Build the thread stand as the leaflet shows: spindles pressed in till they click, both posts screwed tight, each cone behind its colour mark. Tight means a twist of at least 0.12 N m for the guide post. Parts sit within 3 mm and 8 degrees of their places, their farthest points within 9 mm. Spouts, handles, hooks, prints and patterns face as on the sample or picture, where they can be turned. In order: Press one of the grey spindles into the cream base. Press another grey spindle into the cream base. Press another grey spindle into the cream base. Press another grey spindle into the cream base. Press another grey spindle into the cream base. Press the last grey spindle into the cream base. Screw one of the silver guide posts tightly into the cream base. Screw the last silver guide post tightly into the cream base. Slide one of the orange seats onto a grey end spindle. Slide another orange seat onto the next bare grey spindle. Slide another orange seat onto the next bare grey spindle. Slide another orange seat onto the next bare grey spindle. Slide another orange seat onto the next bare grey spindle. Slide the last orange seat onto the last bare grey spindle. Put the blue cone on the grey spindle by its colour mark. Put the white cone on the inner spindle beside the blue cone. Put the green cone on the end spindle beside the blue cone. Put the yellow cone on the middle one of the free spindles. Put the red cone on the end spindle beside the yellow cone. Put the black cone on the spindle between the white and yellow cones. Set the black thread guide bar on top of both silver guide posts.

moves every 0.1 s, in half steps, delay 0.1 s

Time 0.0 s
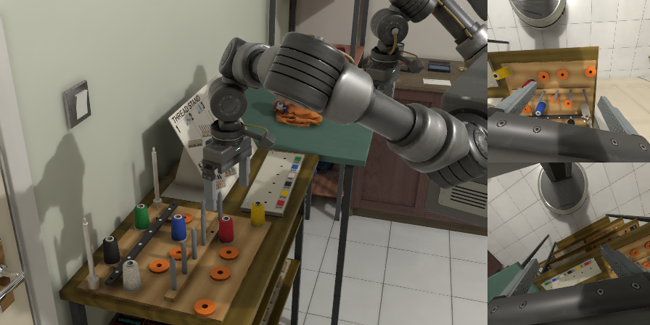C527 R587633577500600500445500417110e612555634 L495652510500600500445500417110e525567458

hold
R500496500 L500496500
R500488500e500488500 L500488500e500488500
R500476500e500476500 L500476500e500476500
R502464501e500464500 L502464501e500464500
R502454501e503456499 L502454501e502456501
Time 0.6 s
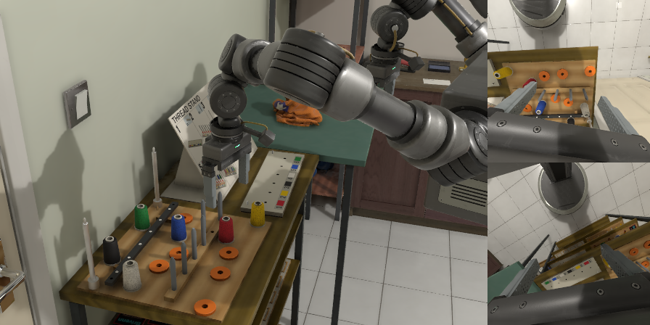C527 R587629577500600500445500417110e612551634 L495649510500600500445500417110e525563458

R500446500e504450500 L500446500e503450499
R500448500e503450499 L500446500e503450499
R500452500e500454500 L500452500e500454500
R502456501e500456500 L500456500e500456500
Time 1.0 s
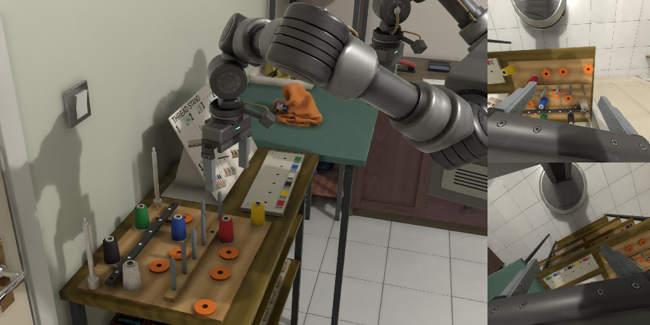C527 R587619577500600500445500416110e612541634 L495638510500600500445500417110e526553458

R500456500e500456500 L500456500e500456500
R500456500e500456500 L502454501e500456500
R500456500e498456499 L502456501e500456500
R503456499e500456500 L502456501e500456500
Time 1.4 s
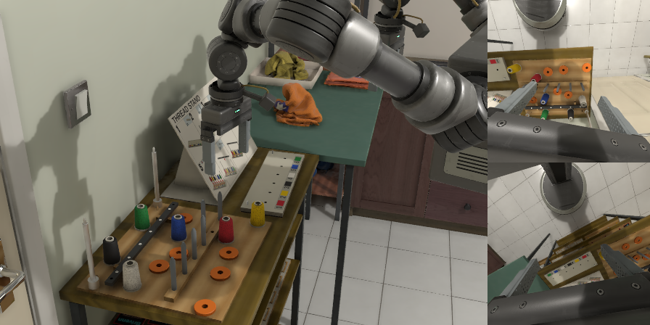C527 R587610577500600500445500417110e613532634 L495629510500600500445500417110e526544458

R503458499e500458500 L501458498e500458500
R500458500e500458500 L500458500e500458500
R499458502e499458502 L500460500e498458499
R500458500e497456501 L500458500e500456500
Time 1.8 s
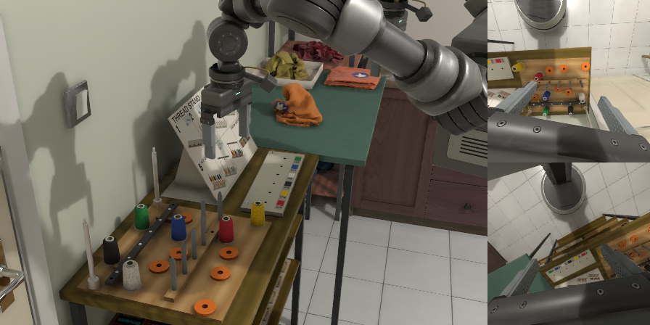C527 R587601577500600500445500416110e612523634 L495621510500600500445500417110e526535458

R502456501e500456500 L500454500e500454500
R500456500e500456500 L500454500e500456500
R500454500e500454500 L502454501e500456500
R500460500e497458501 L502462501e498458499
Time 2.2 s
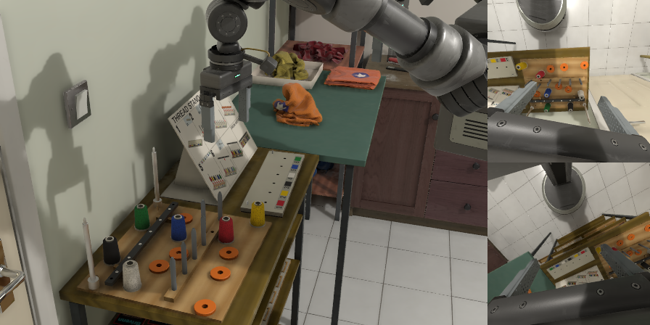C527 R587592577500600500445500417110e612514634 L495611510500600500445500417110e526526458

R502470501e493464501 L500470500e496464500
R502484501 L500484500
R500494500
L500500500
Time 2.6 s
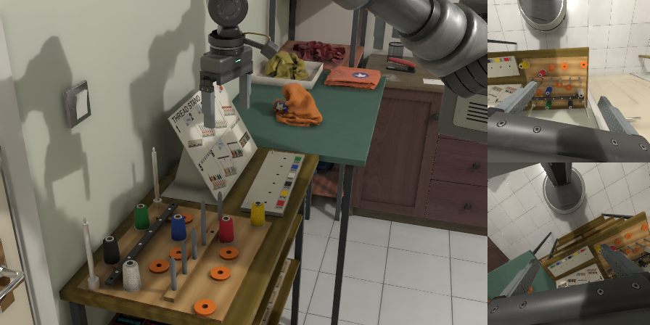C527 R587587577500600500445500417110e612510634 L495607510500600500445500417110e525522458

hold
hold
hold
B501500497
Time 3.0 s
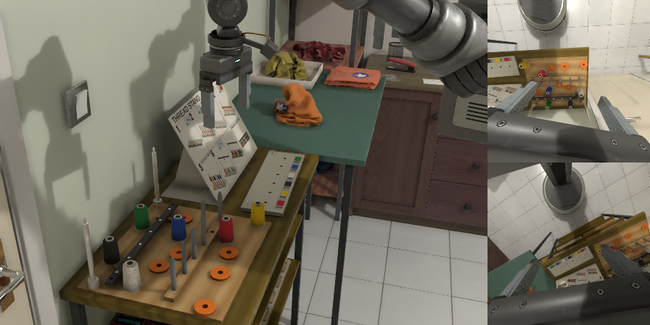C527 R587587577500600500445500417110e612510634 L495607510500600500445500417110e525522458

B504500487
B508500471
L497500505 B512500456
L497500510 B516499443
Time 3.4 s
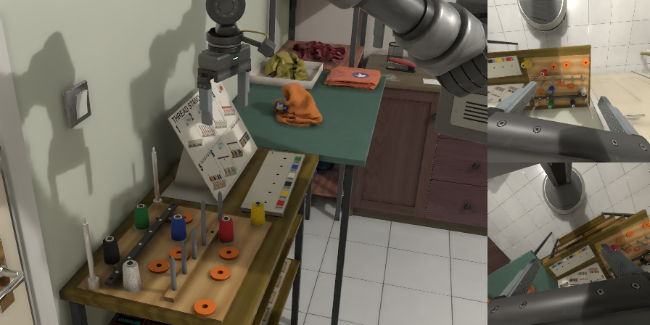C527 R588587580500600500441500419110e617510639 L493606519500600500441500419110e518522469

R499502511 B519499434
L501500510 B521499427
R503500504 B522498424
B521498424
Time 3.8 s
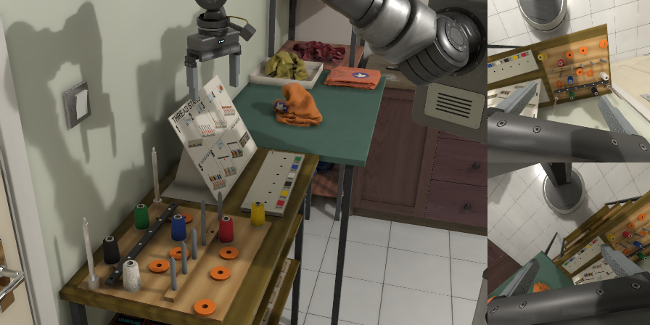C527 R592587598500600500426500432110e633510649 L487607556500600500426500432110e502522503

B520498428
B519499436
B516499446
L500498496 B513499455
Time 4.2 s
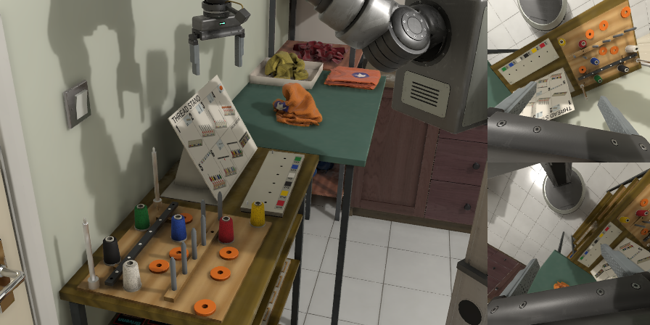C527 R601587614500600500414500448110e649510655 L489607594500600500414500448110e493522537

L498498495 B508499469
B504500486
R500498491 L499498490
hold
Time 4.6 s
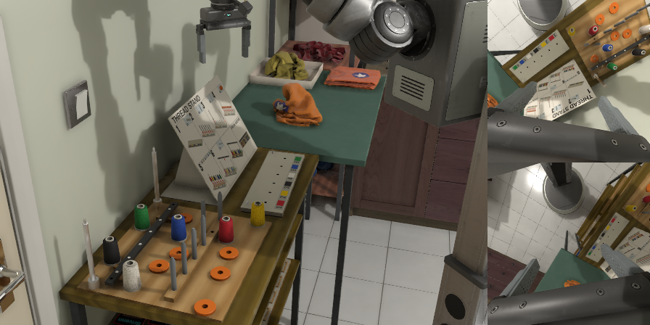C527 R605587620500600500411500455110e654510657 L491607608500600499411500455110e492522547

hold
hold
hold
hold
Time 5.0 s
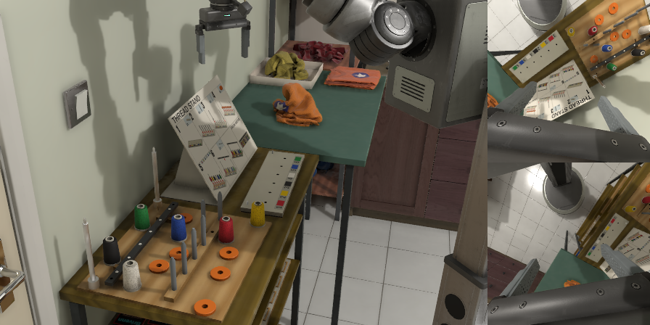C527 R604587618500600500411500455110e654510656 L491606606500600500411500455110e492522547

hold
hold
hold
hold
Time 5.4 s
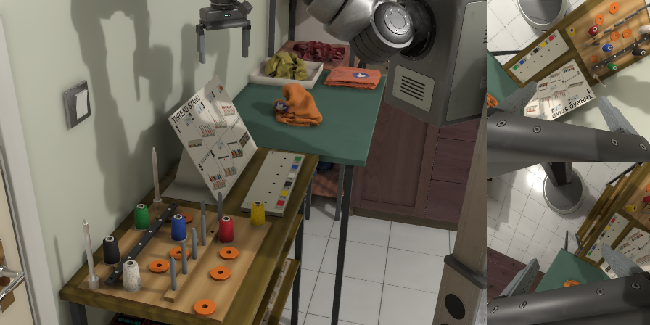C527 R604587619500600500411500455110e654510656 L491606607500600500411500455110e492522547

hold
L498500499
L490498493502498501500
L482496483501496503500
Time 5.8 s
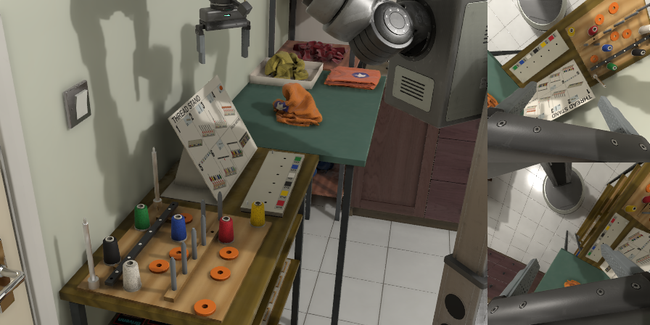C527 R604587619500600500411500455110e654510656 L491607607500600500411500455110e491522546

L471496473503492504500e501494473
L463496467502490505500e501492464
L458496459503490506500e500496454
L454498450503488506500e497500446
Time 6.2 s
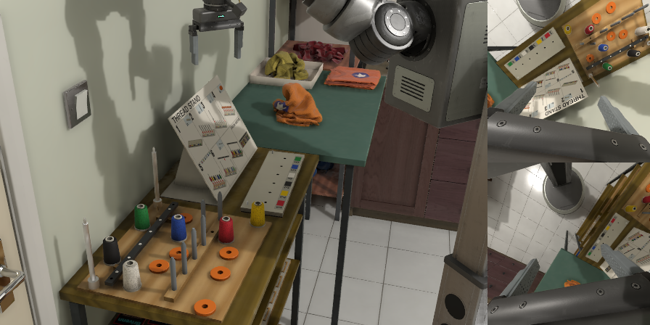C527 R604587619500600500411500455110e654510656 L485606601497600501413498450110e491521539

L449500443504486505500e497502437
L448504436504484505500e498506433
L448512427506484506500e499512427
L451518422507484504500e499518422
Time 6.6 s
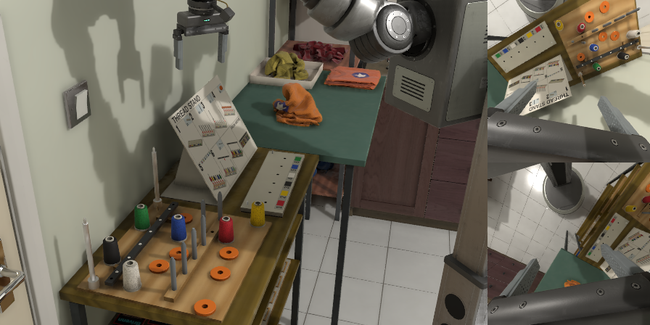C527 R604587619500600500411500455110e654510656 L474606590493600505419497442110e490523525

L457526420506484501500e499526422
L463536421504484500500e498534424
L470548420505484498500e498542424
L479556425506486497500e500548425
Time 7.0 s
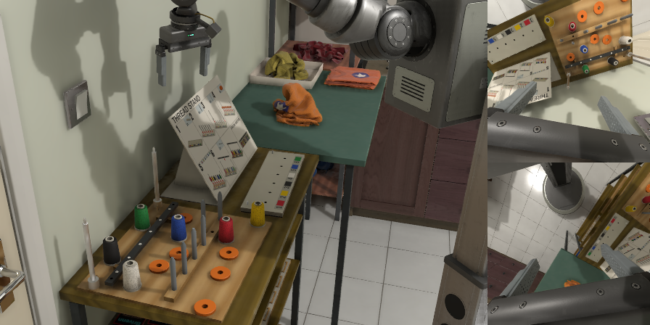C527 R604587619500600500411500455110e654510656 L466612574492599508426500433110e490529509

L489560433505488496500e499552434
L497568437503492495500e498560440
L507574449504496493500e496564448
L516582461504498493500e495570459
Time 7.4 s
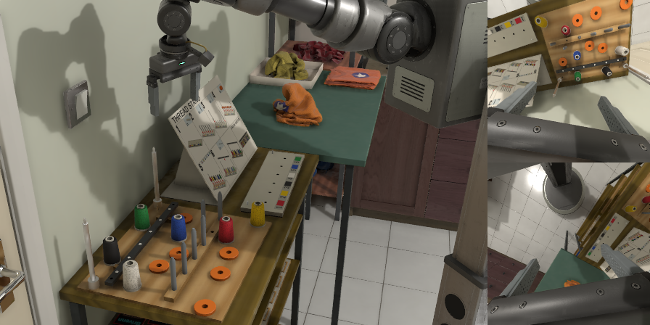C527 R604587619500600500411500455110e654510656 L463625560495599512431505428110e489541497

L526586473503500490500e494574465
L535588485503506490500e493578476
L541588499503510490500e490578490
L547586514503512490500e486576504
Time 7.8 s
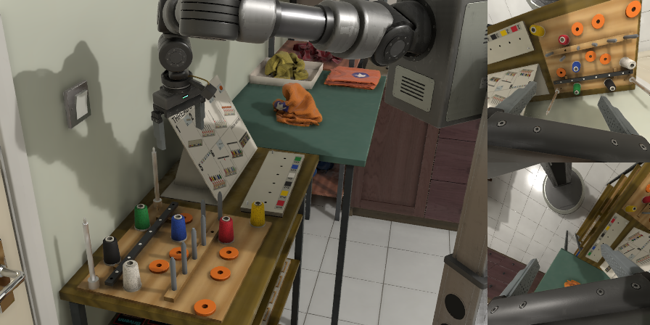C527 R604587619500600500411500455110e654510656 L469643556502599515430512430110e488557491

L550580525502516492500e484572512
L554574534501520494500e483568523
L554564536500522496500
L548556533500524496500
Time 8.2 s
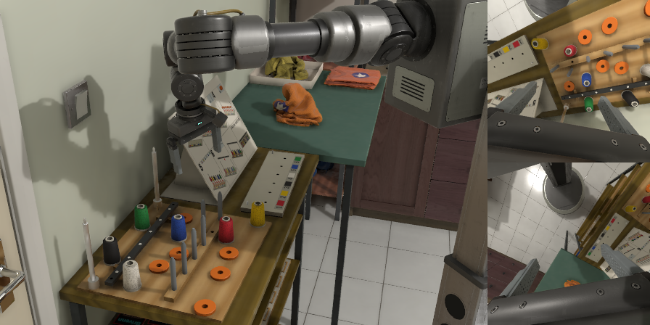C527 R604587619500600500411500455110e654510656 L479659561509598515423517439110e485570496

L540546531498526499500e486546535
L532538529497526501500e485538540
Re497498501 L528530529496526503500e484518546
L522526526495526504500e484508542
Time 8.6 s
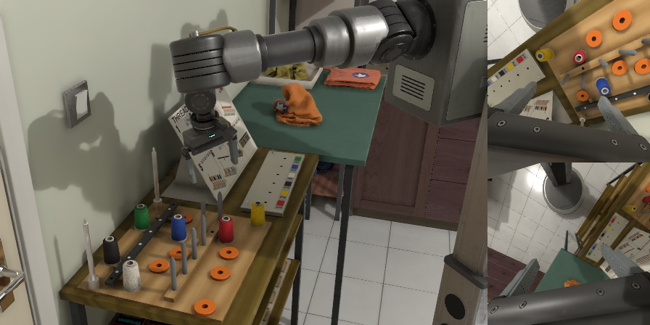C527 R604587619500600500411500455110e654509657 L487668567513598512413517453110e482578503

L517520523496528507500e484500546
L514514521495528509500e487502545
L508510515495524509500e490502540
L504508514494522508500e490496540
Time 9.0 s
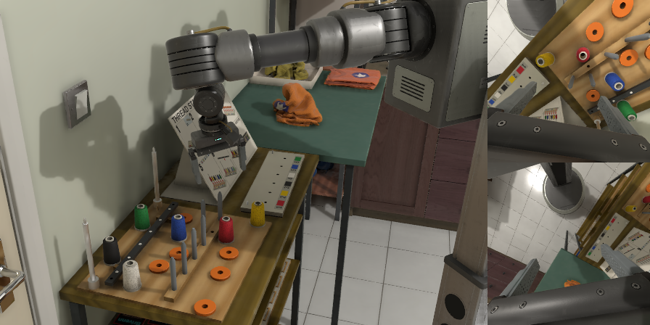C527 R604587619500600500411500455110e654510656 L490672571510599507405511469110e480578512

L499504511495520509500e492492536
L497500510496518507500e494492528
L496500507496516507500e495492527
L494498506496512507500e495486527
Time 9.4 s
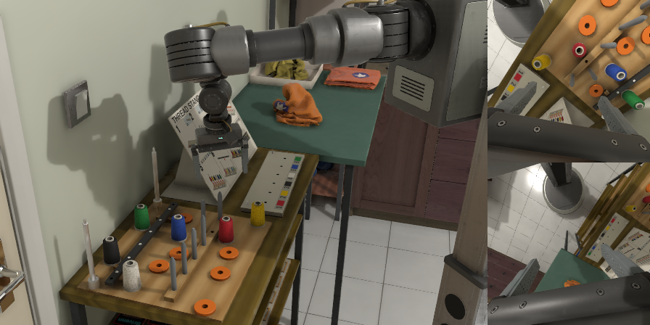C527 R604587619500600500411500455110e654510656 L490672574505600503402506482110e478577518

L494498503496510507500
L495498502497508505500
L496498503498506504500
L497498501499504502500
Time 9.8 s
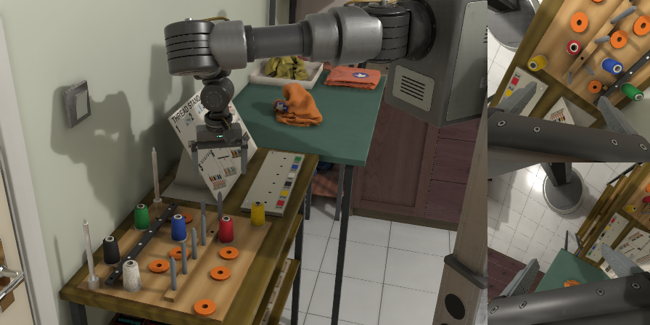C527 R604587619500600500411500455110e654510656 L489672574501600500401501489110e478575521

hold
hold
L500506500500500500460
L500518500499500502460
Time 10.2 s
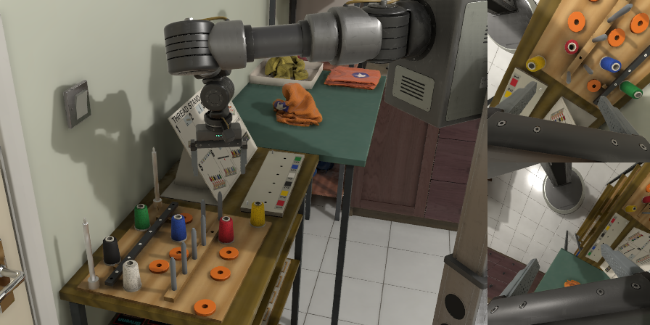C527 R604587619500600500411500455110e654510656 L488672574500600500400500491110e478575522

L500536500499500502460e499508520
L500550500500500500460
L499548502500500500460
L498534499500500500462
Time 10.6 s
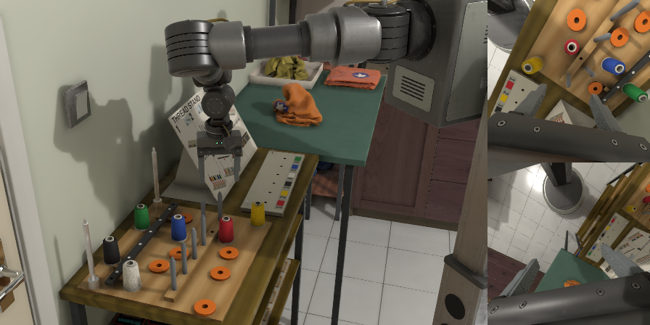C527 R604587619500600500411500455110e654510656 L488680575500600500400500491063e477578525

L500516500
hold
hold
hold
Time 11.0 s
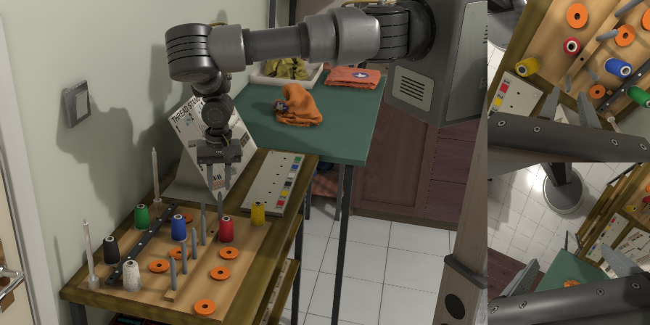C527 R604587619500600500411500455110e654510656 L488683574500600500400500491032e477579526

hold
L502514501
L502528501
L502546501
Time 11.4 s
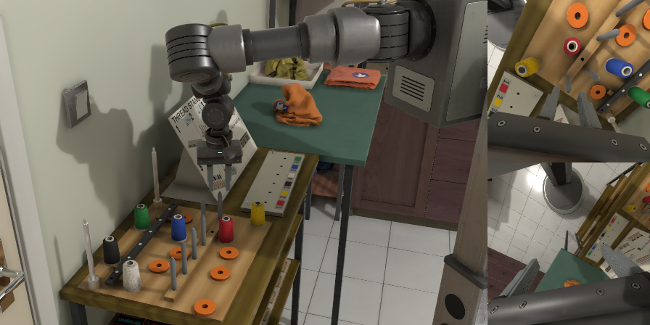C527 R604587619500600500411500455110e654510656 L488686575500600500400500491032e478580527

L500552500
L500546500
L500530500502500501468
L502514501
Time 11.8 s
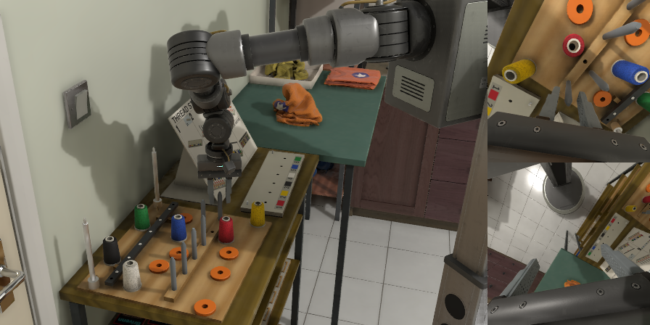C527 R604587619500600500411500455110e654510656 L488695575500600500400500491028e478584530

L502506501
hold
hold
hold
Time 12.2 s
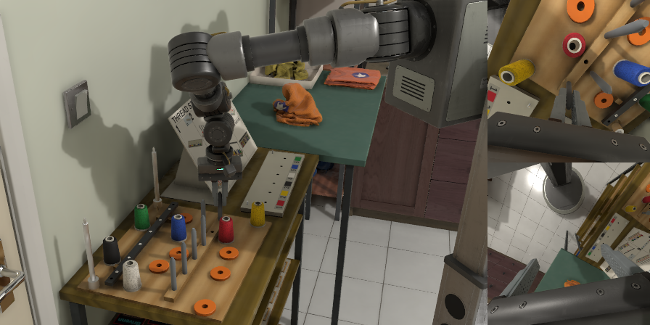C527 R604587619500600500411500455110e654510656 L488695575499600500400499491011e478585530

hold
hold
hold
L500478500
L500452500
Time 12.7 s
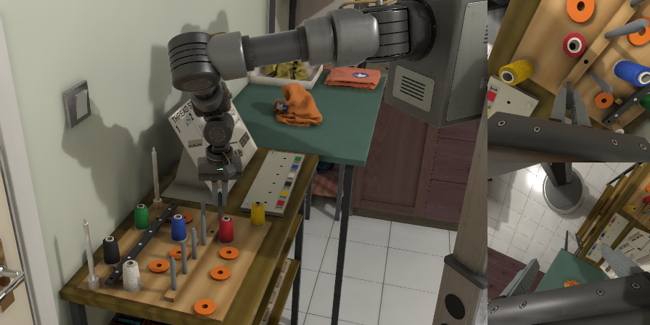C527 R604587619500600500411500455110e654510656 L488694575499600500400500491011e478584529

L501418503
L506396506e497452476
L516388525e496454498
L527396546498502499500e495458527
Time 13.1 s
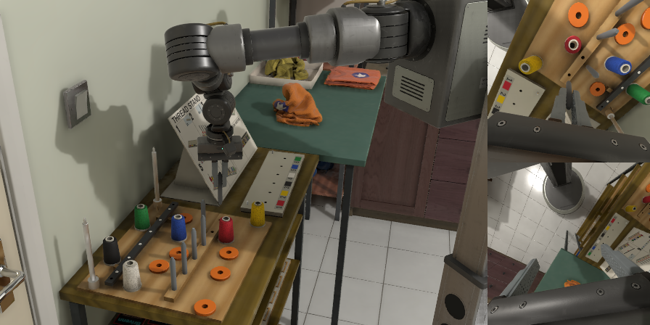C527 R604587618500600500411500455110e654510656 L489675577499600501400499491011e477576525

L540426574
L549454595
L555480609498502499500
L557498610
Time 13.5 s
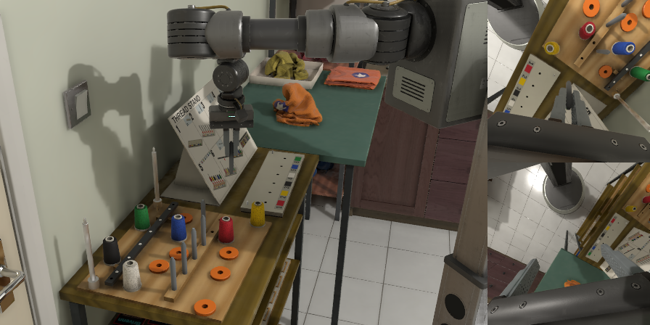C527 R604587619500600500411500455110e654510656 L498664594500600500400500492011e477572543

L558510608500504500500
L557518605e530508625
L555524605
L555528605502502501500
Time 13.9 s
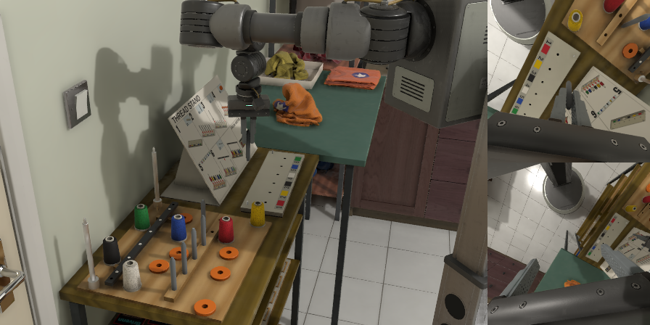C527 R604587619500600500411500455110e654510656 L510668615500600500400500494011e483574568

L555530605
L557532605
L555534605500502500500
L554536602e573524596
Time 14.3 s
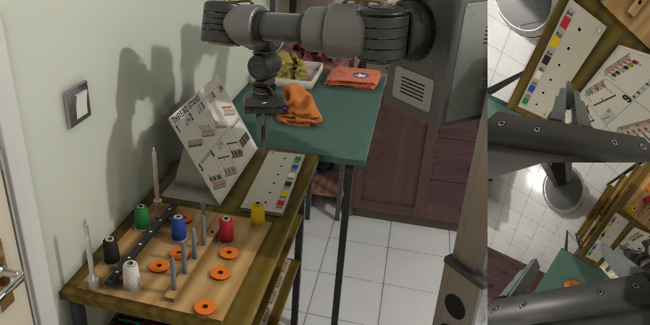C527 R604587619500600500411500455110e654510656 L521674636500600499400500495011e495579589

L554536602502502501500e578522587
L554536602502502501500e588526586
L555536605e600530584
L551532600502502501500e606528577
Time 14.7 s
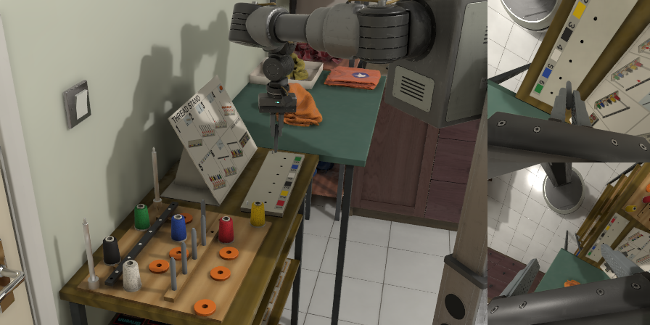C527 R604587619500600500411500455110e654510656 L532682657500600499400500496011e513585607

L542526582
L530518559502502501500
L515508531
hold
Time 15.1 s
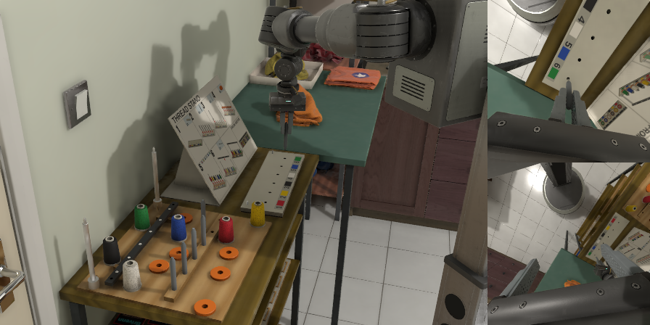C527 R605587619500600500411500455110e654510656 L540686670500600500400500497011e529589616

hold
hold
hold
L500512500
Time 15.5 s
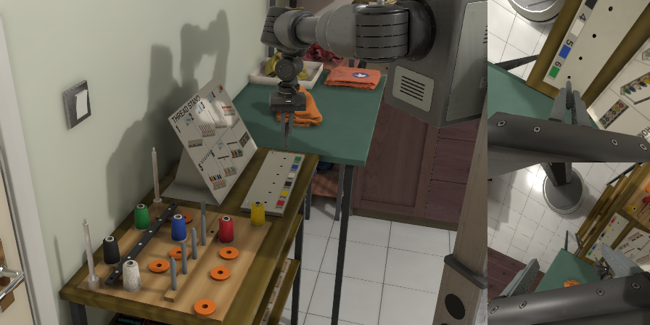C527 R604587619500600500411500455110e654510656 L539686670500600500400500497011e529589616

L498532499
L499546497
L499548497
L500544500
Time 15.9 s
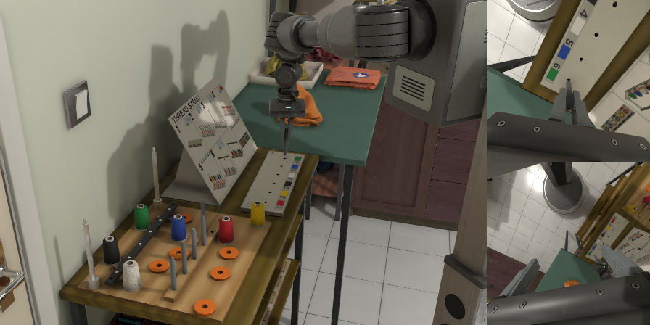C527 R604587619500600500411500455110e654510656 L539693670500600500400500497011e532594617

L498540499
L500532500
L500534500
hold
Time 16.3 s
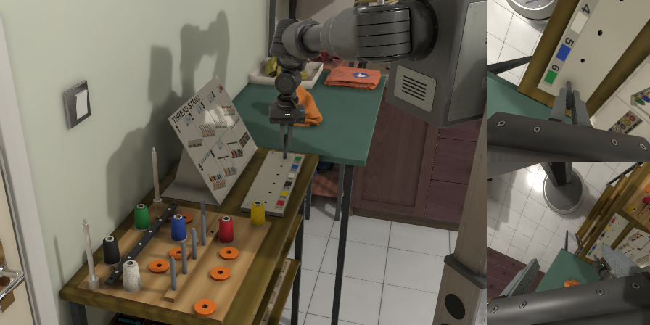C527 R605587617500600500411500455110e654510656 L539696670500600501400500497011e536597617

L500532500
L500530500
hold
hold
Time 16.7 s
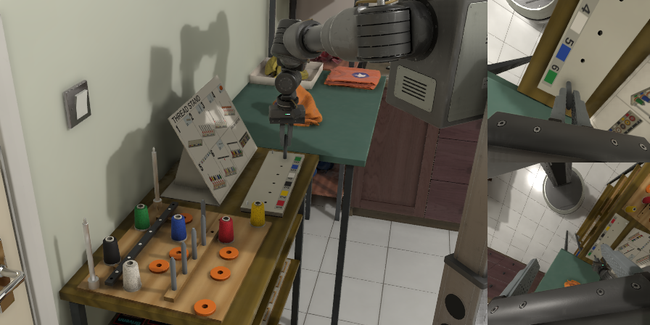C527 R605587618500600500411500455110e654510656 L539696670500600500400500497011e535597617

hold
L499506502
L500508500500500500511
hold
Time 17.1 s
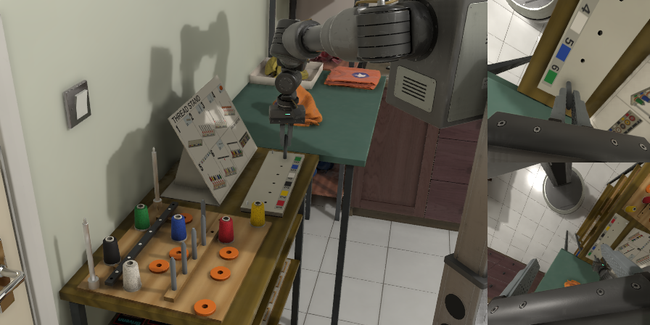C527 R604587619500600500411500455110e654510656 L539696670500600500400500497012e534597617

hold
L503498499500502500500
L503492499
L501478498
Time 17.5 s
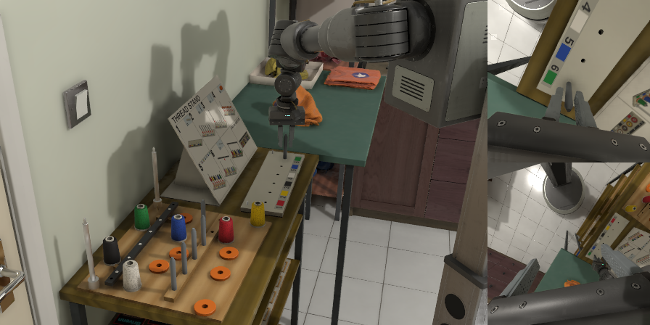C527 R604587619500600500411500455110e654510656 L539697670500600500400500498022e535597617

L498460499
L491438491
L484422475
L469426447
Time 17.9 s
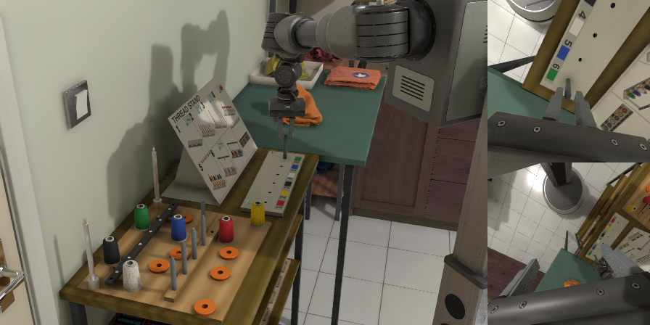C527 R604587619500600500411500455110e654510656 L538686668500600500400500498022e526589614

L458444423500500500510e399454439
L446466405
L444478402498502499500
L442488401
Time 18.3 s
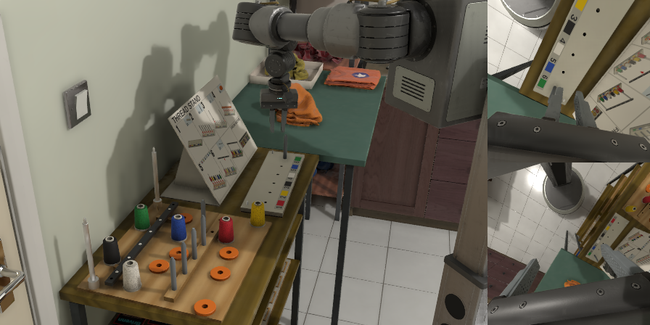C527 R604587619500600500411500455110e654510656 L528677651499600501400499498022e506583600

L446494403
L445498400
L446500403e438490408
L444502402498502499500e445492407
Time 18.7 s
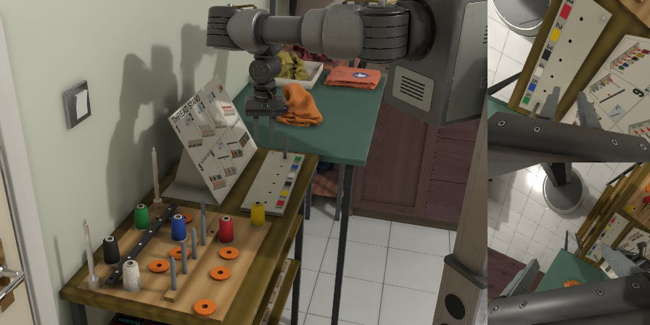C527 R604587619500600500411500455110e654510656 L516676631500600500400500499032e491581583

L444504402e450492403
L443508399e457498402
L442508401500502500500e462494398
L445508404
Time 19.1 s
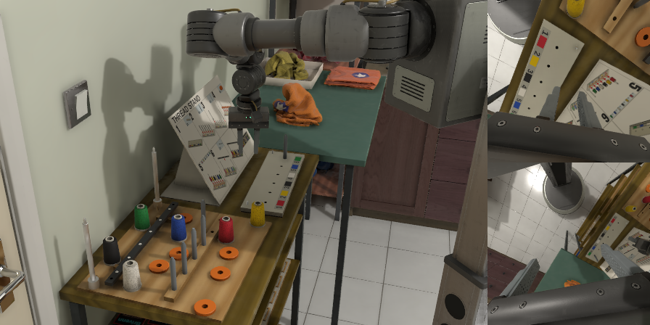C527 R604587619500600500411500455110e654509656 L505677611500600500400500500032e482580563

L446510403
L445510400
L444510402
L444512402500502500500
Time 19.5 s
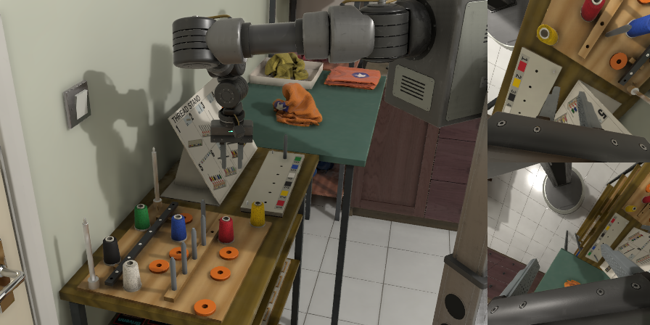C527 R604587619500600500411500455110e654510656 L493679592500600500400500501032e478580541

L444514402
L444514402
L446512405
L457510424
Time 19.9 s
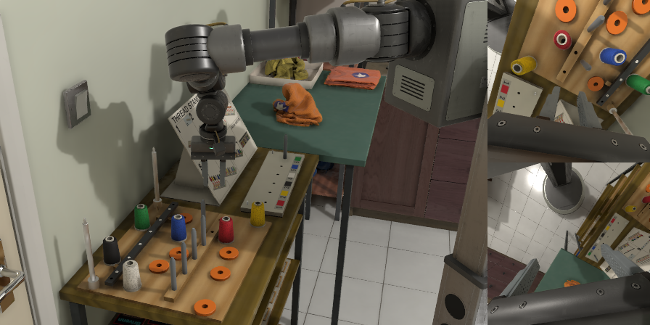C527 R604587619500600500411500455110e654510656 L482682572500600500400500501032e478579521

L471508448500502500500
L485504476
L495502493
hold
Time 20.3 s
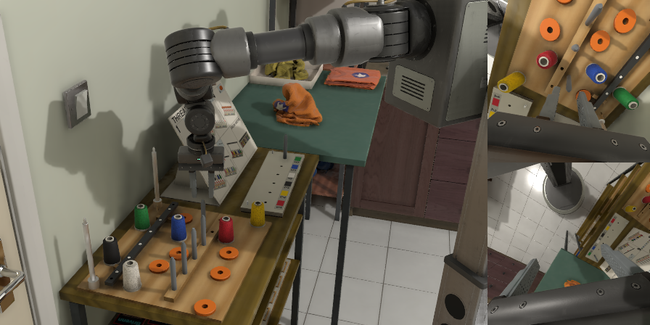C527 R604587619500600500411500455110e654510656 L478683565500600501400500502032e479578515

hold
hold
L501512498
L500528500
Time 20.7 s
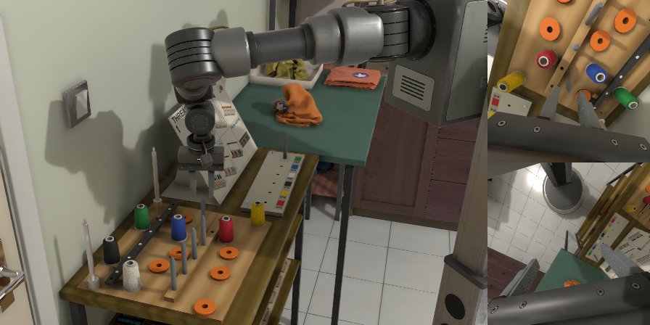C527 R604587619500600500411500455110e654510656 L478684565500600501400500502032e479579515

L500546500e497512523
L500554500
L500544500499500502500
L502530501499500502468
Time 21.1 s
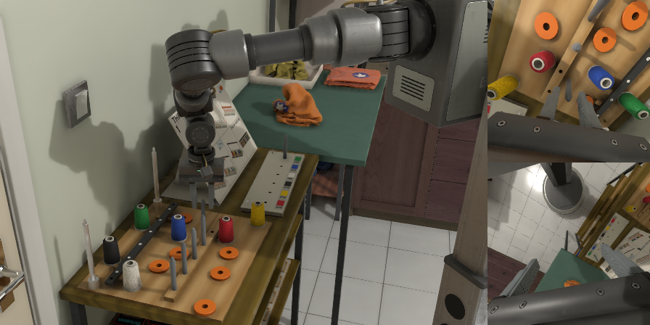C527 R604587619500600500411500455110e654510656 L478694565500600500400500502032e478582520

L500514500
L502506501
hold
hold
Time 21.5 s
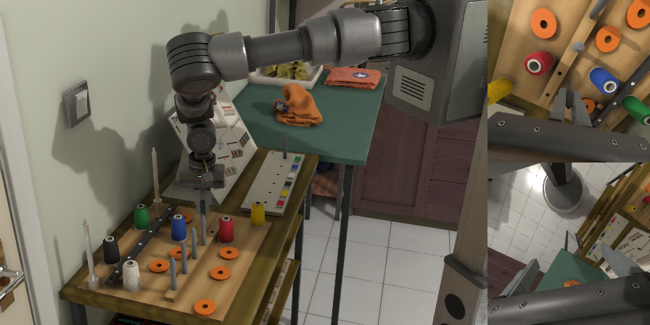C527 R604587619500600500411500455110e654510656 L478696565499600500400499502011e478583521

hold
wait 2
L501480498
L501454498
L501418503
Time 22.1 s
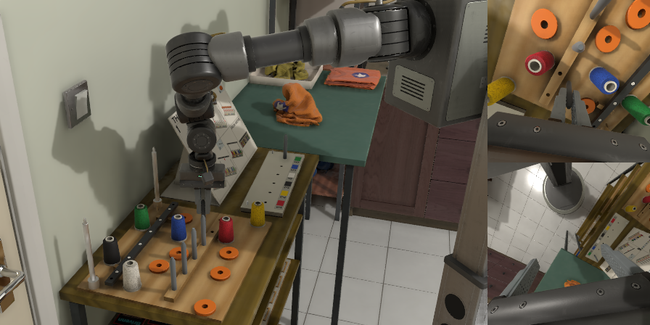C527 R604587619500600500411500455110e654510656 L478693565499600500400499502011e479581519

L505394507
L515386524
L528398545
L544426571498502499500e489478555
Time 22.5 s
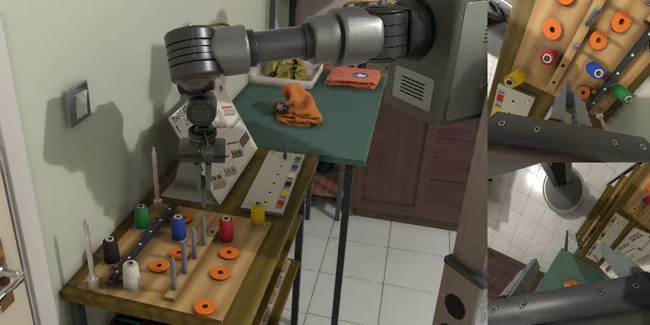C527 R604587618500600500411500455110e654510656 L480673568499600501400499502011e479575515

L555452591e486482590
L561478601498502499500e489488610
L564496605
L565510603500502500500
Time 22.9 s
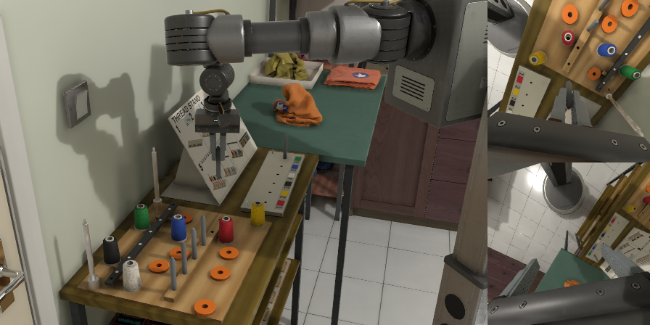C527 R604587619500600500411500455110e654510656 L491664586499600500400499503011e477572536

L564516600
L564522600501502498500
L562526599501502498500
L562532599e534520614
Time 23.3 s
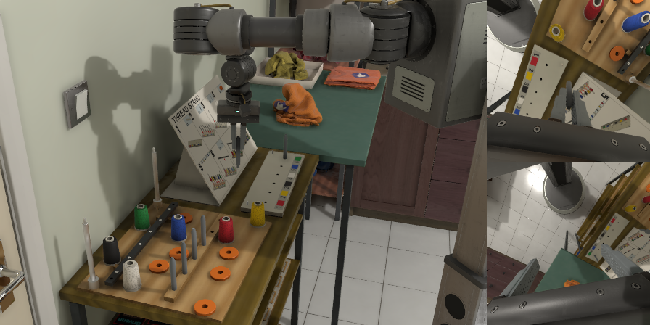C527 R604587619500600500411500455110e654510656 L504668606500600499400500504011e481576560

L562532599502502501500e542522611
L562534599e550524609
L563534598502502501500e556524603
L563536598
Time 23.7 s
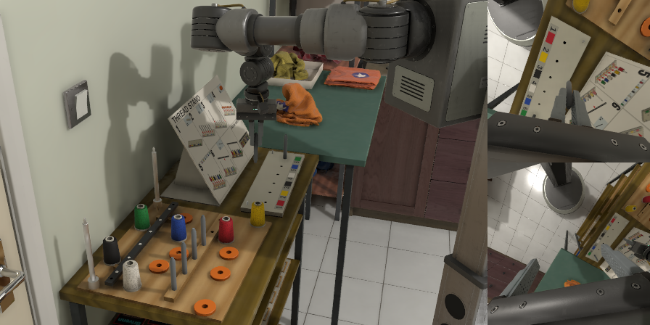C527 R604587619500600500411500455110e654510656 L516675626500600500400500506011e491581582

L561536598500502500500
L561536598500502500500
L559534593
L548524576502502501500
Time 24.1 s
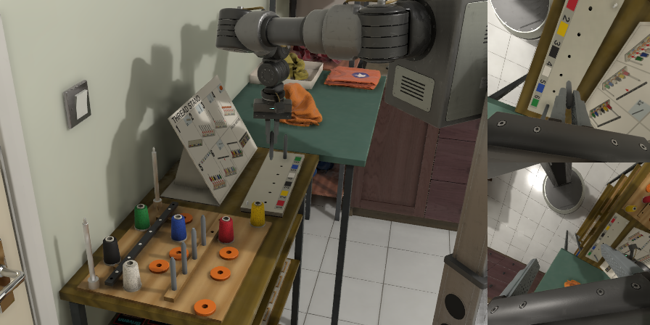C527 R604587619500600500411500455110e654510656 L529683646500600499400500507011e506587600

L534516555
L516506529
L506502510
hold
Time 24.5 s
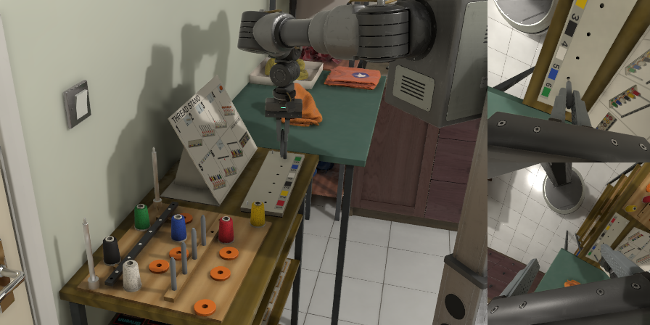C527 R605587619500600500411500455110e654510656 L535686656500600499400500508011e514589606

hold
hold
L500510500
L502532501
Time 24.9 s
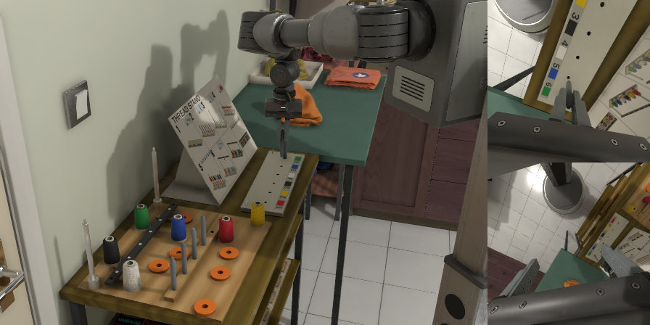C527 R604587619500600500411500455110e654510656 L535686656500600500400500508011e514589606

L503548499
L501550498
L498544499
L498538499
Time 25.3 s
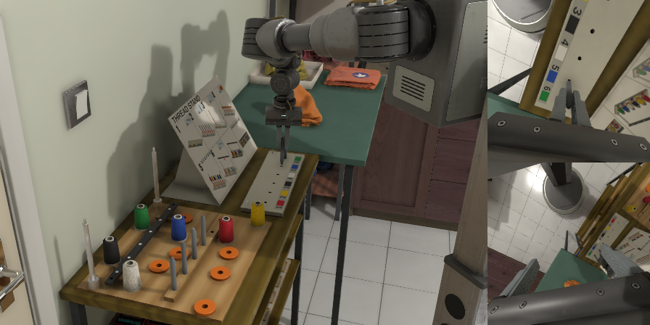C527 R604587619500600500411500455110e654510656 L535694656500600500400500508011e517596607

L501532498
L501534498
hold
L501532498
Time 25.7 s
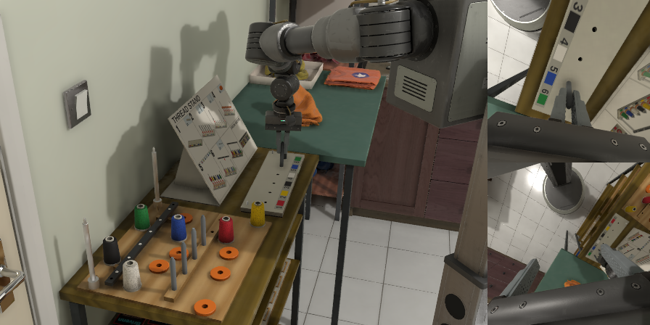C527 R605587617500600500411500455110e654510656 L535696656500600500400500508011e518597607

L501530498
hold
hold
L499504502
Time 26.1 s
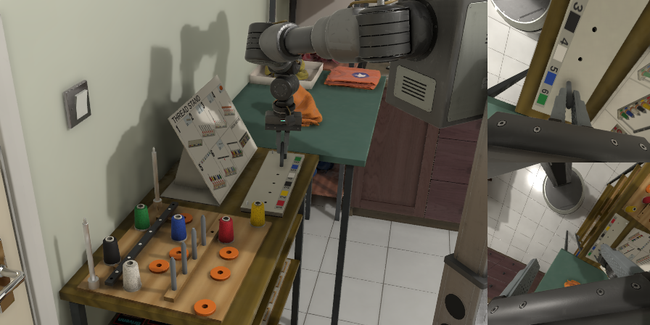C527 R605587618500600500411500455110e654510656 L535696656500600500400500508011e518597607

L500506500500500500512
hold
L501506498
hold
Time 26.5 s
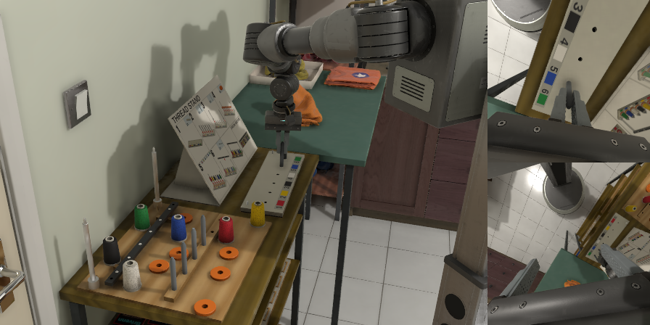C527 R604587619500600500411500455110e654510656 L535696656500600500400500507018e517597607

L500496500
L499478502
L498458499
L495434488
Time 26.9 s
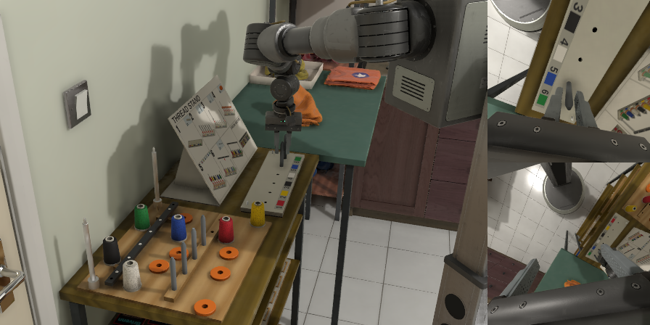C527 R604587619500600500411500455110e654510656 L535694656500600500400500508023e516595606

L488420471
L471426444500502500500
L459446419498502499509e426460435
L450466403e423470420
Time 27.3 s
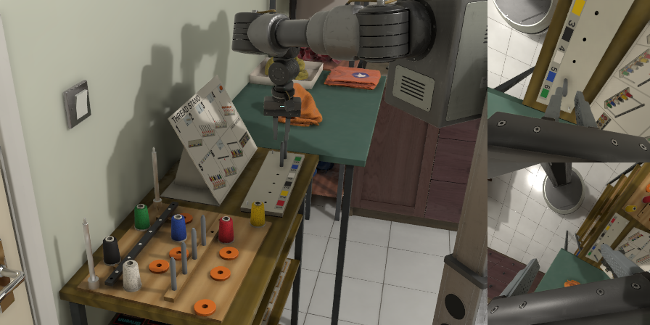C527 R605587619500600500411500455110e654510656 L532680648499600500400499508023e503586597

L448480399e428480414
L447490396e434490408
L448494397500502500500e440490404
L451498397
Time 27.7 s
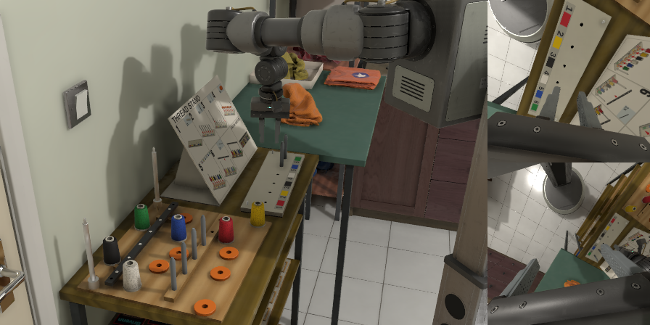C527 R604587619500600500411500455110e654510656 L521676628500600500400500509032e489583579

L451500397
L448502395
L447504396
L448508397498502499500
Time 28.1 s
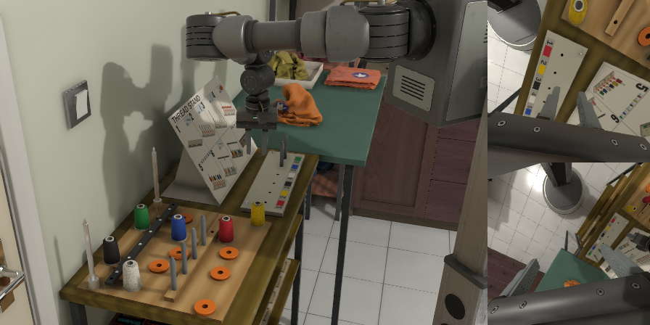C527 R604587619500600500411500455110e654510656 L510676607500600501400500509032e481582557

L450508398
L448508397
L448508397
L448510397500502500500
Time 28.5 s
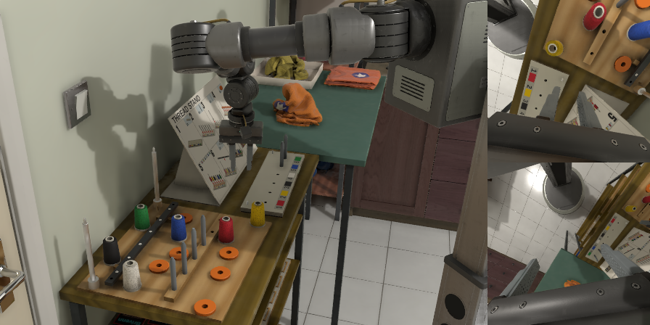C527 R604587619500600500411500455110e654510656 L500678587500600500401500510032e477581535

L449512396
L448512397
L448512397
L448512399
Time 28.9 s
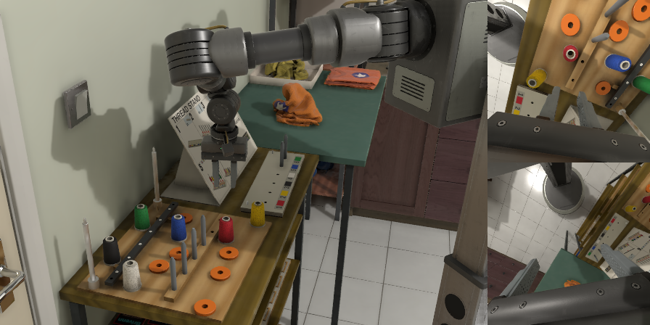C527 R604587619500600500411500455110e654510656 L489680566500600500401500511032e480579513

L452512404
L461512420500502500500
L473508445
L485504474
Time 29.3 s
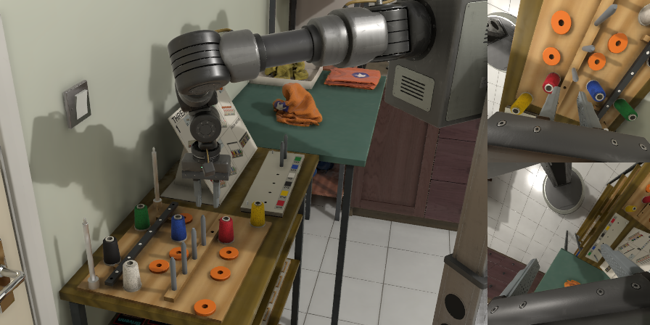C527 R604587618500600500411500455110e654510656 L480683548501600500401501512032e484576499

hold
hold
hold
hold
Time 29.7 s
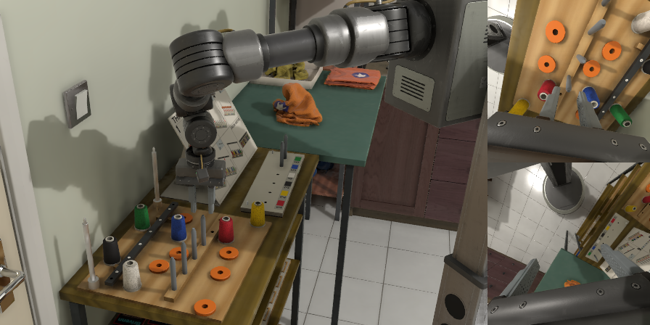C527 R604587619500600500411500455110e654510656 L479683546500600500401500512032e484576498

L501514498
L503528499
L502546501
L501554503
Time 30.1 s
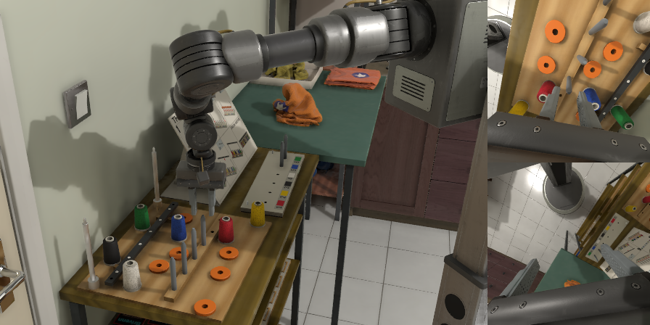C527 R604587618500600500411500455110e654510656 L479686546500600500401500512032e483577501

L499546502
L500532500501500503468
L501516498
L501506498500500500500
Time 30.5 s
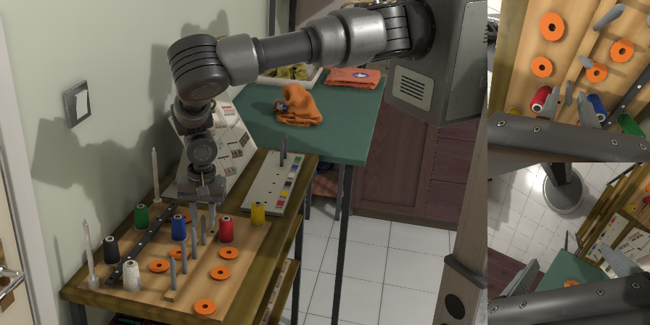C527 R604587619500600500411500455110e654510656 L479695546500600500401500512032e482580504

hold
hold
hold
hold
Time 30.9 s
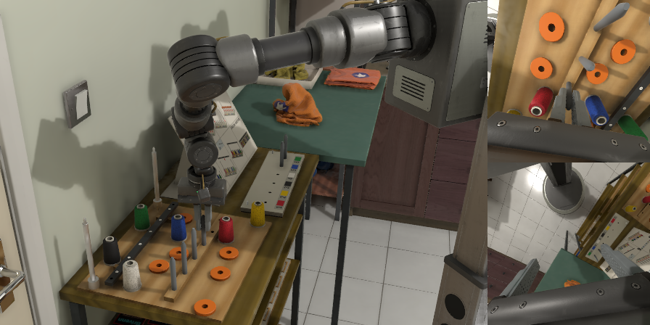C527 R604587619500600500411500455110e654510656 L479696546500600500401500512011e482580504

hold
hold
hold
L502480501
L502458501
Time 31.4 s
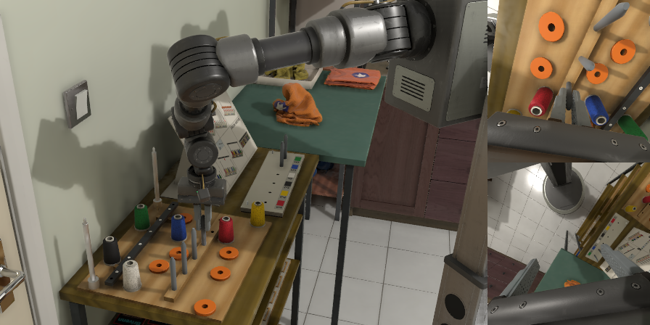C527 R604587619500600500411500455110e654510656 L479694546500600500401500512011e482580504

L501424503
L503404504
L511394517
L520398534
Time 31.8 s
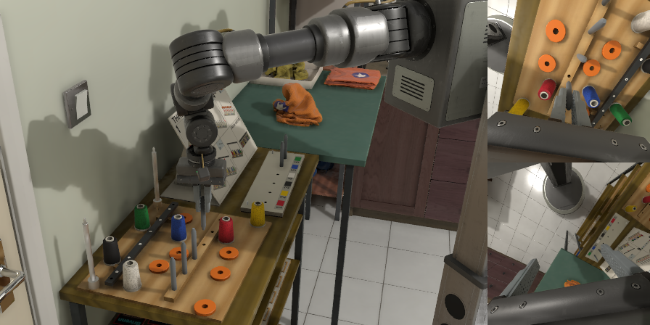C527 R604587619500600500411500455110e654510656 L480677547500600500401500512011e484574496

L533420561
L542444582
L550470597e467504591
L552490601500502500500e469504608
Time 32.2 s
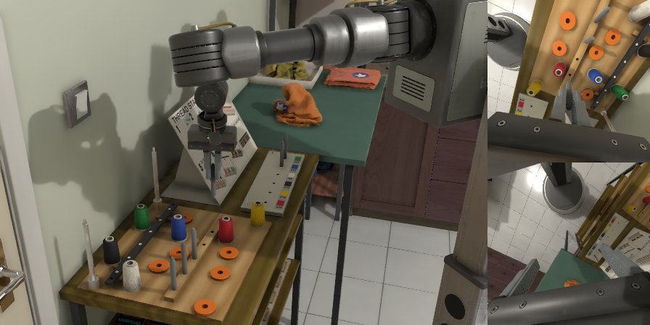C527 R604587619500600500411500455110e654509656 L488664562500600500401500512011e481574506

L554504602e473504613
L556512598e481508619
L556516598e490514624
L554522597e497510623
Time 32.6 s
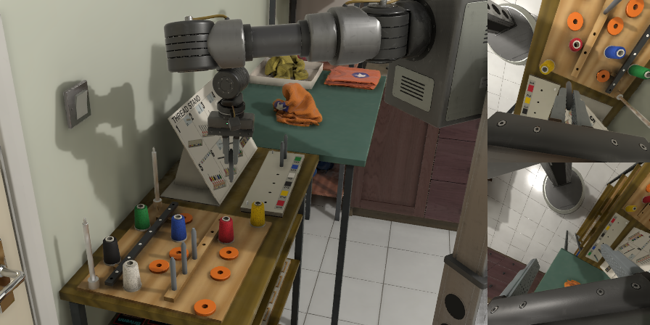C527 R604587619500600500411500455110e654509656 L499666582499600500401499513011e477576531

L553526596e506508624
L551528595500502500500e514510621
L553530596e522518616
L552532594e528526608
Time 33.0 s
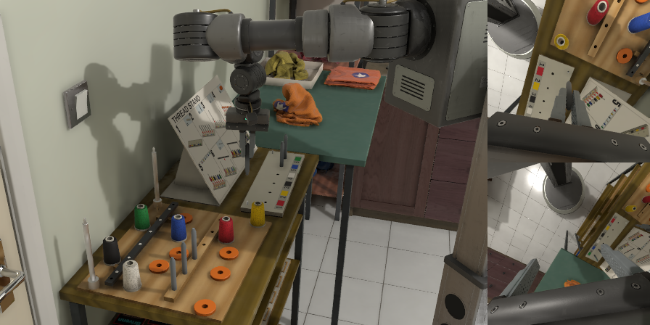C527 R604587619500600500411500455110e654509656 L509672601500600499401500514011e480578556

L552532594e534524605
L553532596
L554534595
L552532594
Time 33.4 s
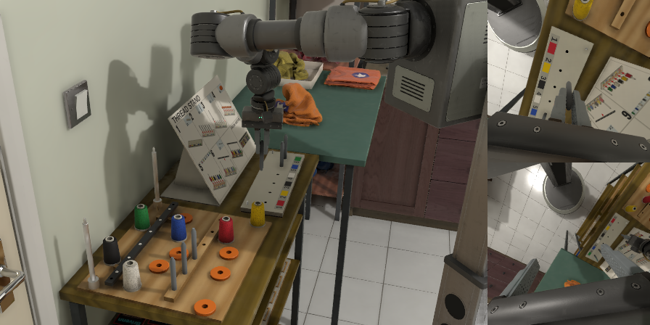C527 R604587619500600500411500455110e654510656 L520679620500600499401500514011e488584577

L552532594
L551532591502502501500
L539524571502502501500
L527514551
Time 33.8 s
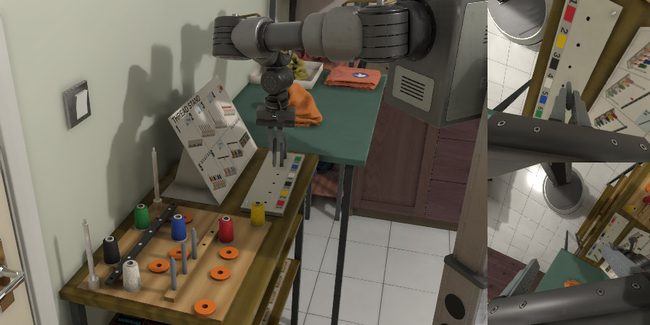C527 R604587619500600500411500455110e654510656 L530685638500600500401500514011e500589593

L514506525
hold
hold
hold
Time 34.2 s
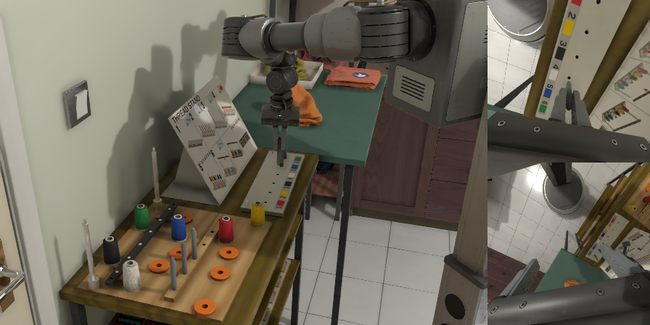C527 R604587619500600500411500455110e654510656 L532686641500600500401500514011e503590596

hold
L502510501
L502530501
L500546500
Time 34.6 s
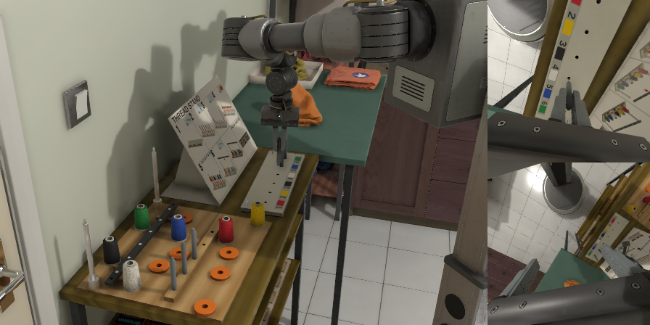C527 R604587619500600500411500455110e654510656 L532689641500600500401500514011e503592596

L498550499
L498544499
L500538500
L500532500
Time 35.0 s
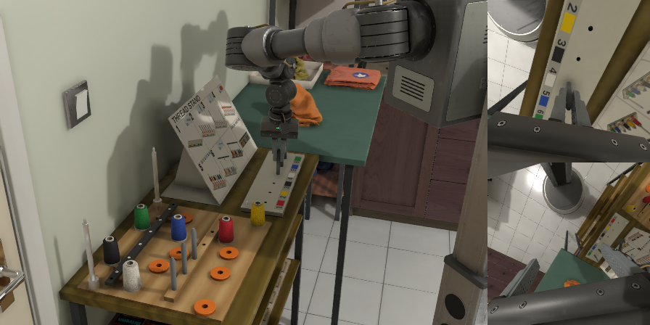C527 R604587619500600500411500455110e654510656 L531697641500600500401500514011e505597596

L501534498
L500532500
L500530500
hold
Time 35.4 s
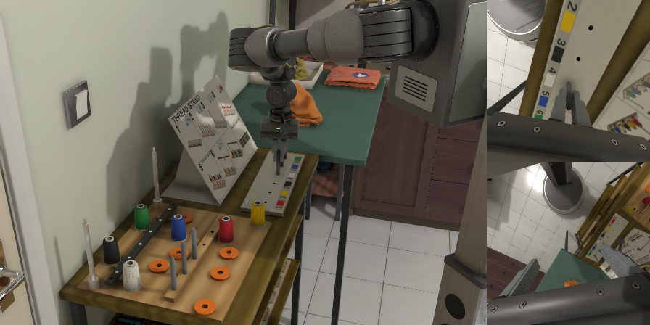C527 R605587618500600500411500455110e654510656 L531697641499600500401499514011e506597596

L501528498
hold
hold
hold
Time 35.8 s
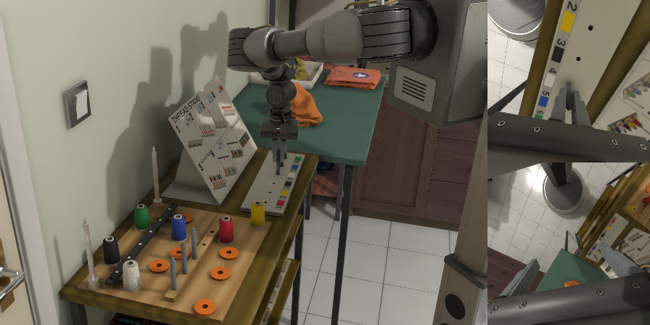C527 R605587618500600500411500455110e654510656 L531697641499600500401499514011e506597596

L499504502
L500506500500500500511
hold
hold
hold
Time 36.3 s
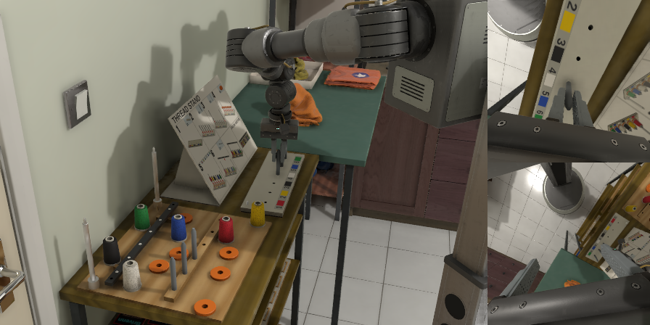C527 R604587619500600500411500455110e654510656 L531698642500600500401500514022e506598596

L503494499
L501478498
L499458497
L493434487
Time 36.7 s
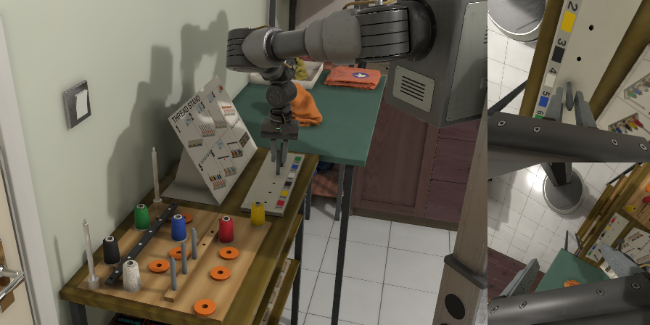C527 R604587619500600500411500455110e654510656 L531695641499600500401499514022e504595595

L487420473
L473428445
L459446421498502499510e440462429
L449466405e436470411
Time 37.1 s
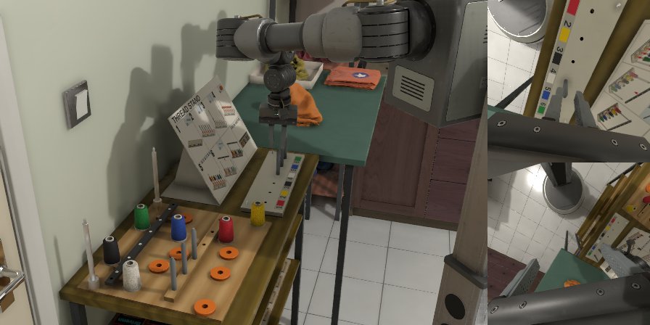C527 R605587619500600500411500455110e654510656 L528681634499600500401499514022e495587586

L447480396e442478405
L448490397e448484399
L448494397500502500500
L450498398
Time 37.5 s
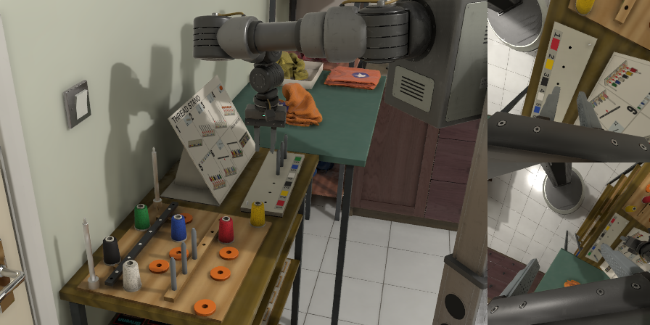C527 R604587619500600500411500455110e654510656 L517676614500600500401500515032e483583566

L449500396
L447502396
L447504396
L447506396
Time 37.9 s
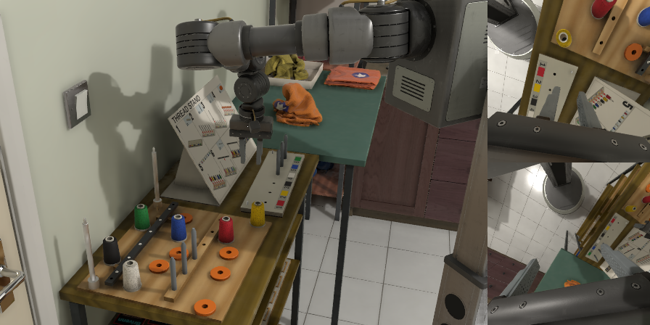C527 R604587619500600500411500455110e654510656 L506676593500600500401500516032e478582543

L448508397500502500500
L448508397
L448508399
L448510399
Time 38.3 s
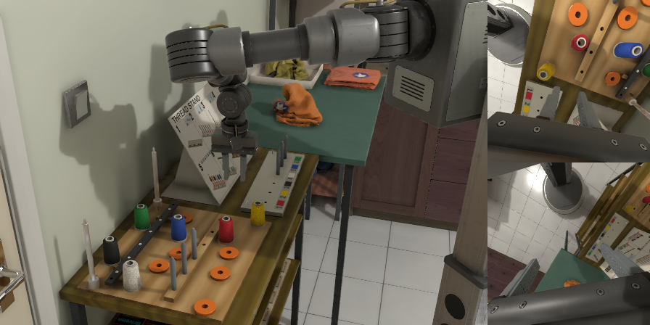C527 R604587619500600500411500455110e654510656 L495678572500600500401500517032e478580518

L448510399500502500500
L447512396
L448512399
L449512400
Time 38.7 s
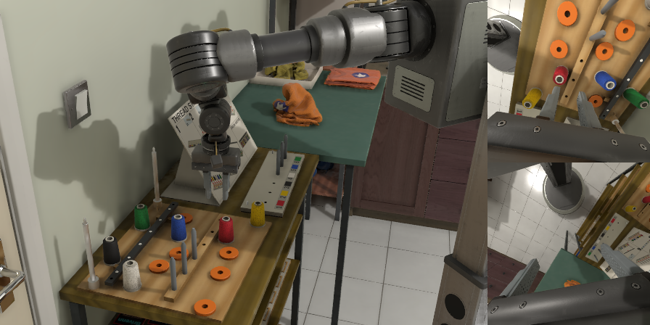C527 R604587619500600500411500455110e654510656 L484680552500600500402500518032e483576499

L451512401
L461510420
L471508444
L485504474
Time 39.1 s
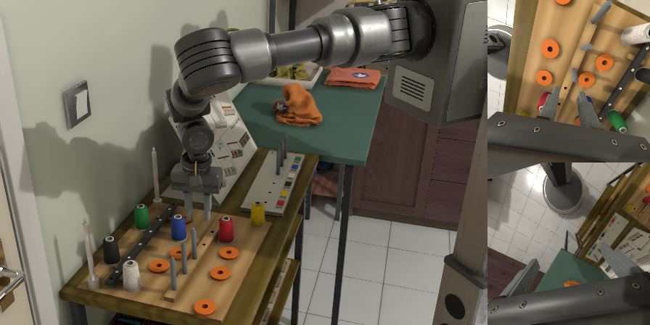C527 R604587618500600500411500455110e654510656 L475683534500600500402500518032e488572489

hold
hold
hold
L500500500500502500500
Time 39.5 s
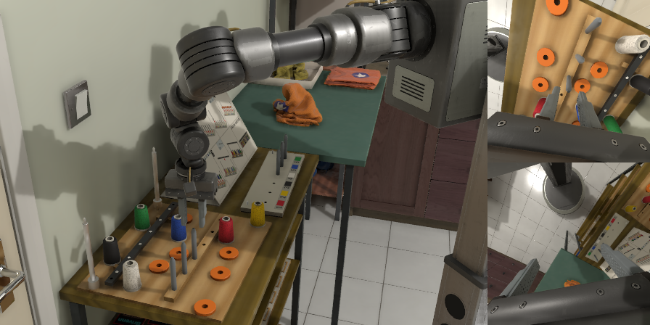C527 R604587619500600500411500455110e654510656 L474683532500600500402500518032e488572488

L500500500
hold
L502506501
L502520501
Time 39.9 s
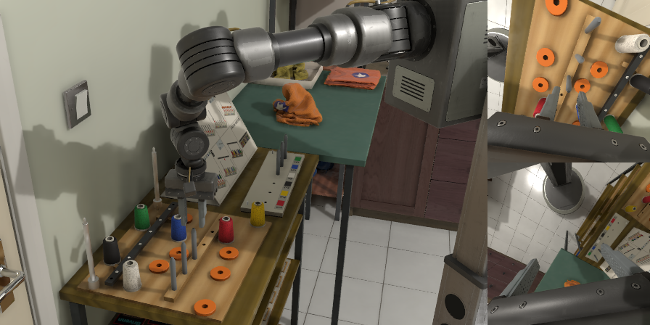C527 R604587619500600500411500455110e654510656 L474683532500600500402500519032e488572488

L500536500
L500550500
L498552499
L500540500
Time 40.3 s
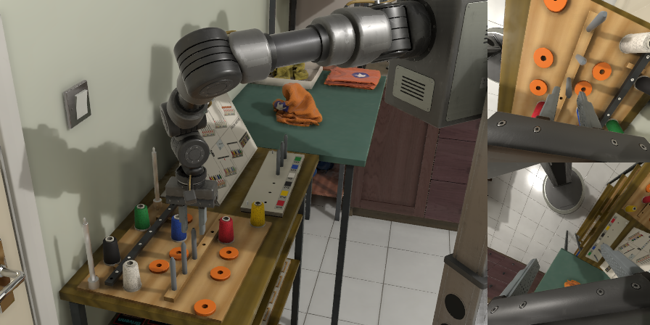C527 R604587619500600500411500455110e654510656 L474691532500600500402500519032e486575493

L500522500500500500468
L501508498
L502502501
hold
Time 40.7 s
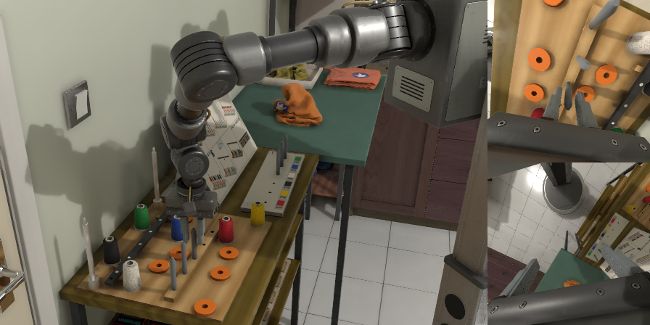C527 R604587619500600500411500455110e654510656 L474695532500600500402500519012e485577495

hold
hold
hold
hold
L500480500
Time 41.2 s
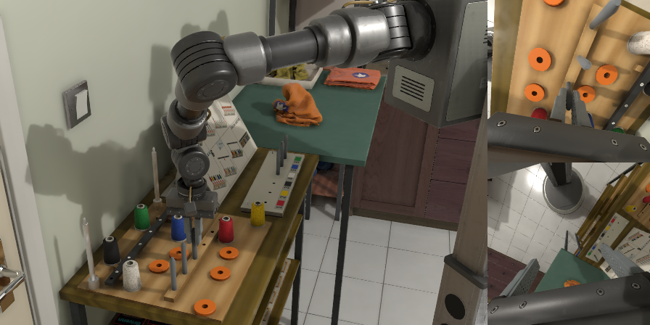C527 R604587619500600500411500455110e654510656 L474695532500600500402500519011e485577495

L500456500
L502422501e522476455
Re500502500 L504400505e529478445
L512390516
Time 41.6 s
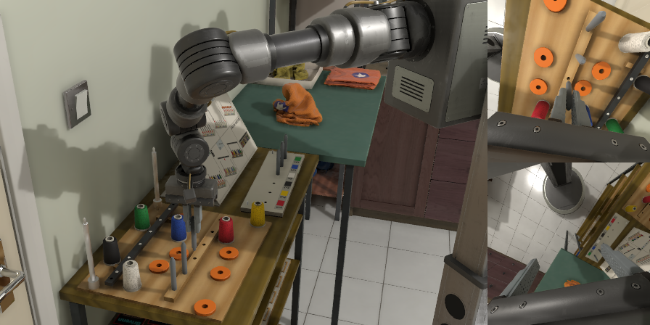C527 R604587619500600500411500455110e654510656 L474682532500600500402500519011e489573487

L520394534
L533414556
L541434579498502499500
L549456595
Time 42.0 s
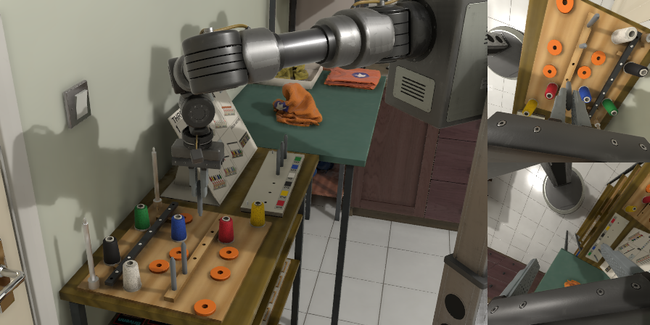C527 R604587618500600500411500455110e654510656 L480664542500600500402500519011e489571487

L554474602
L558492604
L558504604500502500500
L557514601e466516618
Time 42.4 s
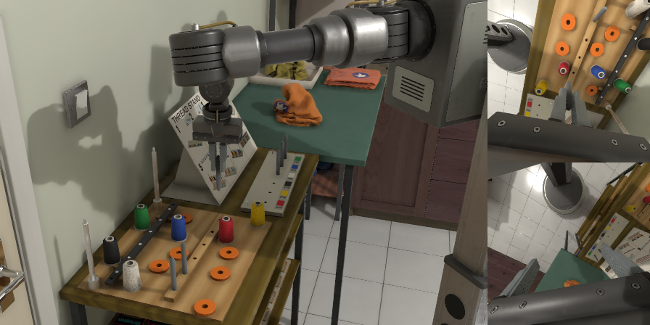C527 R604587619500600500411500455110e654510656 L491661562500600500402500520011e481575506

L555520600500502500500e474514624
L555526600501502498500e482506627
L556530598501502498500e491500631
L553532596500502500500e500502632
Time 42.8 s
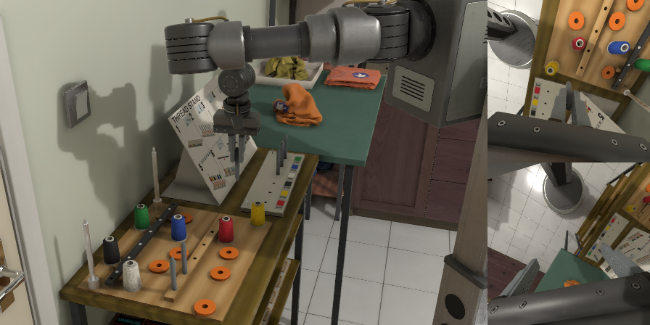C527 R604587619500600500411500455110e654510656 L502666582500600500402500521011e477576532

L553536596e510516630
L554540597e518526623
L554542595502502501500e525530614
L552544594e533530608
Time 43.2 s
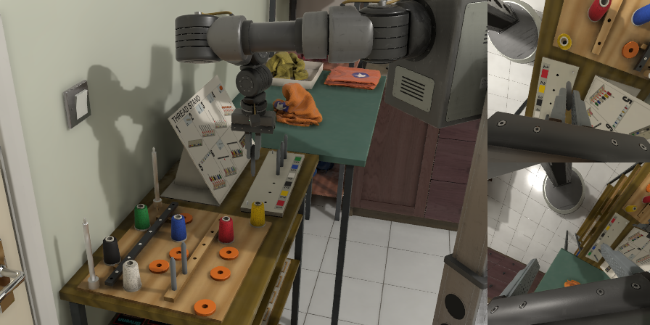C527 R604587619500600500411500455110e654510656 L513674602500600499403500522011e481580558

L551544591
L551544591500502500500
L550542588
L542532575
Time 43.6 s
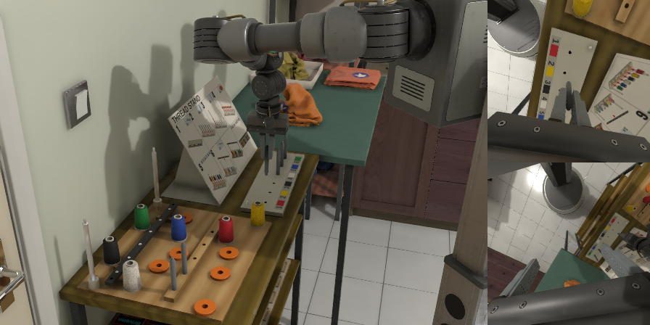C527 R604587619500600500411500455110e654510656 L524683620500600499403500524011e490587579

L529520552
L515508526
L505502507
hold
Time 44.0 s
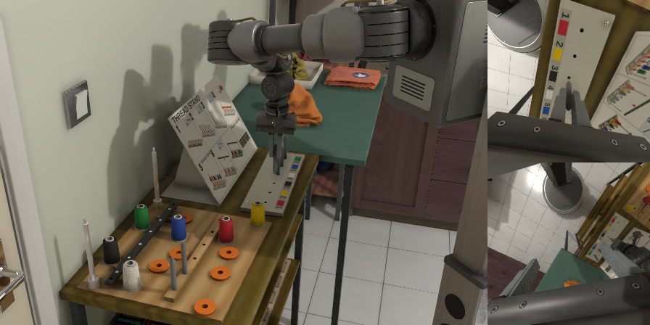C527 R604587619500600500411500455110e654510656 L528686628500600500403500524011e495590585

hold
hold
L500512500
L500532500
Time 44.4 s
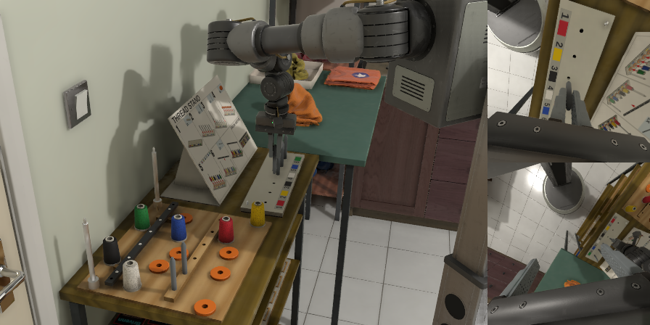C527 R604587619500600500411500455110e654510656 L527687627500600500403500524011e494590585

L501546498
L500548500
L498544499
L500538500
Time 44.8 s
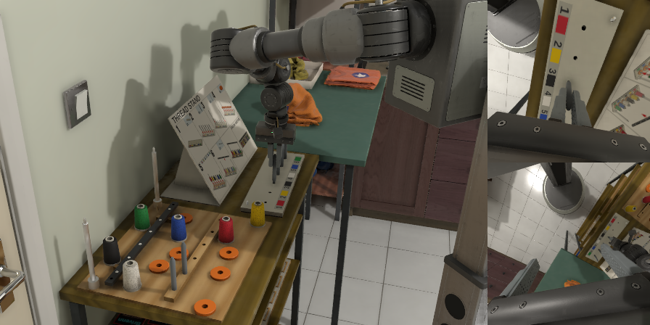C527 R604587619500600500411500455110e654510656 L527696627500600499403500524011e496596585

L500532500
L500532500
hold
L500528500
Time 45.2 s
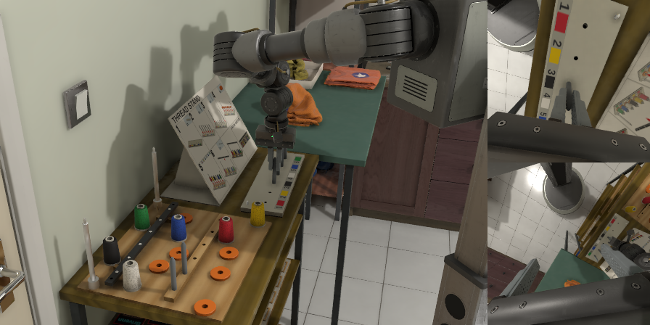C527 R605587617500600500411500455110e654510657 L527697627500600500403499523011e497597585

hold
hold
L500528500500502500500
hold
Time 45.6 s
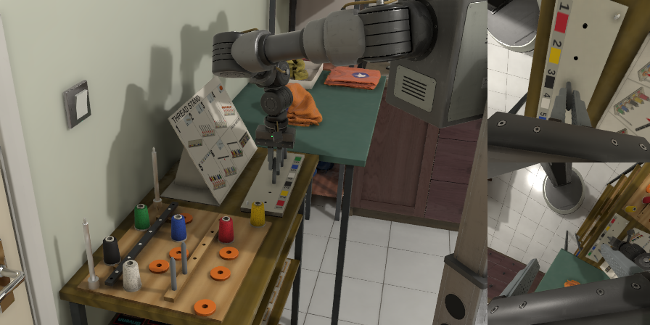C527 R605587618500600500411500455110e654510657 L527697627500600500403500524011e497597585

hold
L499504502
L500504500500500500512
hold
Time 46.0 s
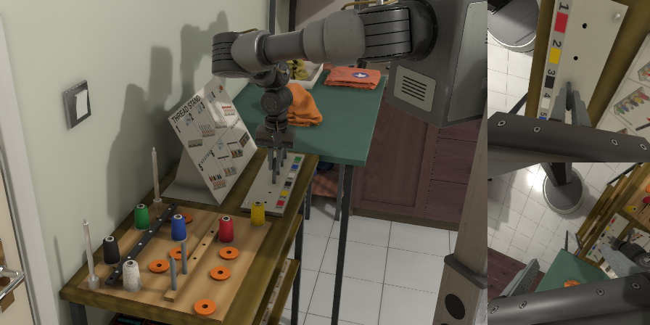C527 R604587619500600500411500455110e654510656 L527697627500600500403500524011e496597585

hold
hold
L500496500
L500478500
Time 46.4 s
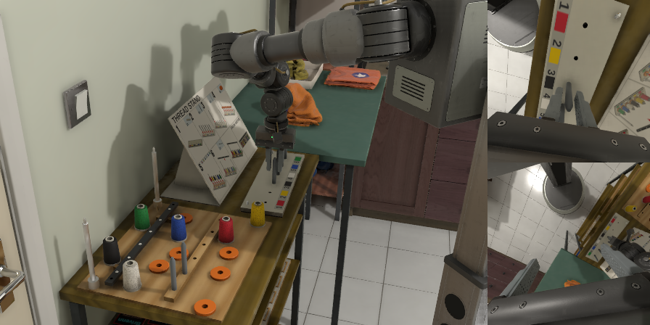C527 R604587619500600500411500455110e654510656 L528697627500600500403500524023e496597585

L499458497
L495432488
L486420472
L470426445
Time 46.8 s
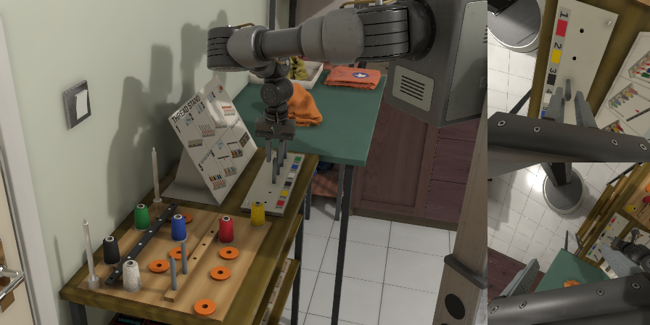C527 R604587619500600500411500455110e654510656 L526685625500600501403499524023e492590582

L458446418498502499509
L450466403e451466405
L448480399
L447490396
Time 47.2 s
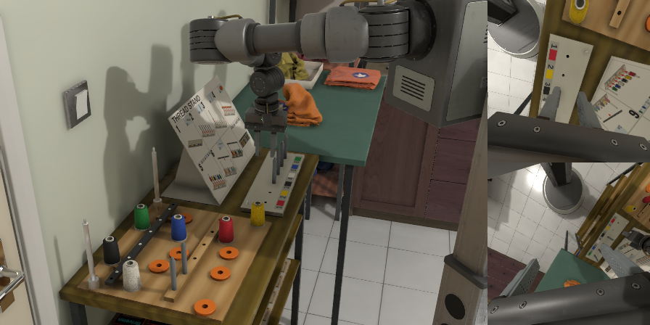C527 R604587619500600500411500455110e654510656 L517677607500600500403500525032e483584564

L447494396
L448496397
L448500397
L447504396
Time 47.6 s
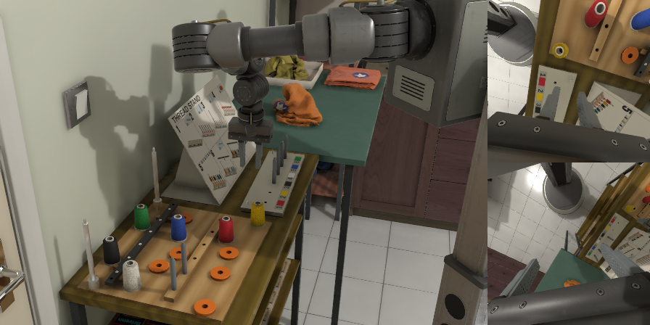C527 R604587619500600500411500455110e654510657 L506676587500600500403500525032e478581539

L447506396500502500500
L447506396
L448506399
L448508399
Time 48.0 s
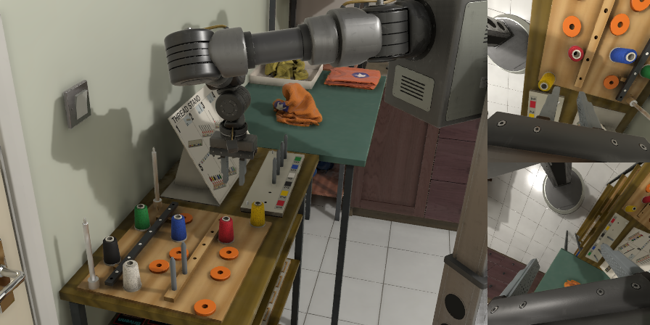C527 R604587619500600500411500455110e654510657 L495677566500600500403500526032e479579515

L447508396
L448510399
L448510399
L447512396500502500500
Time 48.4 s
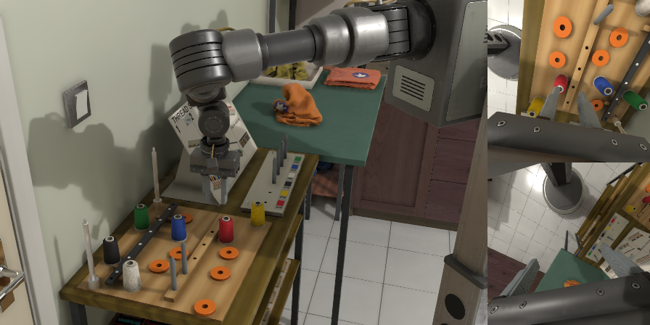C527 R604587619500600500411500455110e654510656 L484679545500600500403500526032e485574495

Re502500501 L447512396e535484430
L448512399
L451512405
L460510422
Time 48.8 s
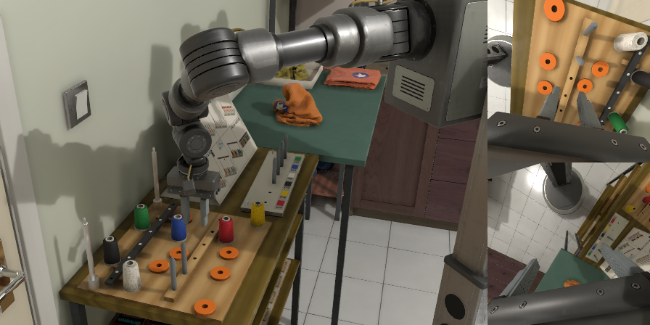C527 R604587619500600500411500455110e654510656 L473682525500600500404500527032e491571483

L471508444
L486504472
hold
hold
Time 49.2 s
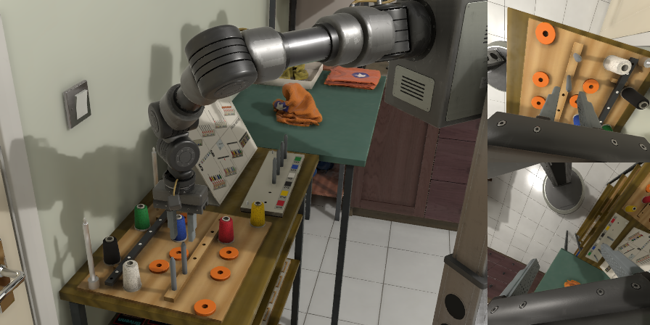C527 R604587619500600500411500455110e654510656 L469683517500600500404500527032e493570480

hold
hold
L500514500
L499530502
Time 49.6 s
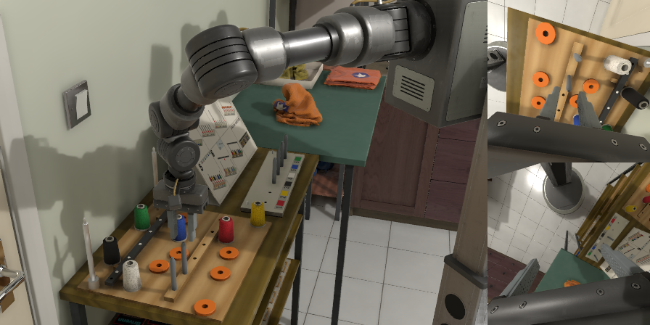C527 R604587619500600500411500455110e654510656 L469684517500600500404500527032e493570481

L499546502
L499554502
L500548500
L500530500499500502468
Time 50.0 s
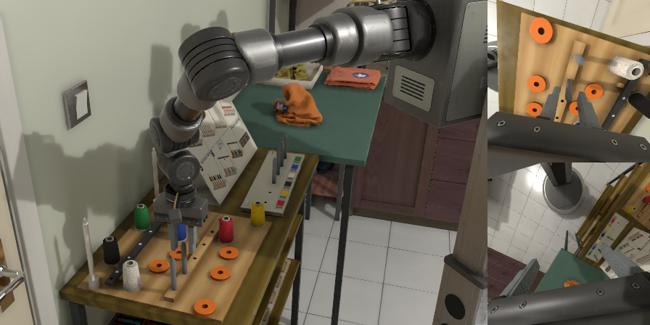C527 R604587619500600500411500455110e654510656 L469693518500600500404500527032e489573487

L503514499
L502506501
hold
L500500500
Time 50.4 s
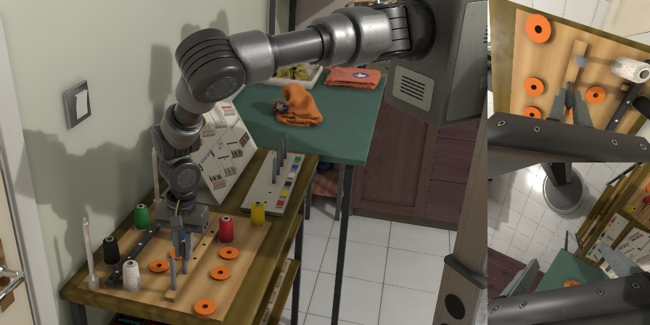C527 R604587619500600500411500455110e654510656 L469695518500600500404500527011e488574489

hold
hold
hold
hold
L500478500
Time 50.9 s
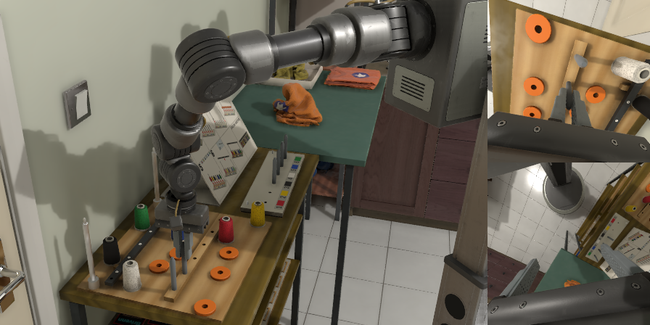C527 R604587619500600500411500455110e654510656 L469695518500600500404500527011e488574489

L500454500
L502420501
L506398506e537478445
L514390521e535482453
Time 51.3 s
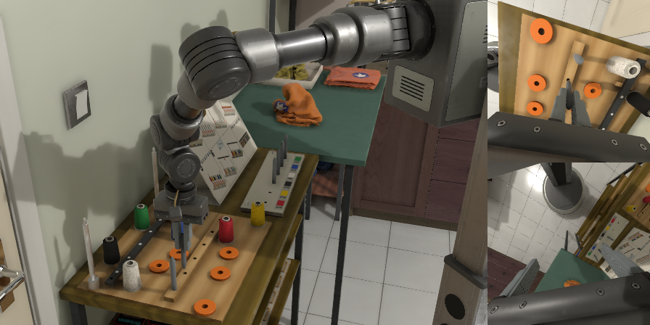C527 R604587619500600500411500455110e654510656 L469684518499600500404499527011e493569480

L525398543501502498500e519490476
L537416566e501498503
L545438585
L552462598
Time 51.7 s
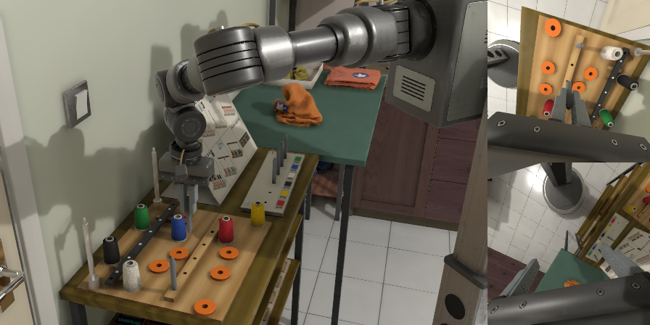C527 R604587618500600500411500455110e654510656 L475665527500600500404499527011e495569478

L557476605
L560490605
L560498603500502500500
L560504603
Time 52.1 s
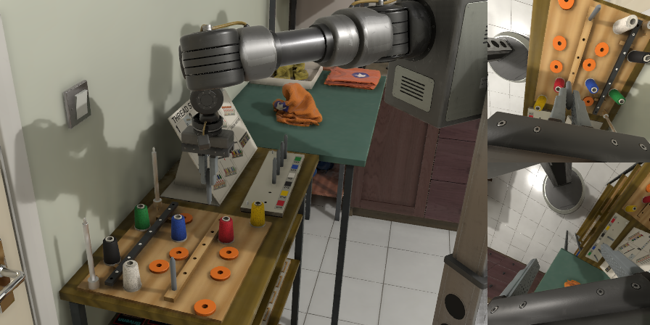C527 R604587619500600500411500455110e654510656 L486661547500600500404500527011e486572494

L559508602
L558514604
L558518604e470514632
L558522604501502498500e479504636
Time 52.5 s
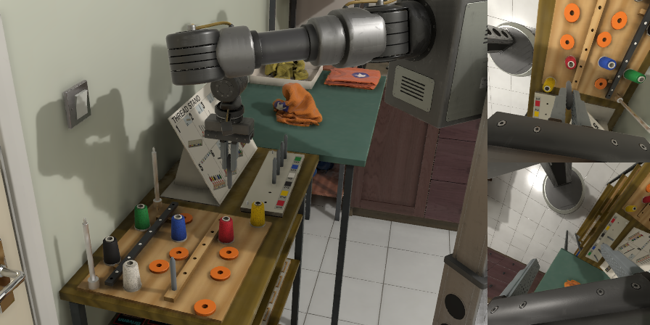C527 R604587619500600500411500455110e654510656 L498663568500600500404500528011e478577518

L556522603e490492642
L558528599e499496640
L556530598e509506635
L554536595500502500500e520522627
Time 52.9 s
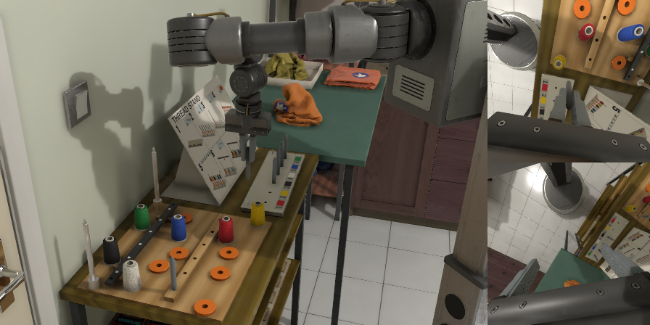C527 R604587619500600500411500455110e654510656 L510669588500600500404500529011e478577546

L552542594e529530620
L551552591
L549558583
L533556556
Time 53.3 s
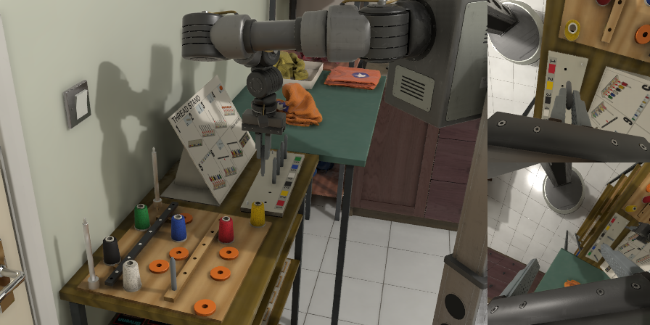C527 R604587619500600500411500455110e654510656 L520678607500600500405500530011e485584569

L519548533
L506528510
L502510501
hold
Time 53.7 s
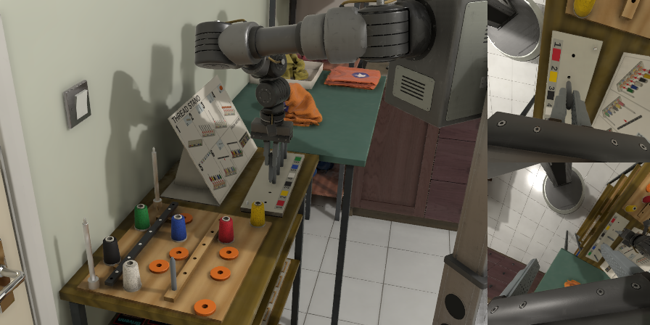C527 R604587619500600500411500455110e654510656 L524686614500600500405500530011e488589574

hold
hold
L500510500
L500530500
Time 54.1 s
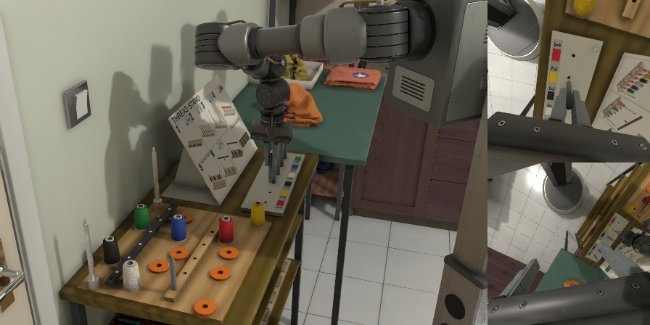C527 R604587619500600500411500455110e654510656 L524686614500600500405500530011e488589574

L499546497
L500550500
L498544499
L500538500
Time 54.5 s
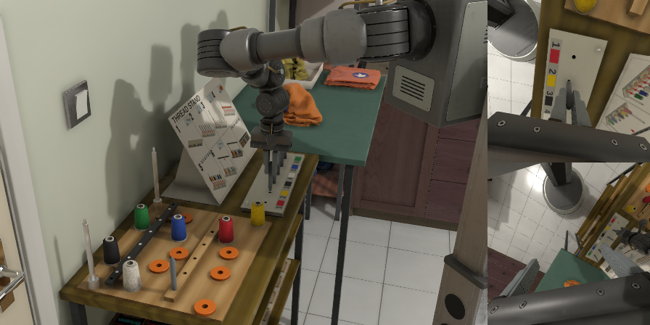C527 R604587619500600500411500455110e654510656 L524695613500600500405500530011e489595574

L500530500
L501532498
L501530498
L500528500
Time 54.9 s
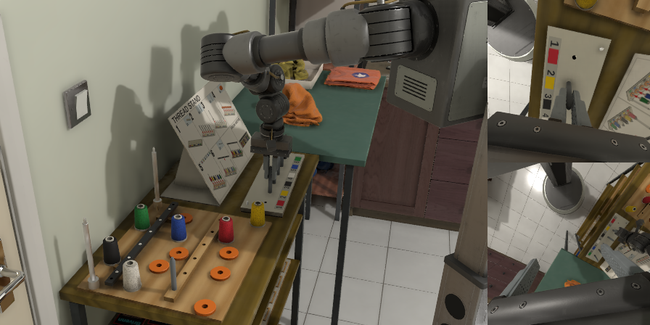C527 R606587618500600500411500455110e654510656 L524696613499600500405499530011e490596574

L501526498
hold
hold
L499502502
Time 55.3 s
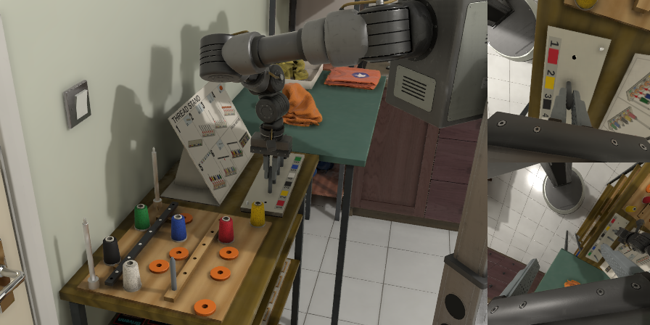C527 R605587618500600500411500455110e654510656 L524696613500600500405500530011e490596574

L500502500500500500512
hold
hold
hold
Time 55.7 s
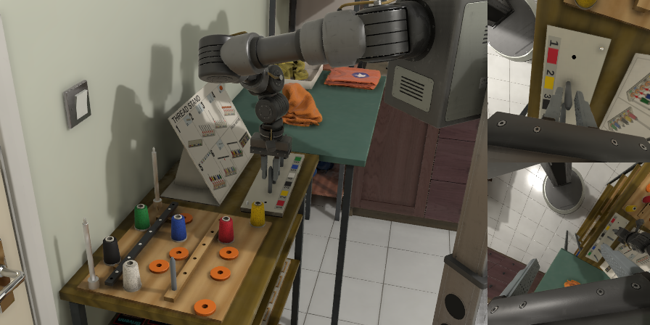C527 R604587619500600500411500455110e654510656 L523697614500600500404500530023e490596574

L504494497
L501480498
L496460498
L491434488
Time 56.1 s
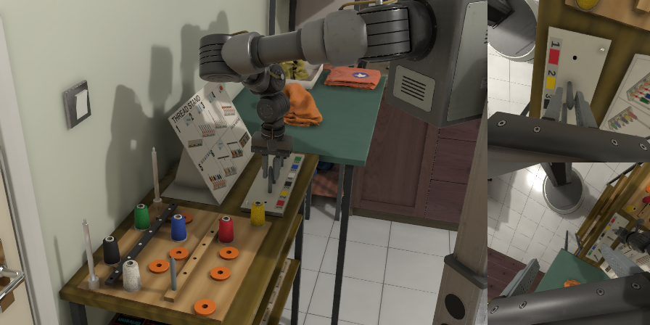C527 R604587619500600500411500455110e654510656 L524694613500600500405500530023e489594573

L486420472
L473426445
L459446419500502500509
L448466402e463464392
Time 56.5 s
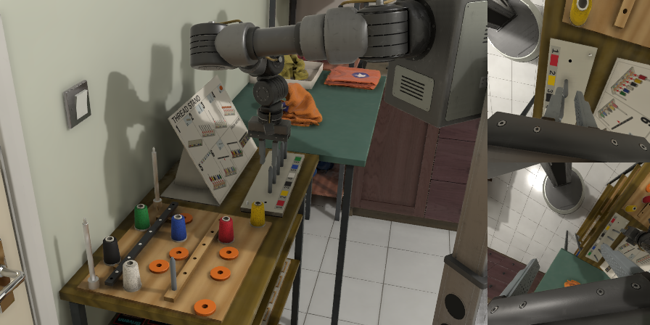C527 R605587619500600500411500455110e654510656 L520680606499600500405499530023e482585562

L444480397
L445490395
L447494396
L448496397
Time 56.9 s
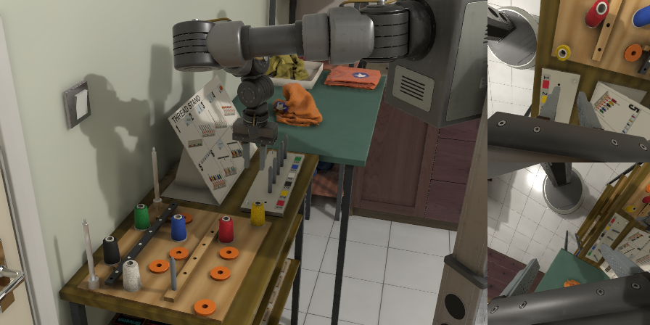C527 R604587619500600500411500455110e654510656 L508676585500600501405500530032e477580537

L447500396
L447502396
L445504395
L446506398
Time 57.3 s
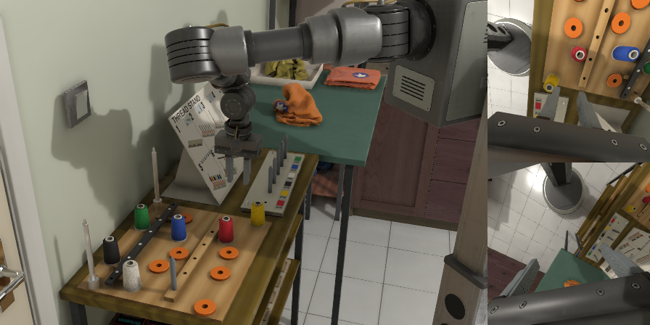C527 R604587619500600500411500455110e654510656 L498676564500600500405500531032e480577511

L446508398
L446508398
L446508398
L448510399
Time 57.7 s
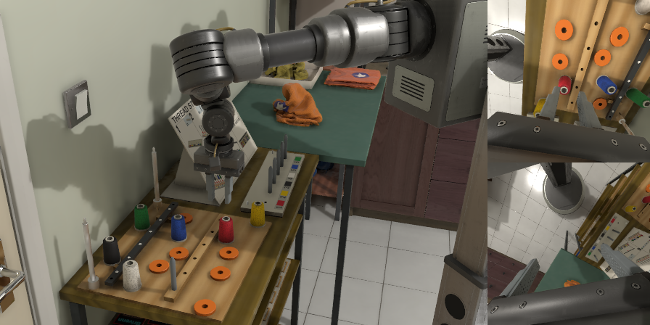C527 R604587619500600500411500455110e654510656 L486678544500600500405500530032e487573491

Re500500500 L447510396e540486430
L447512396e537488440
L446512398e532494449
L448512399
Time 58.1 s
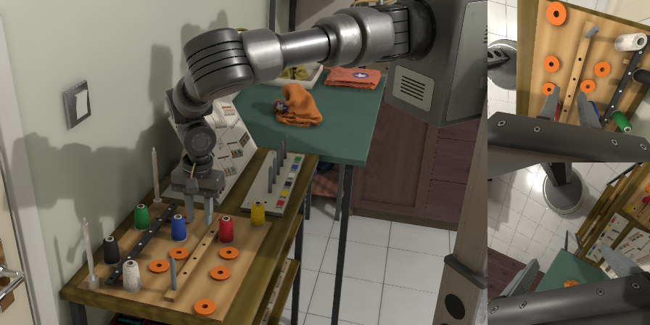C527 R604587619500600500411500455110e654510656 L475680523500600500405500531032e494570479

L449512405
L459510421
L471508444
L486504472
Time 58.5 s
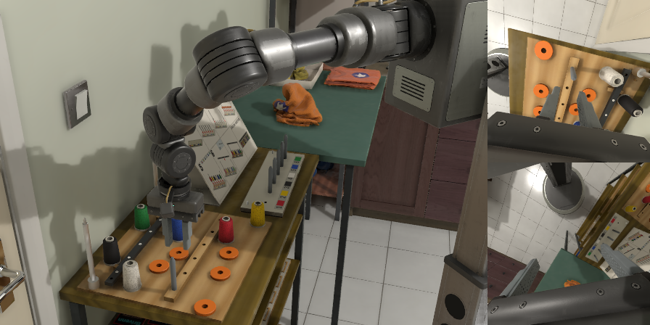C527 R604587619500600500411500455110e654510656 L466682505500600500405500531032e497569475

L496500491
hold
hold
hold
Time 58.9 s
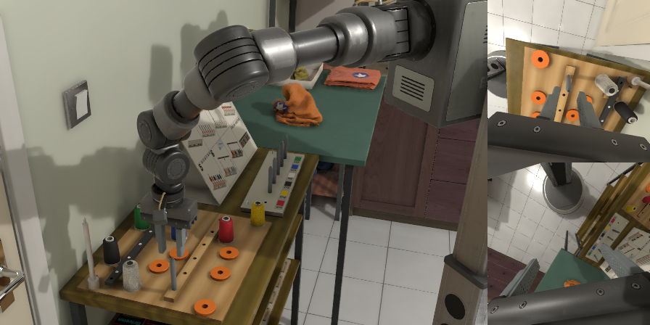C527 R604587619500600500411500455110e654510656 L464682503500600500405500531032e498569474

L500514500
L502530501
L501548503
L499556502
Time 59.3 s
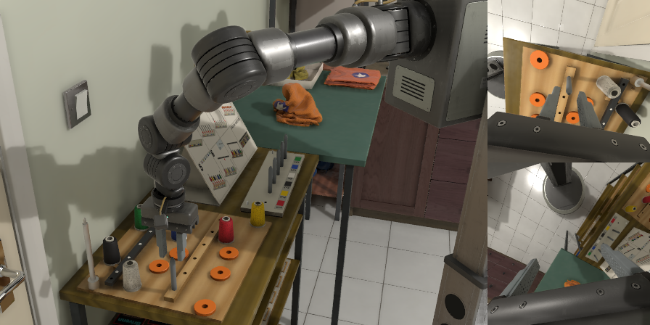C527 R604587619500600500411500455110e654510656 L465688503500600500405500530032e495570478

L500548500
L500530500500500500468
L500514500
L503506499e490498510
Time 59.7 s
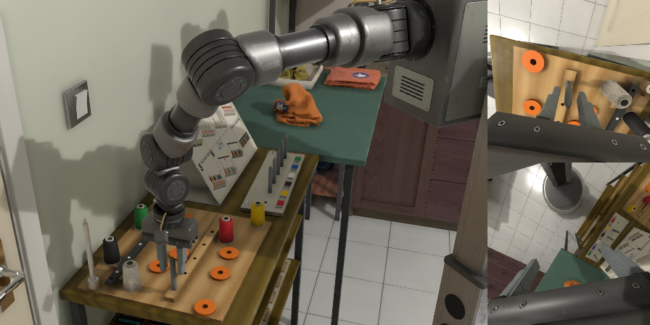C527 R604587619500600500411500455110e654510656 L464695503500600500405500531023e492573483

hold
hold
hold
hold
hold
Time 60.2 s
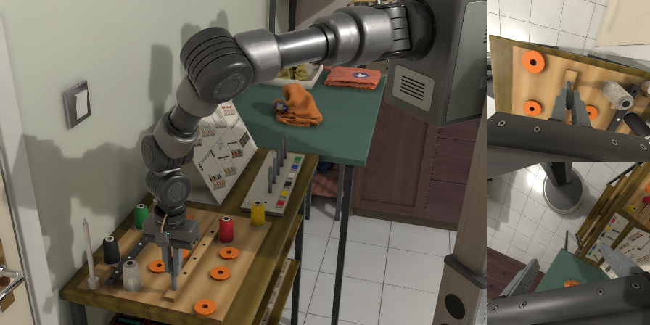C527 R604587619500600500411500455110e654510656 L465695503500600500405500530011e491572484

L500478500
L503454504
L509422514
L518404530
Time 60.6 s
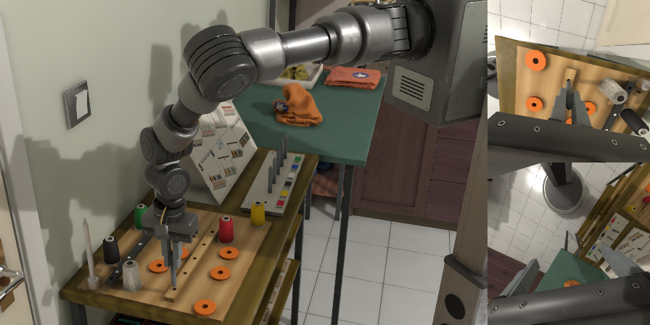C527 R604587619500600500411500455110e654510656 L465687504500600500405500530011e495569478

L531404553
L544420574
L552442594
L554460602
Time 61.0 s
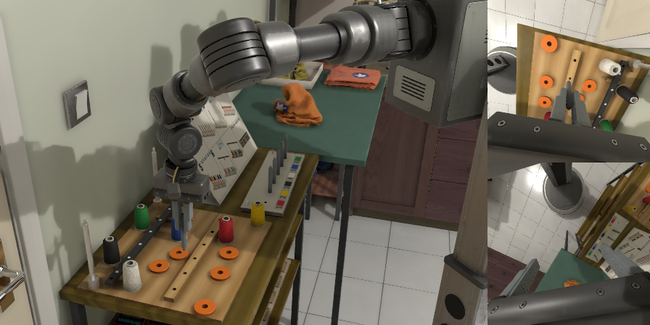C527 R605587618500600500411500455110e654510656 L473670517499600500405499531011e498565474

L557476605
L560482607
L563490607
L561496606501502498500
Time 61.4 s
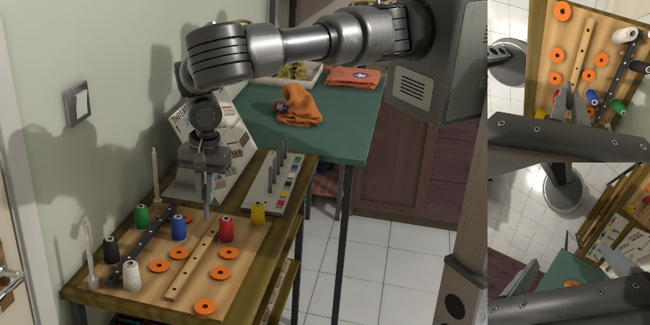C527 R604587619500600500411500455110e654510656 L485667538499600500405499530011e490569485

L561504606
L560508605
L559512606
L560514607e466538631
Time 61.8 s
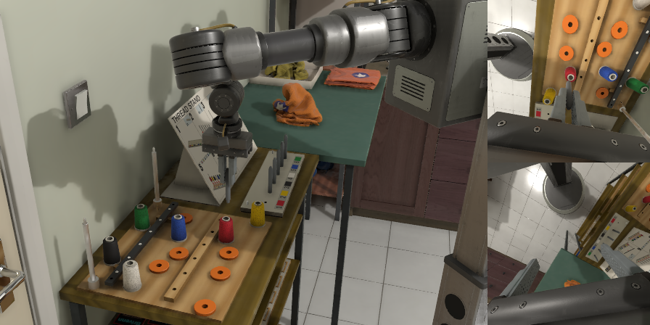C527 R604587619500600500411500455110e654510656 L497668559500600500405500531011e481577506

L560518605500502500500e474534636
L559522602e484526639
L560528603e493516644
L559532602e504510645
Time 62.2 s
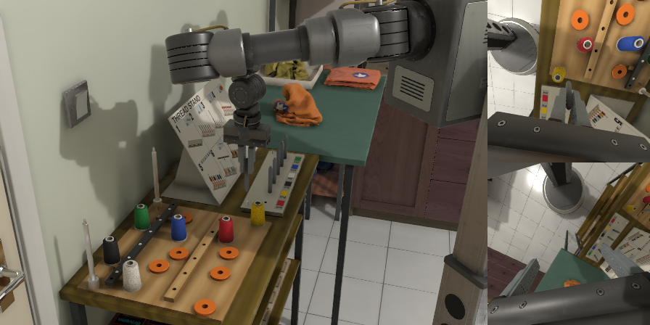C527 R604587619500600500411500455110e654510656 L509673580500600500405500532011e478582534

L554542597e516520636
L552552589
L537554563
L520546534
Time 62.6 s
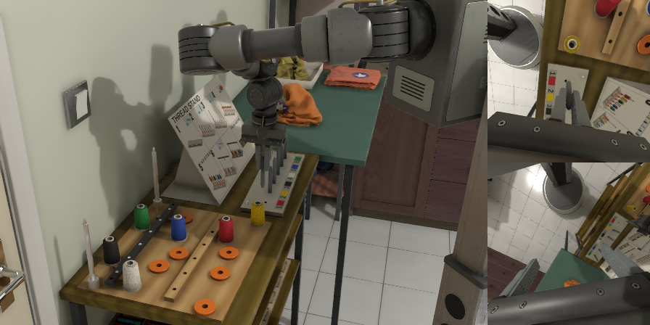C527 R604587619500600500411500455110e654510656 L519682598500600500405500532011e482588558

L508528511
hold
hold
hold
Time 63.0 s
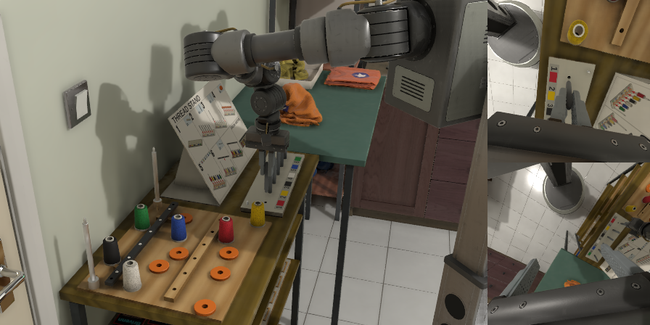C527 R604587618500600500411500455110e654510656 L520686599500600500405500532011e483591559

L499500502
hold
L500500500
L501510498
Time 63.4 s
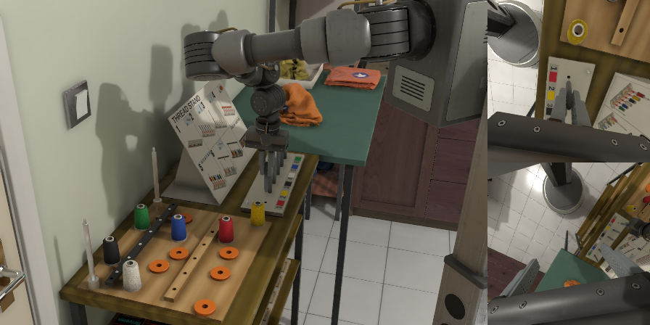C527 R604587619500600500411500455110e654510656 L520686600500600500405500532011e483591559

L501532498
L500548500
L499550502
L500544500
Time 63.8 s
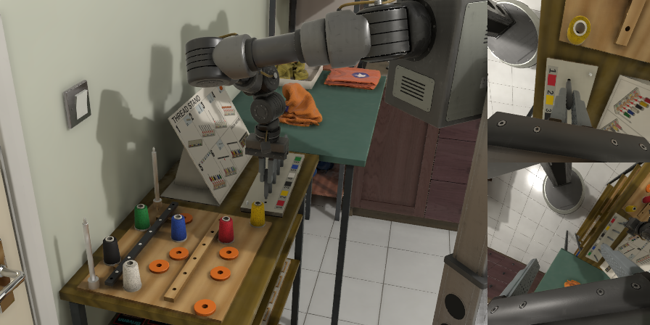C527 R604587619500600500411500455110e654510656 L520694600500600500405500532011e484595560

L500538500
L500530500
L500526500
hold
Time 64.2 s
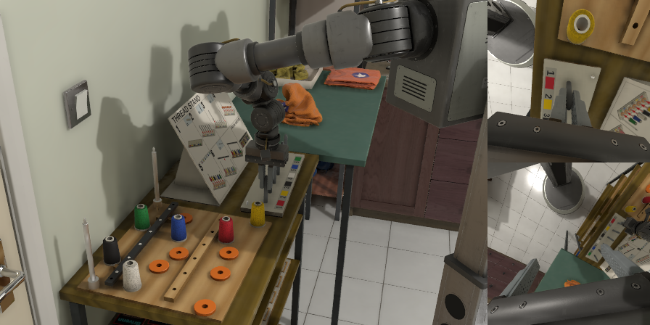C527 R605587618500600500411500455110e654510656 L520697599500600501405499532011e485597559

hold
hold
hold
hold
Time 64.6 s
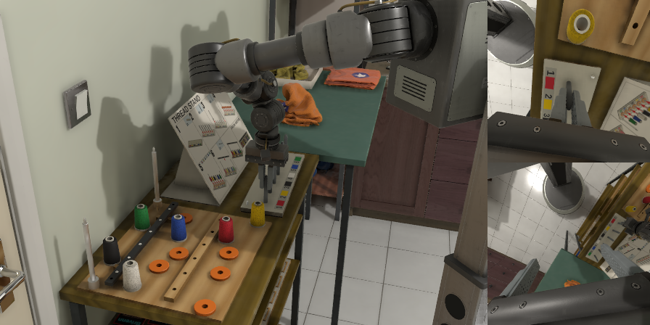C527 R605587618500600500411500455110e654510656 L520697599500600501405500532011e484597559

L497500501
L500500500498500499511
hold
hold
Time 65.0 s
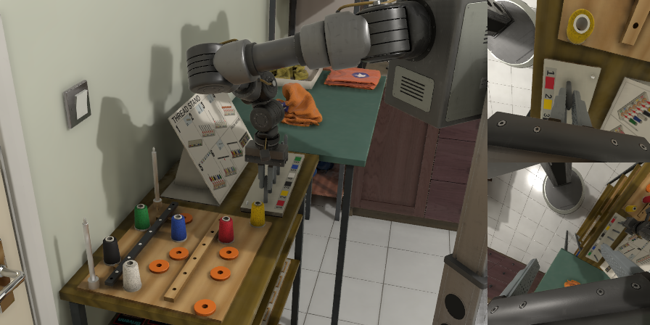C527 R604587619500600500411500455110e654510656 L520697600501600501405500532022e484598559

hold
L501492498
L500476500
L497454501
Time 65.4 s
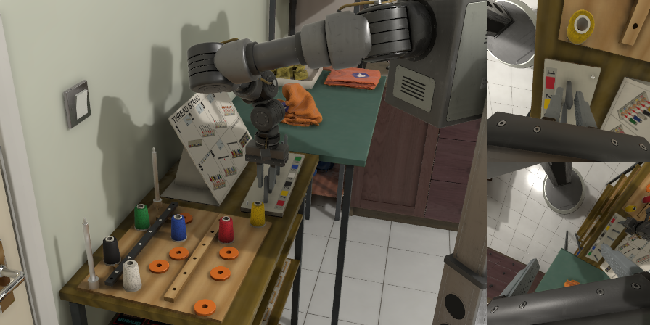C527 R605587619500600500411500455110e654510656 L520695599500600500405500532022e484596559

L488422501
L473400499e480430482
L449394498e478414473
L428406495499500502512e481420463
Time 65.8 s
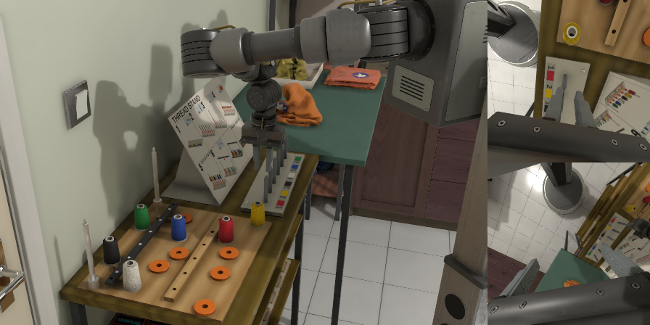C527 R604587619500600500411500455110e654510656 L515677600500600501405500532022e480584556

L409422496e483424452
L397436497e488436455
L388450497498498499500
L386458497
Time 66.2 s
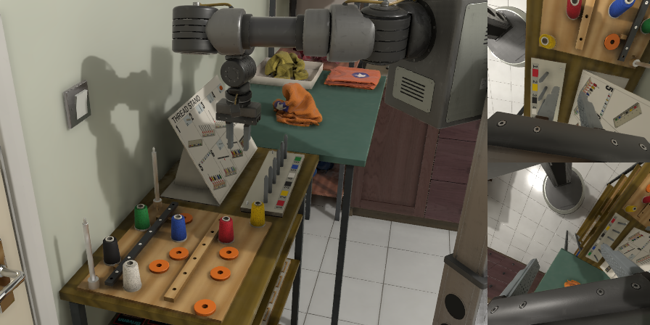C527 R604587619500600500411500455110e654509656 L495663599500600500405500532034e478571546

L384470497
L384476497e499476486
L379486496e501476503
L378494498e502486517
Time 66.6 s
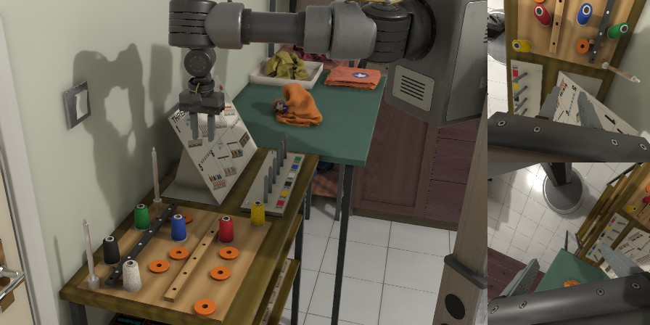C527 R604587619500600500411500455110e654510656 L471658598501600500405501532034e477567543

L379504496499498502500e504498531
L384510497
L403514498
L432514500501500503500
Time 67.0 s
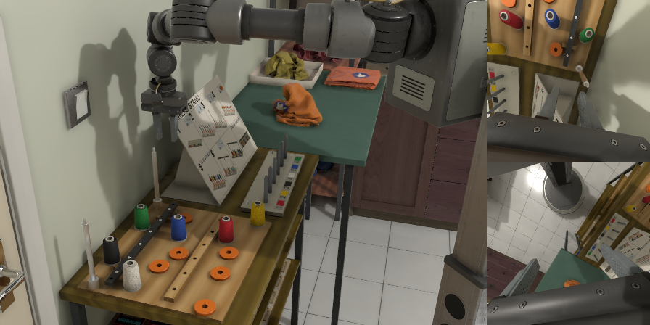C527 R604587619500600500411500455110e654510656 L448659598501600500405501531034e478568550

L465508502
hold
L500500500
hold
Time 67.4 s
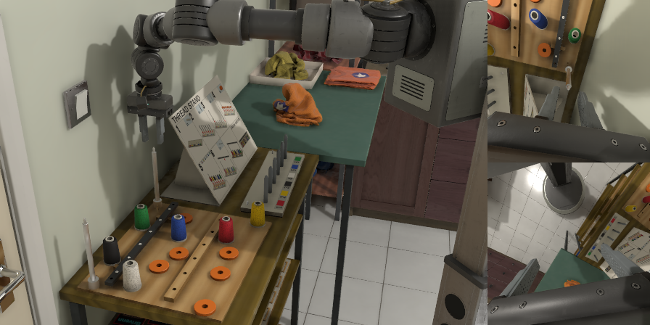C527 R604587619500600500411500455110e654510656 L443660598500600500405500531034e479569553

hold
L500514500
L501530498
L501556498
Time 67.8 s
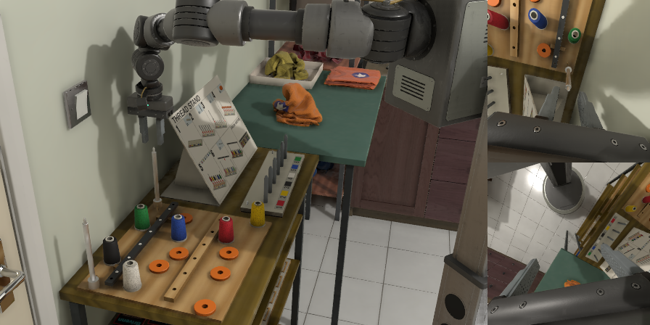C527 R604587619500600500411500455110e654510656 L443663598500600500405500531034e479570553

L500572500
L500578500
L502568501
L502550501
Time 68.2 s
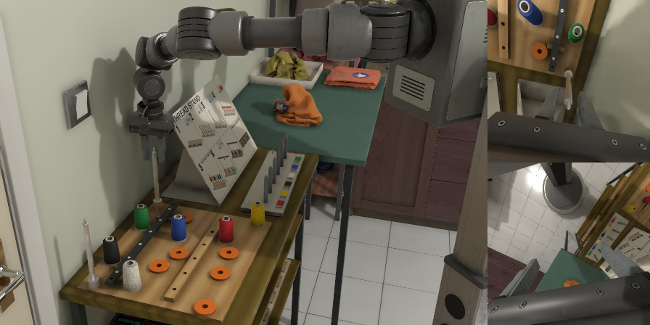C527 R604587619500600500411500455110e654510656 L443677598500600500405500531034e480579557

L500530500500500500466
L500512500
L501504498
hold
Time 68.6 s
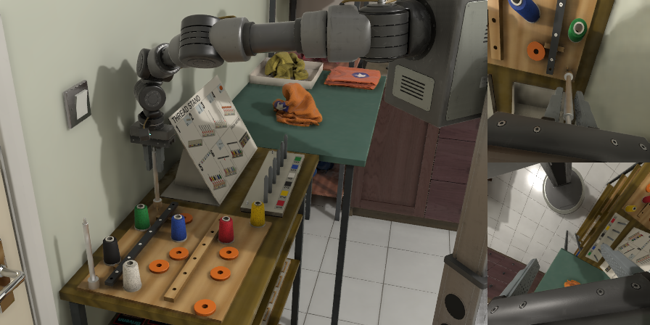C527 R604587619500600500411500455110e654510656 L443682598500600500405500531012e481582558

L500500500
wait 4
L500480500
L503458499
L511424492500498500500
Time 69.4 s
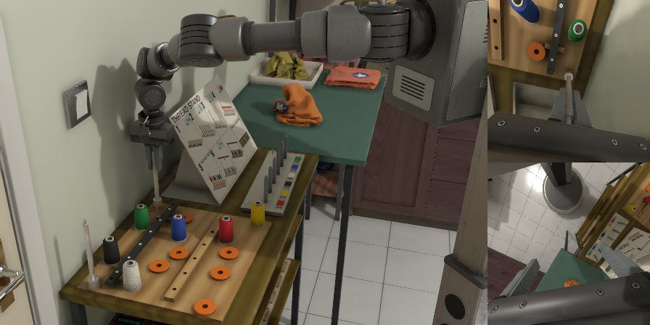C527 R604587619500600500411500455110e654510656 L443678598500600500405500531012e480580557

L526404485500496500500e485432444
L547398480500494500500
L569408478501492498500
L585424489501492498500
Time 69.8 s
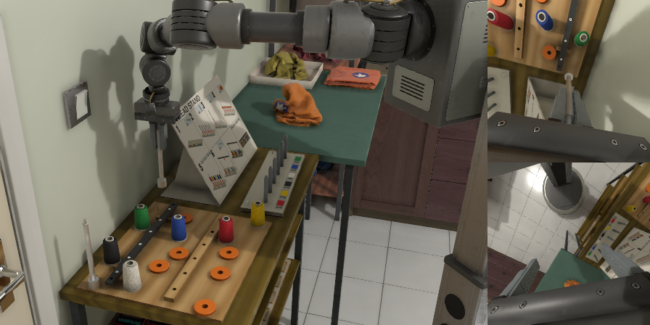C527 R604587619500600500411500455110e654510656 L452660594499600500404499527012e477568544

L596436504501492498500e499466459
L602450521498492499500e502462492
L606460534498490499500e505462521
L608470549498490499500e507464542
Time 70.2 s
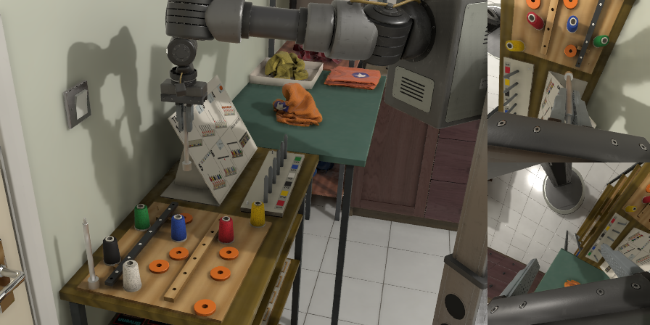C527 R604587619500600500411500455110e654510656 L471649597499600500402499521012e478561540

L603480558499492497500e509476559
L598488566499492497500e511486572
L593494573501492498500e515488581
L587502579500492500500e521492591
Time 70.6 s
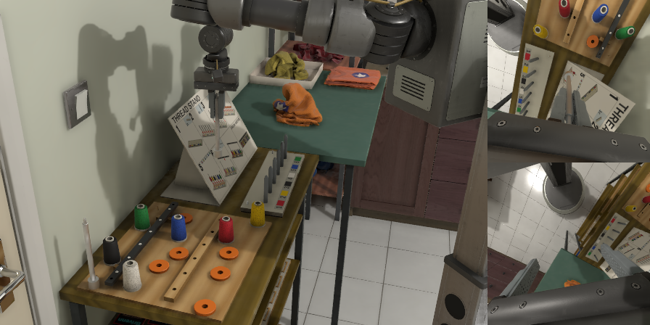C527 R604587619500600500411500455110e654510656 L491646609500600500401500515012e480557553

L584504584500492500500e528496599
L577508589500490500500e535502603
L573510592501490498500e543502602
L570514594501492498500e548508601
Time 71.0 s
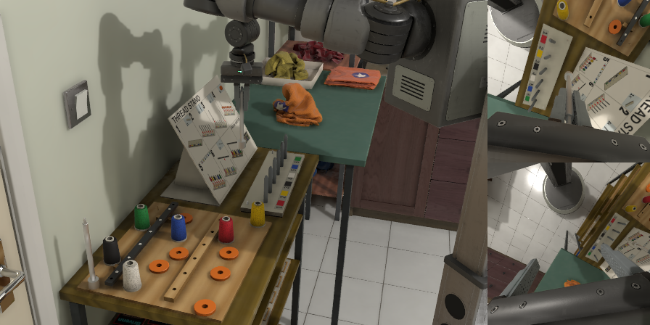C527 R604587619500600500411500455110e654510656 L507648627500600500400500509012e487556574

L562518595500492500500
L557522597500492500500
L552526601502492501500
L547530603502492501500
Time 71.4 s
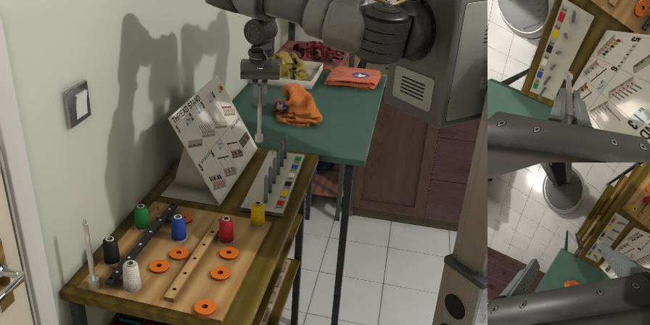C527 R604587619500600500411500455110e654510656 L519652646500600499400500503012e499560594

L544536603502492501500
L537540600502492501500
L531548598502492501500
L522560589500490500500
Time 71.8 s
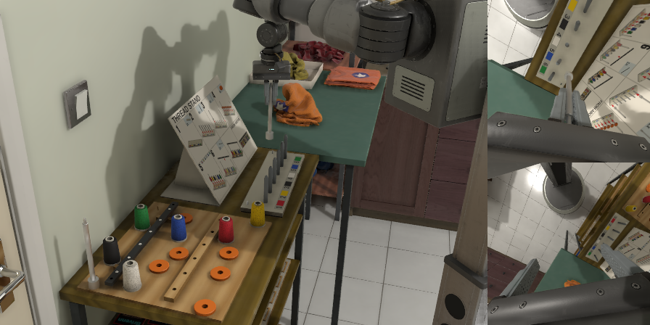C527 R604587619500600500411500455110e654510656 L527660667500600500400500498012e517568611

L515570581500492500500
L506564556502494501500
L502552530504496502500
L497532510
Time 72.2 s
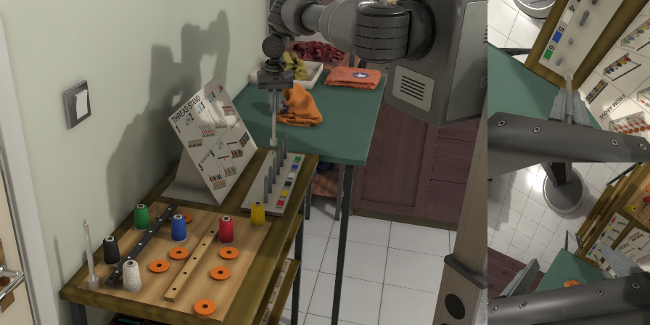C527 R605587619500600500411500455110e654510656 L530673679501600500400501493012e536581621

hold
hold
hold
hold
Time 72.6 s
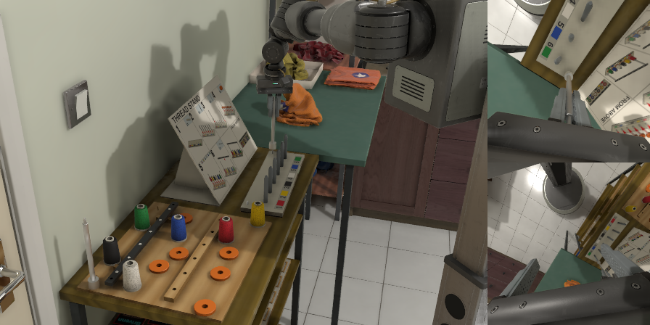C527 R604587619500600500411500455110e654510656 L529675679500600501400500492012e537583621

L502502501
L500506500
L501510498
L501510498
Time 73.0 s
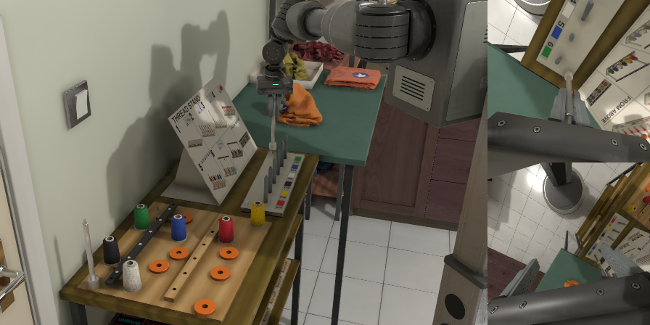C527 R604587619500600500411500455110e654510656 L529676679500600500400500492012e538584621

L500510500
L500510500
L500512500
L500512500
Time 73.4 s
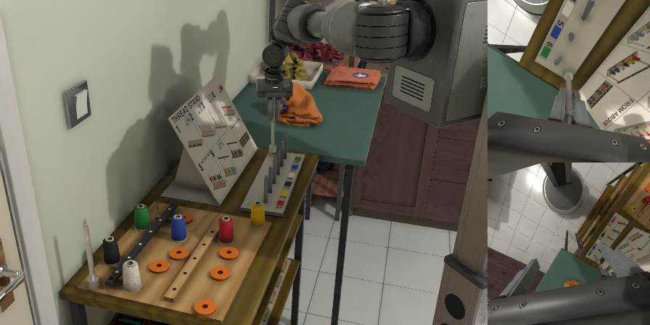C527 R604587619500600500411500455110e654510656 L529678679500600500400500492012e539586621

hold
hold
L500504500
hold
hold
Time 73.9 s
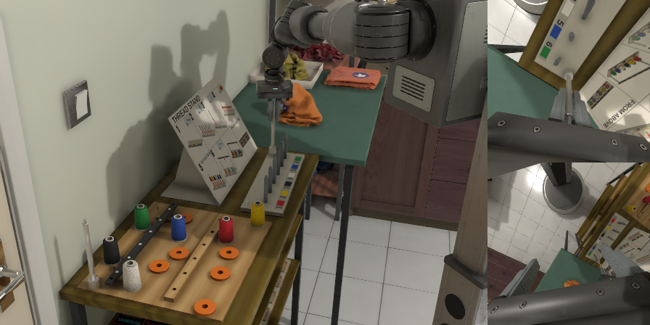C527 R604587619500600500411500455110e654510656 L529679679500600500400500492012e540587622

hold
L502502501500506500500
L502502501500544500500
L502502501500586500500
L502502501500610500500
L502502501500614500500e496490500
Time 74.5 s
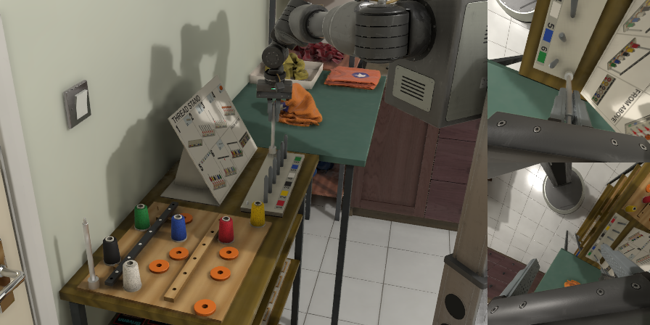C527 R604587619500600500411500455110e654510656 L529679679500600500405500530012e539584622

L502502501500614500500e500500500
L502502501500614500500e502502501
L503502499500614500500e500502500
L503502499500614500500e500500500
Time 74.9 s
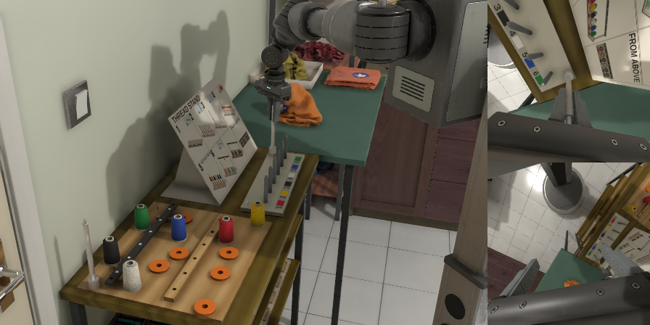C527 R604587619500600500411500455110e654510656 L529679679500600500454500589012e539584622

L501502498500614500500e498500499
L501502498500614500500e498500499
L501502498500614500500e500504500
L503502499500616500500e501504498
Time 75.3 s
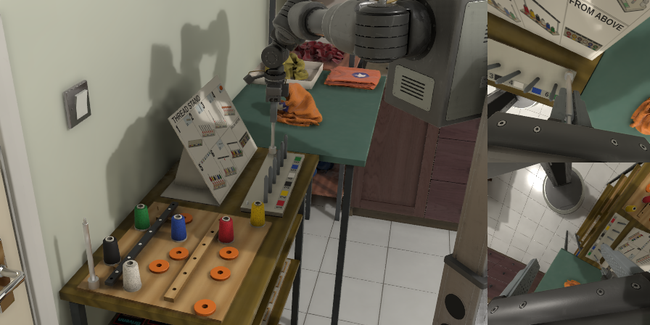C527 R604587619500600500411500455110e654510657 L529679679500600500531500595012e539584622

L503502499500614500500e499500497
L501502498500612500500e498500499
L501502498500612500500e498500499
L501502498500614500500e498502499
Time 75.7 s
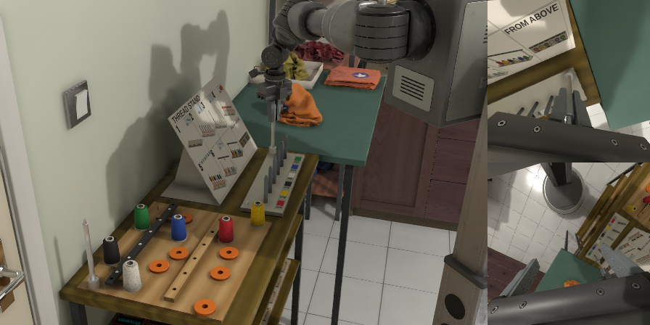C527 R604587619500600500411500455110e654510656 L529679679500600500590500544012e539584622

L501502498500614500500e498502499
L501504498500616500500e498502499
L501504498500614500500e498502499
L500504500500614500500e501502498
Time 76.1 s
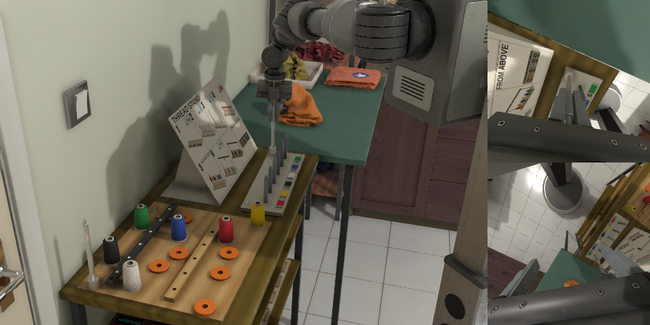C527 R604587619500600500411500455110e654510656 L529679679500600500594500467012e539584622

L500504500500614500500e499500497
L500504500500614500500e499500497
L500504500500616500500
L500504500500606500511
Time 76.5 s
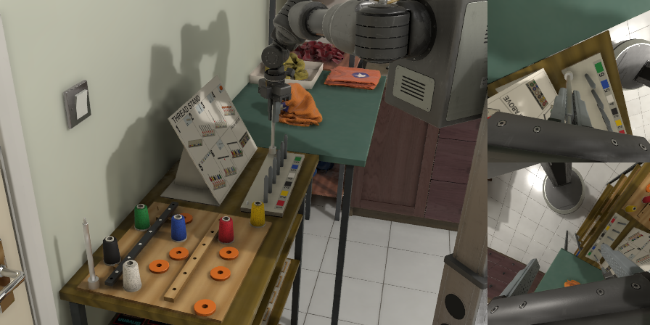C527 R604587619500600500411500455110e654510656 L529679679500600500543500410012e539583622

L500504500500570500500
L500504500500530500500
hold
L500498500500492500500
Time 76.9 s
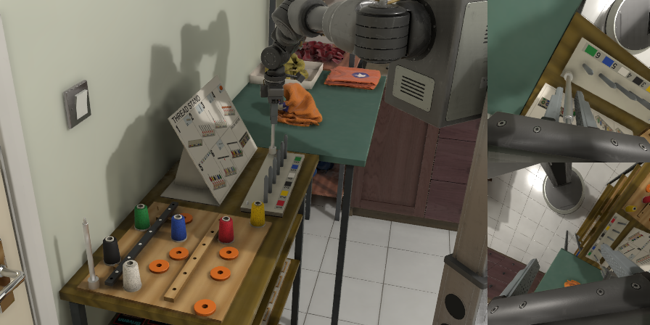C527 R604587619500600500411500455110e654510656 L529680679500600500502500400023e538581622

L500498500500454500500
L500498500500412500500
L498500499500388500500
L500500500500384500500e513528500
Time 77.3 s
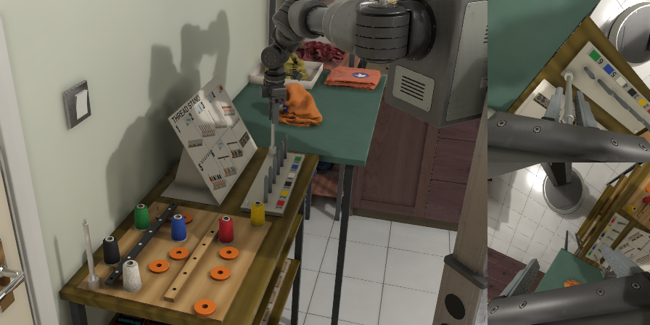C527 R604587619500600500411500455110e654510656 L529679679500600500540500409023e539584622

L501500498500384500500
L501500498500384500500e525530504
L501500498500384500500
L503500499500382500500e520514504
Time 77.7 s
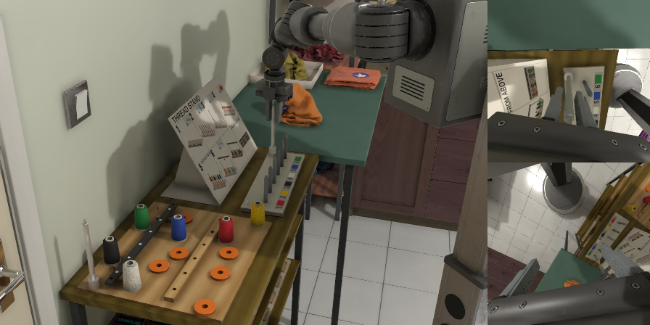C527 R604587619500600500411500455110e654510656 L529679679500600500594500467023e544590622

L500500500500384500500e506504501
L500500500500384500500e500500500
L500500500500386500500e500500500
L500498500500386500500e502500501
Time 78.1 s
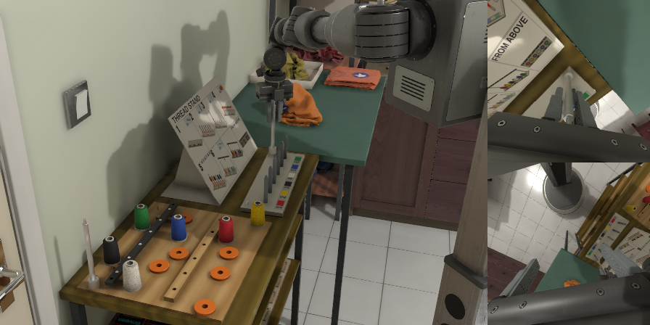C527 R604587619500600500411500455110e654510656 L529680679500600500589500545023e544590622

L500500500500382500500e502500501
L503500499500382500500e499500502
L502500501500384500500e504500502
L500500500500384500500e500500500
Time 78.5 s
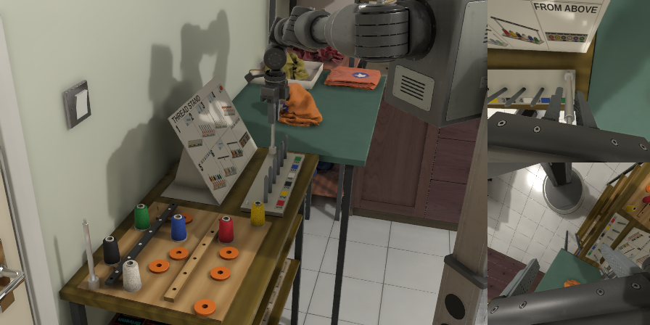C527 R604587619500600500411500455110e654510656 L530679679500600500529500596023e545590622

L500500500500382500500e502500501
L500500500500384500500e502500501
L500498500500384500500e504500502
L500498500500384500500e504500502
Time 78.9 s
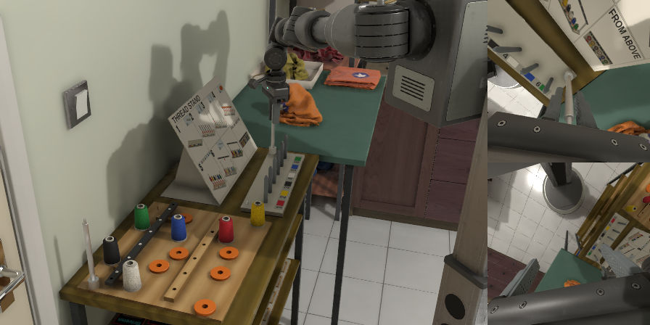C527 R604587619500600500411500455110e654510656 L529680679500600500451500587023e545590622

L500500500500382500500e501500498
L500500500501382498500e502502501
L498500499501382498500e500502500
L498500499500384500500e498498499
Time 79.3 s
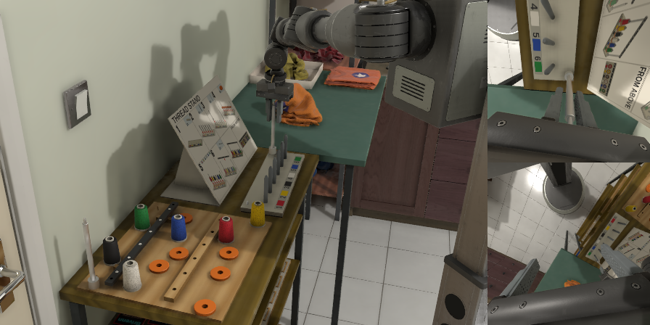C527 R604587619500600500411500455110e654510656 L529679679500600500403500523023e545591622

L498500499498384499500e497496501
L500500500500382500500e500500500
L500500500500384500500
L501500498500392500500e520510504
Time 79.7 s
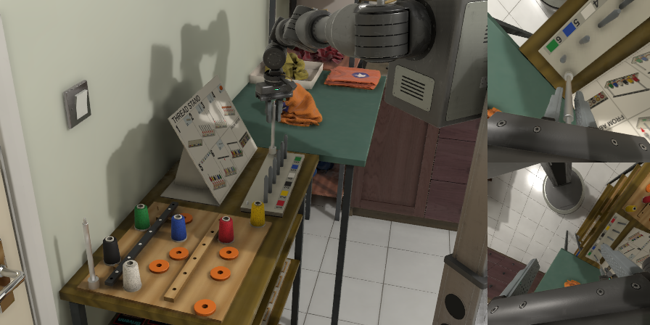C527 R604587619500600500411500455110e654510656 L529679679500600500416500445023e547591623

L503498499500430500500
L500498500500470500500
L500500500
L498500499500500500478
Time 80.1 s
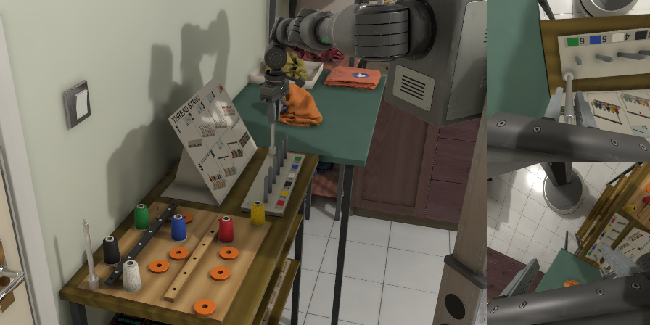C527 R604587619500600500411500455110e654510657 L529679679500600500446500416023e548592623

L500500500
hold
hold
hold
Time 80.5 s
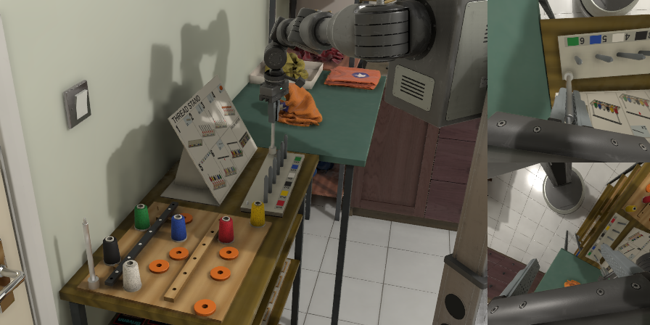C527 R604587619500600500411500455110e654510656 L529679679500600500446500416012e548592623

hold
L500500500500544500500
L500500500500588500500e477490497
L500500500500610500500e477490497
L502500501500612500500
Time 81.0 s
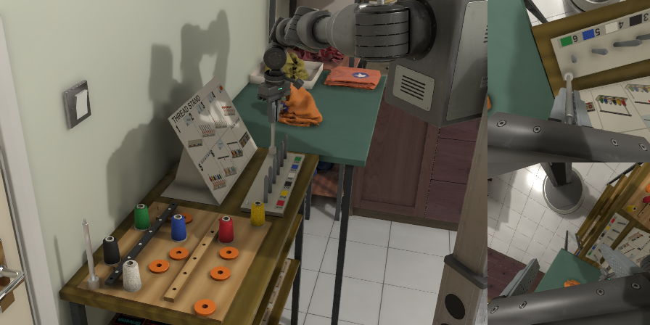C527 R604587619500600500411500455110e654510656 L529679679500600500419500442011e545590622

L502500501500614500500
L502500501500612500500
L502500501500612500500
L502500501500612500500
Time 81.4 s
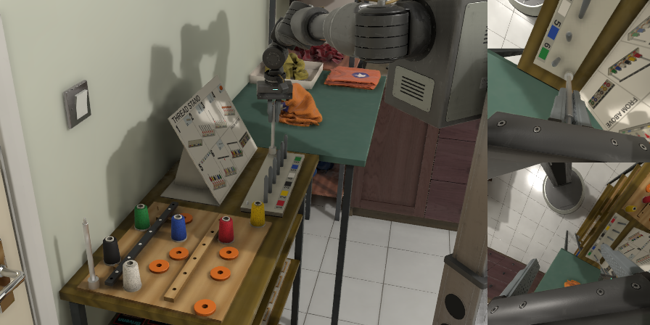C527 R604587619500600500411500455110e654510656 L529679679500600500401500517011e540586622

L502500501500612500500e492486498
L503500499500612500500e496496498
L503500499500612500500
L501500498500612500500e498502499
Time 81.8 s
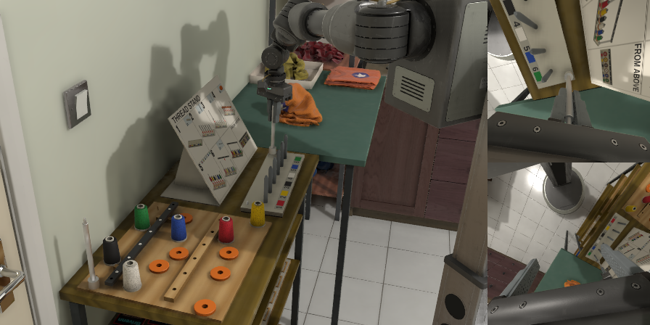C527 R604587619500600500411500455110e654510656 L529679679500600500442500581011e539584622

L501500498500614500500
L501500498500612500500e500506500
L501500498500612500500e500504500
L501500498500612500500e502508501
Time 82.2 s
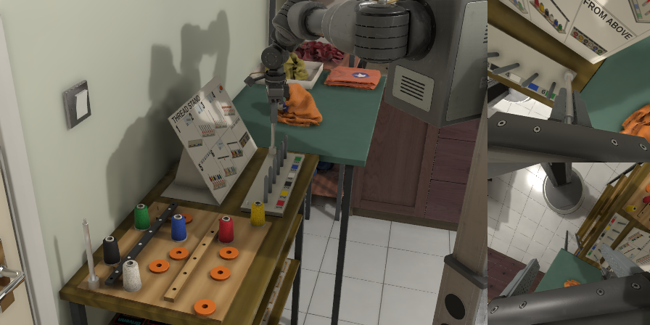C527 R604587619500600500411500455110e654510656 L529679679500600500516500599011e539584621

L501500498500614500500
L501500498500612500500e499500502
L501500498500612500500e500502500
L501500498500614500500e501504503
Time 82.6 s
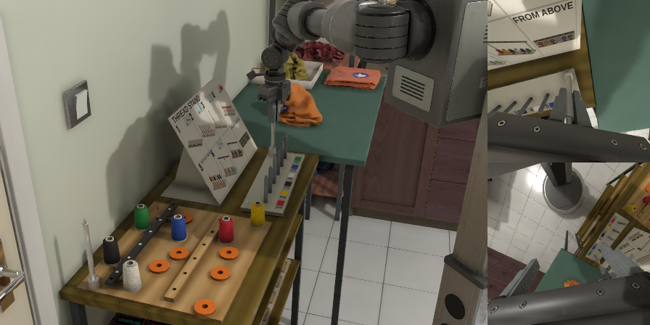C527 R604587619500600500411500455110e654510656 L529680679500600500582500558011e539584621

L501500498500612500500
L500500500500614500500e500498500
L500500500500614500500e502502501
L500500500500614500500e504508497
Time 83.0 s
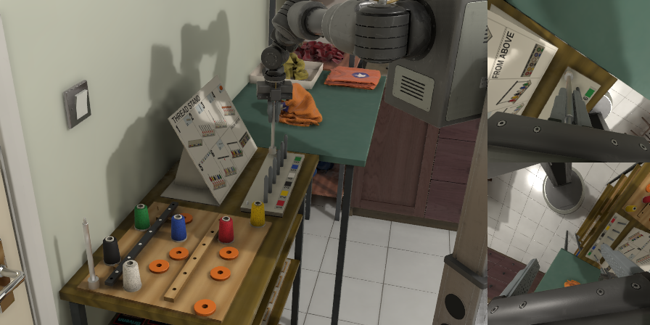C527 R604587619500600500411500455110e654510656 L529680679500600500599500484011e539584622

L500500500500614500500e502502501
L500502500500612500500e502502501
L500502500500614500500e499498497
L500502500500604500511e499498497
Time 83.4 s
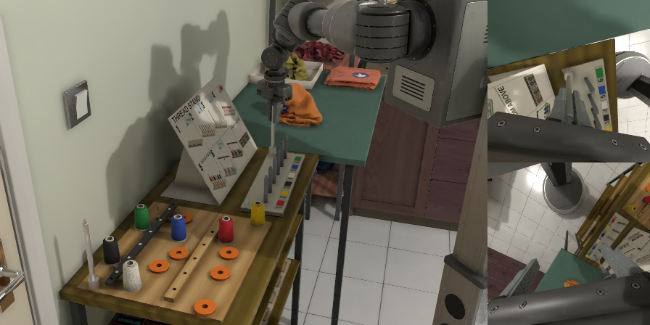C527 R604587619500600500411500455110e654510656 L529680679500600500558500419011e539584622

L500502500500570500500
L500500500500530500500
L500498500
L500498500500492500500
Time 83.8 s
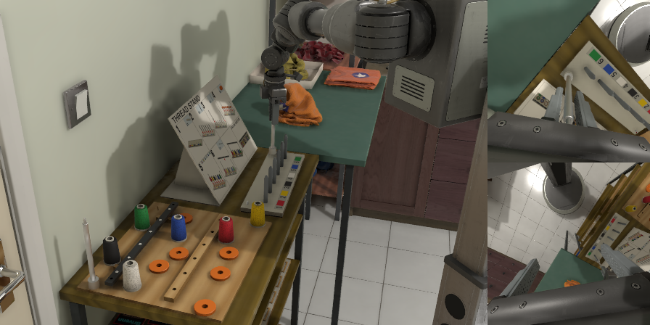C527 R604587619500600500411500455110e654510656 L529680679500600500521500402022e539583622

L500500500500456500500
L500500500500416500500
L501500498500396500500
L500498500500392500500
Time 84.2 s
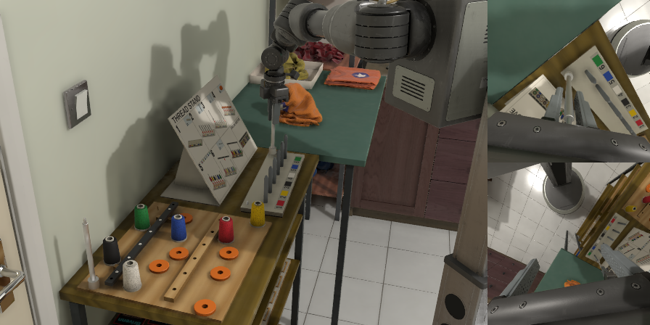C527 R604587619500600500411500455110e654510656 L529680679500600500556500417022e540586622

L500500500500390500500e527526505
L503500499500390500500
L503500499500390500500e517512502
L501498498500388500500e506504501
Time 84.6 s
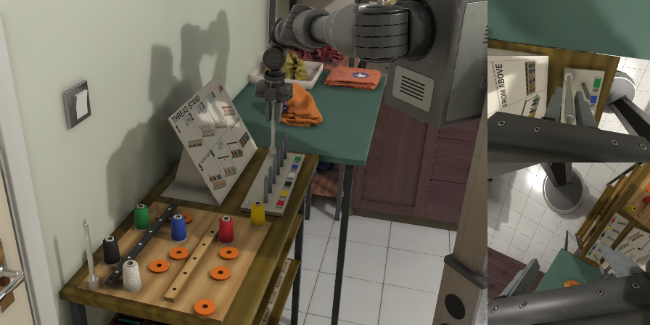C527 R604587619500600500411500455110e654510656 L529680679500600500598500478022e545590622

L501500498500390500500e502502501
L500500500500390500500e502500501
L500500500500390500500e496498500
L500498500500390500500e500500500
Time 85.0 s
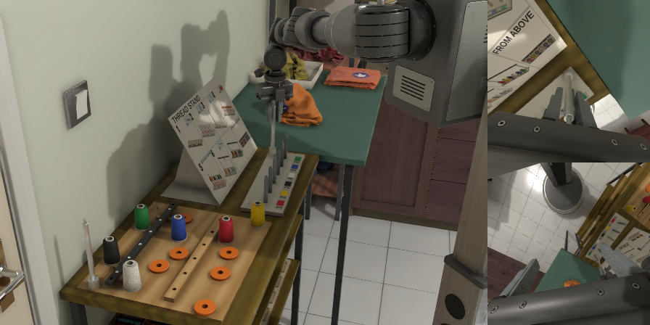C527 R604587619500600500411500455110e654510656 L529680679500600500585500553022e545590622

L500500500500390500500e499500502
L502500501500390500500e504500502
L502500501500390500500e499498502
L500498500500388500500e500498500
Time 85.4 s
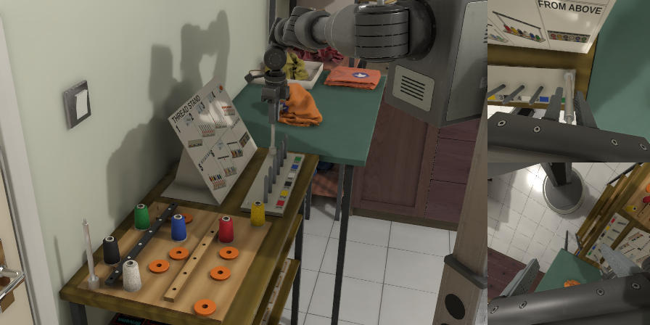C527 R604587619500600500411500455110e654510656 L529680679500600500525500597022e545591622

L500498500500390500500e502500501
L500498500500388500500e504500502
L500500500500390500500e504502500
L500500500500396500500e502500501
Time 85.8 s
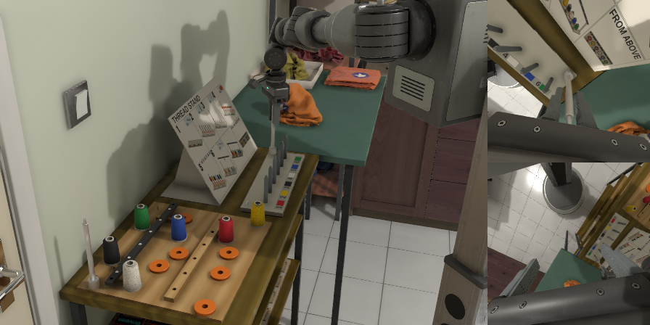C527 R604587619500600500411500455110e654510656 L529680679500600500450500586022e545590622

L500500500500432500500e496498500
hold
hold
L501500498500500500478
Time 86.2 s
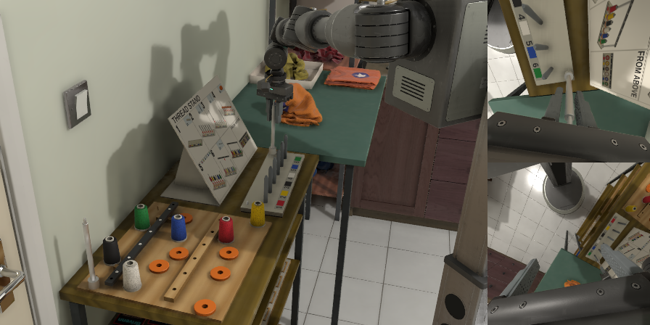C527 R604587619500600500411500455110e654510656 L529680679500600500420500560022e545590622

hold
hold
hold
hold
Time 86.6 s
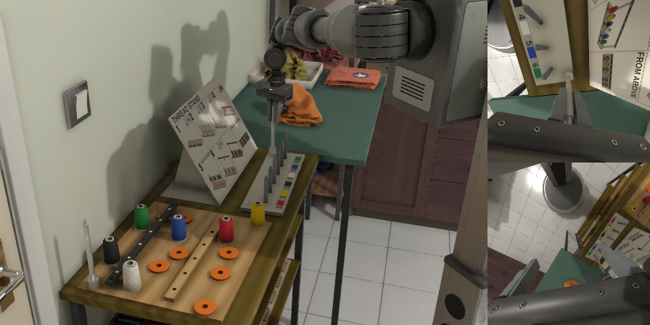C527 R604587619500600500411500455110e654510656 L529680679500600500420500560012e544590622

hold
L500500500500544500500
L500500500500588500500
L500500500500610500500
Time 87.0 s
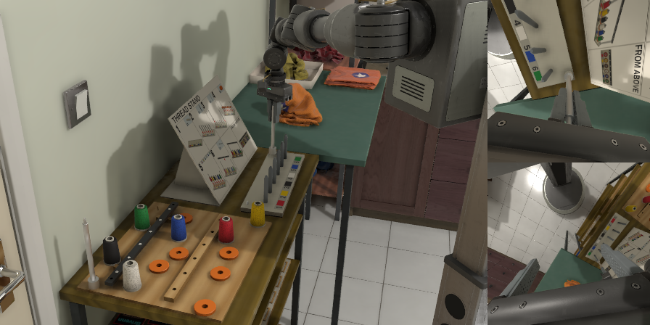C527 R604587619500600500411500455110e654510656 L529680679500600500440500580011e542589622

L500500500500612500500
L501500498500612500500
L501500498500612500500e488484501
L501500498500610500500e496496500
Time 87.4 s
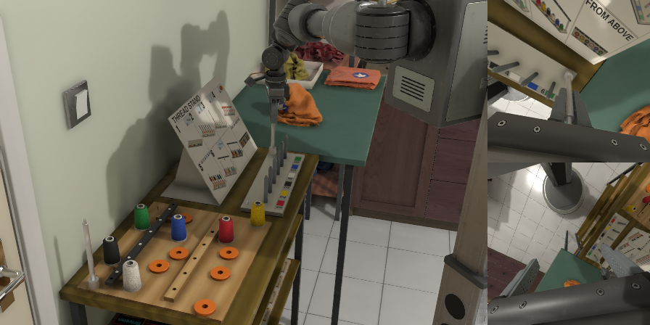C527 R604587619500600500411500455110e654510656 L529680679500600500514500599011e539584621

L501500498500612500500
L500500500500612500500e500500500
L500500500500612500500e502504501
L500500500500612500500e502504501
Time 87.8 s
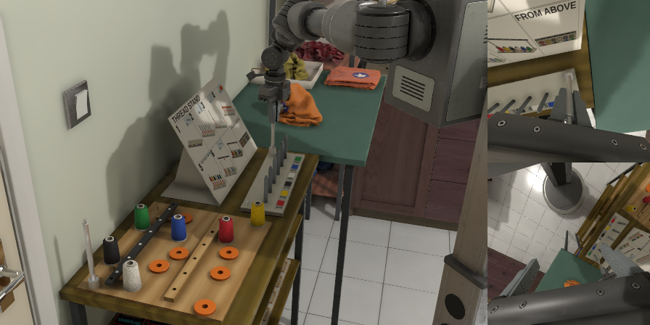C527 R604587619500600500411500455110e654510656 L529680679500600500580500561011e539584621

L500500500500612500500e500498500
L500500500500612500500e501500498
L500500500500614500500e502502501
L500500500500614500500e502502501
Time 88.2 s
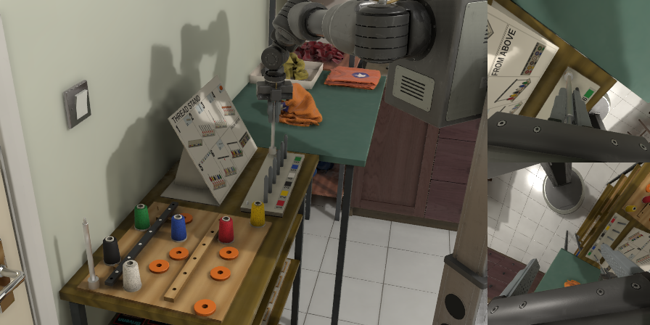C527 R604587619500600500411500455110e654510656 L529680679500600500599500487011e539584621

L500500500500612500500e500500500
L500500500500614500500e500500500
L500500500500612500500e500500500
L500500500500612500500e501500498
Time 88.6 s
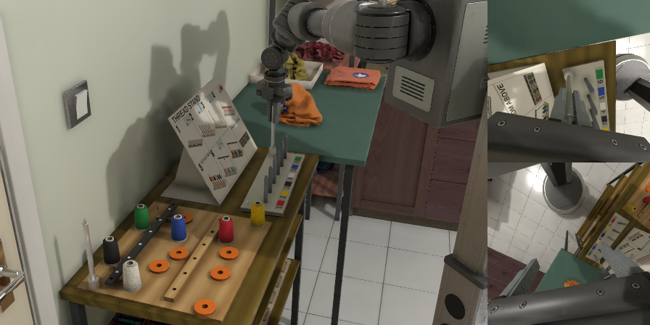C527 R604587619500600500411500455110e654510656 L529680679500600500561500421011e539584621

L502500501500606500511
L500500500500570500500
L500500500500530500500
hold
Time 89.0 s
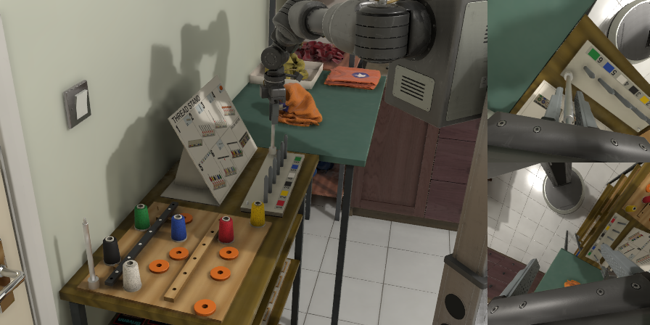C527 R604587619500600500411500455110e654510656 L529680679500600500515500401022e539583622

L500500500500492500500
L500498500500456500500
L502498501500418500500
L500500500500396500500
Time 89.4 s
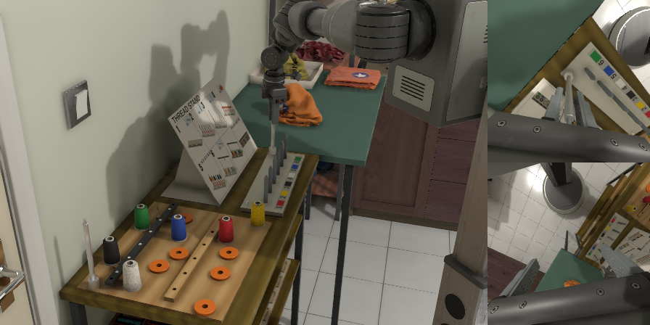C527 R604587619500600500411500455110e654510656 L529679679500600500541500409022e539584622

L501502498500390500500
L501500498500390500500e521526502
L501500498500390500500
L501500498500390500500e523518503
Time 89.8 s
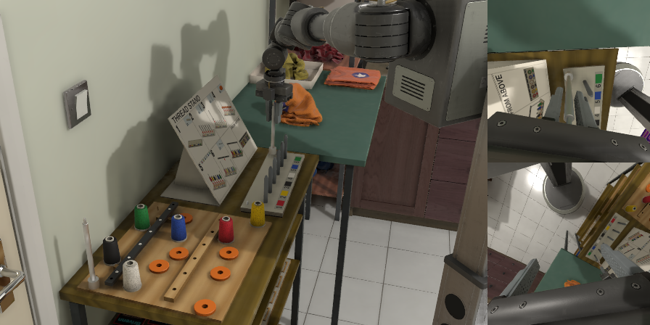C527 R604587619500600500411500455110e654510656 L529680679500600500593500463022e543590622

L501500498500392500500e508508502
L503498499500390500500e502502501
L500500500500390500500e502502501
L500500500500390500500e503500504
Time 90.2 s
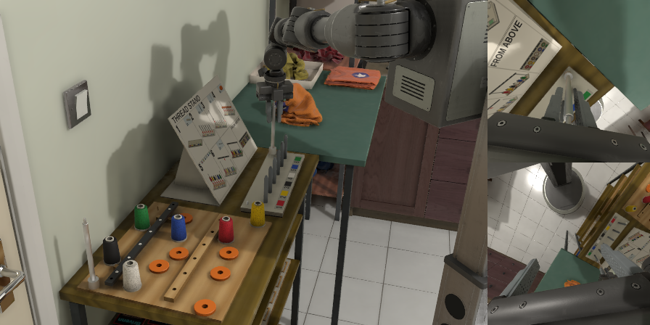C527 R604587619500600500411500455110e654510656 L529680679500600500593500538022e545591622

L500500500500390500500e503500504
L502498501500390500500e504500502
L502500501500390500500e497498501
L500500500498392499500e497496501
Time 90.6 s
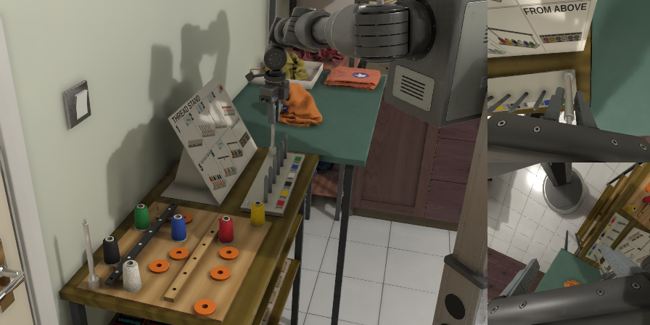C527 R604587619500600500411500455110e654510656 L530680679500600500540500592022e545591622

L500498500500392500500e500498500
L500498500500392500500e504500502
L500498500500388500500e502500501
L500500500500390500500e500500500
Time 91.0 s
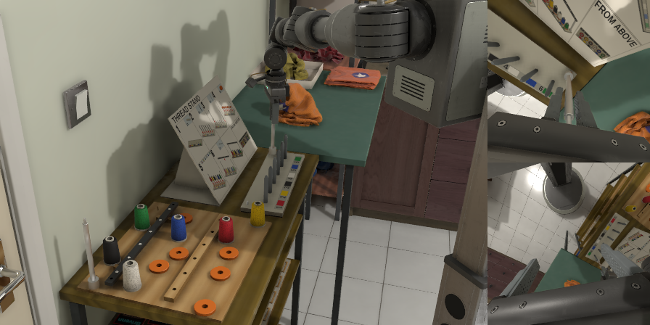C527 R604587619500600500411500455110e654510656 L529680679500600500467500594022e545590622

L500500500500396500500e498498499
L500500500500432500500
L498500499500470500500
hold
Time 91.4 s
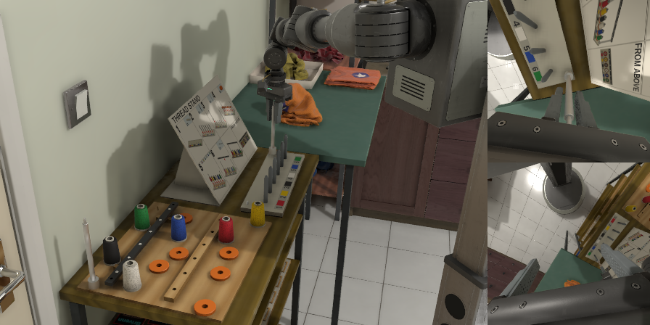C527 R604587619500600500411500455110e654510656 L529680679500600500426500567022e546590622

L501500498500500500478
hold
hold
hold
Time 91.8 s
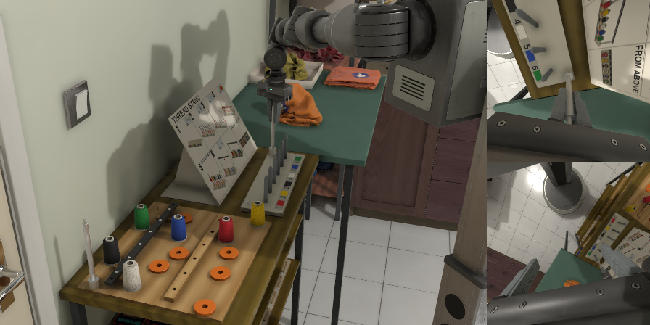C527 R604587619500600500411500455110e654510656 L529680679500600500425500567012e545590622

hold
hold
L500498500500544500500
L500498500500586500500
L501498498500608500500
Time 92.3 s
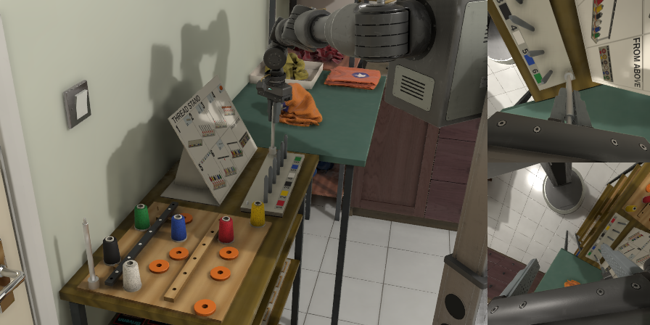C527 R604587619500600500411500455110e654510656 L529680679500600500447500585011e543589622

L501498498500608500500
L500498500500608500500
L500498500500608500500e491484500
L500498500500610500500e496492498
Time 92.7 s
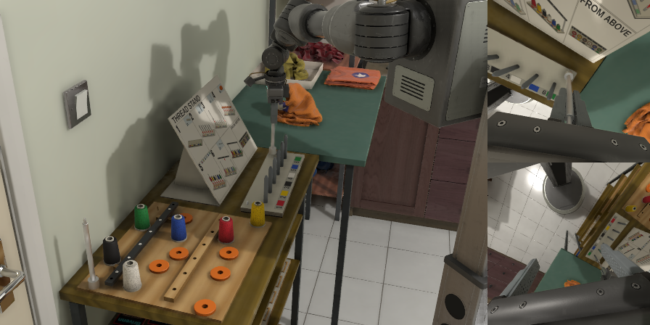C527 R604587619500600500411500455110e654510656 L529680679500600500520500598011e539585622

L500500500500610500500e500500500
L500500500500608500500e499498497
L500500500500608500500e501500498
L500500500500610500500e499498497
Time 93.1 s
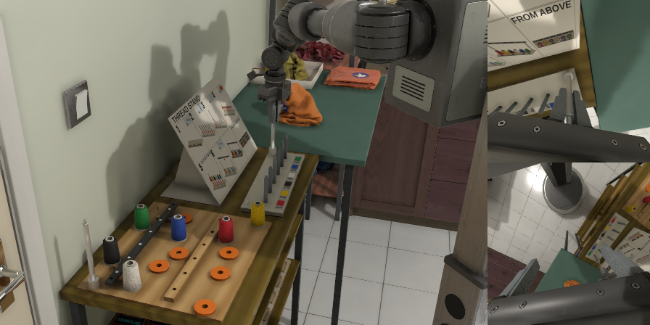C527 R604587619500600500411500455110e654510656 L529680679500600500582500557011e539584621

L500500500500610500500e501502498
L500500500500610500500e500500500
L500500500500608500500e501502498
L500500500500610500500e500500500
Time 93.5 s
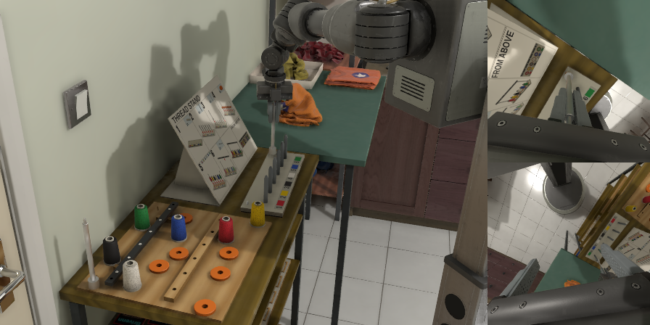C527 R604587619500600500411500455110e654510656 L529680679500600500599500485011e539584621

L500500500500610500500e500500500
L502500501500612500500e501500498
L502500501500608500500e502500501
L502500501500610500500e500496500
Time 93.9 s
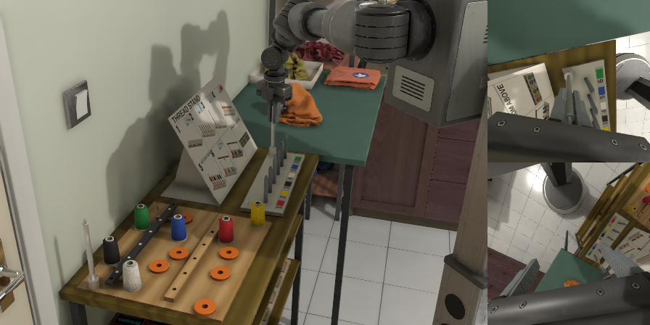C527 R604587619500600500411500455110e654510656 L529680679500600500561500421011e539584622

L502500501500604500511
L502500501500566500500
L502500501500528500500
hold
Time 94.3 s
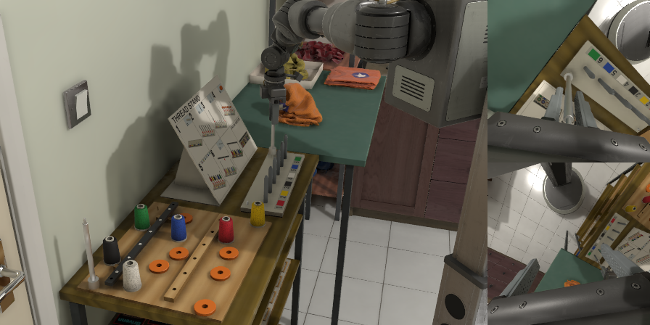C527 R604587619500600500411500455110e654510656 L529680679500600500516500401022e539583622

L498498499500492500500
L498498499500456500500
L498500499500416500500
L501500498500392500500
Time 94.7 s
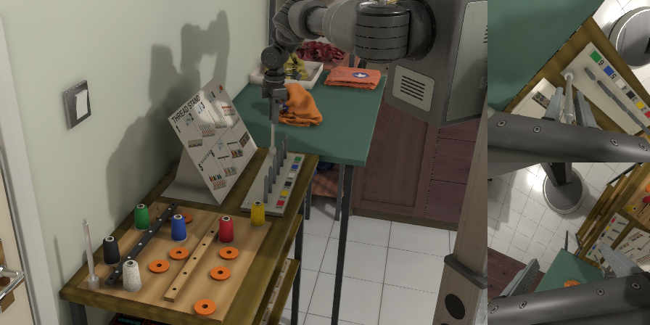C527 R604587619500600500411500455110e654510656 L529680679500600500543500410022e539584622

L503500499500390500500
L502500501500388500500
L501500498500388500500e528528504
L501500498500388500500e523520503
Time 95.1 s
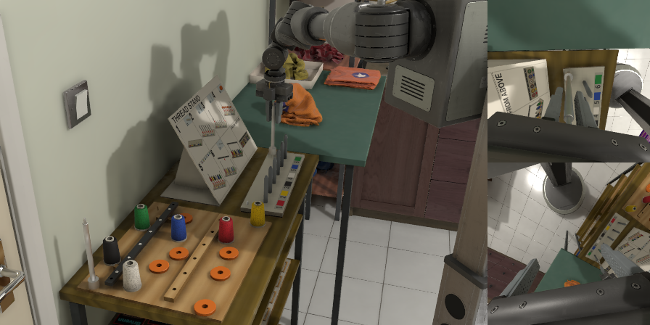C527 R604587619500600500411500455110e654510656 L529680679500600500594500466022e543589622

L501500498500390500500e514510503
L500498500500390500500e508504502
L500500500500390500500e500500500
L500500500500390500500e498500499
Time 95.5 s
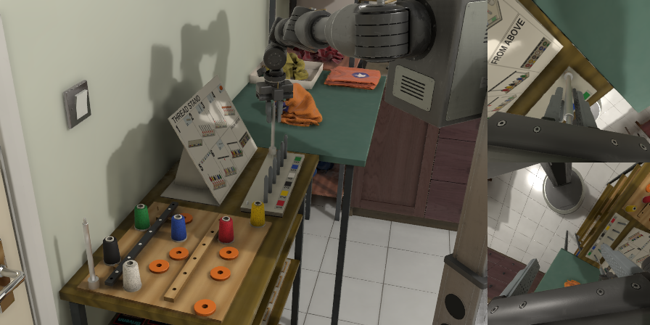C527 R604587619500600500411500455110e654510656 L529680679500600500591500541022e545591622

L500500500500390500500e498500499
L500498500500386500500e505502503
L500498500500388500500e502500501
L502500501500390500500e500498500
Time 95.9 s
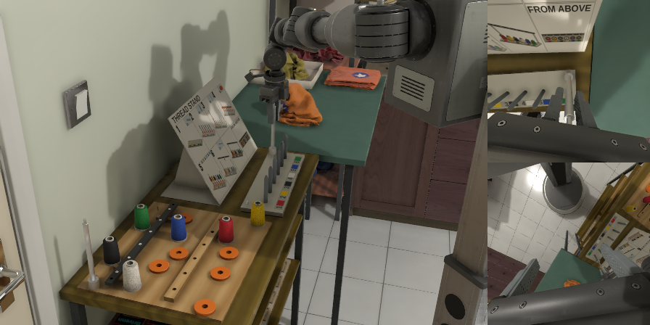C527 R604587619500600500411500455110e654510656 L529679679500600500536500593022e545591622

L501500498500390500500e499500502
L500500500500390500500e501500503
L500500500500388500500e500500500
L500500500498386499500e500496500
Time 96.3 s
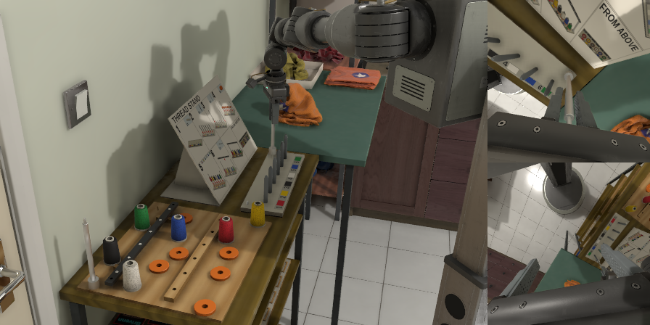C527 R604587619500600500411500455110e654510656 L529680679500600500460500592022e545591622

L500498500500388500500e502498501
L500498500500388500500e502500501
L500498500500388500500e502500501
L500500500500388500500e500500500
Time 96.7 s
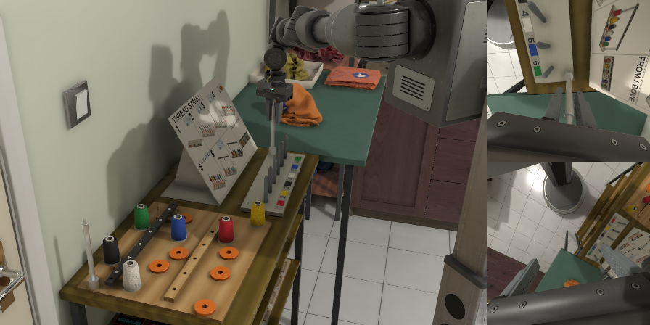C527 R604587619500600500411500455110e654510656 L529680679500600500407500537022e545590622

L500498500500390500500e500498500
L498500499501388498500e500502500
L498500499500394500500e498500499
L501500498500430500500
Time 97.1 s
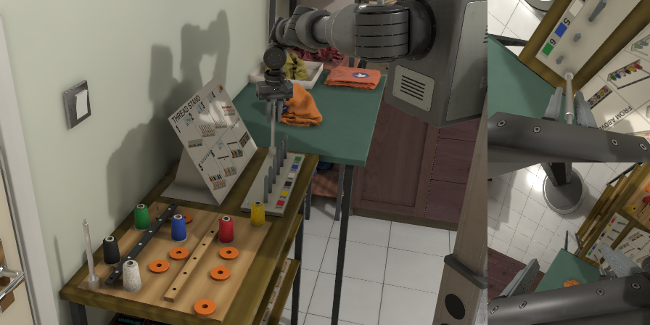C527 R604587619500600500411500455110e654510656 L529680679500600500407500463022e545591622

hold
hold
L500500500500500500478
hold
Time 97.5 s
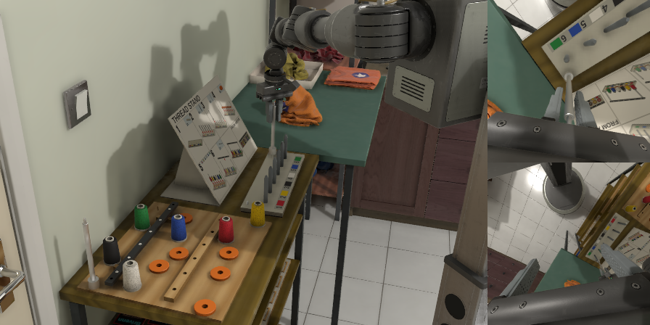C527 R604587619500600500411500455110e654510656 L529679679500600500412500452020e545590622

hold
hold
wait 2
L500500500500544500500
L502500501500588500500
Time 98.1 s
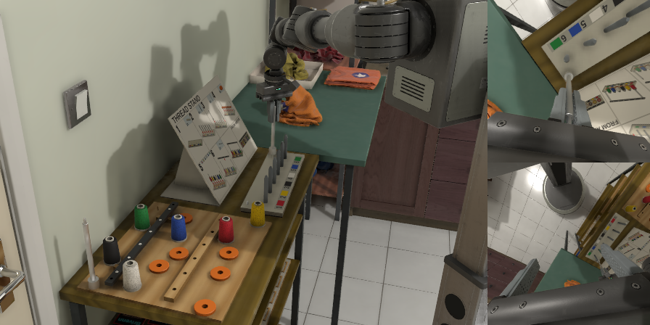C527 R604587619500600500411500455110e654510656 L529679679500600500412500453012e544590622

L502500501500610500500
L502500501500612500500
L502500501500612500500
L501500498500612500500e488484498
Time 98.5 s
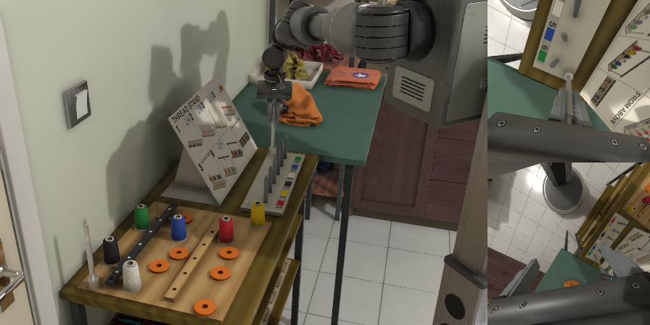C527 R604587619500600500411500455110e654510656 L529679679500600500404500527012e540585622

L501500498500610500500e494492499
L500500500500610500500e500498500
L501500498500610500500e498500499
L503500499500610500500e500500500
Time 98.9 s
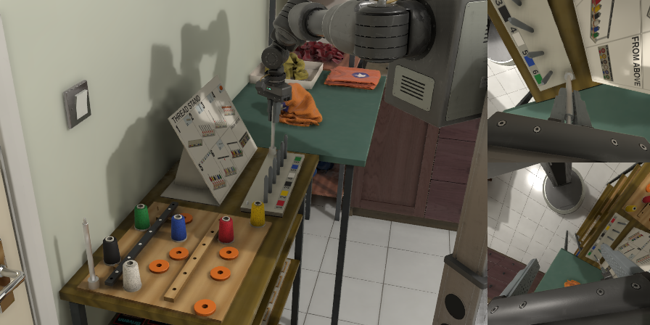C527 R604587619500600500411500455110e654510656 L529679679500600500449500586012e539584622

L501500498500612500500e499502502
L501500498500614500500
L501500498500612500500e498498499
L501500498500612500500e500504500
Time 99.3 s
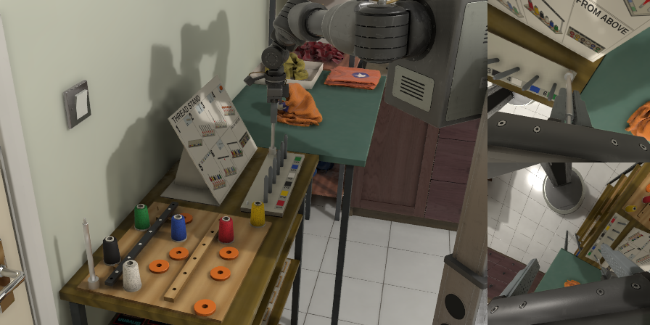C527 R604587619500600500411500455110e654510656 L529679679500600500525500597012e539584621

L500500500500612500500e503506499
L501500498500614500500e500502500
L501500498500612500500e500500500
L500500500500610500500e499498497
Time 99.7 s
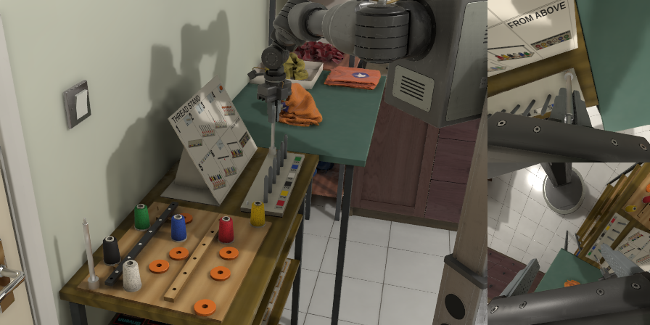C527 R604587619500600500411500455110e654510656 L529680679500600500586500552012e539584621

L500500500500612500500e500500500
L500500500500614500500e499498497
L500500500500612500500e499498497
L500500500500612500500e500500500
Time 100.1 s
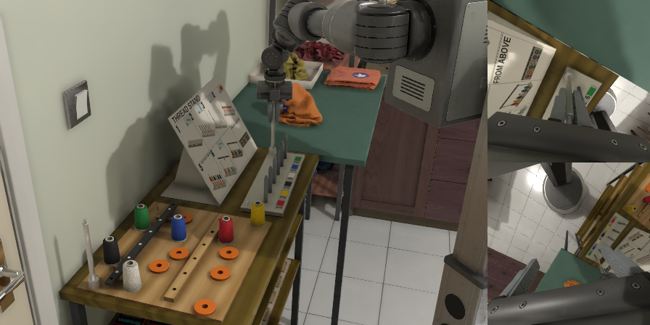C527 R604587619500600500411500455110e654510656 L529680679500600500597500476012e539584621

L500500500500610500500e500502500
L500502500500612500500e500500500
L500502500500612500500e500498500
L500502500500606500511e500498500
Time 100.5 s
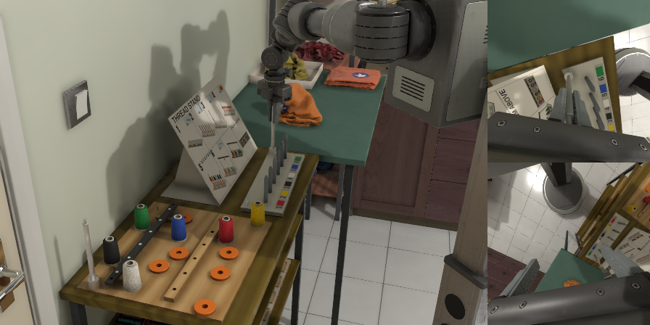C527 R604587619500600500411500455110e654510656 L529680679500600500553500415012e539584622

L500502500500570500500
hold
L500498500
L500498500500494500500
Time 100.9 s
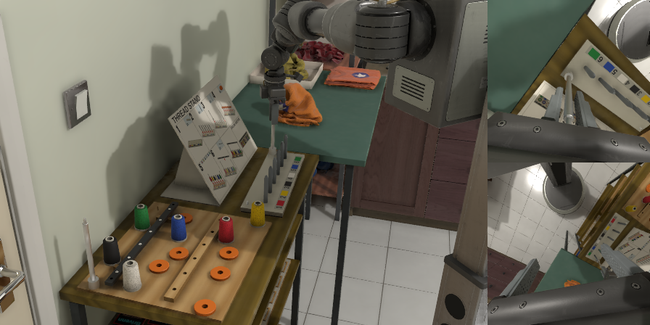C527 R604587619500600500411500455110e654510656 L529680679500600500515500401023e539583622

L500498500500458500500
L500500500500420500500
L500500500500396500500
L501500498500392500500
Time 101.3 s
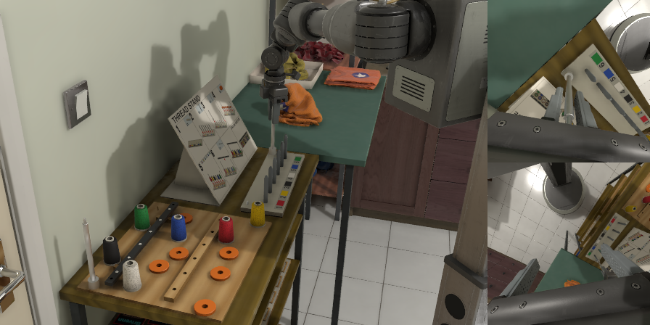C527 R604587619500600500411500455110e654510656 L529680679500600500550500413023e540586622

L501500498500394500500e523526503
L501500498500394500500
L503500499500392500500e522516505
L502498501500394500500e506502501
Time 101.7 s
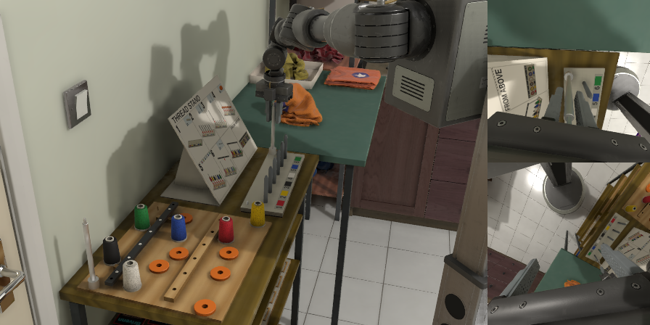C527 R604587619500600500411500455110e654510656 L529680679500600500595500470023e545590622

L502500501500392500500e502500501
L500500500500394500500e502500501
L501500498500392500500e502502501
L500498500500392500500e502500501
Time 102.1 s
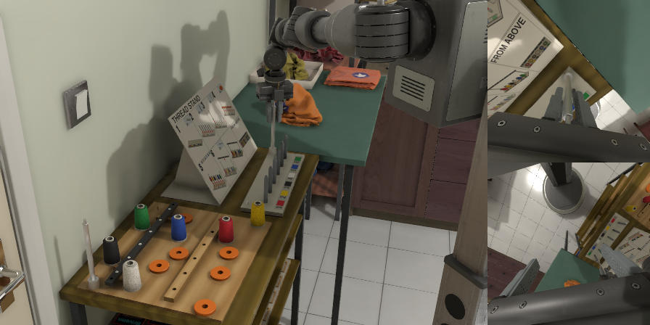C527 R604587619500600500411500455110e654510656 L529680679500600500591500542023e545591622

L500500500500392500500e502500501
L500500500500400500500e504502502
L500500500500436500500
L500500500500472500500
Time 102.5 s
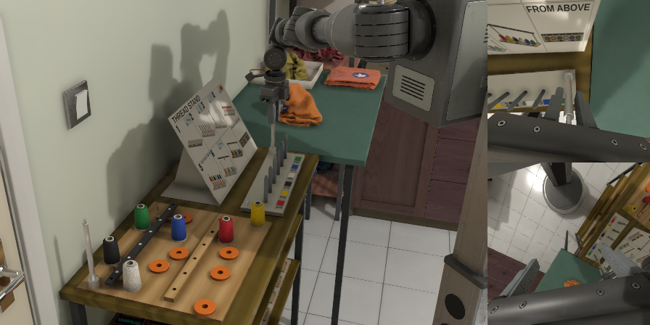C527 R604587619500600500411500455110e654510656 L529680679500600500541500591023e546591622

L500500500
L501500498500500500478
hold
hold
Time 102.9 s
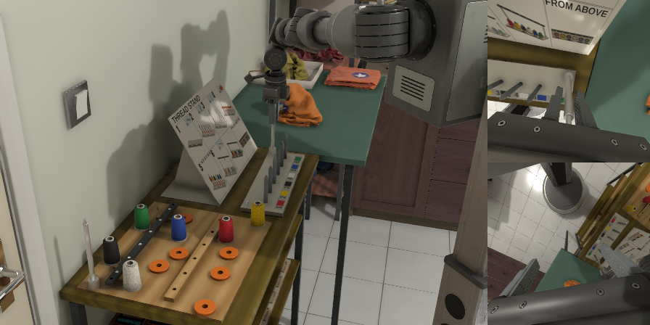C527 R604587619500600500411500455110e654510656 L530680679500600500536500593023e546591622

hold
hold
hold
L500500500500508500500
L500500500500542500500e497498501
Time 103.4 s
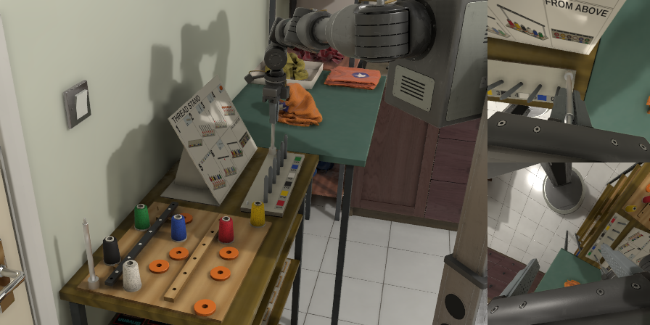C527 R604587619500600500411500455110e654510656 L529680679500600500536500593012e546591622

L500500500500580500500e492496498
L500500500500602500500
L500500500500606500500
L500500500500608500500
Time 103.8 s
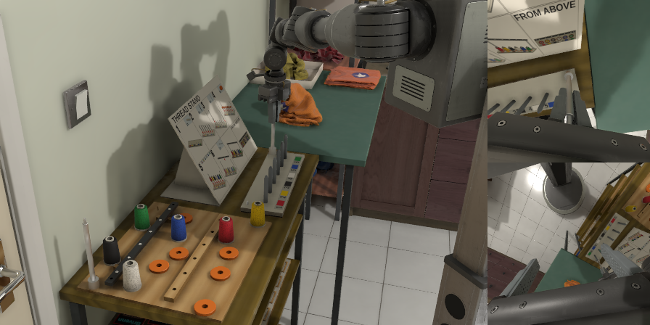C527 R604587619500600500411500455110e654510656 L529680679500600500579500561012e542589622

L500500500500482500500
hold
hold
hold
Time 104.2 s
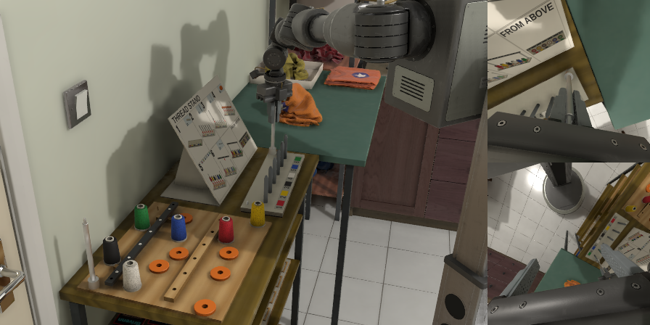C527 R604587619500600500411500455110e654510656 L529680679500600500580500560012e543589622

hold
L500500500500530500500
L500500500500558500500
L500500500500576500500
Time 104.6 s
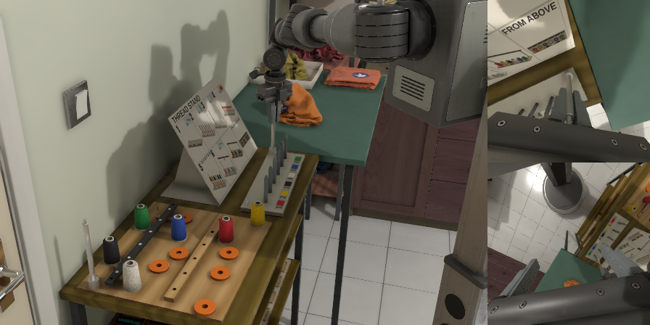C527 R604587619500600500411500455110e654510656 L529680679500600500587500549012e541588622

L500500500500570500500
L500500500500546500500
L500500500500520500500
hold
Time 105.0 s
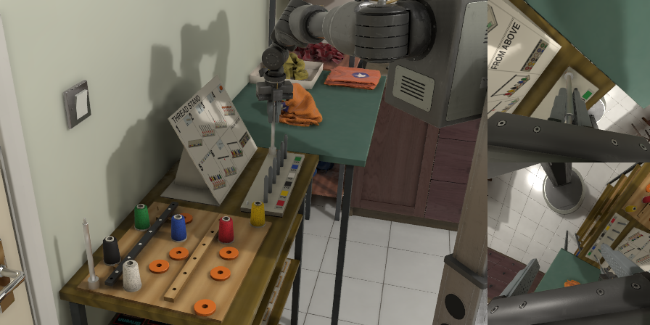C527 R604587619500600500411500455110e654510656 L529680679500600500599500513012e540586621

hold
L500500500500502500511
hold
hold
hold
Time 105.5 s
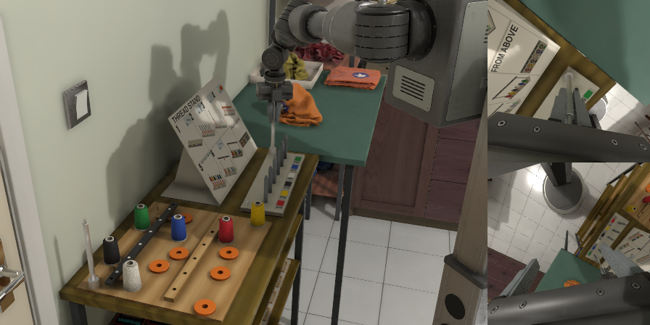C527 R604587619500600500411500455110e654510656 L529680679500600500599500512021e540586621

L500496500
L500478500
L500454500
L500424500
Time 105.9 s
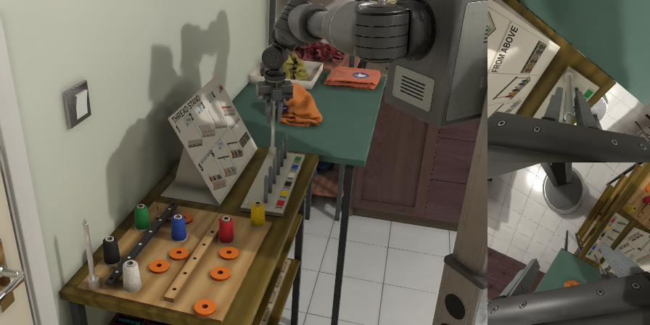C527 R604587619500600500411500455110e654510656 L529677679500600500599500511023e537582621

L500410496500498500500
L495420479500494500500
L489444458500490500500
L477464429498480499500
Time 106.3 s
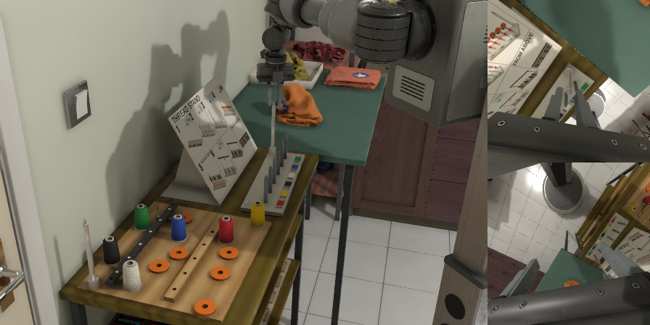C527 R605587619500600500411500455110e654510656 L529662676500600500599500514023e527569617

L465472404498472499512
L458478391500466500500e387470410
L457482386501466498500e402470408
L455486385499466497500
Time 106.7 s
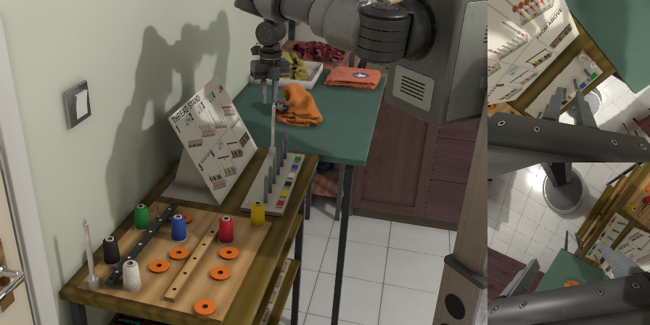C527 R604587619500600500411500455110e654510656 L522656658499600501594500533032e505563600

L453488389498466499500
L449492388498464499500
L448494390498464499500
L445496391498466499500
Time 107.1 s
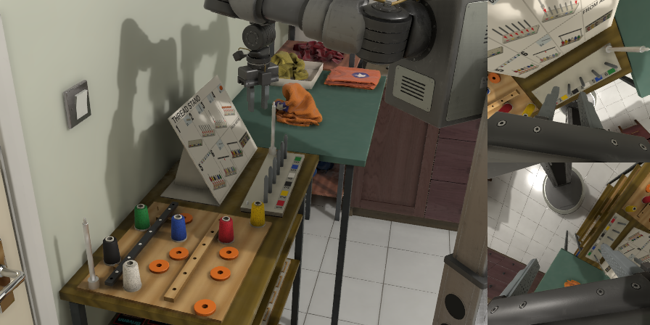C527 R604587619500600500411500455110e654510656 L512654635500600501584500555035e489562580

L444496393498466499500e455494398
L443496395498466499500e461482395
L440496395500466500500e467484389
L440498397500466500500e475494391
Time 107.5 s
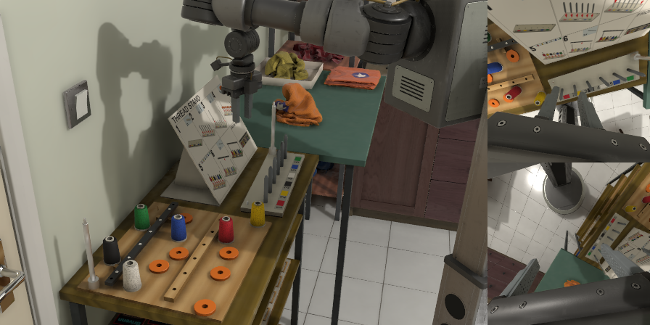C527 R604587619500600500411500455110e654510656 L500653614500600500568499573035e481560558

L438500396498466499500e480508389
L435502397498466499500e485514388
L432502398500466500500
L432502402499466502500
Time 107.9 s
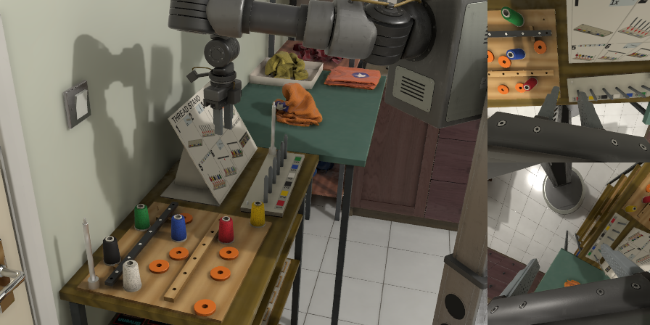C527 R604587619500600500411500455110e654510656 L487653593501600500549499587035e477562535

L430504401499466502500
L431504404500466500500
L430506403500466500500
L428506407499466502500
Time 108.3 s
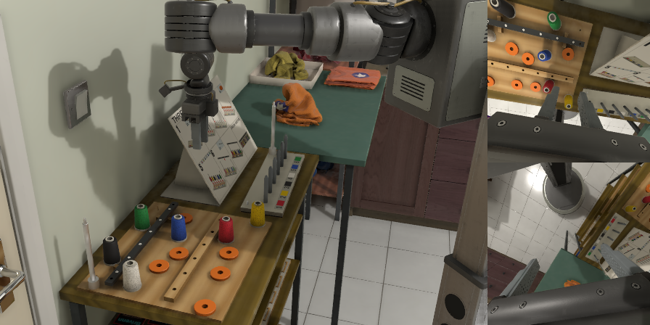C527 R604587619500600500411500455110e654510657 L473654574500600501527499596035e479567514

L424506405497466501500
L424506409498466499500
L424508409500466500500
L423510411499466502500
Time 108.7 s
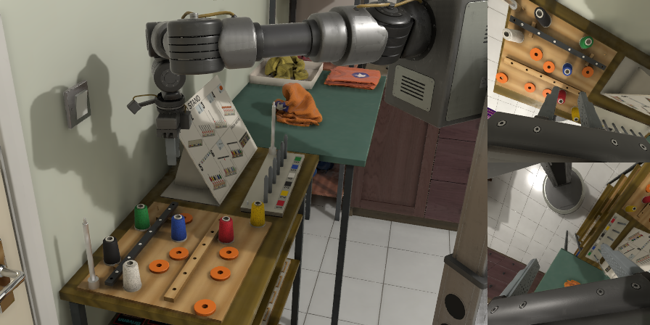C527 R604587619500600500411500455110e654510656 L457655555501600500503500600035e482571501

L421510410499466502500
L419510411499466502500
L418512413499466502500
L417512414499466502500
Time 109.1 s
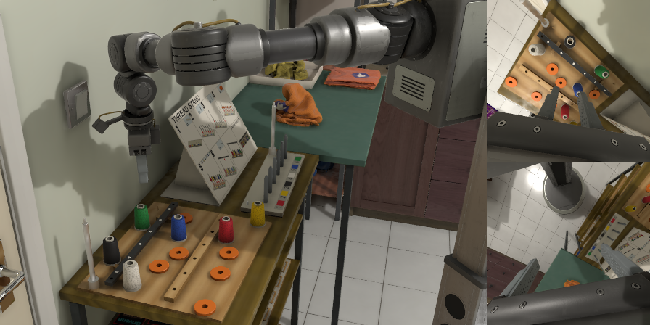C527 R604587619500600500411500455110e654510656 L441657536501600501479500598035e484572498

L417514414499466502500
L417514414499464502500
L421514419499468502500
L435510431497474501500e475514589
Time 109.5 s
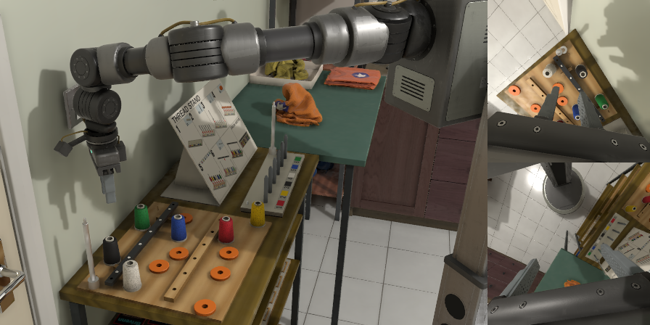C527 R604587619500600500411500455110e654510656 L425660519501600501456499590035e481573507

L454506450497482501500e481526581
L474498477499490502500e493524551
Le497512519
L498500499499500502500
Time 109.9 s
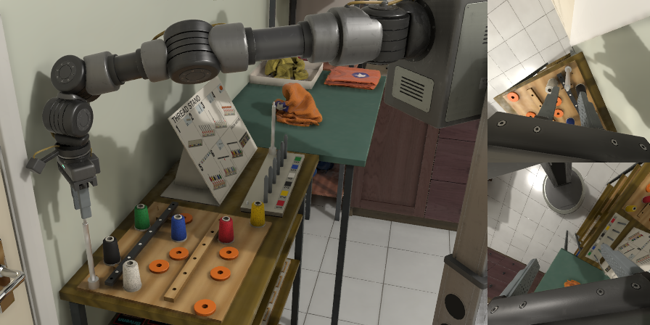C527 R604587619500600500411500455110e654510656 L417661510501600500446500584035e478577518

hold
hold
L504520502
L505544498
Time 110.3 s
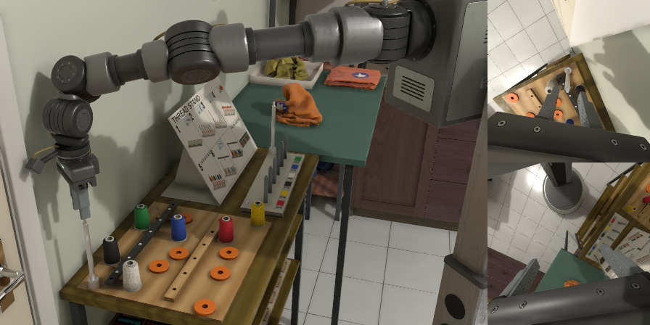C527 R604587619500600500411500455110e654510656 L417661510500600500446500584035e478577518

L504576497
L501590498
L502578501
L502550501502500501466
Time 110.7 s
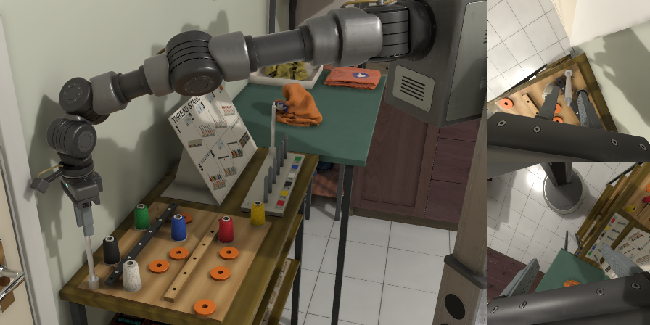C527 R604587619500600500411500455110e654510656 L418677510501600500446500584035e479586519

L500522500
L500508500
L500500500499500502500
hold
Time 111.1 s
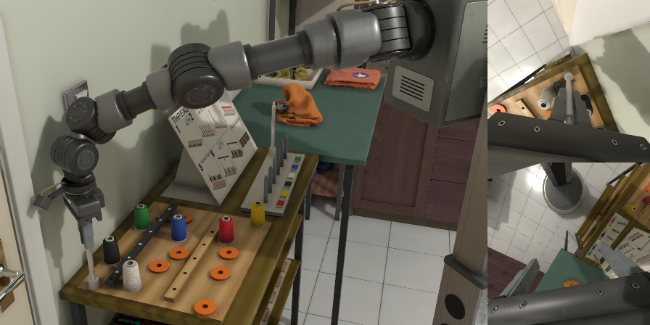C527 R604587619500600500411500455110e654510656 L418682510500600501446500584012e480588519

hold
hold
hold
hold
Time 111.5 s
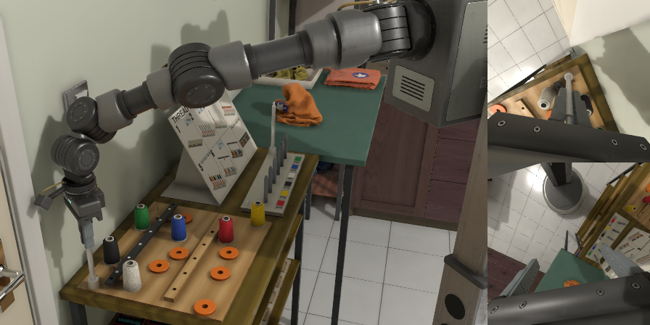C527 R604587619500600500411500455110e654510656 L418682510500600500446500584012e480588519

L500480500
L503456499
L512424499500496500500
L528406506500492500500
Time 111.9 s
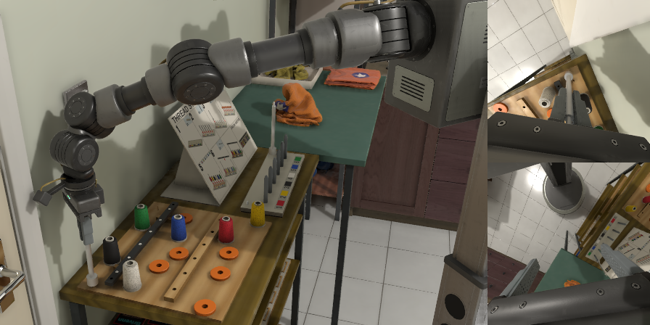C527 R604587619500600500411500455110e654510656 L418676510499600500446500584012e479581515

L554412527501486498500
L574432549501482498500
L582452567501478498500
L584466577501476498500
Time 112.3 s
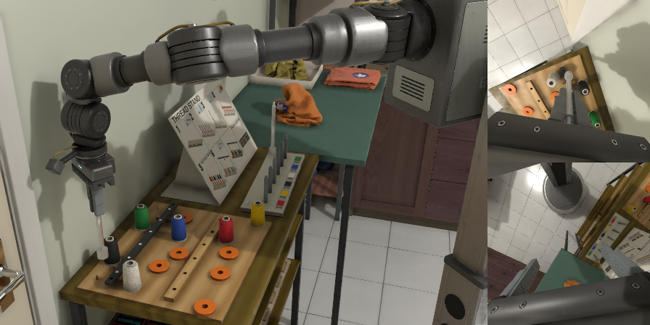C527 R604587618500600500411500455110e654510656 L429660516499600500437500578012e485573496

L583480583501476498500
L582486587501478498500
L582492587501478498500
L582494587501476498500
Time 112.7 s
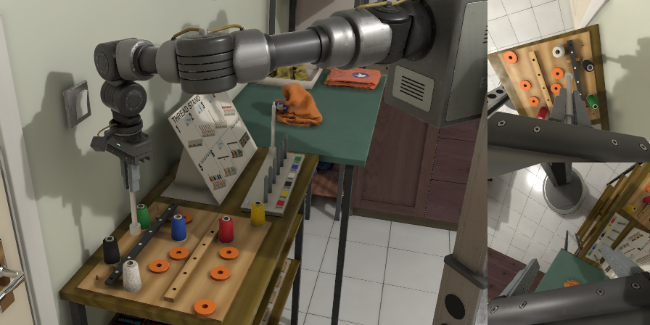C527 R604587619500600500411500455110e654510656 L445656532499600500426499567012e487573491

L584498588501476498500
L582500587501476498500
L581502589501476498500
L581504591501476498500
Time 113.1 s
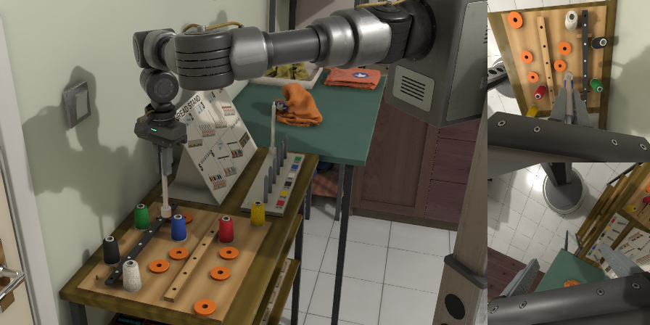C527 R604587619500600500411500455110e654510656 L461656549499600500416499554012e484572497

L581506591501476498500
Re500500500 L581506589501478498500e474488577
L584508588499478497500
L580508588501478498500
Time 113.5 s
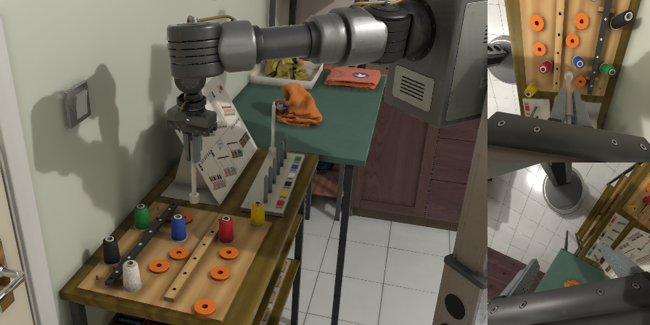C527 R604587619500600500411500455110e654510656 L477657567499600500409499541012e479570512

L581514587501476498500
L579514586501476498500
L580520584500476500500e492500612
L577526580500478500500e497506614
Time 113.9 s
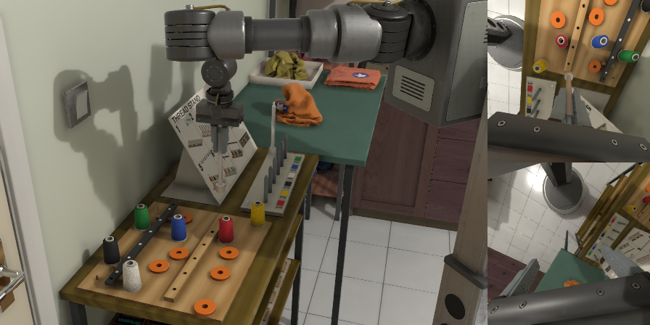C527 R604587619500600500411500455110e654510656 L493660584500600500403500525012e477570533

L570540567500478500500e506518603
L559554550501480498500e508526582
L534560525501484498500e509534550
L514552508501488498500e505530521
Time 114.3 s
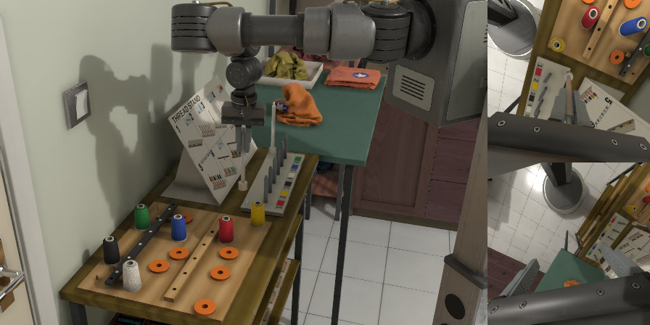C527 R604588619500600500411500455110e654510656 L506669596499600500401500511012e478575550

L502530496
hold
hold
hold
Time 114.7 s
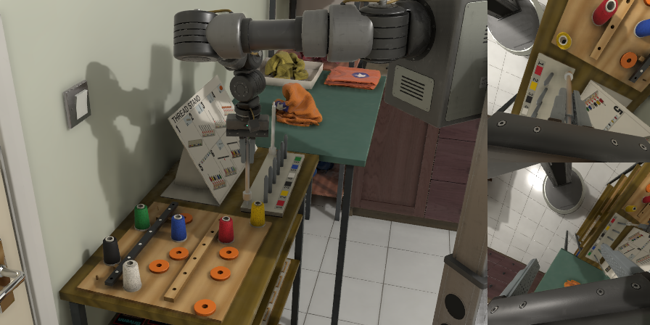C527 R604587619500600500411500455110e654510656 L507675596500600500400500507012e479577551

hold
hold
L500500500
L500504500
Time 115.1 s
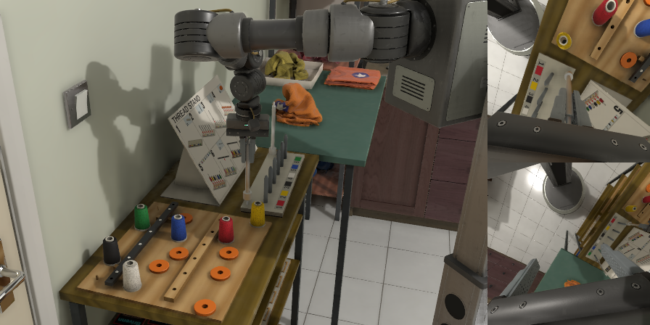C527 R604587619500600500411500455110e654510656 L507674596500600500400500507012e479577551

L502508501
L502512501
L502512501
L500512500
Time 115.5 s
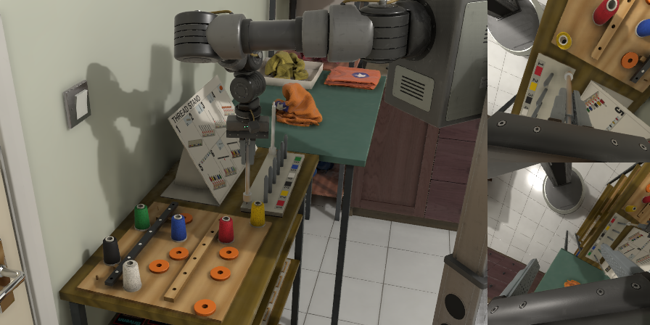C527 R604587619500600500411500455110e654510656 L507676596500600500400500507012e479578551

L500510500
L501512498
L501510498
L500498500
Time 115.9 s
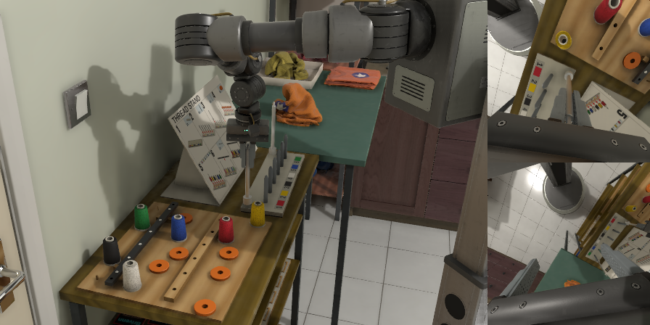C527 R604587619500600500411500455110e654510656 L507679596500600500400500507012e479579551

hold
hold
hold
hold
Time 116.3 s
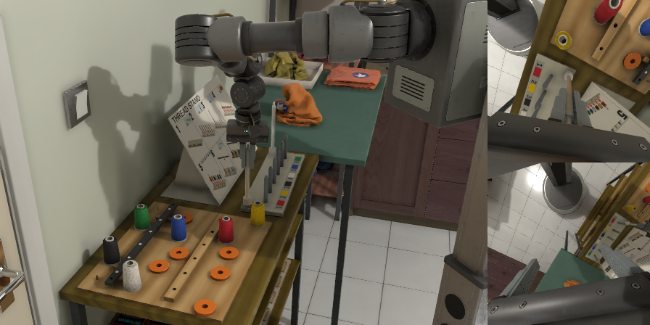C527 R604587619500600500411500455110e654510656 L507679596500600500400500507011e479579551

hold
hold
L502500501
L502502501500506500500
L502502501500544500500
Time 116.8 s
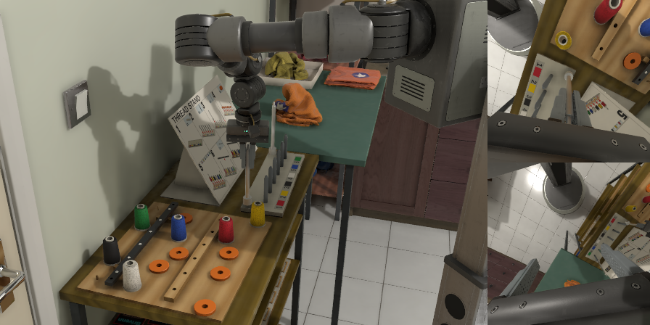C527 R604587619500600500411500455110e654510656 L507679596500600500400500508011e479579551

L500504500500586500500
L500504500500610500500
L500504500499616502500e501494507
L502504501499620502500
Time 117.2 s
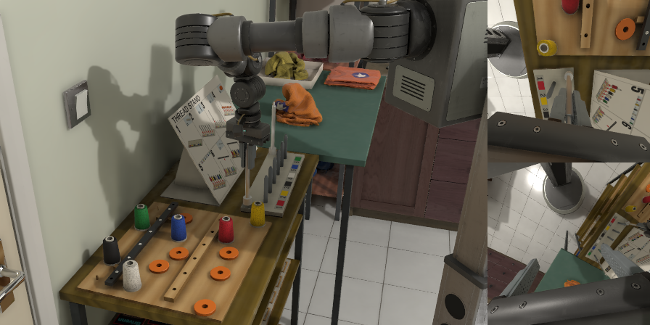C527 R604587619500600500411500455110e654510656 L507679596500600500427500568011e479579552

L502504501500620500500e501492510
L502504501500618500500
L502504501500616500500
L502504501502618501500e500490504
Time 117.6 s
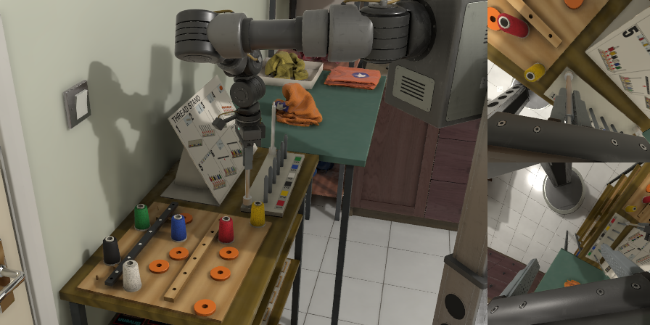C527 R604587619500600500411500455110e654510656 L507679596500600500500500600011e479577553

L502504501502616501500
L502504501500620500500
L502504501502618501500
L503504499502616501500e502494505
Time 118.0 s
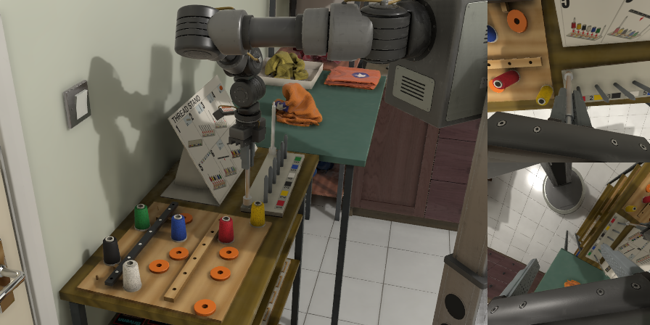C527 R604587619500600500411500455110e654510656 L507679597500600500572500569011e479576554

L503504499502618501500
L503504499502618501500
L503504499502620501500
L501504498502618501500e501504498
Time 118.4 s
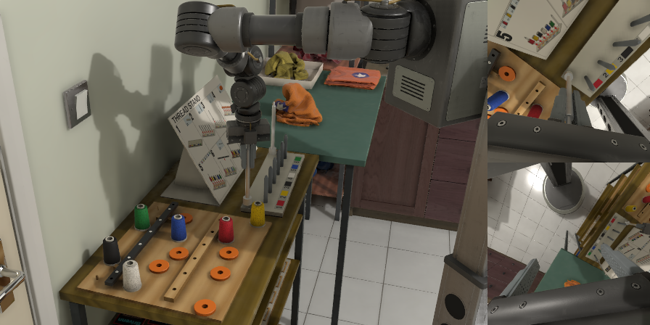C527 R604587619500600500411500455110e654510656 L507679597500600500600500496011e479574555

L501504498500618500500
L500504500500616500500
L501504498500616500500
L500504500500618500500
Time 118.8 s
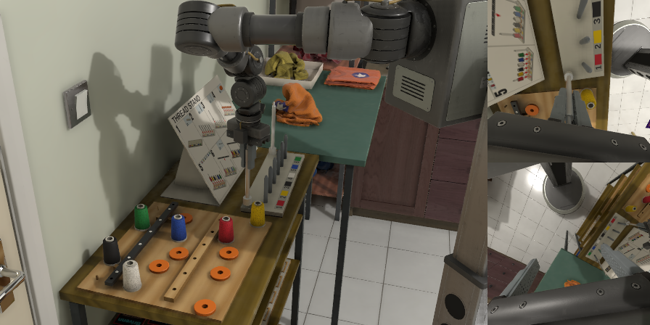C527 R604587619500600500411500455110e654510656 L507679597500600500565500424011e479574555

L500504500500616500500e498508492
L500504500500616500500
L501504498500610500511
L500504500500574500500
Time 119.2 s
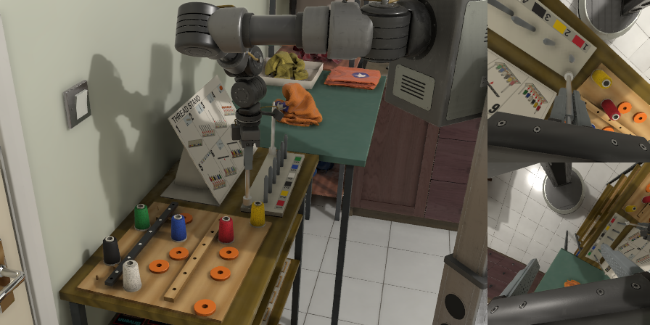C527 R604587619500600500411500455110e654510657 L507679596500600500492500400011e479574555

L500504500500532500500
hold
L501500498500494500500
L501500498500456500500
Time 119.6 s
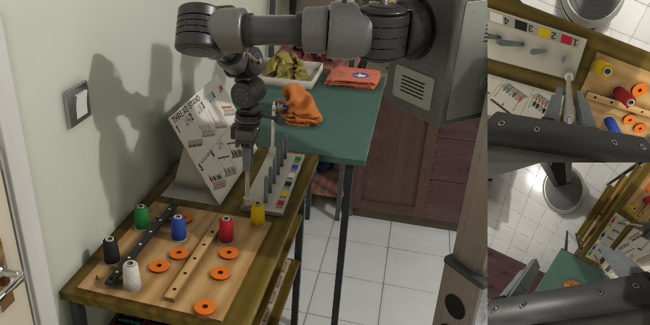C527 R604587619500600500411500455110e654510657 L507679596500600500480500402022e479575555

L500500500500414500500
L500500500500388500500e499504497
L500500500500384500500
L502500501500386500500
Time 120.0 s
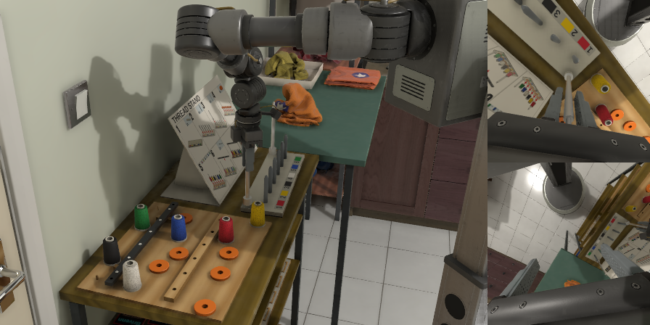C527 R604587619500600500411500455110e654510656 L507679596500600500545500411022e479576554

L502500501500384500500
L500500500502382501500
L498500499502382501500e500506496
L500500500500384500500
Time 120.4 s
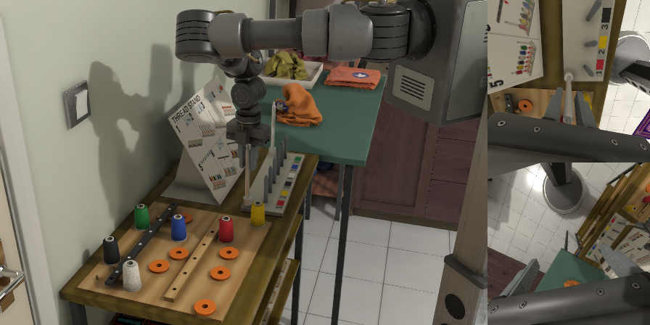C527 R604587619500600500411500455110e654510657 L507680596499600500596501472022e479578553

L502498501500386500500
L500500500500386500500
L500500500500386500500e498504495
L501500498500384500500
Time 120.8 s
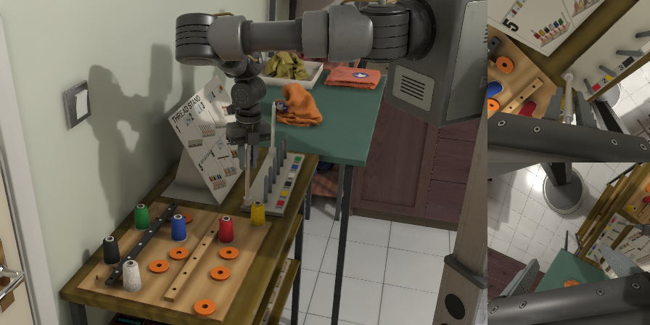C527 R604587619500600500411500455110e654510656 L507680596500600500587500549022e479580552

L500498500500386500500
L500500500500384500500
L500500500500384500500e498502495
L501500498500384500500
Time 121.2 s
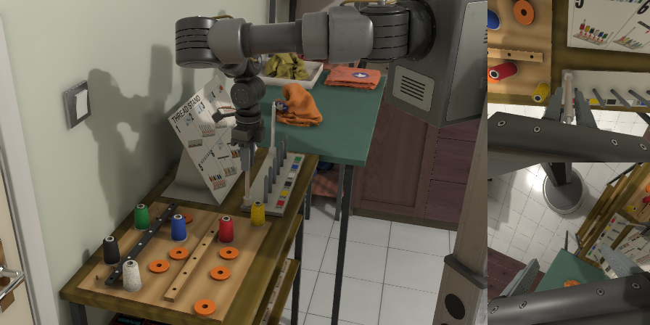C527 R604587619500600500411500455110e654510656 L507679596500600500526500597022e479581551

L500498500502384501500
L501500498500384500500
L500500500500384500500
L500500500500384500500e500504500
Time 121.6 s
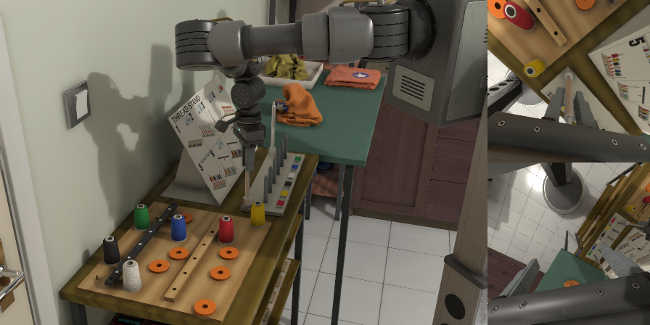C527 R604587619500600500411500455110e654510656 L507679596500600500448500586022e479583550

L500500500500384500500
L502500501500384500500
L502500501500390500500
L501500498500430500500
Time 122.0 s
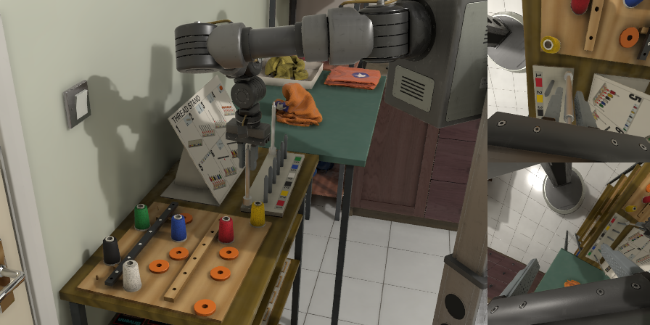C527 R604587619500600500411500455110e654510656 L507679596500600500403500523022e479584550

L500500500500470500500
hold
L502500501500500500478
hold
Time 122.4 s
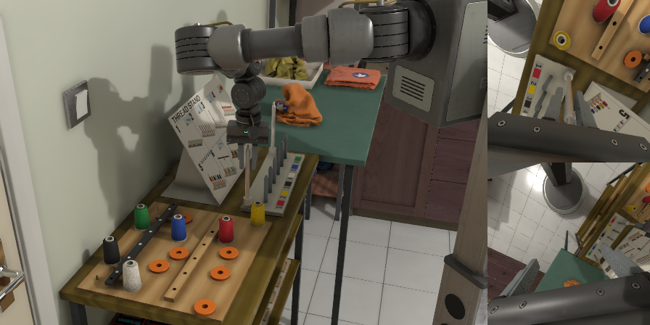C527 R604587619500600500411500455110e654510656 L507679596500600500401500510021e479584550

hold
hold
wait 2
L501500498500546500500e499490502
L500500500500590500500
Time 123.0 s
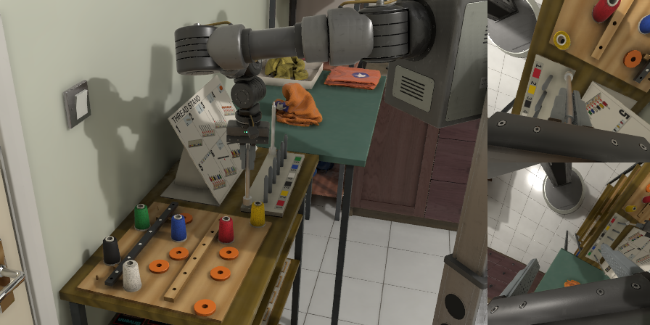C527 R604587619500600500411500455110e654510656 L507679596500600500401500512012e479584550

L500500500500614500500
L500500500500616500500
L500500500500614500500
L500500500500614500500e500492504
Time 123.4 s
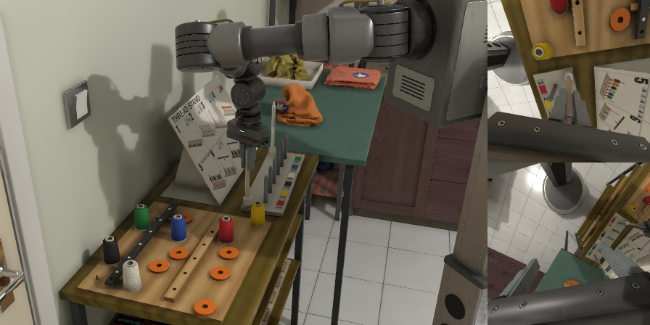C527 R604587619500600500411500455110e654510656 L507679596500600500438500578012e479583550

L500500500500614500500
L500500500500616500500
L500500500500618500500e501490507
L500500500500614500500
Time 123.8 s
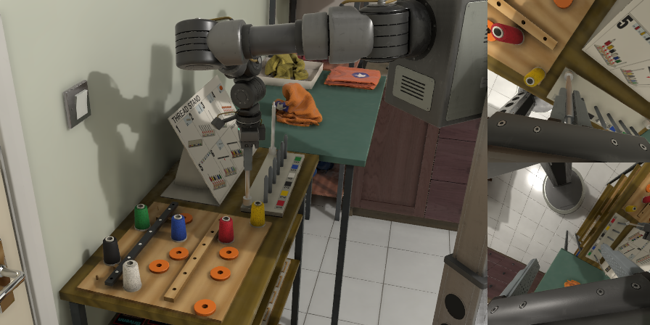C527 R604587619500600500411500455110e654510656 L507680596500600500512500599012e479581551

L500500500500616500500
L500500500500616500500
L500500500500614500500e501490507
L502500501500616500500
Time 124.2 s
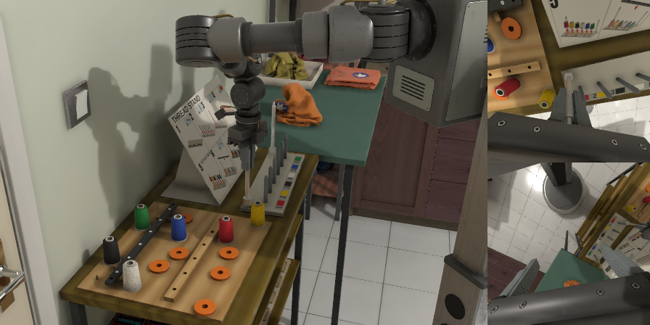C527 R604587619500600500411500455110e654510656 L507680596500600500580500560012e479579552

L502500501500616500500
L502500501500616500500
L502500501500614500500
L502500501500616500500e501488510
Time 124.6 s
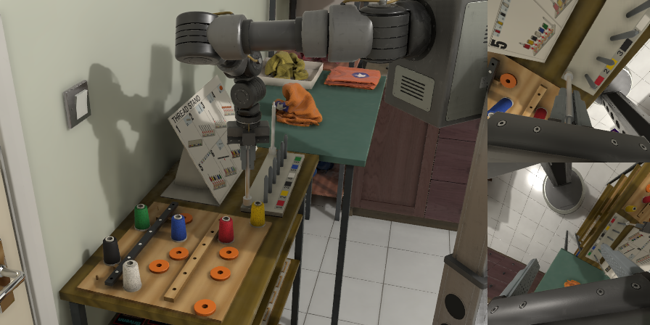C527 R604587619500600500411500455110e654510656 L507680596500600500599500485012e479578553

L502500501500616500500
L502500501500614500500
L502500501500616500500
L502500501500618500500
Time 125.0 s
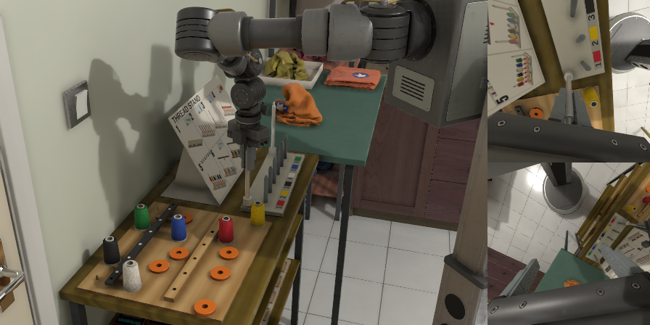C527 R604587619500600500411500455110e654510656 L507680596500600500558500418011e479576554

L503500499500616500500e501488507
L503500499500610500511
L502500501500570500500
L502500501500530500500
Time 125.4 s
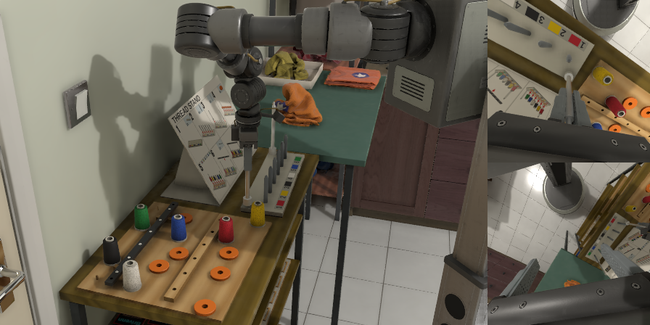C527 R604587619500600500411500455110e654510656 L507680596500600500485500401011e479575555

hold
L499500497500492500500
L499500497500456500500
L500500500500414500500
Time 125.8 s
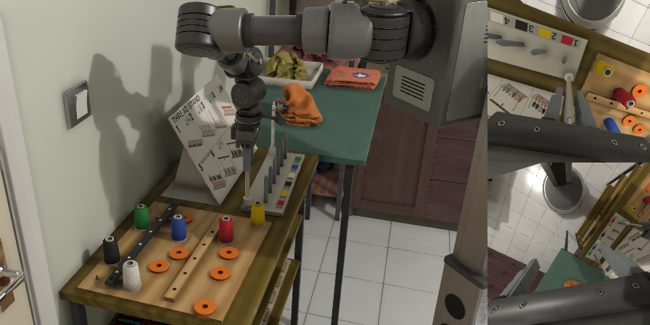C527 R604587619500600500411500455110e654510656 L507680596500600500483500401022e479575555

L502500501500388500500
L500498500500386500500e501506498
L500498500500384500500
L499498502502384501500
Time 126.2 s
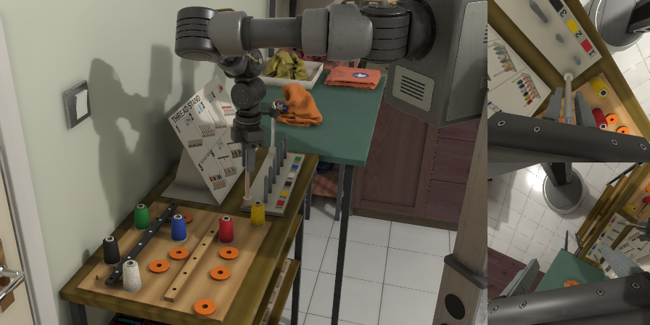C527 R604587619500600500411500455110e654510656 L507680596500600500555500416023e479577554

L500500500500384500500
L499500497500384500500e501506498
L500500500500386500500
L500498500500384500500
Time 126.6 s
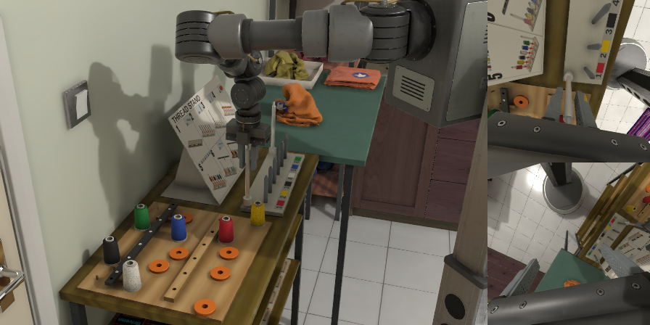C527 R604587619500600500411500455110e654510656 L507680596500600500598500481023e479578553

L500498500500382500500
L500500500500382500500e501506498
L500500500500384500500
L500500500500386500500
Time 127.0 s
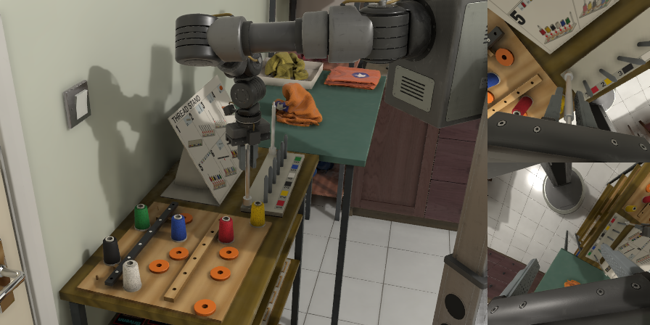C527 R604587619500600500411500455110e654510656 L507679596500600500581500558023e479580552

L500500500500386500500
L501500498500386500500e501506498
L501498498500384500500
L502498501500384500500
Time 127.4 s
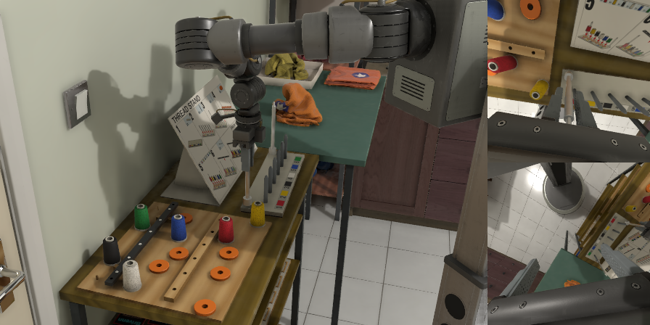C527 R604587619500600500411500455110e654510656 L507679596500600500515500599023e479581551

L502498501500382500500
L501500498500384500500e500500500
L500500500500384500500
L500498500500386500500
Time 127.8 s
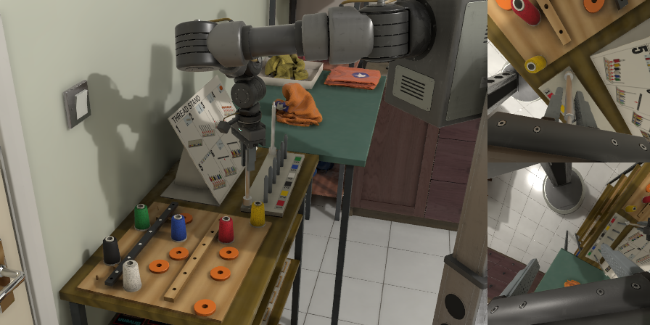C527 R604587619500600500411500455110e654510656 L507679596500600500439500579023e479582550

L500498500500384500500
L500500500500392500500
L500500500500430500500
L501500498500470500500
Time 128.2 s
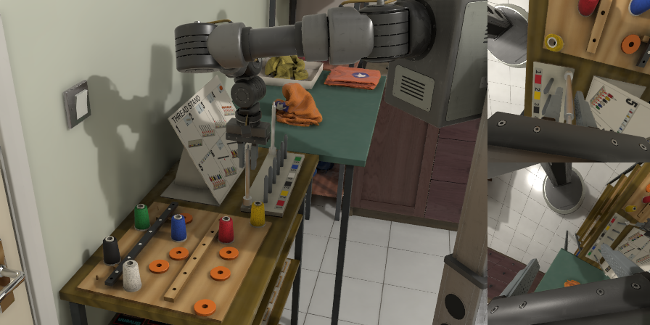C527 R604587619500600500411500455110e654510656 L507679596500600500401500515022e479584550

hold
L502500501500500500478
hold
hold
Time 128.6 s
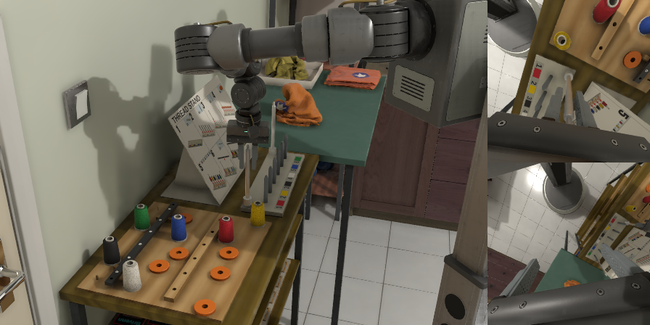C527 R604587619500600500411500455110e654510656 L507679596500600500400500509022e479584550

hold
hold
hold
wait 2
L501500498500544500500
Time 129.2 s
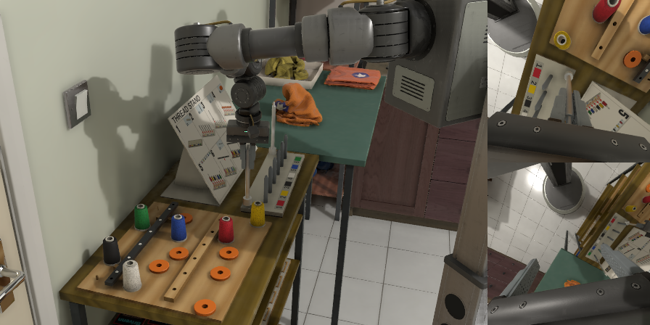C527 R604587619500600500411500455110e654510656 L507679596500600500400500509011e479584550

L501500498500590500500e500490504
L500500500500614500500
L500500500500616500500
L500500500500614500500
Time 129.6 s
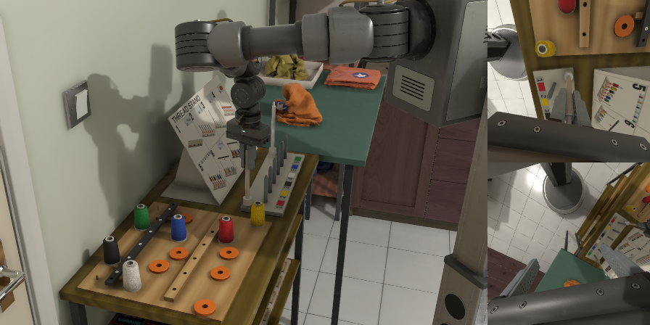C527 R604587619500600500411500455110e654510656 L507679596500600500429500571011e479583550

L500500500500614500500e500492504
L500500500500616500500
L500500500500616500500
L500500500500616500500
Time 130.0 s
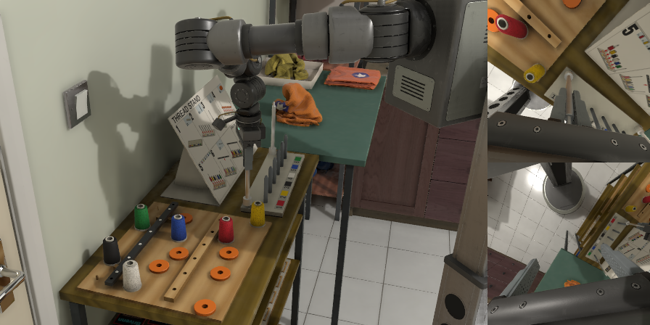C527 R604587619500600500411500455110e654510656 L507679596500600500501500600011e479581551

L500500500500616500500e501490507
L500500500500616500500
L500500500500616500500
L500500500500616500500
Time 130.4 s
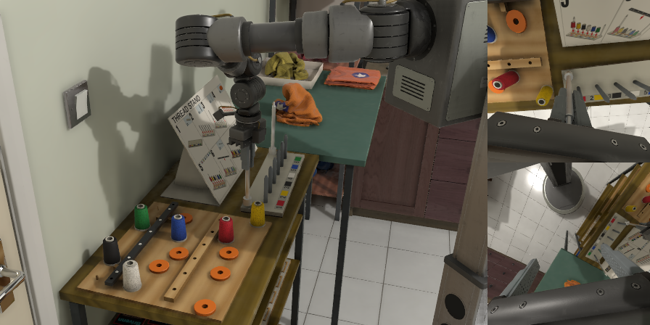C527 R604587619500600500411500455110e654510656 L507679596500600500573500568011e479580552

L502500501500616500500e501492507
L502500501500616500500
L502500501500616500500
L502500501500616500500e500492504
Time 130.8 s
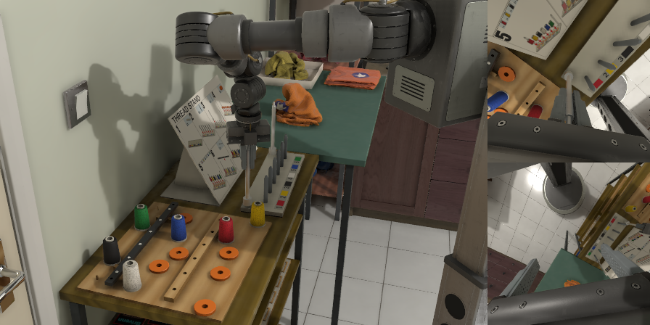C527 R604587619500600500411500455110e654510656 L507679596500600500600500494011e479578553

L502500501500614500500
L502500501500616500500
L502500501500616500500e500492504
L502500501500616500500
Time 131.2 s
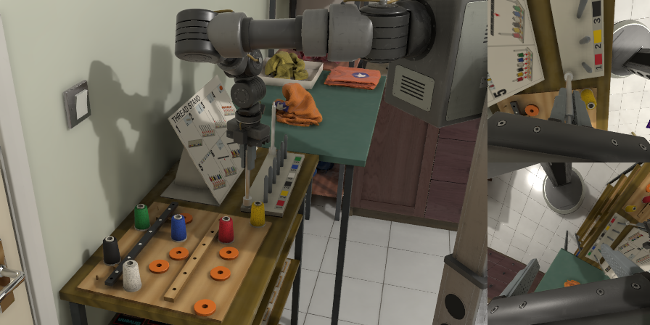C527 R604587619500600500411500455110e654510656 L507679596500600500566500425011e479577554

L502500501500616500500e501488507
L502500501500618500500
L502500501500610500511
L503500499500572500500
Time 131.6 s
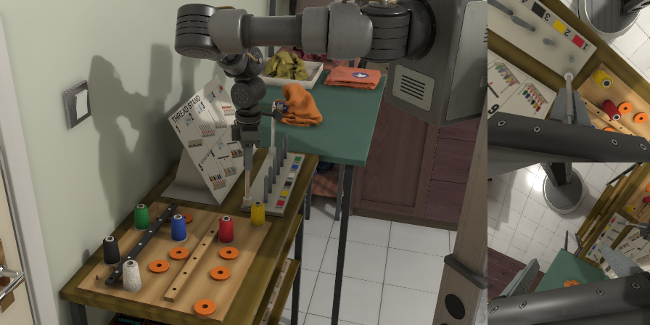C527 R604587619500600500411500455110e654510657 L507679596500600500492500400011e479575555

hold
L500500500
L498500499500492500500
L500500500500456500500
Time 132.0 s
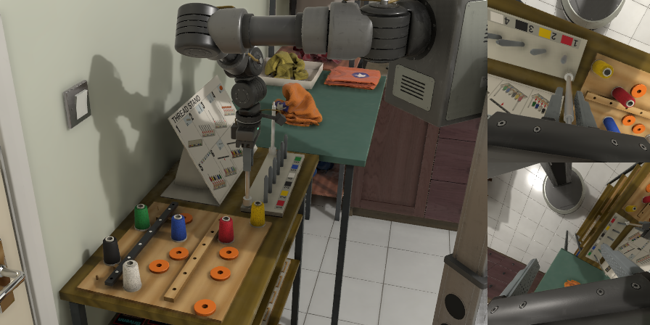C527 R604587619500600500411500455110e654510657 L507679597500600500481500402022e479575555

L500500500500414500500e499504497
L500500500500390500500
L500500500500384500500
L500500500500382500500e498504495
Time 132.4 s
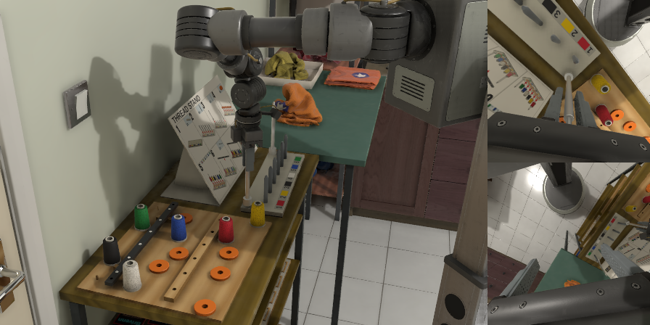C527 R604587619500600500411500455110e654510656 L507679596500600500546500411022e479577554

L500500500502384501500
L500498500500382500500
L500500500500384500500
L500500500500384500500e499504497
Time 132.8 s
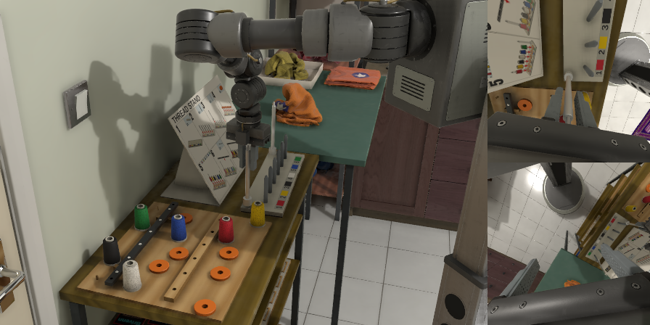C527 R604587619500600500411500455110e654510656 L507679597500600500596500472022e479578553

L500500500500384500500
L500498500500386500500
L500500500500386500500
L501500498500384500500
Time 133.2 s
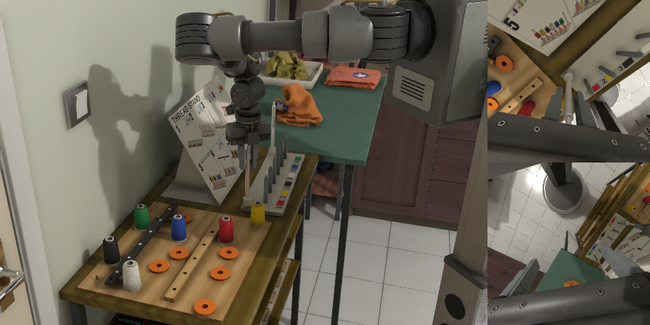C527 R604587619500600500411500455110e654510656 L507679596500600500587500550022e479580552

L500500500500384500500e501506498
L500500500500384500500
L500500500500384500500
L501500498500384500500e500508496
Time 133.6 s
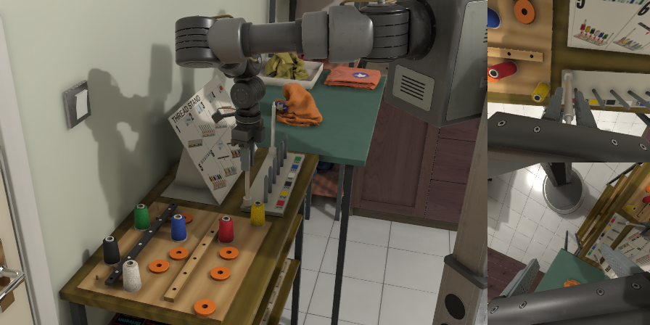C527 R604587619500600500411500455110e654510657 L507679596500600500524500597022e479581551

L502498501500384500500
L501500498500384500500
L501500498500384500500e501506498
L500500500500382500500
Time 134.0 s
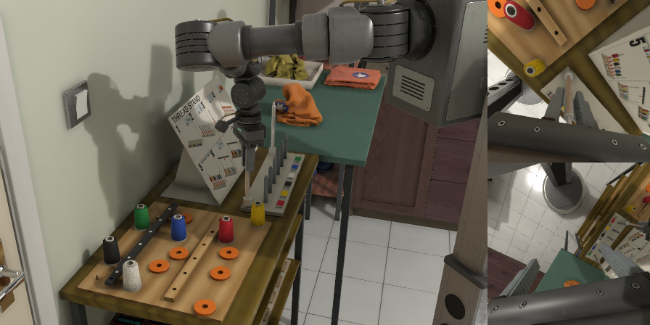C527 R604587619500600500411500455110e654510656 L507679596500600500446500584022e479583550

L501500503500384500500
L500500500500382500500e500502500
L501500498500392500500
L500498500500432500500
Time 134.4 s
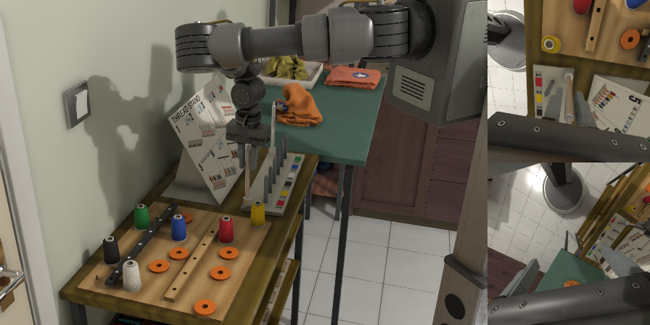C527 R604587619500600500411500455110e654510656 L507679596500600500402500521022e479583550

L501500498500470500500
L500500500
L500500500500500500478
hold
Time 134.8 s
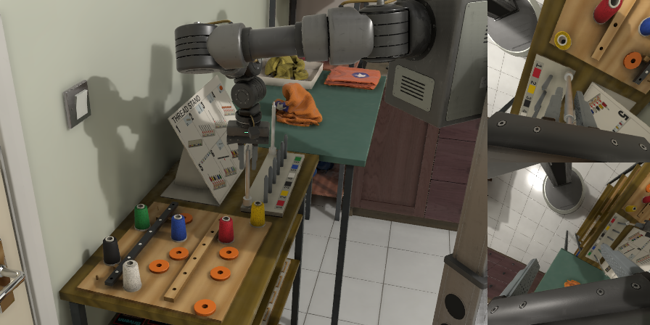C527 R604587619500600500411500455110e654510656 L507679596500600500400500508022e479584550

hold
hold
hold
hold
L502500501500544500500
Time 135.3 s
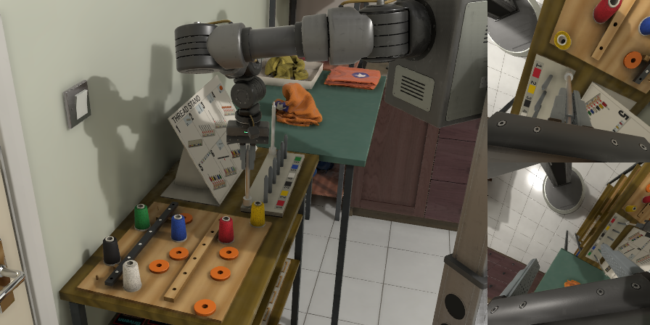C527 R604587619500600500411500455110e654510656 L507679596500600500400500509011e479584550

L500500500500590500500
L500500500500614500500
L500500500500614500500e501490507
L502500501500614500500
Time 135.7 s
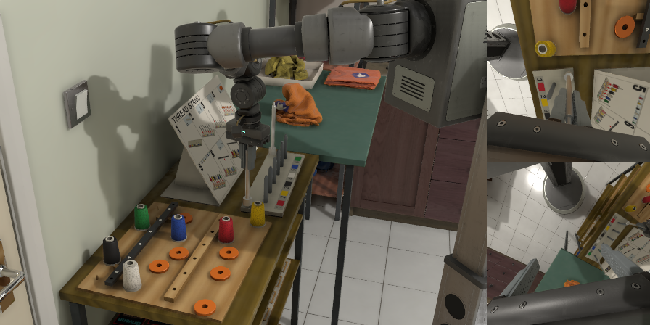C527 R604587619500600500411500455110e654510656 L507679596500600500429500570011e479583550

L502500501500616500500
L502500501500616500500
L502500501500616500500
L502500501500616500500e498488504
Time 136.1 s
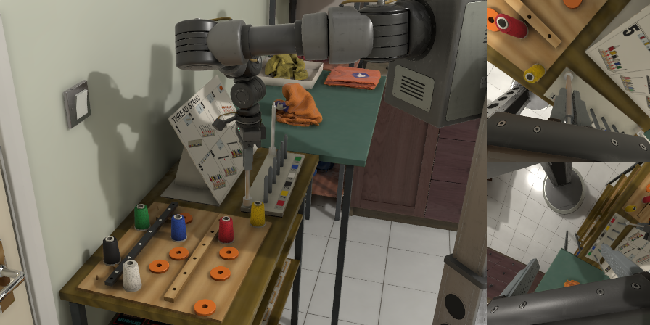C527 R604587619500600500411500455110e654510656 L507679596500600500501500600011e479582551

L502500501500616500500
L502500501500618500500
L500500500500618500500
L500500500500616500500
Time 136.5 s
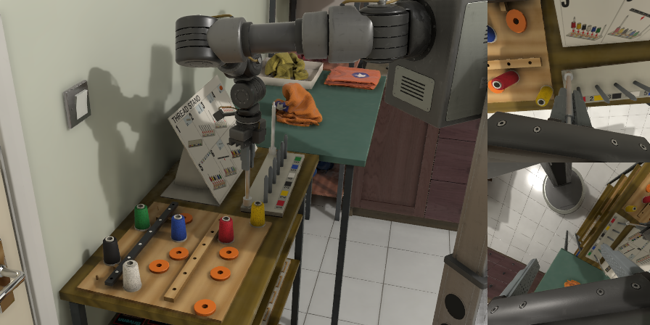C527 R604587619500600500411500455110e654510656 L507680597500600500573500568011e479580552

L503500499500616500500e501490507
L503500499500616500500
L500500500500616500500
L500500500500614500500
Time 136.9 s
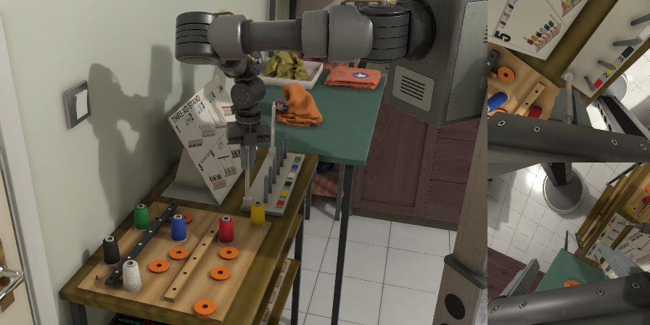C527 R604587619500600500411500455110e654510656 L507680597500600500600500495011e479578553

L500500500500616500500e500490504
L501500498500616500500
L500500500500616500500
L500500500500616500500e500490504
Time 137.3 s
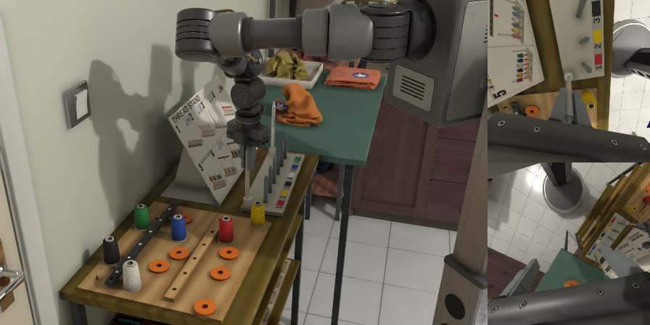C527 R604587619500600500411500455110e654510656 L507680597500600500565500424011e479577554

L500500500500614500500
L500500500500616500500
L500500500500608500511
L500500500500572500500
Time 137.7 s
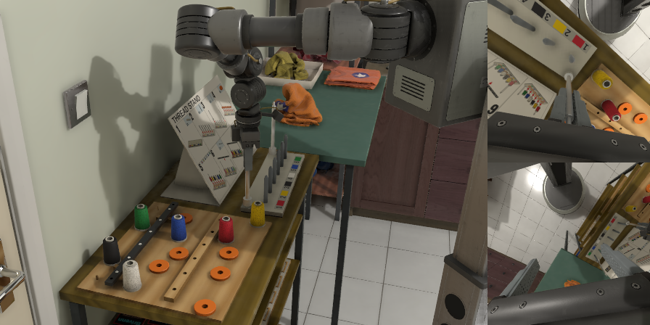C527 R604587619500600500411500455110e654510656 L507680596500600500493500400011e479575555

L500500500500530500500
hold
L503500499500492500500
L503500499500454500500e501498503
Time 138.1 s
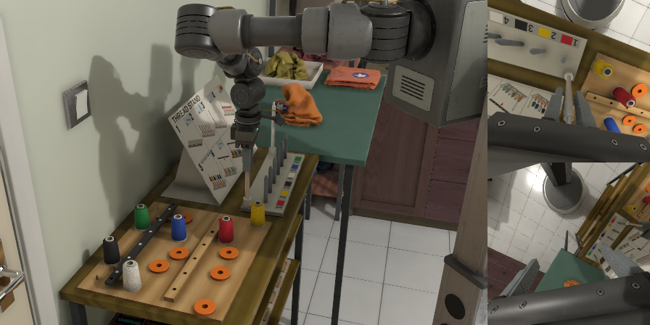C527 R604587619500600500411500455110e654510656 L507680596500600500481500402022e479575555

L500500500500412500500
L499500502500388500500
L500500500500382500500
L500500500500382500500e498506495
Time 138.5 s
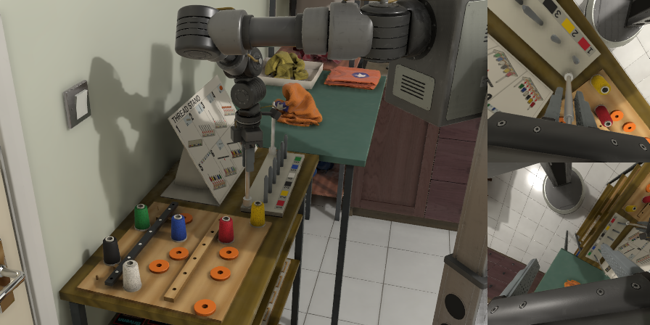C527 R604587619500600500411500455110e654510657 L507680596500600500547500412022e479577554

L500498500502382501500
L500500500500382500500
L500498500500380500500
L500500500500382500500e501508498
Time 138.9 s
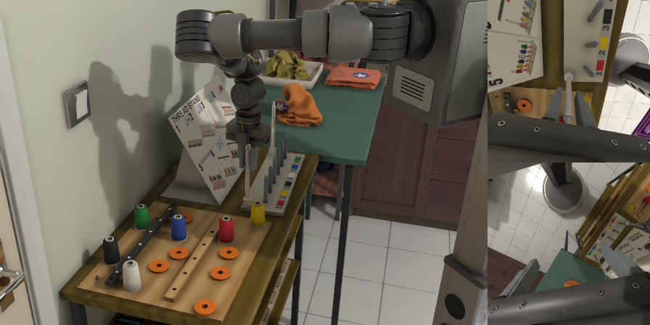C527 R604587619500600500411500455110e654510656 L507680597500600500597500475022e479578553

L500500500500384500500
L500500500500382500500
L501500498500380500500e500508496
L500500500500382500500
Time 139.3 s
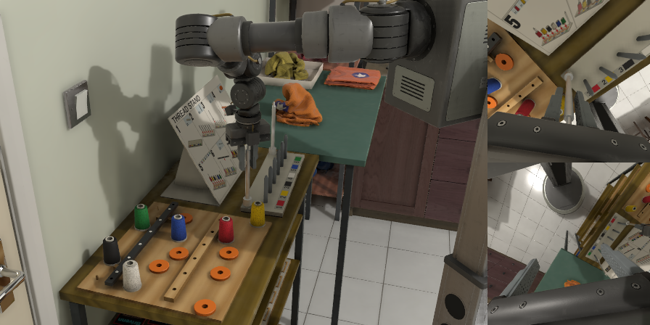C527 R604587619500600500411500455110e654510656 L507680596500600500585500553022e479580552

L500500500500382500500
L500500500500382500500e499502497
L501500498500380500500
L502498501500382500500
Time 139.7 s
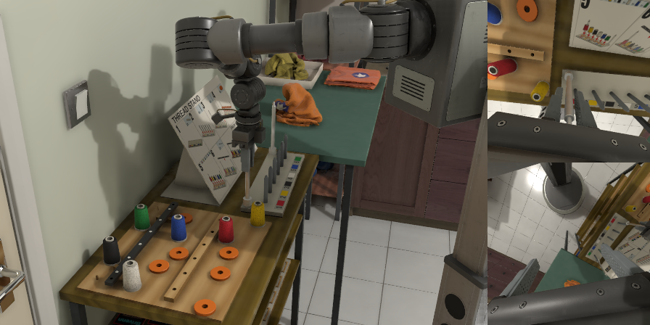C527 R604587619500600500411500455110e654510656 L507680597500600500519500598022e479581551

L501500498500384500500
L500500500500382500500
L501500498500382500500e499502497
L500500500500382500500
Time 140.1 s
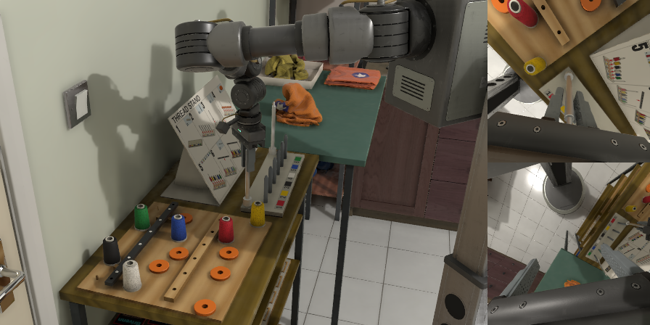C527 R604587619500600500411500455110e654510656 L507680596500600500441500581022e479583550

L502500501500384500500
L500500500500382500500
L500498500500384500500
L500500500500382500500e499502497
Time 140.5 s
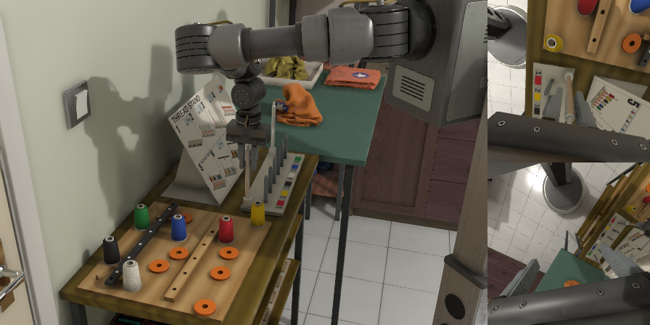C527 R604587619500600500411500455110e654510656 L507680596500600500401500513022e479584549

L500500500500382500500
L502500501500382500500
L502500501500388500500
L500500500500428500500
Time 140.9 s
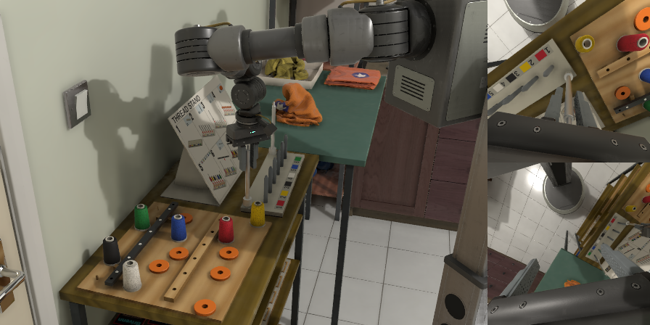C527 R604587619500600500411500455110e654510656 L507680596500600500422500437022e479586549

L500500500500470500500
hold
L503500499500500500478
hold
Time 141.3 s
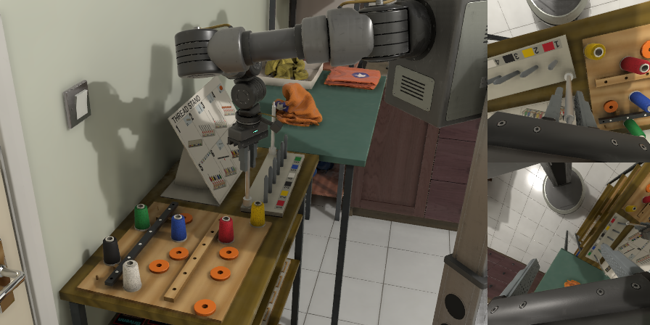C527 R604587619500600500411500455110e654510656 L507680596500600500431500427022e479586549

L500500500
hold
hold
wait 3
L500498500500546500500e499492502
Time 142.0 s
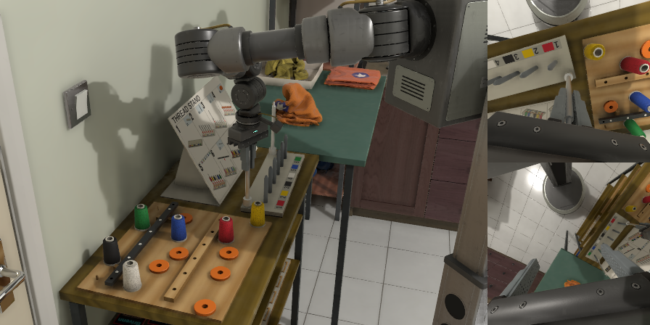C527 R604587619500600500411500455110e654510656 L507680596500600500431500428011e479586549

L500500500500592500500
L500500500500616500500
L500500500500618500500
L500500500500618500500e498488504
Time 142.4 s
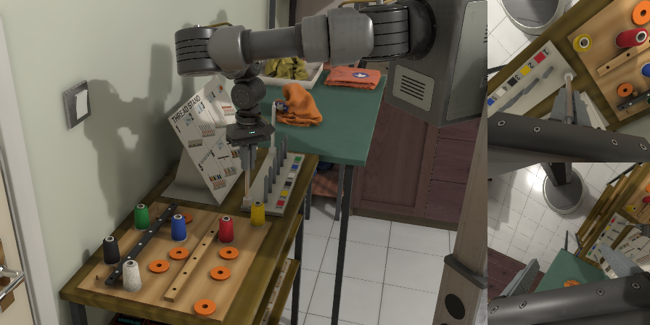C527 R604587619500600500411500455110e654510656 L507680596500600500402500479011e479585549

L502500501500618500500
L502500501500618500500
L502500501500618500500
L502500501500620500500
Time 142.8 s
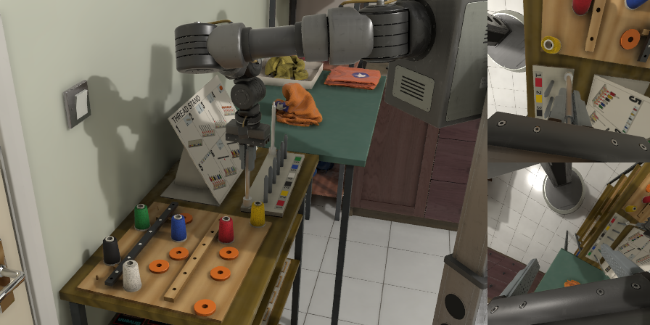C527 R604587619500600500411500455110e654510656 L507680596500600500418500557011e479583550

L502500501500618500500e500492504
L502500501500618500500
L502500501500616500500
L502500501500616500500e500492504
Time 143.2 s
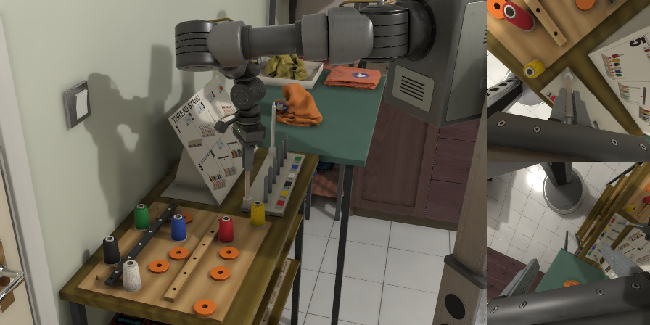C527 R604587619500600500411500455110e654510656 L507680596500600500485500599011e479582551

L503500499500618500500
L503500499500618500500
L503500499500618500500e501490507
L503500499500616500500
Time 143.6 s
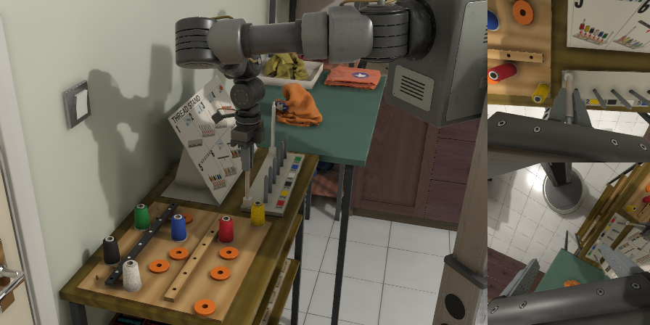C527 R604587619500600500411500455110e654510656 L507680597500600500562500578011e479580552

L503500499500618500500
L503500499500618500500
L503500499500618500500e500492504
L501500498500620500500
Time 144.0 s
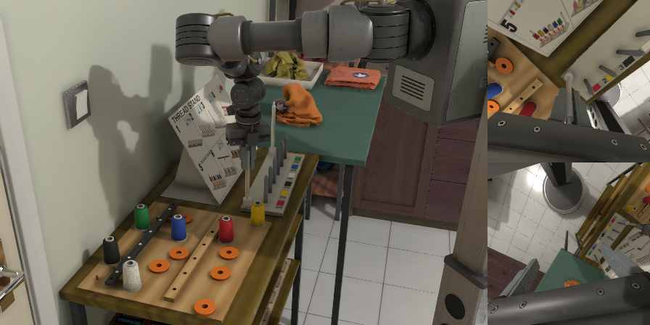C527 R604587619500600500411500455110e654510656 L507680597500600500600500509012e479579553

L500500500500500500500
hold
hold
hold
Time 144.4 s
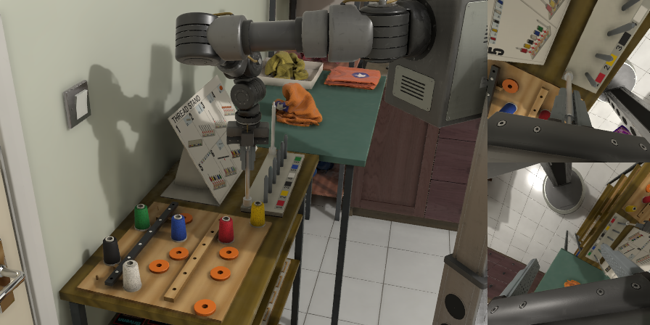C527 R604587619500600500411500455110e654510656 L507680596500600500600500498012e479579552

hold
L502500501500504500500
L502500501500528500500
L502500501500556500500
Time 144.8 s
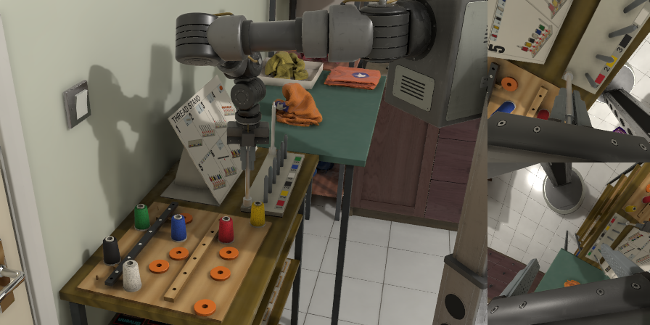C527 R604587619500600500411500455110e654510656 L507680596500600500600500492011e479579552

L502500501500572500500
L502500501500572500500e501490507
L502500501500548500500
hold
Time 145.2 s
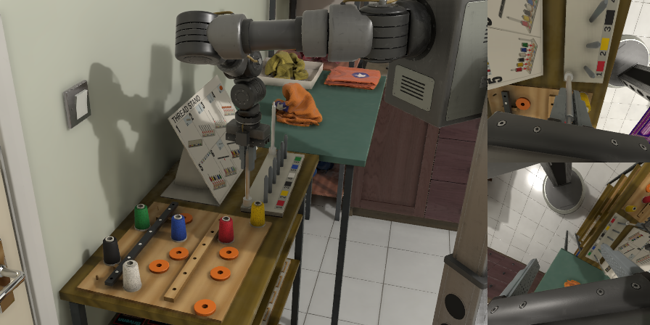C527 R604587619500600500411500455110e654510656 L507680597500600500587500451012e479578553

hold
hold
L500500500500502500511
hold
hold
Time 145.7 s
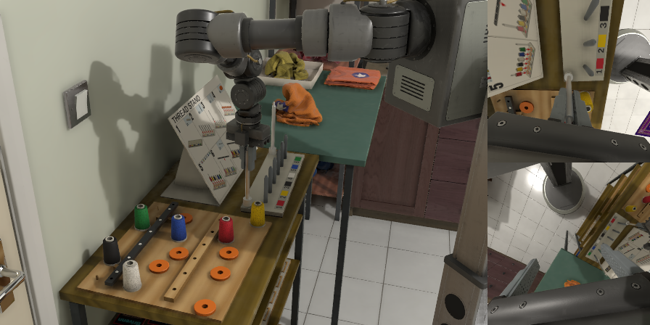C527 R604587619500600500411500455110e654510656 L507680597500600500586500449020e479578553

hold
L500488500
L500472500
L501444498
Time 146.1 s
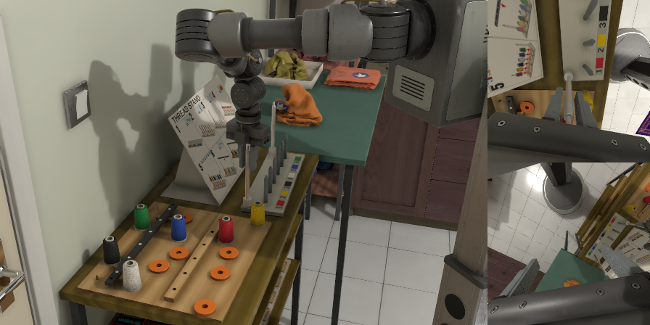C527 R604587619500600500411500455110e654510656 L507678597500600500586500449023e479576553

L501416498
L500408484500496500500
L492424460500490500500
L485460431498482499500
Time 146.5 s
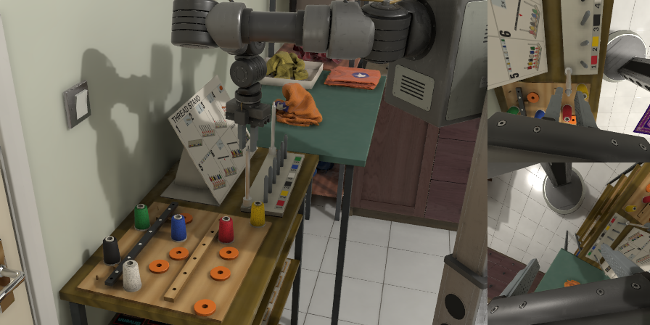C527 R604587619500600500411500455110e654510657 L506661593500600501587500451023e478568545

L480498410498476499500
L478528397500472500540
L478546397500472500540
L480554403500472500540
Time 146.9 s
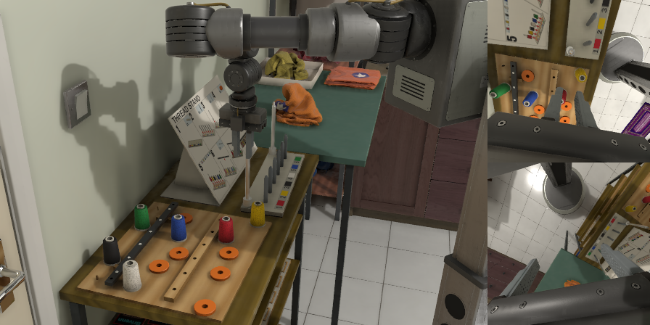C527 R604587619500600500411500455110e654510657 L502665574500600500595500468025e477571525

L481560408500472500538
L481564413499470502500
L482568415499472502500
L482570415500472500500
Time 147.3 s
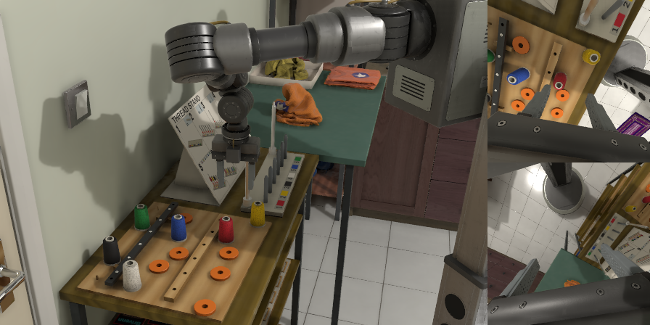C527 R604587619500600500411500455110e654510657 L498678557500600500599500487063e480576508

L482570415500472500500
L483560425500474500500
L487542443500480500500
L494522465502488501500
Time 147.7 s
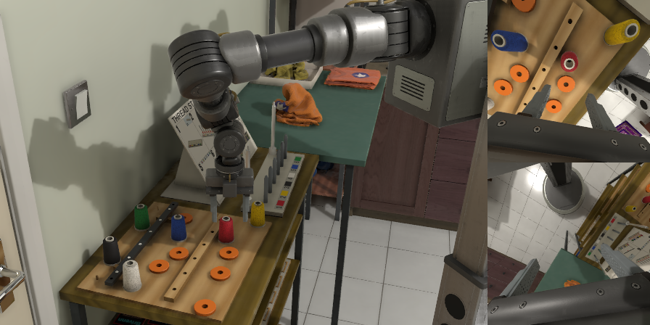C527 R604587618500600500411500455110e654510657 L495690541500600500600500505063e484577499

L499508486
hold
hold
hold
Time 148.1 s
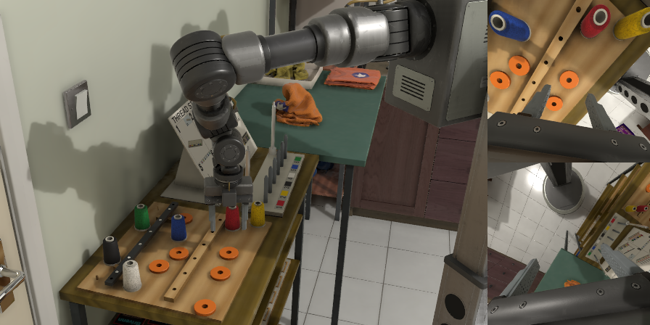C527 R604587619500600500411500455110e654510657 L494691539500600500600500507063e484577497

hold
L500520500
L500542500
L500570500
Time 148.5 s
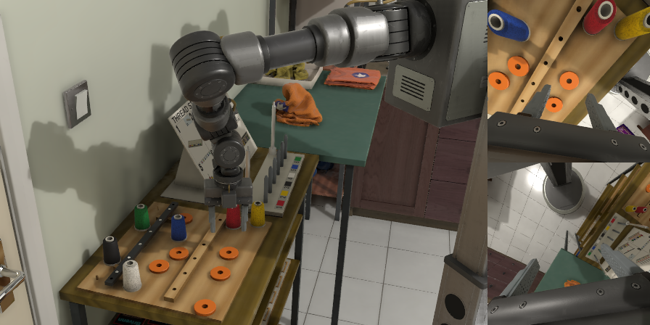C527 R604587618500600500411500455110e654510656 L494695539500600500600500507063e483578500

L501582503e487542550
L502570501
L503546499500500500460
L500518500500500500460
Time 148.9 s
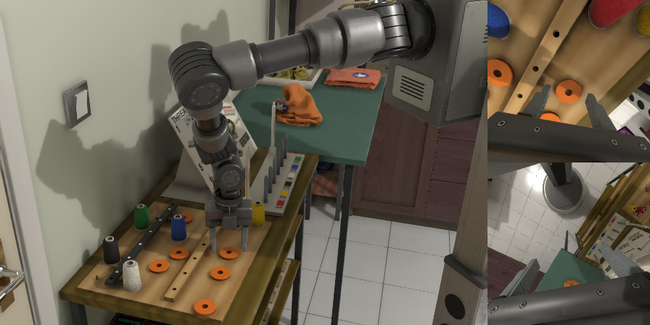C527 R604587619500600500411500455110e654510656 L494709540500600500600500507059e481585508

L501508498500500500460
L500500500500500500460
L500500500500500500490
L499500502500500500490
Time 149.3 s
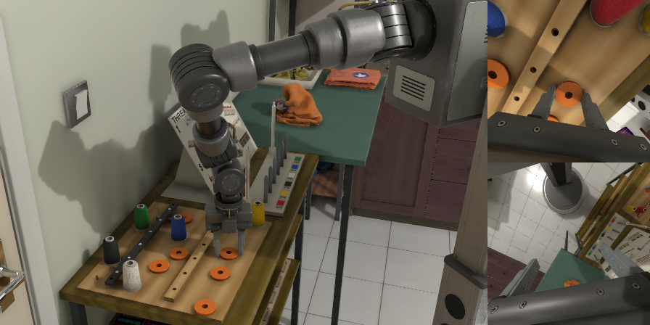C527 R604587619500600500411500455110e654510656 L495709539500600500600500507047e481586509

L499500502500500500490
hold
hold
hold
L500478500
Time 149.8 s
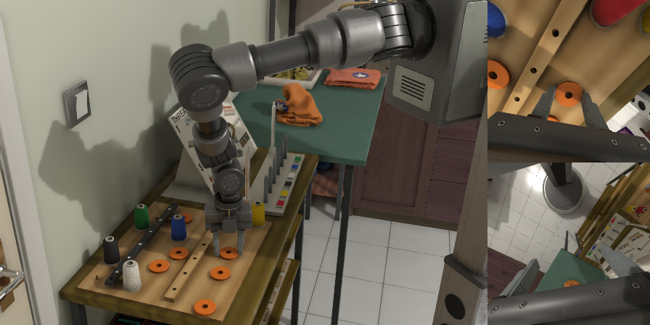C527 R604587619500600500411500455110e654510656 L494709540500600500600500507047e481586509

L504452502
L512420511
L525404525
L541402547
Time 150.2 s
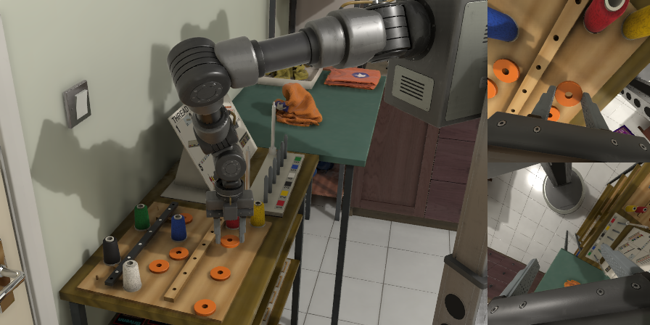C527 R604587619500600500411500455110e654510656 L497696542500600500600500507047e483580502

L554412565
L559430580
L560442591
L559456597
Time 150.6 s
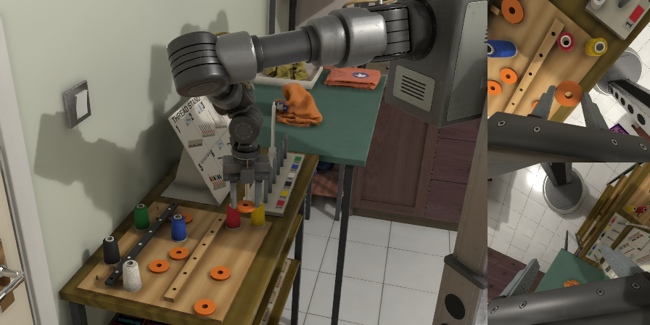C527 R604587619500600500411500455110e654510656 L508680556500600500600500507047e480580512

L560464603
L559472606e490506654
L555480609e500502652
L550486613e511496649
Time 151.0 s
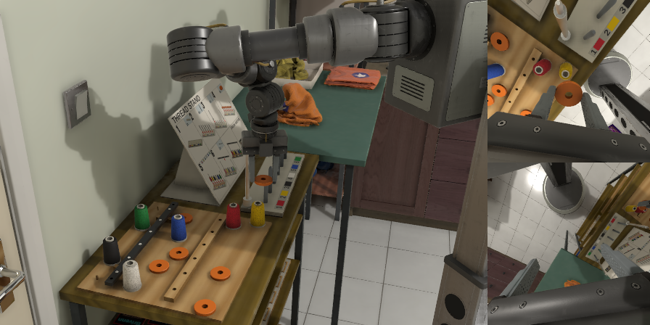C527 R604587619500600500411500455110e654510656 L519674577500600500600500507047e478581541

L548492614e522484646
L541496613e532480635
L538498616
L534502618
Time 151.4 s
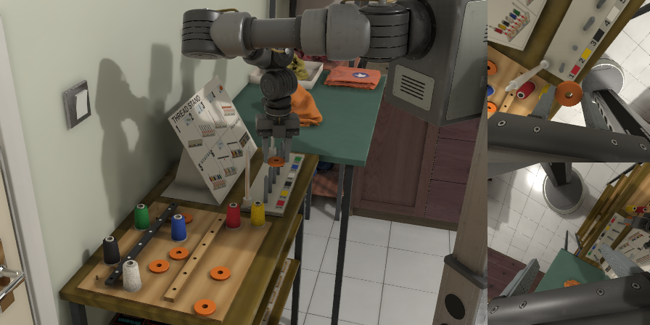C527 R604587619500600500411500455110e654510657 L528673601500600499600500507047e484579568

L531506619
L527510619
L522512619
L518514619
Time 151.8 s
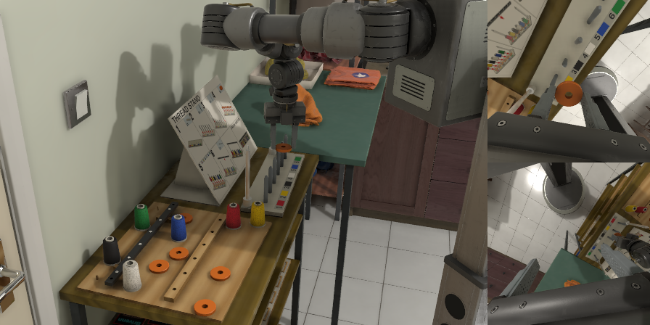C527 R604587619500600500411500455110e654510656 L534675625500600499600500507047e494581587

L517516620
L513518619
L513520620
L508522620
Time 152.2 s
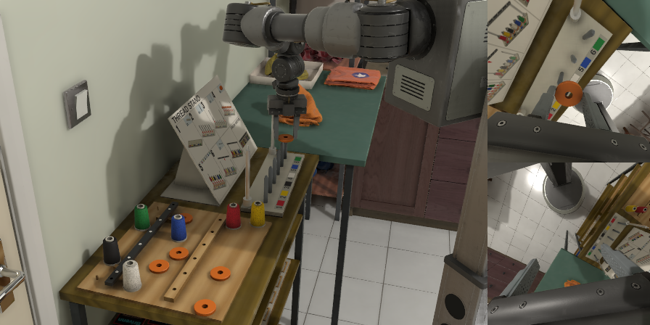C527 R604587619500600500411500455110e654510656 L537679649500600499600500507047e508583603

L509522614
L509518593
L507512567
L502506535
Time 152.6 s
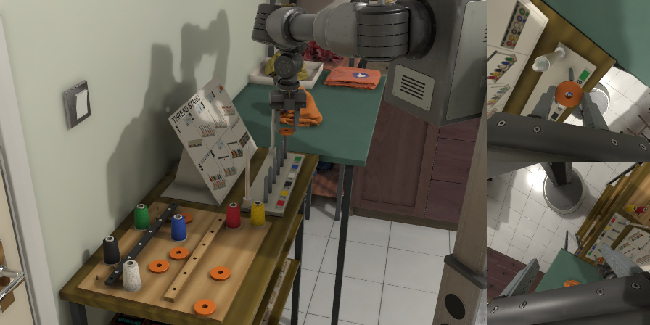C527 R604587619500600500411500455110e654510656 L539683668500600499600500507047e526587615

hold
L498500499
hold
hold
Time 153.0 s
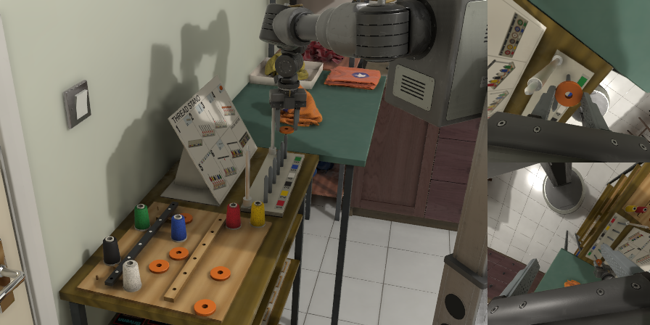C527 R604587619500600500411500455110e654510657 L539683670500600500600500507047e528587616

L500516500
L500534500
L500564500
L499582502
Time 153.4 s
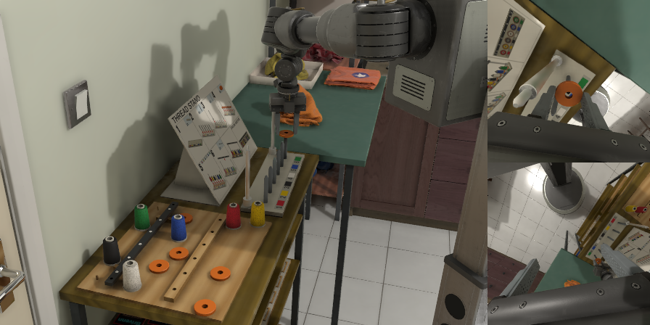C527 R604587619500600500411500455110e654510657 L539689670500600500600500507047e531591617

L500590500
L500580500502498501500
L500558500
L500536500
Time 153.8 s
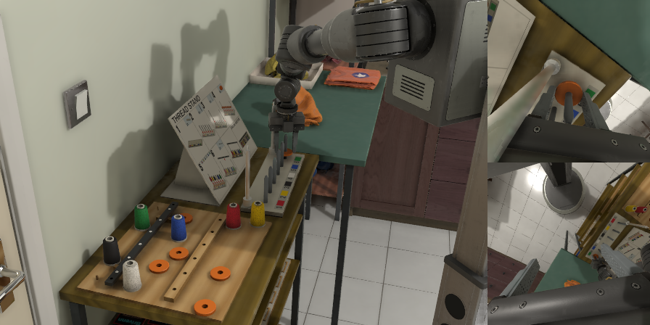C527 R604587619500600500411500455110e654510657 L539706670500600500600500508047e542604617

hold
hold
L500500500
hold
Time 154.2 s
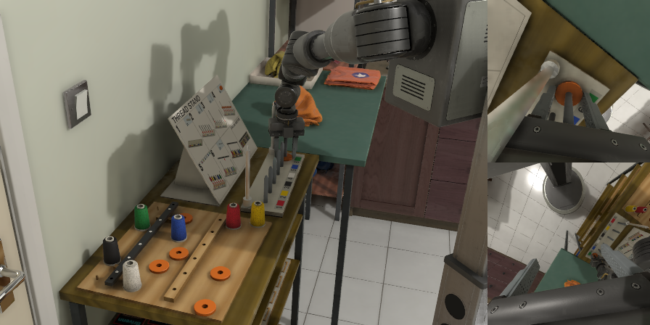C527 R604587619500600500411500455110e654510657 L539707670500600500600500508047e544605617

hold
L501500498500500500510
hold
hold
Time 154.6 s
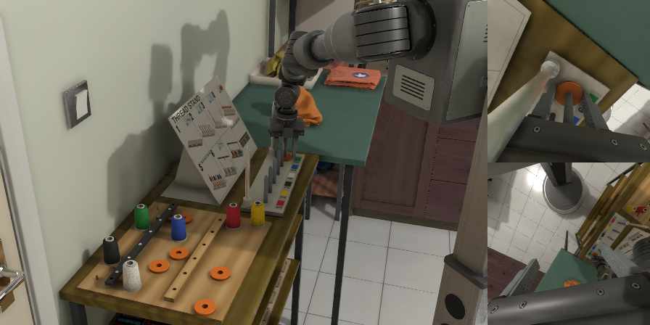C527 R604587619500600500411500455110e654510657 L539707670500600500600500508057e544605617

hold
L500488500
L500468500
L498438499
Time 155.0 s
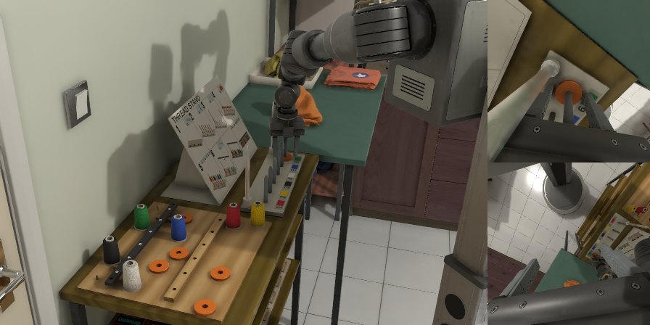C527 R604587619500600500411500455110e654510657 L539705670500600500600500508057e541603617

L498412495
L492406473498494499500
L482416440498480499500e394436457
L470434411500468500507
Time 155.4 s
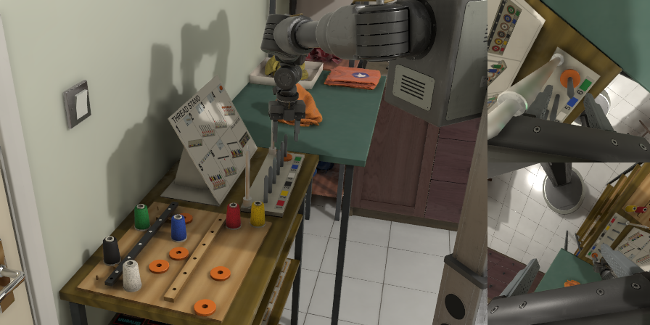C527 R604587619500600500411500455110e654510657 L537688665500600500599500513057e523590613

L463452396500462500500
L454466391498462499500
L449478393498462499500
L444486393498462499500
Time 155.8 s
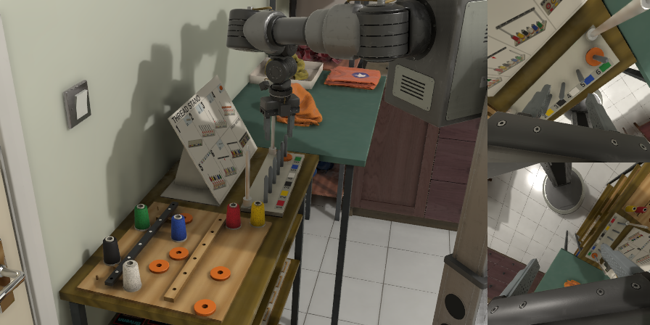C527 R604587619500600500411500455110e654510657 L528680644499600501592500538064e502586596

L440490395498462499500
L435492397498462499500
L430494399498462499500
L426498401498462499500e448488395
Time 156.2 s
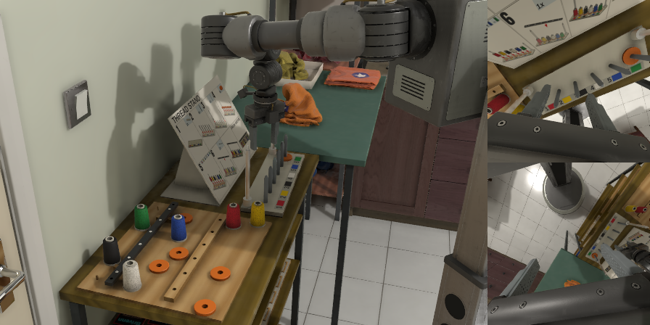C527 R604587619500600500411500455110e654510657 L515678623499600500579500561064e488585575

L424500405500464500500e455484394
L420502407500462500500
L418502413500462500500
L415508418498464499500
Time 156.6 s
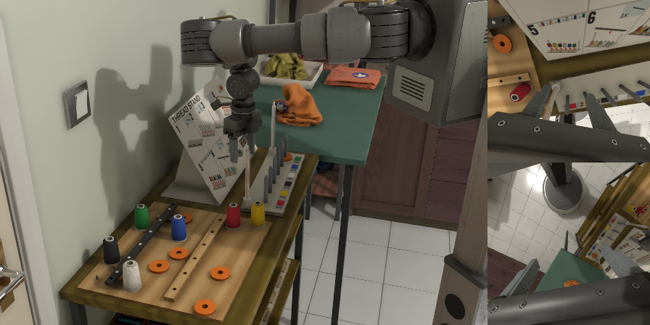C527 R604587619500600500411500455110e654510656 L499678605500600500560500580064e480583554

L411510420500464500500
L407514423500462500500
L405518428500462500500
L404526434500464500500
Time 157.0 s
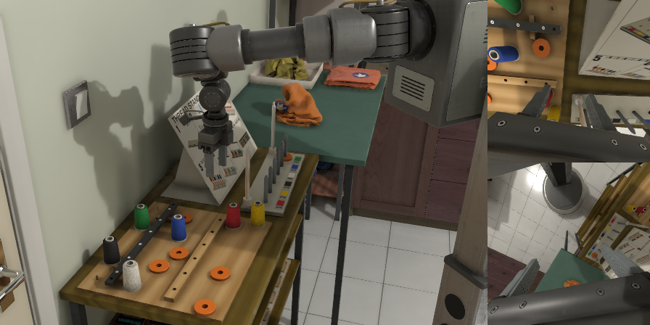C527 R604587619500600500411500455110e654510656 L481681590500600500538500593064e478582536

L403536439500464500500
L419542452499466502500
L445544471499474502500
L474534488499486502500
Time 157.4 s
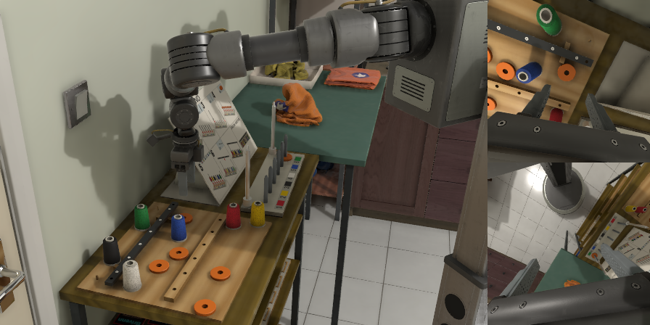C527 R604587619500600500411500455110e654510656 L464689580500600500516500599064e478585531

L492518498500494500500
hold
hold
hold
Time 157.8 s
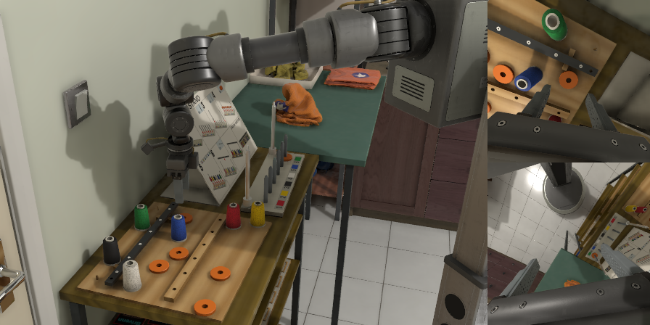C527 R604587619500600500411500455110e654510656 L463691579500600500513500599064e478586532

L500518500e501502512
L500542500
L500568500
L501582498
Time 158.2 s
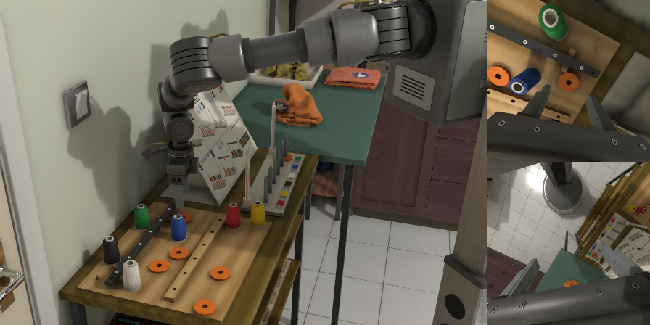C527 R604587619500600500411500455110e654510657 L463698579500600500513500599064e479589535

L500570500
L500544500502500501460
L500520500501500503460
L503508499499500502460
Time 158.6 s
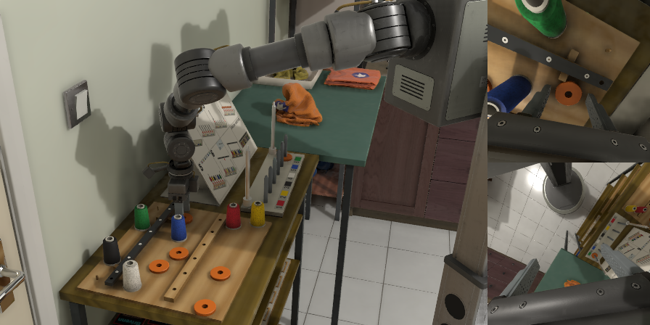C527 R604587619500600500411500455110e654510657 L463709579500600500513500599063e481596539

L502502501500500500460
L500500500500500500460
L500500500500500500490
L500500500500500500490
L500500500500500500490
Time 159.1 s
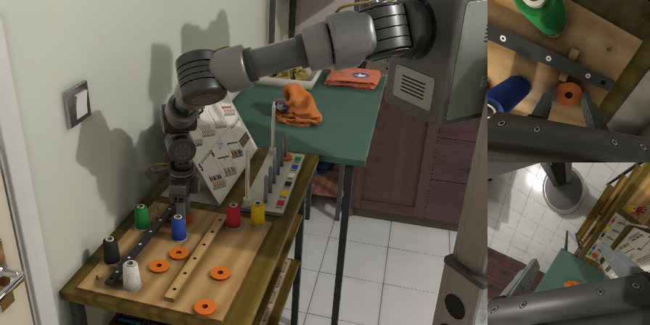C527 R604587619500600500411500455110e654510657 L463709579500600500513500599046e481596539

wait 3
L500480500
L500454500
L504420505
L512400511501498498500
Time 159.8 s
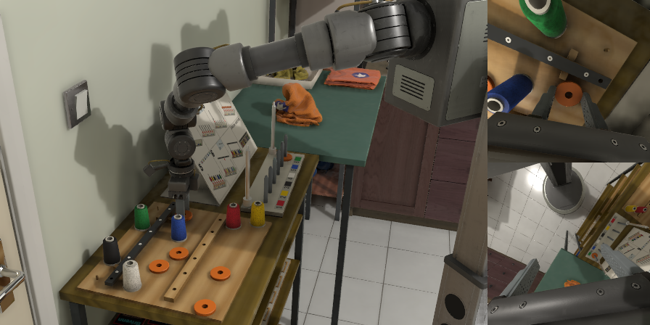C527 R604587619500600500411500455110e654510657 L463704579500600500513500599046e479591536

L523392524500490500500
L538398539500480500500
L554412556498476499500e495468522
L563428568499474497500e497474539
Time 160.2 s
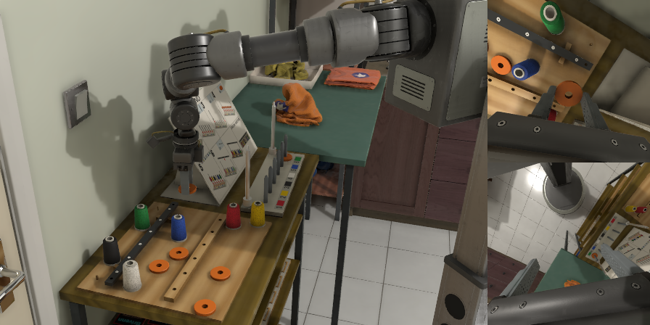C527 R604587618500600500411500455110e654510657 L469683585499600501504499600046e478583533

L571446579498476499500e500482559
L575462584500476500500
L581476587500476500500
L582484587501474498500e513492593
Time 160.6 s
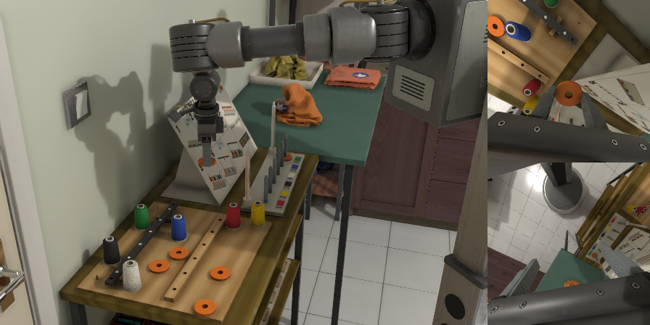C527 R604587619500600500411500455110e654510656 L483673600499600500487500599046e478581547

L581494587498474499500e520490602
L581500587500476500500e526486603
L581508587500476500500e534498602
L582512587500474500500e540506599
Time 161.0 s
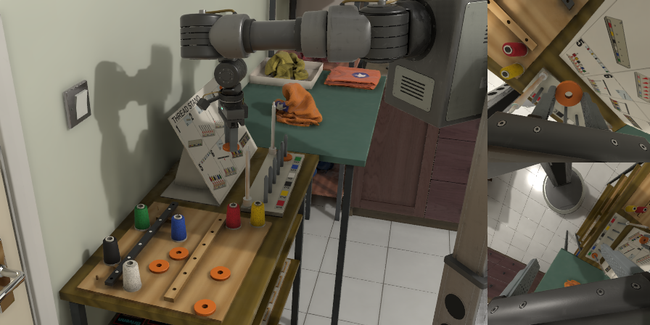C527 R604587619500600500411500455110e654509657 L499672618500600500470500595046e484579568

L581518587500474500500
L579518586501476498500
L579524586501476498500
L578528583500476500500
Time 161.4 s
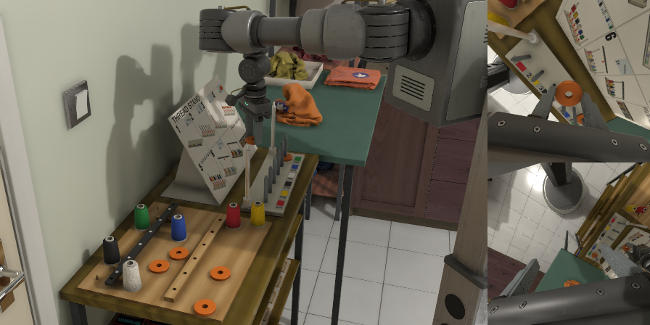C527 R604587619500600500411500455110e654510656 L516675635500600500454500589046e494584587

L578530583502476501500
L575530579502476501500
L561524564502480501500
L545516547500486500500
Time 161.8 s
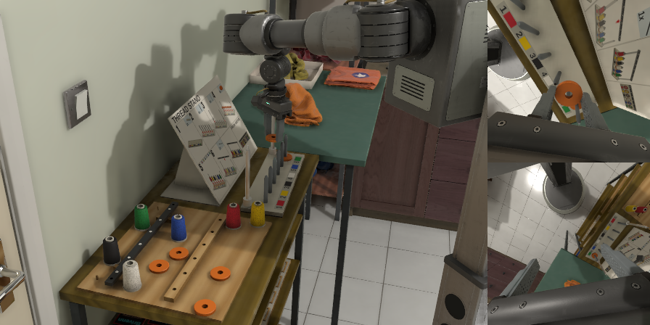C527 R604587619500600500411500455110e654510656 L531681651500600500439500580046e509590602

L522508523
hold
L498500499
hold
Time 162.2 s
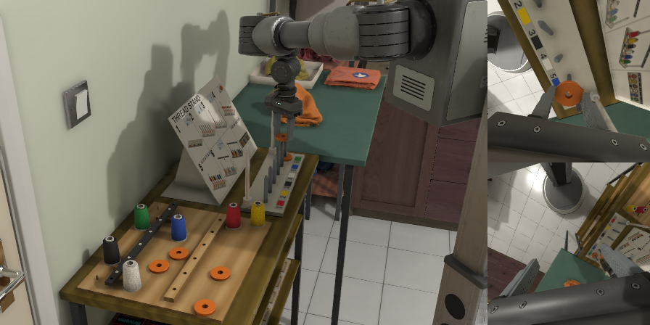C527 R604587619500600500411500455110e654510656 L535683656500600500436500577046e513591605

L498498499500498500500
L500500500
hold
L500508500
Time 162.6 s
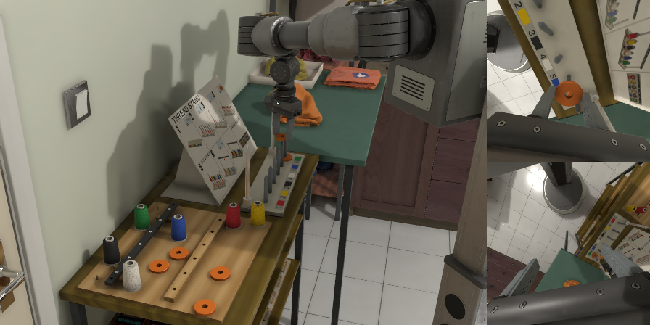C527 R604587619500600500411500455110e654510656 L535683656500600500436500576046e513591605

L498522499
L499548497e511522501
L501576498
L502588501
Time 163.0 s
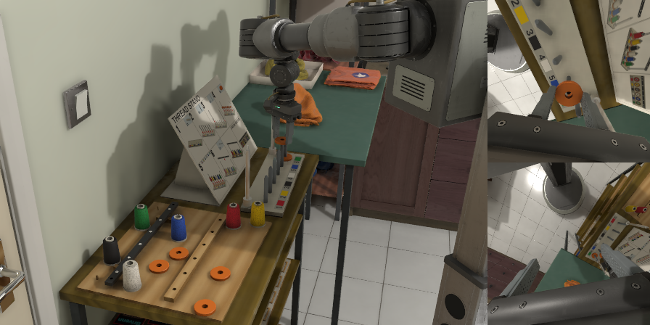C527 R604587619500600500411500455110e654510656 L535690655500600500436500576046e515595605

L502588501
L500568500
L500546500
L500522500
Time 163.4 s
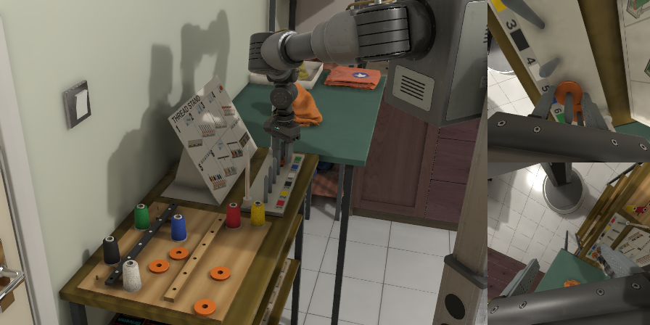C527 R604587619500600500411500455110e654510656 L535705656500600500435500576046e521604606

hold
hold
hold
L500500500500500500511
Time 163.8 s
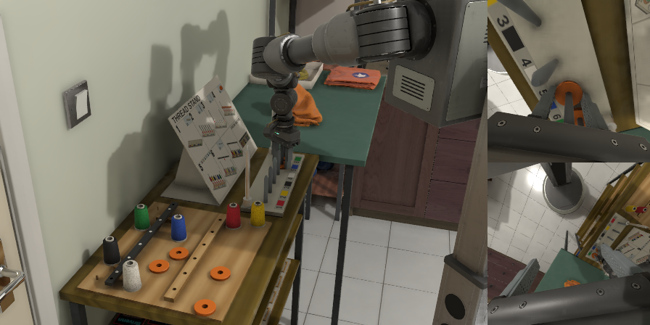C527 R604587619500600500411500455110e654510656 L535707656500600500436500576046e521605606

hold
hold
hold
L500496500
L500478500
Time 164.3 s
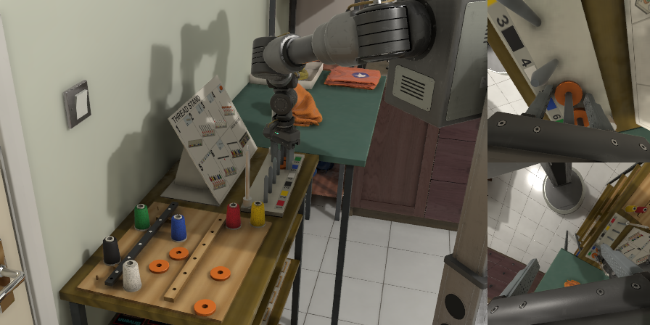C527 R604587619500600500411500455110e654510656 L535707656500600500436500577057e521605606

L500452500
L500420500
L500400496e462436495
L502398476e450436482
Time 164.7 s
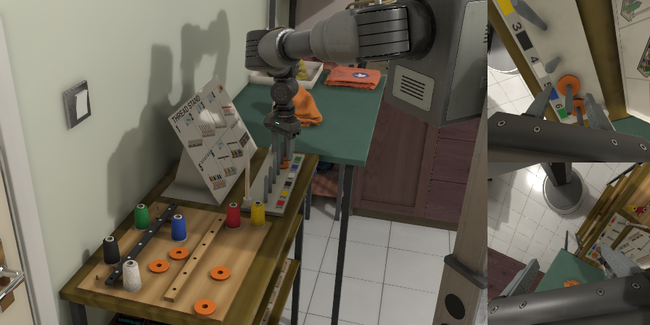C527 R604587619500600500411500455110e654510657 L535693655500600500436500577057e515597605

L505416448e443446467
L504442416e433452451
L499464393500500500507e431464438
L495482379e436472434
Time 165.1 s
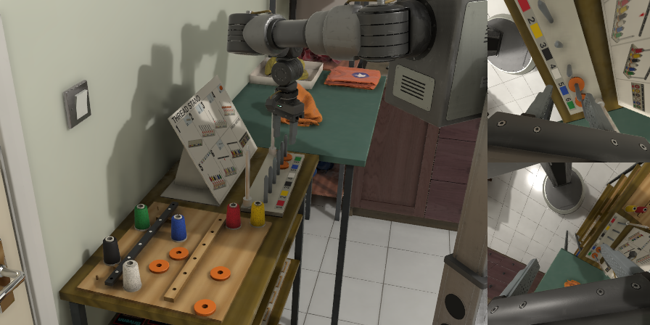C527 R604587619500600500411500455110e654510656 L536680641499600501436499577057e502587596

L492490375498500499500e441474432
L488498375e446484428
L483502375e450496421
L479506378
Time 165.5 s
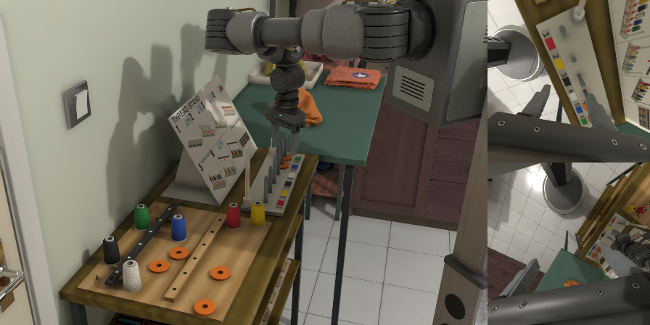C527 R604587619500600500411500455110e654510656 L533679616499600501436499577064e491583581

L474508379
L470510382
L466510382
L463512383
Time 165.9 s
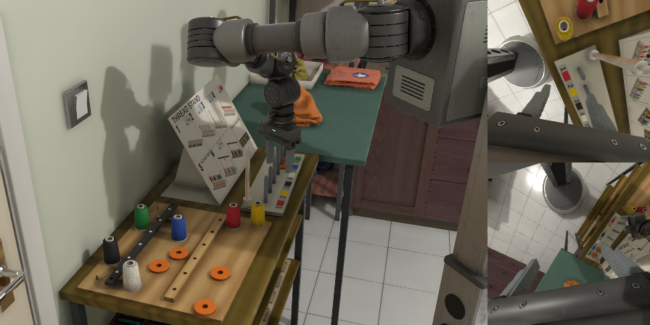C527 R604587619500600500411500455110e654510657 L527680592500600500436500577064e482585561

L461514386
L459514387
L453514389
L449514388
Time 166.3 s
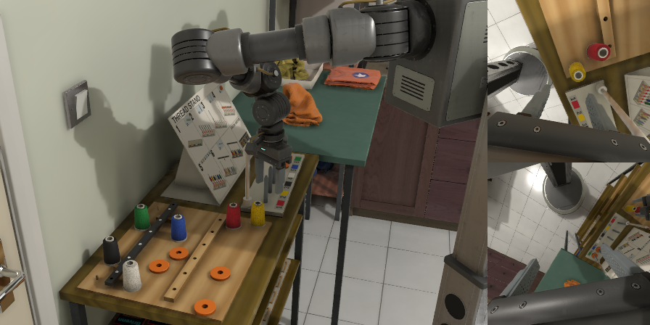C527 R604587619500600500411500455110e654510657 L518683570500600500436500577064e478585534

L446516389
L444516393
L441516394
L441514398
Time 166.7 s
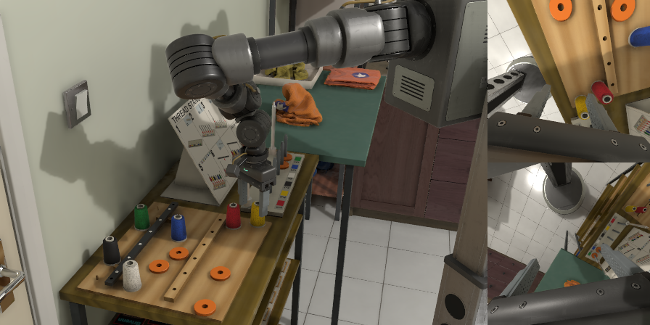C527 R604587619500600500411500455110e654510657 L507687548500600500436500576064e482580505

L438516396
L437516398
L439516402
L453512418
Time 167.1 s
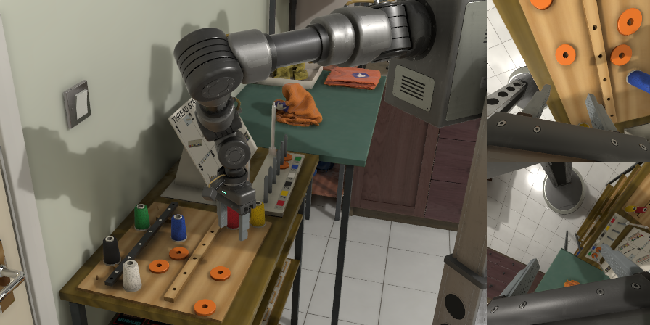C527 R604587619500600500411500455110e654510656 L494690527500600500436500576064e489572487

L469508440e519484465
L485504469e511494479
hold
L502500501
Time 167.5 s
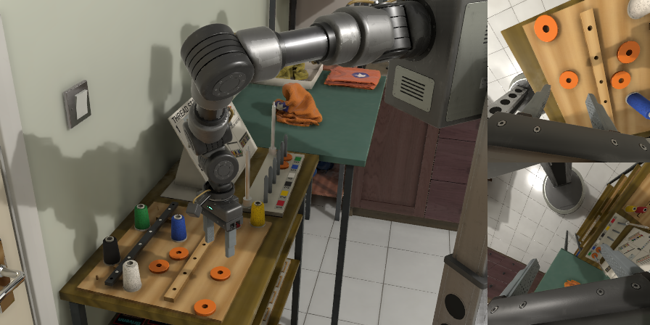C527 R604587619500600500411500455110e654510656 L490691519500600500436500577064e492571483

L502500501
hold
L500510500
L500530500
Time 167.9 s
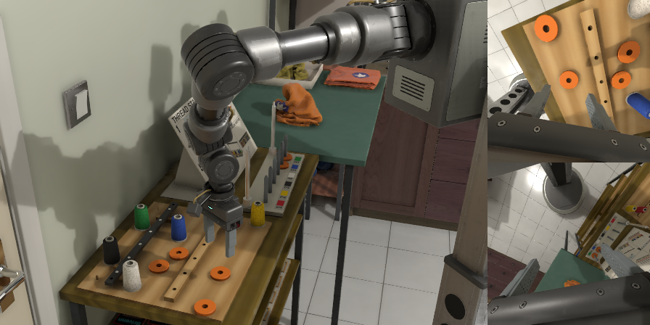C527 R604587619500600500411500455110e654510656 L490692519500600500436500577064e491571483

L500556500
L502578501
L502578501
L500558500
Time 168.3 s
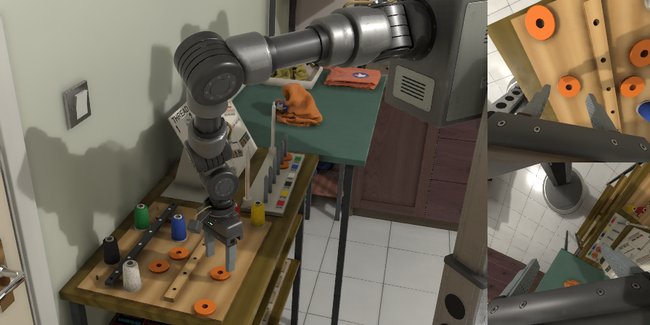C527 R604587619500600500411500455110e654510656 L490705519500600500436500577064e486578494

L500532500500500500460
L501512498500500500460
L503502499500500500460
L500500500499500502460
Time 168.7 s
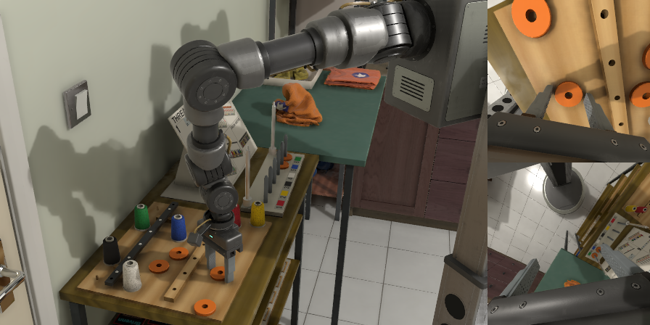C527 R604587619500600500411500455110e654510656 L490710519500600500436500577048e485581497

L499500502499500502490
L499500502500500500490
L500500500500500500490
hold
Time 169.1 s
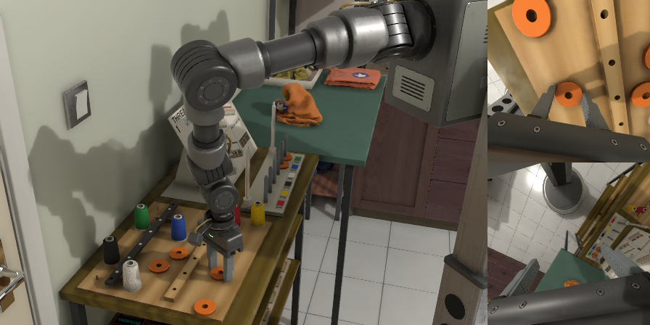C527 R604587619500600500411500455110e654510656 L490710519500600500436500577047e485581497

hold
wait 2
L502480501
L504456502
L510426510
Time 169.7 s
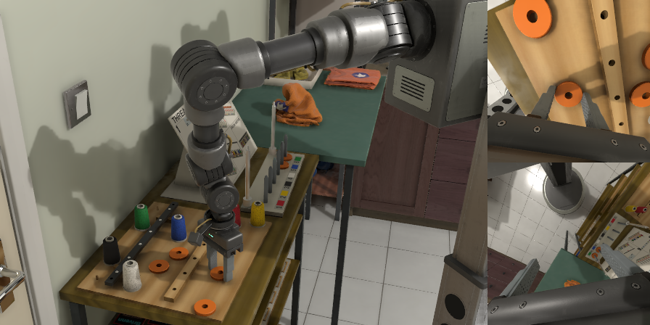C527 R604587619500600500411500455110e654510656 L490707519500600499436500577047e486578494

L523406521
Re500498500 L536402540e522458459
L548412555
L555428571
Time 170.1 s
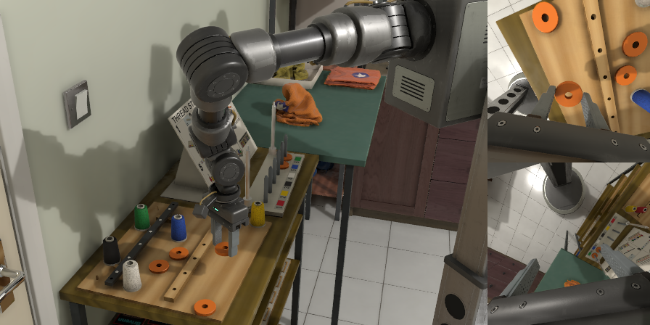C527 R604587618500600500411500455110e654509656 L495689525499600500436500577047e490571486

L557440583
L557454592
L557464597
L557472601
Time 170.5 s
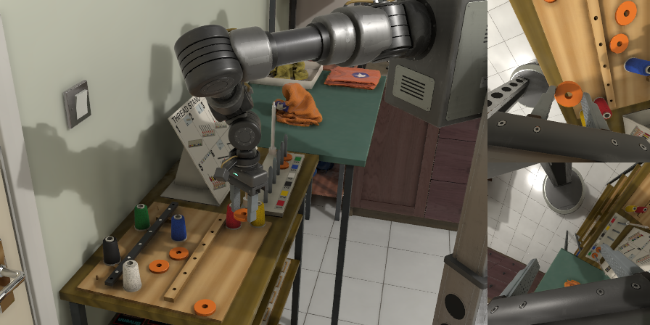C527 R604587619500600500411500455110e654509656 L506678541499600500436500577047e484576497

L555478605
L549486608500502500500
L545492611e476528651
L541496613e485504660
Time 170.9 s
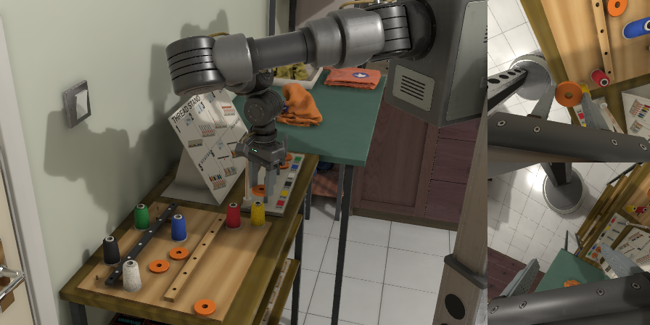C527 R604587619500600500411500455110e654509656 L517674562500600500436500577047e478584524

L537498613e495482661
L531502612e508480645
L528506613e518488630
L525510614
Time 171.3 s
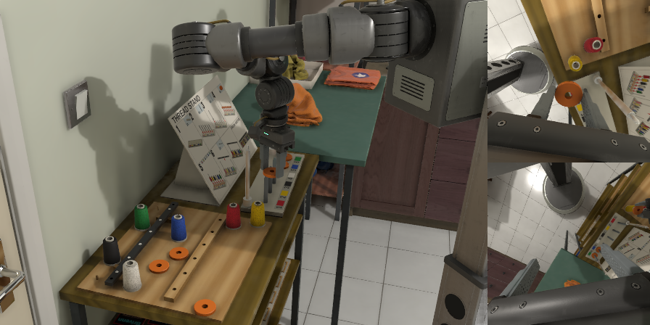C527 R604587619500600500411500455110e654510656 L524674585499600500436500577047e480581555

L522512612
L516514613
L514516614
L510518617
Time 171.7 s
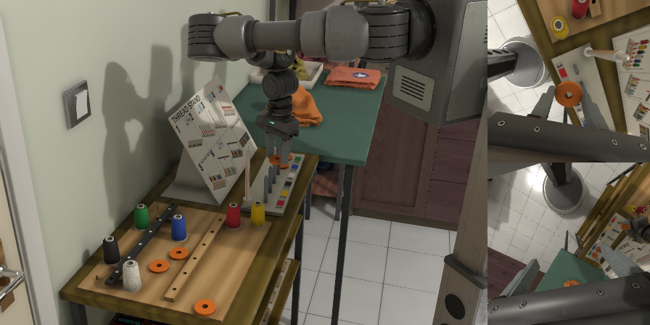C527 R604587619500600500411500455110e654510656 L528677608500600499436500577047e487583575

L509520614e544506578
L509522614
L508522608502502501500
L508518586
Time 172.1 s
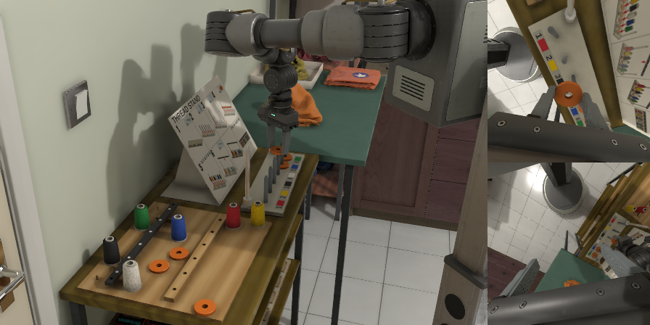C527 R604587619500600500411500455110e654510656 L530681631500600499436500577047e498586591

L506512560
L504506530
L501500510
hold
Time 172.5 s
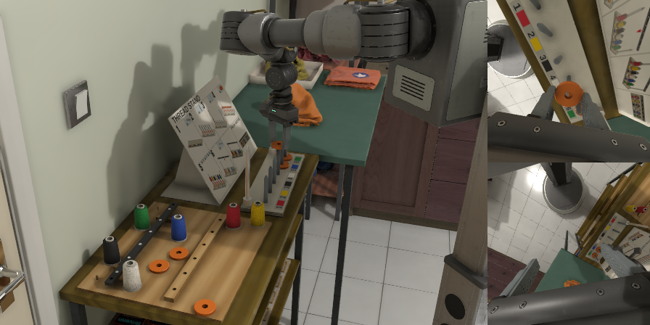C527 R604587619500600500411500455110e654510656 L531683642499600500437500578047e502587596

hold
hold
L500516500
L498536499
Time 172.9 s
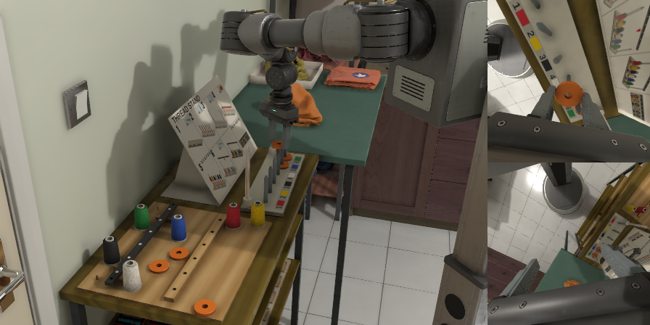C527 R604587619500600500411500455110e654510656 L531683642500600500437500578047e503587596

L499564497
L498584499
L500590500
L500582500e526548507
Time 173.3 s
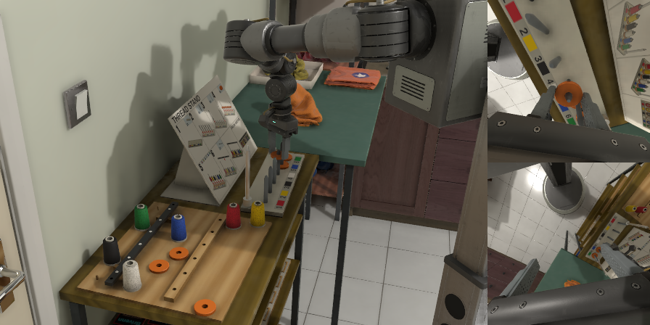C527 R604587619500600500411500455110e654510656 L531697641500600500437500578047e506597597

L500556500
L500534500
L500514500
hold
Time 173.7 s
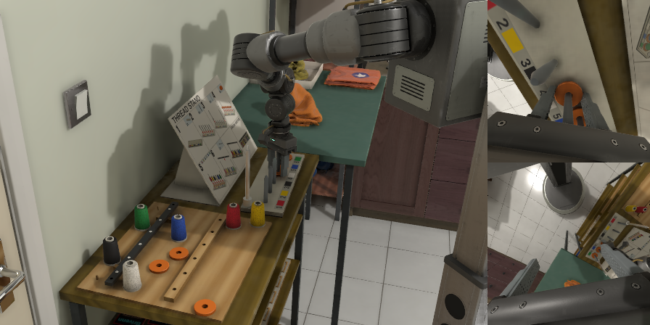C527 R604587619500600500411500455110e654510656 L531707642500600500437500578047e509602597

hold
hold
L500500500500500500510
hold
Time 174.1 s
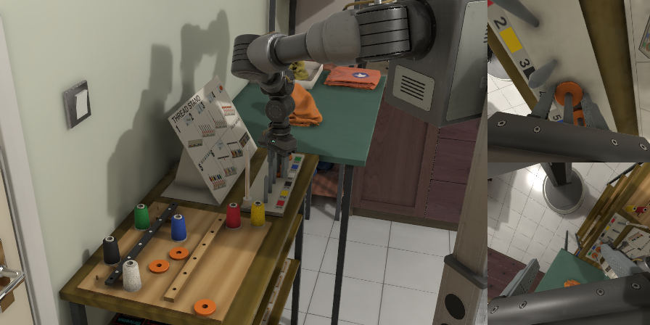C527 R604587619500600500411500455110e654510656 L531708642500600500437500578047e509602597

hold
hold
L501496498
L501478498
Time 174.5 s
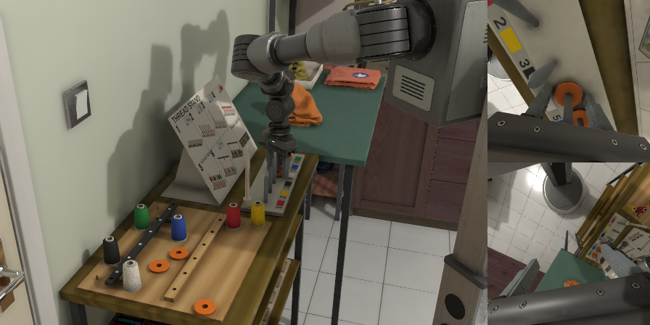C527 R604587619500600500411500455110e654510656 L531708641500600500437500578057e509602597

L500452500
L498418495
L493398483
L485388465e449424468
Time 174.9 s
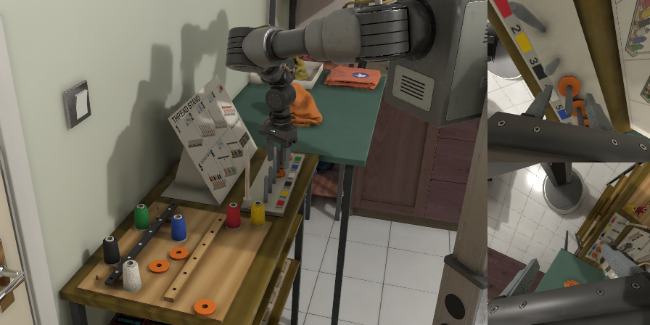C527 R604587619500600500411500455110e654510656 L531693640499600501437499578057e503593595

L478394447
L469404431
L462416418498498499506
L455430410e444434418
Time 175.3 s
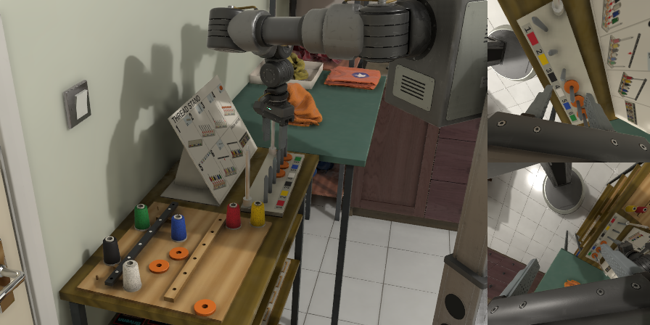C527 R604587619500600500411500455110e654510656 L525674628499600501437499577057e492580583

L450442403498500499500e448436411
L448454399e452454399
L444466393e456474383
L440476395e462484377
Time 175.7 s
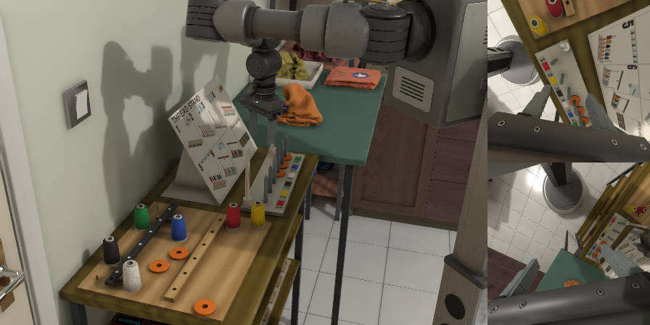C527 R604587619500600500411500455110e654509656 L514663608500600501437499577063e482570563

L437488393e471492373
L435496397e481498374
L435504397
L434514399
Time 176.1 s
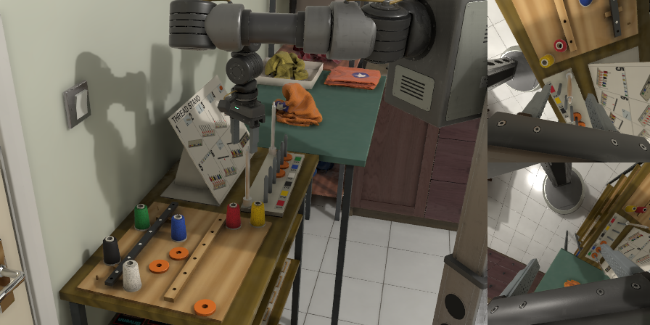C527 R604587619500600500411500455110e654510656 L501662587500600500437500577063e477570537

L432520402
L430528401
L431532404
L429536408
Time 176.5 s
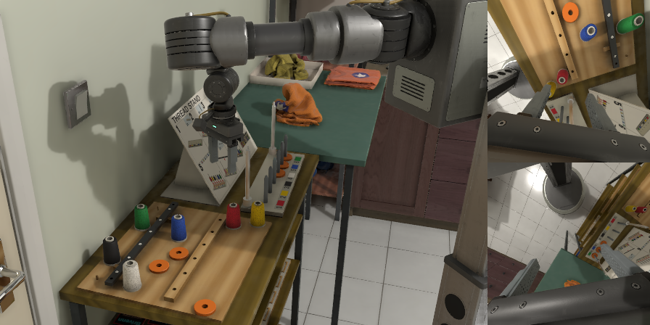C527 R604587619500600500411500455110e654510656 L487668567500600500437500577063e479573513

L430540410
L431546413
L431550413
L429552416
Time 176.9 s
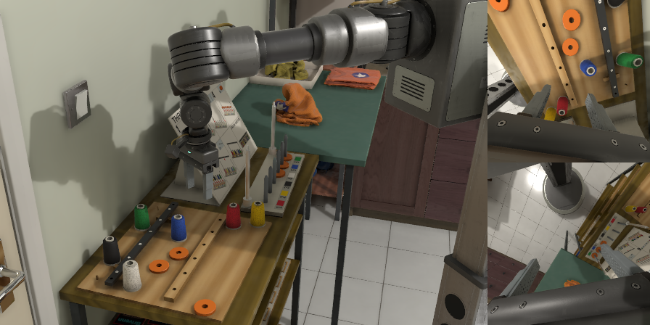C527 R604587619500600500411500455110e654510656 L473677549500600500437500577063e483575499

L431552417
L429554416500498500500
L433552421
L445540434
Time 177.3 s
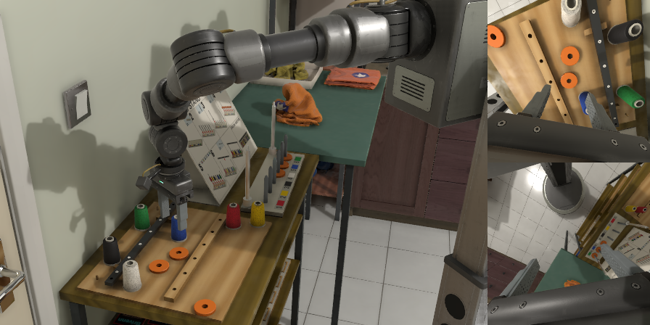C527 R604587619500600500411500455110e654510656 L458688533501600500436501577063e484576497

L460524451501500503500
L480510473
hold
hold
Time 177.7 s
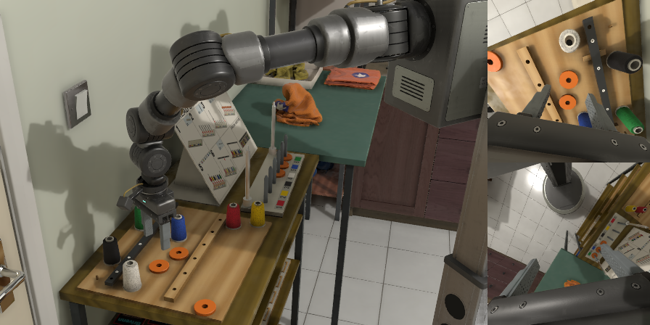C527 R604587619500600500411500455110e654510656 L453691526500600500436500577063e484576497

hold
hold
hold
L500520500
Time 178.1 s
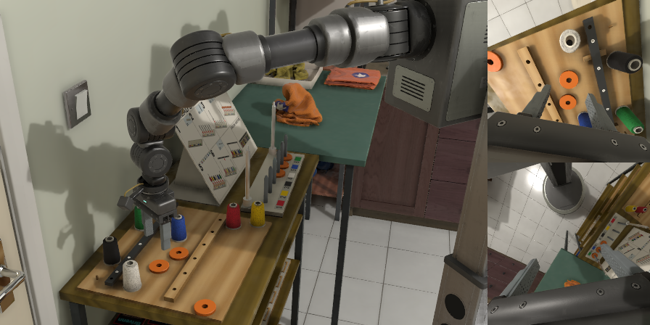C527 R604587619500600500411500455110e654510656 L453691526500600500436500577063e485576497

L500542500
L500570500
L499582502
L499572502
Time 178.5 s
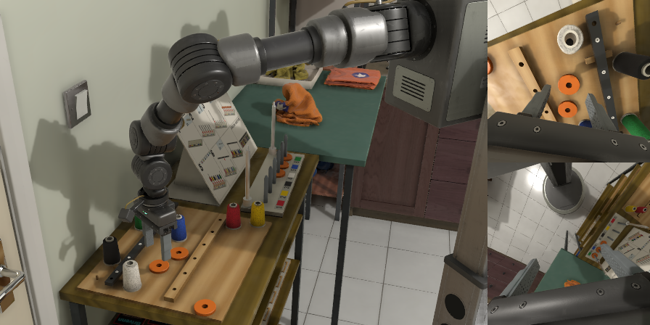C527 R604587619500600500411500455110e654510656 L453703526500600500436500577063e482582505

L500544500500500500460
L502520501500500500460
L503508499500500500460
L502500501500500500460
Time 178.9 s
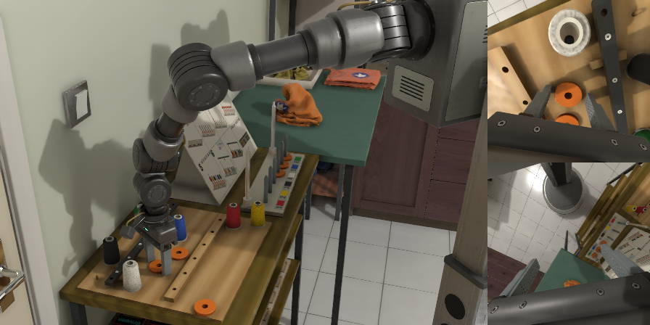C527 R604587619500600500411500455110e654510656 L453710526500600500436500577048e481586510

L500498500500500500460
L499500502500500500490
L500500500500500500490
L500500500499500502490
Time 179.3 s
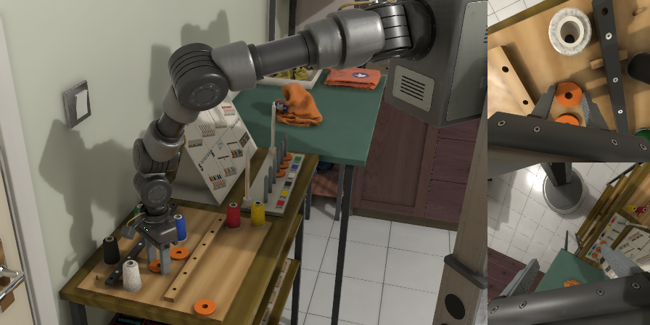C527 R604587619500600500411500455110e654510656 L453710526500600500436500577047e481586510

hold
L502500501500500500500
hold
hold
L500478500
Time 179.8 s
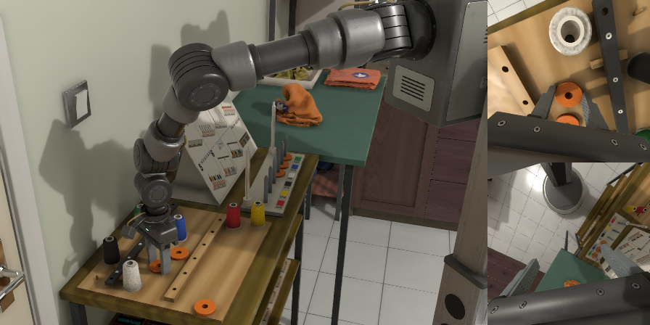C527 R604587619500600500411500455110e654510656 L453710526500600500436500577047e481586510

L501454503
L499424515
L498406533
L499404556
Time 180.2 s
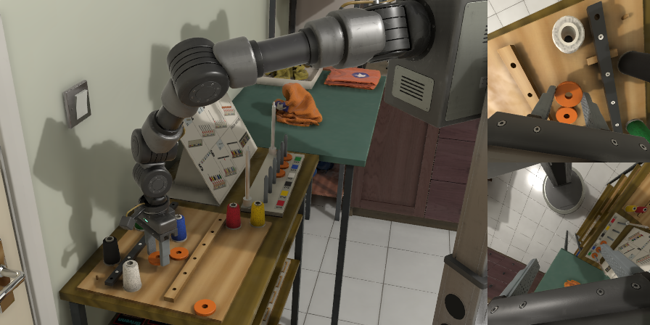C527 R604587619500600500411500455110e654510656 L453699528500600500436500577047e482579502

L502414576
L506428594
L512440604498502499500
L519454608
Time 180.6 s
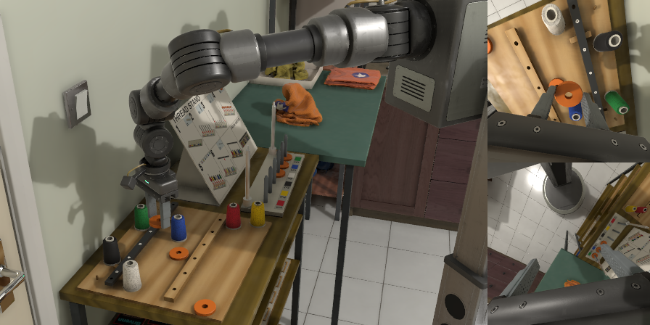C527 R604587619500600500411500455110e654510656 L453683544500600500436500577047e481576505

L527462610
L537470608
L544476608
L551484607
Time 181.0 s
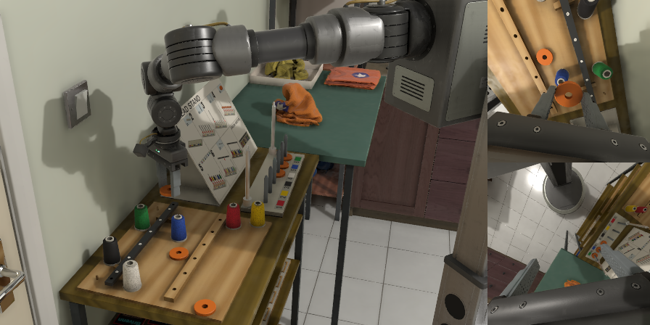C527 R604587619500600500411500455110e654510656 L459675565500600500437500577047e478576518

L556490603500502500500
L564496600
L571500595
L579504590
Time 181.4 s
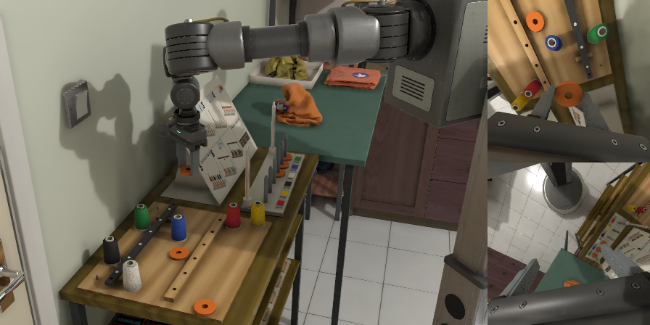C527 R604587619500600500411500455110e654510656 L471674586500600500437500578047e477578534

L583506586
L586510580501502498500e509510580
L590514573e514510585
L593514568
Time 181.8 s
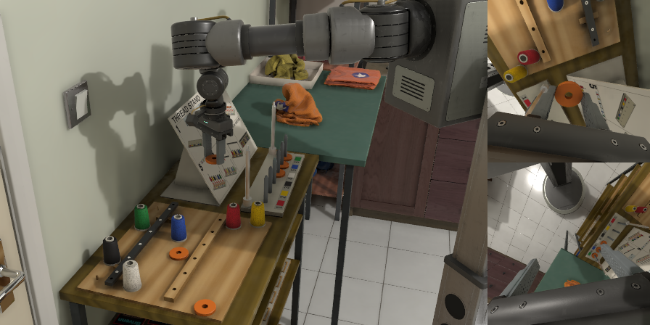C527 R604587619500600500411500455110e654509656 L488675603500600500438500578047e479581551

L598516566
L598518562
L602520559500502500500
L601522557
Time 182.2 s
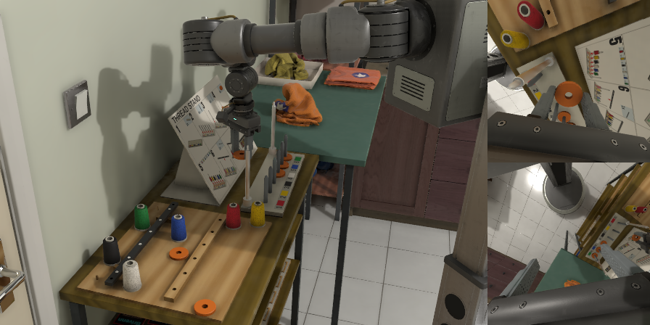C527 R604587619500600500411500455110e654510656 L508679616500600500438500579047e485586569

L598522555
L577518546e540516569
L554512536
L525504520
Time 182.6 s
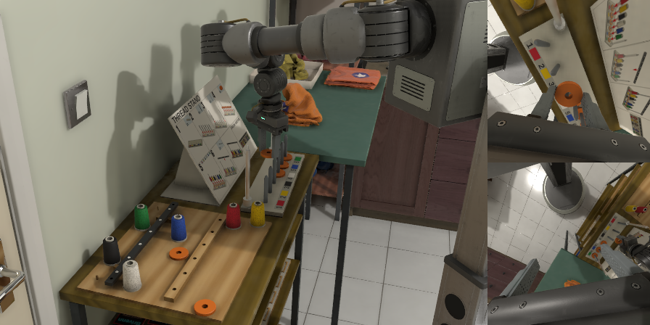C527 R604587619500600500411500455110e654509656 L525683626500600499439500579047e493590583

hold
L498500499
hold
hold
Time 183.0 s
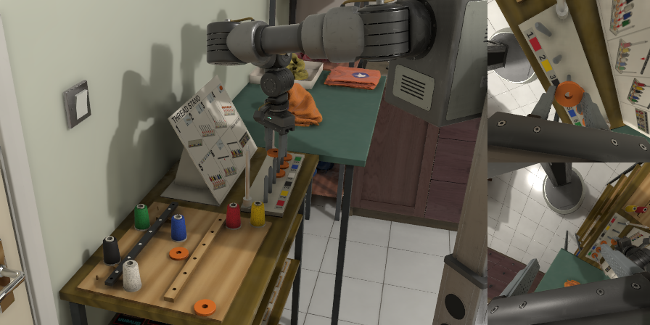C527 R604587619500600500411500455110e654509656 L527683627500600500439500579047e494590584

L500516500
L500534500
L500564500
L500584500502500501500
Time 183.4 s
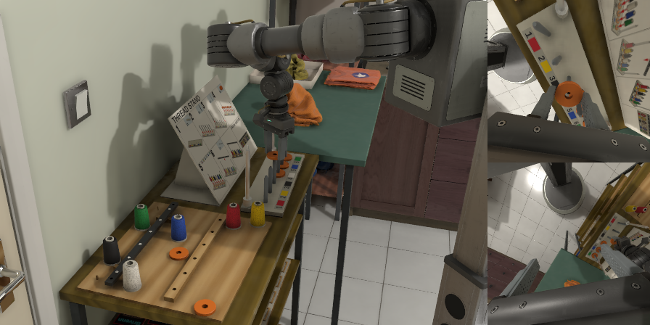C527 R604587619500600500411500455110e654509656 L527688627500600500439500579047e495594584

L501592498
L500578500
L500558500
L500534500
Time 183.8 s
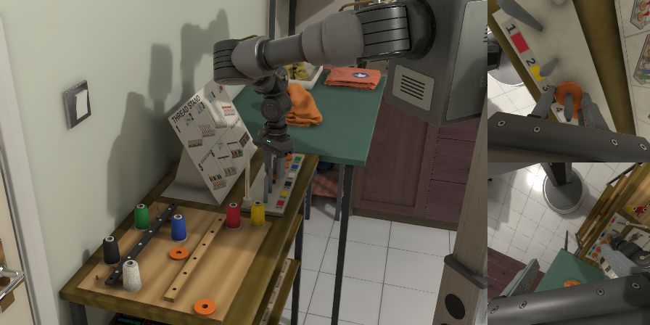C527 R604587619500600500411500455110e654509656 L527705627500600500439500579047e499604584

L500514500
hold
hold
hold
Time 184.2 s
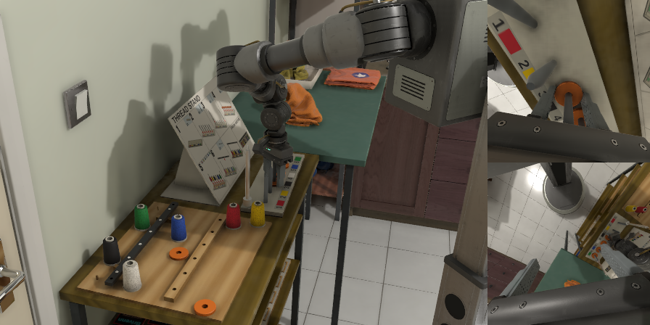C527 R604587619500600500411500455110e654509656 L527708627500600500439500579047e499605584

L500500500500500500510
hold
hold
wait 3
L500488500
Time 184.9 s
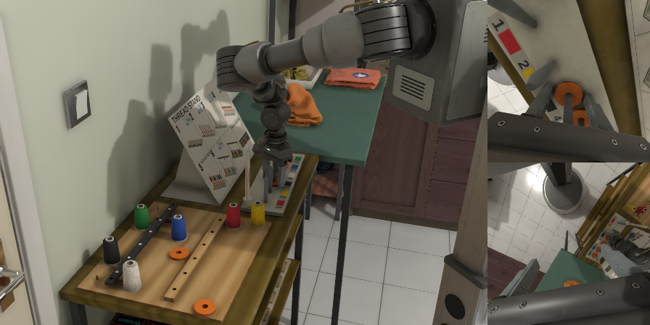C527 R604587619500600500411500455110e654509656 L527708627500600500439500579057e499605584

L500470500
L500440500e483460502
L501412498e477442501
L500398484500506500500
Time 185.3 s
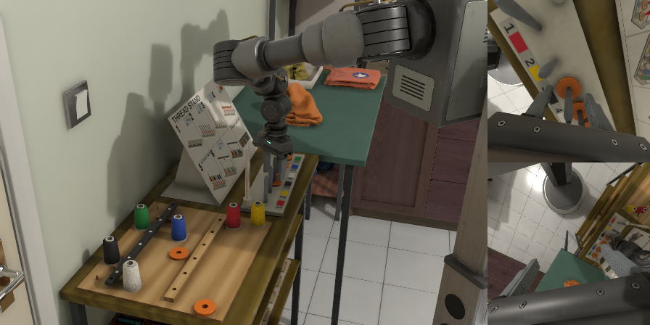C527 R604587619500600500411500455110e654510656 L527697627500600501439499579057e496598584

L502400458498516499500
L498416428497526501500e459438458
L493438408500532500500e456438442
L485458392498534499507e456452426
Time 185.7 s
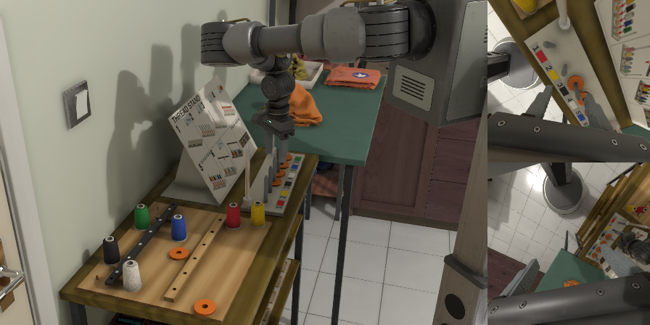C527 R604587619500600500411500455110e654510656 L527680615499600501452499588057e488586576

L480474385498536499500e459472412
L475488386498536499500
L467496389498536499500
L457504390498536499500
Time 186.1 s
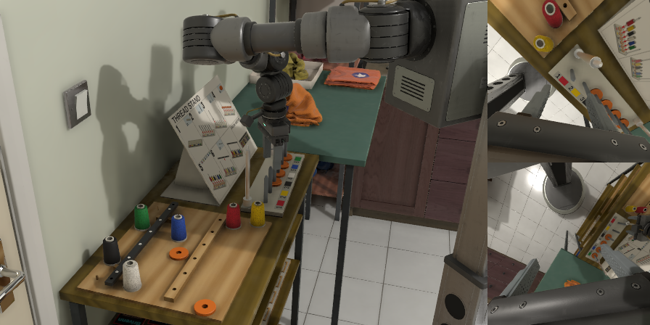C527 R604587619500600500411500455110e654510656 L521676593500600500475500597064e480582556

L448512399500534500500
L438518401500534500500
L429520408500536500500
L424522414499536502500
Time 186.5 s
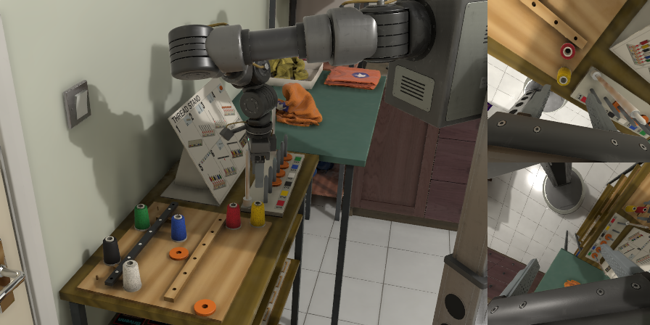C527 R604587619500600500411500455110e654510656 L509680573500600500499500600064e478581529

L419524422499536502500
L412524428500536500500
L408524435500536500500
L407522436500536500500
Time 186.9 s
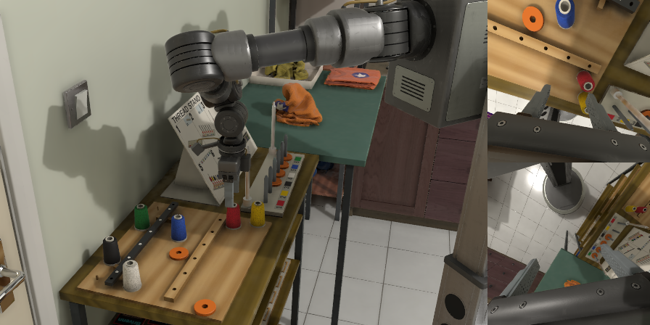C527 R604587619500600500411500455110e654510656 L492684558500600500523500597064e480579510

L404522437500536500500
L403520439500536500500
L403520439501536503500
L417518444501532503500
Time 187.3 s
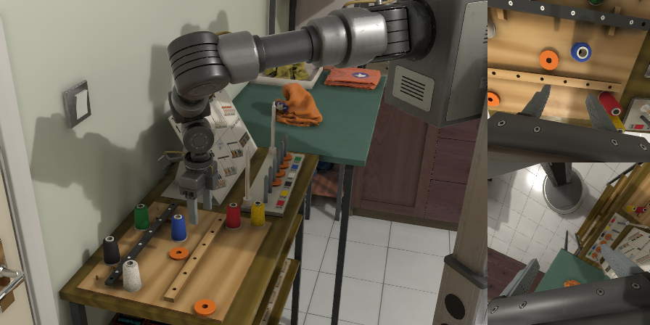C527 R604587619500600500411500455110e654510656 L472689546500600500547500588064e483578502

L441514454499524502500
L466508470500516500500
L486504488
L496500498
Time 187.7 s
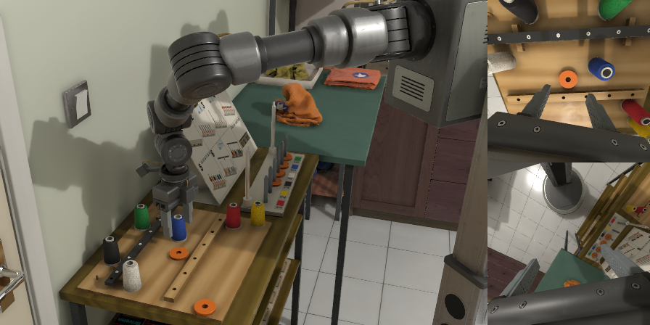C527 R604587619500600500411500455110e654510656 L463691539500600500557500582064e483578500

hold
hold
hold
hold
L500520500
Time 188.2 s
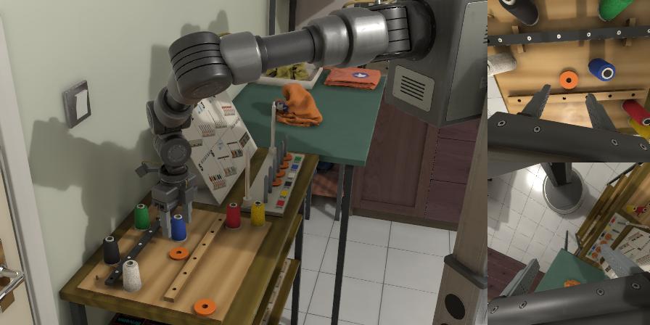C527 R604587619500600500411500455110e654510656 L463691539500600500557500582064e483578500

L500542500e489510528
L503570499
L499582502
L503572499
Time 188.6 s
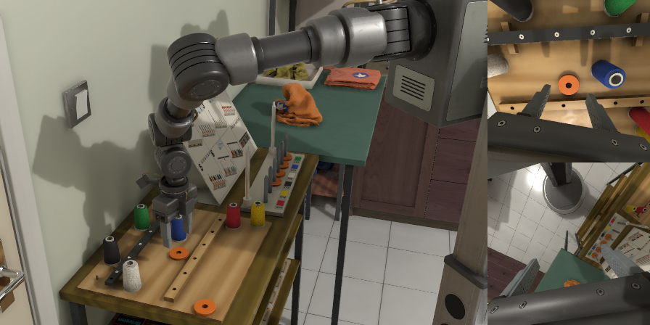C527 R604587619500600500411500455110e654510656 L464703539500600500557500582064e481582509

L500546500500500500460
L501520498499500502460
L501506498499500502460
L502500501502500501460
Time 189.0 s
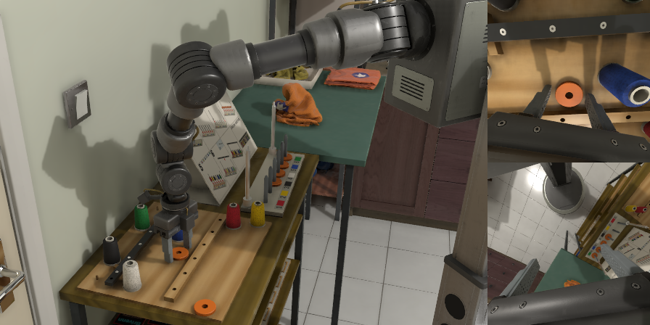C527 R604587619500600500411500455110e654510656 L463710539500600499557500582048e480586513

L500500500502500501460
L500500500500500500490
L500500500500500500490
L500500500500500500490
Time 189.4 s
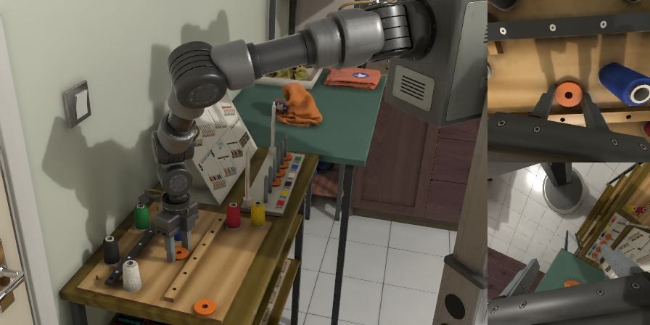C527 R604587619500600500411500455110e654510656 L464710539500600500557500582047e481586512

L500500500
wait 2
L500480500
L502454501
L500424504
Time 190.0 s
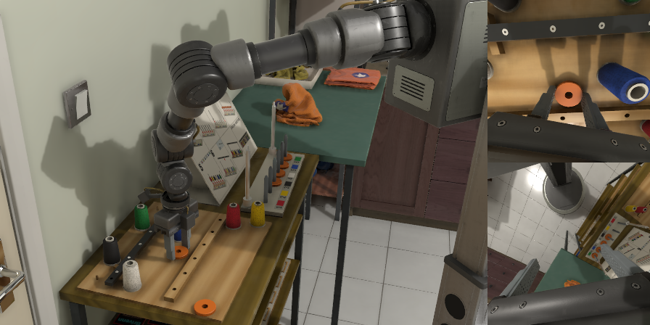C527 R604587619500600500411500455110e654510656 L463706539500600500557500582047e481583510

L500406513500502500500
L499408540500508500500
L499420570498514499500
L502436597498516499500
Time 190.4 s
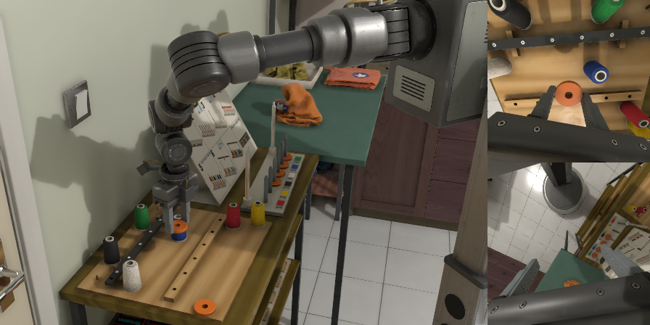C527 R605587618500600500411500455110e654510656 L463688546499600500561500579047e482577504

L508448611498518499500
L519462612498518499500
L528466613500518500500e482496584
L538472607500518500500e486494585
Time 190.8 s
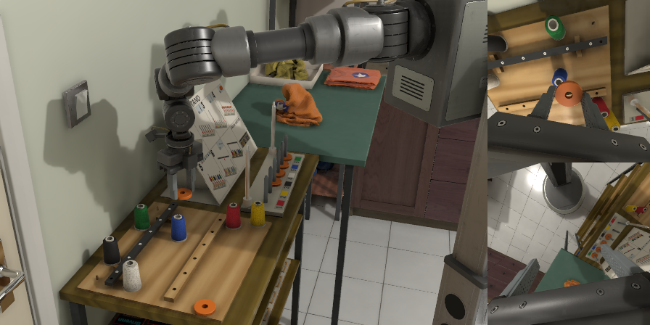C527 R604587619500600500411500455110e654509656 L467679568500600500570500571047e478577518

L548474605500520500500e490496586
L559480602500520500500e494498588
L567484600500518500500
L576490591501518498500
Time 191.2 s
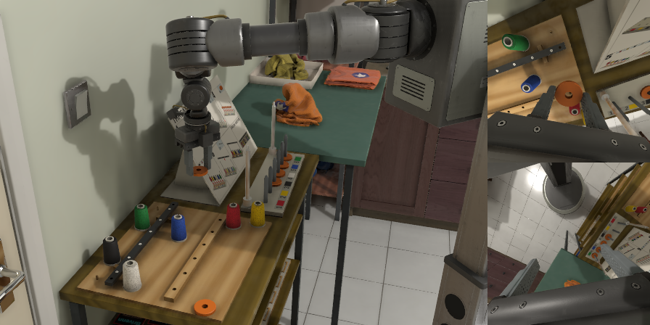C527 R604587619500600500411500455110e654510656 L478675589499600500579501561047e477576536

L584490584501518498500
L595494576500518500500
L599498565500518500500
L606506557501518498500e520510586
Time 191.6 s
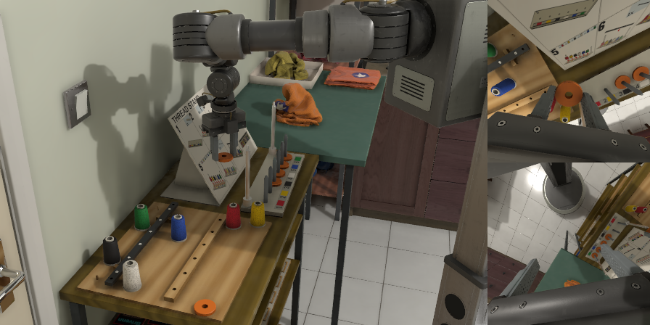C527 R604587619500600500411500455110e654510656 L496674604500600500586500551047e479578553

L609512547500518500500e523508585
L609522538500518500500
L603532528500518500500
L578538515501514498500
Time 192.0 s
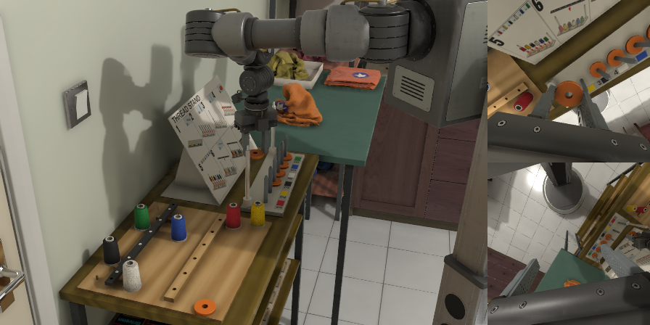C527 R604587619500600500411500455110e654510656 L518678612500600500592500539047e485582570

L546538507501510498500
L518526501
L505510498500502500500
hold
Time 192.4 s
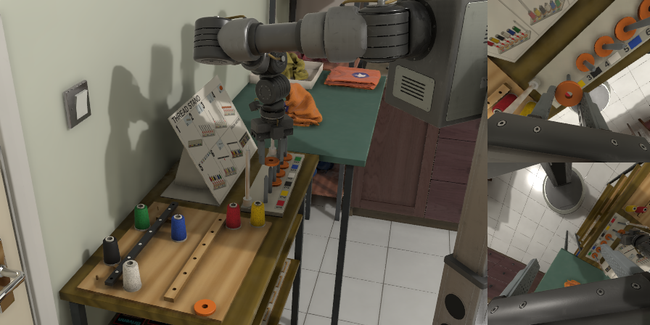C527 R604587619500600500411500455110e654510656 L524683613500600500594500535047e487586574

hold
hold
L500500500
L500502500
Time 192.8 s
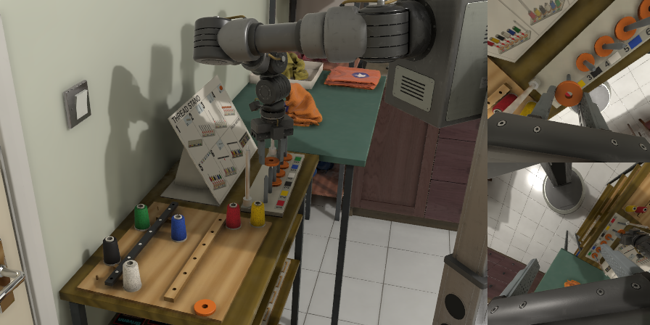C527 R604587619500600500411500455110e654510656 L524683613500600500594500535047e487586574

L499516502
L499534502
L500562500
L500584500
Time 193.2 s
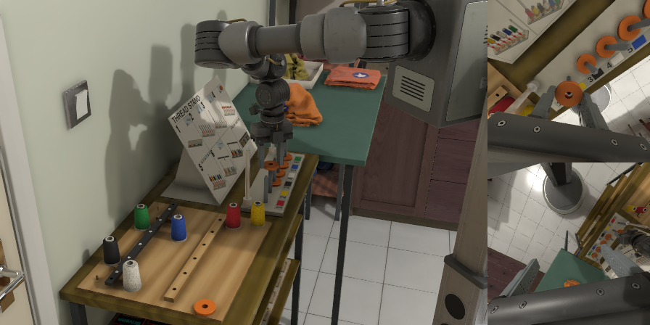C527 R604587619500600500411500455110e654510656 L524690614500600500594500535047e488590574

L500590500
L500580500
L500556500
L500534500
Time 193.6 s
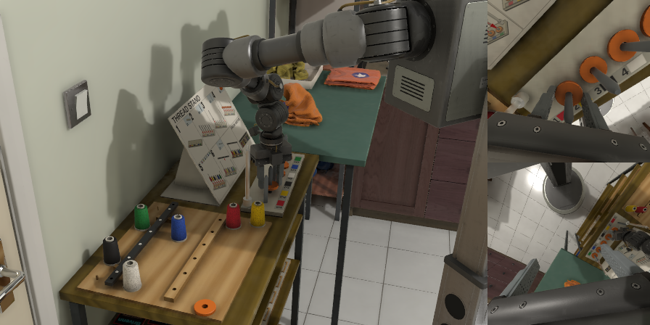C527 R604587619500600500411500455110e654510656 L524706613500600500594500535047e492600575

L500514500
hold
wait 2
L500500500500500500510
hold
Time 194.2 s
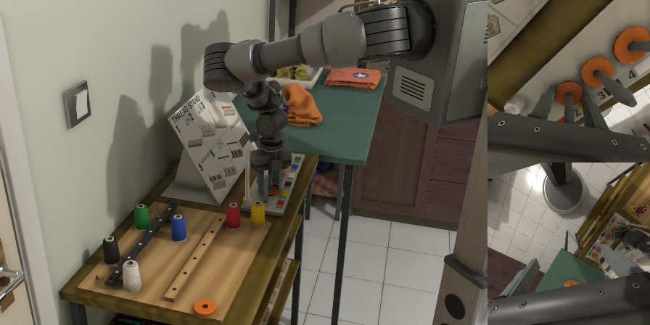C527 R604587619500600500411500455110e654510656 L524708613500600500594500535047e492602575

hold
hold
L500488500
L501468498e494474503
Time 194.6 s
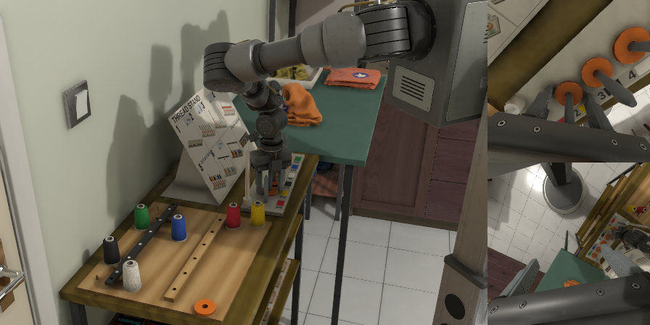C527 R604587619500600500411500455110e654510656 L524708613500600500594500535057e492601575

L501436498
L502404496
L503392481500498500500
L505394457498492499500
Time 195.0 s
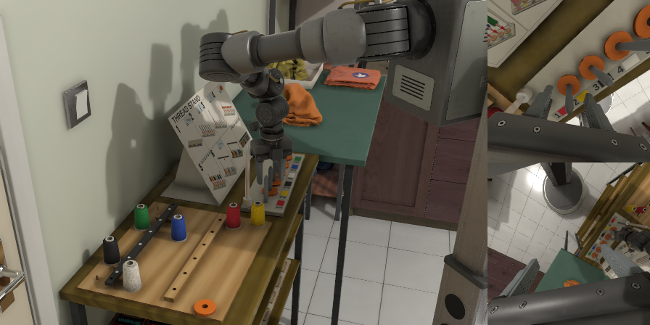C527 R604587619500600500411500455110e654509656 L524693613500600501594500535057e488590573

L505412428498486499500
L504436404498484499500
L500458386500482500507
L494474381500482500500e473480406
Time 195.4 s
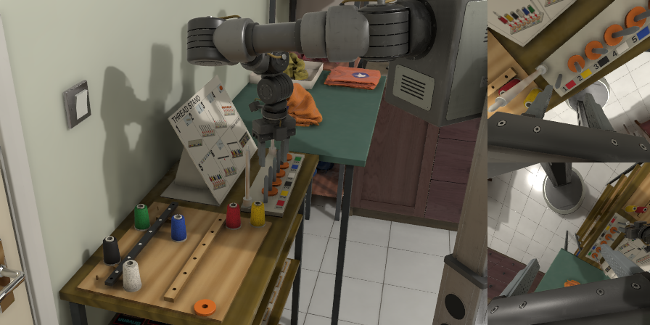C527 R604587619500600500411500455110e654509656 L525677598500600501590500543057e481583559

L488488378498482499500
L485498381498482499500
L481504379498482499500
L475508382498482499500
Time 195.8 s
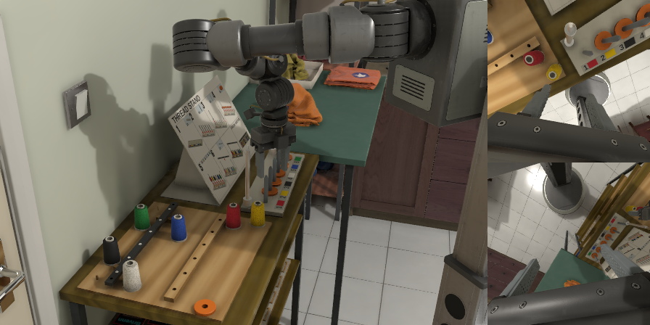C527 R604587619500600500411500455110e654509656 L522675574500600501584500555064e478581536

L470512382500482500500
L465518384499482502500
L461520383499484502500
L457520386500484500500
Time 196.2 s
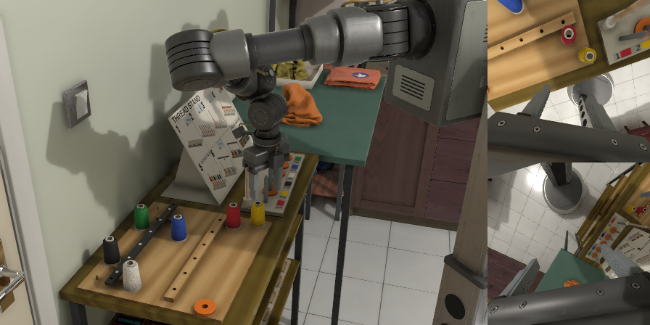C527 R604587619500600500411500455110e654509656 L515678550500600500576500564064e481578505

L452520390500482500500
L449522393500482500500e563464384
L448524395500482500500
L444524397500482500500
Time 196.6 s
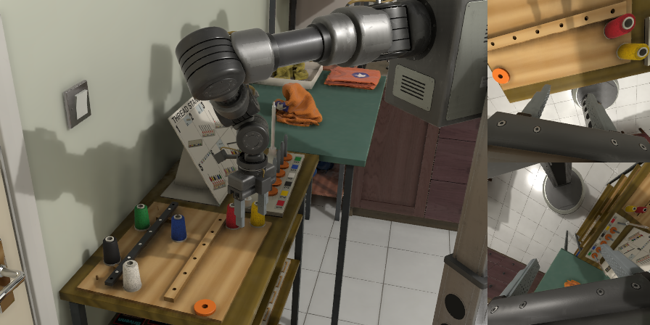C527 R604587619500600500411500455110e654510656 L505682528500600500568500573064e493571481

L441524398500484500500
L437524398500484500500
L436524400500482500500e531488464
L437524402500482500500e523496474
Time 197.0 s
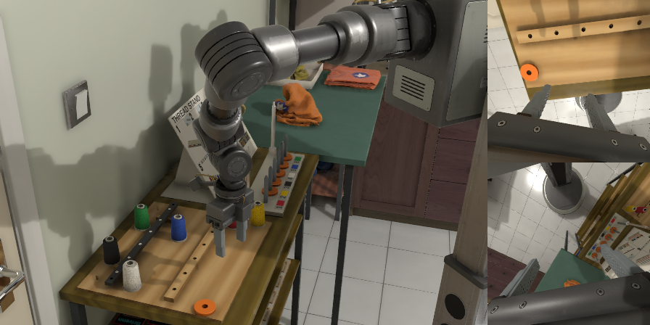C527 R604587619500600500411500455110e654509656 L493687507500600500559500581064e500567471

L446520414499486502500e517500482
L459516428499488502500
L475508457
hold
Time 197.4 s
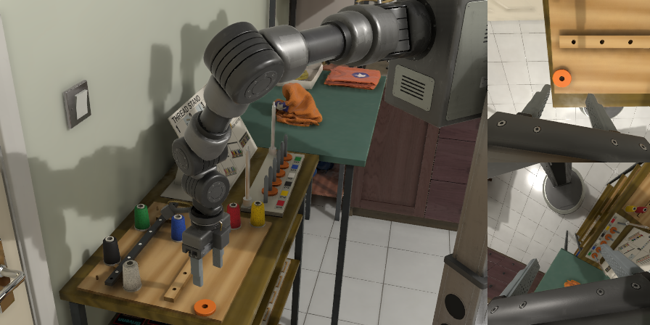C527 R604587619500600500411500455110e654510656 L483691491500600500551500586064e503567468

L499500497
hold
hold
L500518500
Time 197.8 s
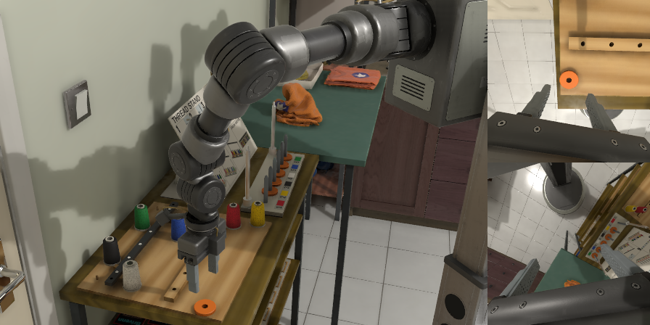C527 R604587619500600500411500455110e654509656 L482691490500600500550500586064e503567468

L500542500500498500500e469518533
L499570502e441530573
L499584502e429542598
L499570502e441544589
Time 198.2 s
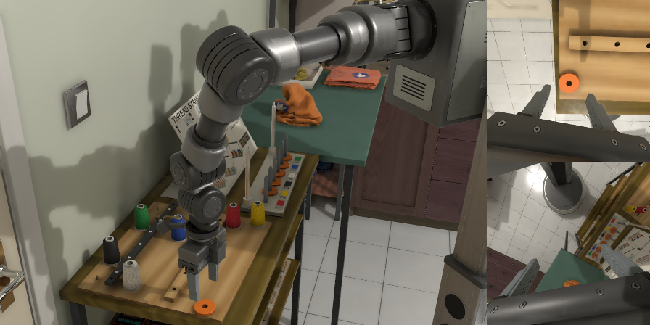C527 R605587618500600500411500455110e654510656 L482701490500600500550500587064e493572481

L500544500500500500460
L503520499500500500460
L505508498500500500460
L503500499501500503460
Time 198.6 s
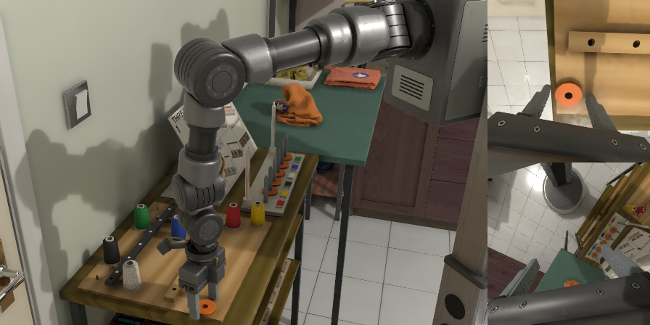C527 R604587619500600500411500455110e654509656 L482710490501600500550500587055e488577490

L500500500501500503460
L500500500500500500490
L497500501500500500490
L498500499500500500490
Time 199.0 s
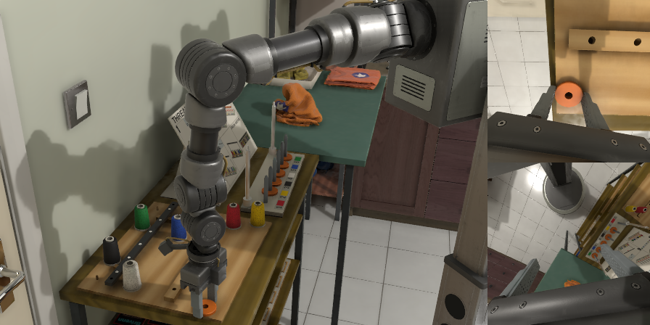C527 R604587619500600500411500455110e654509656 L482710490500600500550500587047e488577490

hold
hold
hold
hold
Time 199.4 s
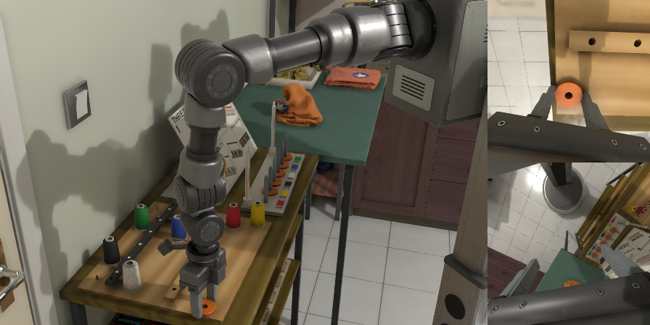C527 R604587619500600500411500455110e654509656 L482710490500600500550500587047e488577490

L502478501
Re500502500 L502454501e524460456
Re498502499 L505424503e533436443
L510406507
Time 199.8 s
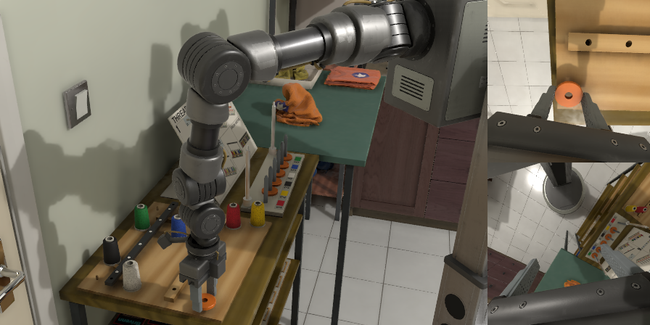C527 R604587619500600500411500455110e654510656 L482702490500600500550500587047e492570482

L527404530500490500500
L548420555500478500500
L562436579501470498500
L565452590501470498500
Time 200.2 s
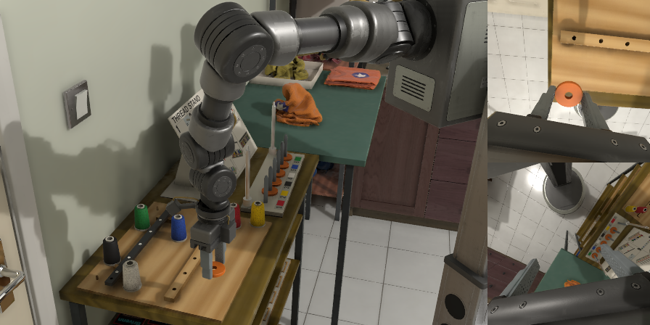C527 R604587619500600500411500455110e654510656 L490685499499600500539500592047e499559474

L564464596501470498500
L561470601500470500500e479526523
L558476604500470500500
L556480607501470498500
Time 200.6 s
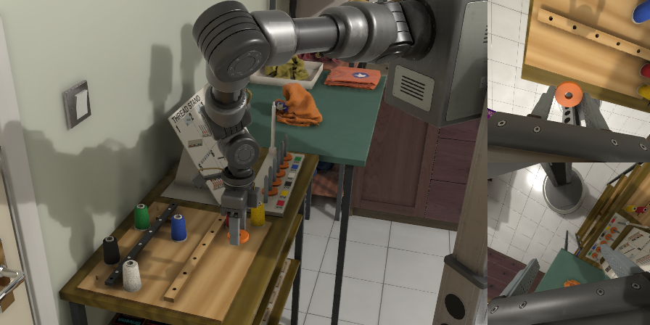C527 R604587619500600500411500455110e654510656 L503678519499600500519500598047e495562478

L551482607501468498500
L545486611500468500500
L540488615500468500500
L536490615498470499500
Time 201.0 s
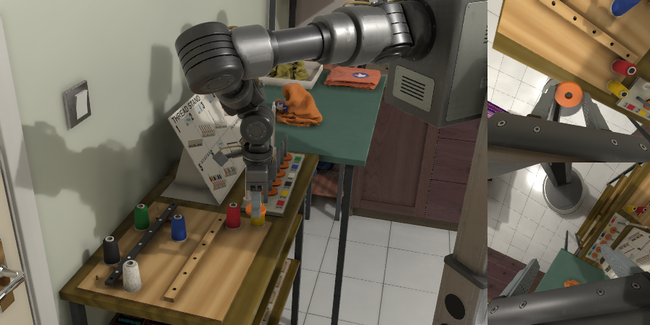C527 R604587619500600500411500455110e654510656 L512675541499600501498499600047e485575495

L533492616498470499500e456562642
L529496615500468500500e470548649
L523498617500468500500e479526650
L520502615500468500500e488506648
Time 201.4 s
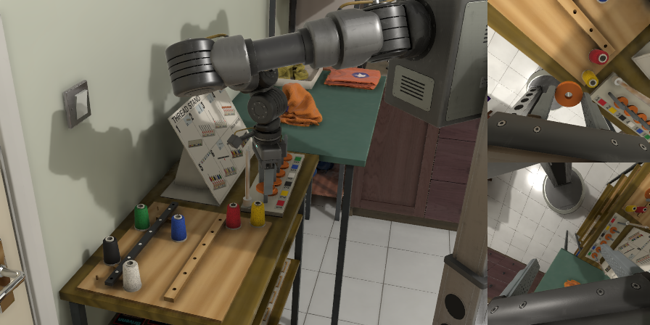C527 R604587619500600500411500455110e654510656 L519674564500600500476500597047e478585524

L514504617500470500500e498486644
L507510617500470500500e508482634
L501520616500470500500e514494614
L497530607500470500500
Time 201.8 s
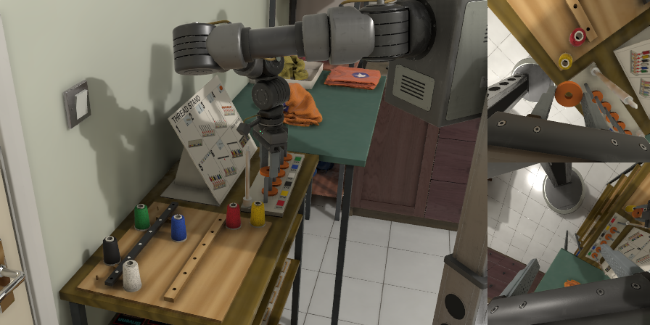C527 R604587619500600500411500455110e654510657 L520676588500600499456500590047e479583552

L497538578502476501500
L497540544502484501500
L499526515502492501500
hold
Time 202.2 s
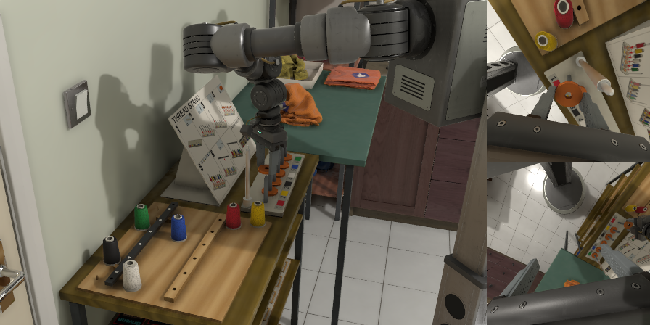C527 R604587619500600500411500455110e654510657 L520683600500600500445500584047e482587561

L499500497
hold
hold
L500516500
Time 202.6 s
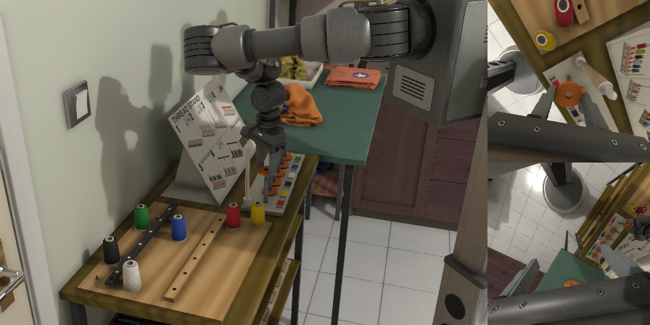C527 R604587619500600500411500455110e654510657 L520683599499600500445500584047e482587560

L500534500
L500564500
L500584500
L501590498
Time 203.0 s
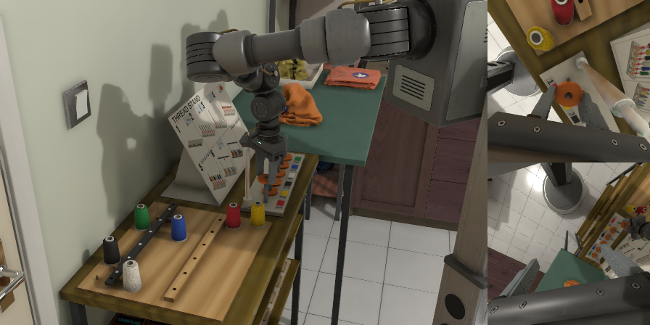C527 R604587619500600500411500455110e654510657 L520695599500600500445500584047e484595561

L501580498
L500558500e512532504
L500534500e506514506
L500514500
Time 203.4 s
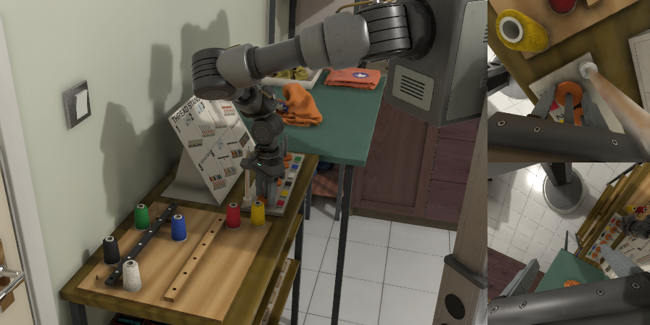C527 R604587619500600500411500455110e654510657 L520707599499600500445500584047e487602562

hold
hold
hold
L500500500501500498510
hold
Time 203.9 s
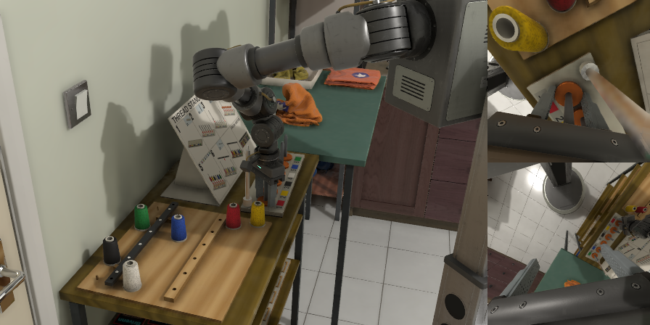C527 R604587619500600500411500455110e654510657 L520708599499600500445500584047e487602562

hold
hold
L502496501
L502480501
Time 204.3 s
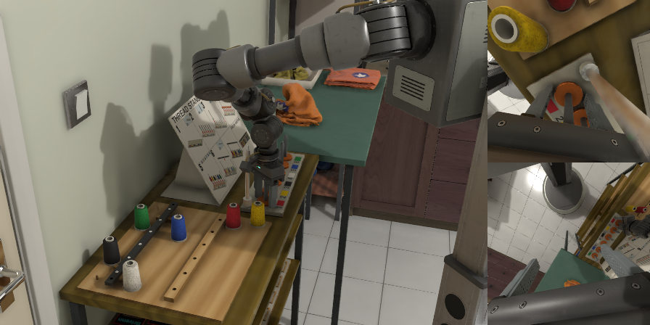C527 R604587619500600500411500455110e654510657 L520708599500600500445500584057e487602562

L500456500
L501424498
L505400491
L511394472
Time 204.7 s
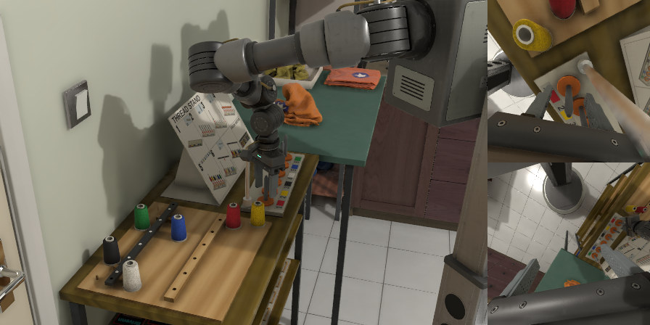C527 R604587619500600500411500455110e654510657 L520694599500600501445499584057e484594560

L512402448
L494422426
L468446417497500501495e477456413
L436470420e481462392
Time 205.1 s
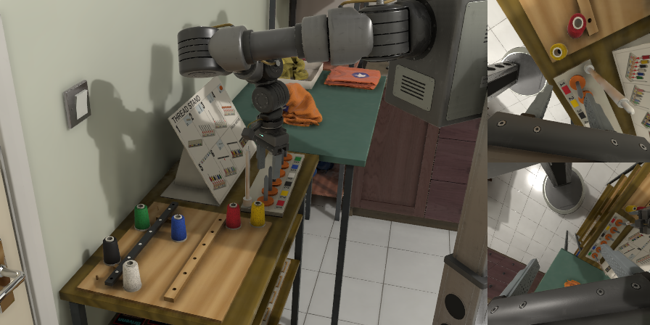C527 R605587619500600500411500455110e654510657 L519678586500600501445499584057e479584547

L413488430e487470380
L397502442e496480384
L395510450e504486404
L392516456500502500500e507488420
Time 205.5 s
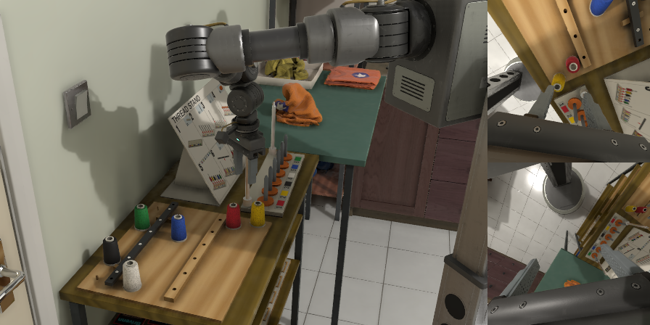C527 R604587618500600500411500455110e654510656 L499677574500600500445500584052e478580525

L392520456e508490438
L394524457
L394528457
L398534457
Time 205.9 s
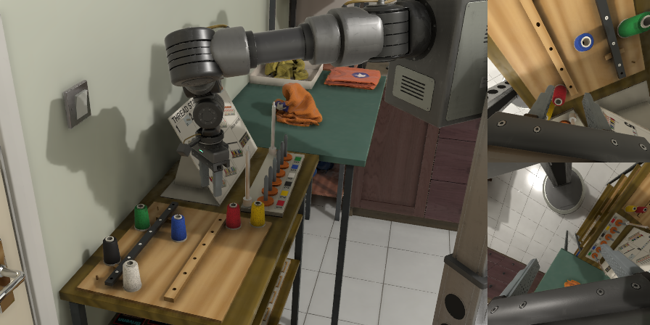C527 R604587619500600500411500455110e654510657 L478682565500600500446500584052e479578515

L403540457
L429542467
L455536478
L482522491
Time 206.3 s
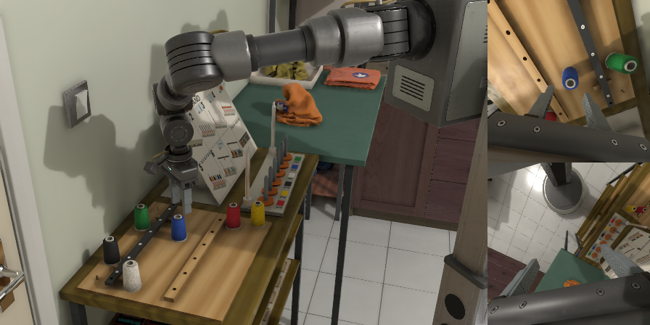C527 R604587619500600500411500455110e654510657 L462690558500600500446500584052e479581515

hold
hold
hold
L500500500
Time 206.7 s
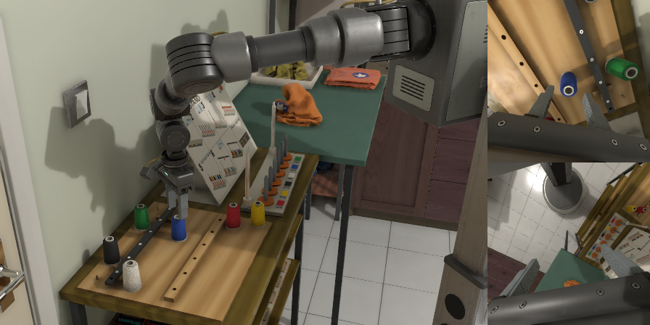C527 R604587619500600500411500455110e654510657 L462691558500600500446500584052e479581515

L500506500
L500516500
L502528501
L502536501
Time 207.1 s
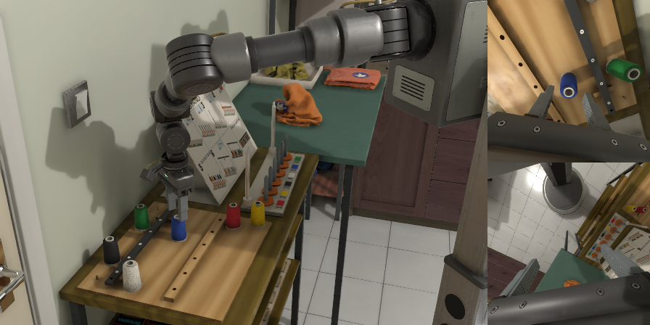C527 R604587619500600500411500455110e654510657 L462694558500600500446500584052e479583516

L500536500
L500528500
L500518500500500500477
L500508500
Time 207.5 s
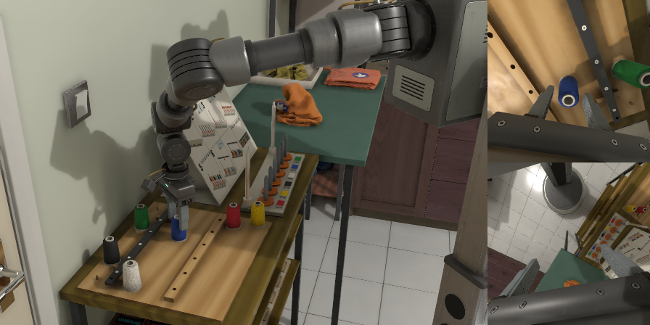C527 R604587619500600500411500455110e654510657 L462700558500600500446500584052e479586519

hold
hold
hold
hold
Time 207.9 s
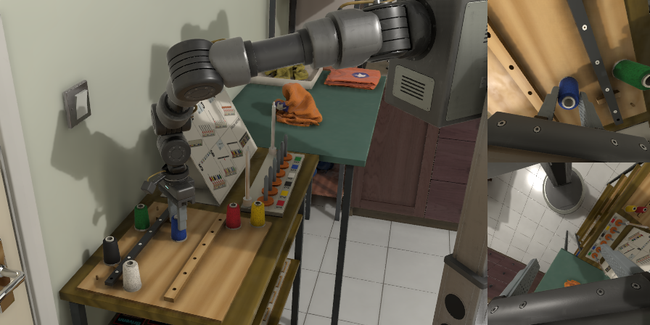C527 R604587619500600500411500455110e654510657 L462700558500600500446500584035e479586519

hold
L500500500500500500493
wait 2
L503480499
L504456502
L505424512
L513404527
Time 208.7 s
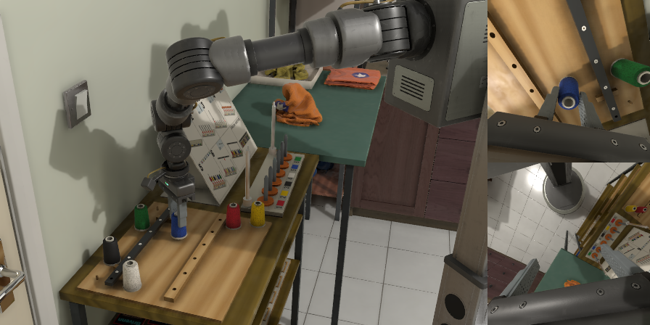C527 R604587619500600500411500455110e654510657 L462695558500600500446500584035e479582516

L524402549e496464498
L534416568
L542436586
L549452595
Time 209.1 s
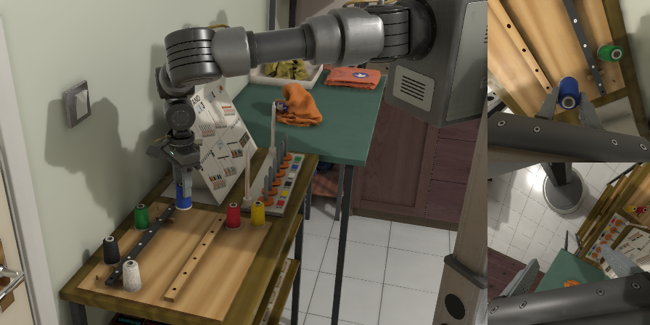C527 R604587618500600500411500455110e654510656 L467677569500600500446500584035e478577519

L554466597
L559474597
L562482595e497494594
L564486596e502494597
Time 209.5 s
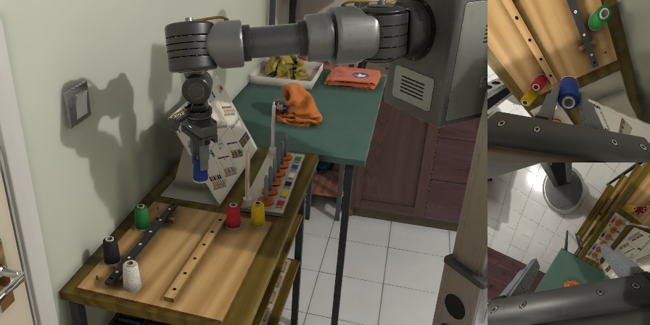C527 R604587619500600500411500455110e654510656 L478670588500600500446500584035e477576536

L568492598
L569496596
L571500592
L572500591500498500500e526494600
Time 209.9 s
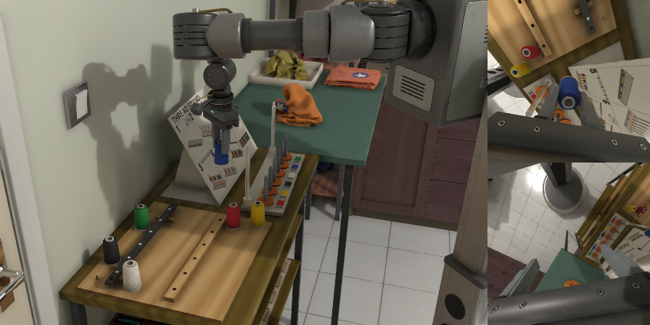C527 R604587619500600500411500455110e654510656 L492669607500600500446500584035e480577556

L574502590e533490604
L574504590e540498603
L577508589e546508600
L578508587e552510598
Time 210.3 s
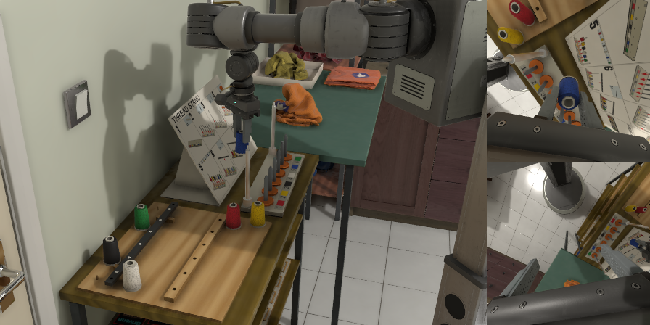C527 R604587619500600500411500455110e654509657 L507670626500600499445501584035e488577577

L577508585
L580508584
L580510584
L579512581
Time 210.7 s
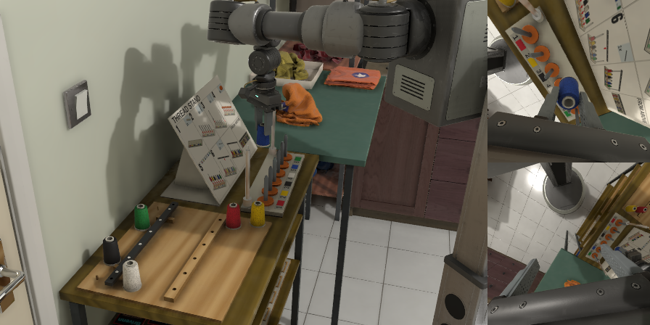C527 R604587619500600500411500455110e654510657 L523672643500600499445501584035e501580596

L562510565502498501500
L542506545
L519504524
hold
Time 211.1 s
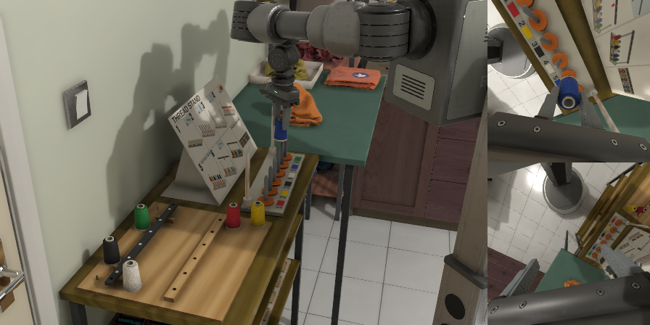C527 R605587619500600500411500455110e654510657 L535674655500600500445500583035e510582605

hold
L499498497
hold
L502506501
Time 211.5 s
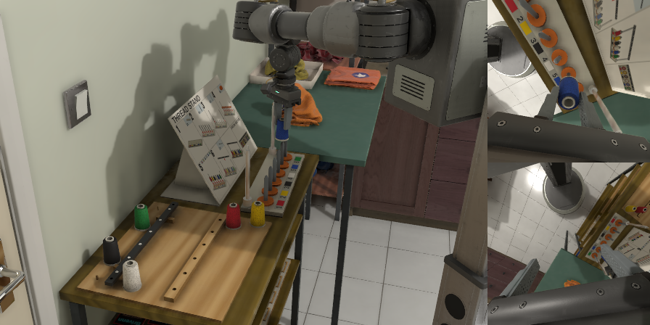C527 R604587619500600500411500455110e654510657 L535674655500600500445500583035e510582605

L504520502
L502546501
L500572500
L500584500e520546506
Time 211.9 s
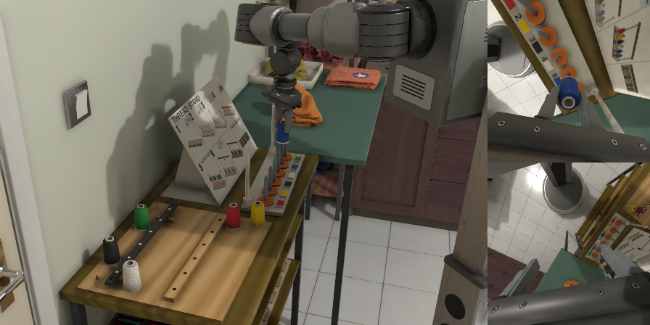C527 R604587619500600500411500455110e654510657 L535680655500600500445500583035e513587606

L500580500
L502562501
L500540500
L501520498
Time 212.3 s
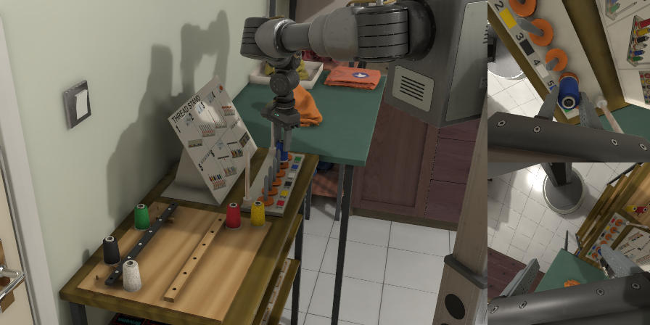C527 R604587619500600500411500455110e654510656 L535695655500600500445500583035e516595607

L500508500
hold
hold
hold
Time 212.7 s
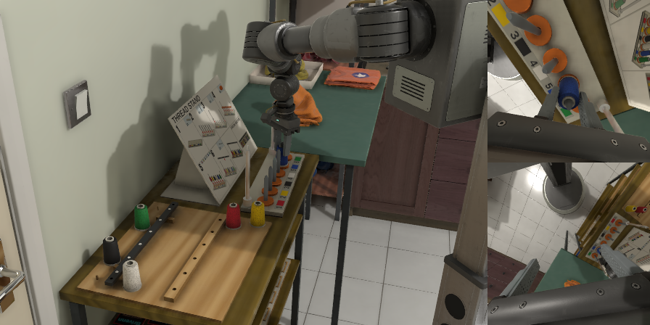C527 R604587619500600500411500455110e654510656 L535696655500600500445500583035e517596607

L501498498500500500511
hold
hold
L500500500
L498488499
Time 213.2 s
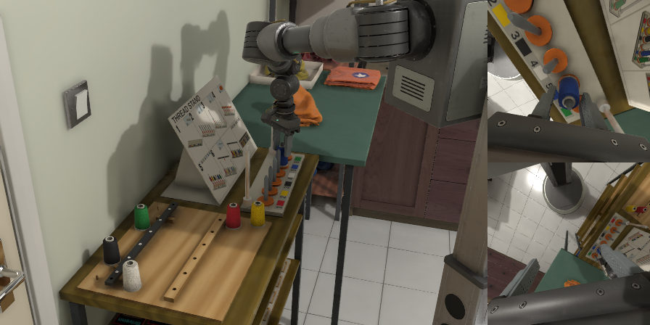C527 R604587619500600500411500455110e654510656 L535696655500600500445500583046e516596606

L496470498
L485444490
L469424474
L447418455500500500507
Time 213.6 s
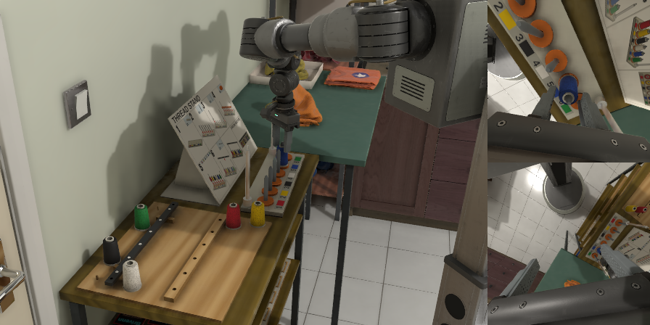C527 R604587619500600500411500455110e654510656 L533689654500600500445500583046e511590604

L430428440
L421446428e426454426
L419460422
L421470419498502499500
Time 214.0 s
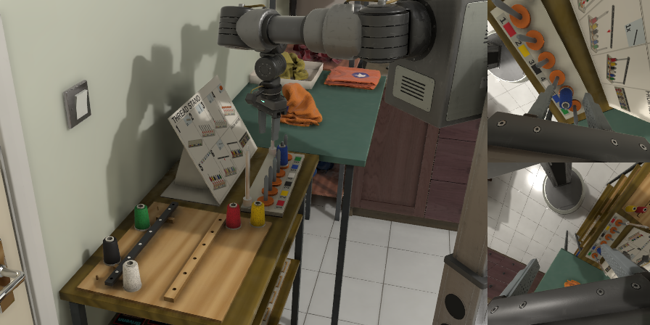C527 R604587619500600500411500455110e654510657 L519675642499600501445499583053e495580589

L423480415
L424486414
L424492409
L423496406
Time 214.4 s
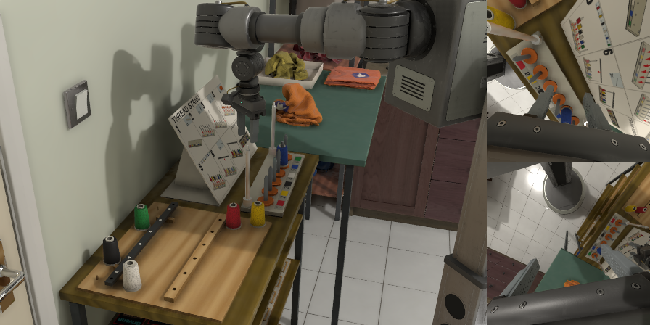C527 R604587619500600500411500455110e654510657 L503671625500600500445500584053e484577570

L428500407e467486401
L429504405
L432506402
L437510402
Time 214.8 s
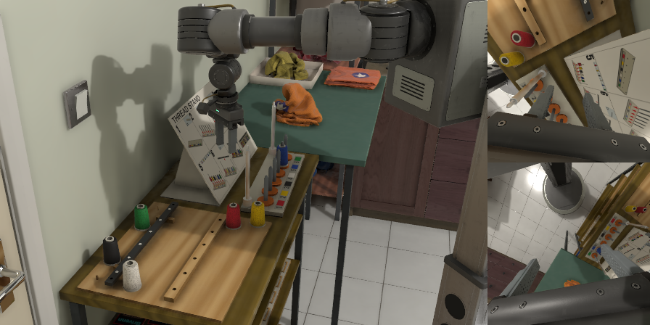C527 R604587619500600500411500455110e654510657 L488672606500600500445500584053e478576550

L436512400
L438514401
L441516398
L443516399
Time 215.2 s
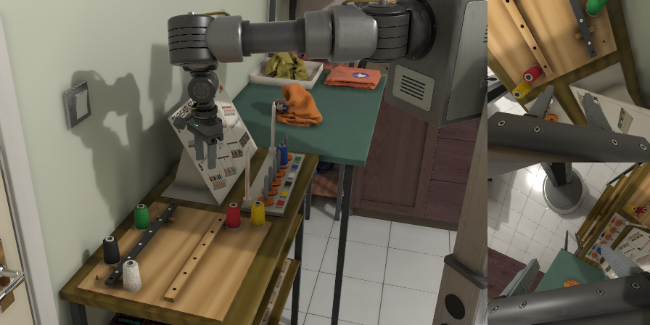C527 R604587619500600500411500455110e654510657 L475674586500600500445500584053e477576530

L446518398
L447520396
L448522395
L451522397
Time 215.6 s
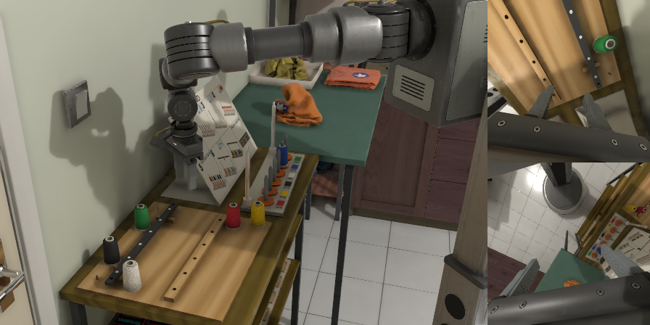C527 R604587619500600500411500455110e654510657 L464678565500600500445500584053e479576514

L452522395
L455522394
L455524394
L458526393
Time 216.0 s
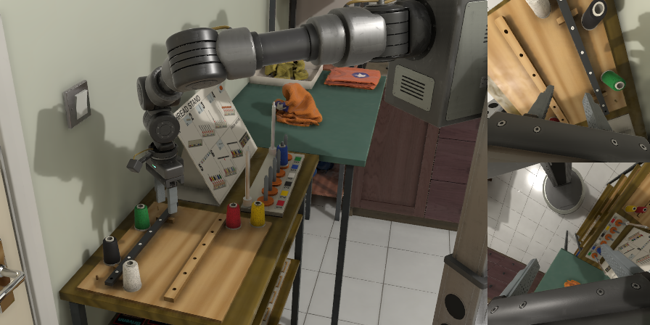C527 R604587619500600500411500455110e654510657 L454683544500600500445500584053e482576502

L459526394
L459526394
L458524393500502500500
L461520408
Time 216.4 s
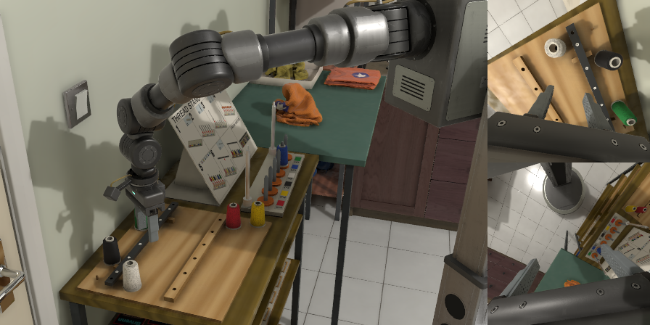C527 R604587619500600500411500455110e654510657 L446688522500600500445500584053e484577498

L468514428
L481508460
L492502482
hold
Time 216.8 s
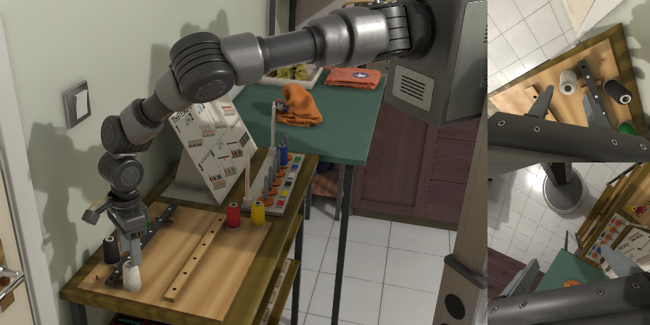C527 R604587619500600500411500455110e654510657 L440691509501600500446500584053e484578498

hold
hold
L502510501
L502522501
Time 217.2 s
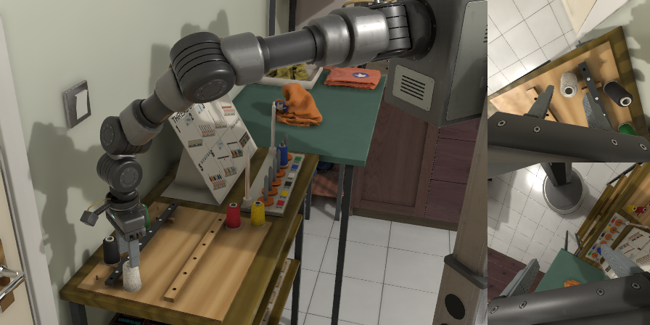C527 R604587619500600500411500455110e654510657 L440691509500600500446500584053e484578498

L502534501
L500538500
L502534501
L500524500500500500477
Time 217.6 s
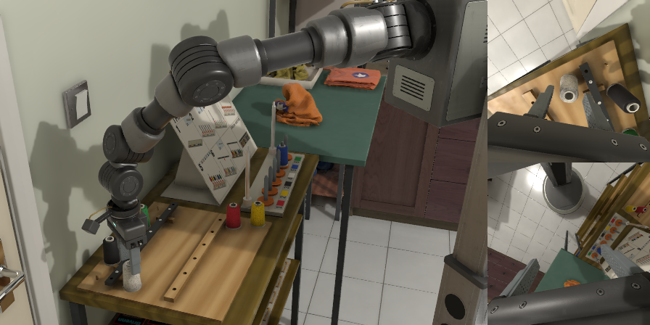C527 R604587619500600500411500455110e654510657 L440698509500600500446500584053e483582502

L500512500
L501504498
hold
hold
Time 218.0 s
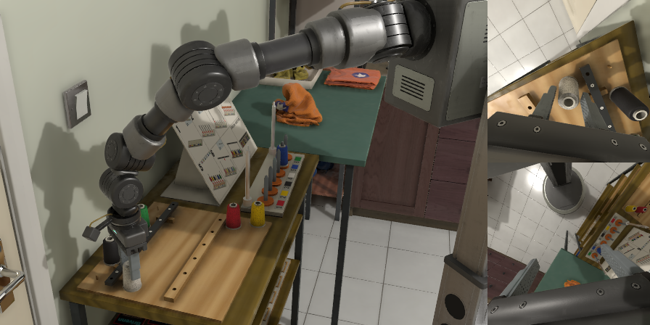C527 R604587619500600500411500455110e654510657 L440700509501600500446500584035e483583504

hold
hold
L500500500501500503494
hold
L500500500500500500500
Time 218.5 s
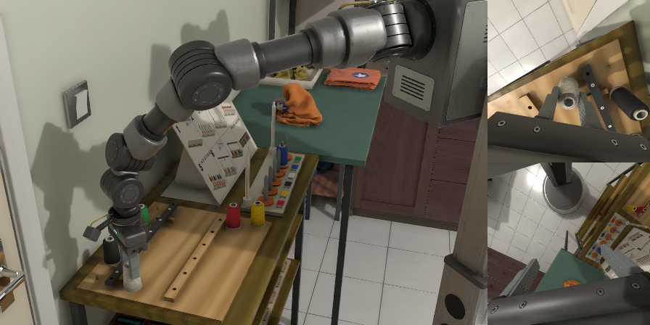C527 R604587619500600500411500455110e654510657 L440700509499600500446500584034e483583503

hold
hold
hold
L499478502
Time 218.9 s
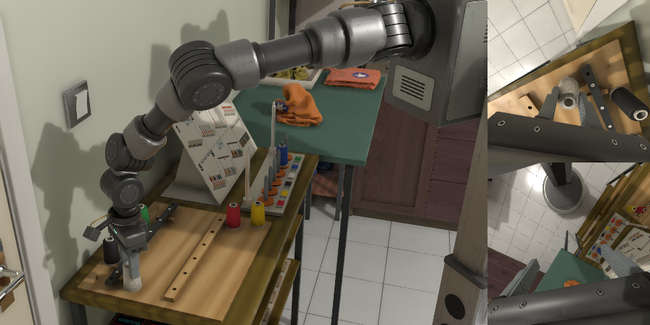C527 R604587619500600500411500455110e654510657 L440700509500600500446500584034e483583503

L502452501
L503422504
L506406514
L513406543
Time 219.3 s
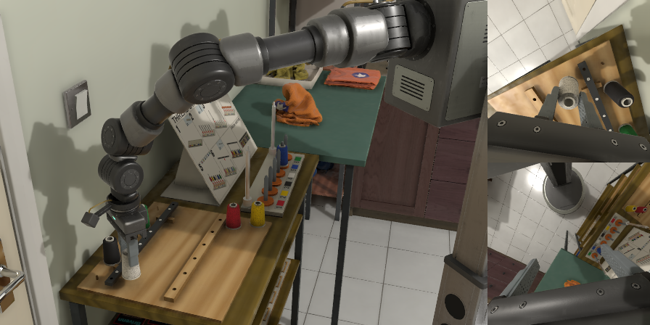C527 R604587619500600500411500455110e654510657 L440687511500600500446500584034e485576495

L521418575
L530436600
L535452608
L541464613
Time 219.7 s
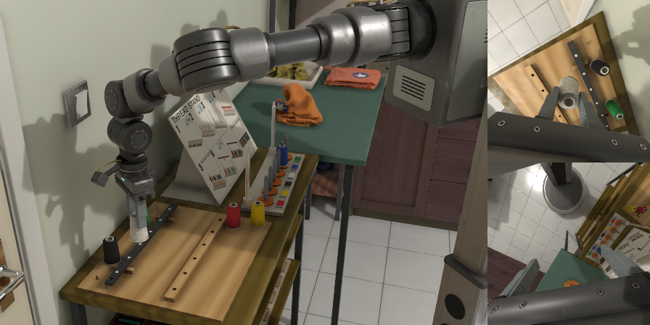C527 R604587619500600500411500455110e654510657 L446673528500600500446500584034e486573493

L546470613500498500500
L550476609
L553480608
L558484608
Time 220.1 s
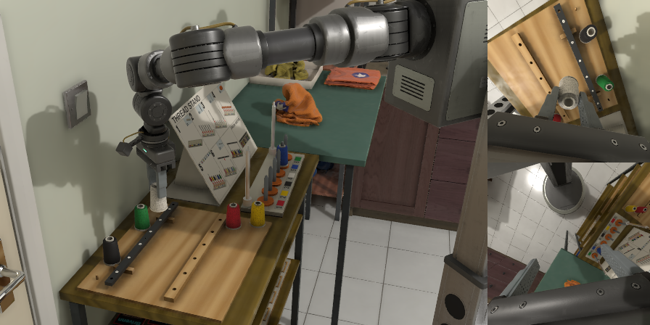C527 R604587619500600500411500455110e654510657 L455668550499600500445500584034e482574502

L559490606e478504566
L561492606e479498573
L566492606e482500579
L569496600
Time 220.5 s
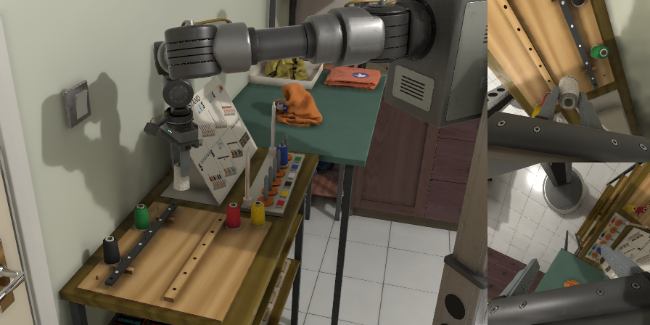C527 R604587619500600500411500455110e654510656 L468666571499600500445500584034e478575516

L571498600
L572500598
L575502597
L577506594e502496601
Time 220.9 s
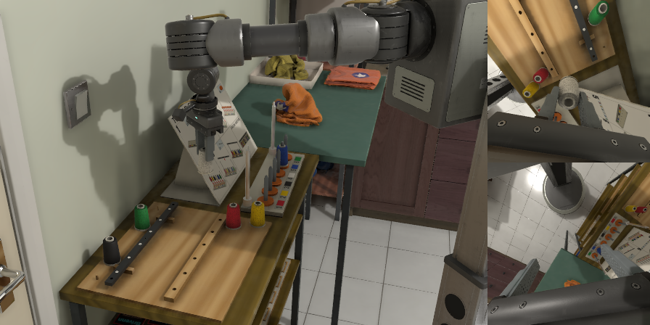C527 R604587619500600500411500455110e654510656 L482666591500600500445500584034e477577535

L579506595e508494607
L581504591e515492611
L586508589e522494607
L586510589e530498614
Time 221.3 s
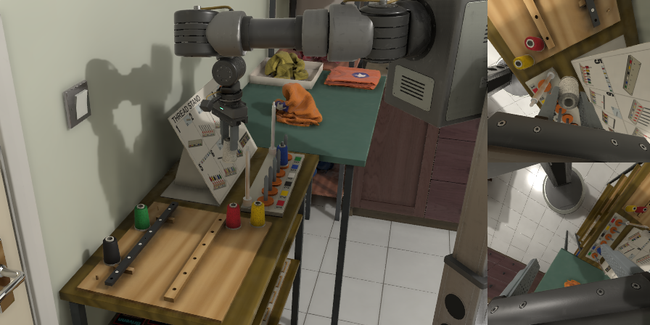C527 R604587619500600500411500455110e654510657 L499668610500600500445500584034e480575558

L583512586501498498500e536510606
L586512585e543514605
L589514584
L588518581
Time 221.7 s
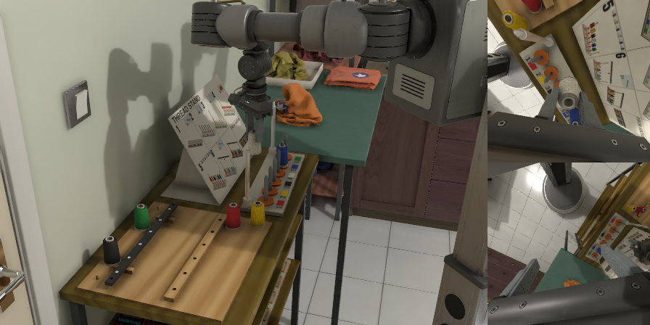C527 R604588619500600500411500455110e654510657 L516671627500600500445500583034e489578579

L583512581
L569512566
L547508548
L522504526
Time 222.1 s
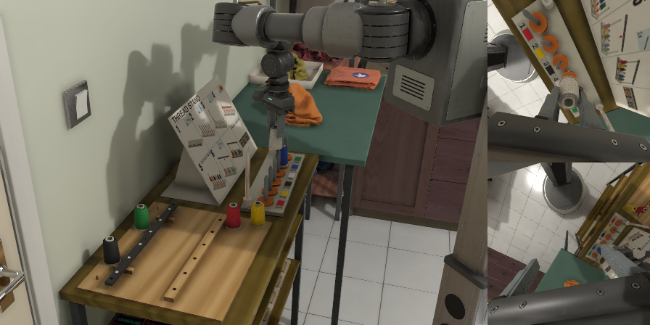C527 R605587619500600500411500455110e654510657 L531673640500600500445500583034e499581594

hold
hold
hold
hold
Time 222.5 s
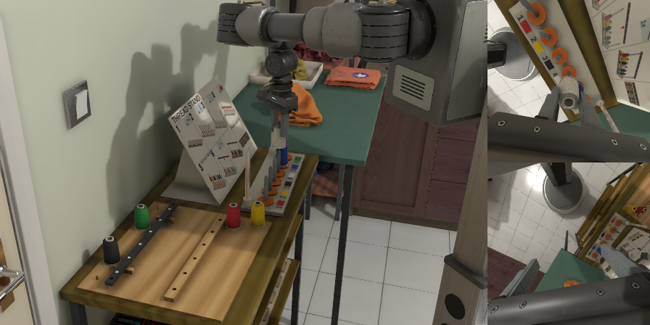C527 R604587619500600500411500455110e654510657 L531674641500600500445500583034e500581595

L502514501
L502532501499500502500
L500560500
L500578500
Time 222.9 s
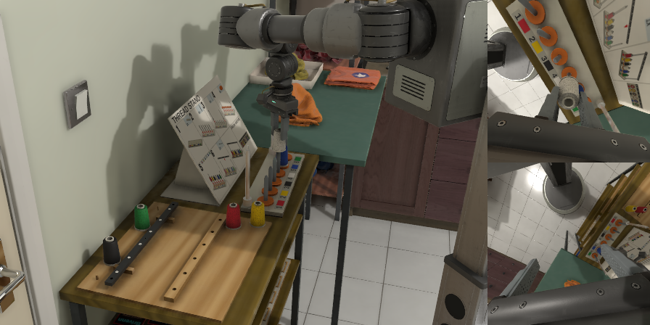C527 R604587619500600500411500455110e654510657 L531680642500600500445500583034e502585596

L499584497e516548504
L500574500
L500550500
L501530498
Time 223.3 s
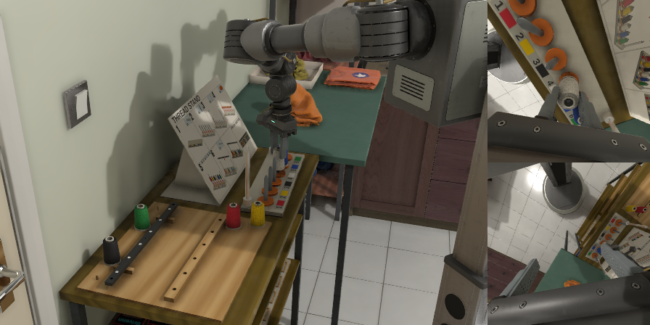C527 R604587619500600500411500455110e654510657 L531695641500600499445500583034e505594597

L502512501
hold
L500500500
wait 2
L500498500500500500512
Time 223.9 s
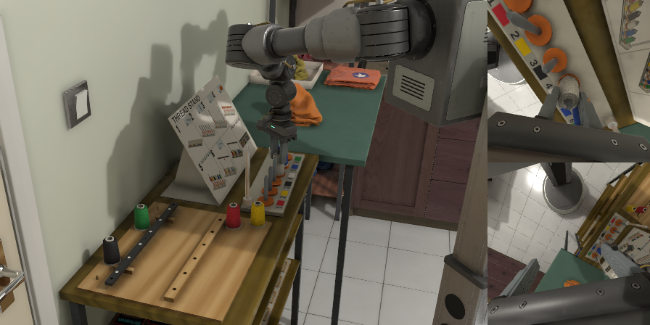C527 R604587619500600500411500455110e654510657 L531696641500600500445500583034e505595597

hold
hold
hold
L499490497
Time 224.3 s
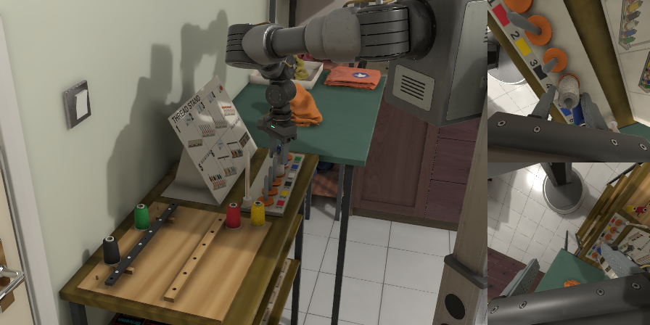C527 R604587619500600500411500455110e654510657 L531696641500600500445500583046e505595597

L499470497
L491442488500498500500
L479418475500492500500
L462410457500488500500
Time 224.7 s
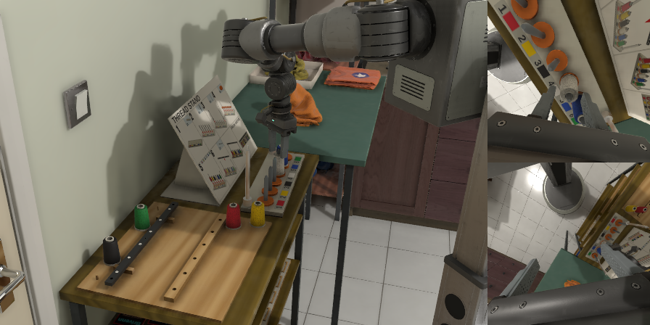C527 R604587619500600500411500455110e654510657 L529686639500600500443500582046e501589593

L446418444500486500500e444442440
L433432430500486500506
L424446425498484499500
L421460423498484499500e450454412
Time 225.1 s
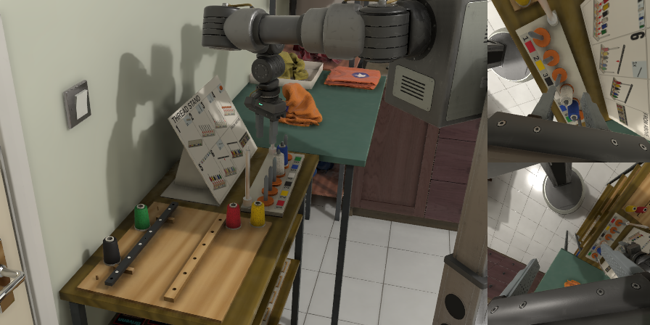C527 R604587619500600500411500455110e654510657 L517671626499600501435499576052e489579579

L418472424498484499500e458456414
L414480424500484500500e462470407
L412488423500484500500e467486401
L409494424500484500500
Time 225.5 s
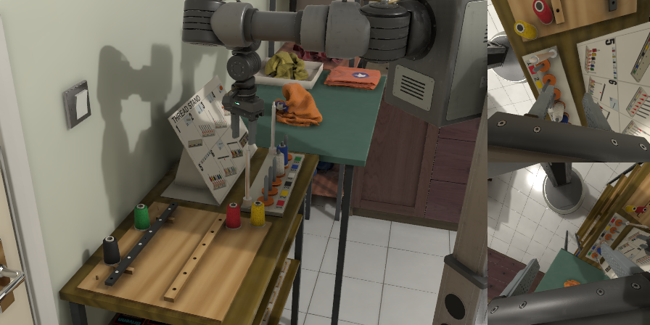C527 R604587619500600500411500455110e654510657 L499667611500600500427500568052e481572560

L409500428500486500500
L405506428500484500500
L405512431500484500500
L407516432500484500500
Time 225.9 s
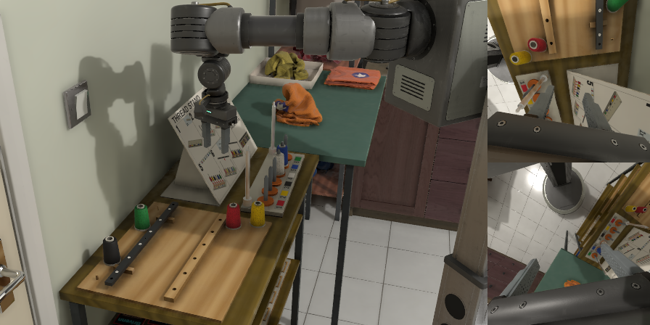C527 R604587619500600500411500455110e654510657 L480668597500600501420500560052e477573542

L406520434499486502500
L403524436499484502500
L405528440500484500500
L404536442500484500500
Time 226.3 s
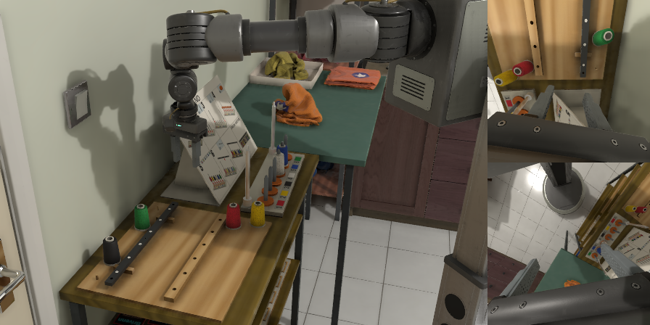C527 R604587619500600500411500455110e654510657 L461673584500600500414500551052e477575533

L405542444499484502500
L408550451499486502500
L413558455499486502500
L429562464499486502500
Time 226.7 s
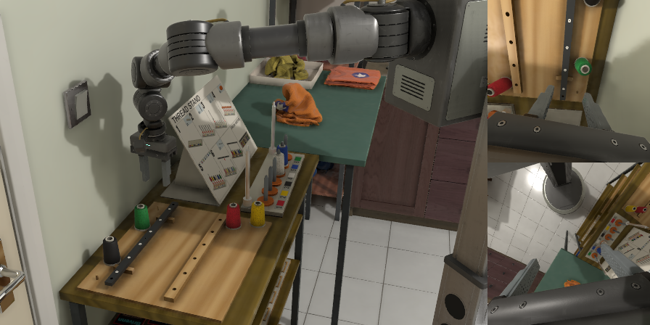C527 R604587619500600500411500455110e654510657 L442683574501600500409501541052e477581535

L457556479501490503500
L480540491502494501500
hold
hold
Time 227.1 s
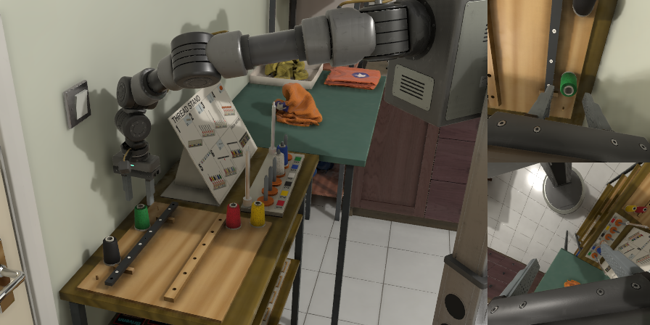C527 R604587619500600500411500455110e654510657 L436691571500600500407500537052e479587540

L502498501499500502500
hold
hold
L500510500
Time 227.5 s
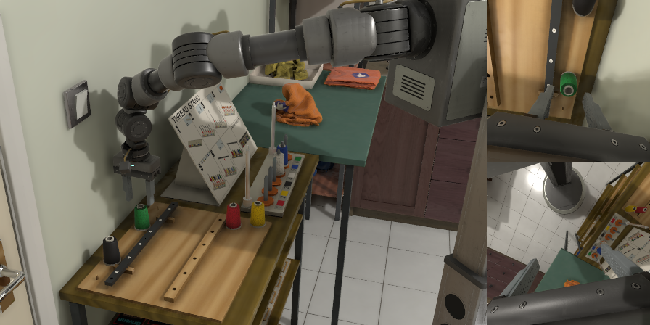C527 R604587619500600500411500455110e654510657 L436691571500600500407500537052e479587540

L502522501
L503534499
L502540501
L500534500
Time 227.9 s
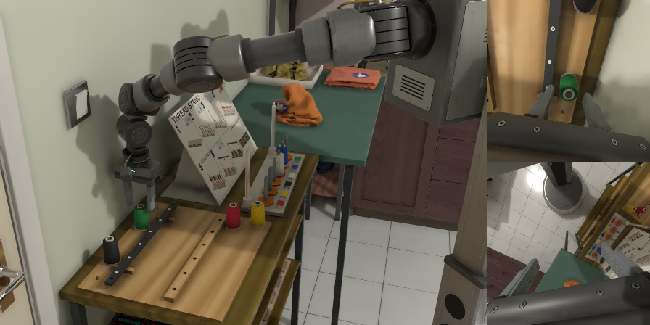C527 R604587619500600500411500455110e654510657 L436697571500600500407500537052e480591543

L500524500500500500477
L500512500
L501506498
hold
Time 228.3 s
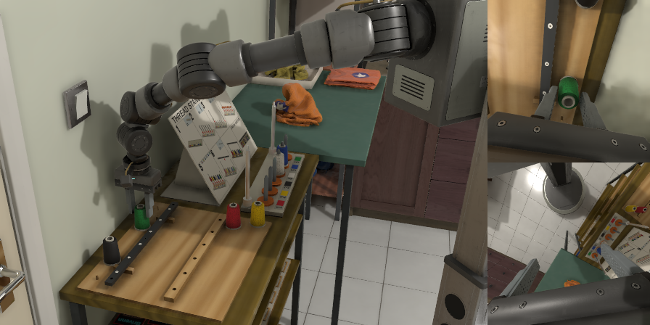C527 R604587619500600500411500455110e654510657 L436700571500600500407500537035e481594545

hold
hold
L500500500500500500494
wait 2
L502480501
L504456502e485458481
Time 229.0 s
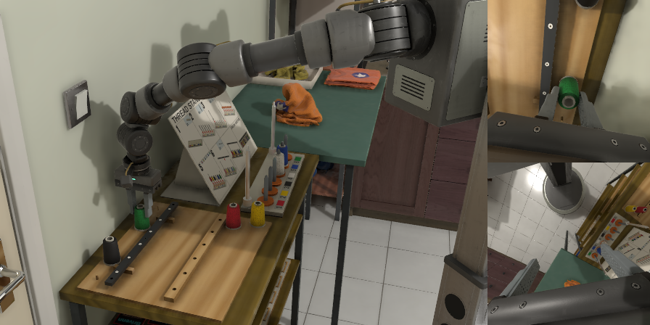C527 R604587619500600500411500455110e654510657 L437699571500600500407500537034e480593544

L513424505500498500500
L531406510500494500500
L552400521500492500500
L570410531501490498500
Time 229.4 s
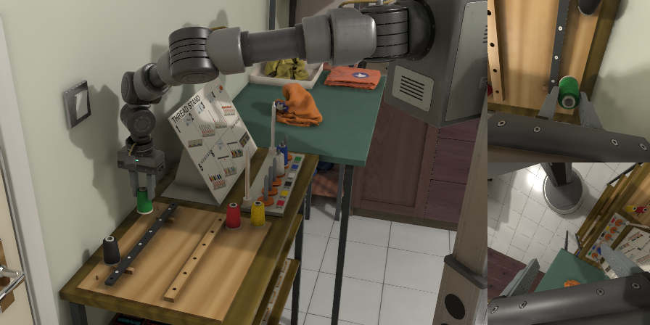C527 R604587619500600500411500455110e654510656 L442683573499600500406499534034e477580534

L585426541499490497500
L590440548499490497500
L592454556498490499500
L594464562500490500500
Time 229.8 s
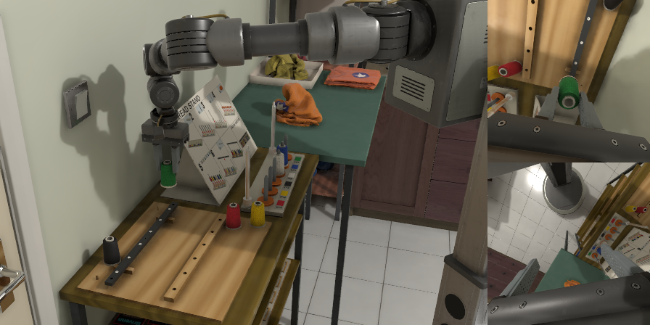C527 R604587619500600500411500455110e654510656 L459670582500600500404500527034e477575530

L596472566500490500500e498486542
L596476567501490498500
L593482573501490498500
L592490574499490497500
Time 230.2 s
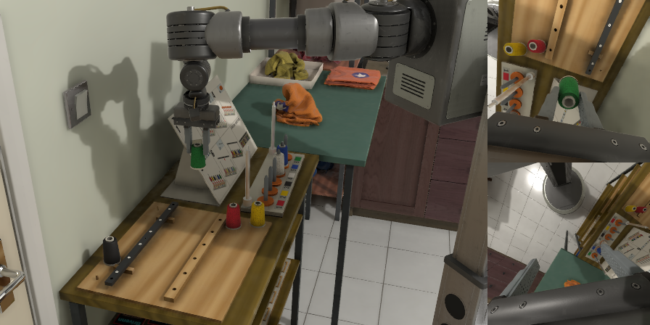C527 R604587619500600500411500455110e654509657 L478665595499600500402499520034e477573539

L589494580498490499500e510492587
L588496581500490500500e514486596
L584498584500490500500e521490600
L582500585500490500500e526504603
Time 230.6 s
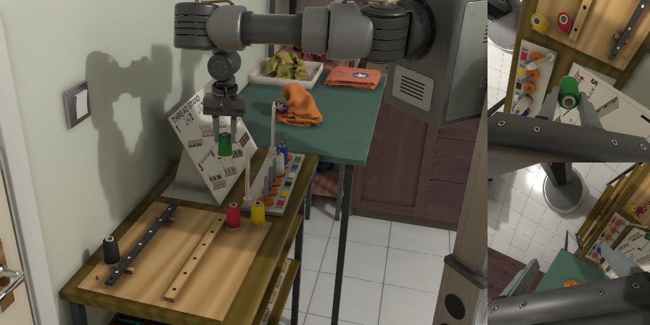C527 R604587619500600500411500455110e654510656 L496664611499600500401500513034e480572558

L580504588501488498500e533508604
L575510588501488498500e540502603
L572510593501490498500e549492608
L570512594500490500500e557500605
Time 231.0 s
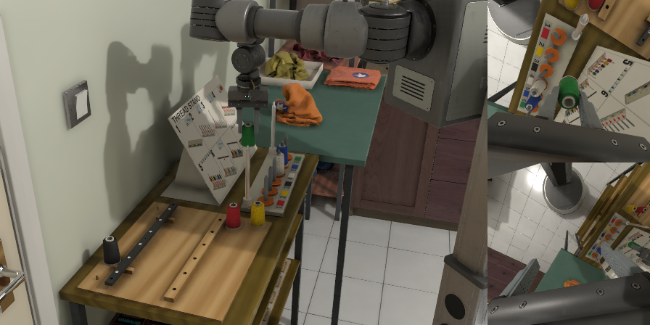C527 R604587619500600500411500455110e654510656 L511666629500600500400500505034e488572579

L570514594500490500500e562510599
L567516595502490501500
L564516596502490501500
L562518597502490501500
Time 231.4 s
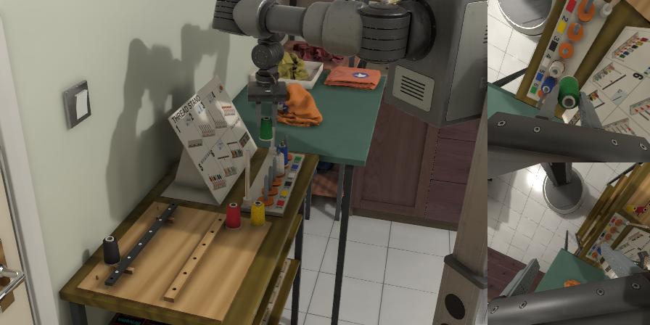C527 R604587619500600500411500455110e654510656 L525669648500600500400500498034e502575598

L562520597500490500500
L561520594500490500500
L551514575502492501500
L536510551
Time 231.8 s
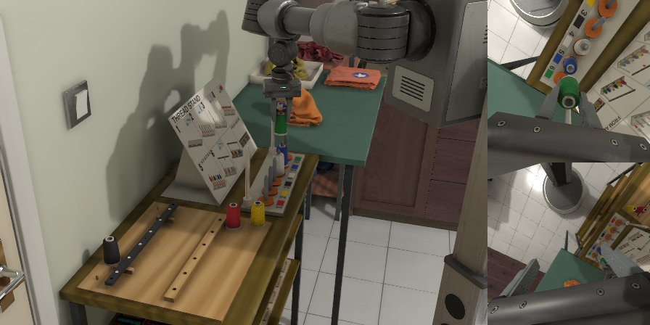C527 R604587619500600500411500455110e654510656 L537673666500600499400500491034e521580613

L518504526502498501500
hold
hold
hold
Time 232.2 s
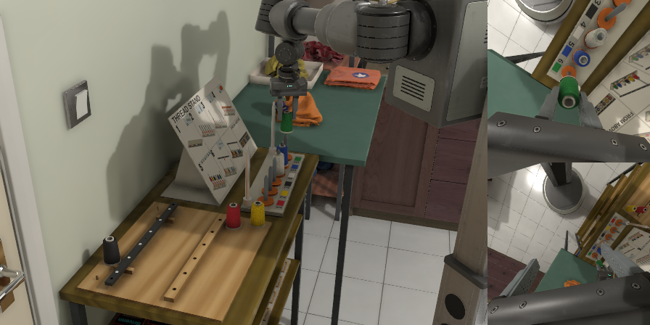C527 R604587619500600500411500455110e654510656 L539673670500600500400500490034e525581615

hold
L502514501
L503532499
L503560499
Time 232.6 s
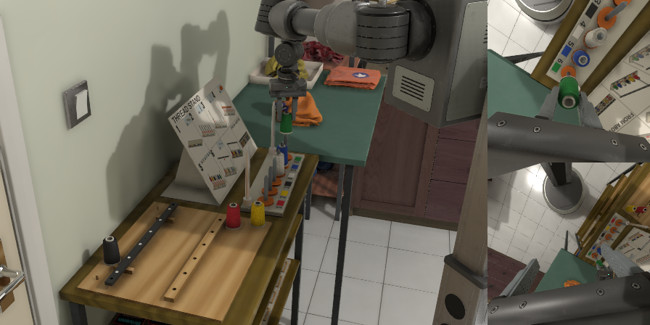C527 R604587619500600500411500455110e654510656 L539676670500600500400500490034e526583616

L500580500e528548506
L498584499
L500572500
L501552498
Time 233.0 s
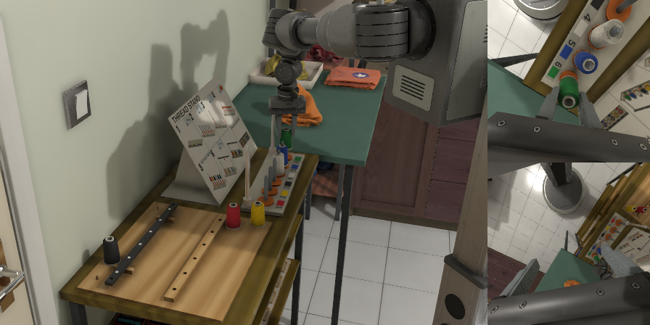C527 R604587619500600500411500455110e654510657 L539692670500600500400500490034e532593617

L502530501
L500512500
hold
L498500499
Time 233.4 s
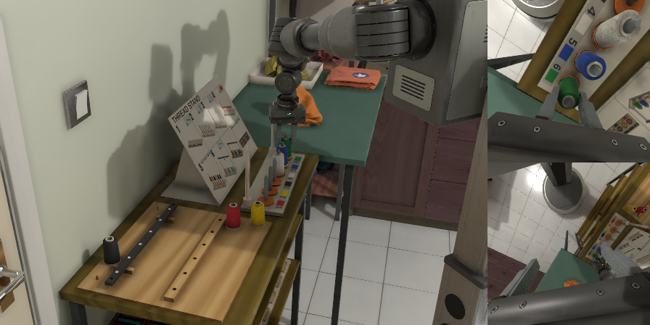C527 R604587619500600500411500455110e654510657 L539696670500600500400500490034e534596617

hold
hold
L501500498500500500512
hold
hold
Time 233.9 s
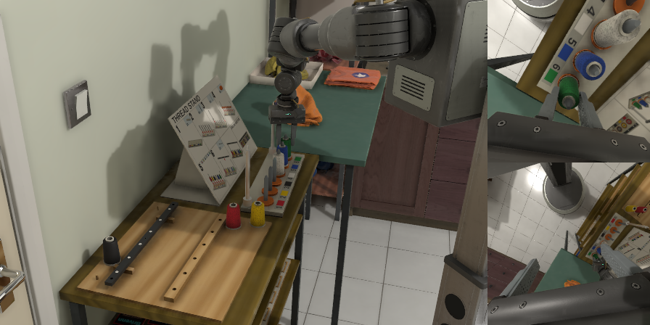C527 R604587619500600500411500455110e654510657 L539696669500600500400500490034e534596617

hold
hold
hold
L500488500
L500466500
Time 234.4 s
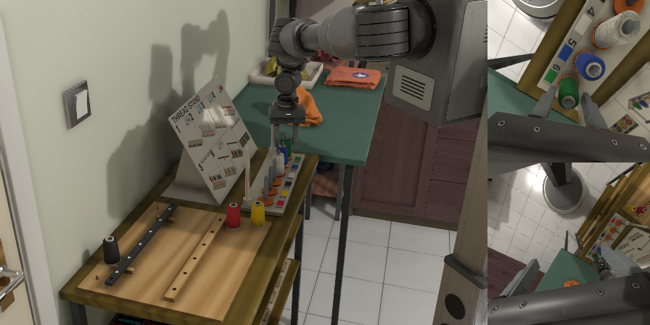C527 R604587619500600500411500455110e654510657 L539696669500600500400500490046e533596617

L504442484500506500500
L511422458500514500500
L514422428500524500500e412434462
L512430406500532500500
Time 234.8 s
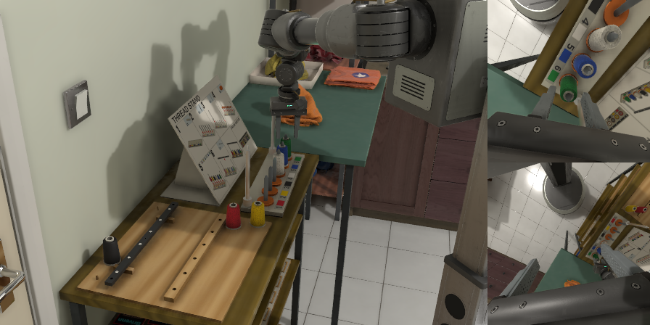C527 R604587619500600500411500455110e654510657 L540684664499600500400499497046e520585612

L509448391498534499506
L505460385498534499500
L498472381498536499500
L491480377498536499500e434480433
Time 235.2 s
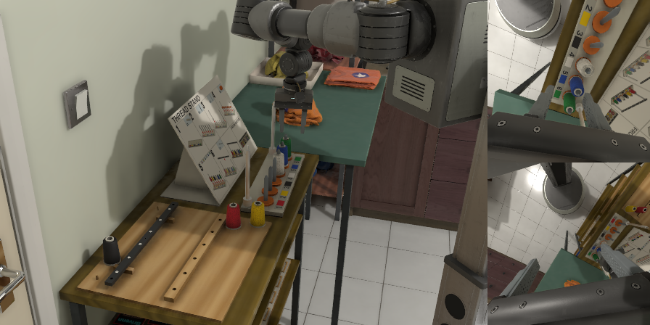C527 R604587619500600500411500455110e654510656 L542674643499600501402499520052e504578600

L484490378498534499500e439484431
L479496379498534499500
L471502380498536499500
L465508384498536499500
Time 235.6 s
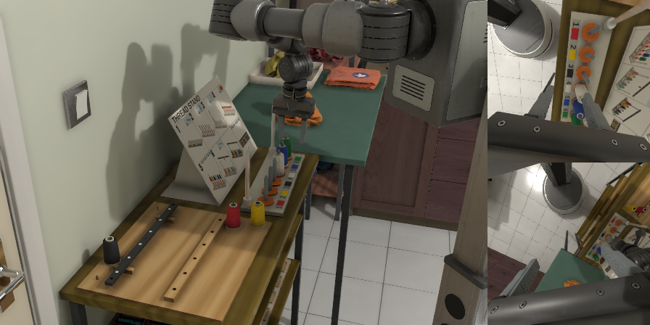C527 R604587619500600500411500455110e654510657 L538672619500600501410499543052e492576585

L459516387498534499500
L453520389497534501500
L449526393497534501500
L444534397498536499500e465512384
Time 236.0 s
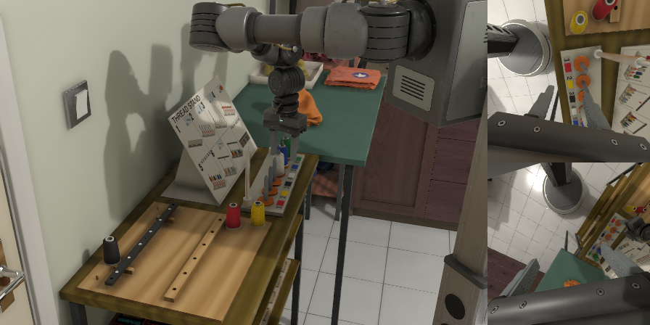C527 R604587619500600500411500455110e654510657 L529675597500600500423500564052e482579564

L441544407500534500500
L437554414500534500500
L447560430500530500500
L462556457500524500500
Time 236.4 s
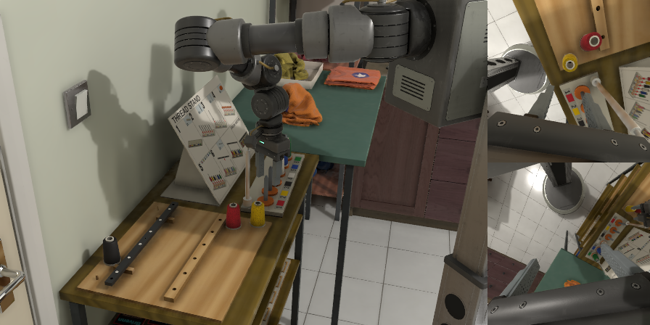C527 R604587619500600500411500455110e654510657 L517684578500600500440500580052e478583541

L483540482500516500500
hold
L501504503
hold
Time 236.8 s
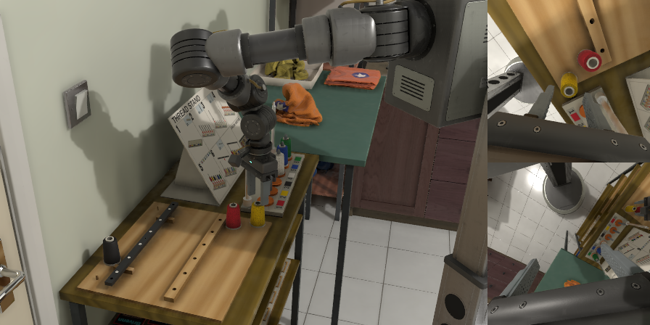C527 R604587619500600500411500455110e654510657 L513691574501600500448500585052e478585538

hold
L501510498
L500520500
L500534500
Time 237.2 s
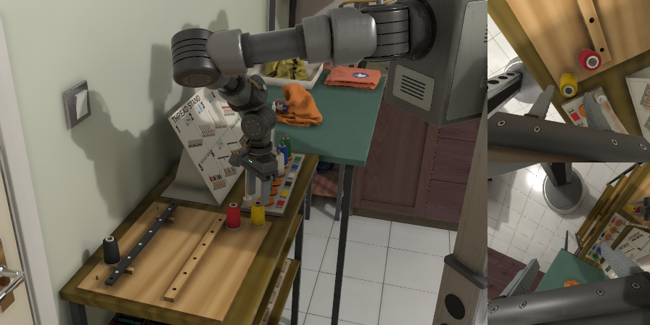C527 R604587619500600500411500455110e654510657 L513692574500600500448500585052e478586539

L502538501
L500534500
L500522500502500501477
L500512500
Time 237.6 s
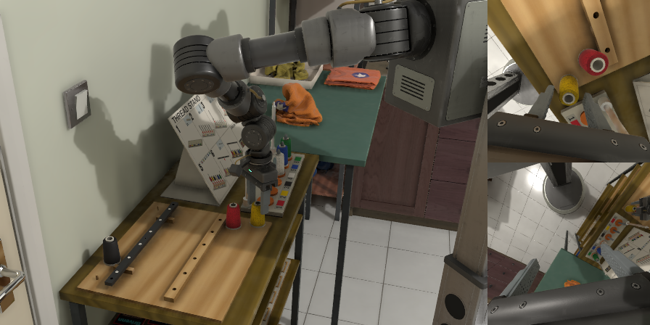C527 R604587619500600500411500455110e654510657 L513699575500600500448500585052e479590540

hold
L500502500
hold
hold
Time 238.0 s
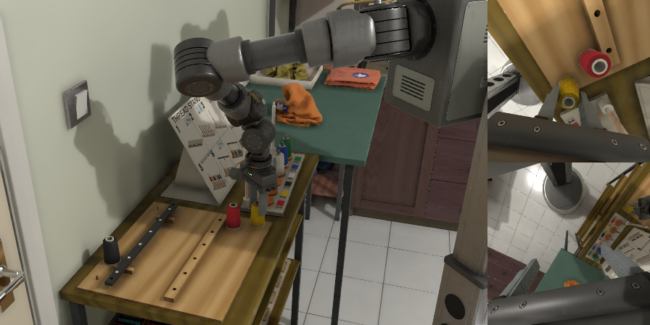C527 R604587619500600500411500455110e654510657 L513700575500600501448499585034e479591540

L500500500498500499493
L500500500500500500504
hold
hold
L502478501
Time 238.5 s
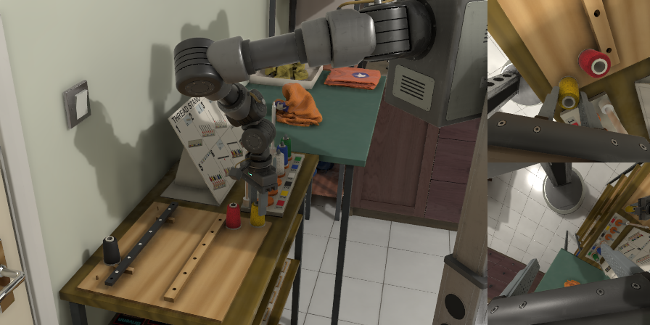C527 R604587619500600500411500455110e654510657 L513700575500600501448499585034e479591540

L504454502e494470499
L508420511500494500500
L515400522498488499500
L526398544498478499500
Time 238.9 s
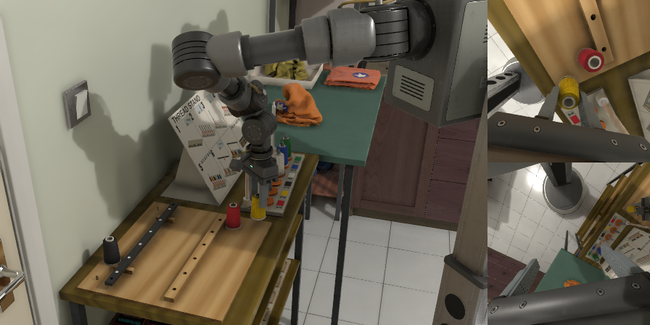C527 R604587619500600500411500455110e654510656 L514689576500600501445499584034e478583540

L536410565497468501500
L537432588497462501500
L532456606500462500500e522466612
L524482615500462500500
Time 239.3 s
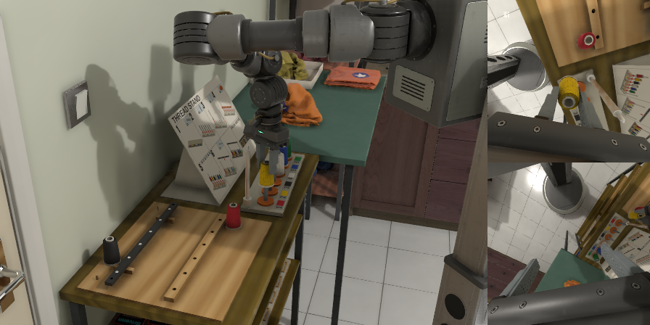C527 R604587619500600500411500455110e654510657 L521673590500600500428500570034e480575558

L514500614500464500500
L509512593500470500500
L503514565503480499500
L503510533503490499500
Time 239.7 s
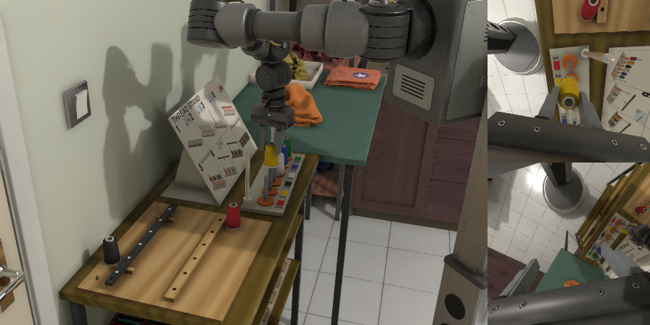C527 R604587619500600500411500455110e654510657 L524673610500600499415500552034e486576574

L499502511502496501500
hold
hold
hold
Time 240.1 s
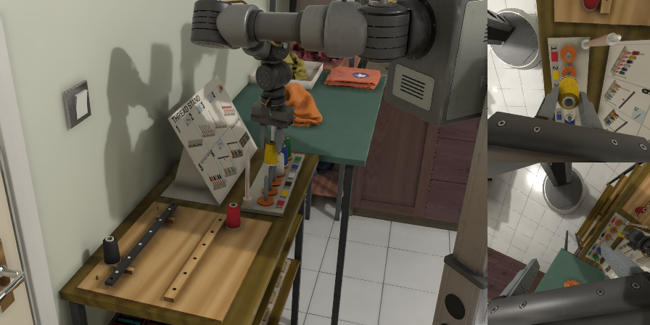C527 R604587619500600500411500455110e654510657 L524674613500600500413500549034e486576575

L500514500
L500532500
L500560500
L500580500
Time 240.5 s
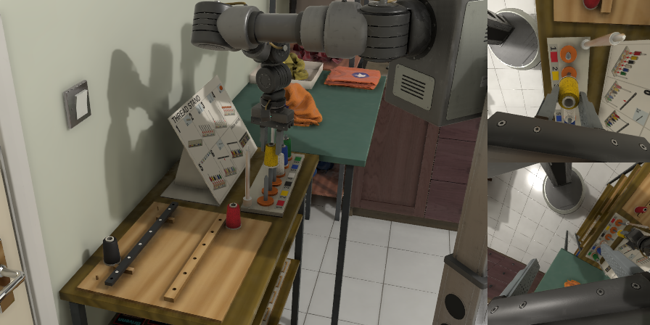C527 R604587619500600500411500455110e654510657 L524678613500600500413500549034e487580575

L500584500e513554509
L500572500e511542508
L500550500
L501530498
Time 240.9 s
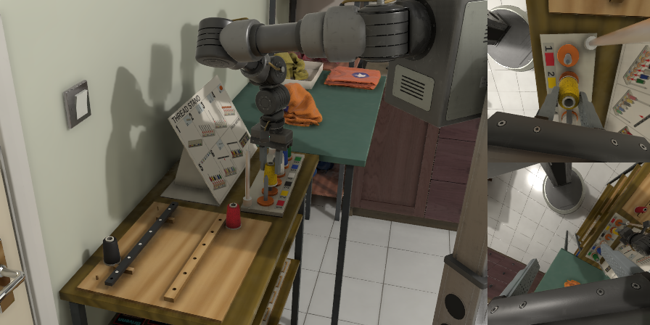C527 R604587619500600500411500455110e654510656 L524694613500600500413500549034e490590577

L500512500
hold
hold
hold
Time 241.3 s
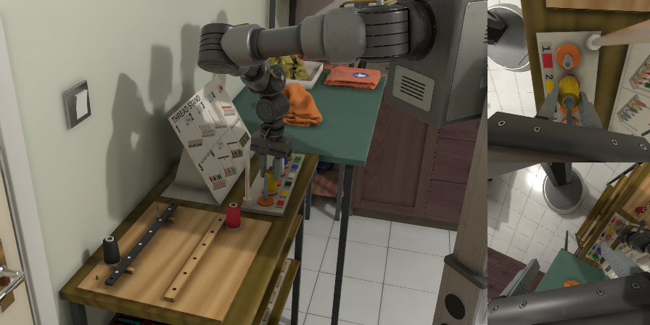C527 R604587619500600500411500455110e654510656 L524696613500600500413500549034e490591577

L500500500498500499512
hold
L500500500500500500500
hold
hold
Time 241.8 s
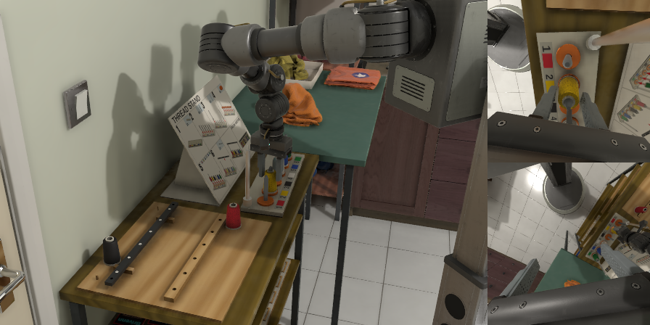C527 R604587619500600500411500455110e654510656 L524696613500600500413500549046e490591577

hold
L501488498
L503470499
L505450496
L508440486
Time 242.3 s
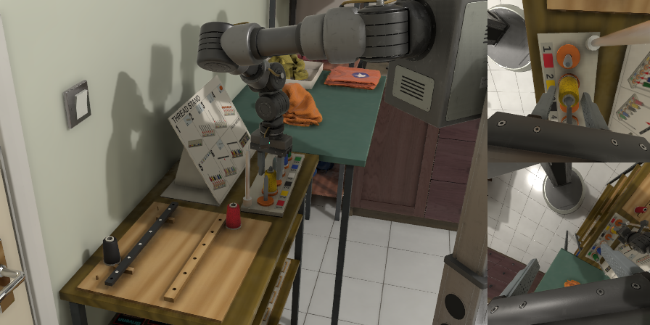C527 R604587619500600500411500455110e654510656 L524693613500600500413500549046e489588576

L514436462500502500500
L522434434500506500500
L518440412500508500506e476464451
L508450397498508499500e472466435
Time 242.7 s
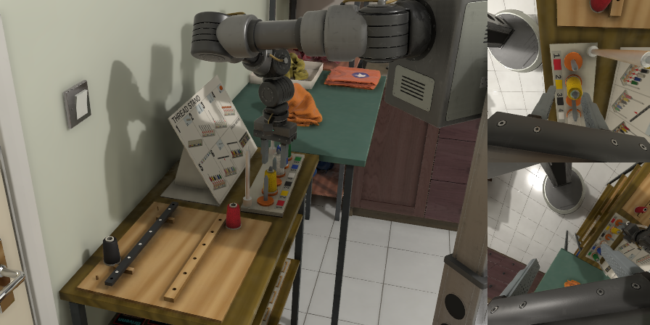C527 R604587619500600500411500455110e654510656 L527680604500600501414499552046e484580569

L483472396498508499500e471478414
L456496399498508499500
L433522414500508500500
L418542433500506500500
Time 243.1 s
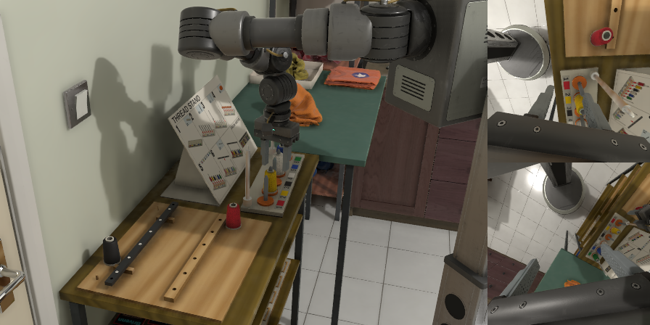C527 R605587619500600500411500455110e654510657 L522675584500600500417500556052e478578548

L410556452500506500500
L405562465500508500500
L418556474499508502500
L440542481499506502500
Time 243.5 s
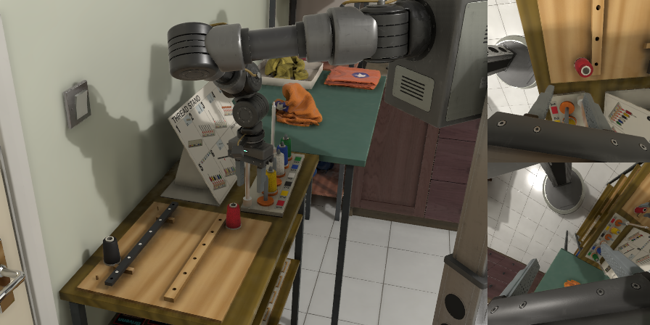C527 R604587618500600500411500455110e654510657 L504686575500600500420500560052e478582531

L464526487
L485510494
hold
hold
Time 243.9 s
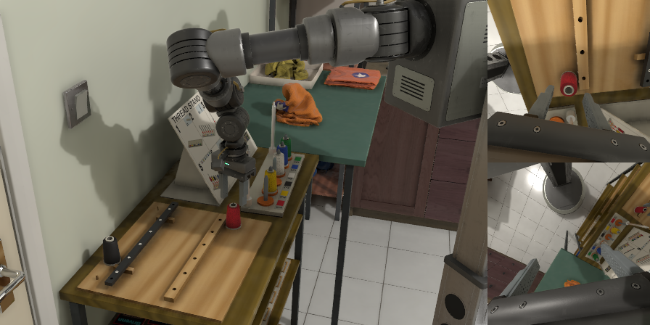C527 R604587619500600500411500455110e654510657 L497691572500600500421500562052e478583529

hold
hold
hold
L500510500
L498520499e500502513
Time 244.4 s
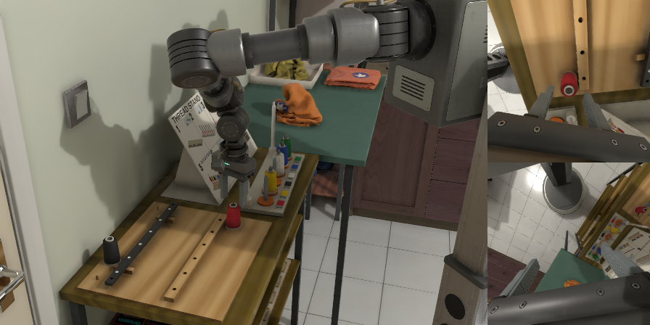C527 R604587619500600500411500455110e654510656 L497691572500600500421500562052e478583529

L498534499e500510516
L499538502
L503536499
L502522501500500500477
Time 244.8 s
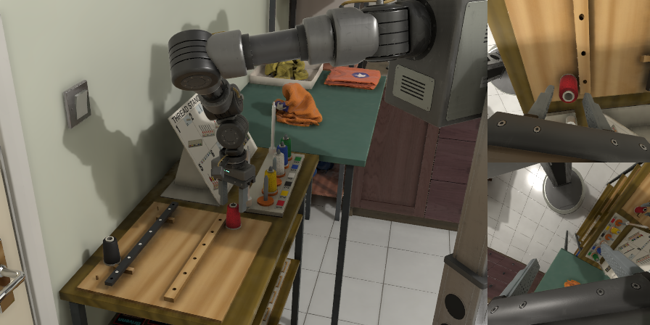C527 R604587619500600500411500455110e654510657 L497698572500600500421500562052e478586532

L500512500
hold
L501502498
hold
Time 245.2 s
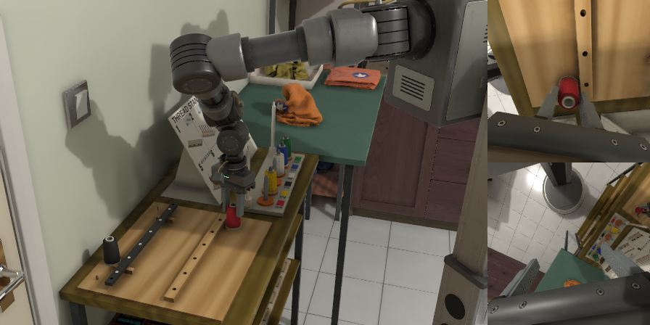C527 R604587619500600500411500455110e654510657 L497700572500600500421500562035e478587533

L500500500
L500500500500500500493
L500500500500500500504
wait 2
L500482500
L504460502
L516430504500502500500
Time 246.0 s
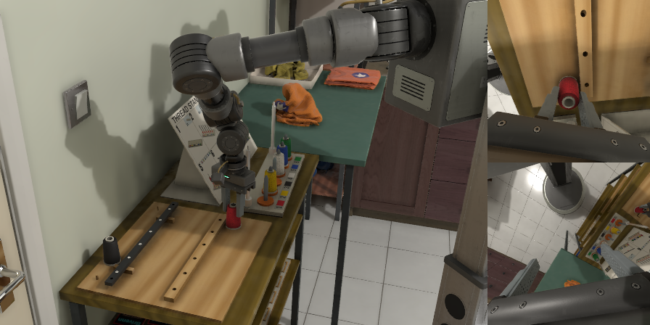C527 R604587619500600500411500455110e654510657 L497698572500600500421500562035e478585531

L531412505
L543402512500504500500
L552404521500504500500e495460518
L559410534500504500500e496462546
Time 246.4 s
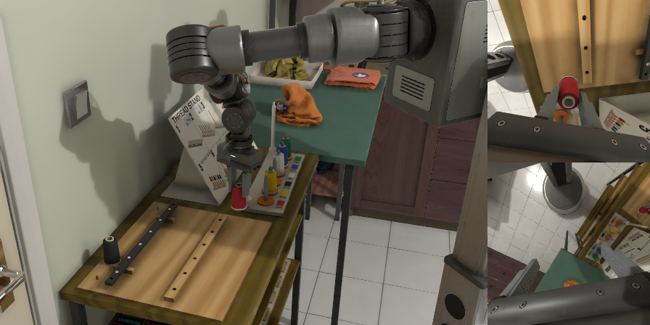C527 R604587619500600500411500455110e654510657 L503681574500600501422499563035e477578530

L560422544498504499500e497462569
L560440562498506499500
L555458579498506499500
L541498588498506499500
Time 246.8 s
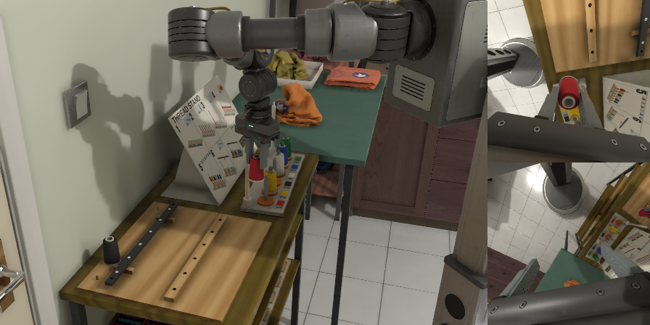C527 R604587619500600500411500455110e654510657 L515666584500600500425500566035e478571547

L528528588
L514546562500504500500
L504542534
L497526510
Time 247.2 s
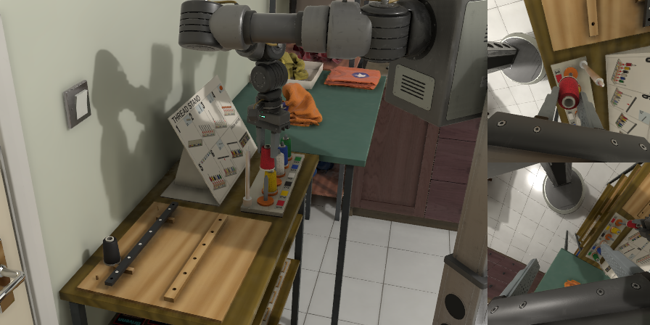C527 R604587619500600500411500455110e654510657 L520672599500600499427500568035e481576562

hold
hold
L503498499
hold
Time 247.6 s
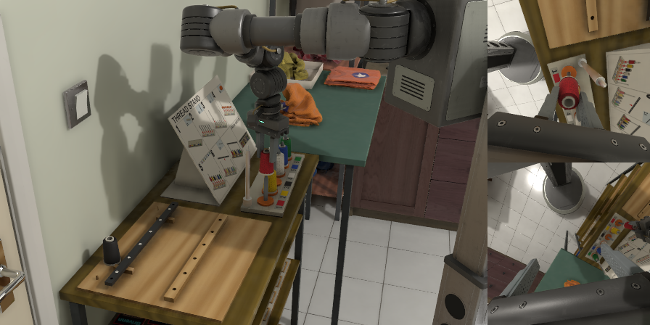C527 R604587618500600500411500455110e654510657 L520674599500600500427500568035e482577562

L502508501
L500522500
L498544499
L498568499e507540508
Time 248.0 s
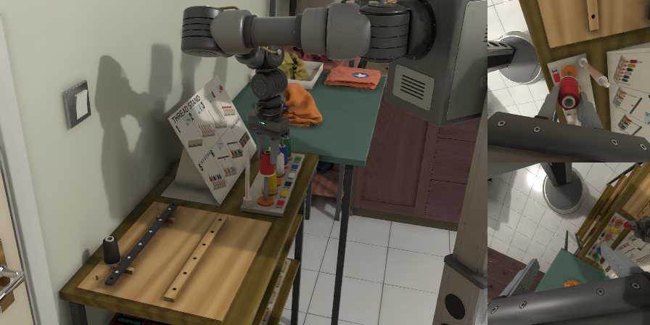C527 R604587619500600500411500455110e654510657 L520677600500600500427500568035e482580563

L500582500e509548509
L502582501e510550507
L502562501e509538505
L501542498
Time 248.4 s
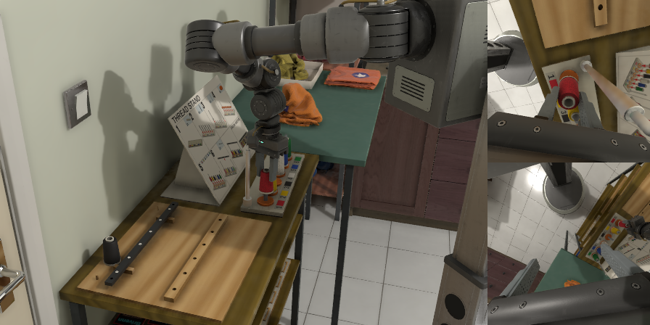C527 R604587619500600500411500455110e654510657 L520693600500600499427500568035e484589565

L500520500
hold
hold
hold
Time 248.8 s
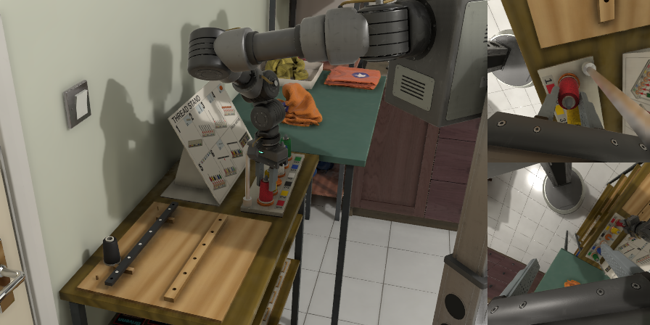C527 R604587619500600500411500455110e654510657 L520696600500600500427500568035e485591565

hold
L500500500500500500512
hold
hold
hold
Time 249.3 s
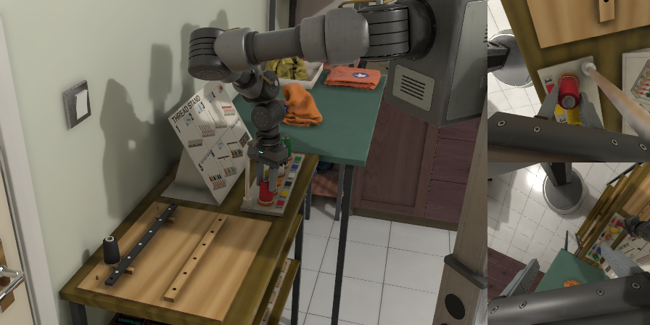C527 R604587619500600500411500455110e654510657 L520696600500600500427500568047e485591565

hold
hold
L501490498
L501468498
L506442494501498498500
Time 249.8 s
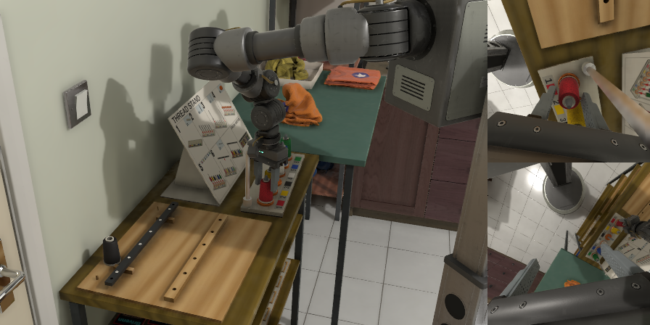C527 R604587619500600500411500455110e654510657 L520694599500600500427500568047e484589564

L516418483501492498500
L518416458504484497500
L508430427505476496500
L483454405505470496506e472468383
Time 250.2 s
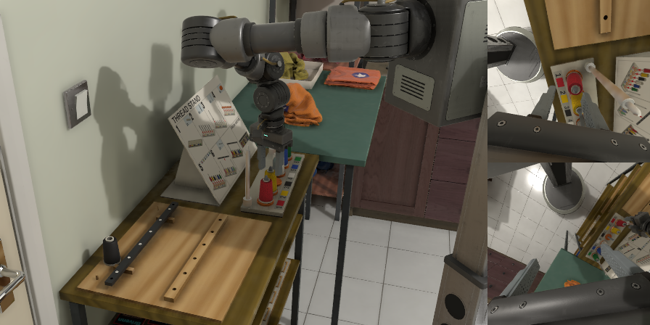C527 R605587619500600500411500455110e654510657 L522679592501600502421500561047e480581555

L453476402506468497500
L430492410506468497500
L415502418506468497500
L408506426506468497500
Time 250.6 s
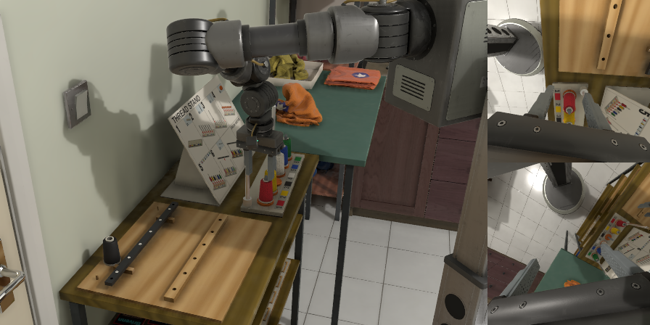C527 R604587618500600500411500455110e654510657 L510676573503600507409500541053e478577524

L404508433506468497500
L402510438508468498500
L397512442508468498500
L394514443507468499500
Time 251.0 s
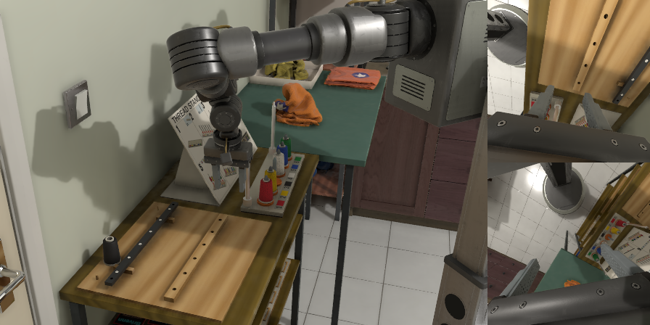C527 R604587619500600500411500455110e654510657 L490678561503599513402500520053e483575501

L392516447507468499500
L391516448509468500500
L392516451508468502500
L391518453508468502500
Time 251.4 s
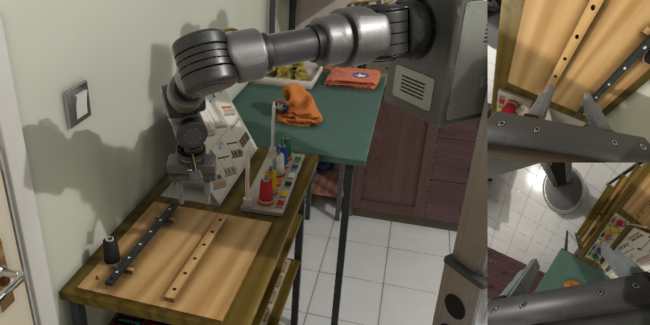C527 R604587619500600500411500455110e654510657 L468681550500598519400500498053e486574492

L392518456508468502500
L391520457508468502500
L388522458507466504500
L388522458507468504500
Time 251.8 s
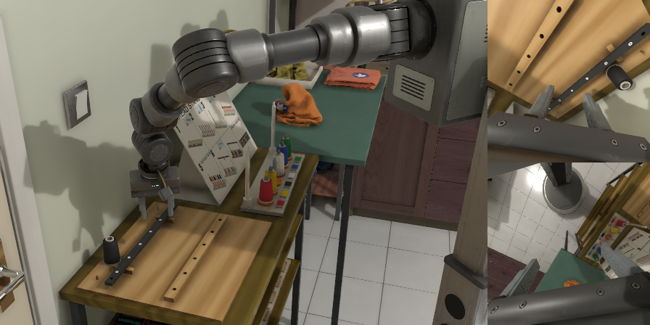C527 R604587619500600500411500455110e654510657 L446685541494597524403500475053e485575495

L389522461507468504500
L403522466505472503500
L425520475504478502500
L455512487504486502500
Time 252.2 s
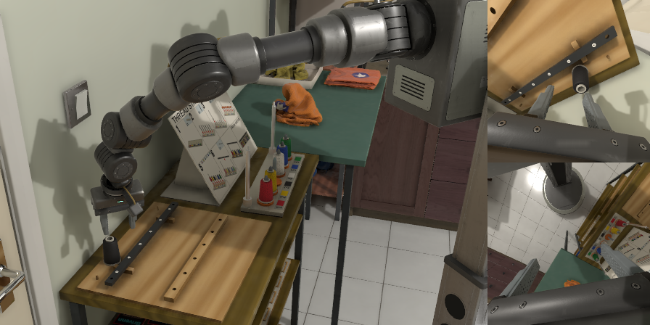C527 R604587619500600500411500455110e654510657 L426689534488596526409501457053e482581504

hold
hold
hold
hold
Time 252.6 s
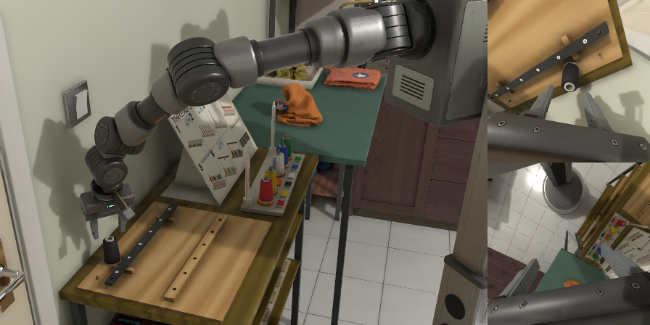C527 R604587619500600500411500455110e654510657 L424690534487596526411500455053e482582505

L500512500
L499524502
L500538500
L500542500
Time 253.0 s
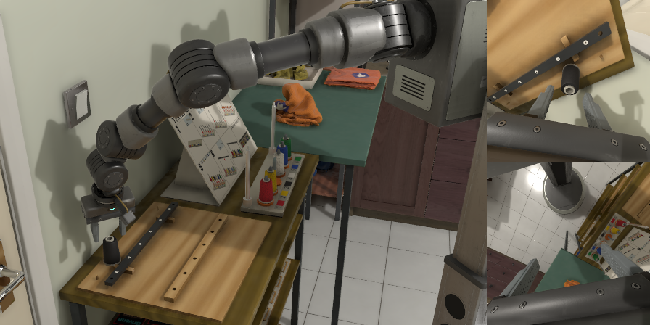C527 R604587619500600500411500455110e654510657 L423694534487596526411500455053e482585508

L503538499
L502526501499500502477e497518519
L500512500
L501504503500500500500
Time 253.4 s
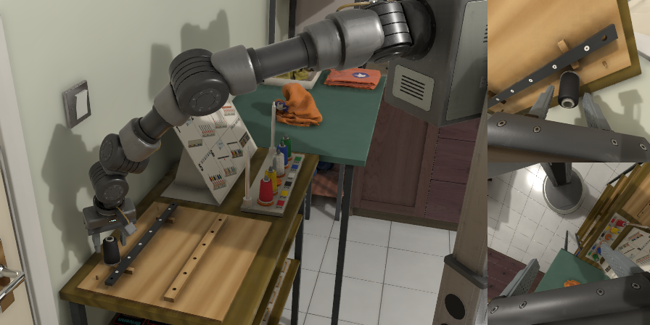C527 R604587619500600500411500455110e654510657 L423700534487596526411500455037e481589512

L501500498
hold
hold
L500500500500500500493
hold
L500500500500500500504
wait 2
L500478500
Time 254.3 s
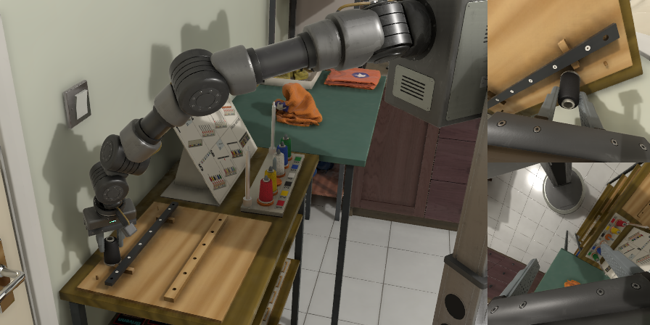C527 R604587619500600500411500455110e654510657 L424700534487596526411500455035e481589512

L504454502
L518424517500504500500
L538406534500508500500
L557402551500512500500
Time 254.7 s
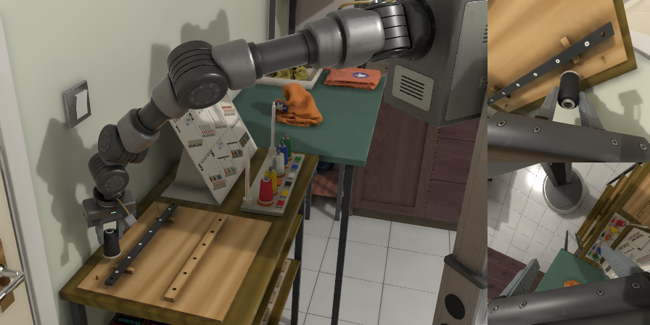C527 R604587619500600500411500455110e654510657 L425690536487596526410500456035e482579503

L568412559498514499500
L573422567499514497500
L574428569501514498500
L577434573501514498500
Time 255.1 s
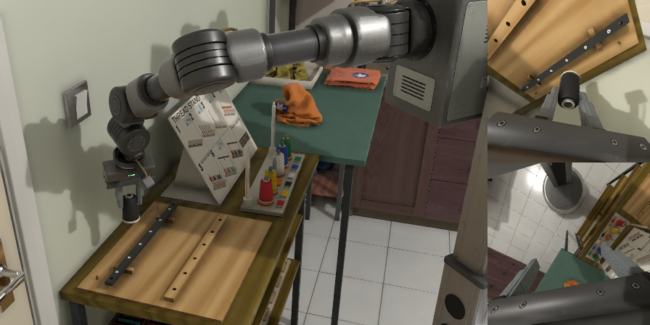C527 R604587619500600500411500455110e654510657 L439673548489596527407500464035e486573492

L580440575500516500500
L583444579498516499500
L585448578498514499500
L586454580501514498500
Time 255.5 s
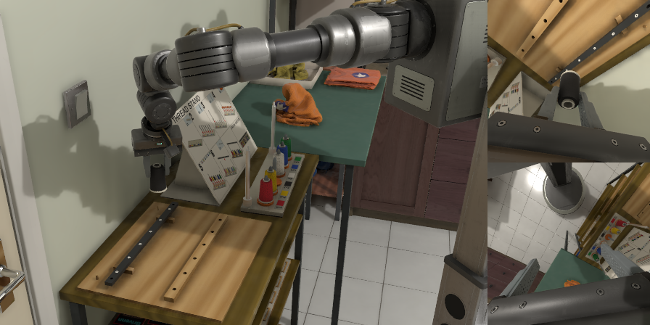C527 R604587619500600500411500455110e654510657 L455661562492596527403499474035e486572493

L588460581501514498500
L588464581501514498500
L588468581498514499500
L590474582498514499500
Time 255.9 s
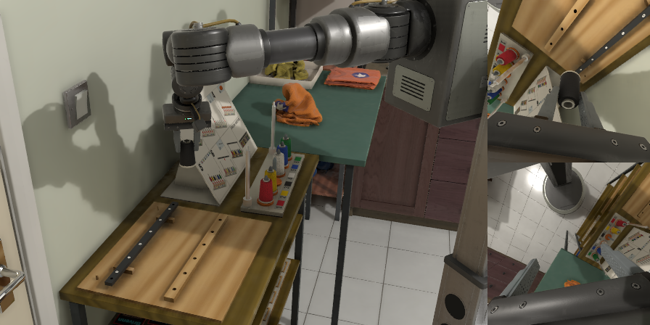C527 R604587619500600500411500455110e654510657 L473653578495596528401500483035e482572502

L589480584500514500500
L591486583501514498500e475492593
L593490584501514498500e480488605
L590496582500514500500e483492611
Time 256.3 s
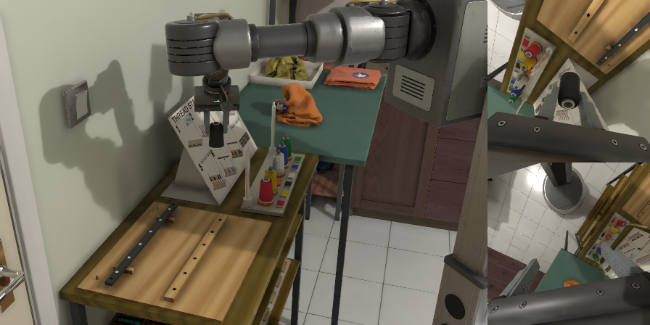C527 R604587619500600500411500455110e654509657 L491649595498596528400500493035e478571521

L590506582500514500500e490498620
L590514582500514500500
L588524581498514499500
L587540579498514499500
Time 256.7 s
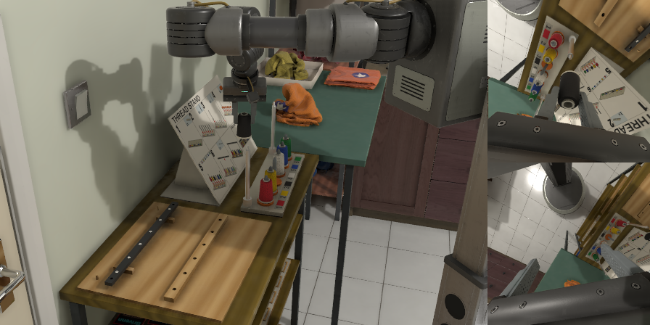C527 R604587619500600500411500455110e654510656 L509651611500596528400500502035e478571545

L581552573500514500500
L569572562503514499500
L556584548501514498500
L534580530500512500500
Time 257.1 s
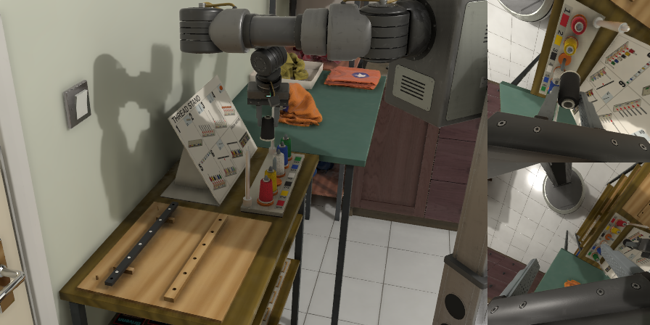C527 R604587619500600500411500455110e654510656 L524663625503596527401500512035e483581565

L516562513502508501500
L504536502502504501500
hold
hold
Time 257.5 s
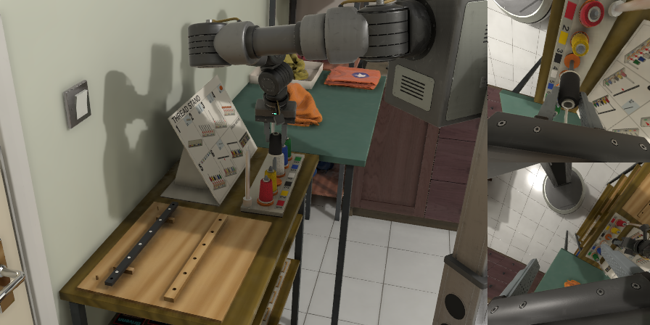C527 R604587619500600500411500455110e654510656 L528674628504596527401500517035e485587567

hold
hold
L500514500
L500532500
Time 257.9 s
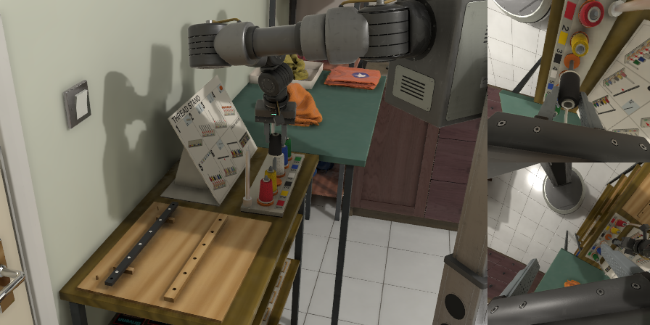C527 R604587619500600500411500455110e654510657 L528674628504596527401500517035e485587567

L501560498
L500578500
L501582498
L500572500
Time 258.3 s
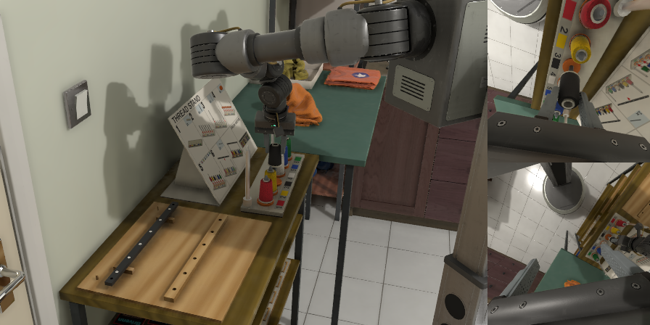C527 R604587619500600500411500455110e654510657 L528687628505596527401500517035e487596567

L500550500
L500530500e505512503
L500512500
hold
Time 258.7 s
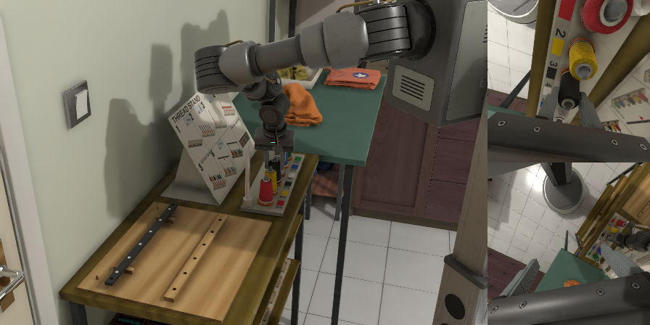C527 R604587619500600500411500455110e654510657 L528696628504596527401500517035e488600567

hold
L503498499500500500512
hold
L500500500
L500500500
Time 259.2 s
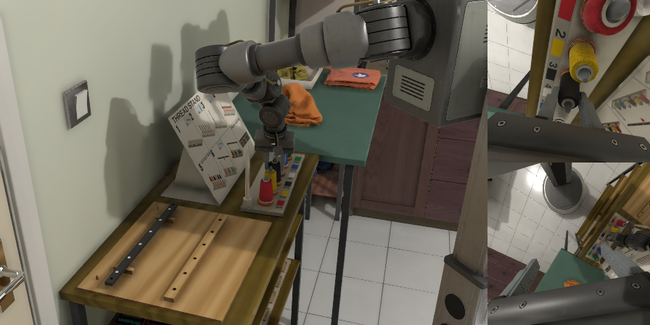C527 R604587619500600500411500455110e654510657 L528696628504596527401500517046e488600567

L500496500
L498478499
L495456497
L484426491497502501500
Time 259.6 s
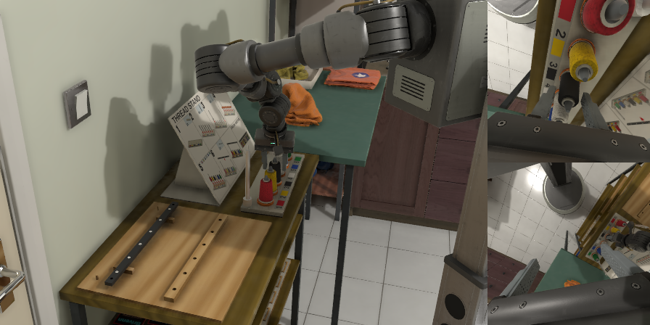C527 R604587619500600500411500455110e654510657 L527693628504596527401500517047e487598567

L471406482496502500500
L452398472495504502500
L439410461493504501492
L425422450493504501500e473436436
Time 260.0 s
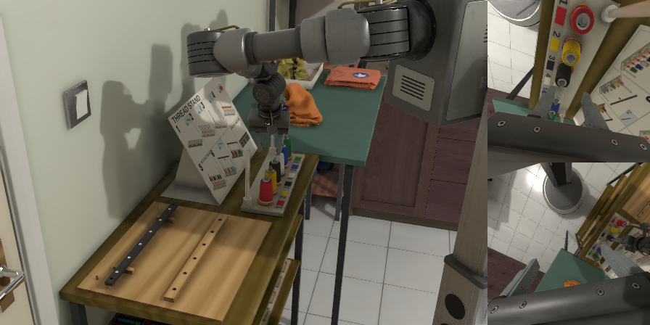C527 R604587619500600500411500455110e654510657 L521676624504597525402499519047e482586559

L415436443493502501500e476440426
L410456436492504502500e482460420
L410472431492504502500e487476418
L408488426492504502500e492484418
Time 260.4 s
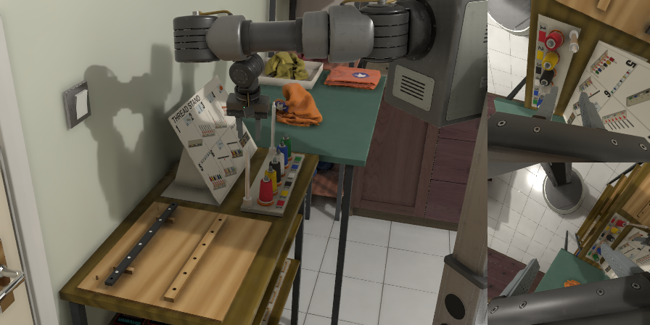C527 R604587619500600500411500455110e654510657 L504664612504598520402500522039e478577543

L407500423493504501500e496490423
L410514422493504501500e499496429
L413524421492502502500e502498437
L416534421492502502500
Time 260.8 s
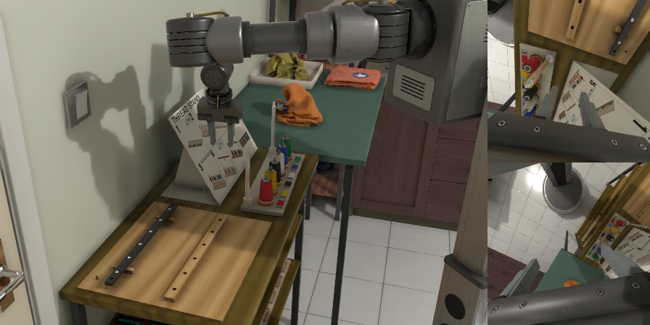C527 R604587619500600500411500455110e654510657 L485665597504599515403500524039e477575529

L419540422492504502500
L423550420492504502500
L428554423494504503500
L429560421494504503500
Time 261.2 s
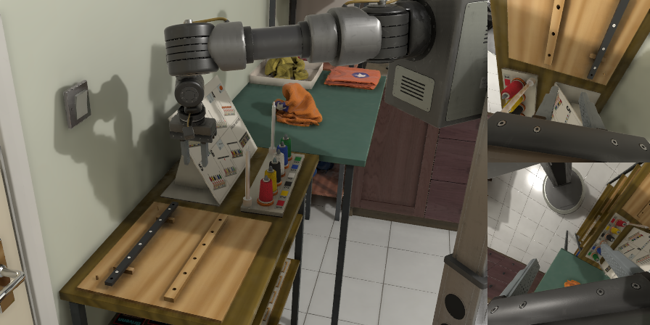C527 R604587619500600500411500455110e654510656 L469674581503600509404500527039e478578521

L433560423494504503500
L433564423494504503500
L438566426494502503500
L436568425492502502500
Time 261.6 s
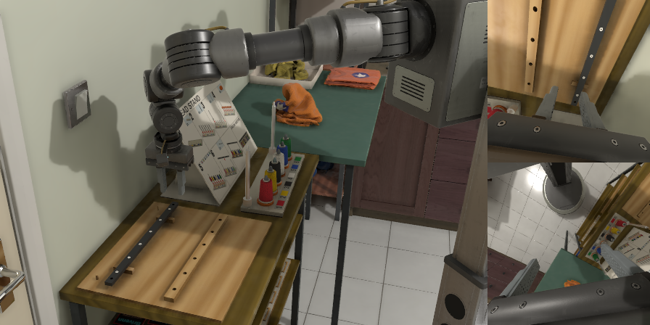C527 R604587619500600500411500455110e654510656 L455686566502600505404500529039e479582519

L440564429494504503500
L450548441495504502500e499524522
L463532455496502503500e500514516
L479512480
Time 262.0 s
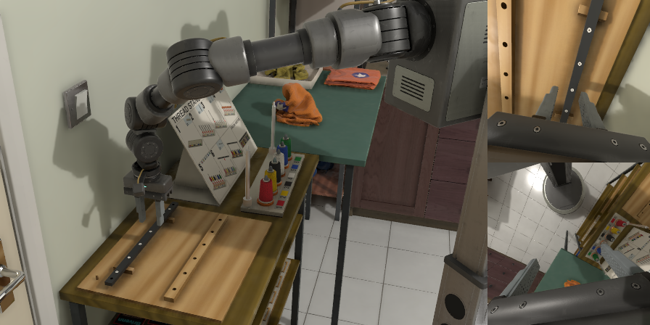C527 R604587619500600500411500455110e654510656 L444698552501600501405501532039e479586523

hold
L500498500
hold
hold
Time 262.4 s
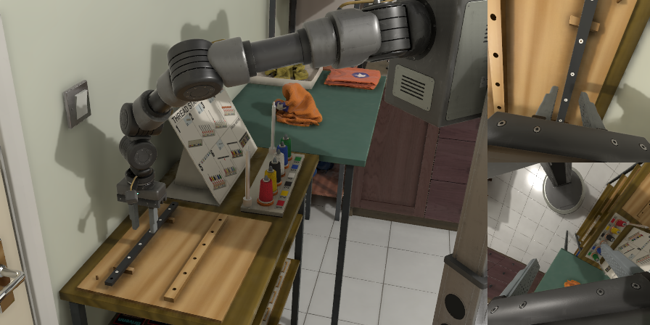C527 R604587619500600500411500455110e654510657 L442699550500600500405500532039e479587523

L500518500
L500536500
L500542500
L500532500500500500461
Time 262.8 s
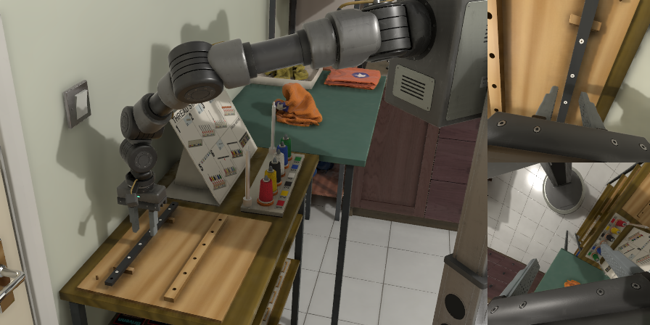C527 R604587619500600500411500455110e654510657 L442703550500600500405500531039e479591526

L500520500
hold
hold
hold
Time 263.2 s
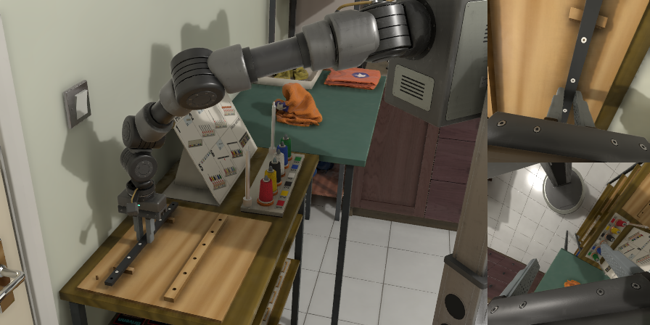C527 R604587619500600500411500455110e654510657 L442707550500600500405500531017e480593527

hold
hold
L500500500
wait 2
L502480501
L504458502
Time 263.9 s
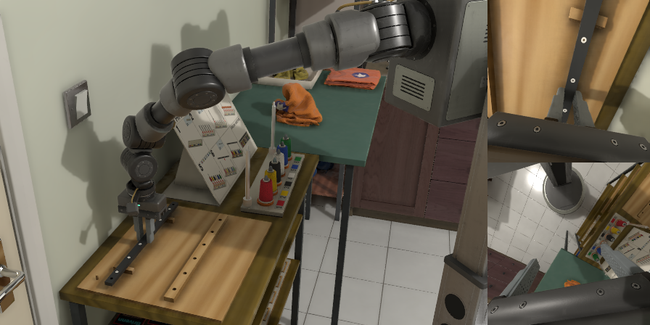C527 R604587619500600500411500455110e654510657 L442706550500600500405500532017e480592526

L512426502
L529406502
L547398505
L564406512
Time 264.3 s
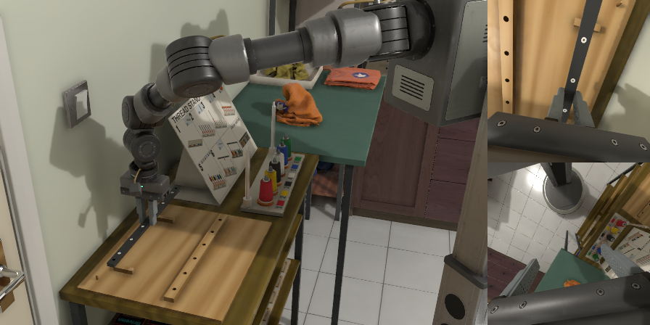C527 R604587619500600500411500455110e654510657 L447689551499600500405499531017e479581515

L576416518499498497500
L583426527
L587434533
L592440540500498500500
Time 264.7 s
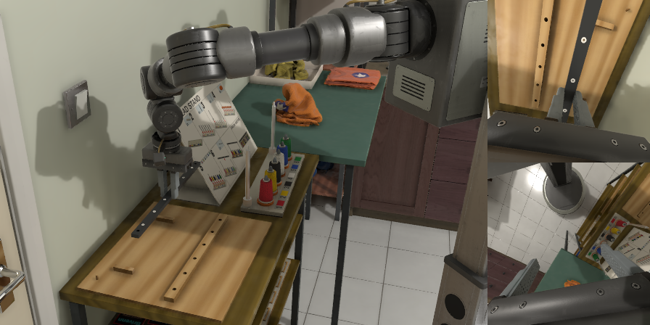C527 R604587619500600500411500455110e654510657 L463674556500600500405500531017e481575506

L593448547
L595452556
L588460563e484494551
L585464571499498497500e482492567
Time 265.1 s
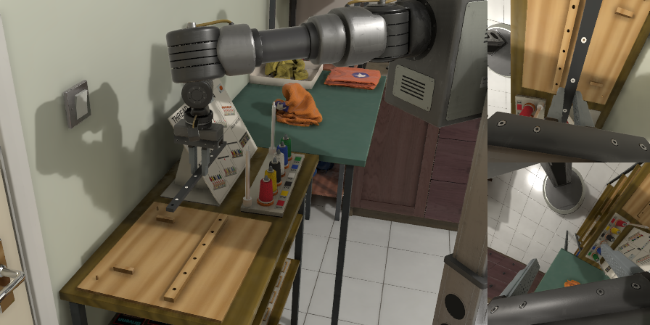C527 R604587619500600500411500455110e654510657 L481664566499600500405499530017e480574509

L582470580e481492585
L579474586e483484600
L573480592e489468614
L567482595500498500500e495458624
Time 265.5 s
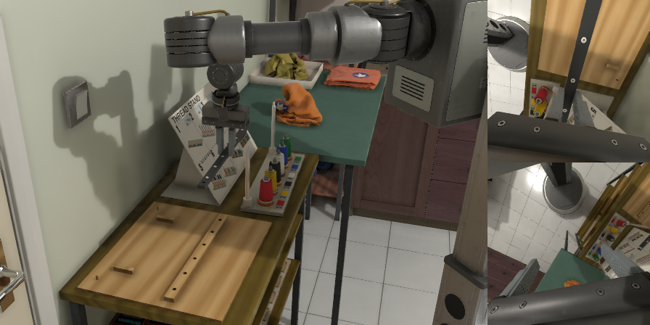C527 R604587619500600500411500455110e654510657 L496659582500600500404500529017e477570529

L558486599e504464627
L551490600e513478620
L545494606e520484620
L542498609501498498500e530476618
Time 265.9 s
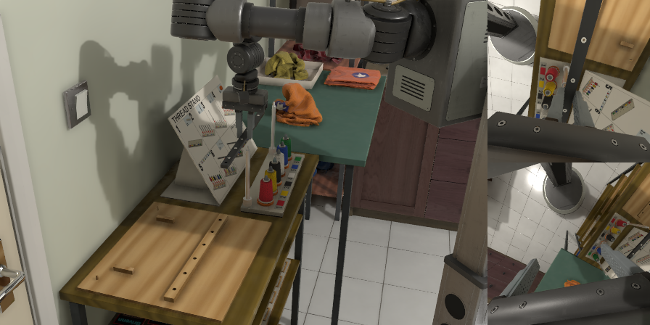C527 R604587619500600500411500455110e654510657 L507657603499600500404500528017e479565555

L535500608e534482609
L530502609e538492602
L530504609
L529508606
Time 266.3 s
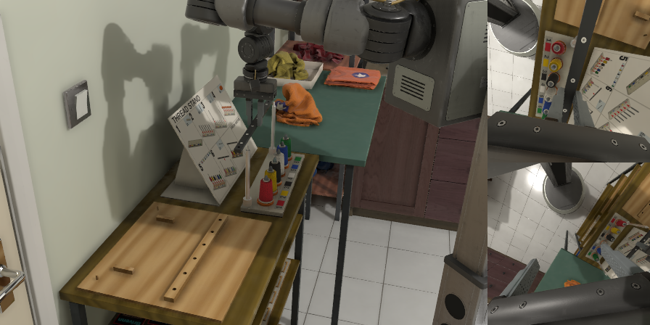C527 R604587619500600500411500455110e654509657 L514657625500600499404501527017e487563576

L526508582502498501500
L522508557
L513504527
hold
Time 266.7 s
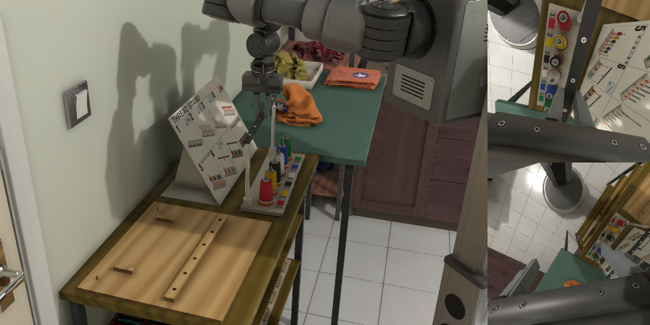C527 R604587619500600500411500455110e654510657 L518659638500600500403500526017e494564588

hold
hold
hold
L502506501
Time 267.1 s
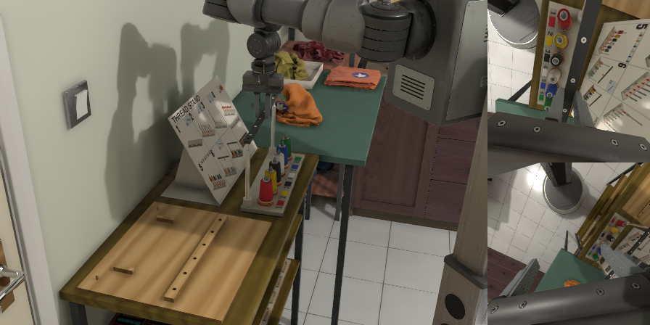C527 R604587619500600500411500455110e654510657 L518659637500600500403500526017e494564588

L500516500
L500526500
L498530499
L500530500
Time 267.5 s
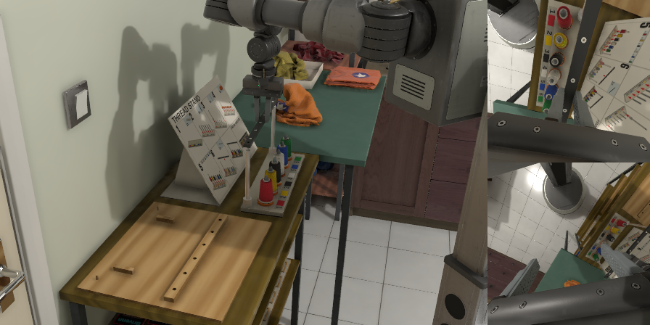C527 R604587619500600500411500455110e654510657 L518663638500600500403500526017e494567588

L500532500
L500530500
L501534498
L501538498
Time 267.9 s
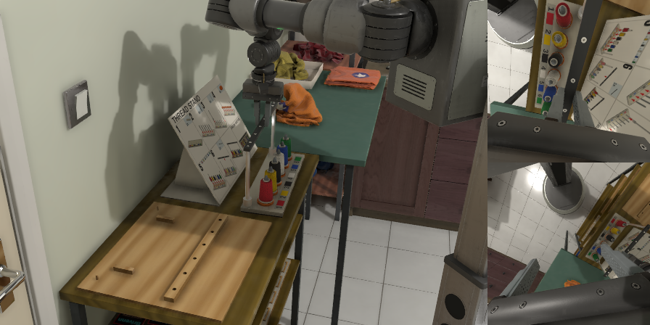C527 R605587618500600500411500455110e654509657 L518665638499600501403499526018e494569589

L498536499
L499538497
hold
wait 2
L496506503
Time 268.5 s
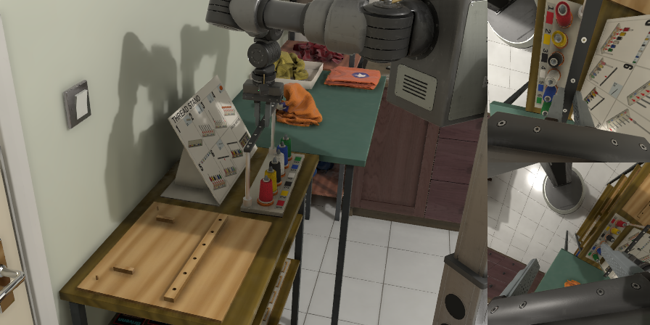C527 R605587618500600500411500455110e654510657 L518665638499600501403499526017e494570589

L500510500496500498515
L500510500
hold
hold
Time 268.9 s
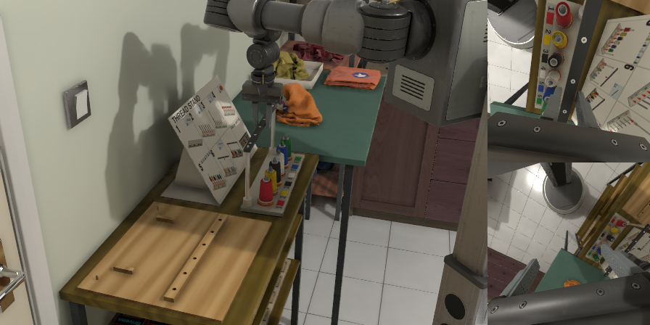C527 R604587619500600500411500455110e654510657 L518667638500600500403500526032e494570589

L503494499
L506478497
L514458496
L537434490e499454497
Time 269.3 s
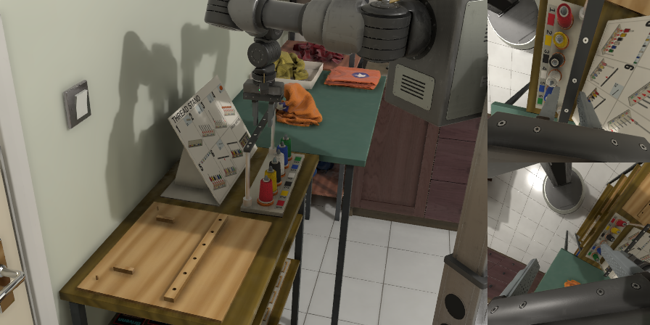C527 R604587619500600500411500455110e654509657 L519663637500600500403500526032e494568588

L560420485500500500538e513428509
L581418480e521422516
L589426478e528420520
L579450479e529444522
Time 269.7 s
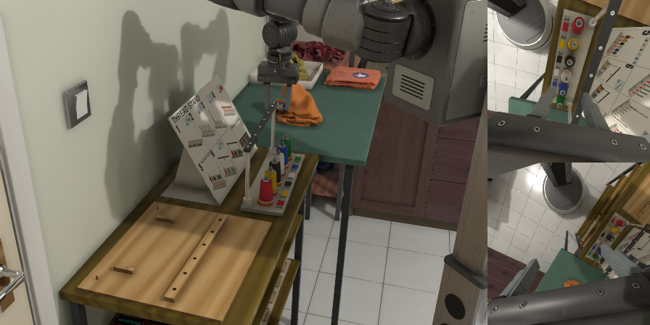C527 R604587619500600500411500455110e654510657 L534647634500600500403500526062e498554591

L557472483
L530490491
hold
hold
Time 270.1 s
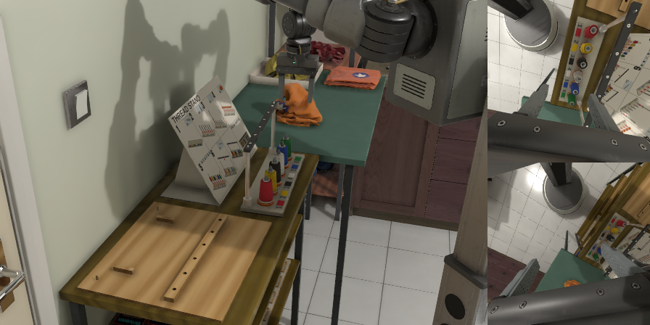C527 R604587619500600500411500455110e654509657 L541644631500600500403500526070e501549593

hold
hold
hold
hold
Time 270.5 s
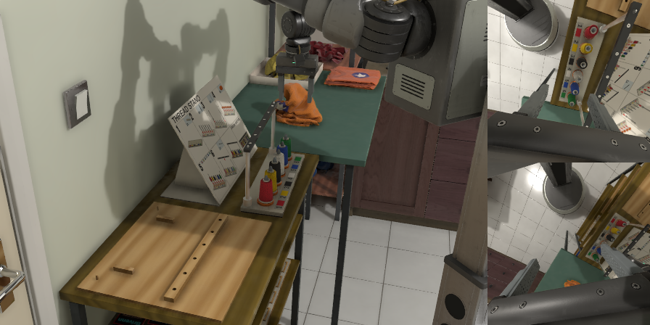C527 R604587619500600500411500455110e654509657 L541644631500600500403500526070e501550593

L502500501
hold
hold
L501500498
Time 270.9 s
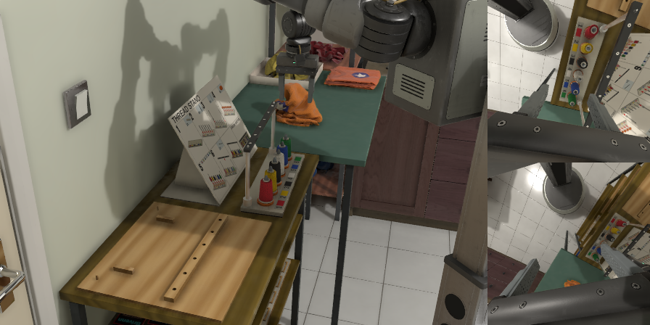C527 R604587619500600500411500455110e654509657 L541644631500600500403500526070e501550593

hold
hold
hold
hold
hold
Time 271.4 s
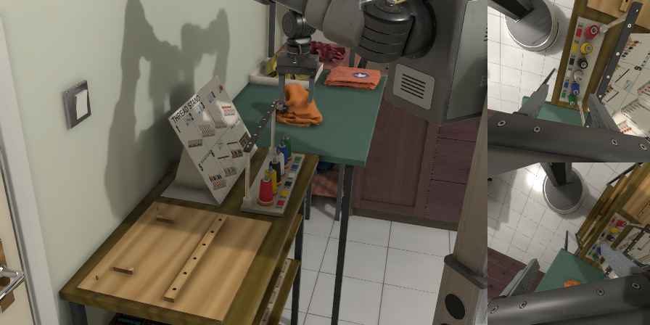C527 R604587619500600500411500455110e654509657 L541644631500600500403500526070e501550593

hold
hold
hold
hold
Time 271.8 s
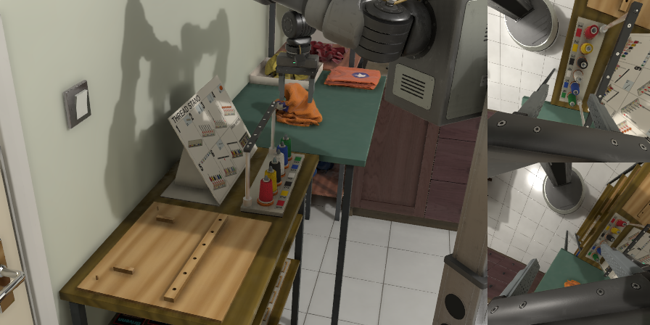C527 R604587619500600500411500455110e654509657 L541644631500600500403500526070e501550593

hold
hold
hold
hold
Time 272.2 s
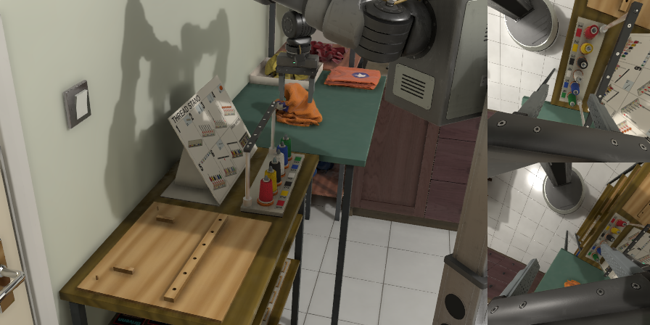C527 R604587619500600500411500455110e654509657 L541644631500600500403500526070e501550593

done
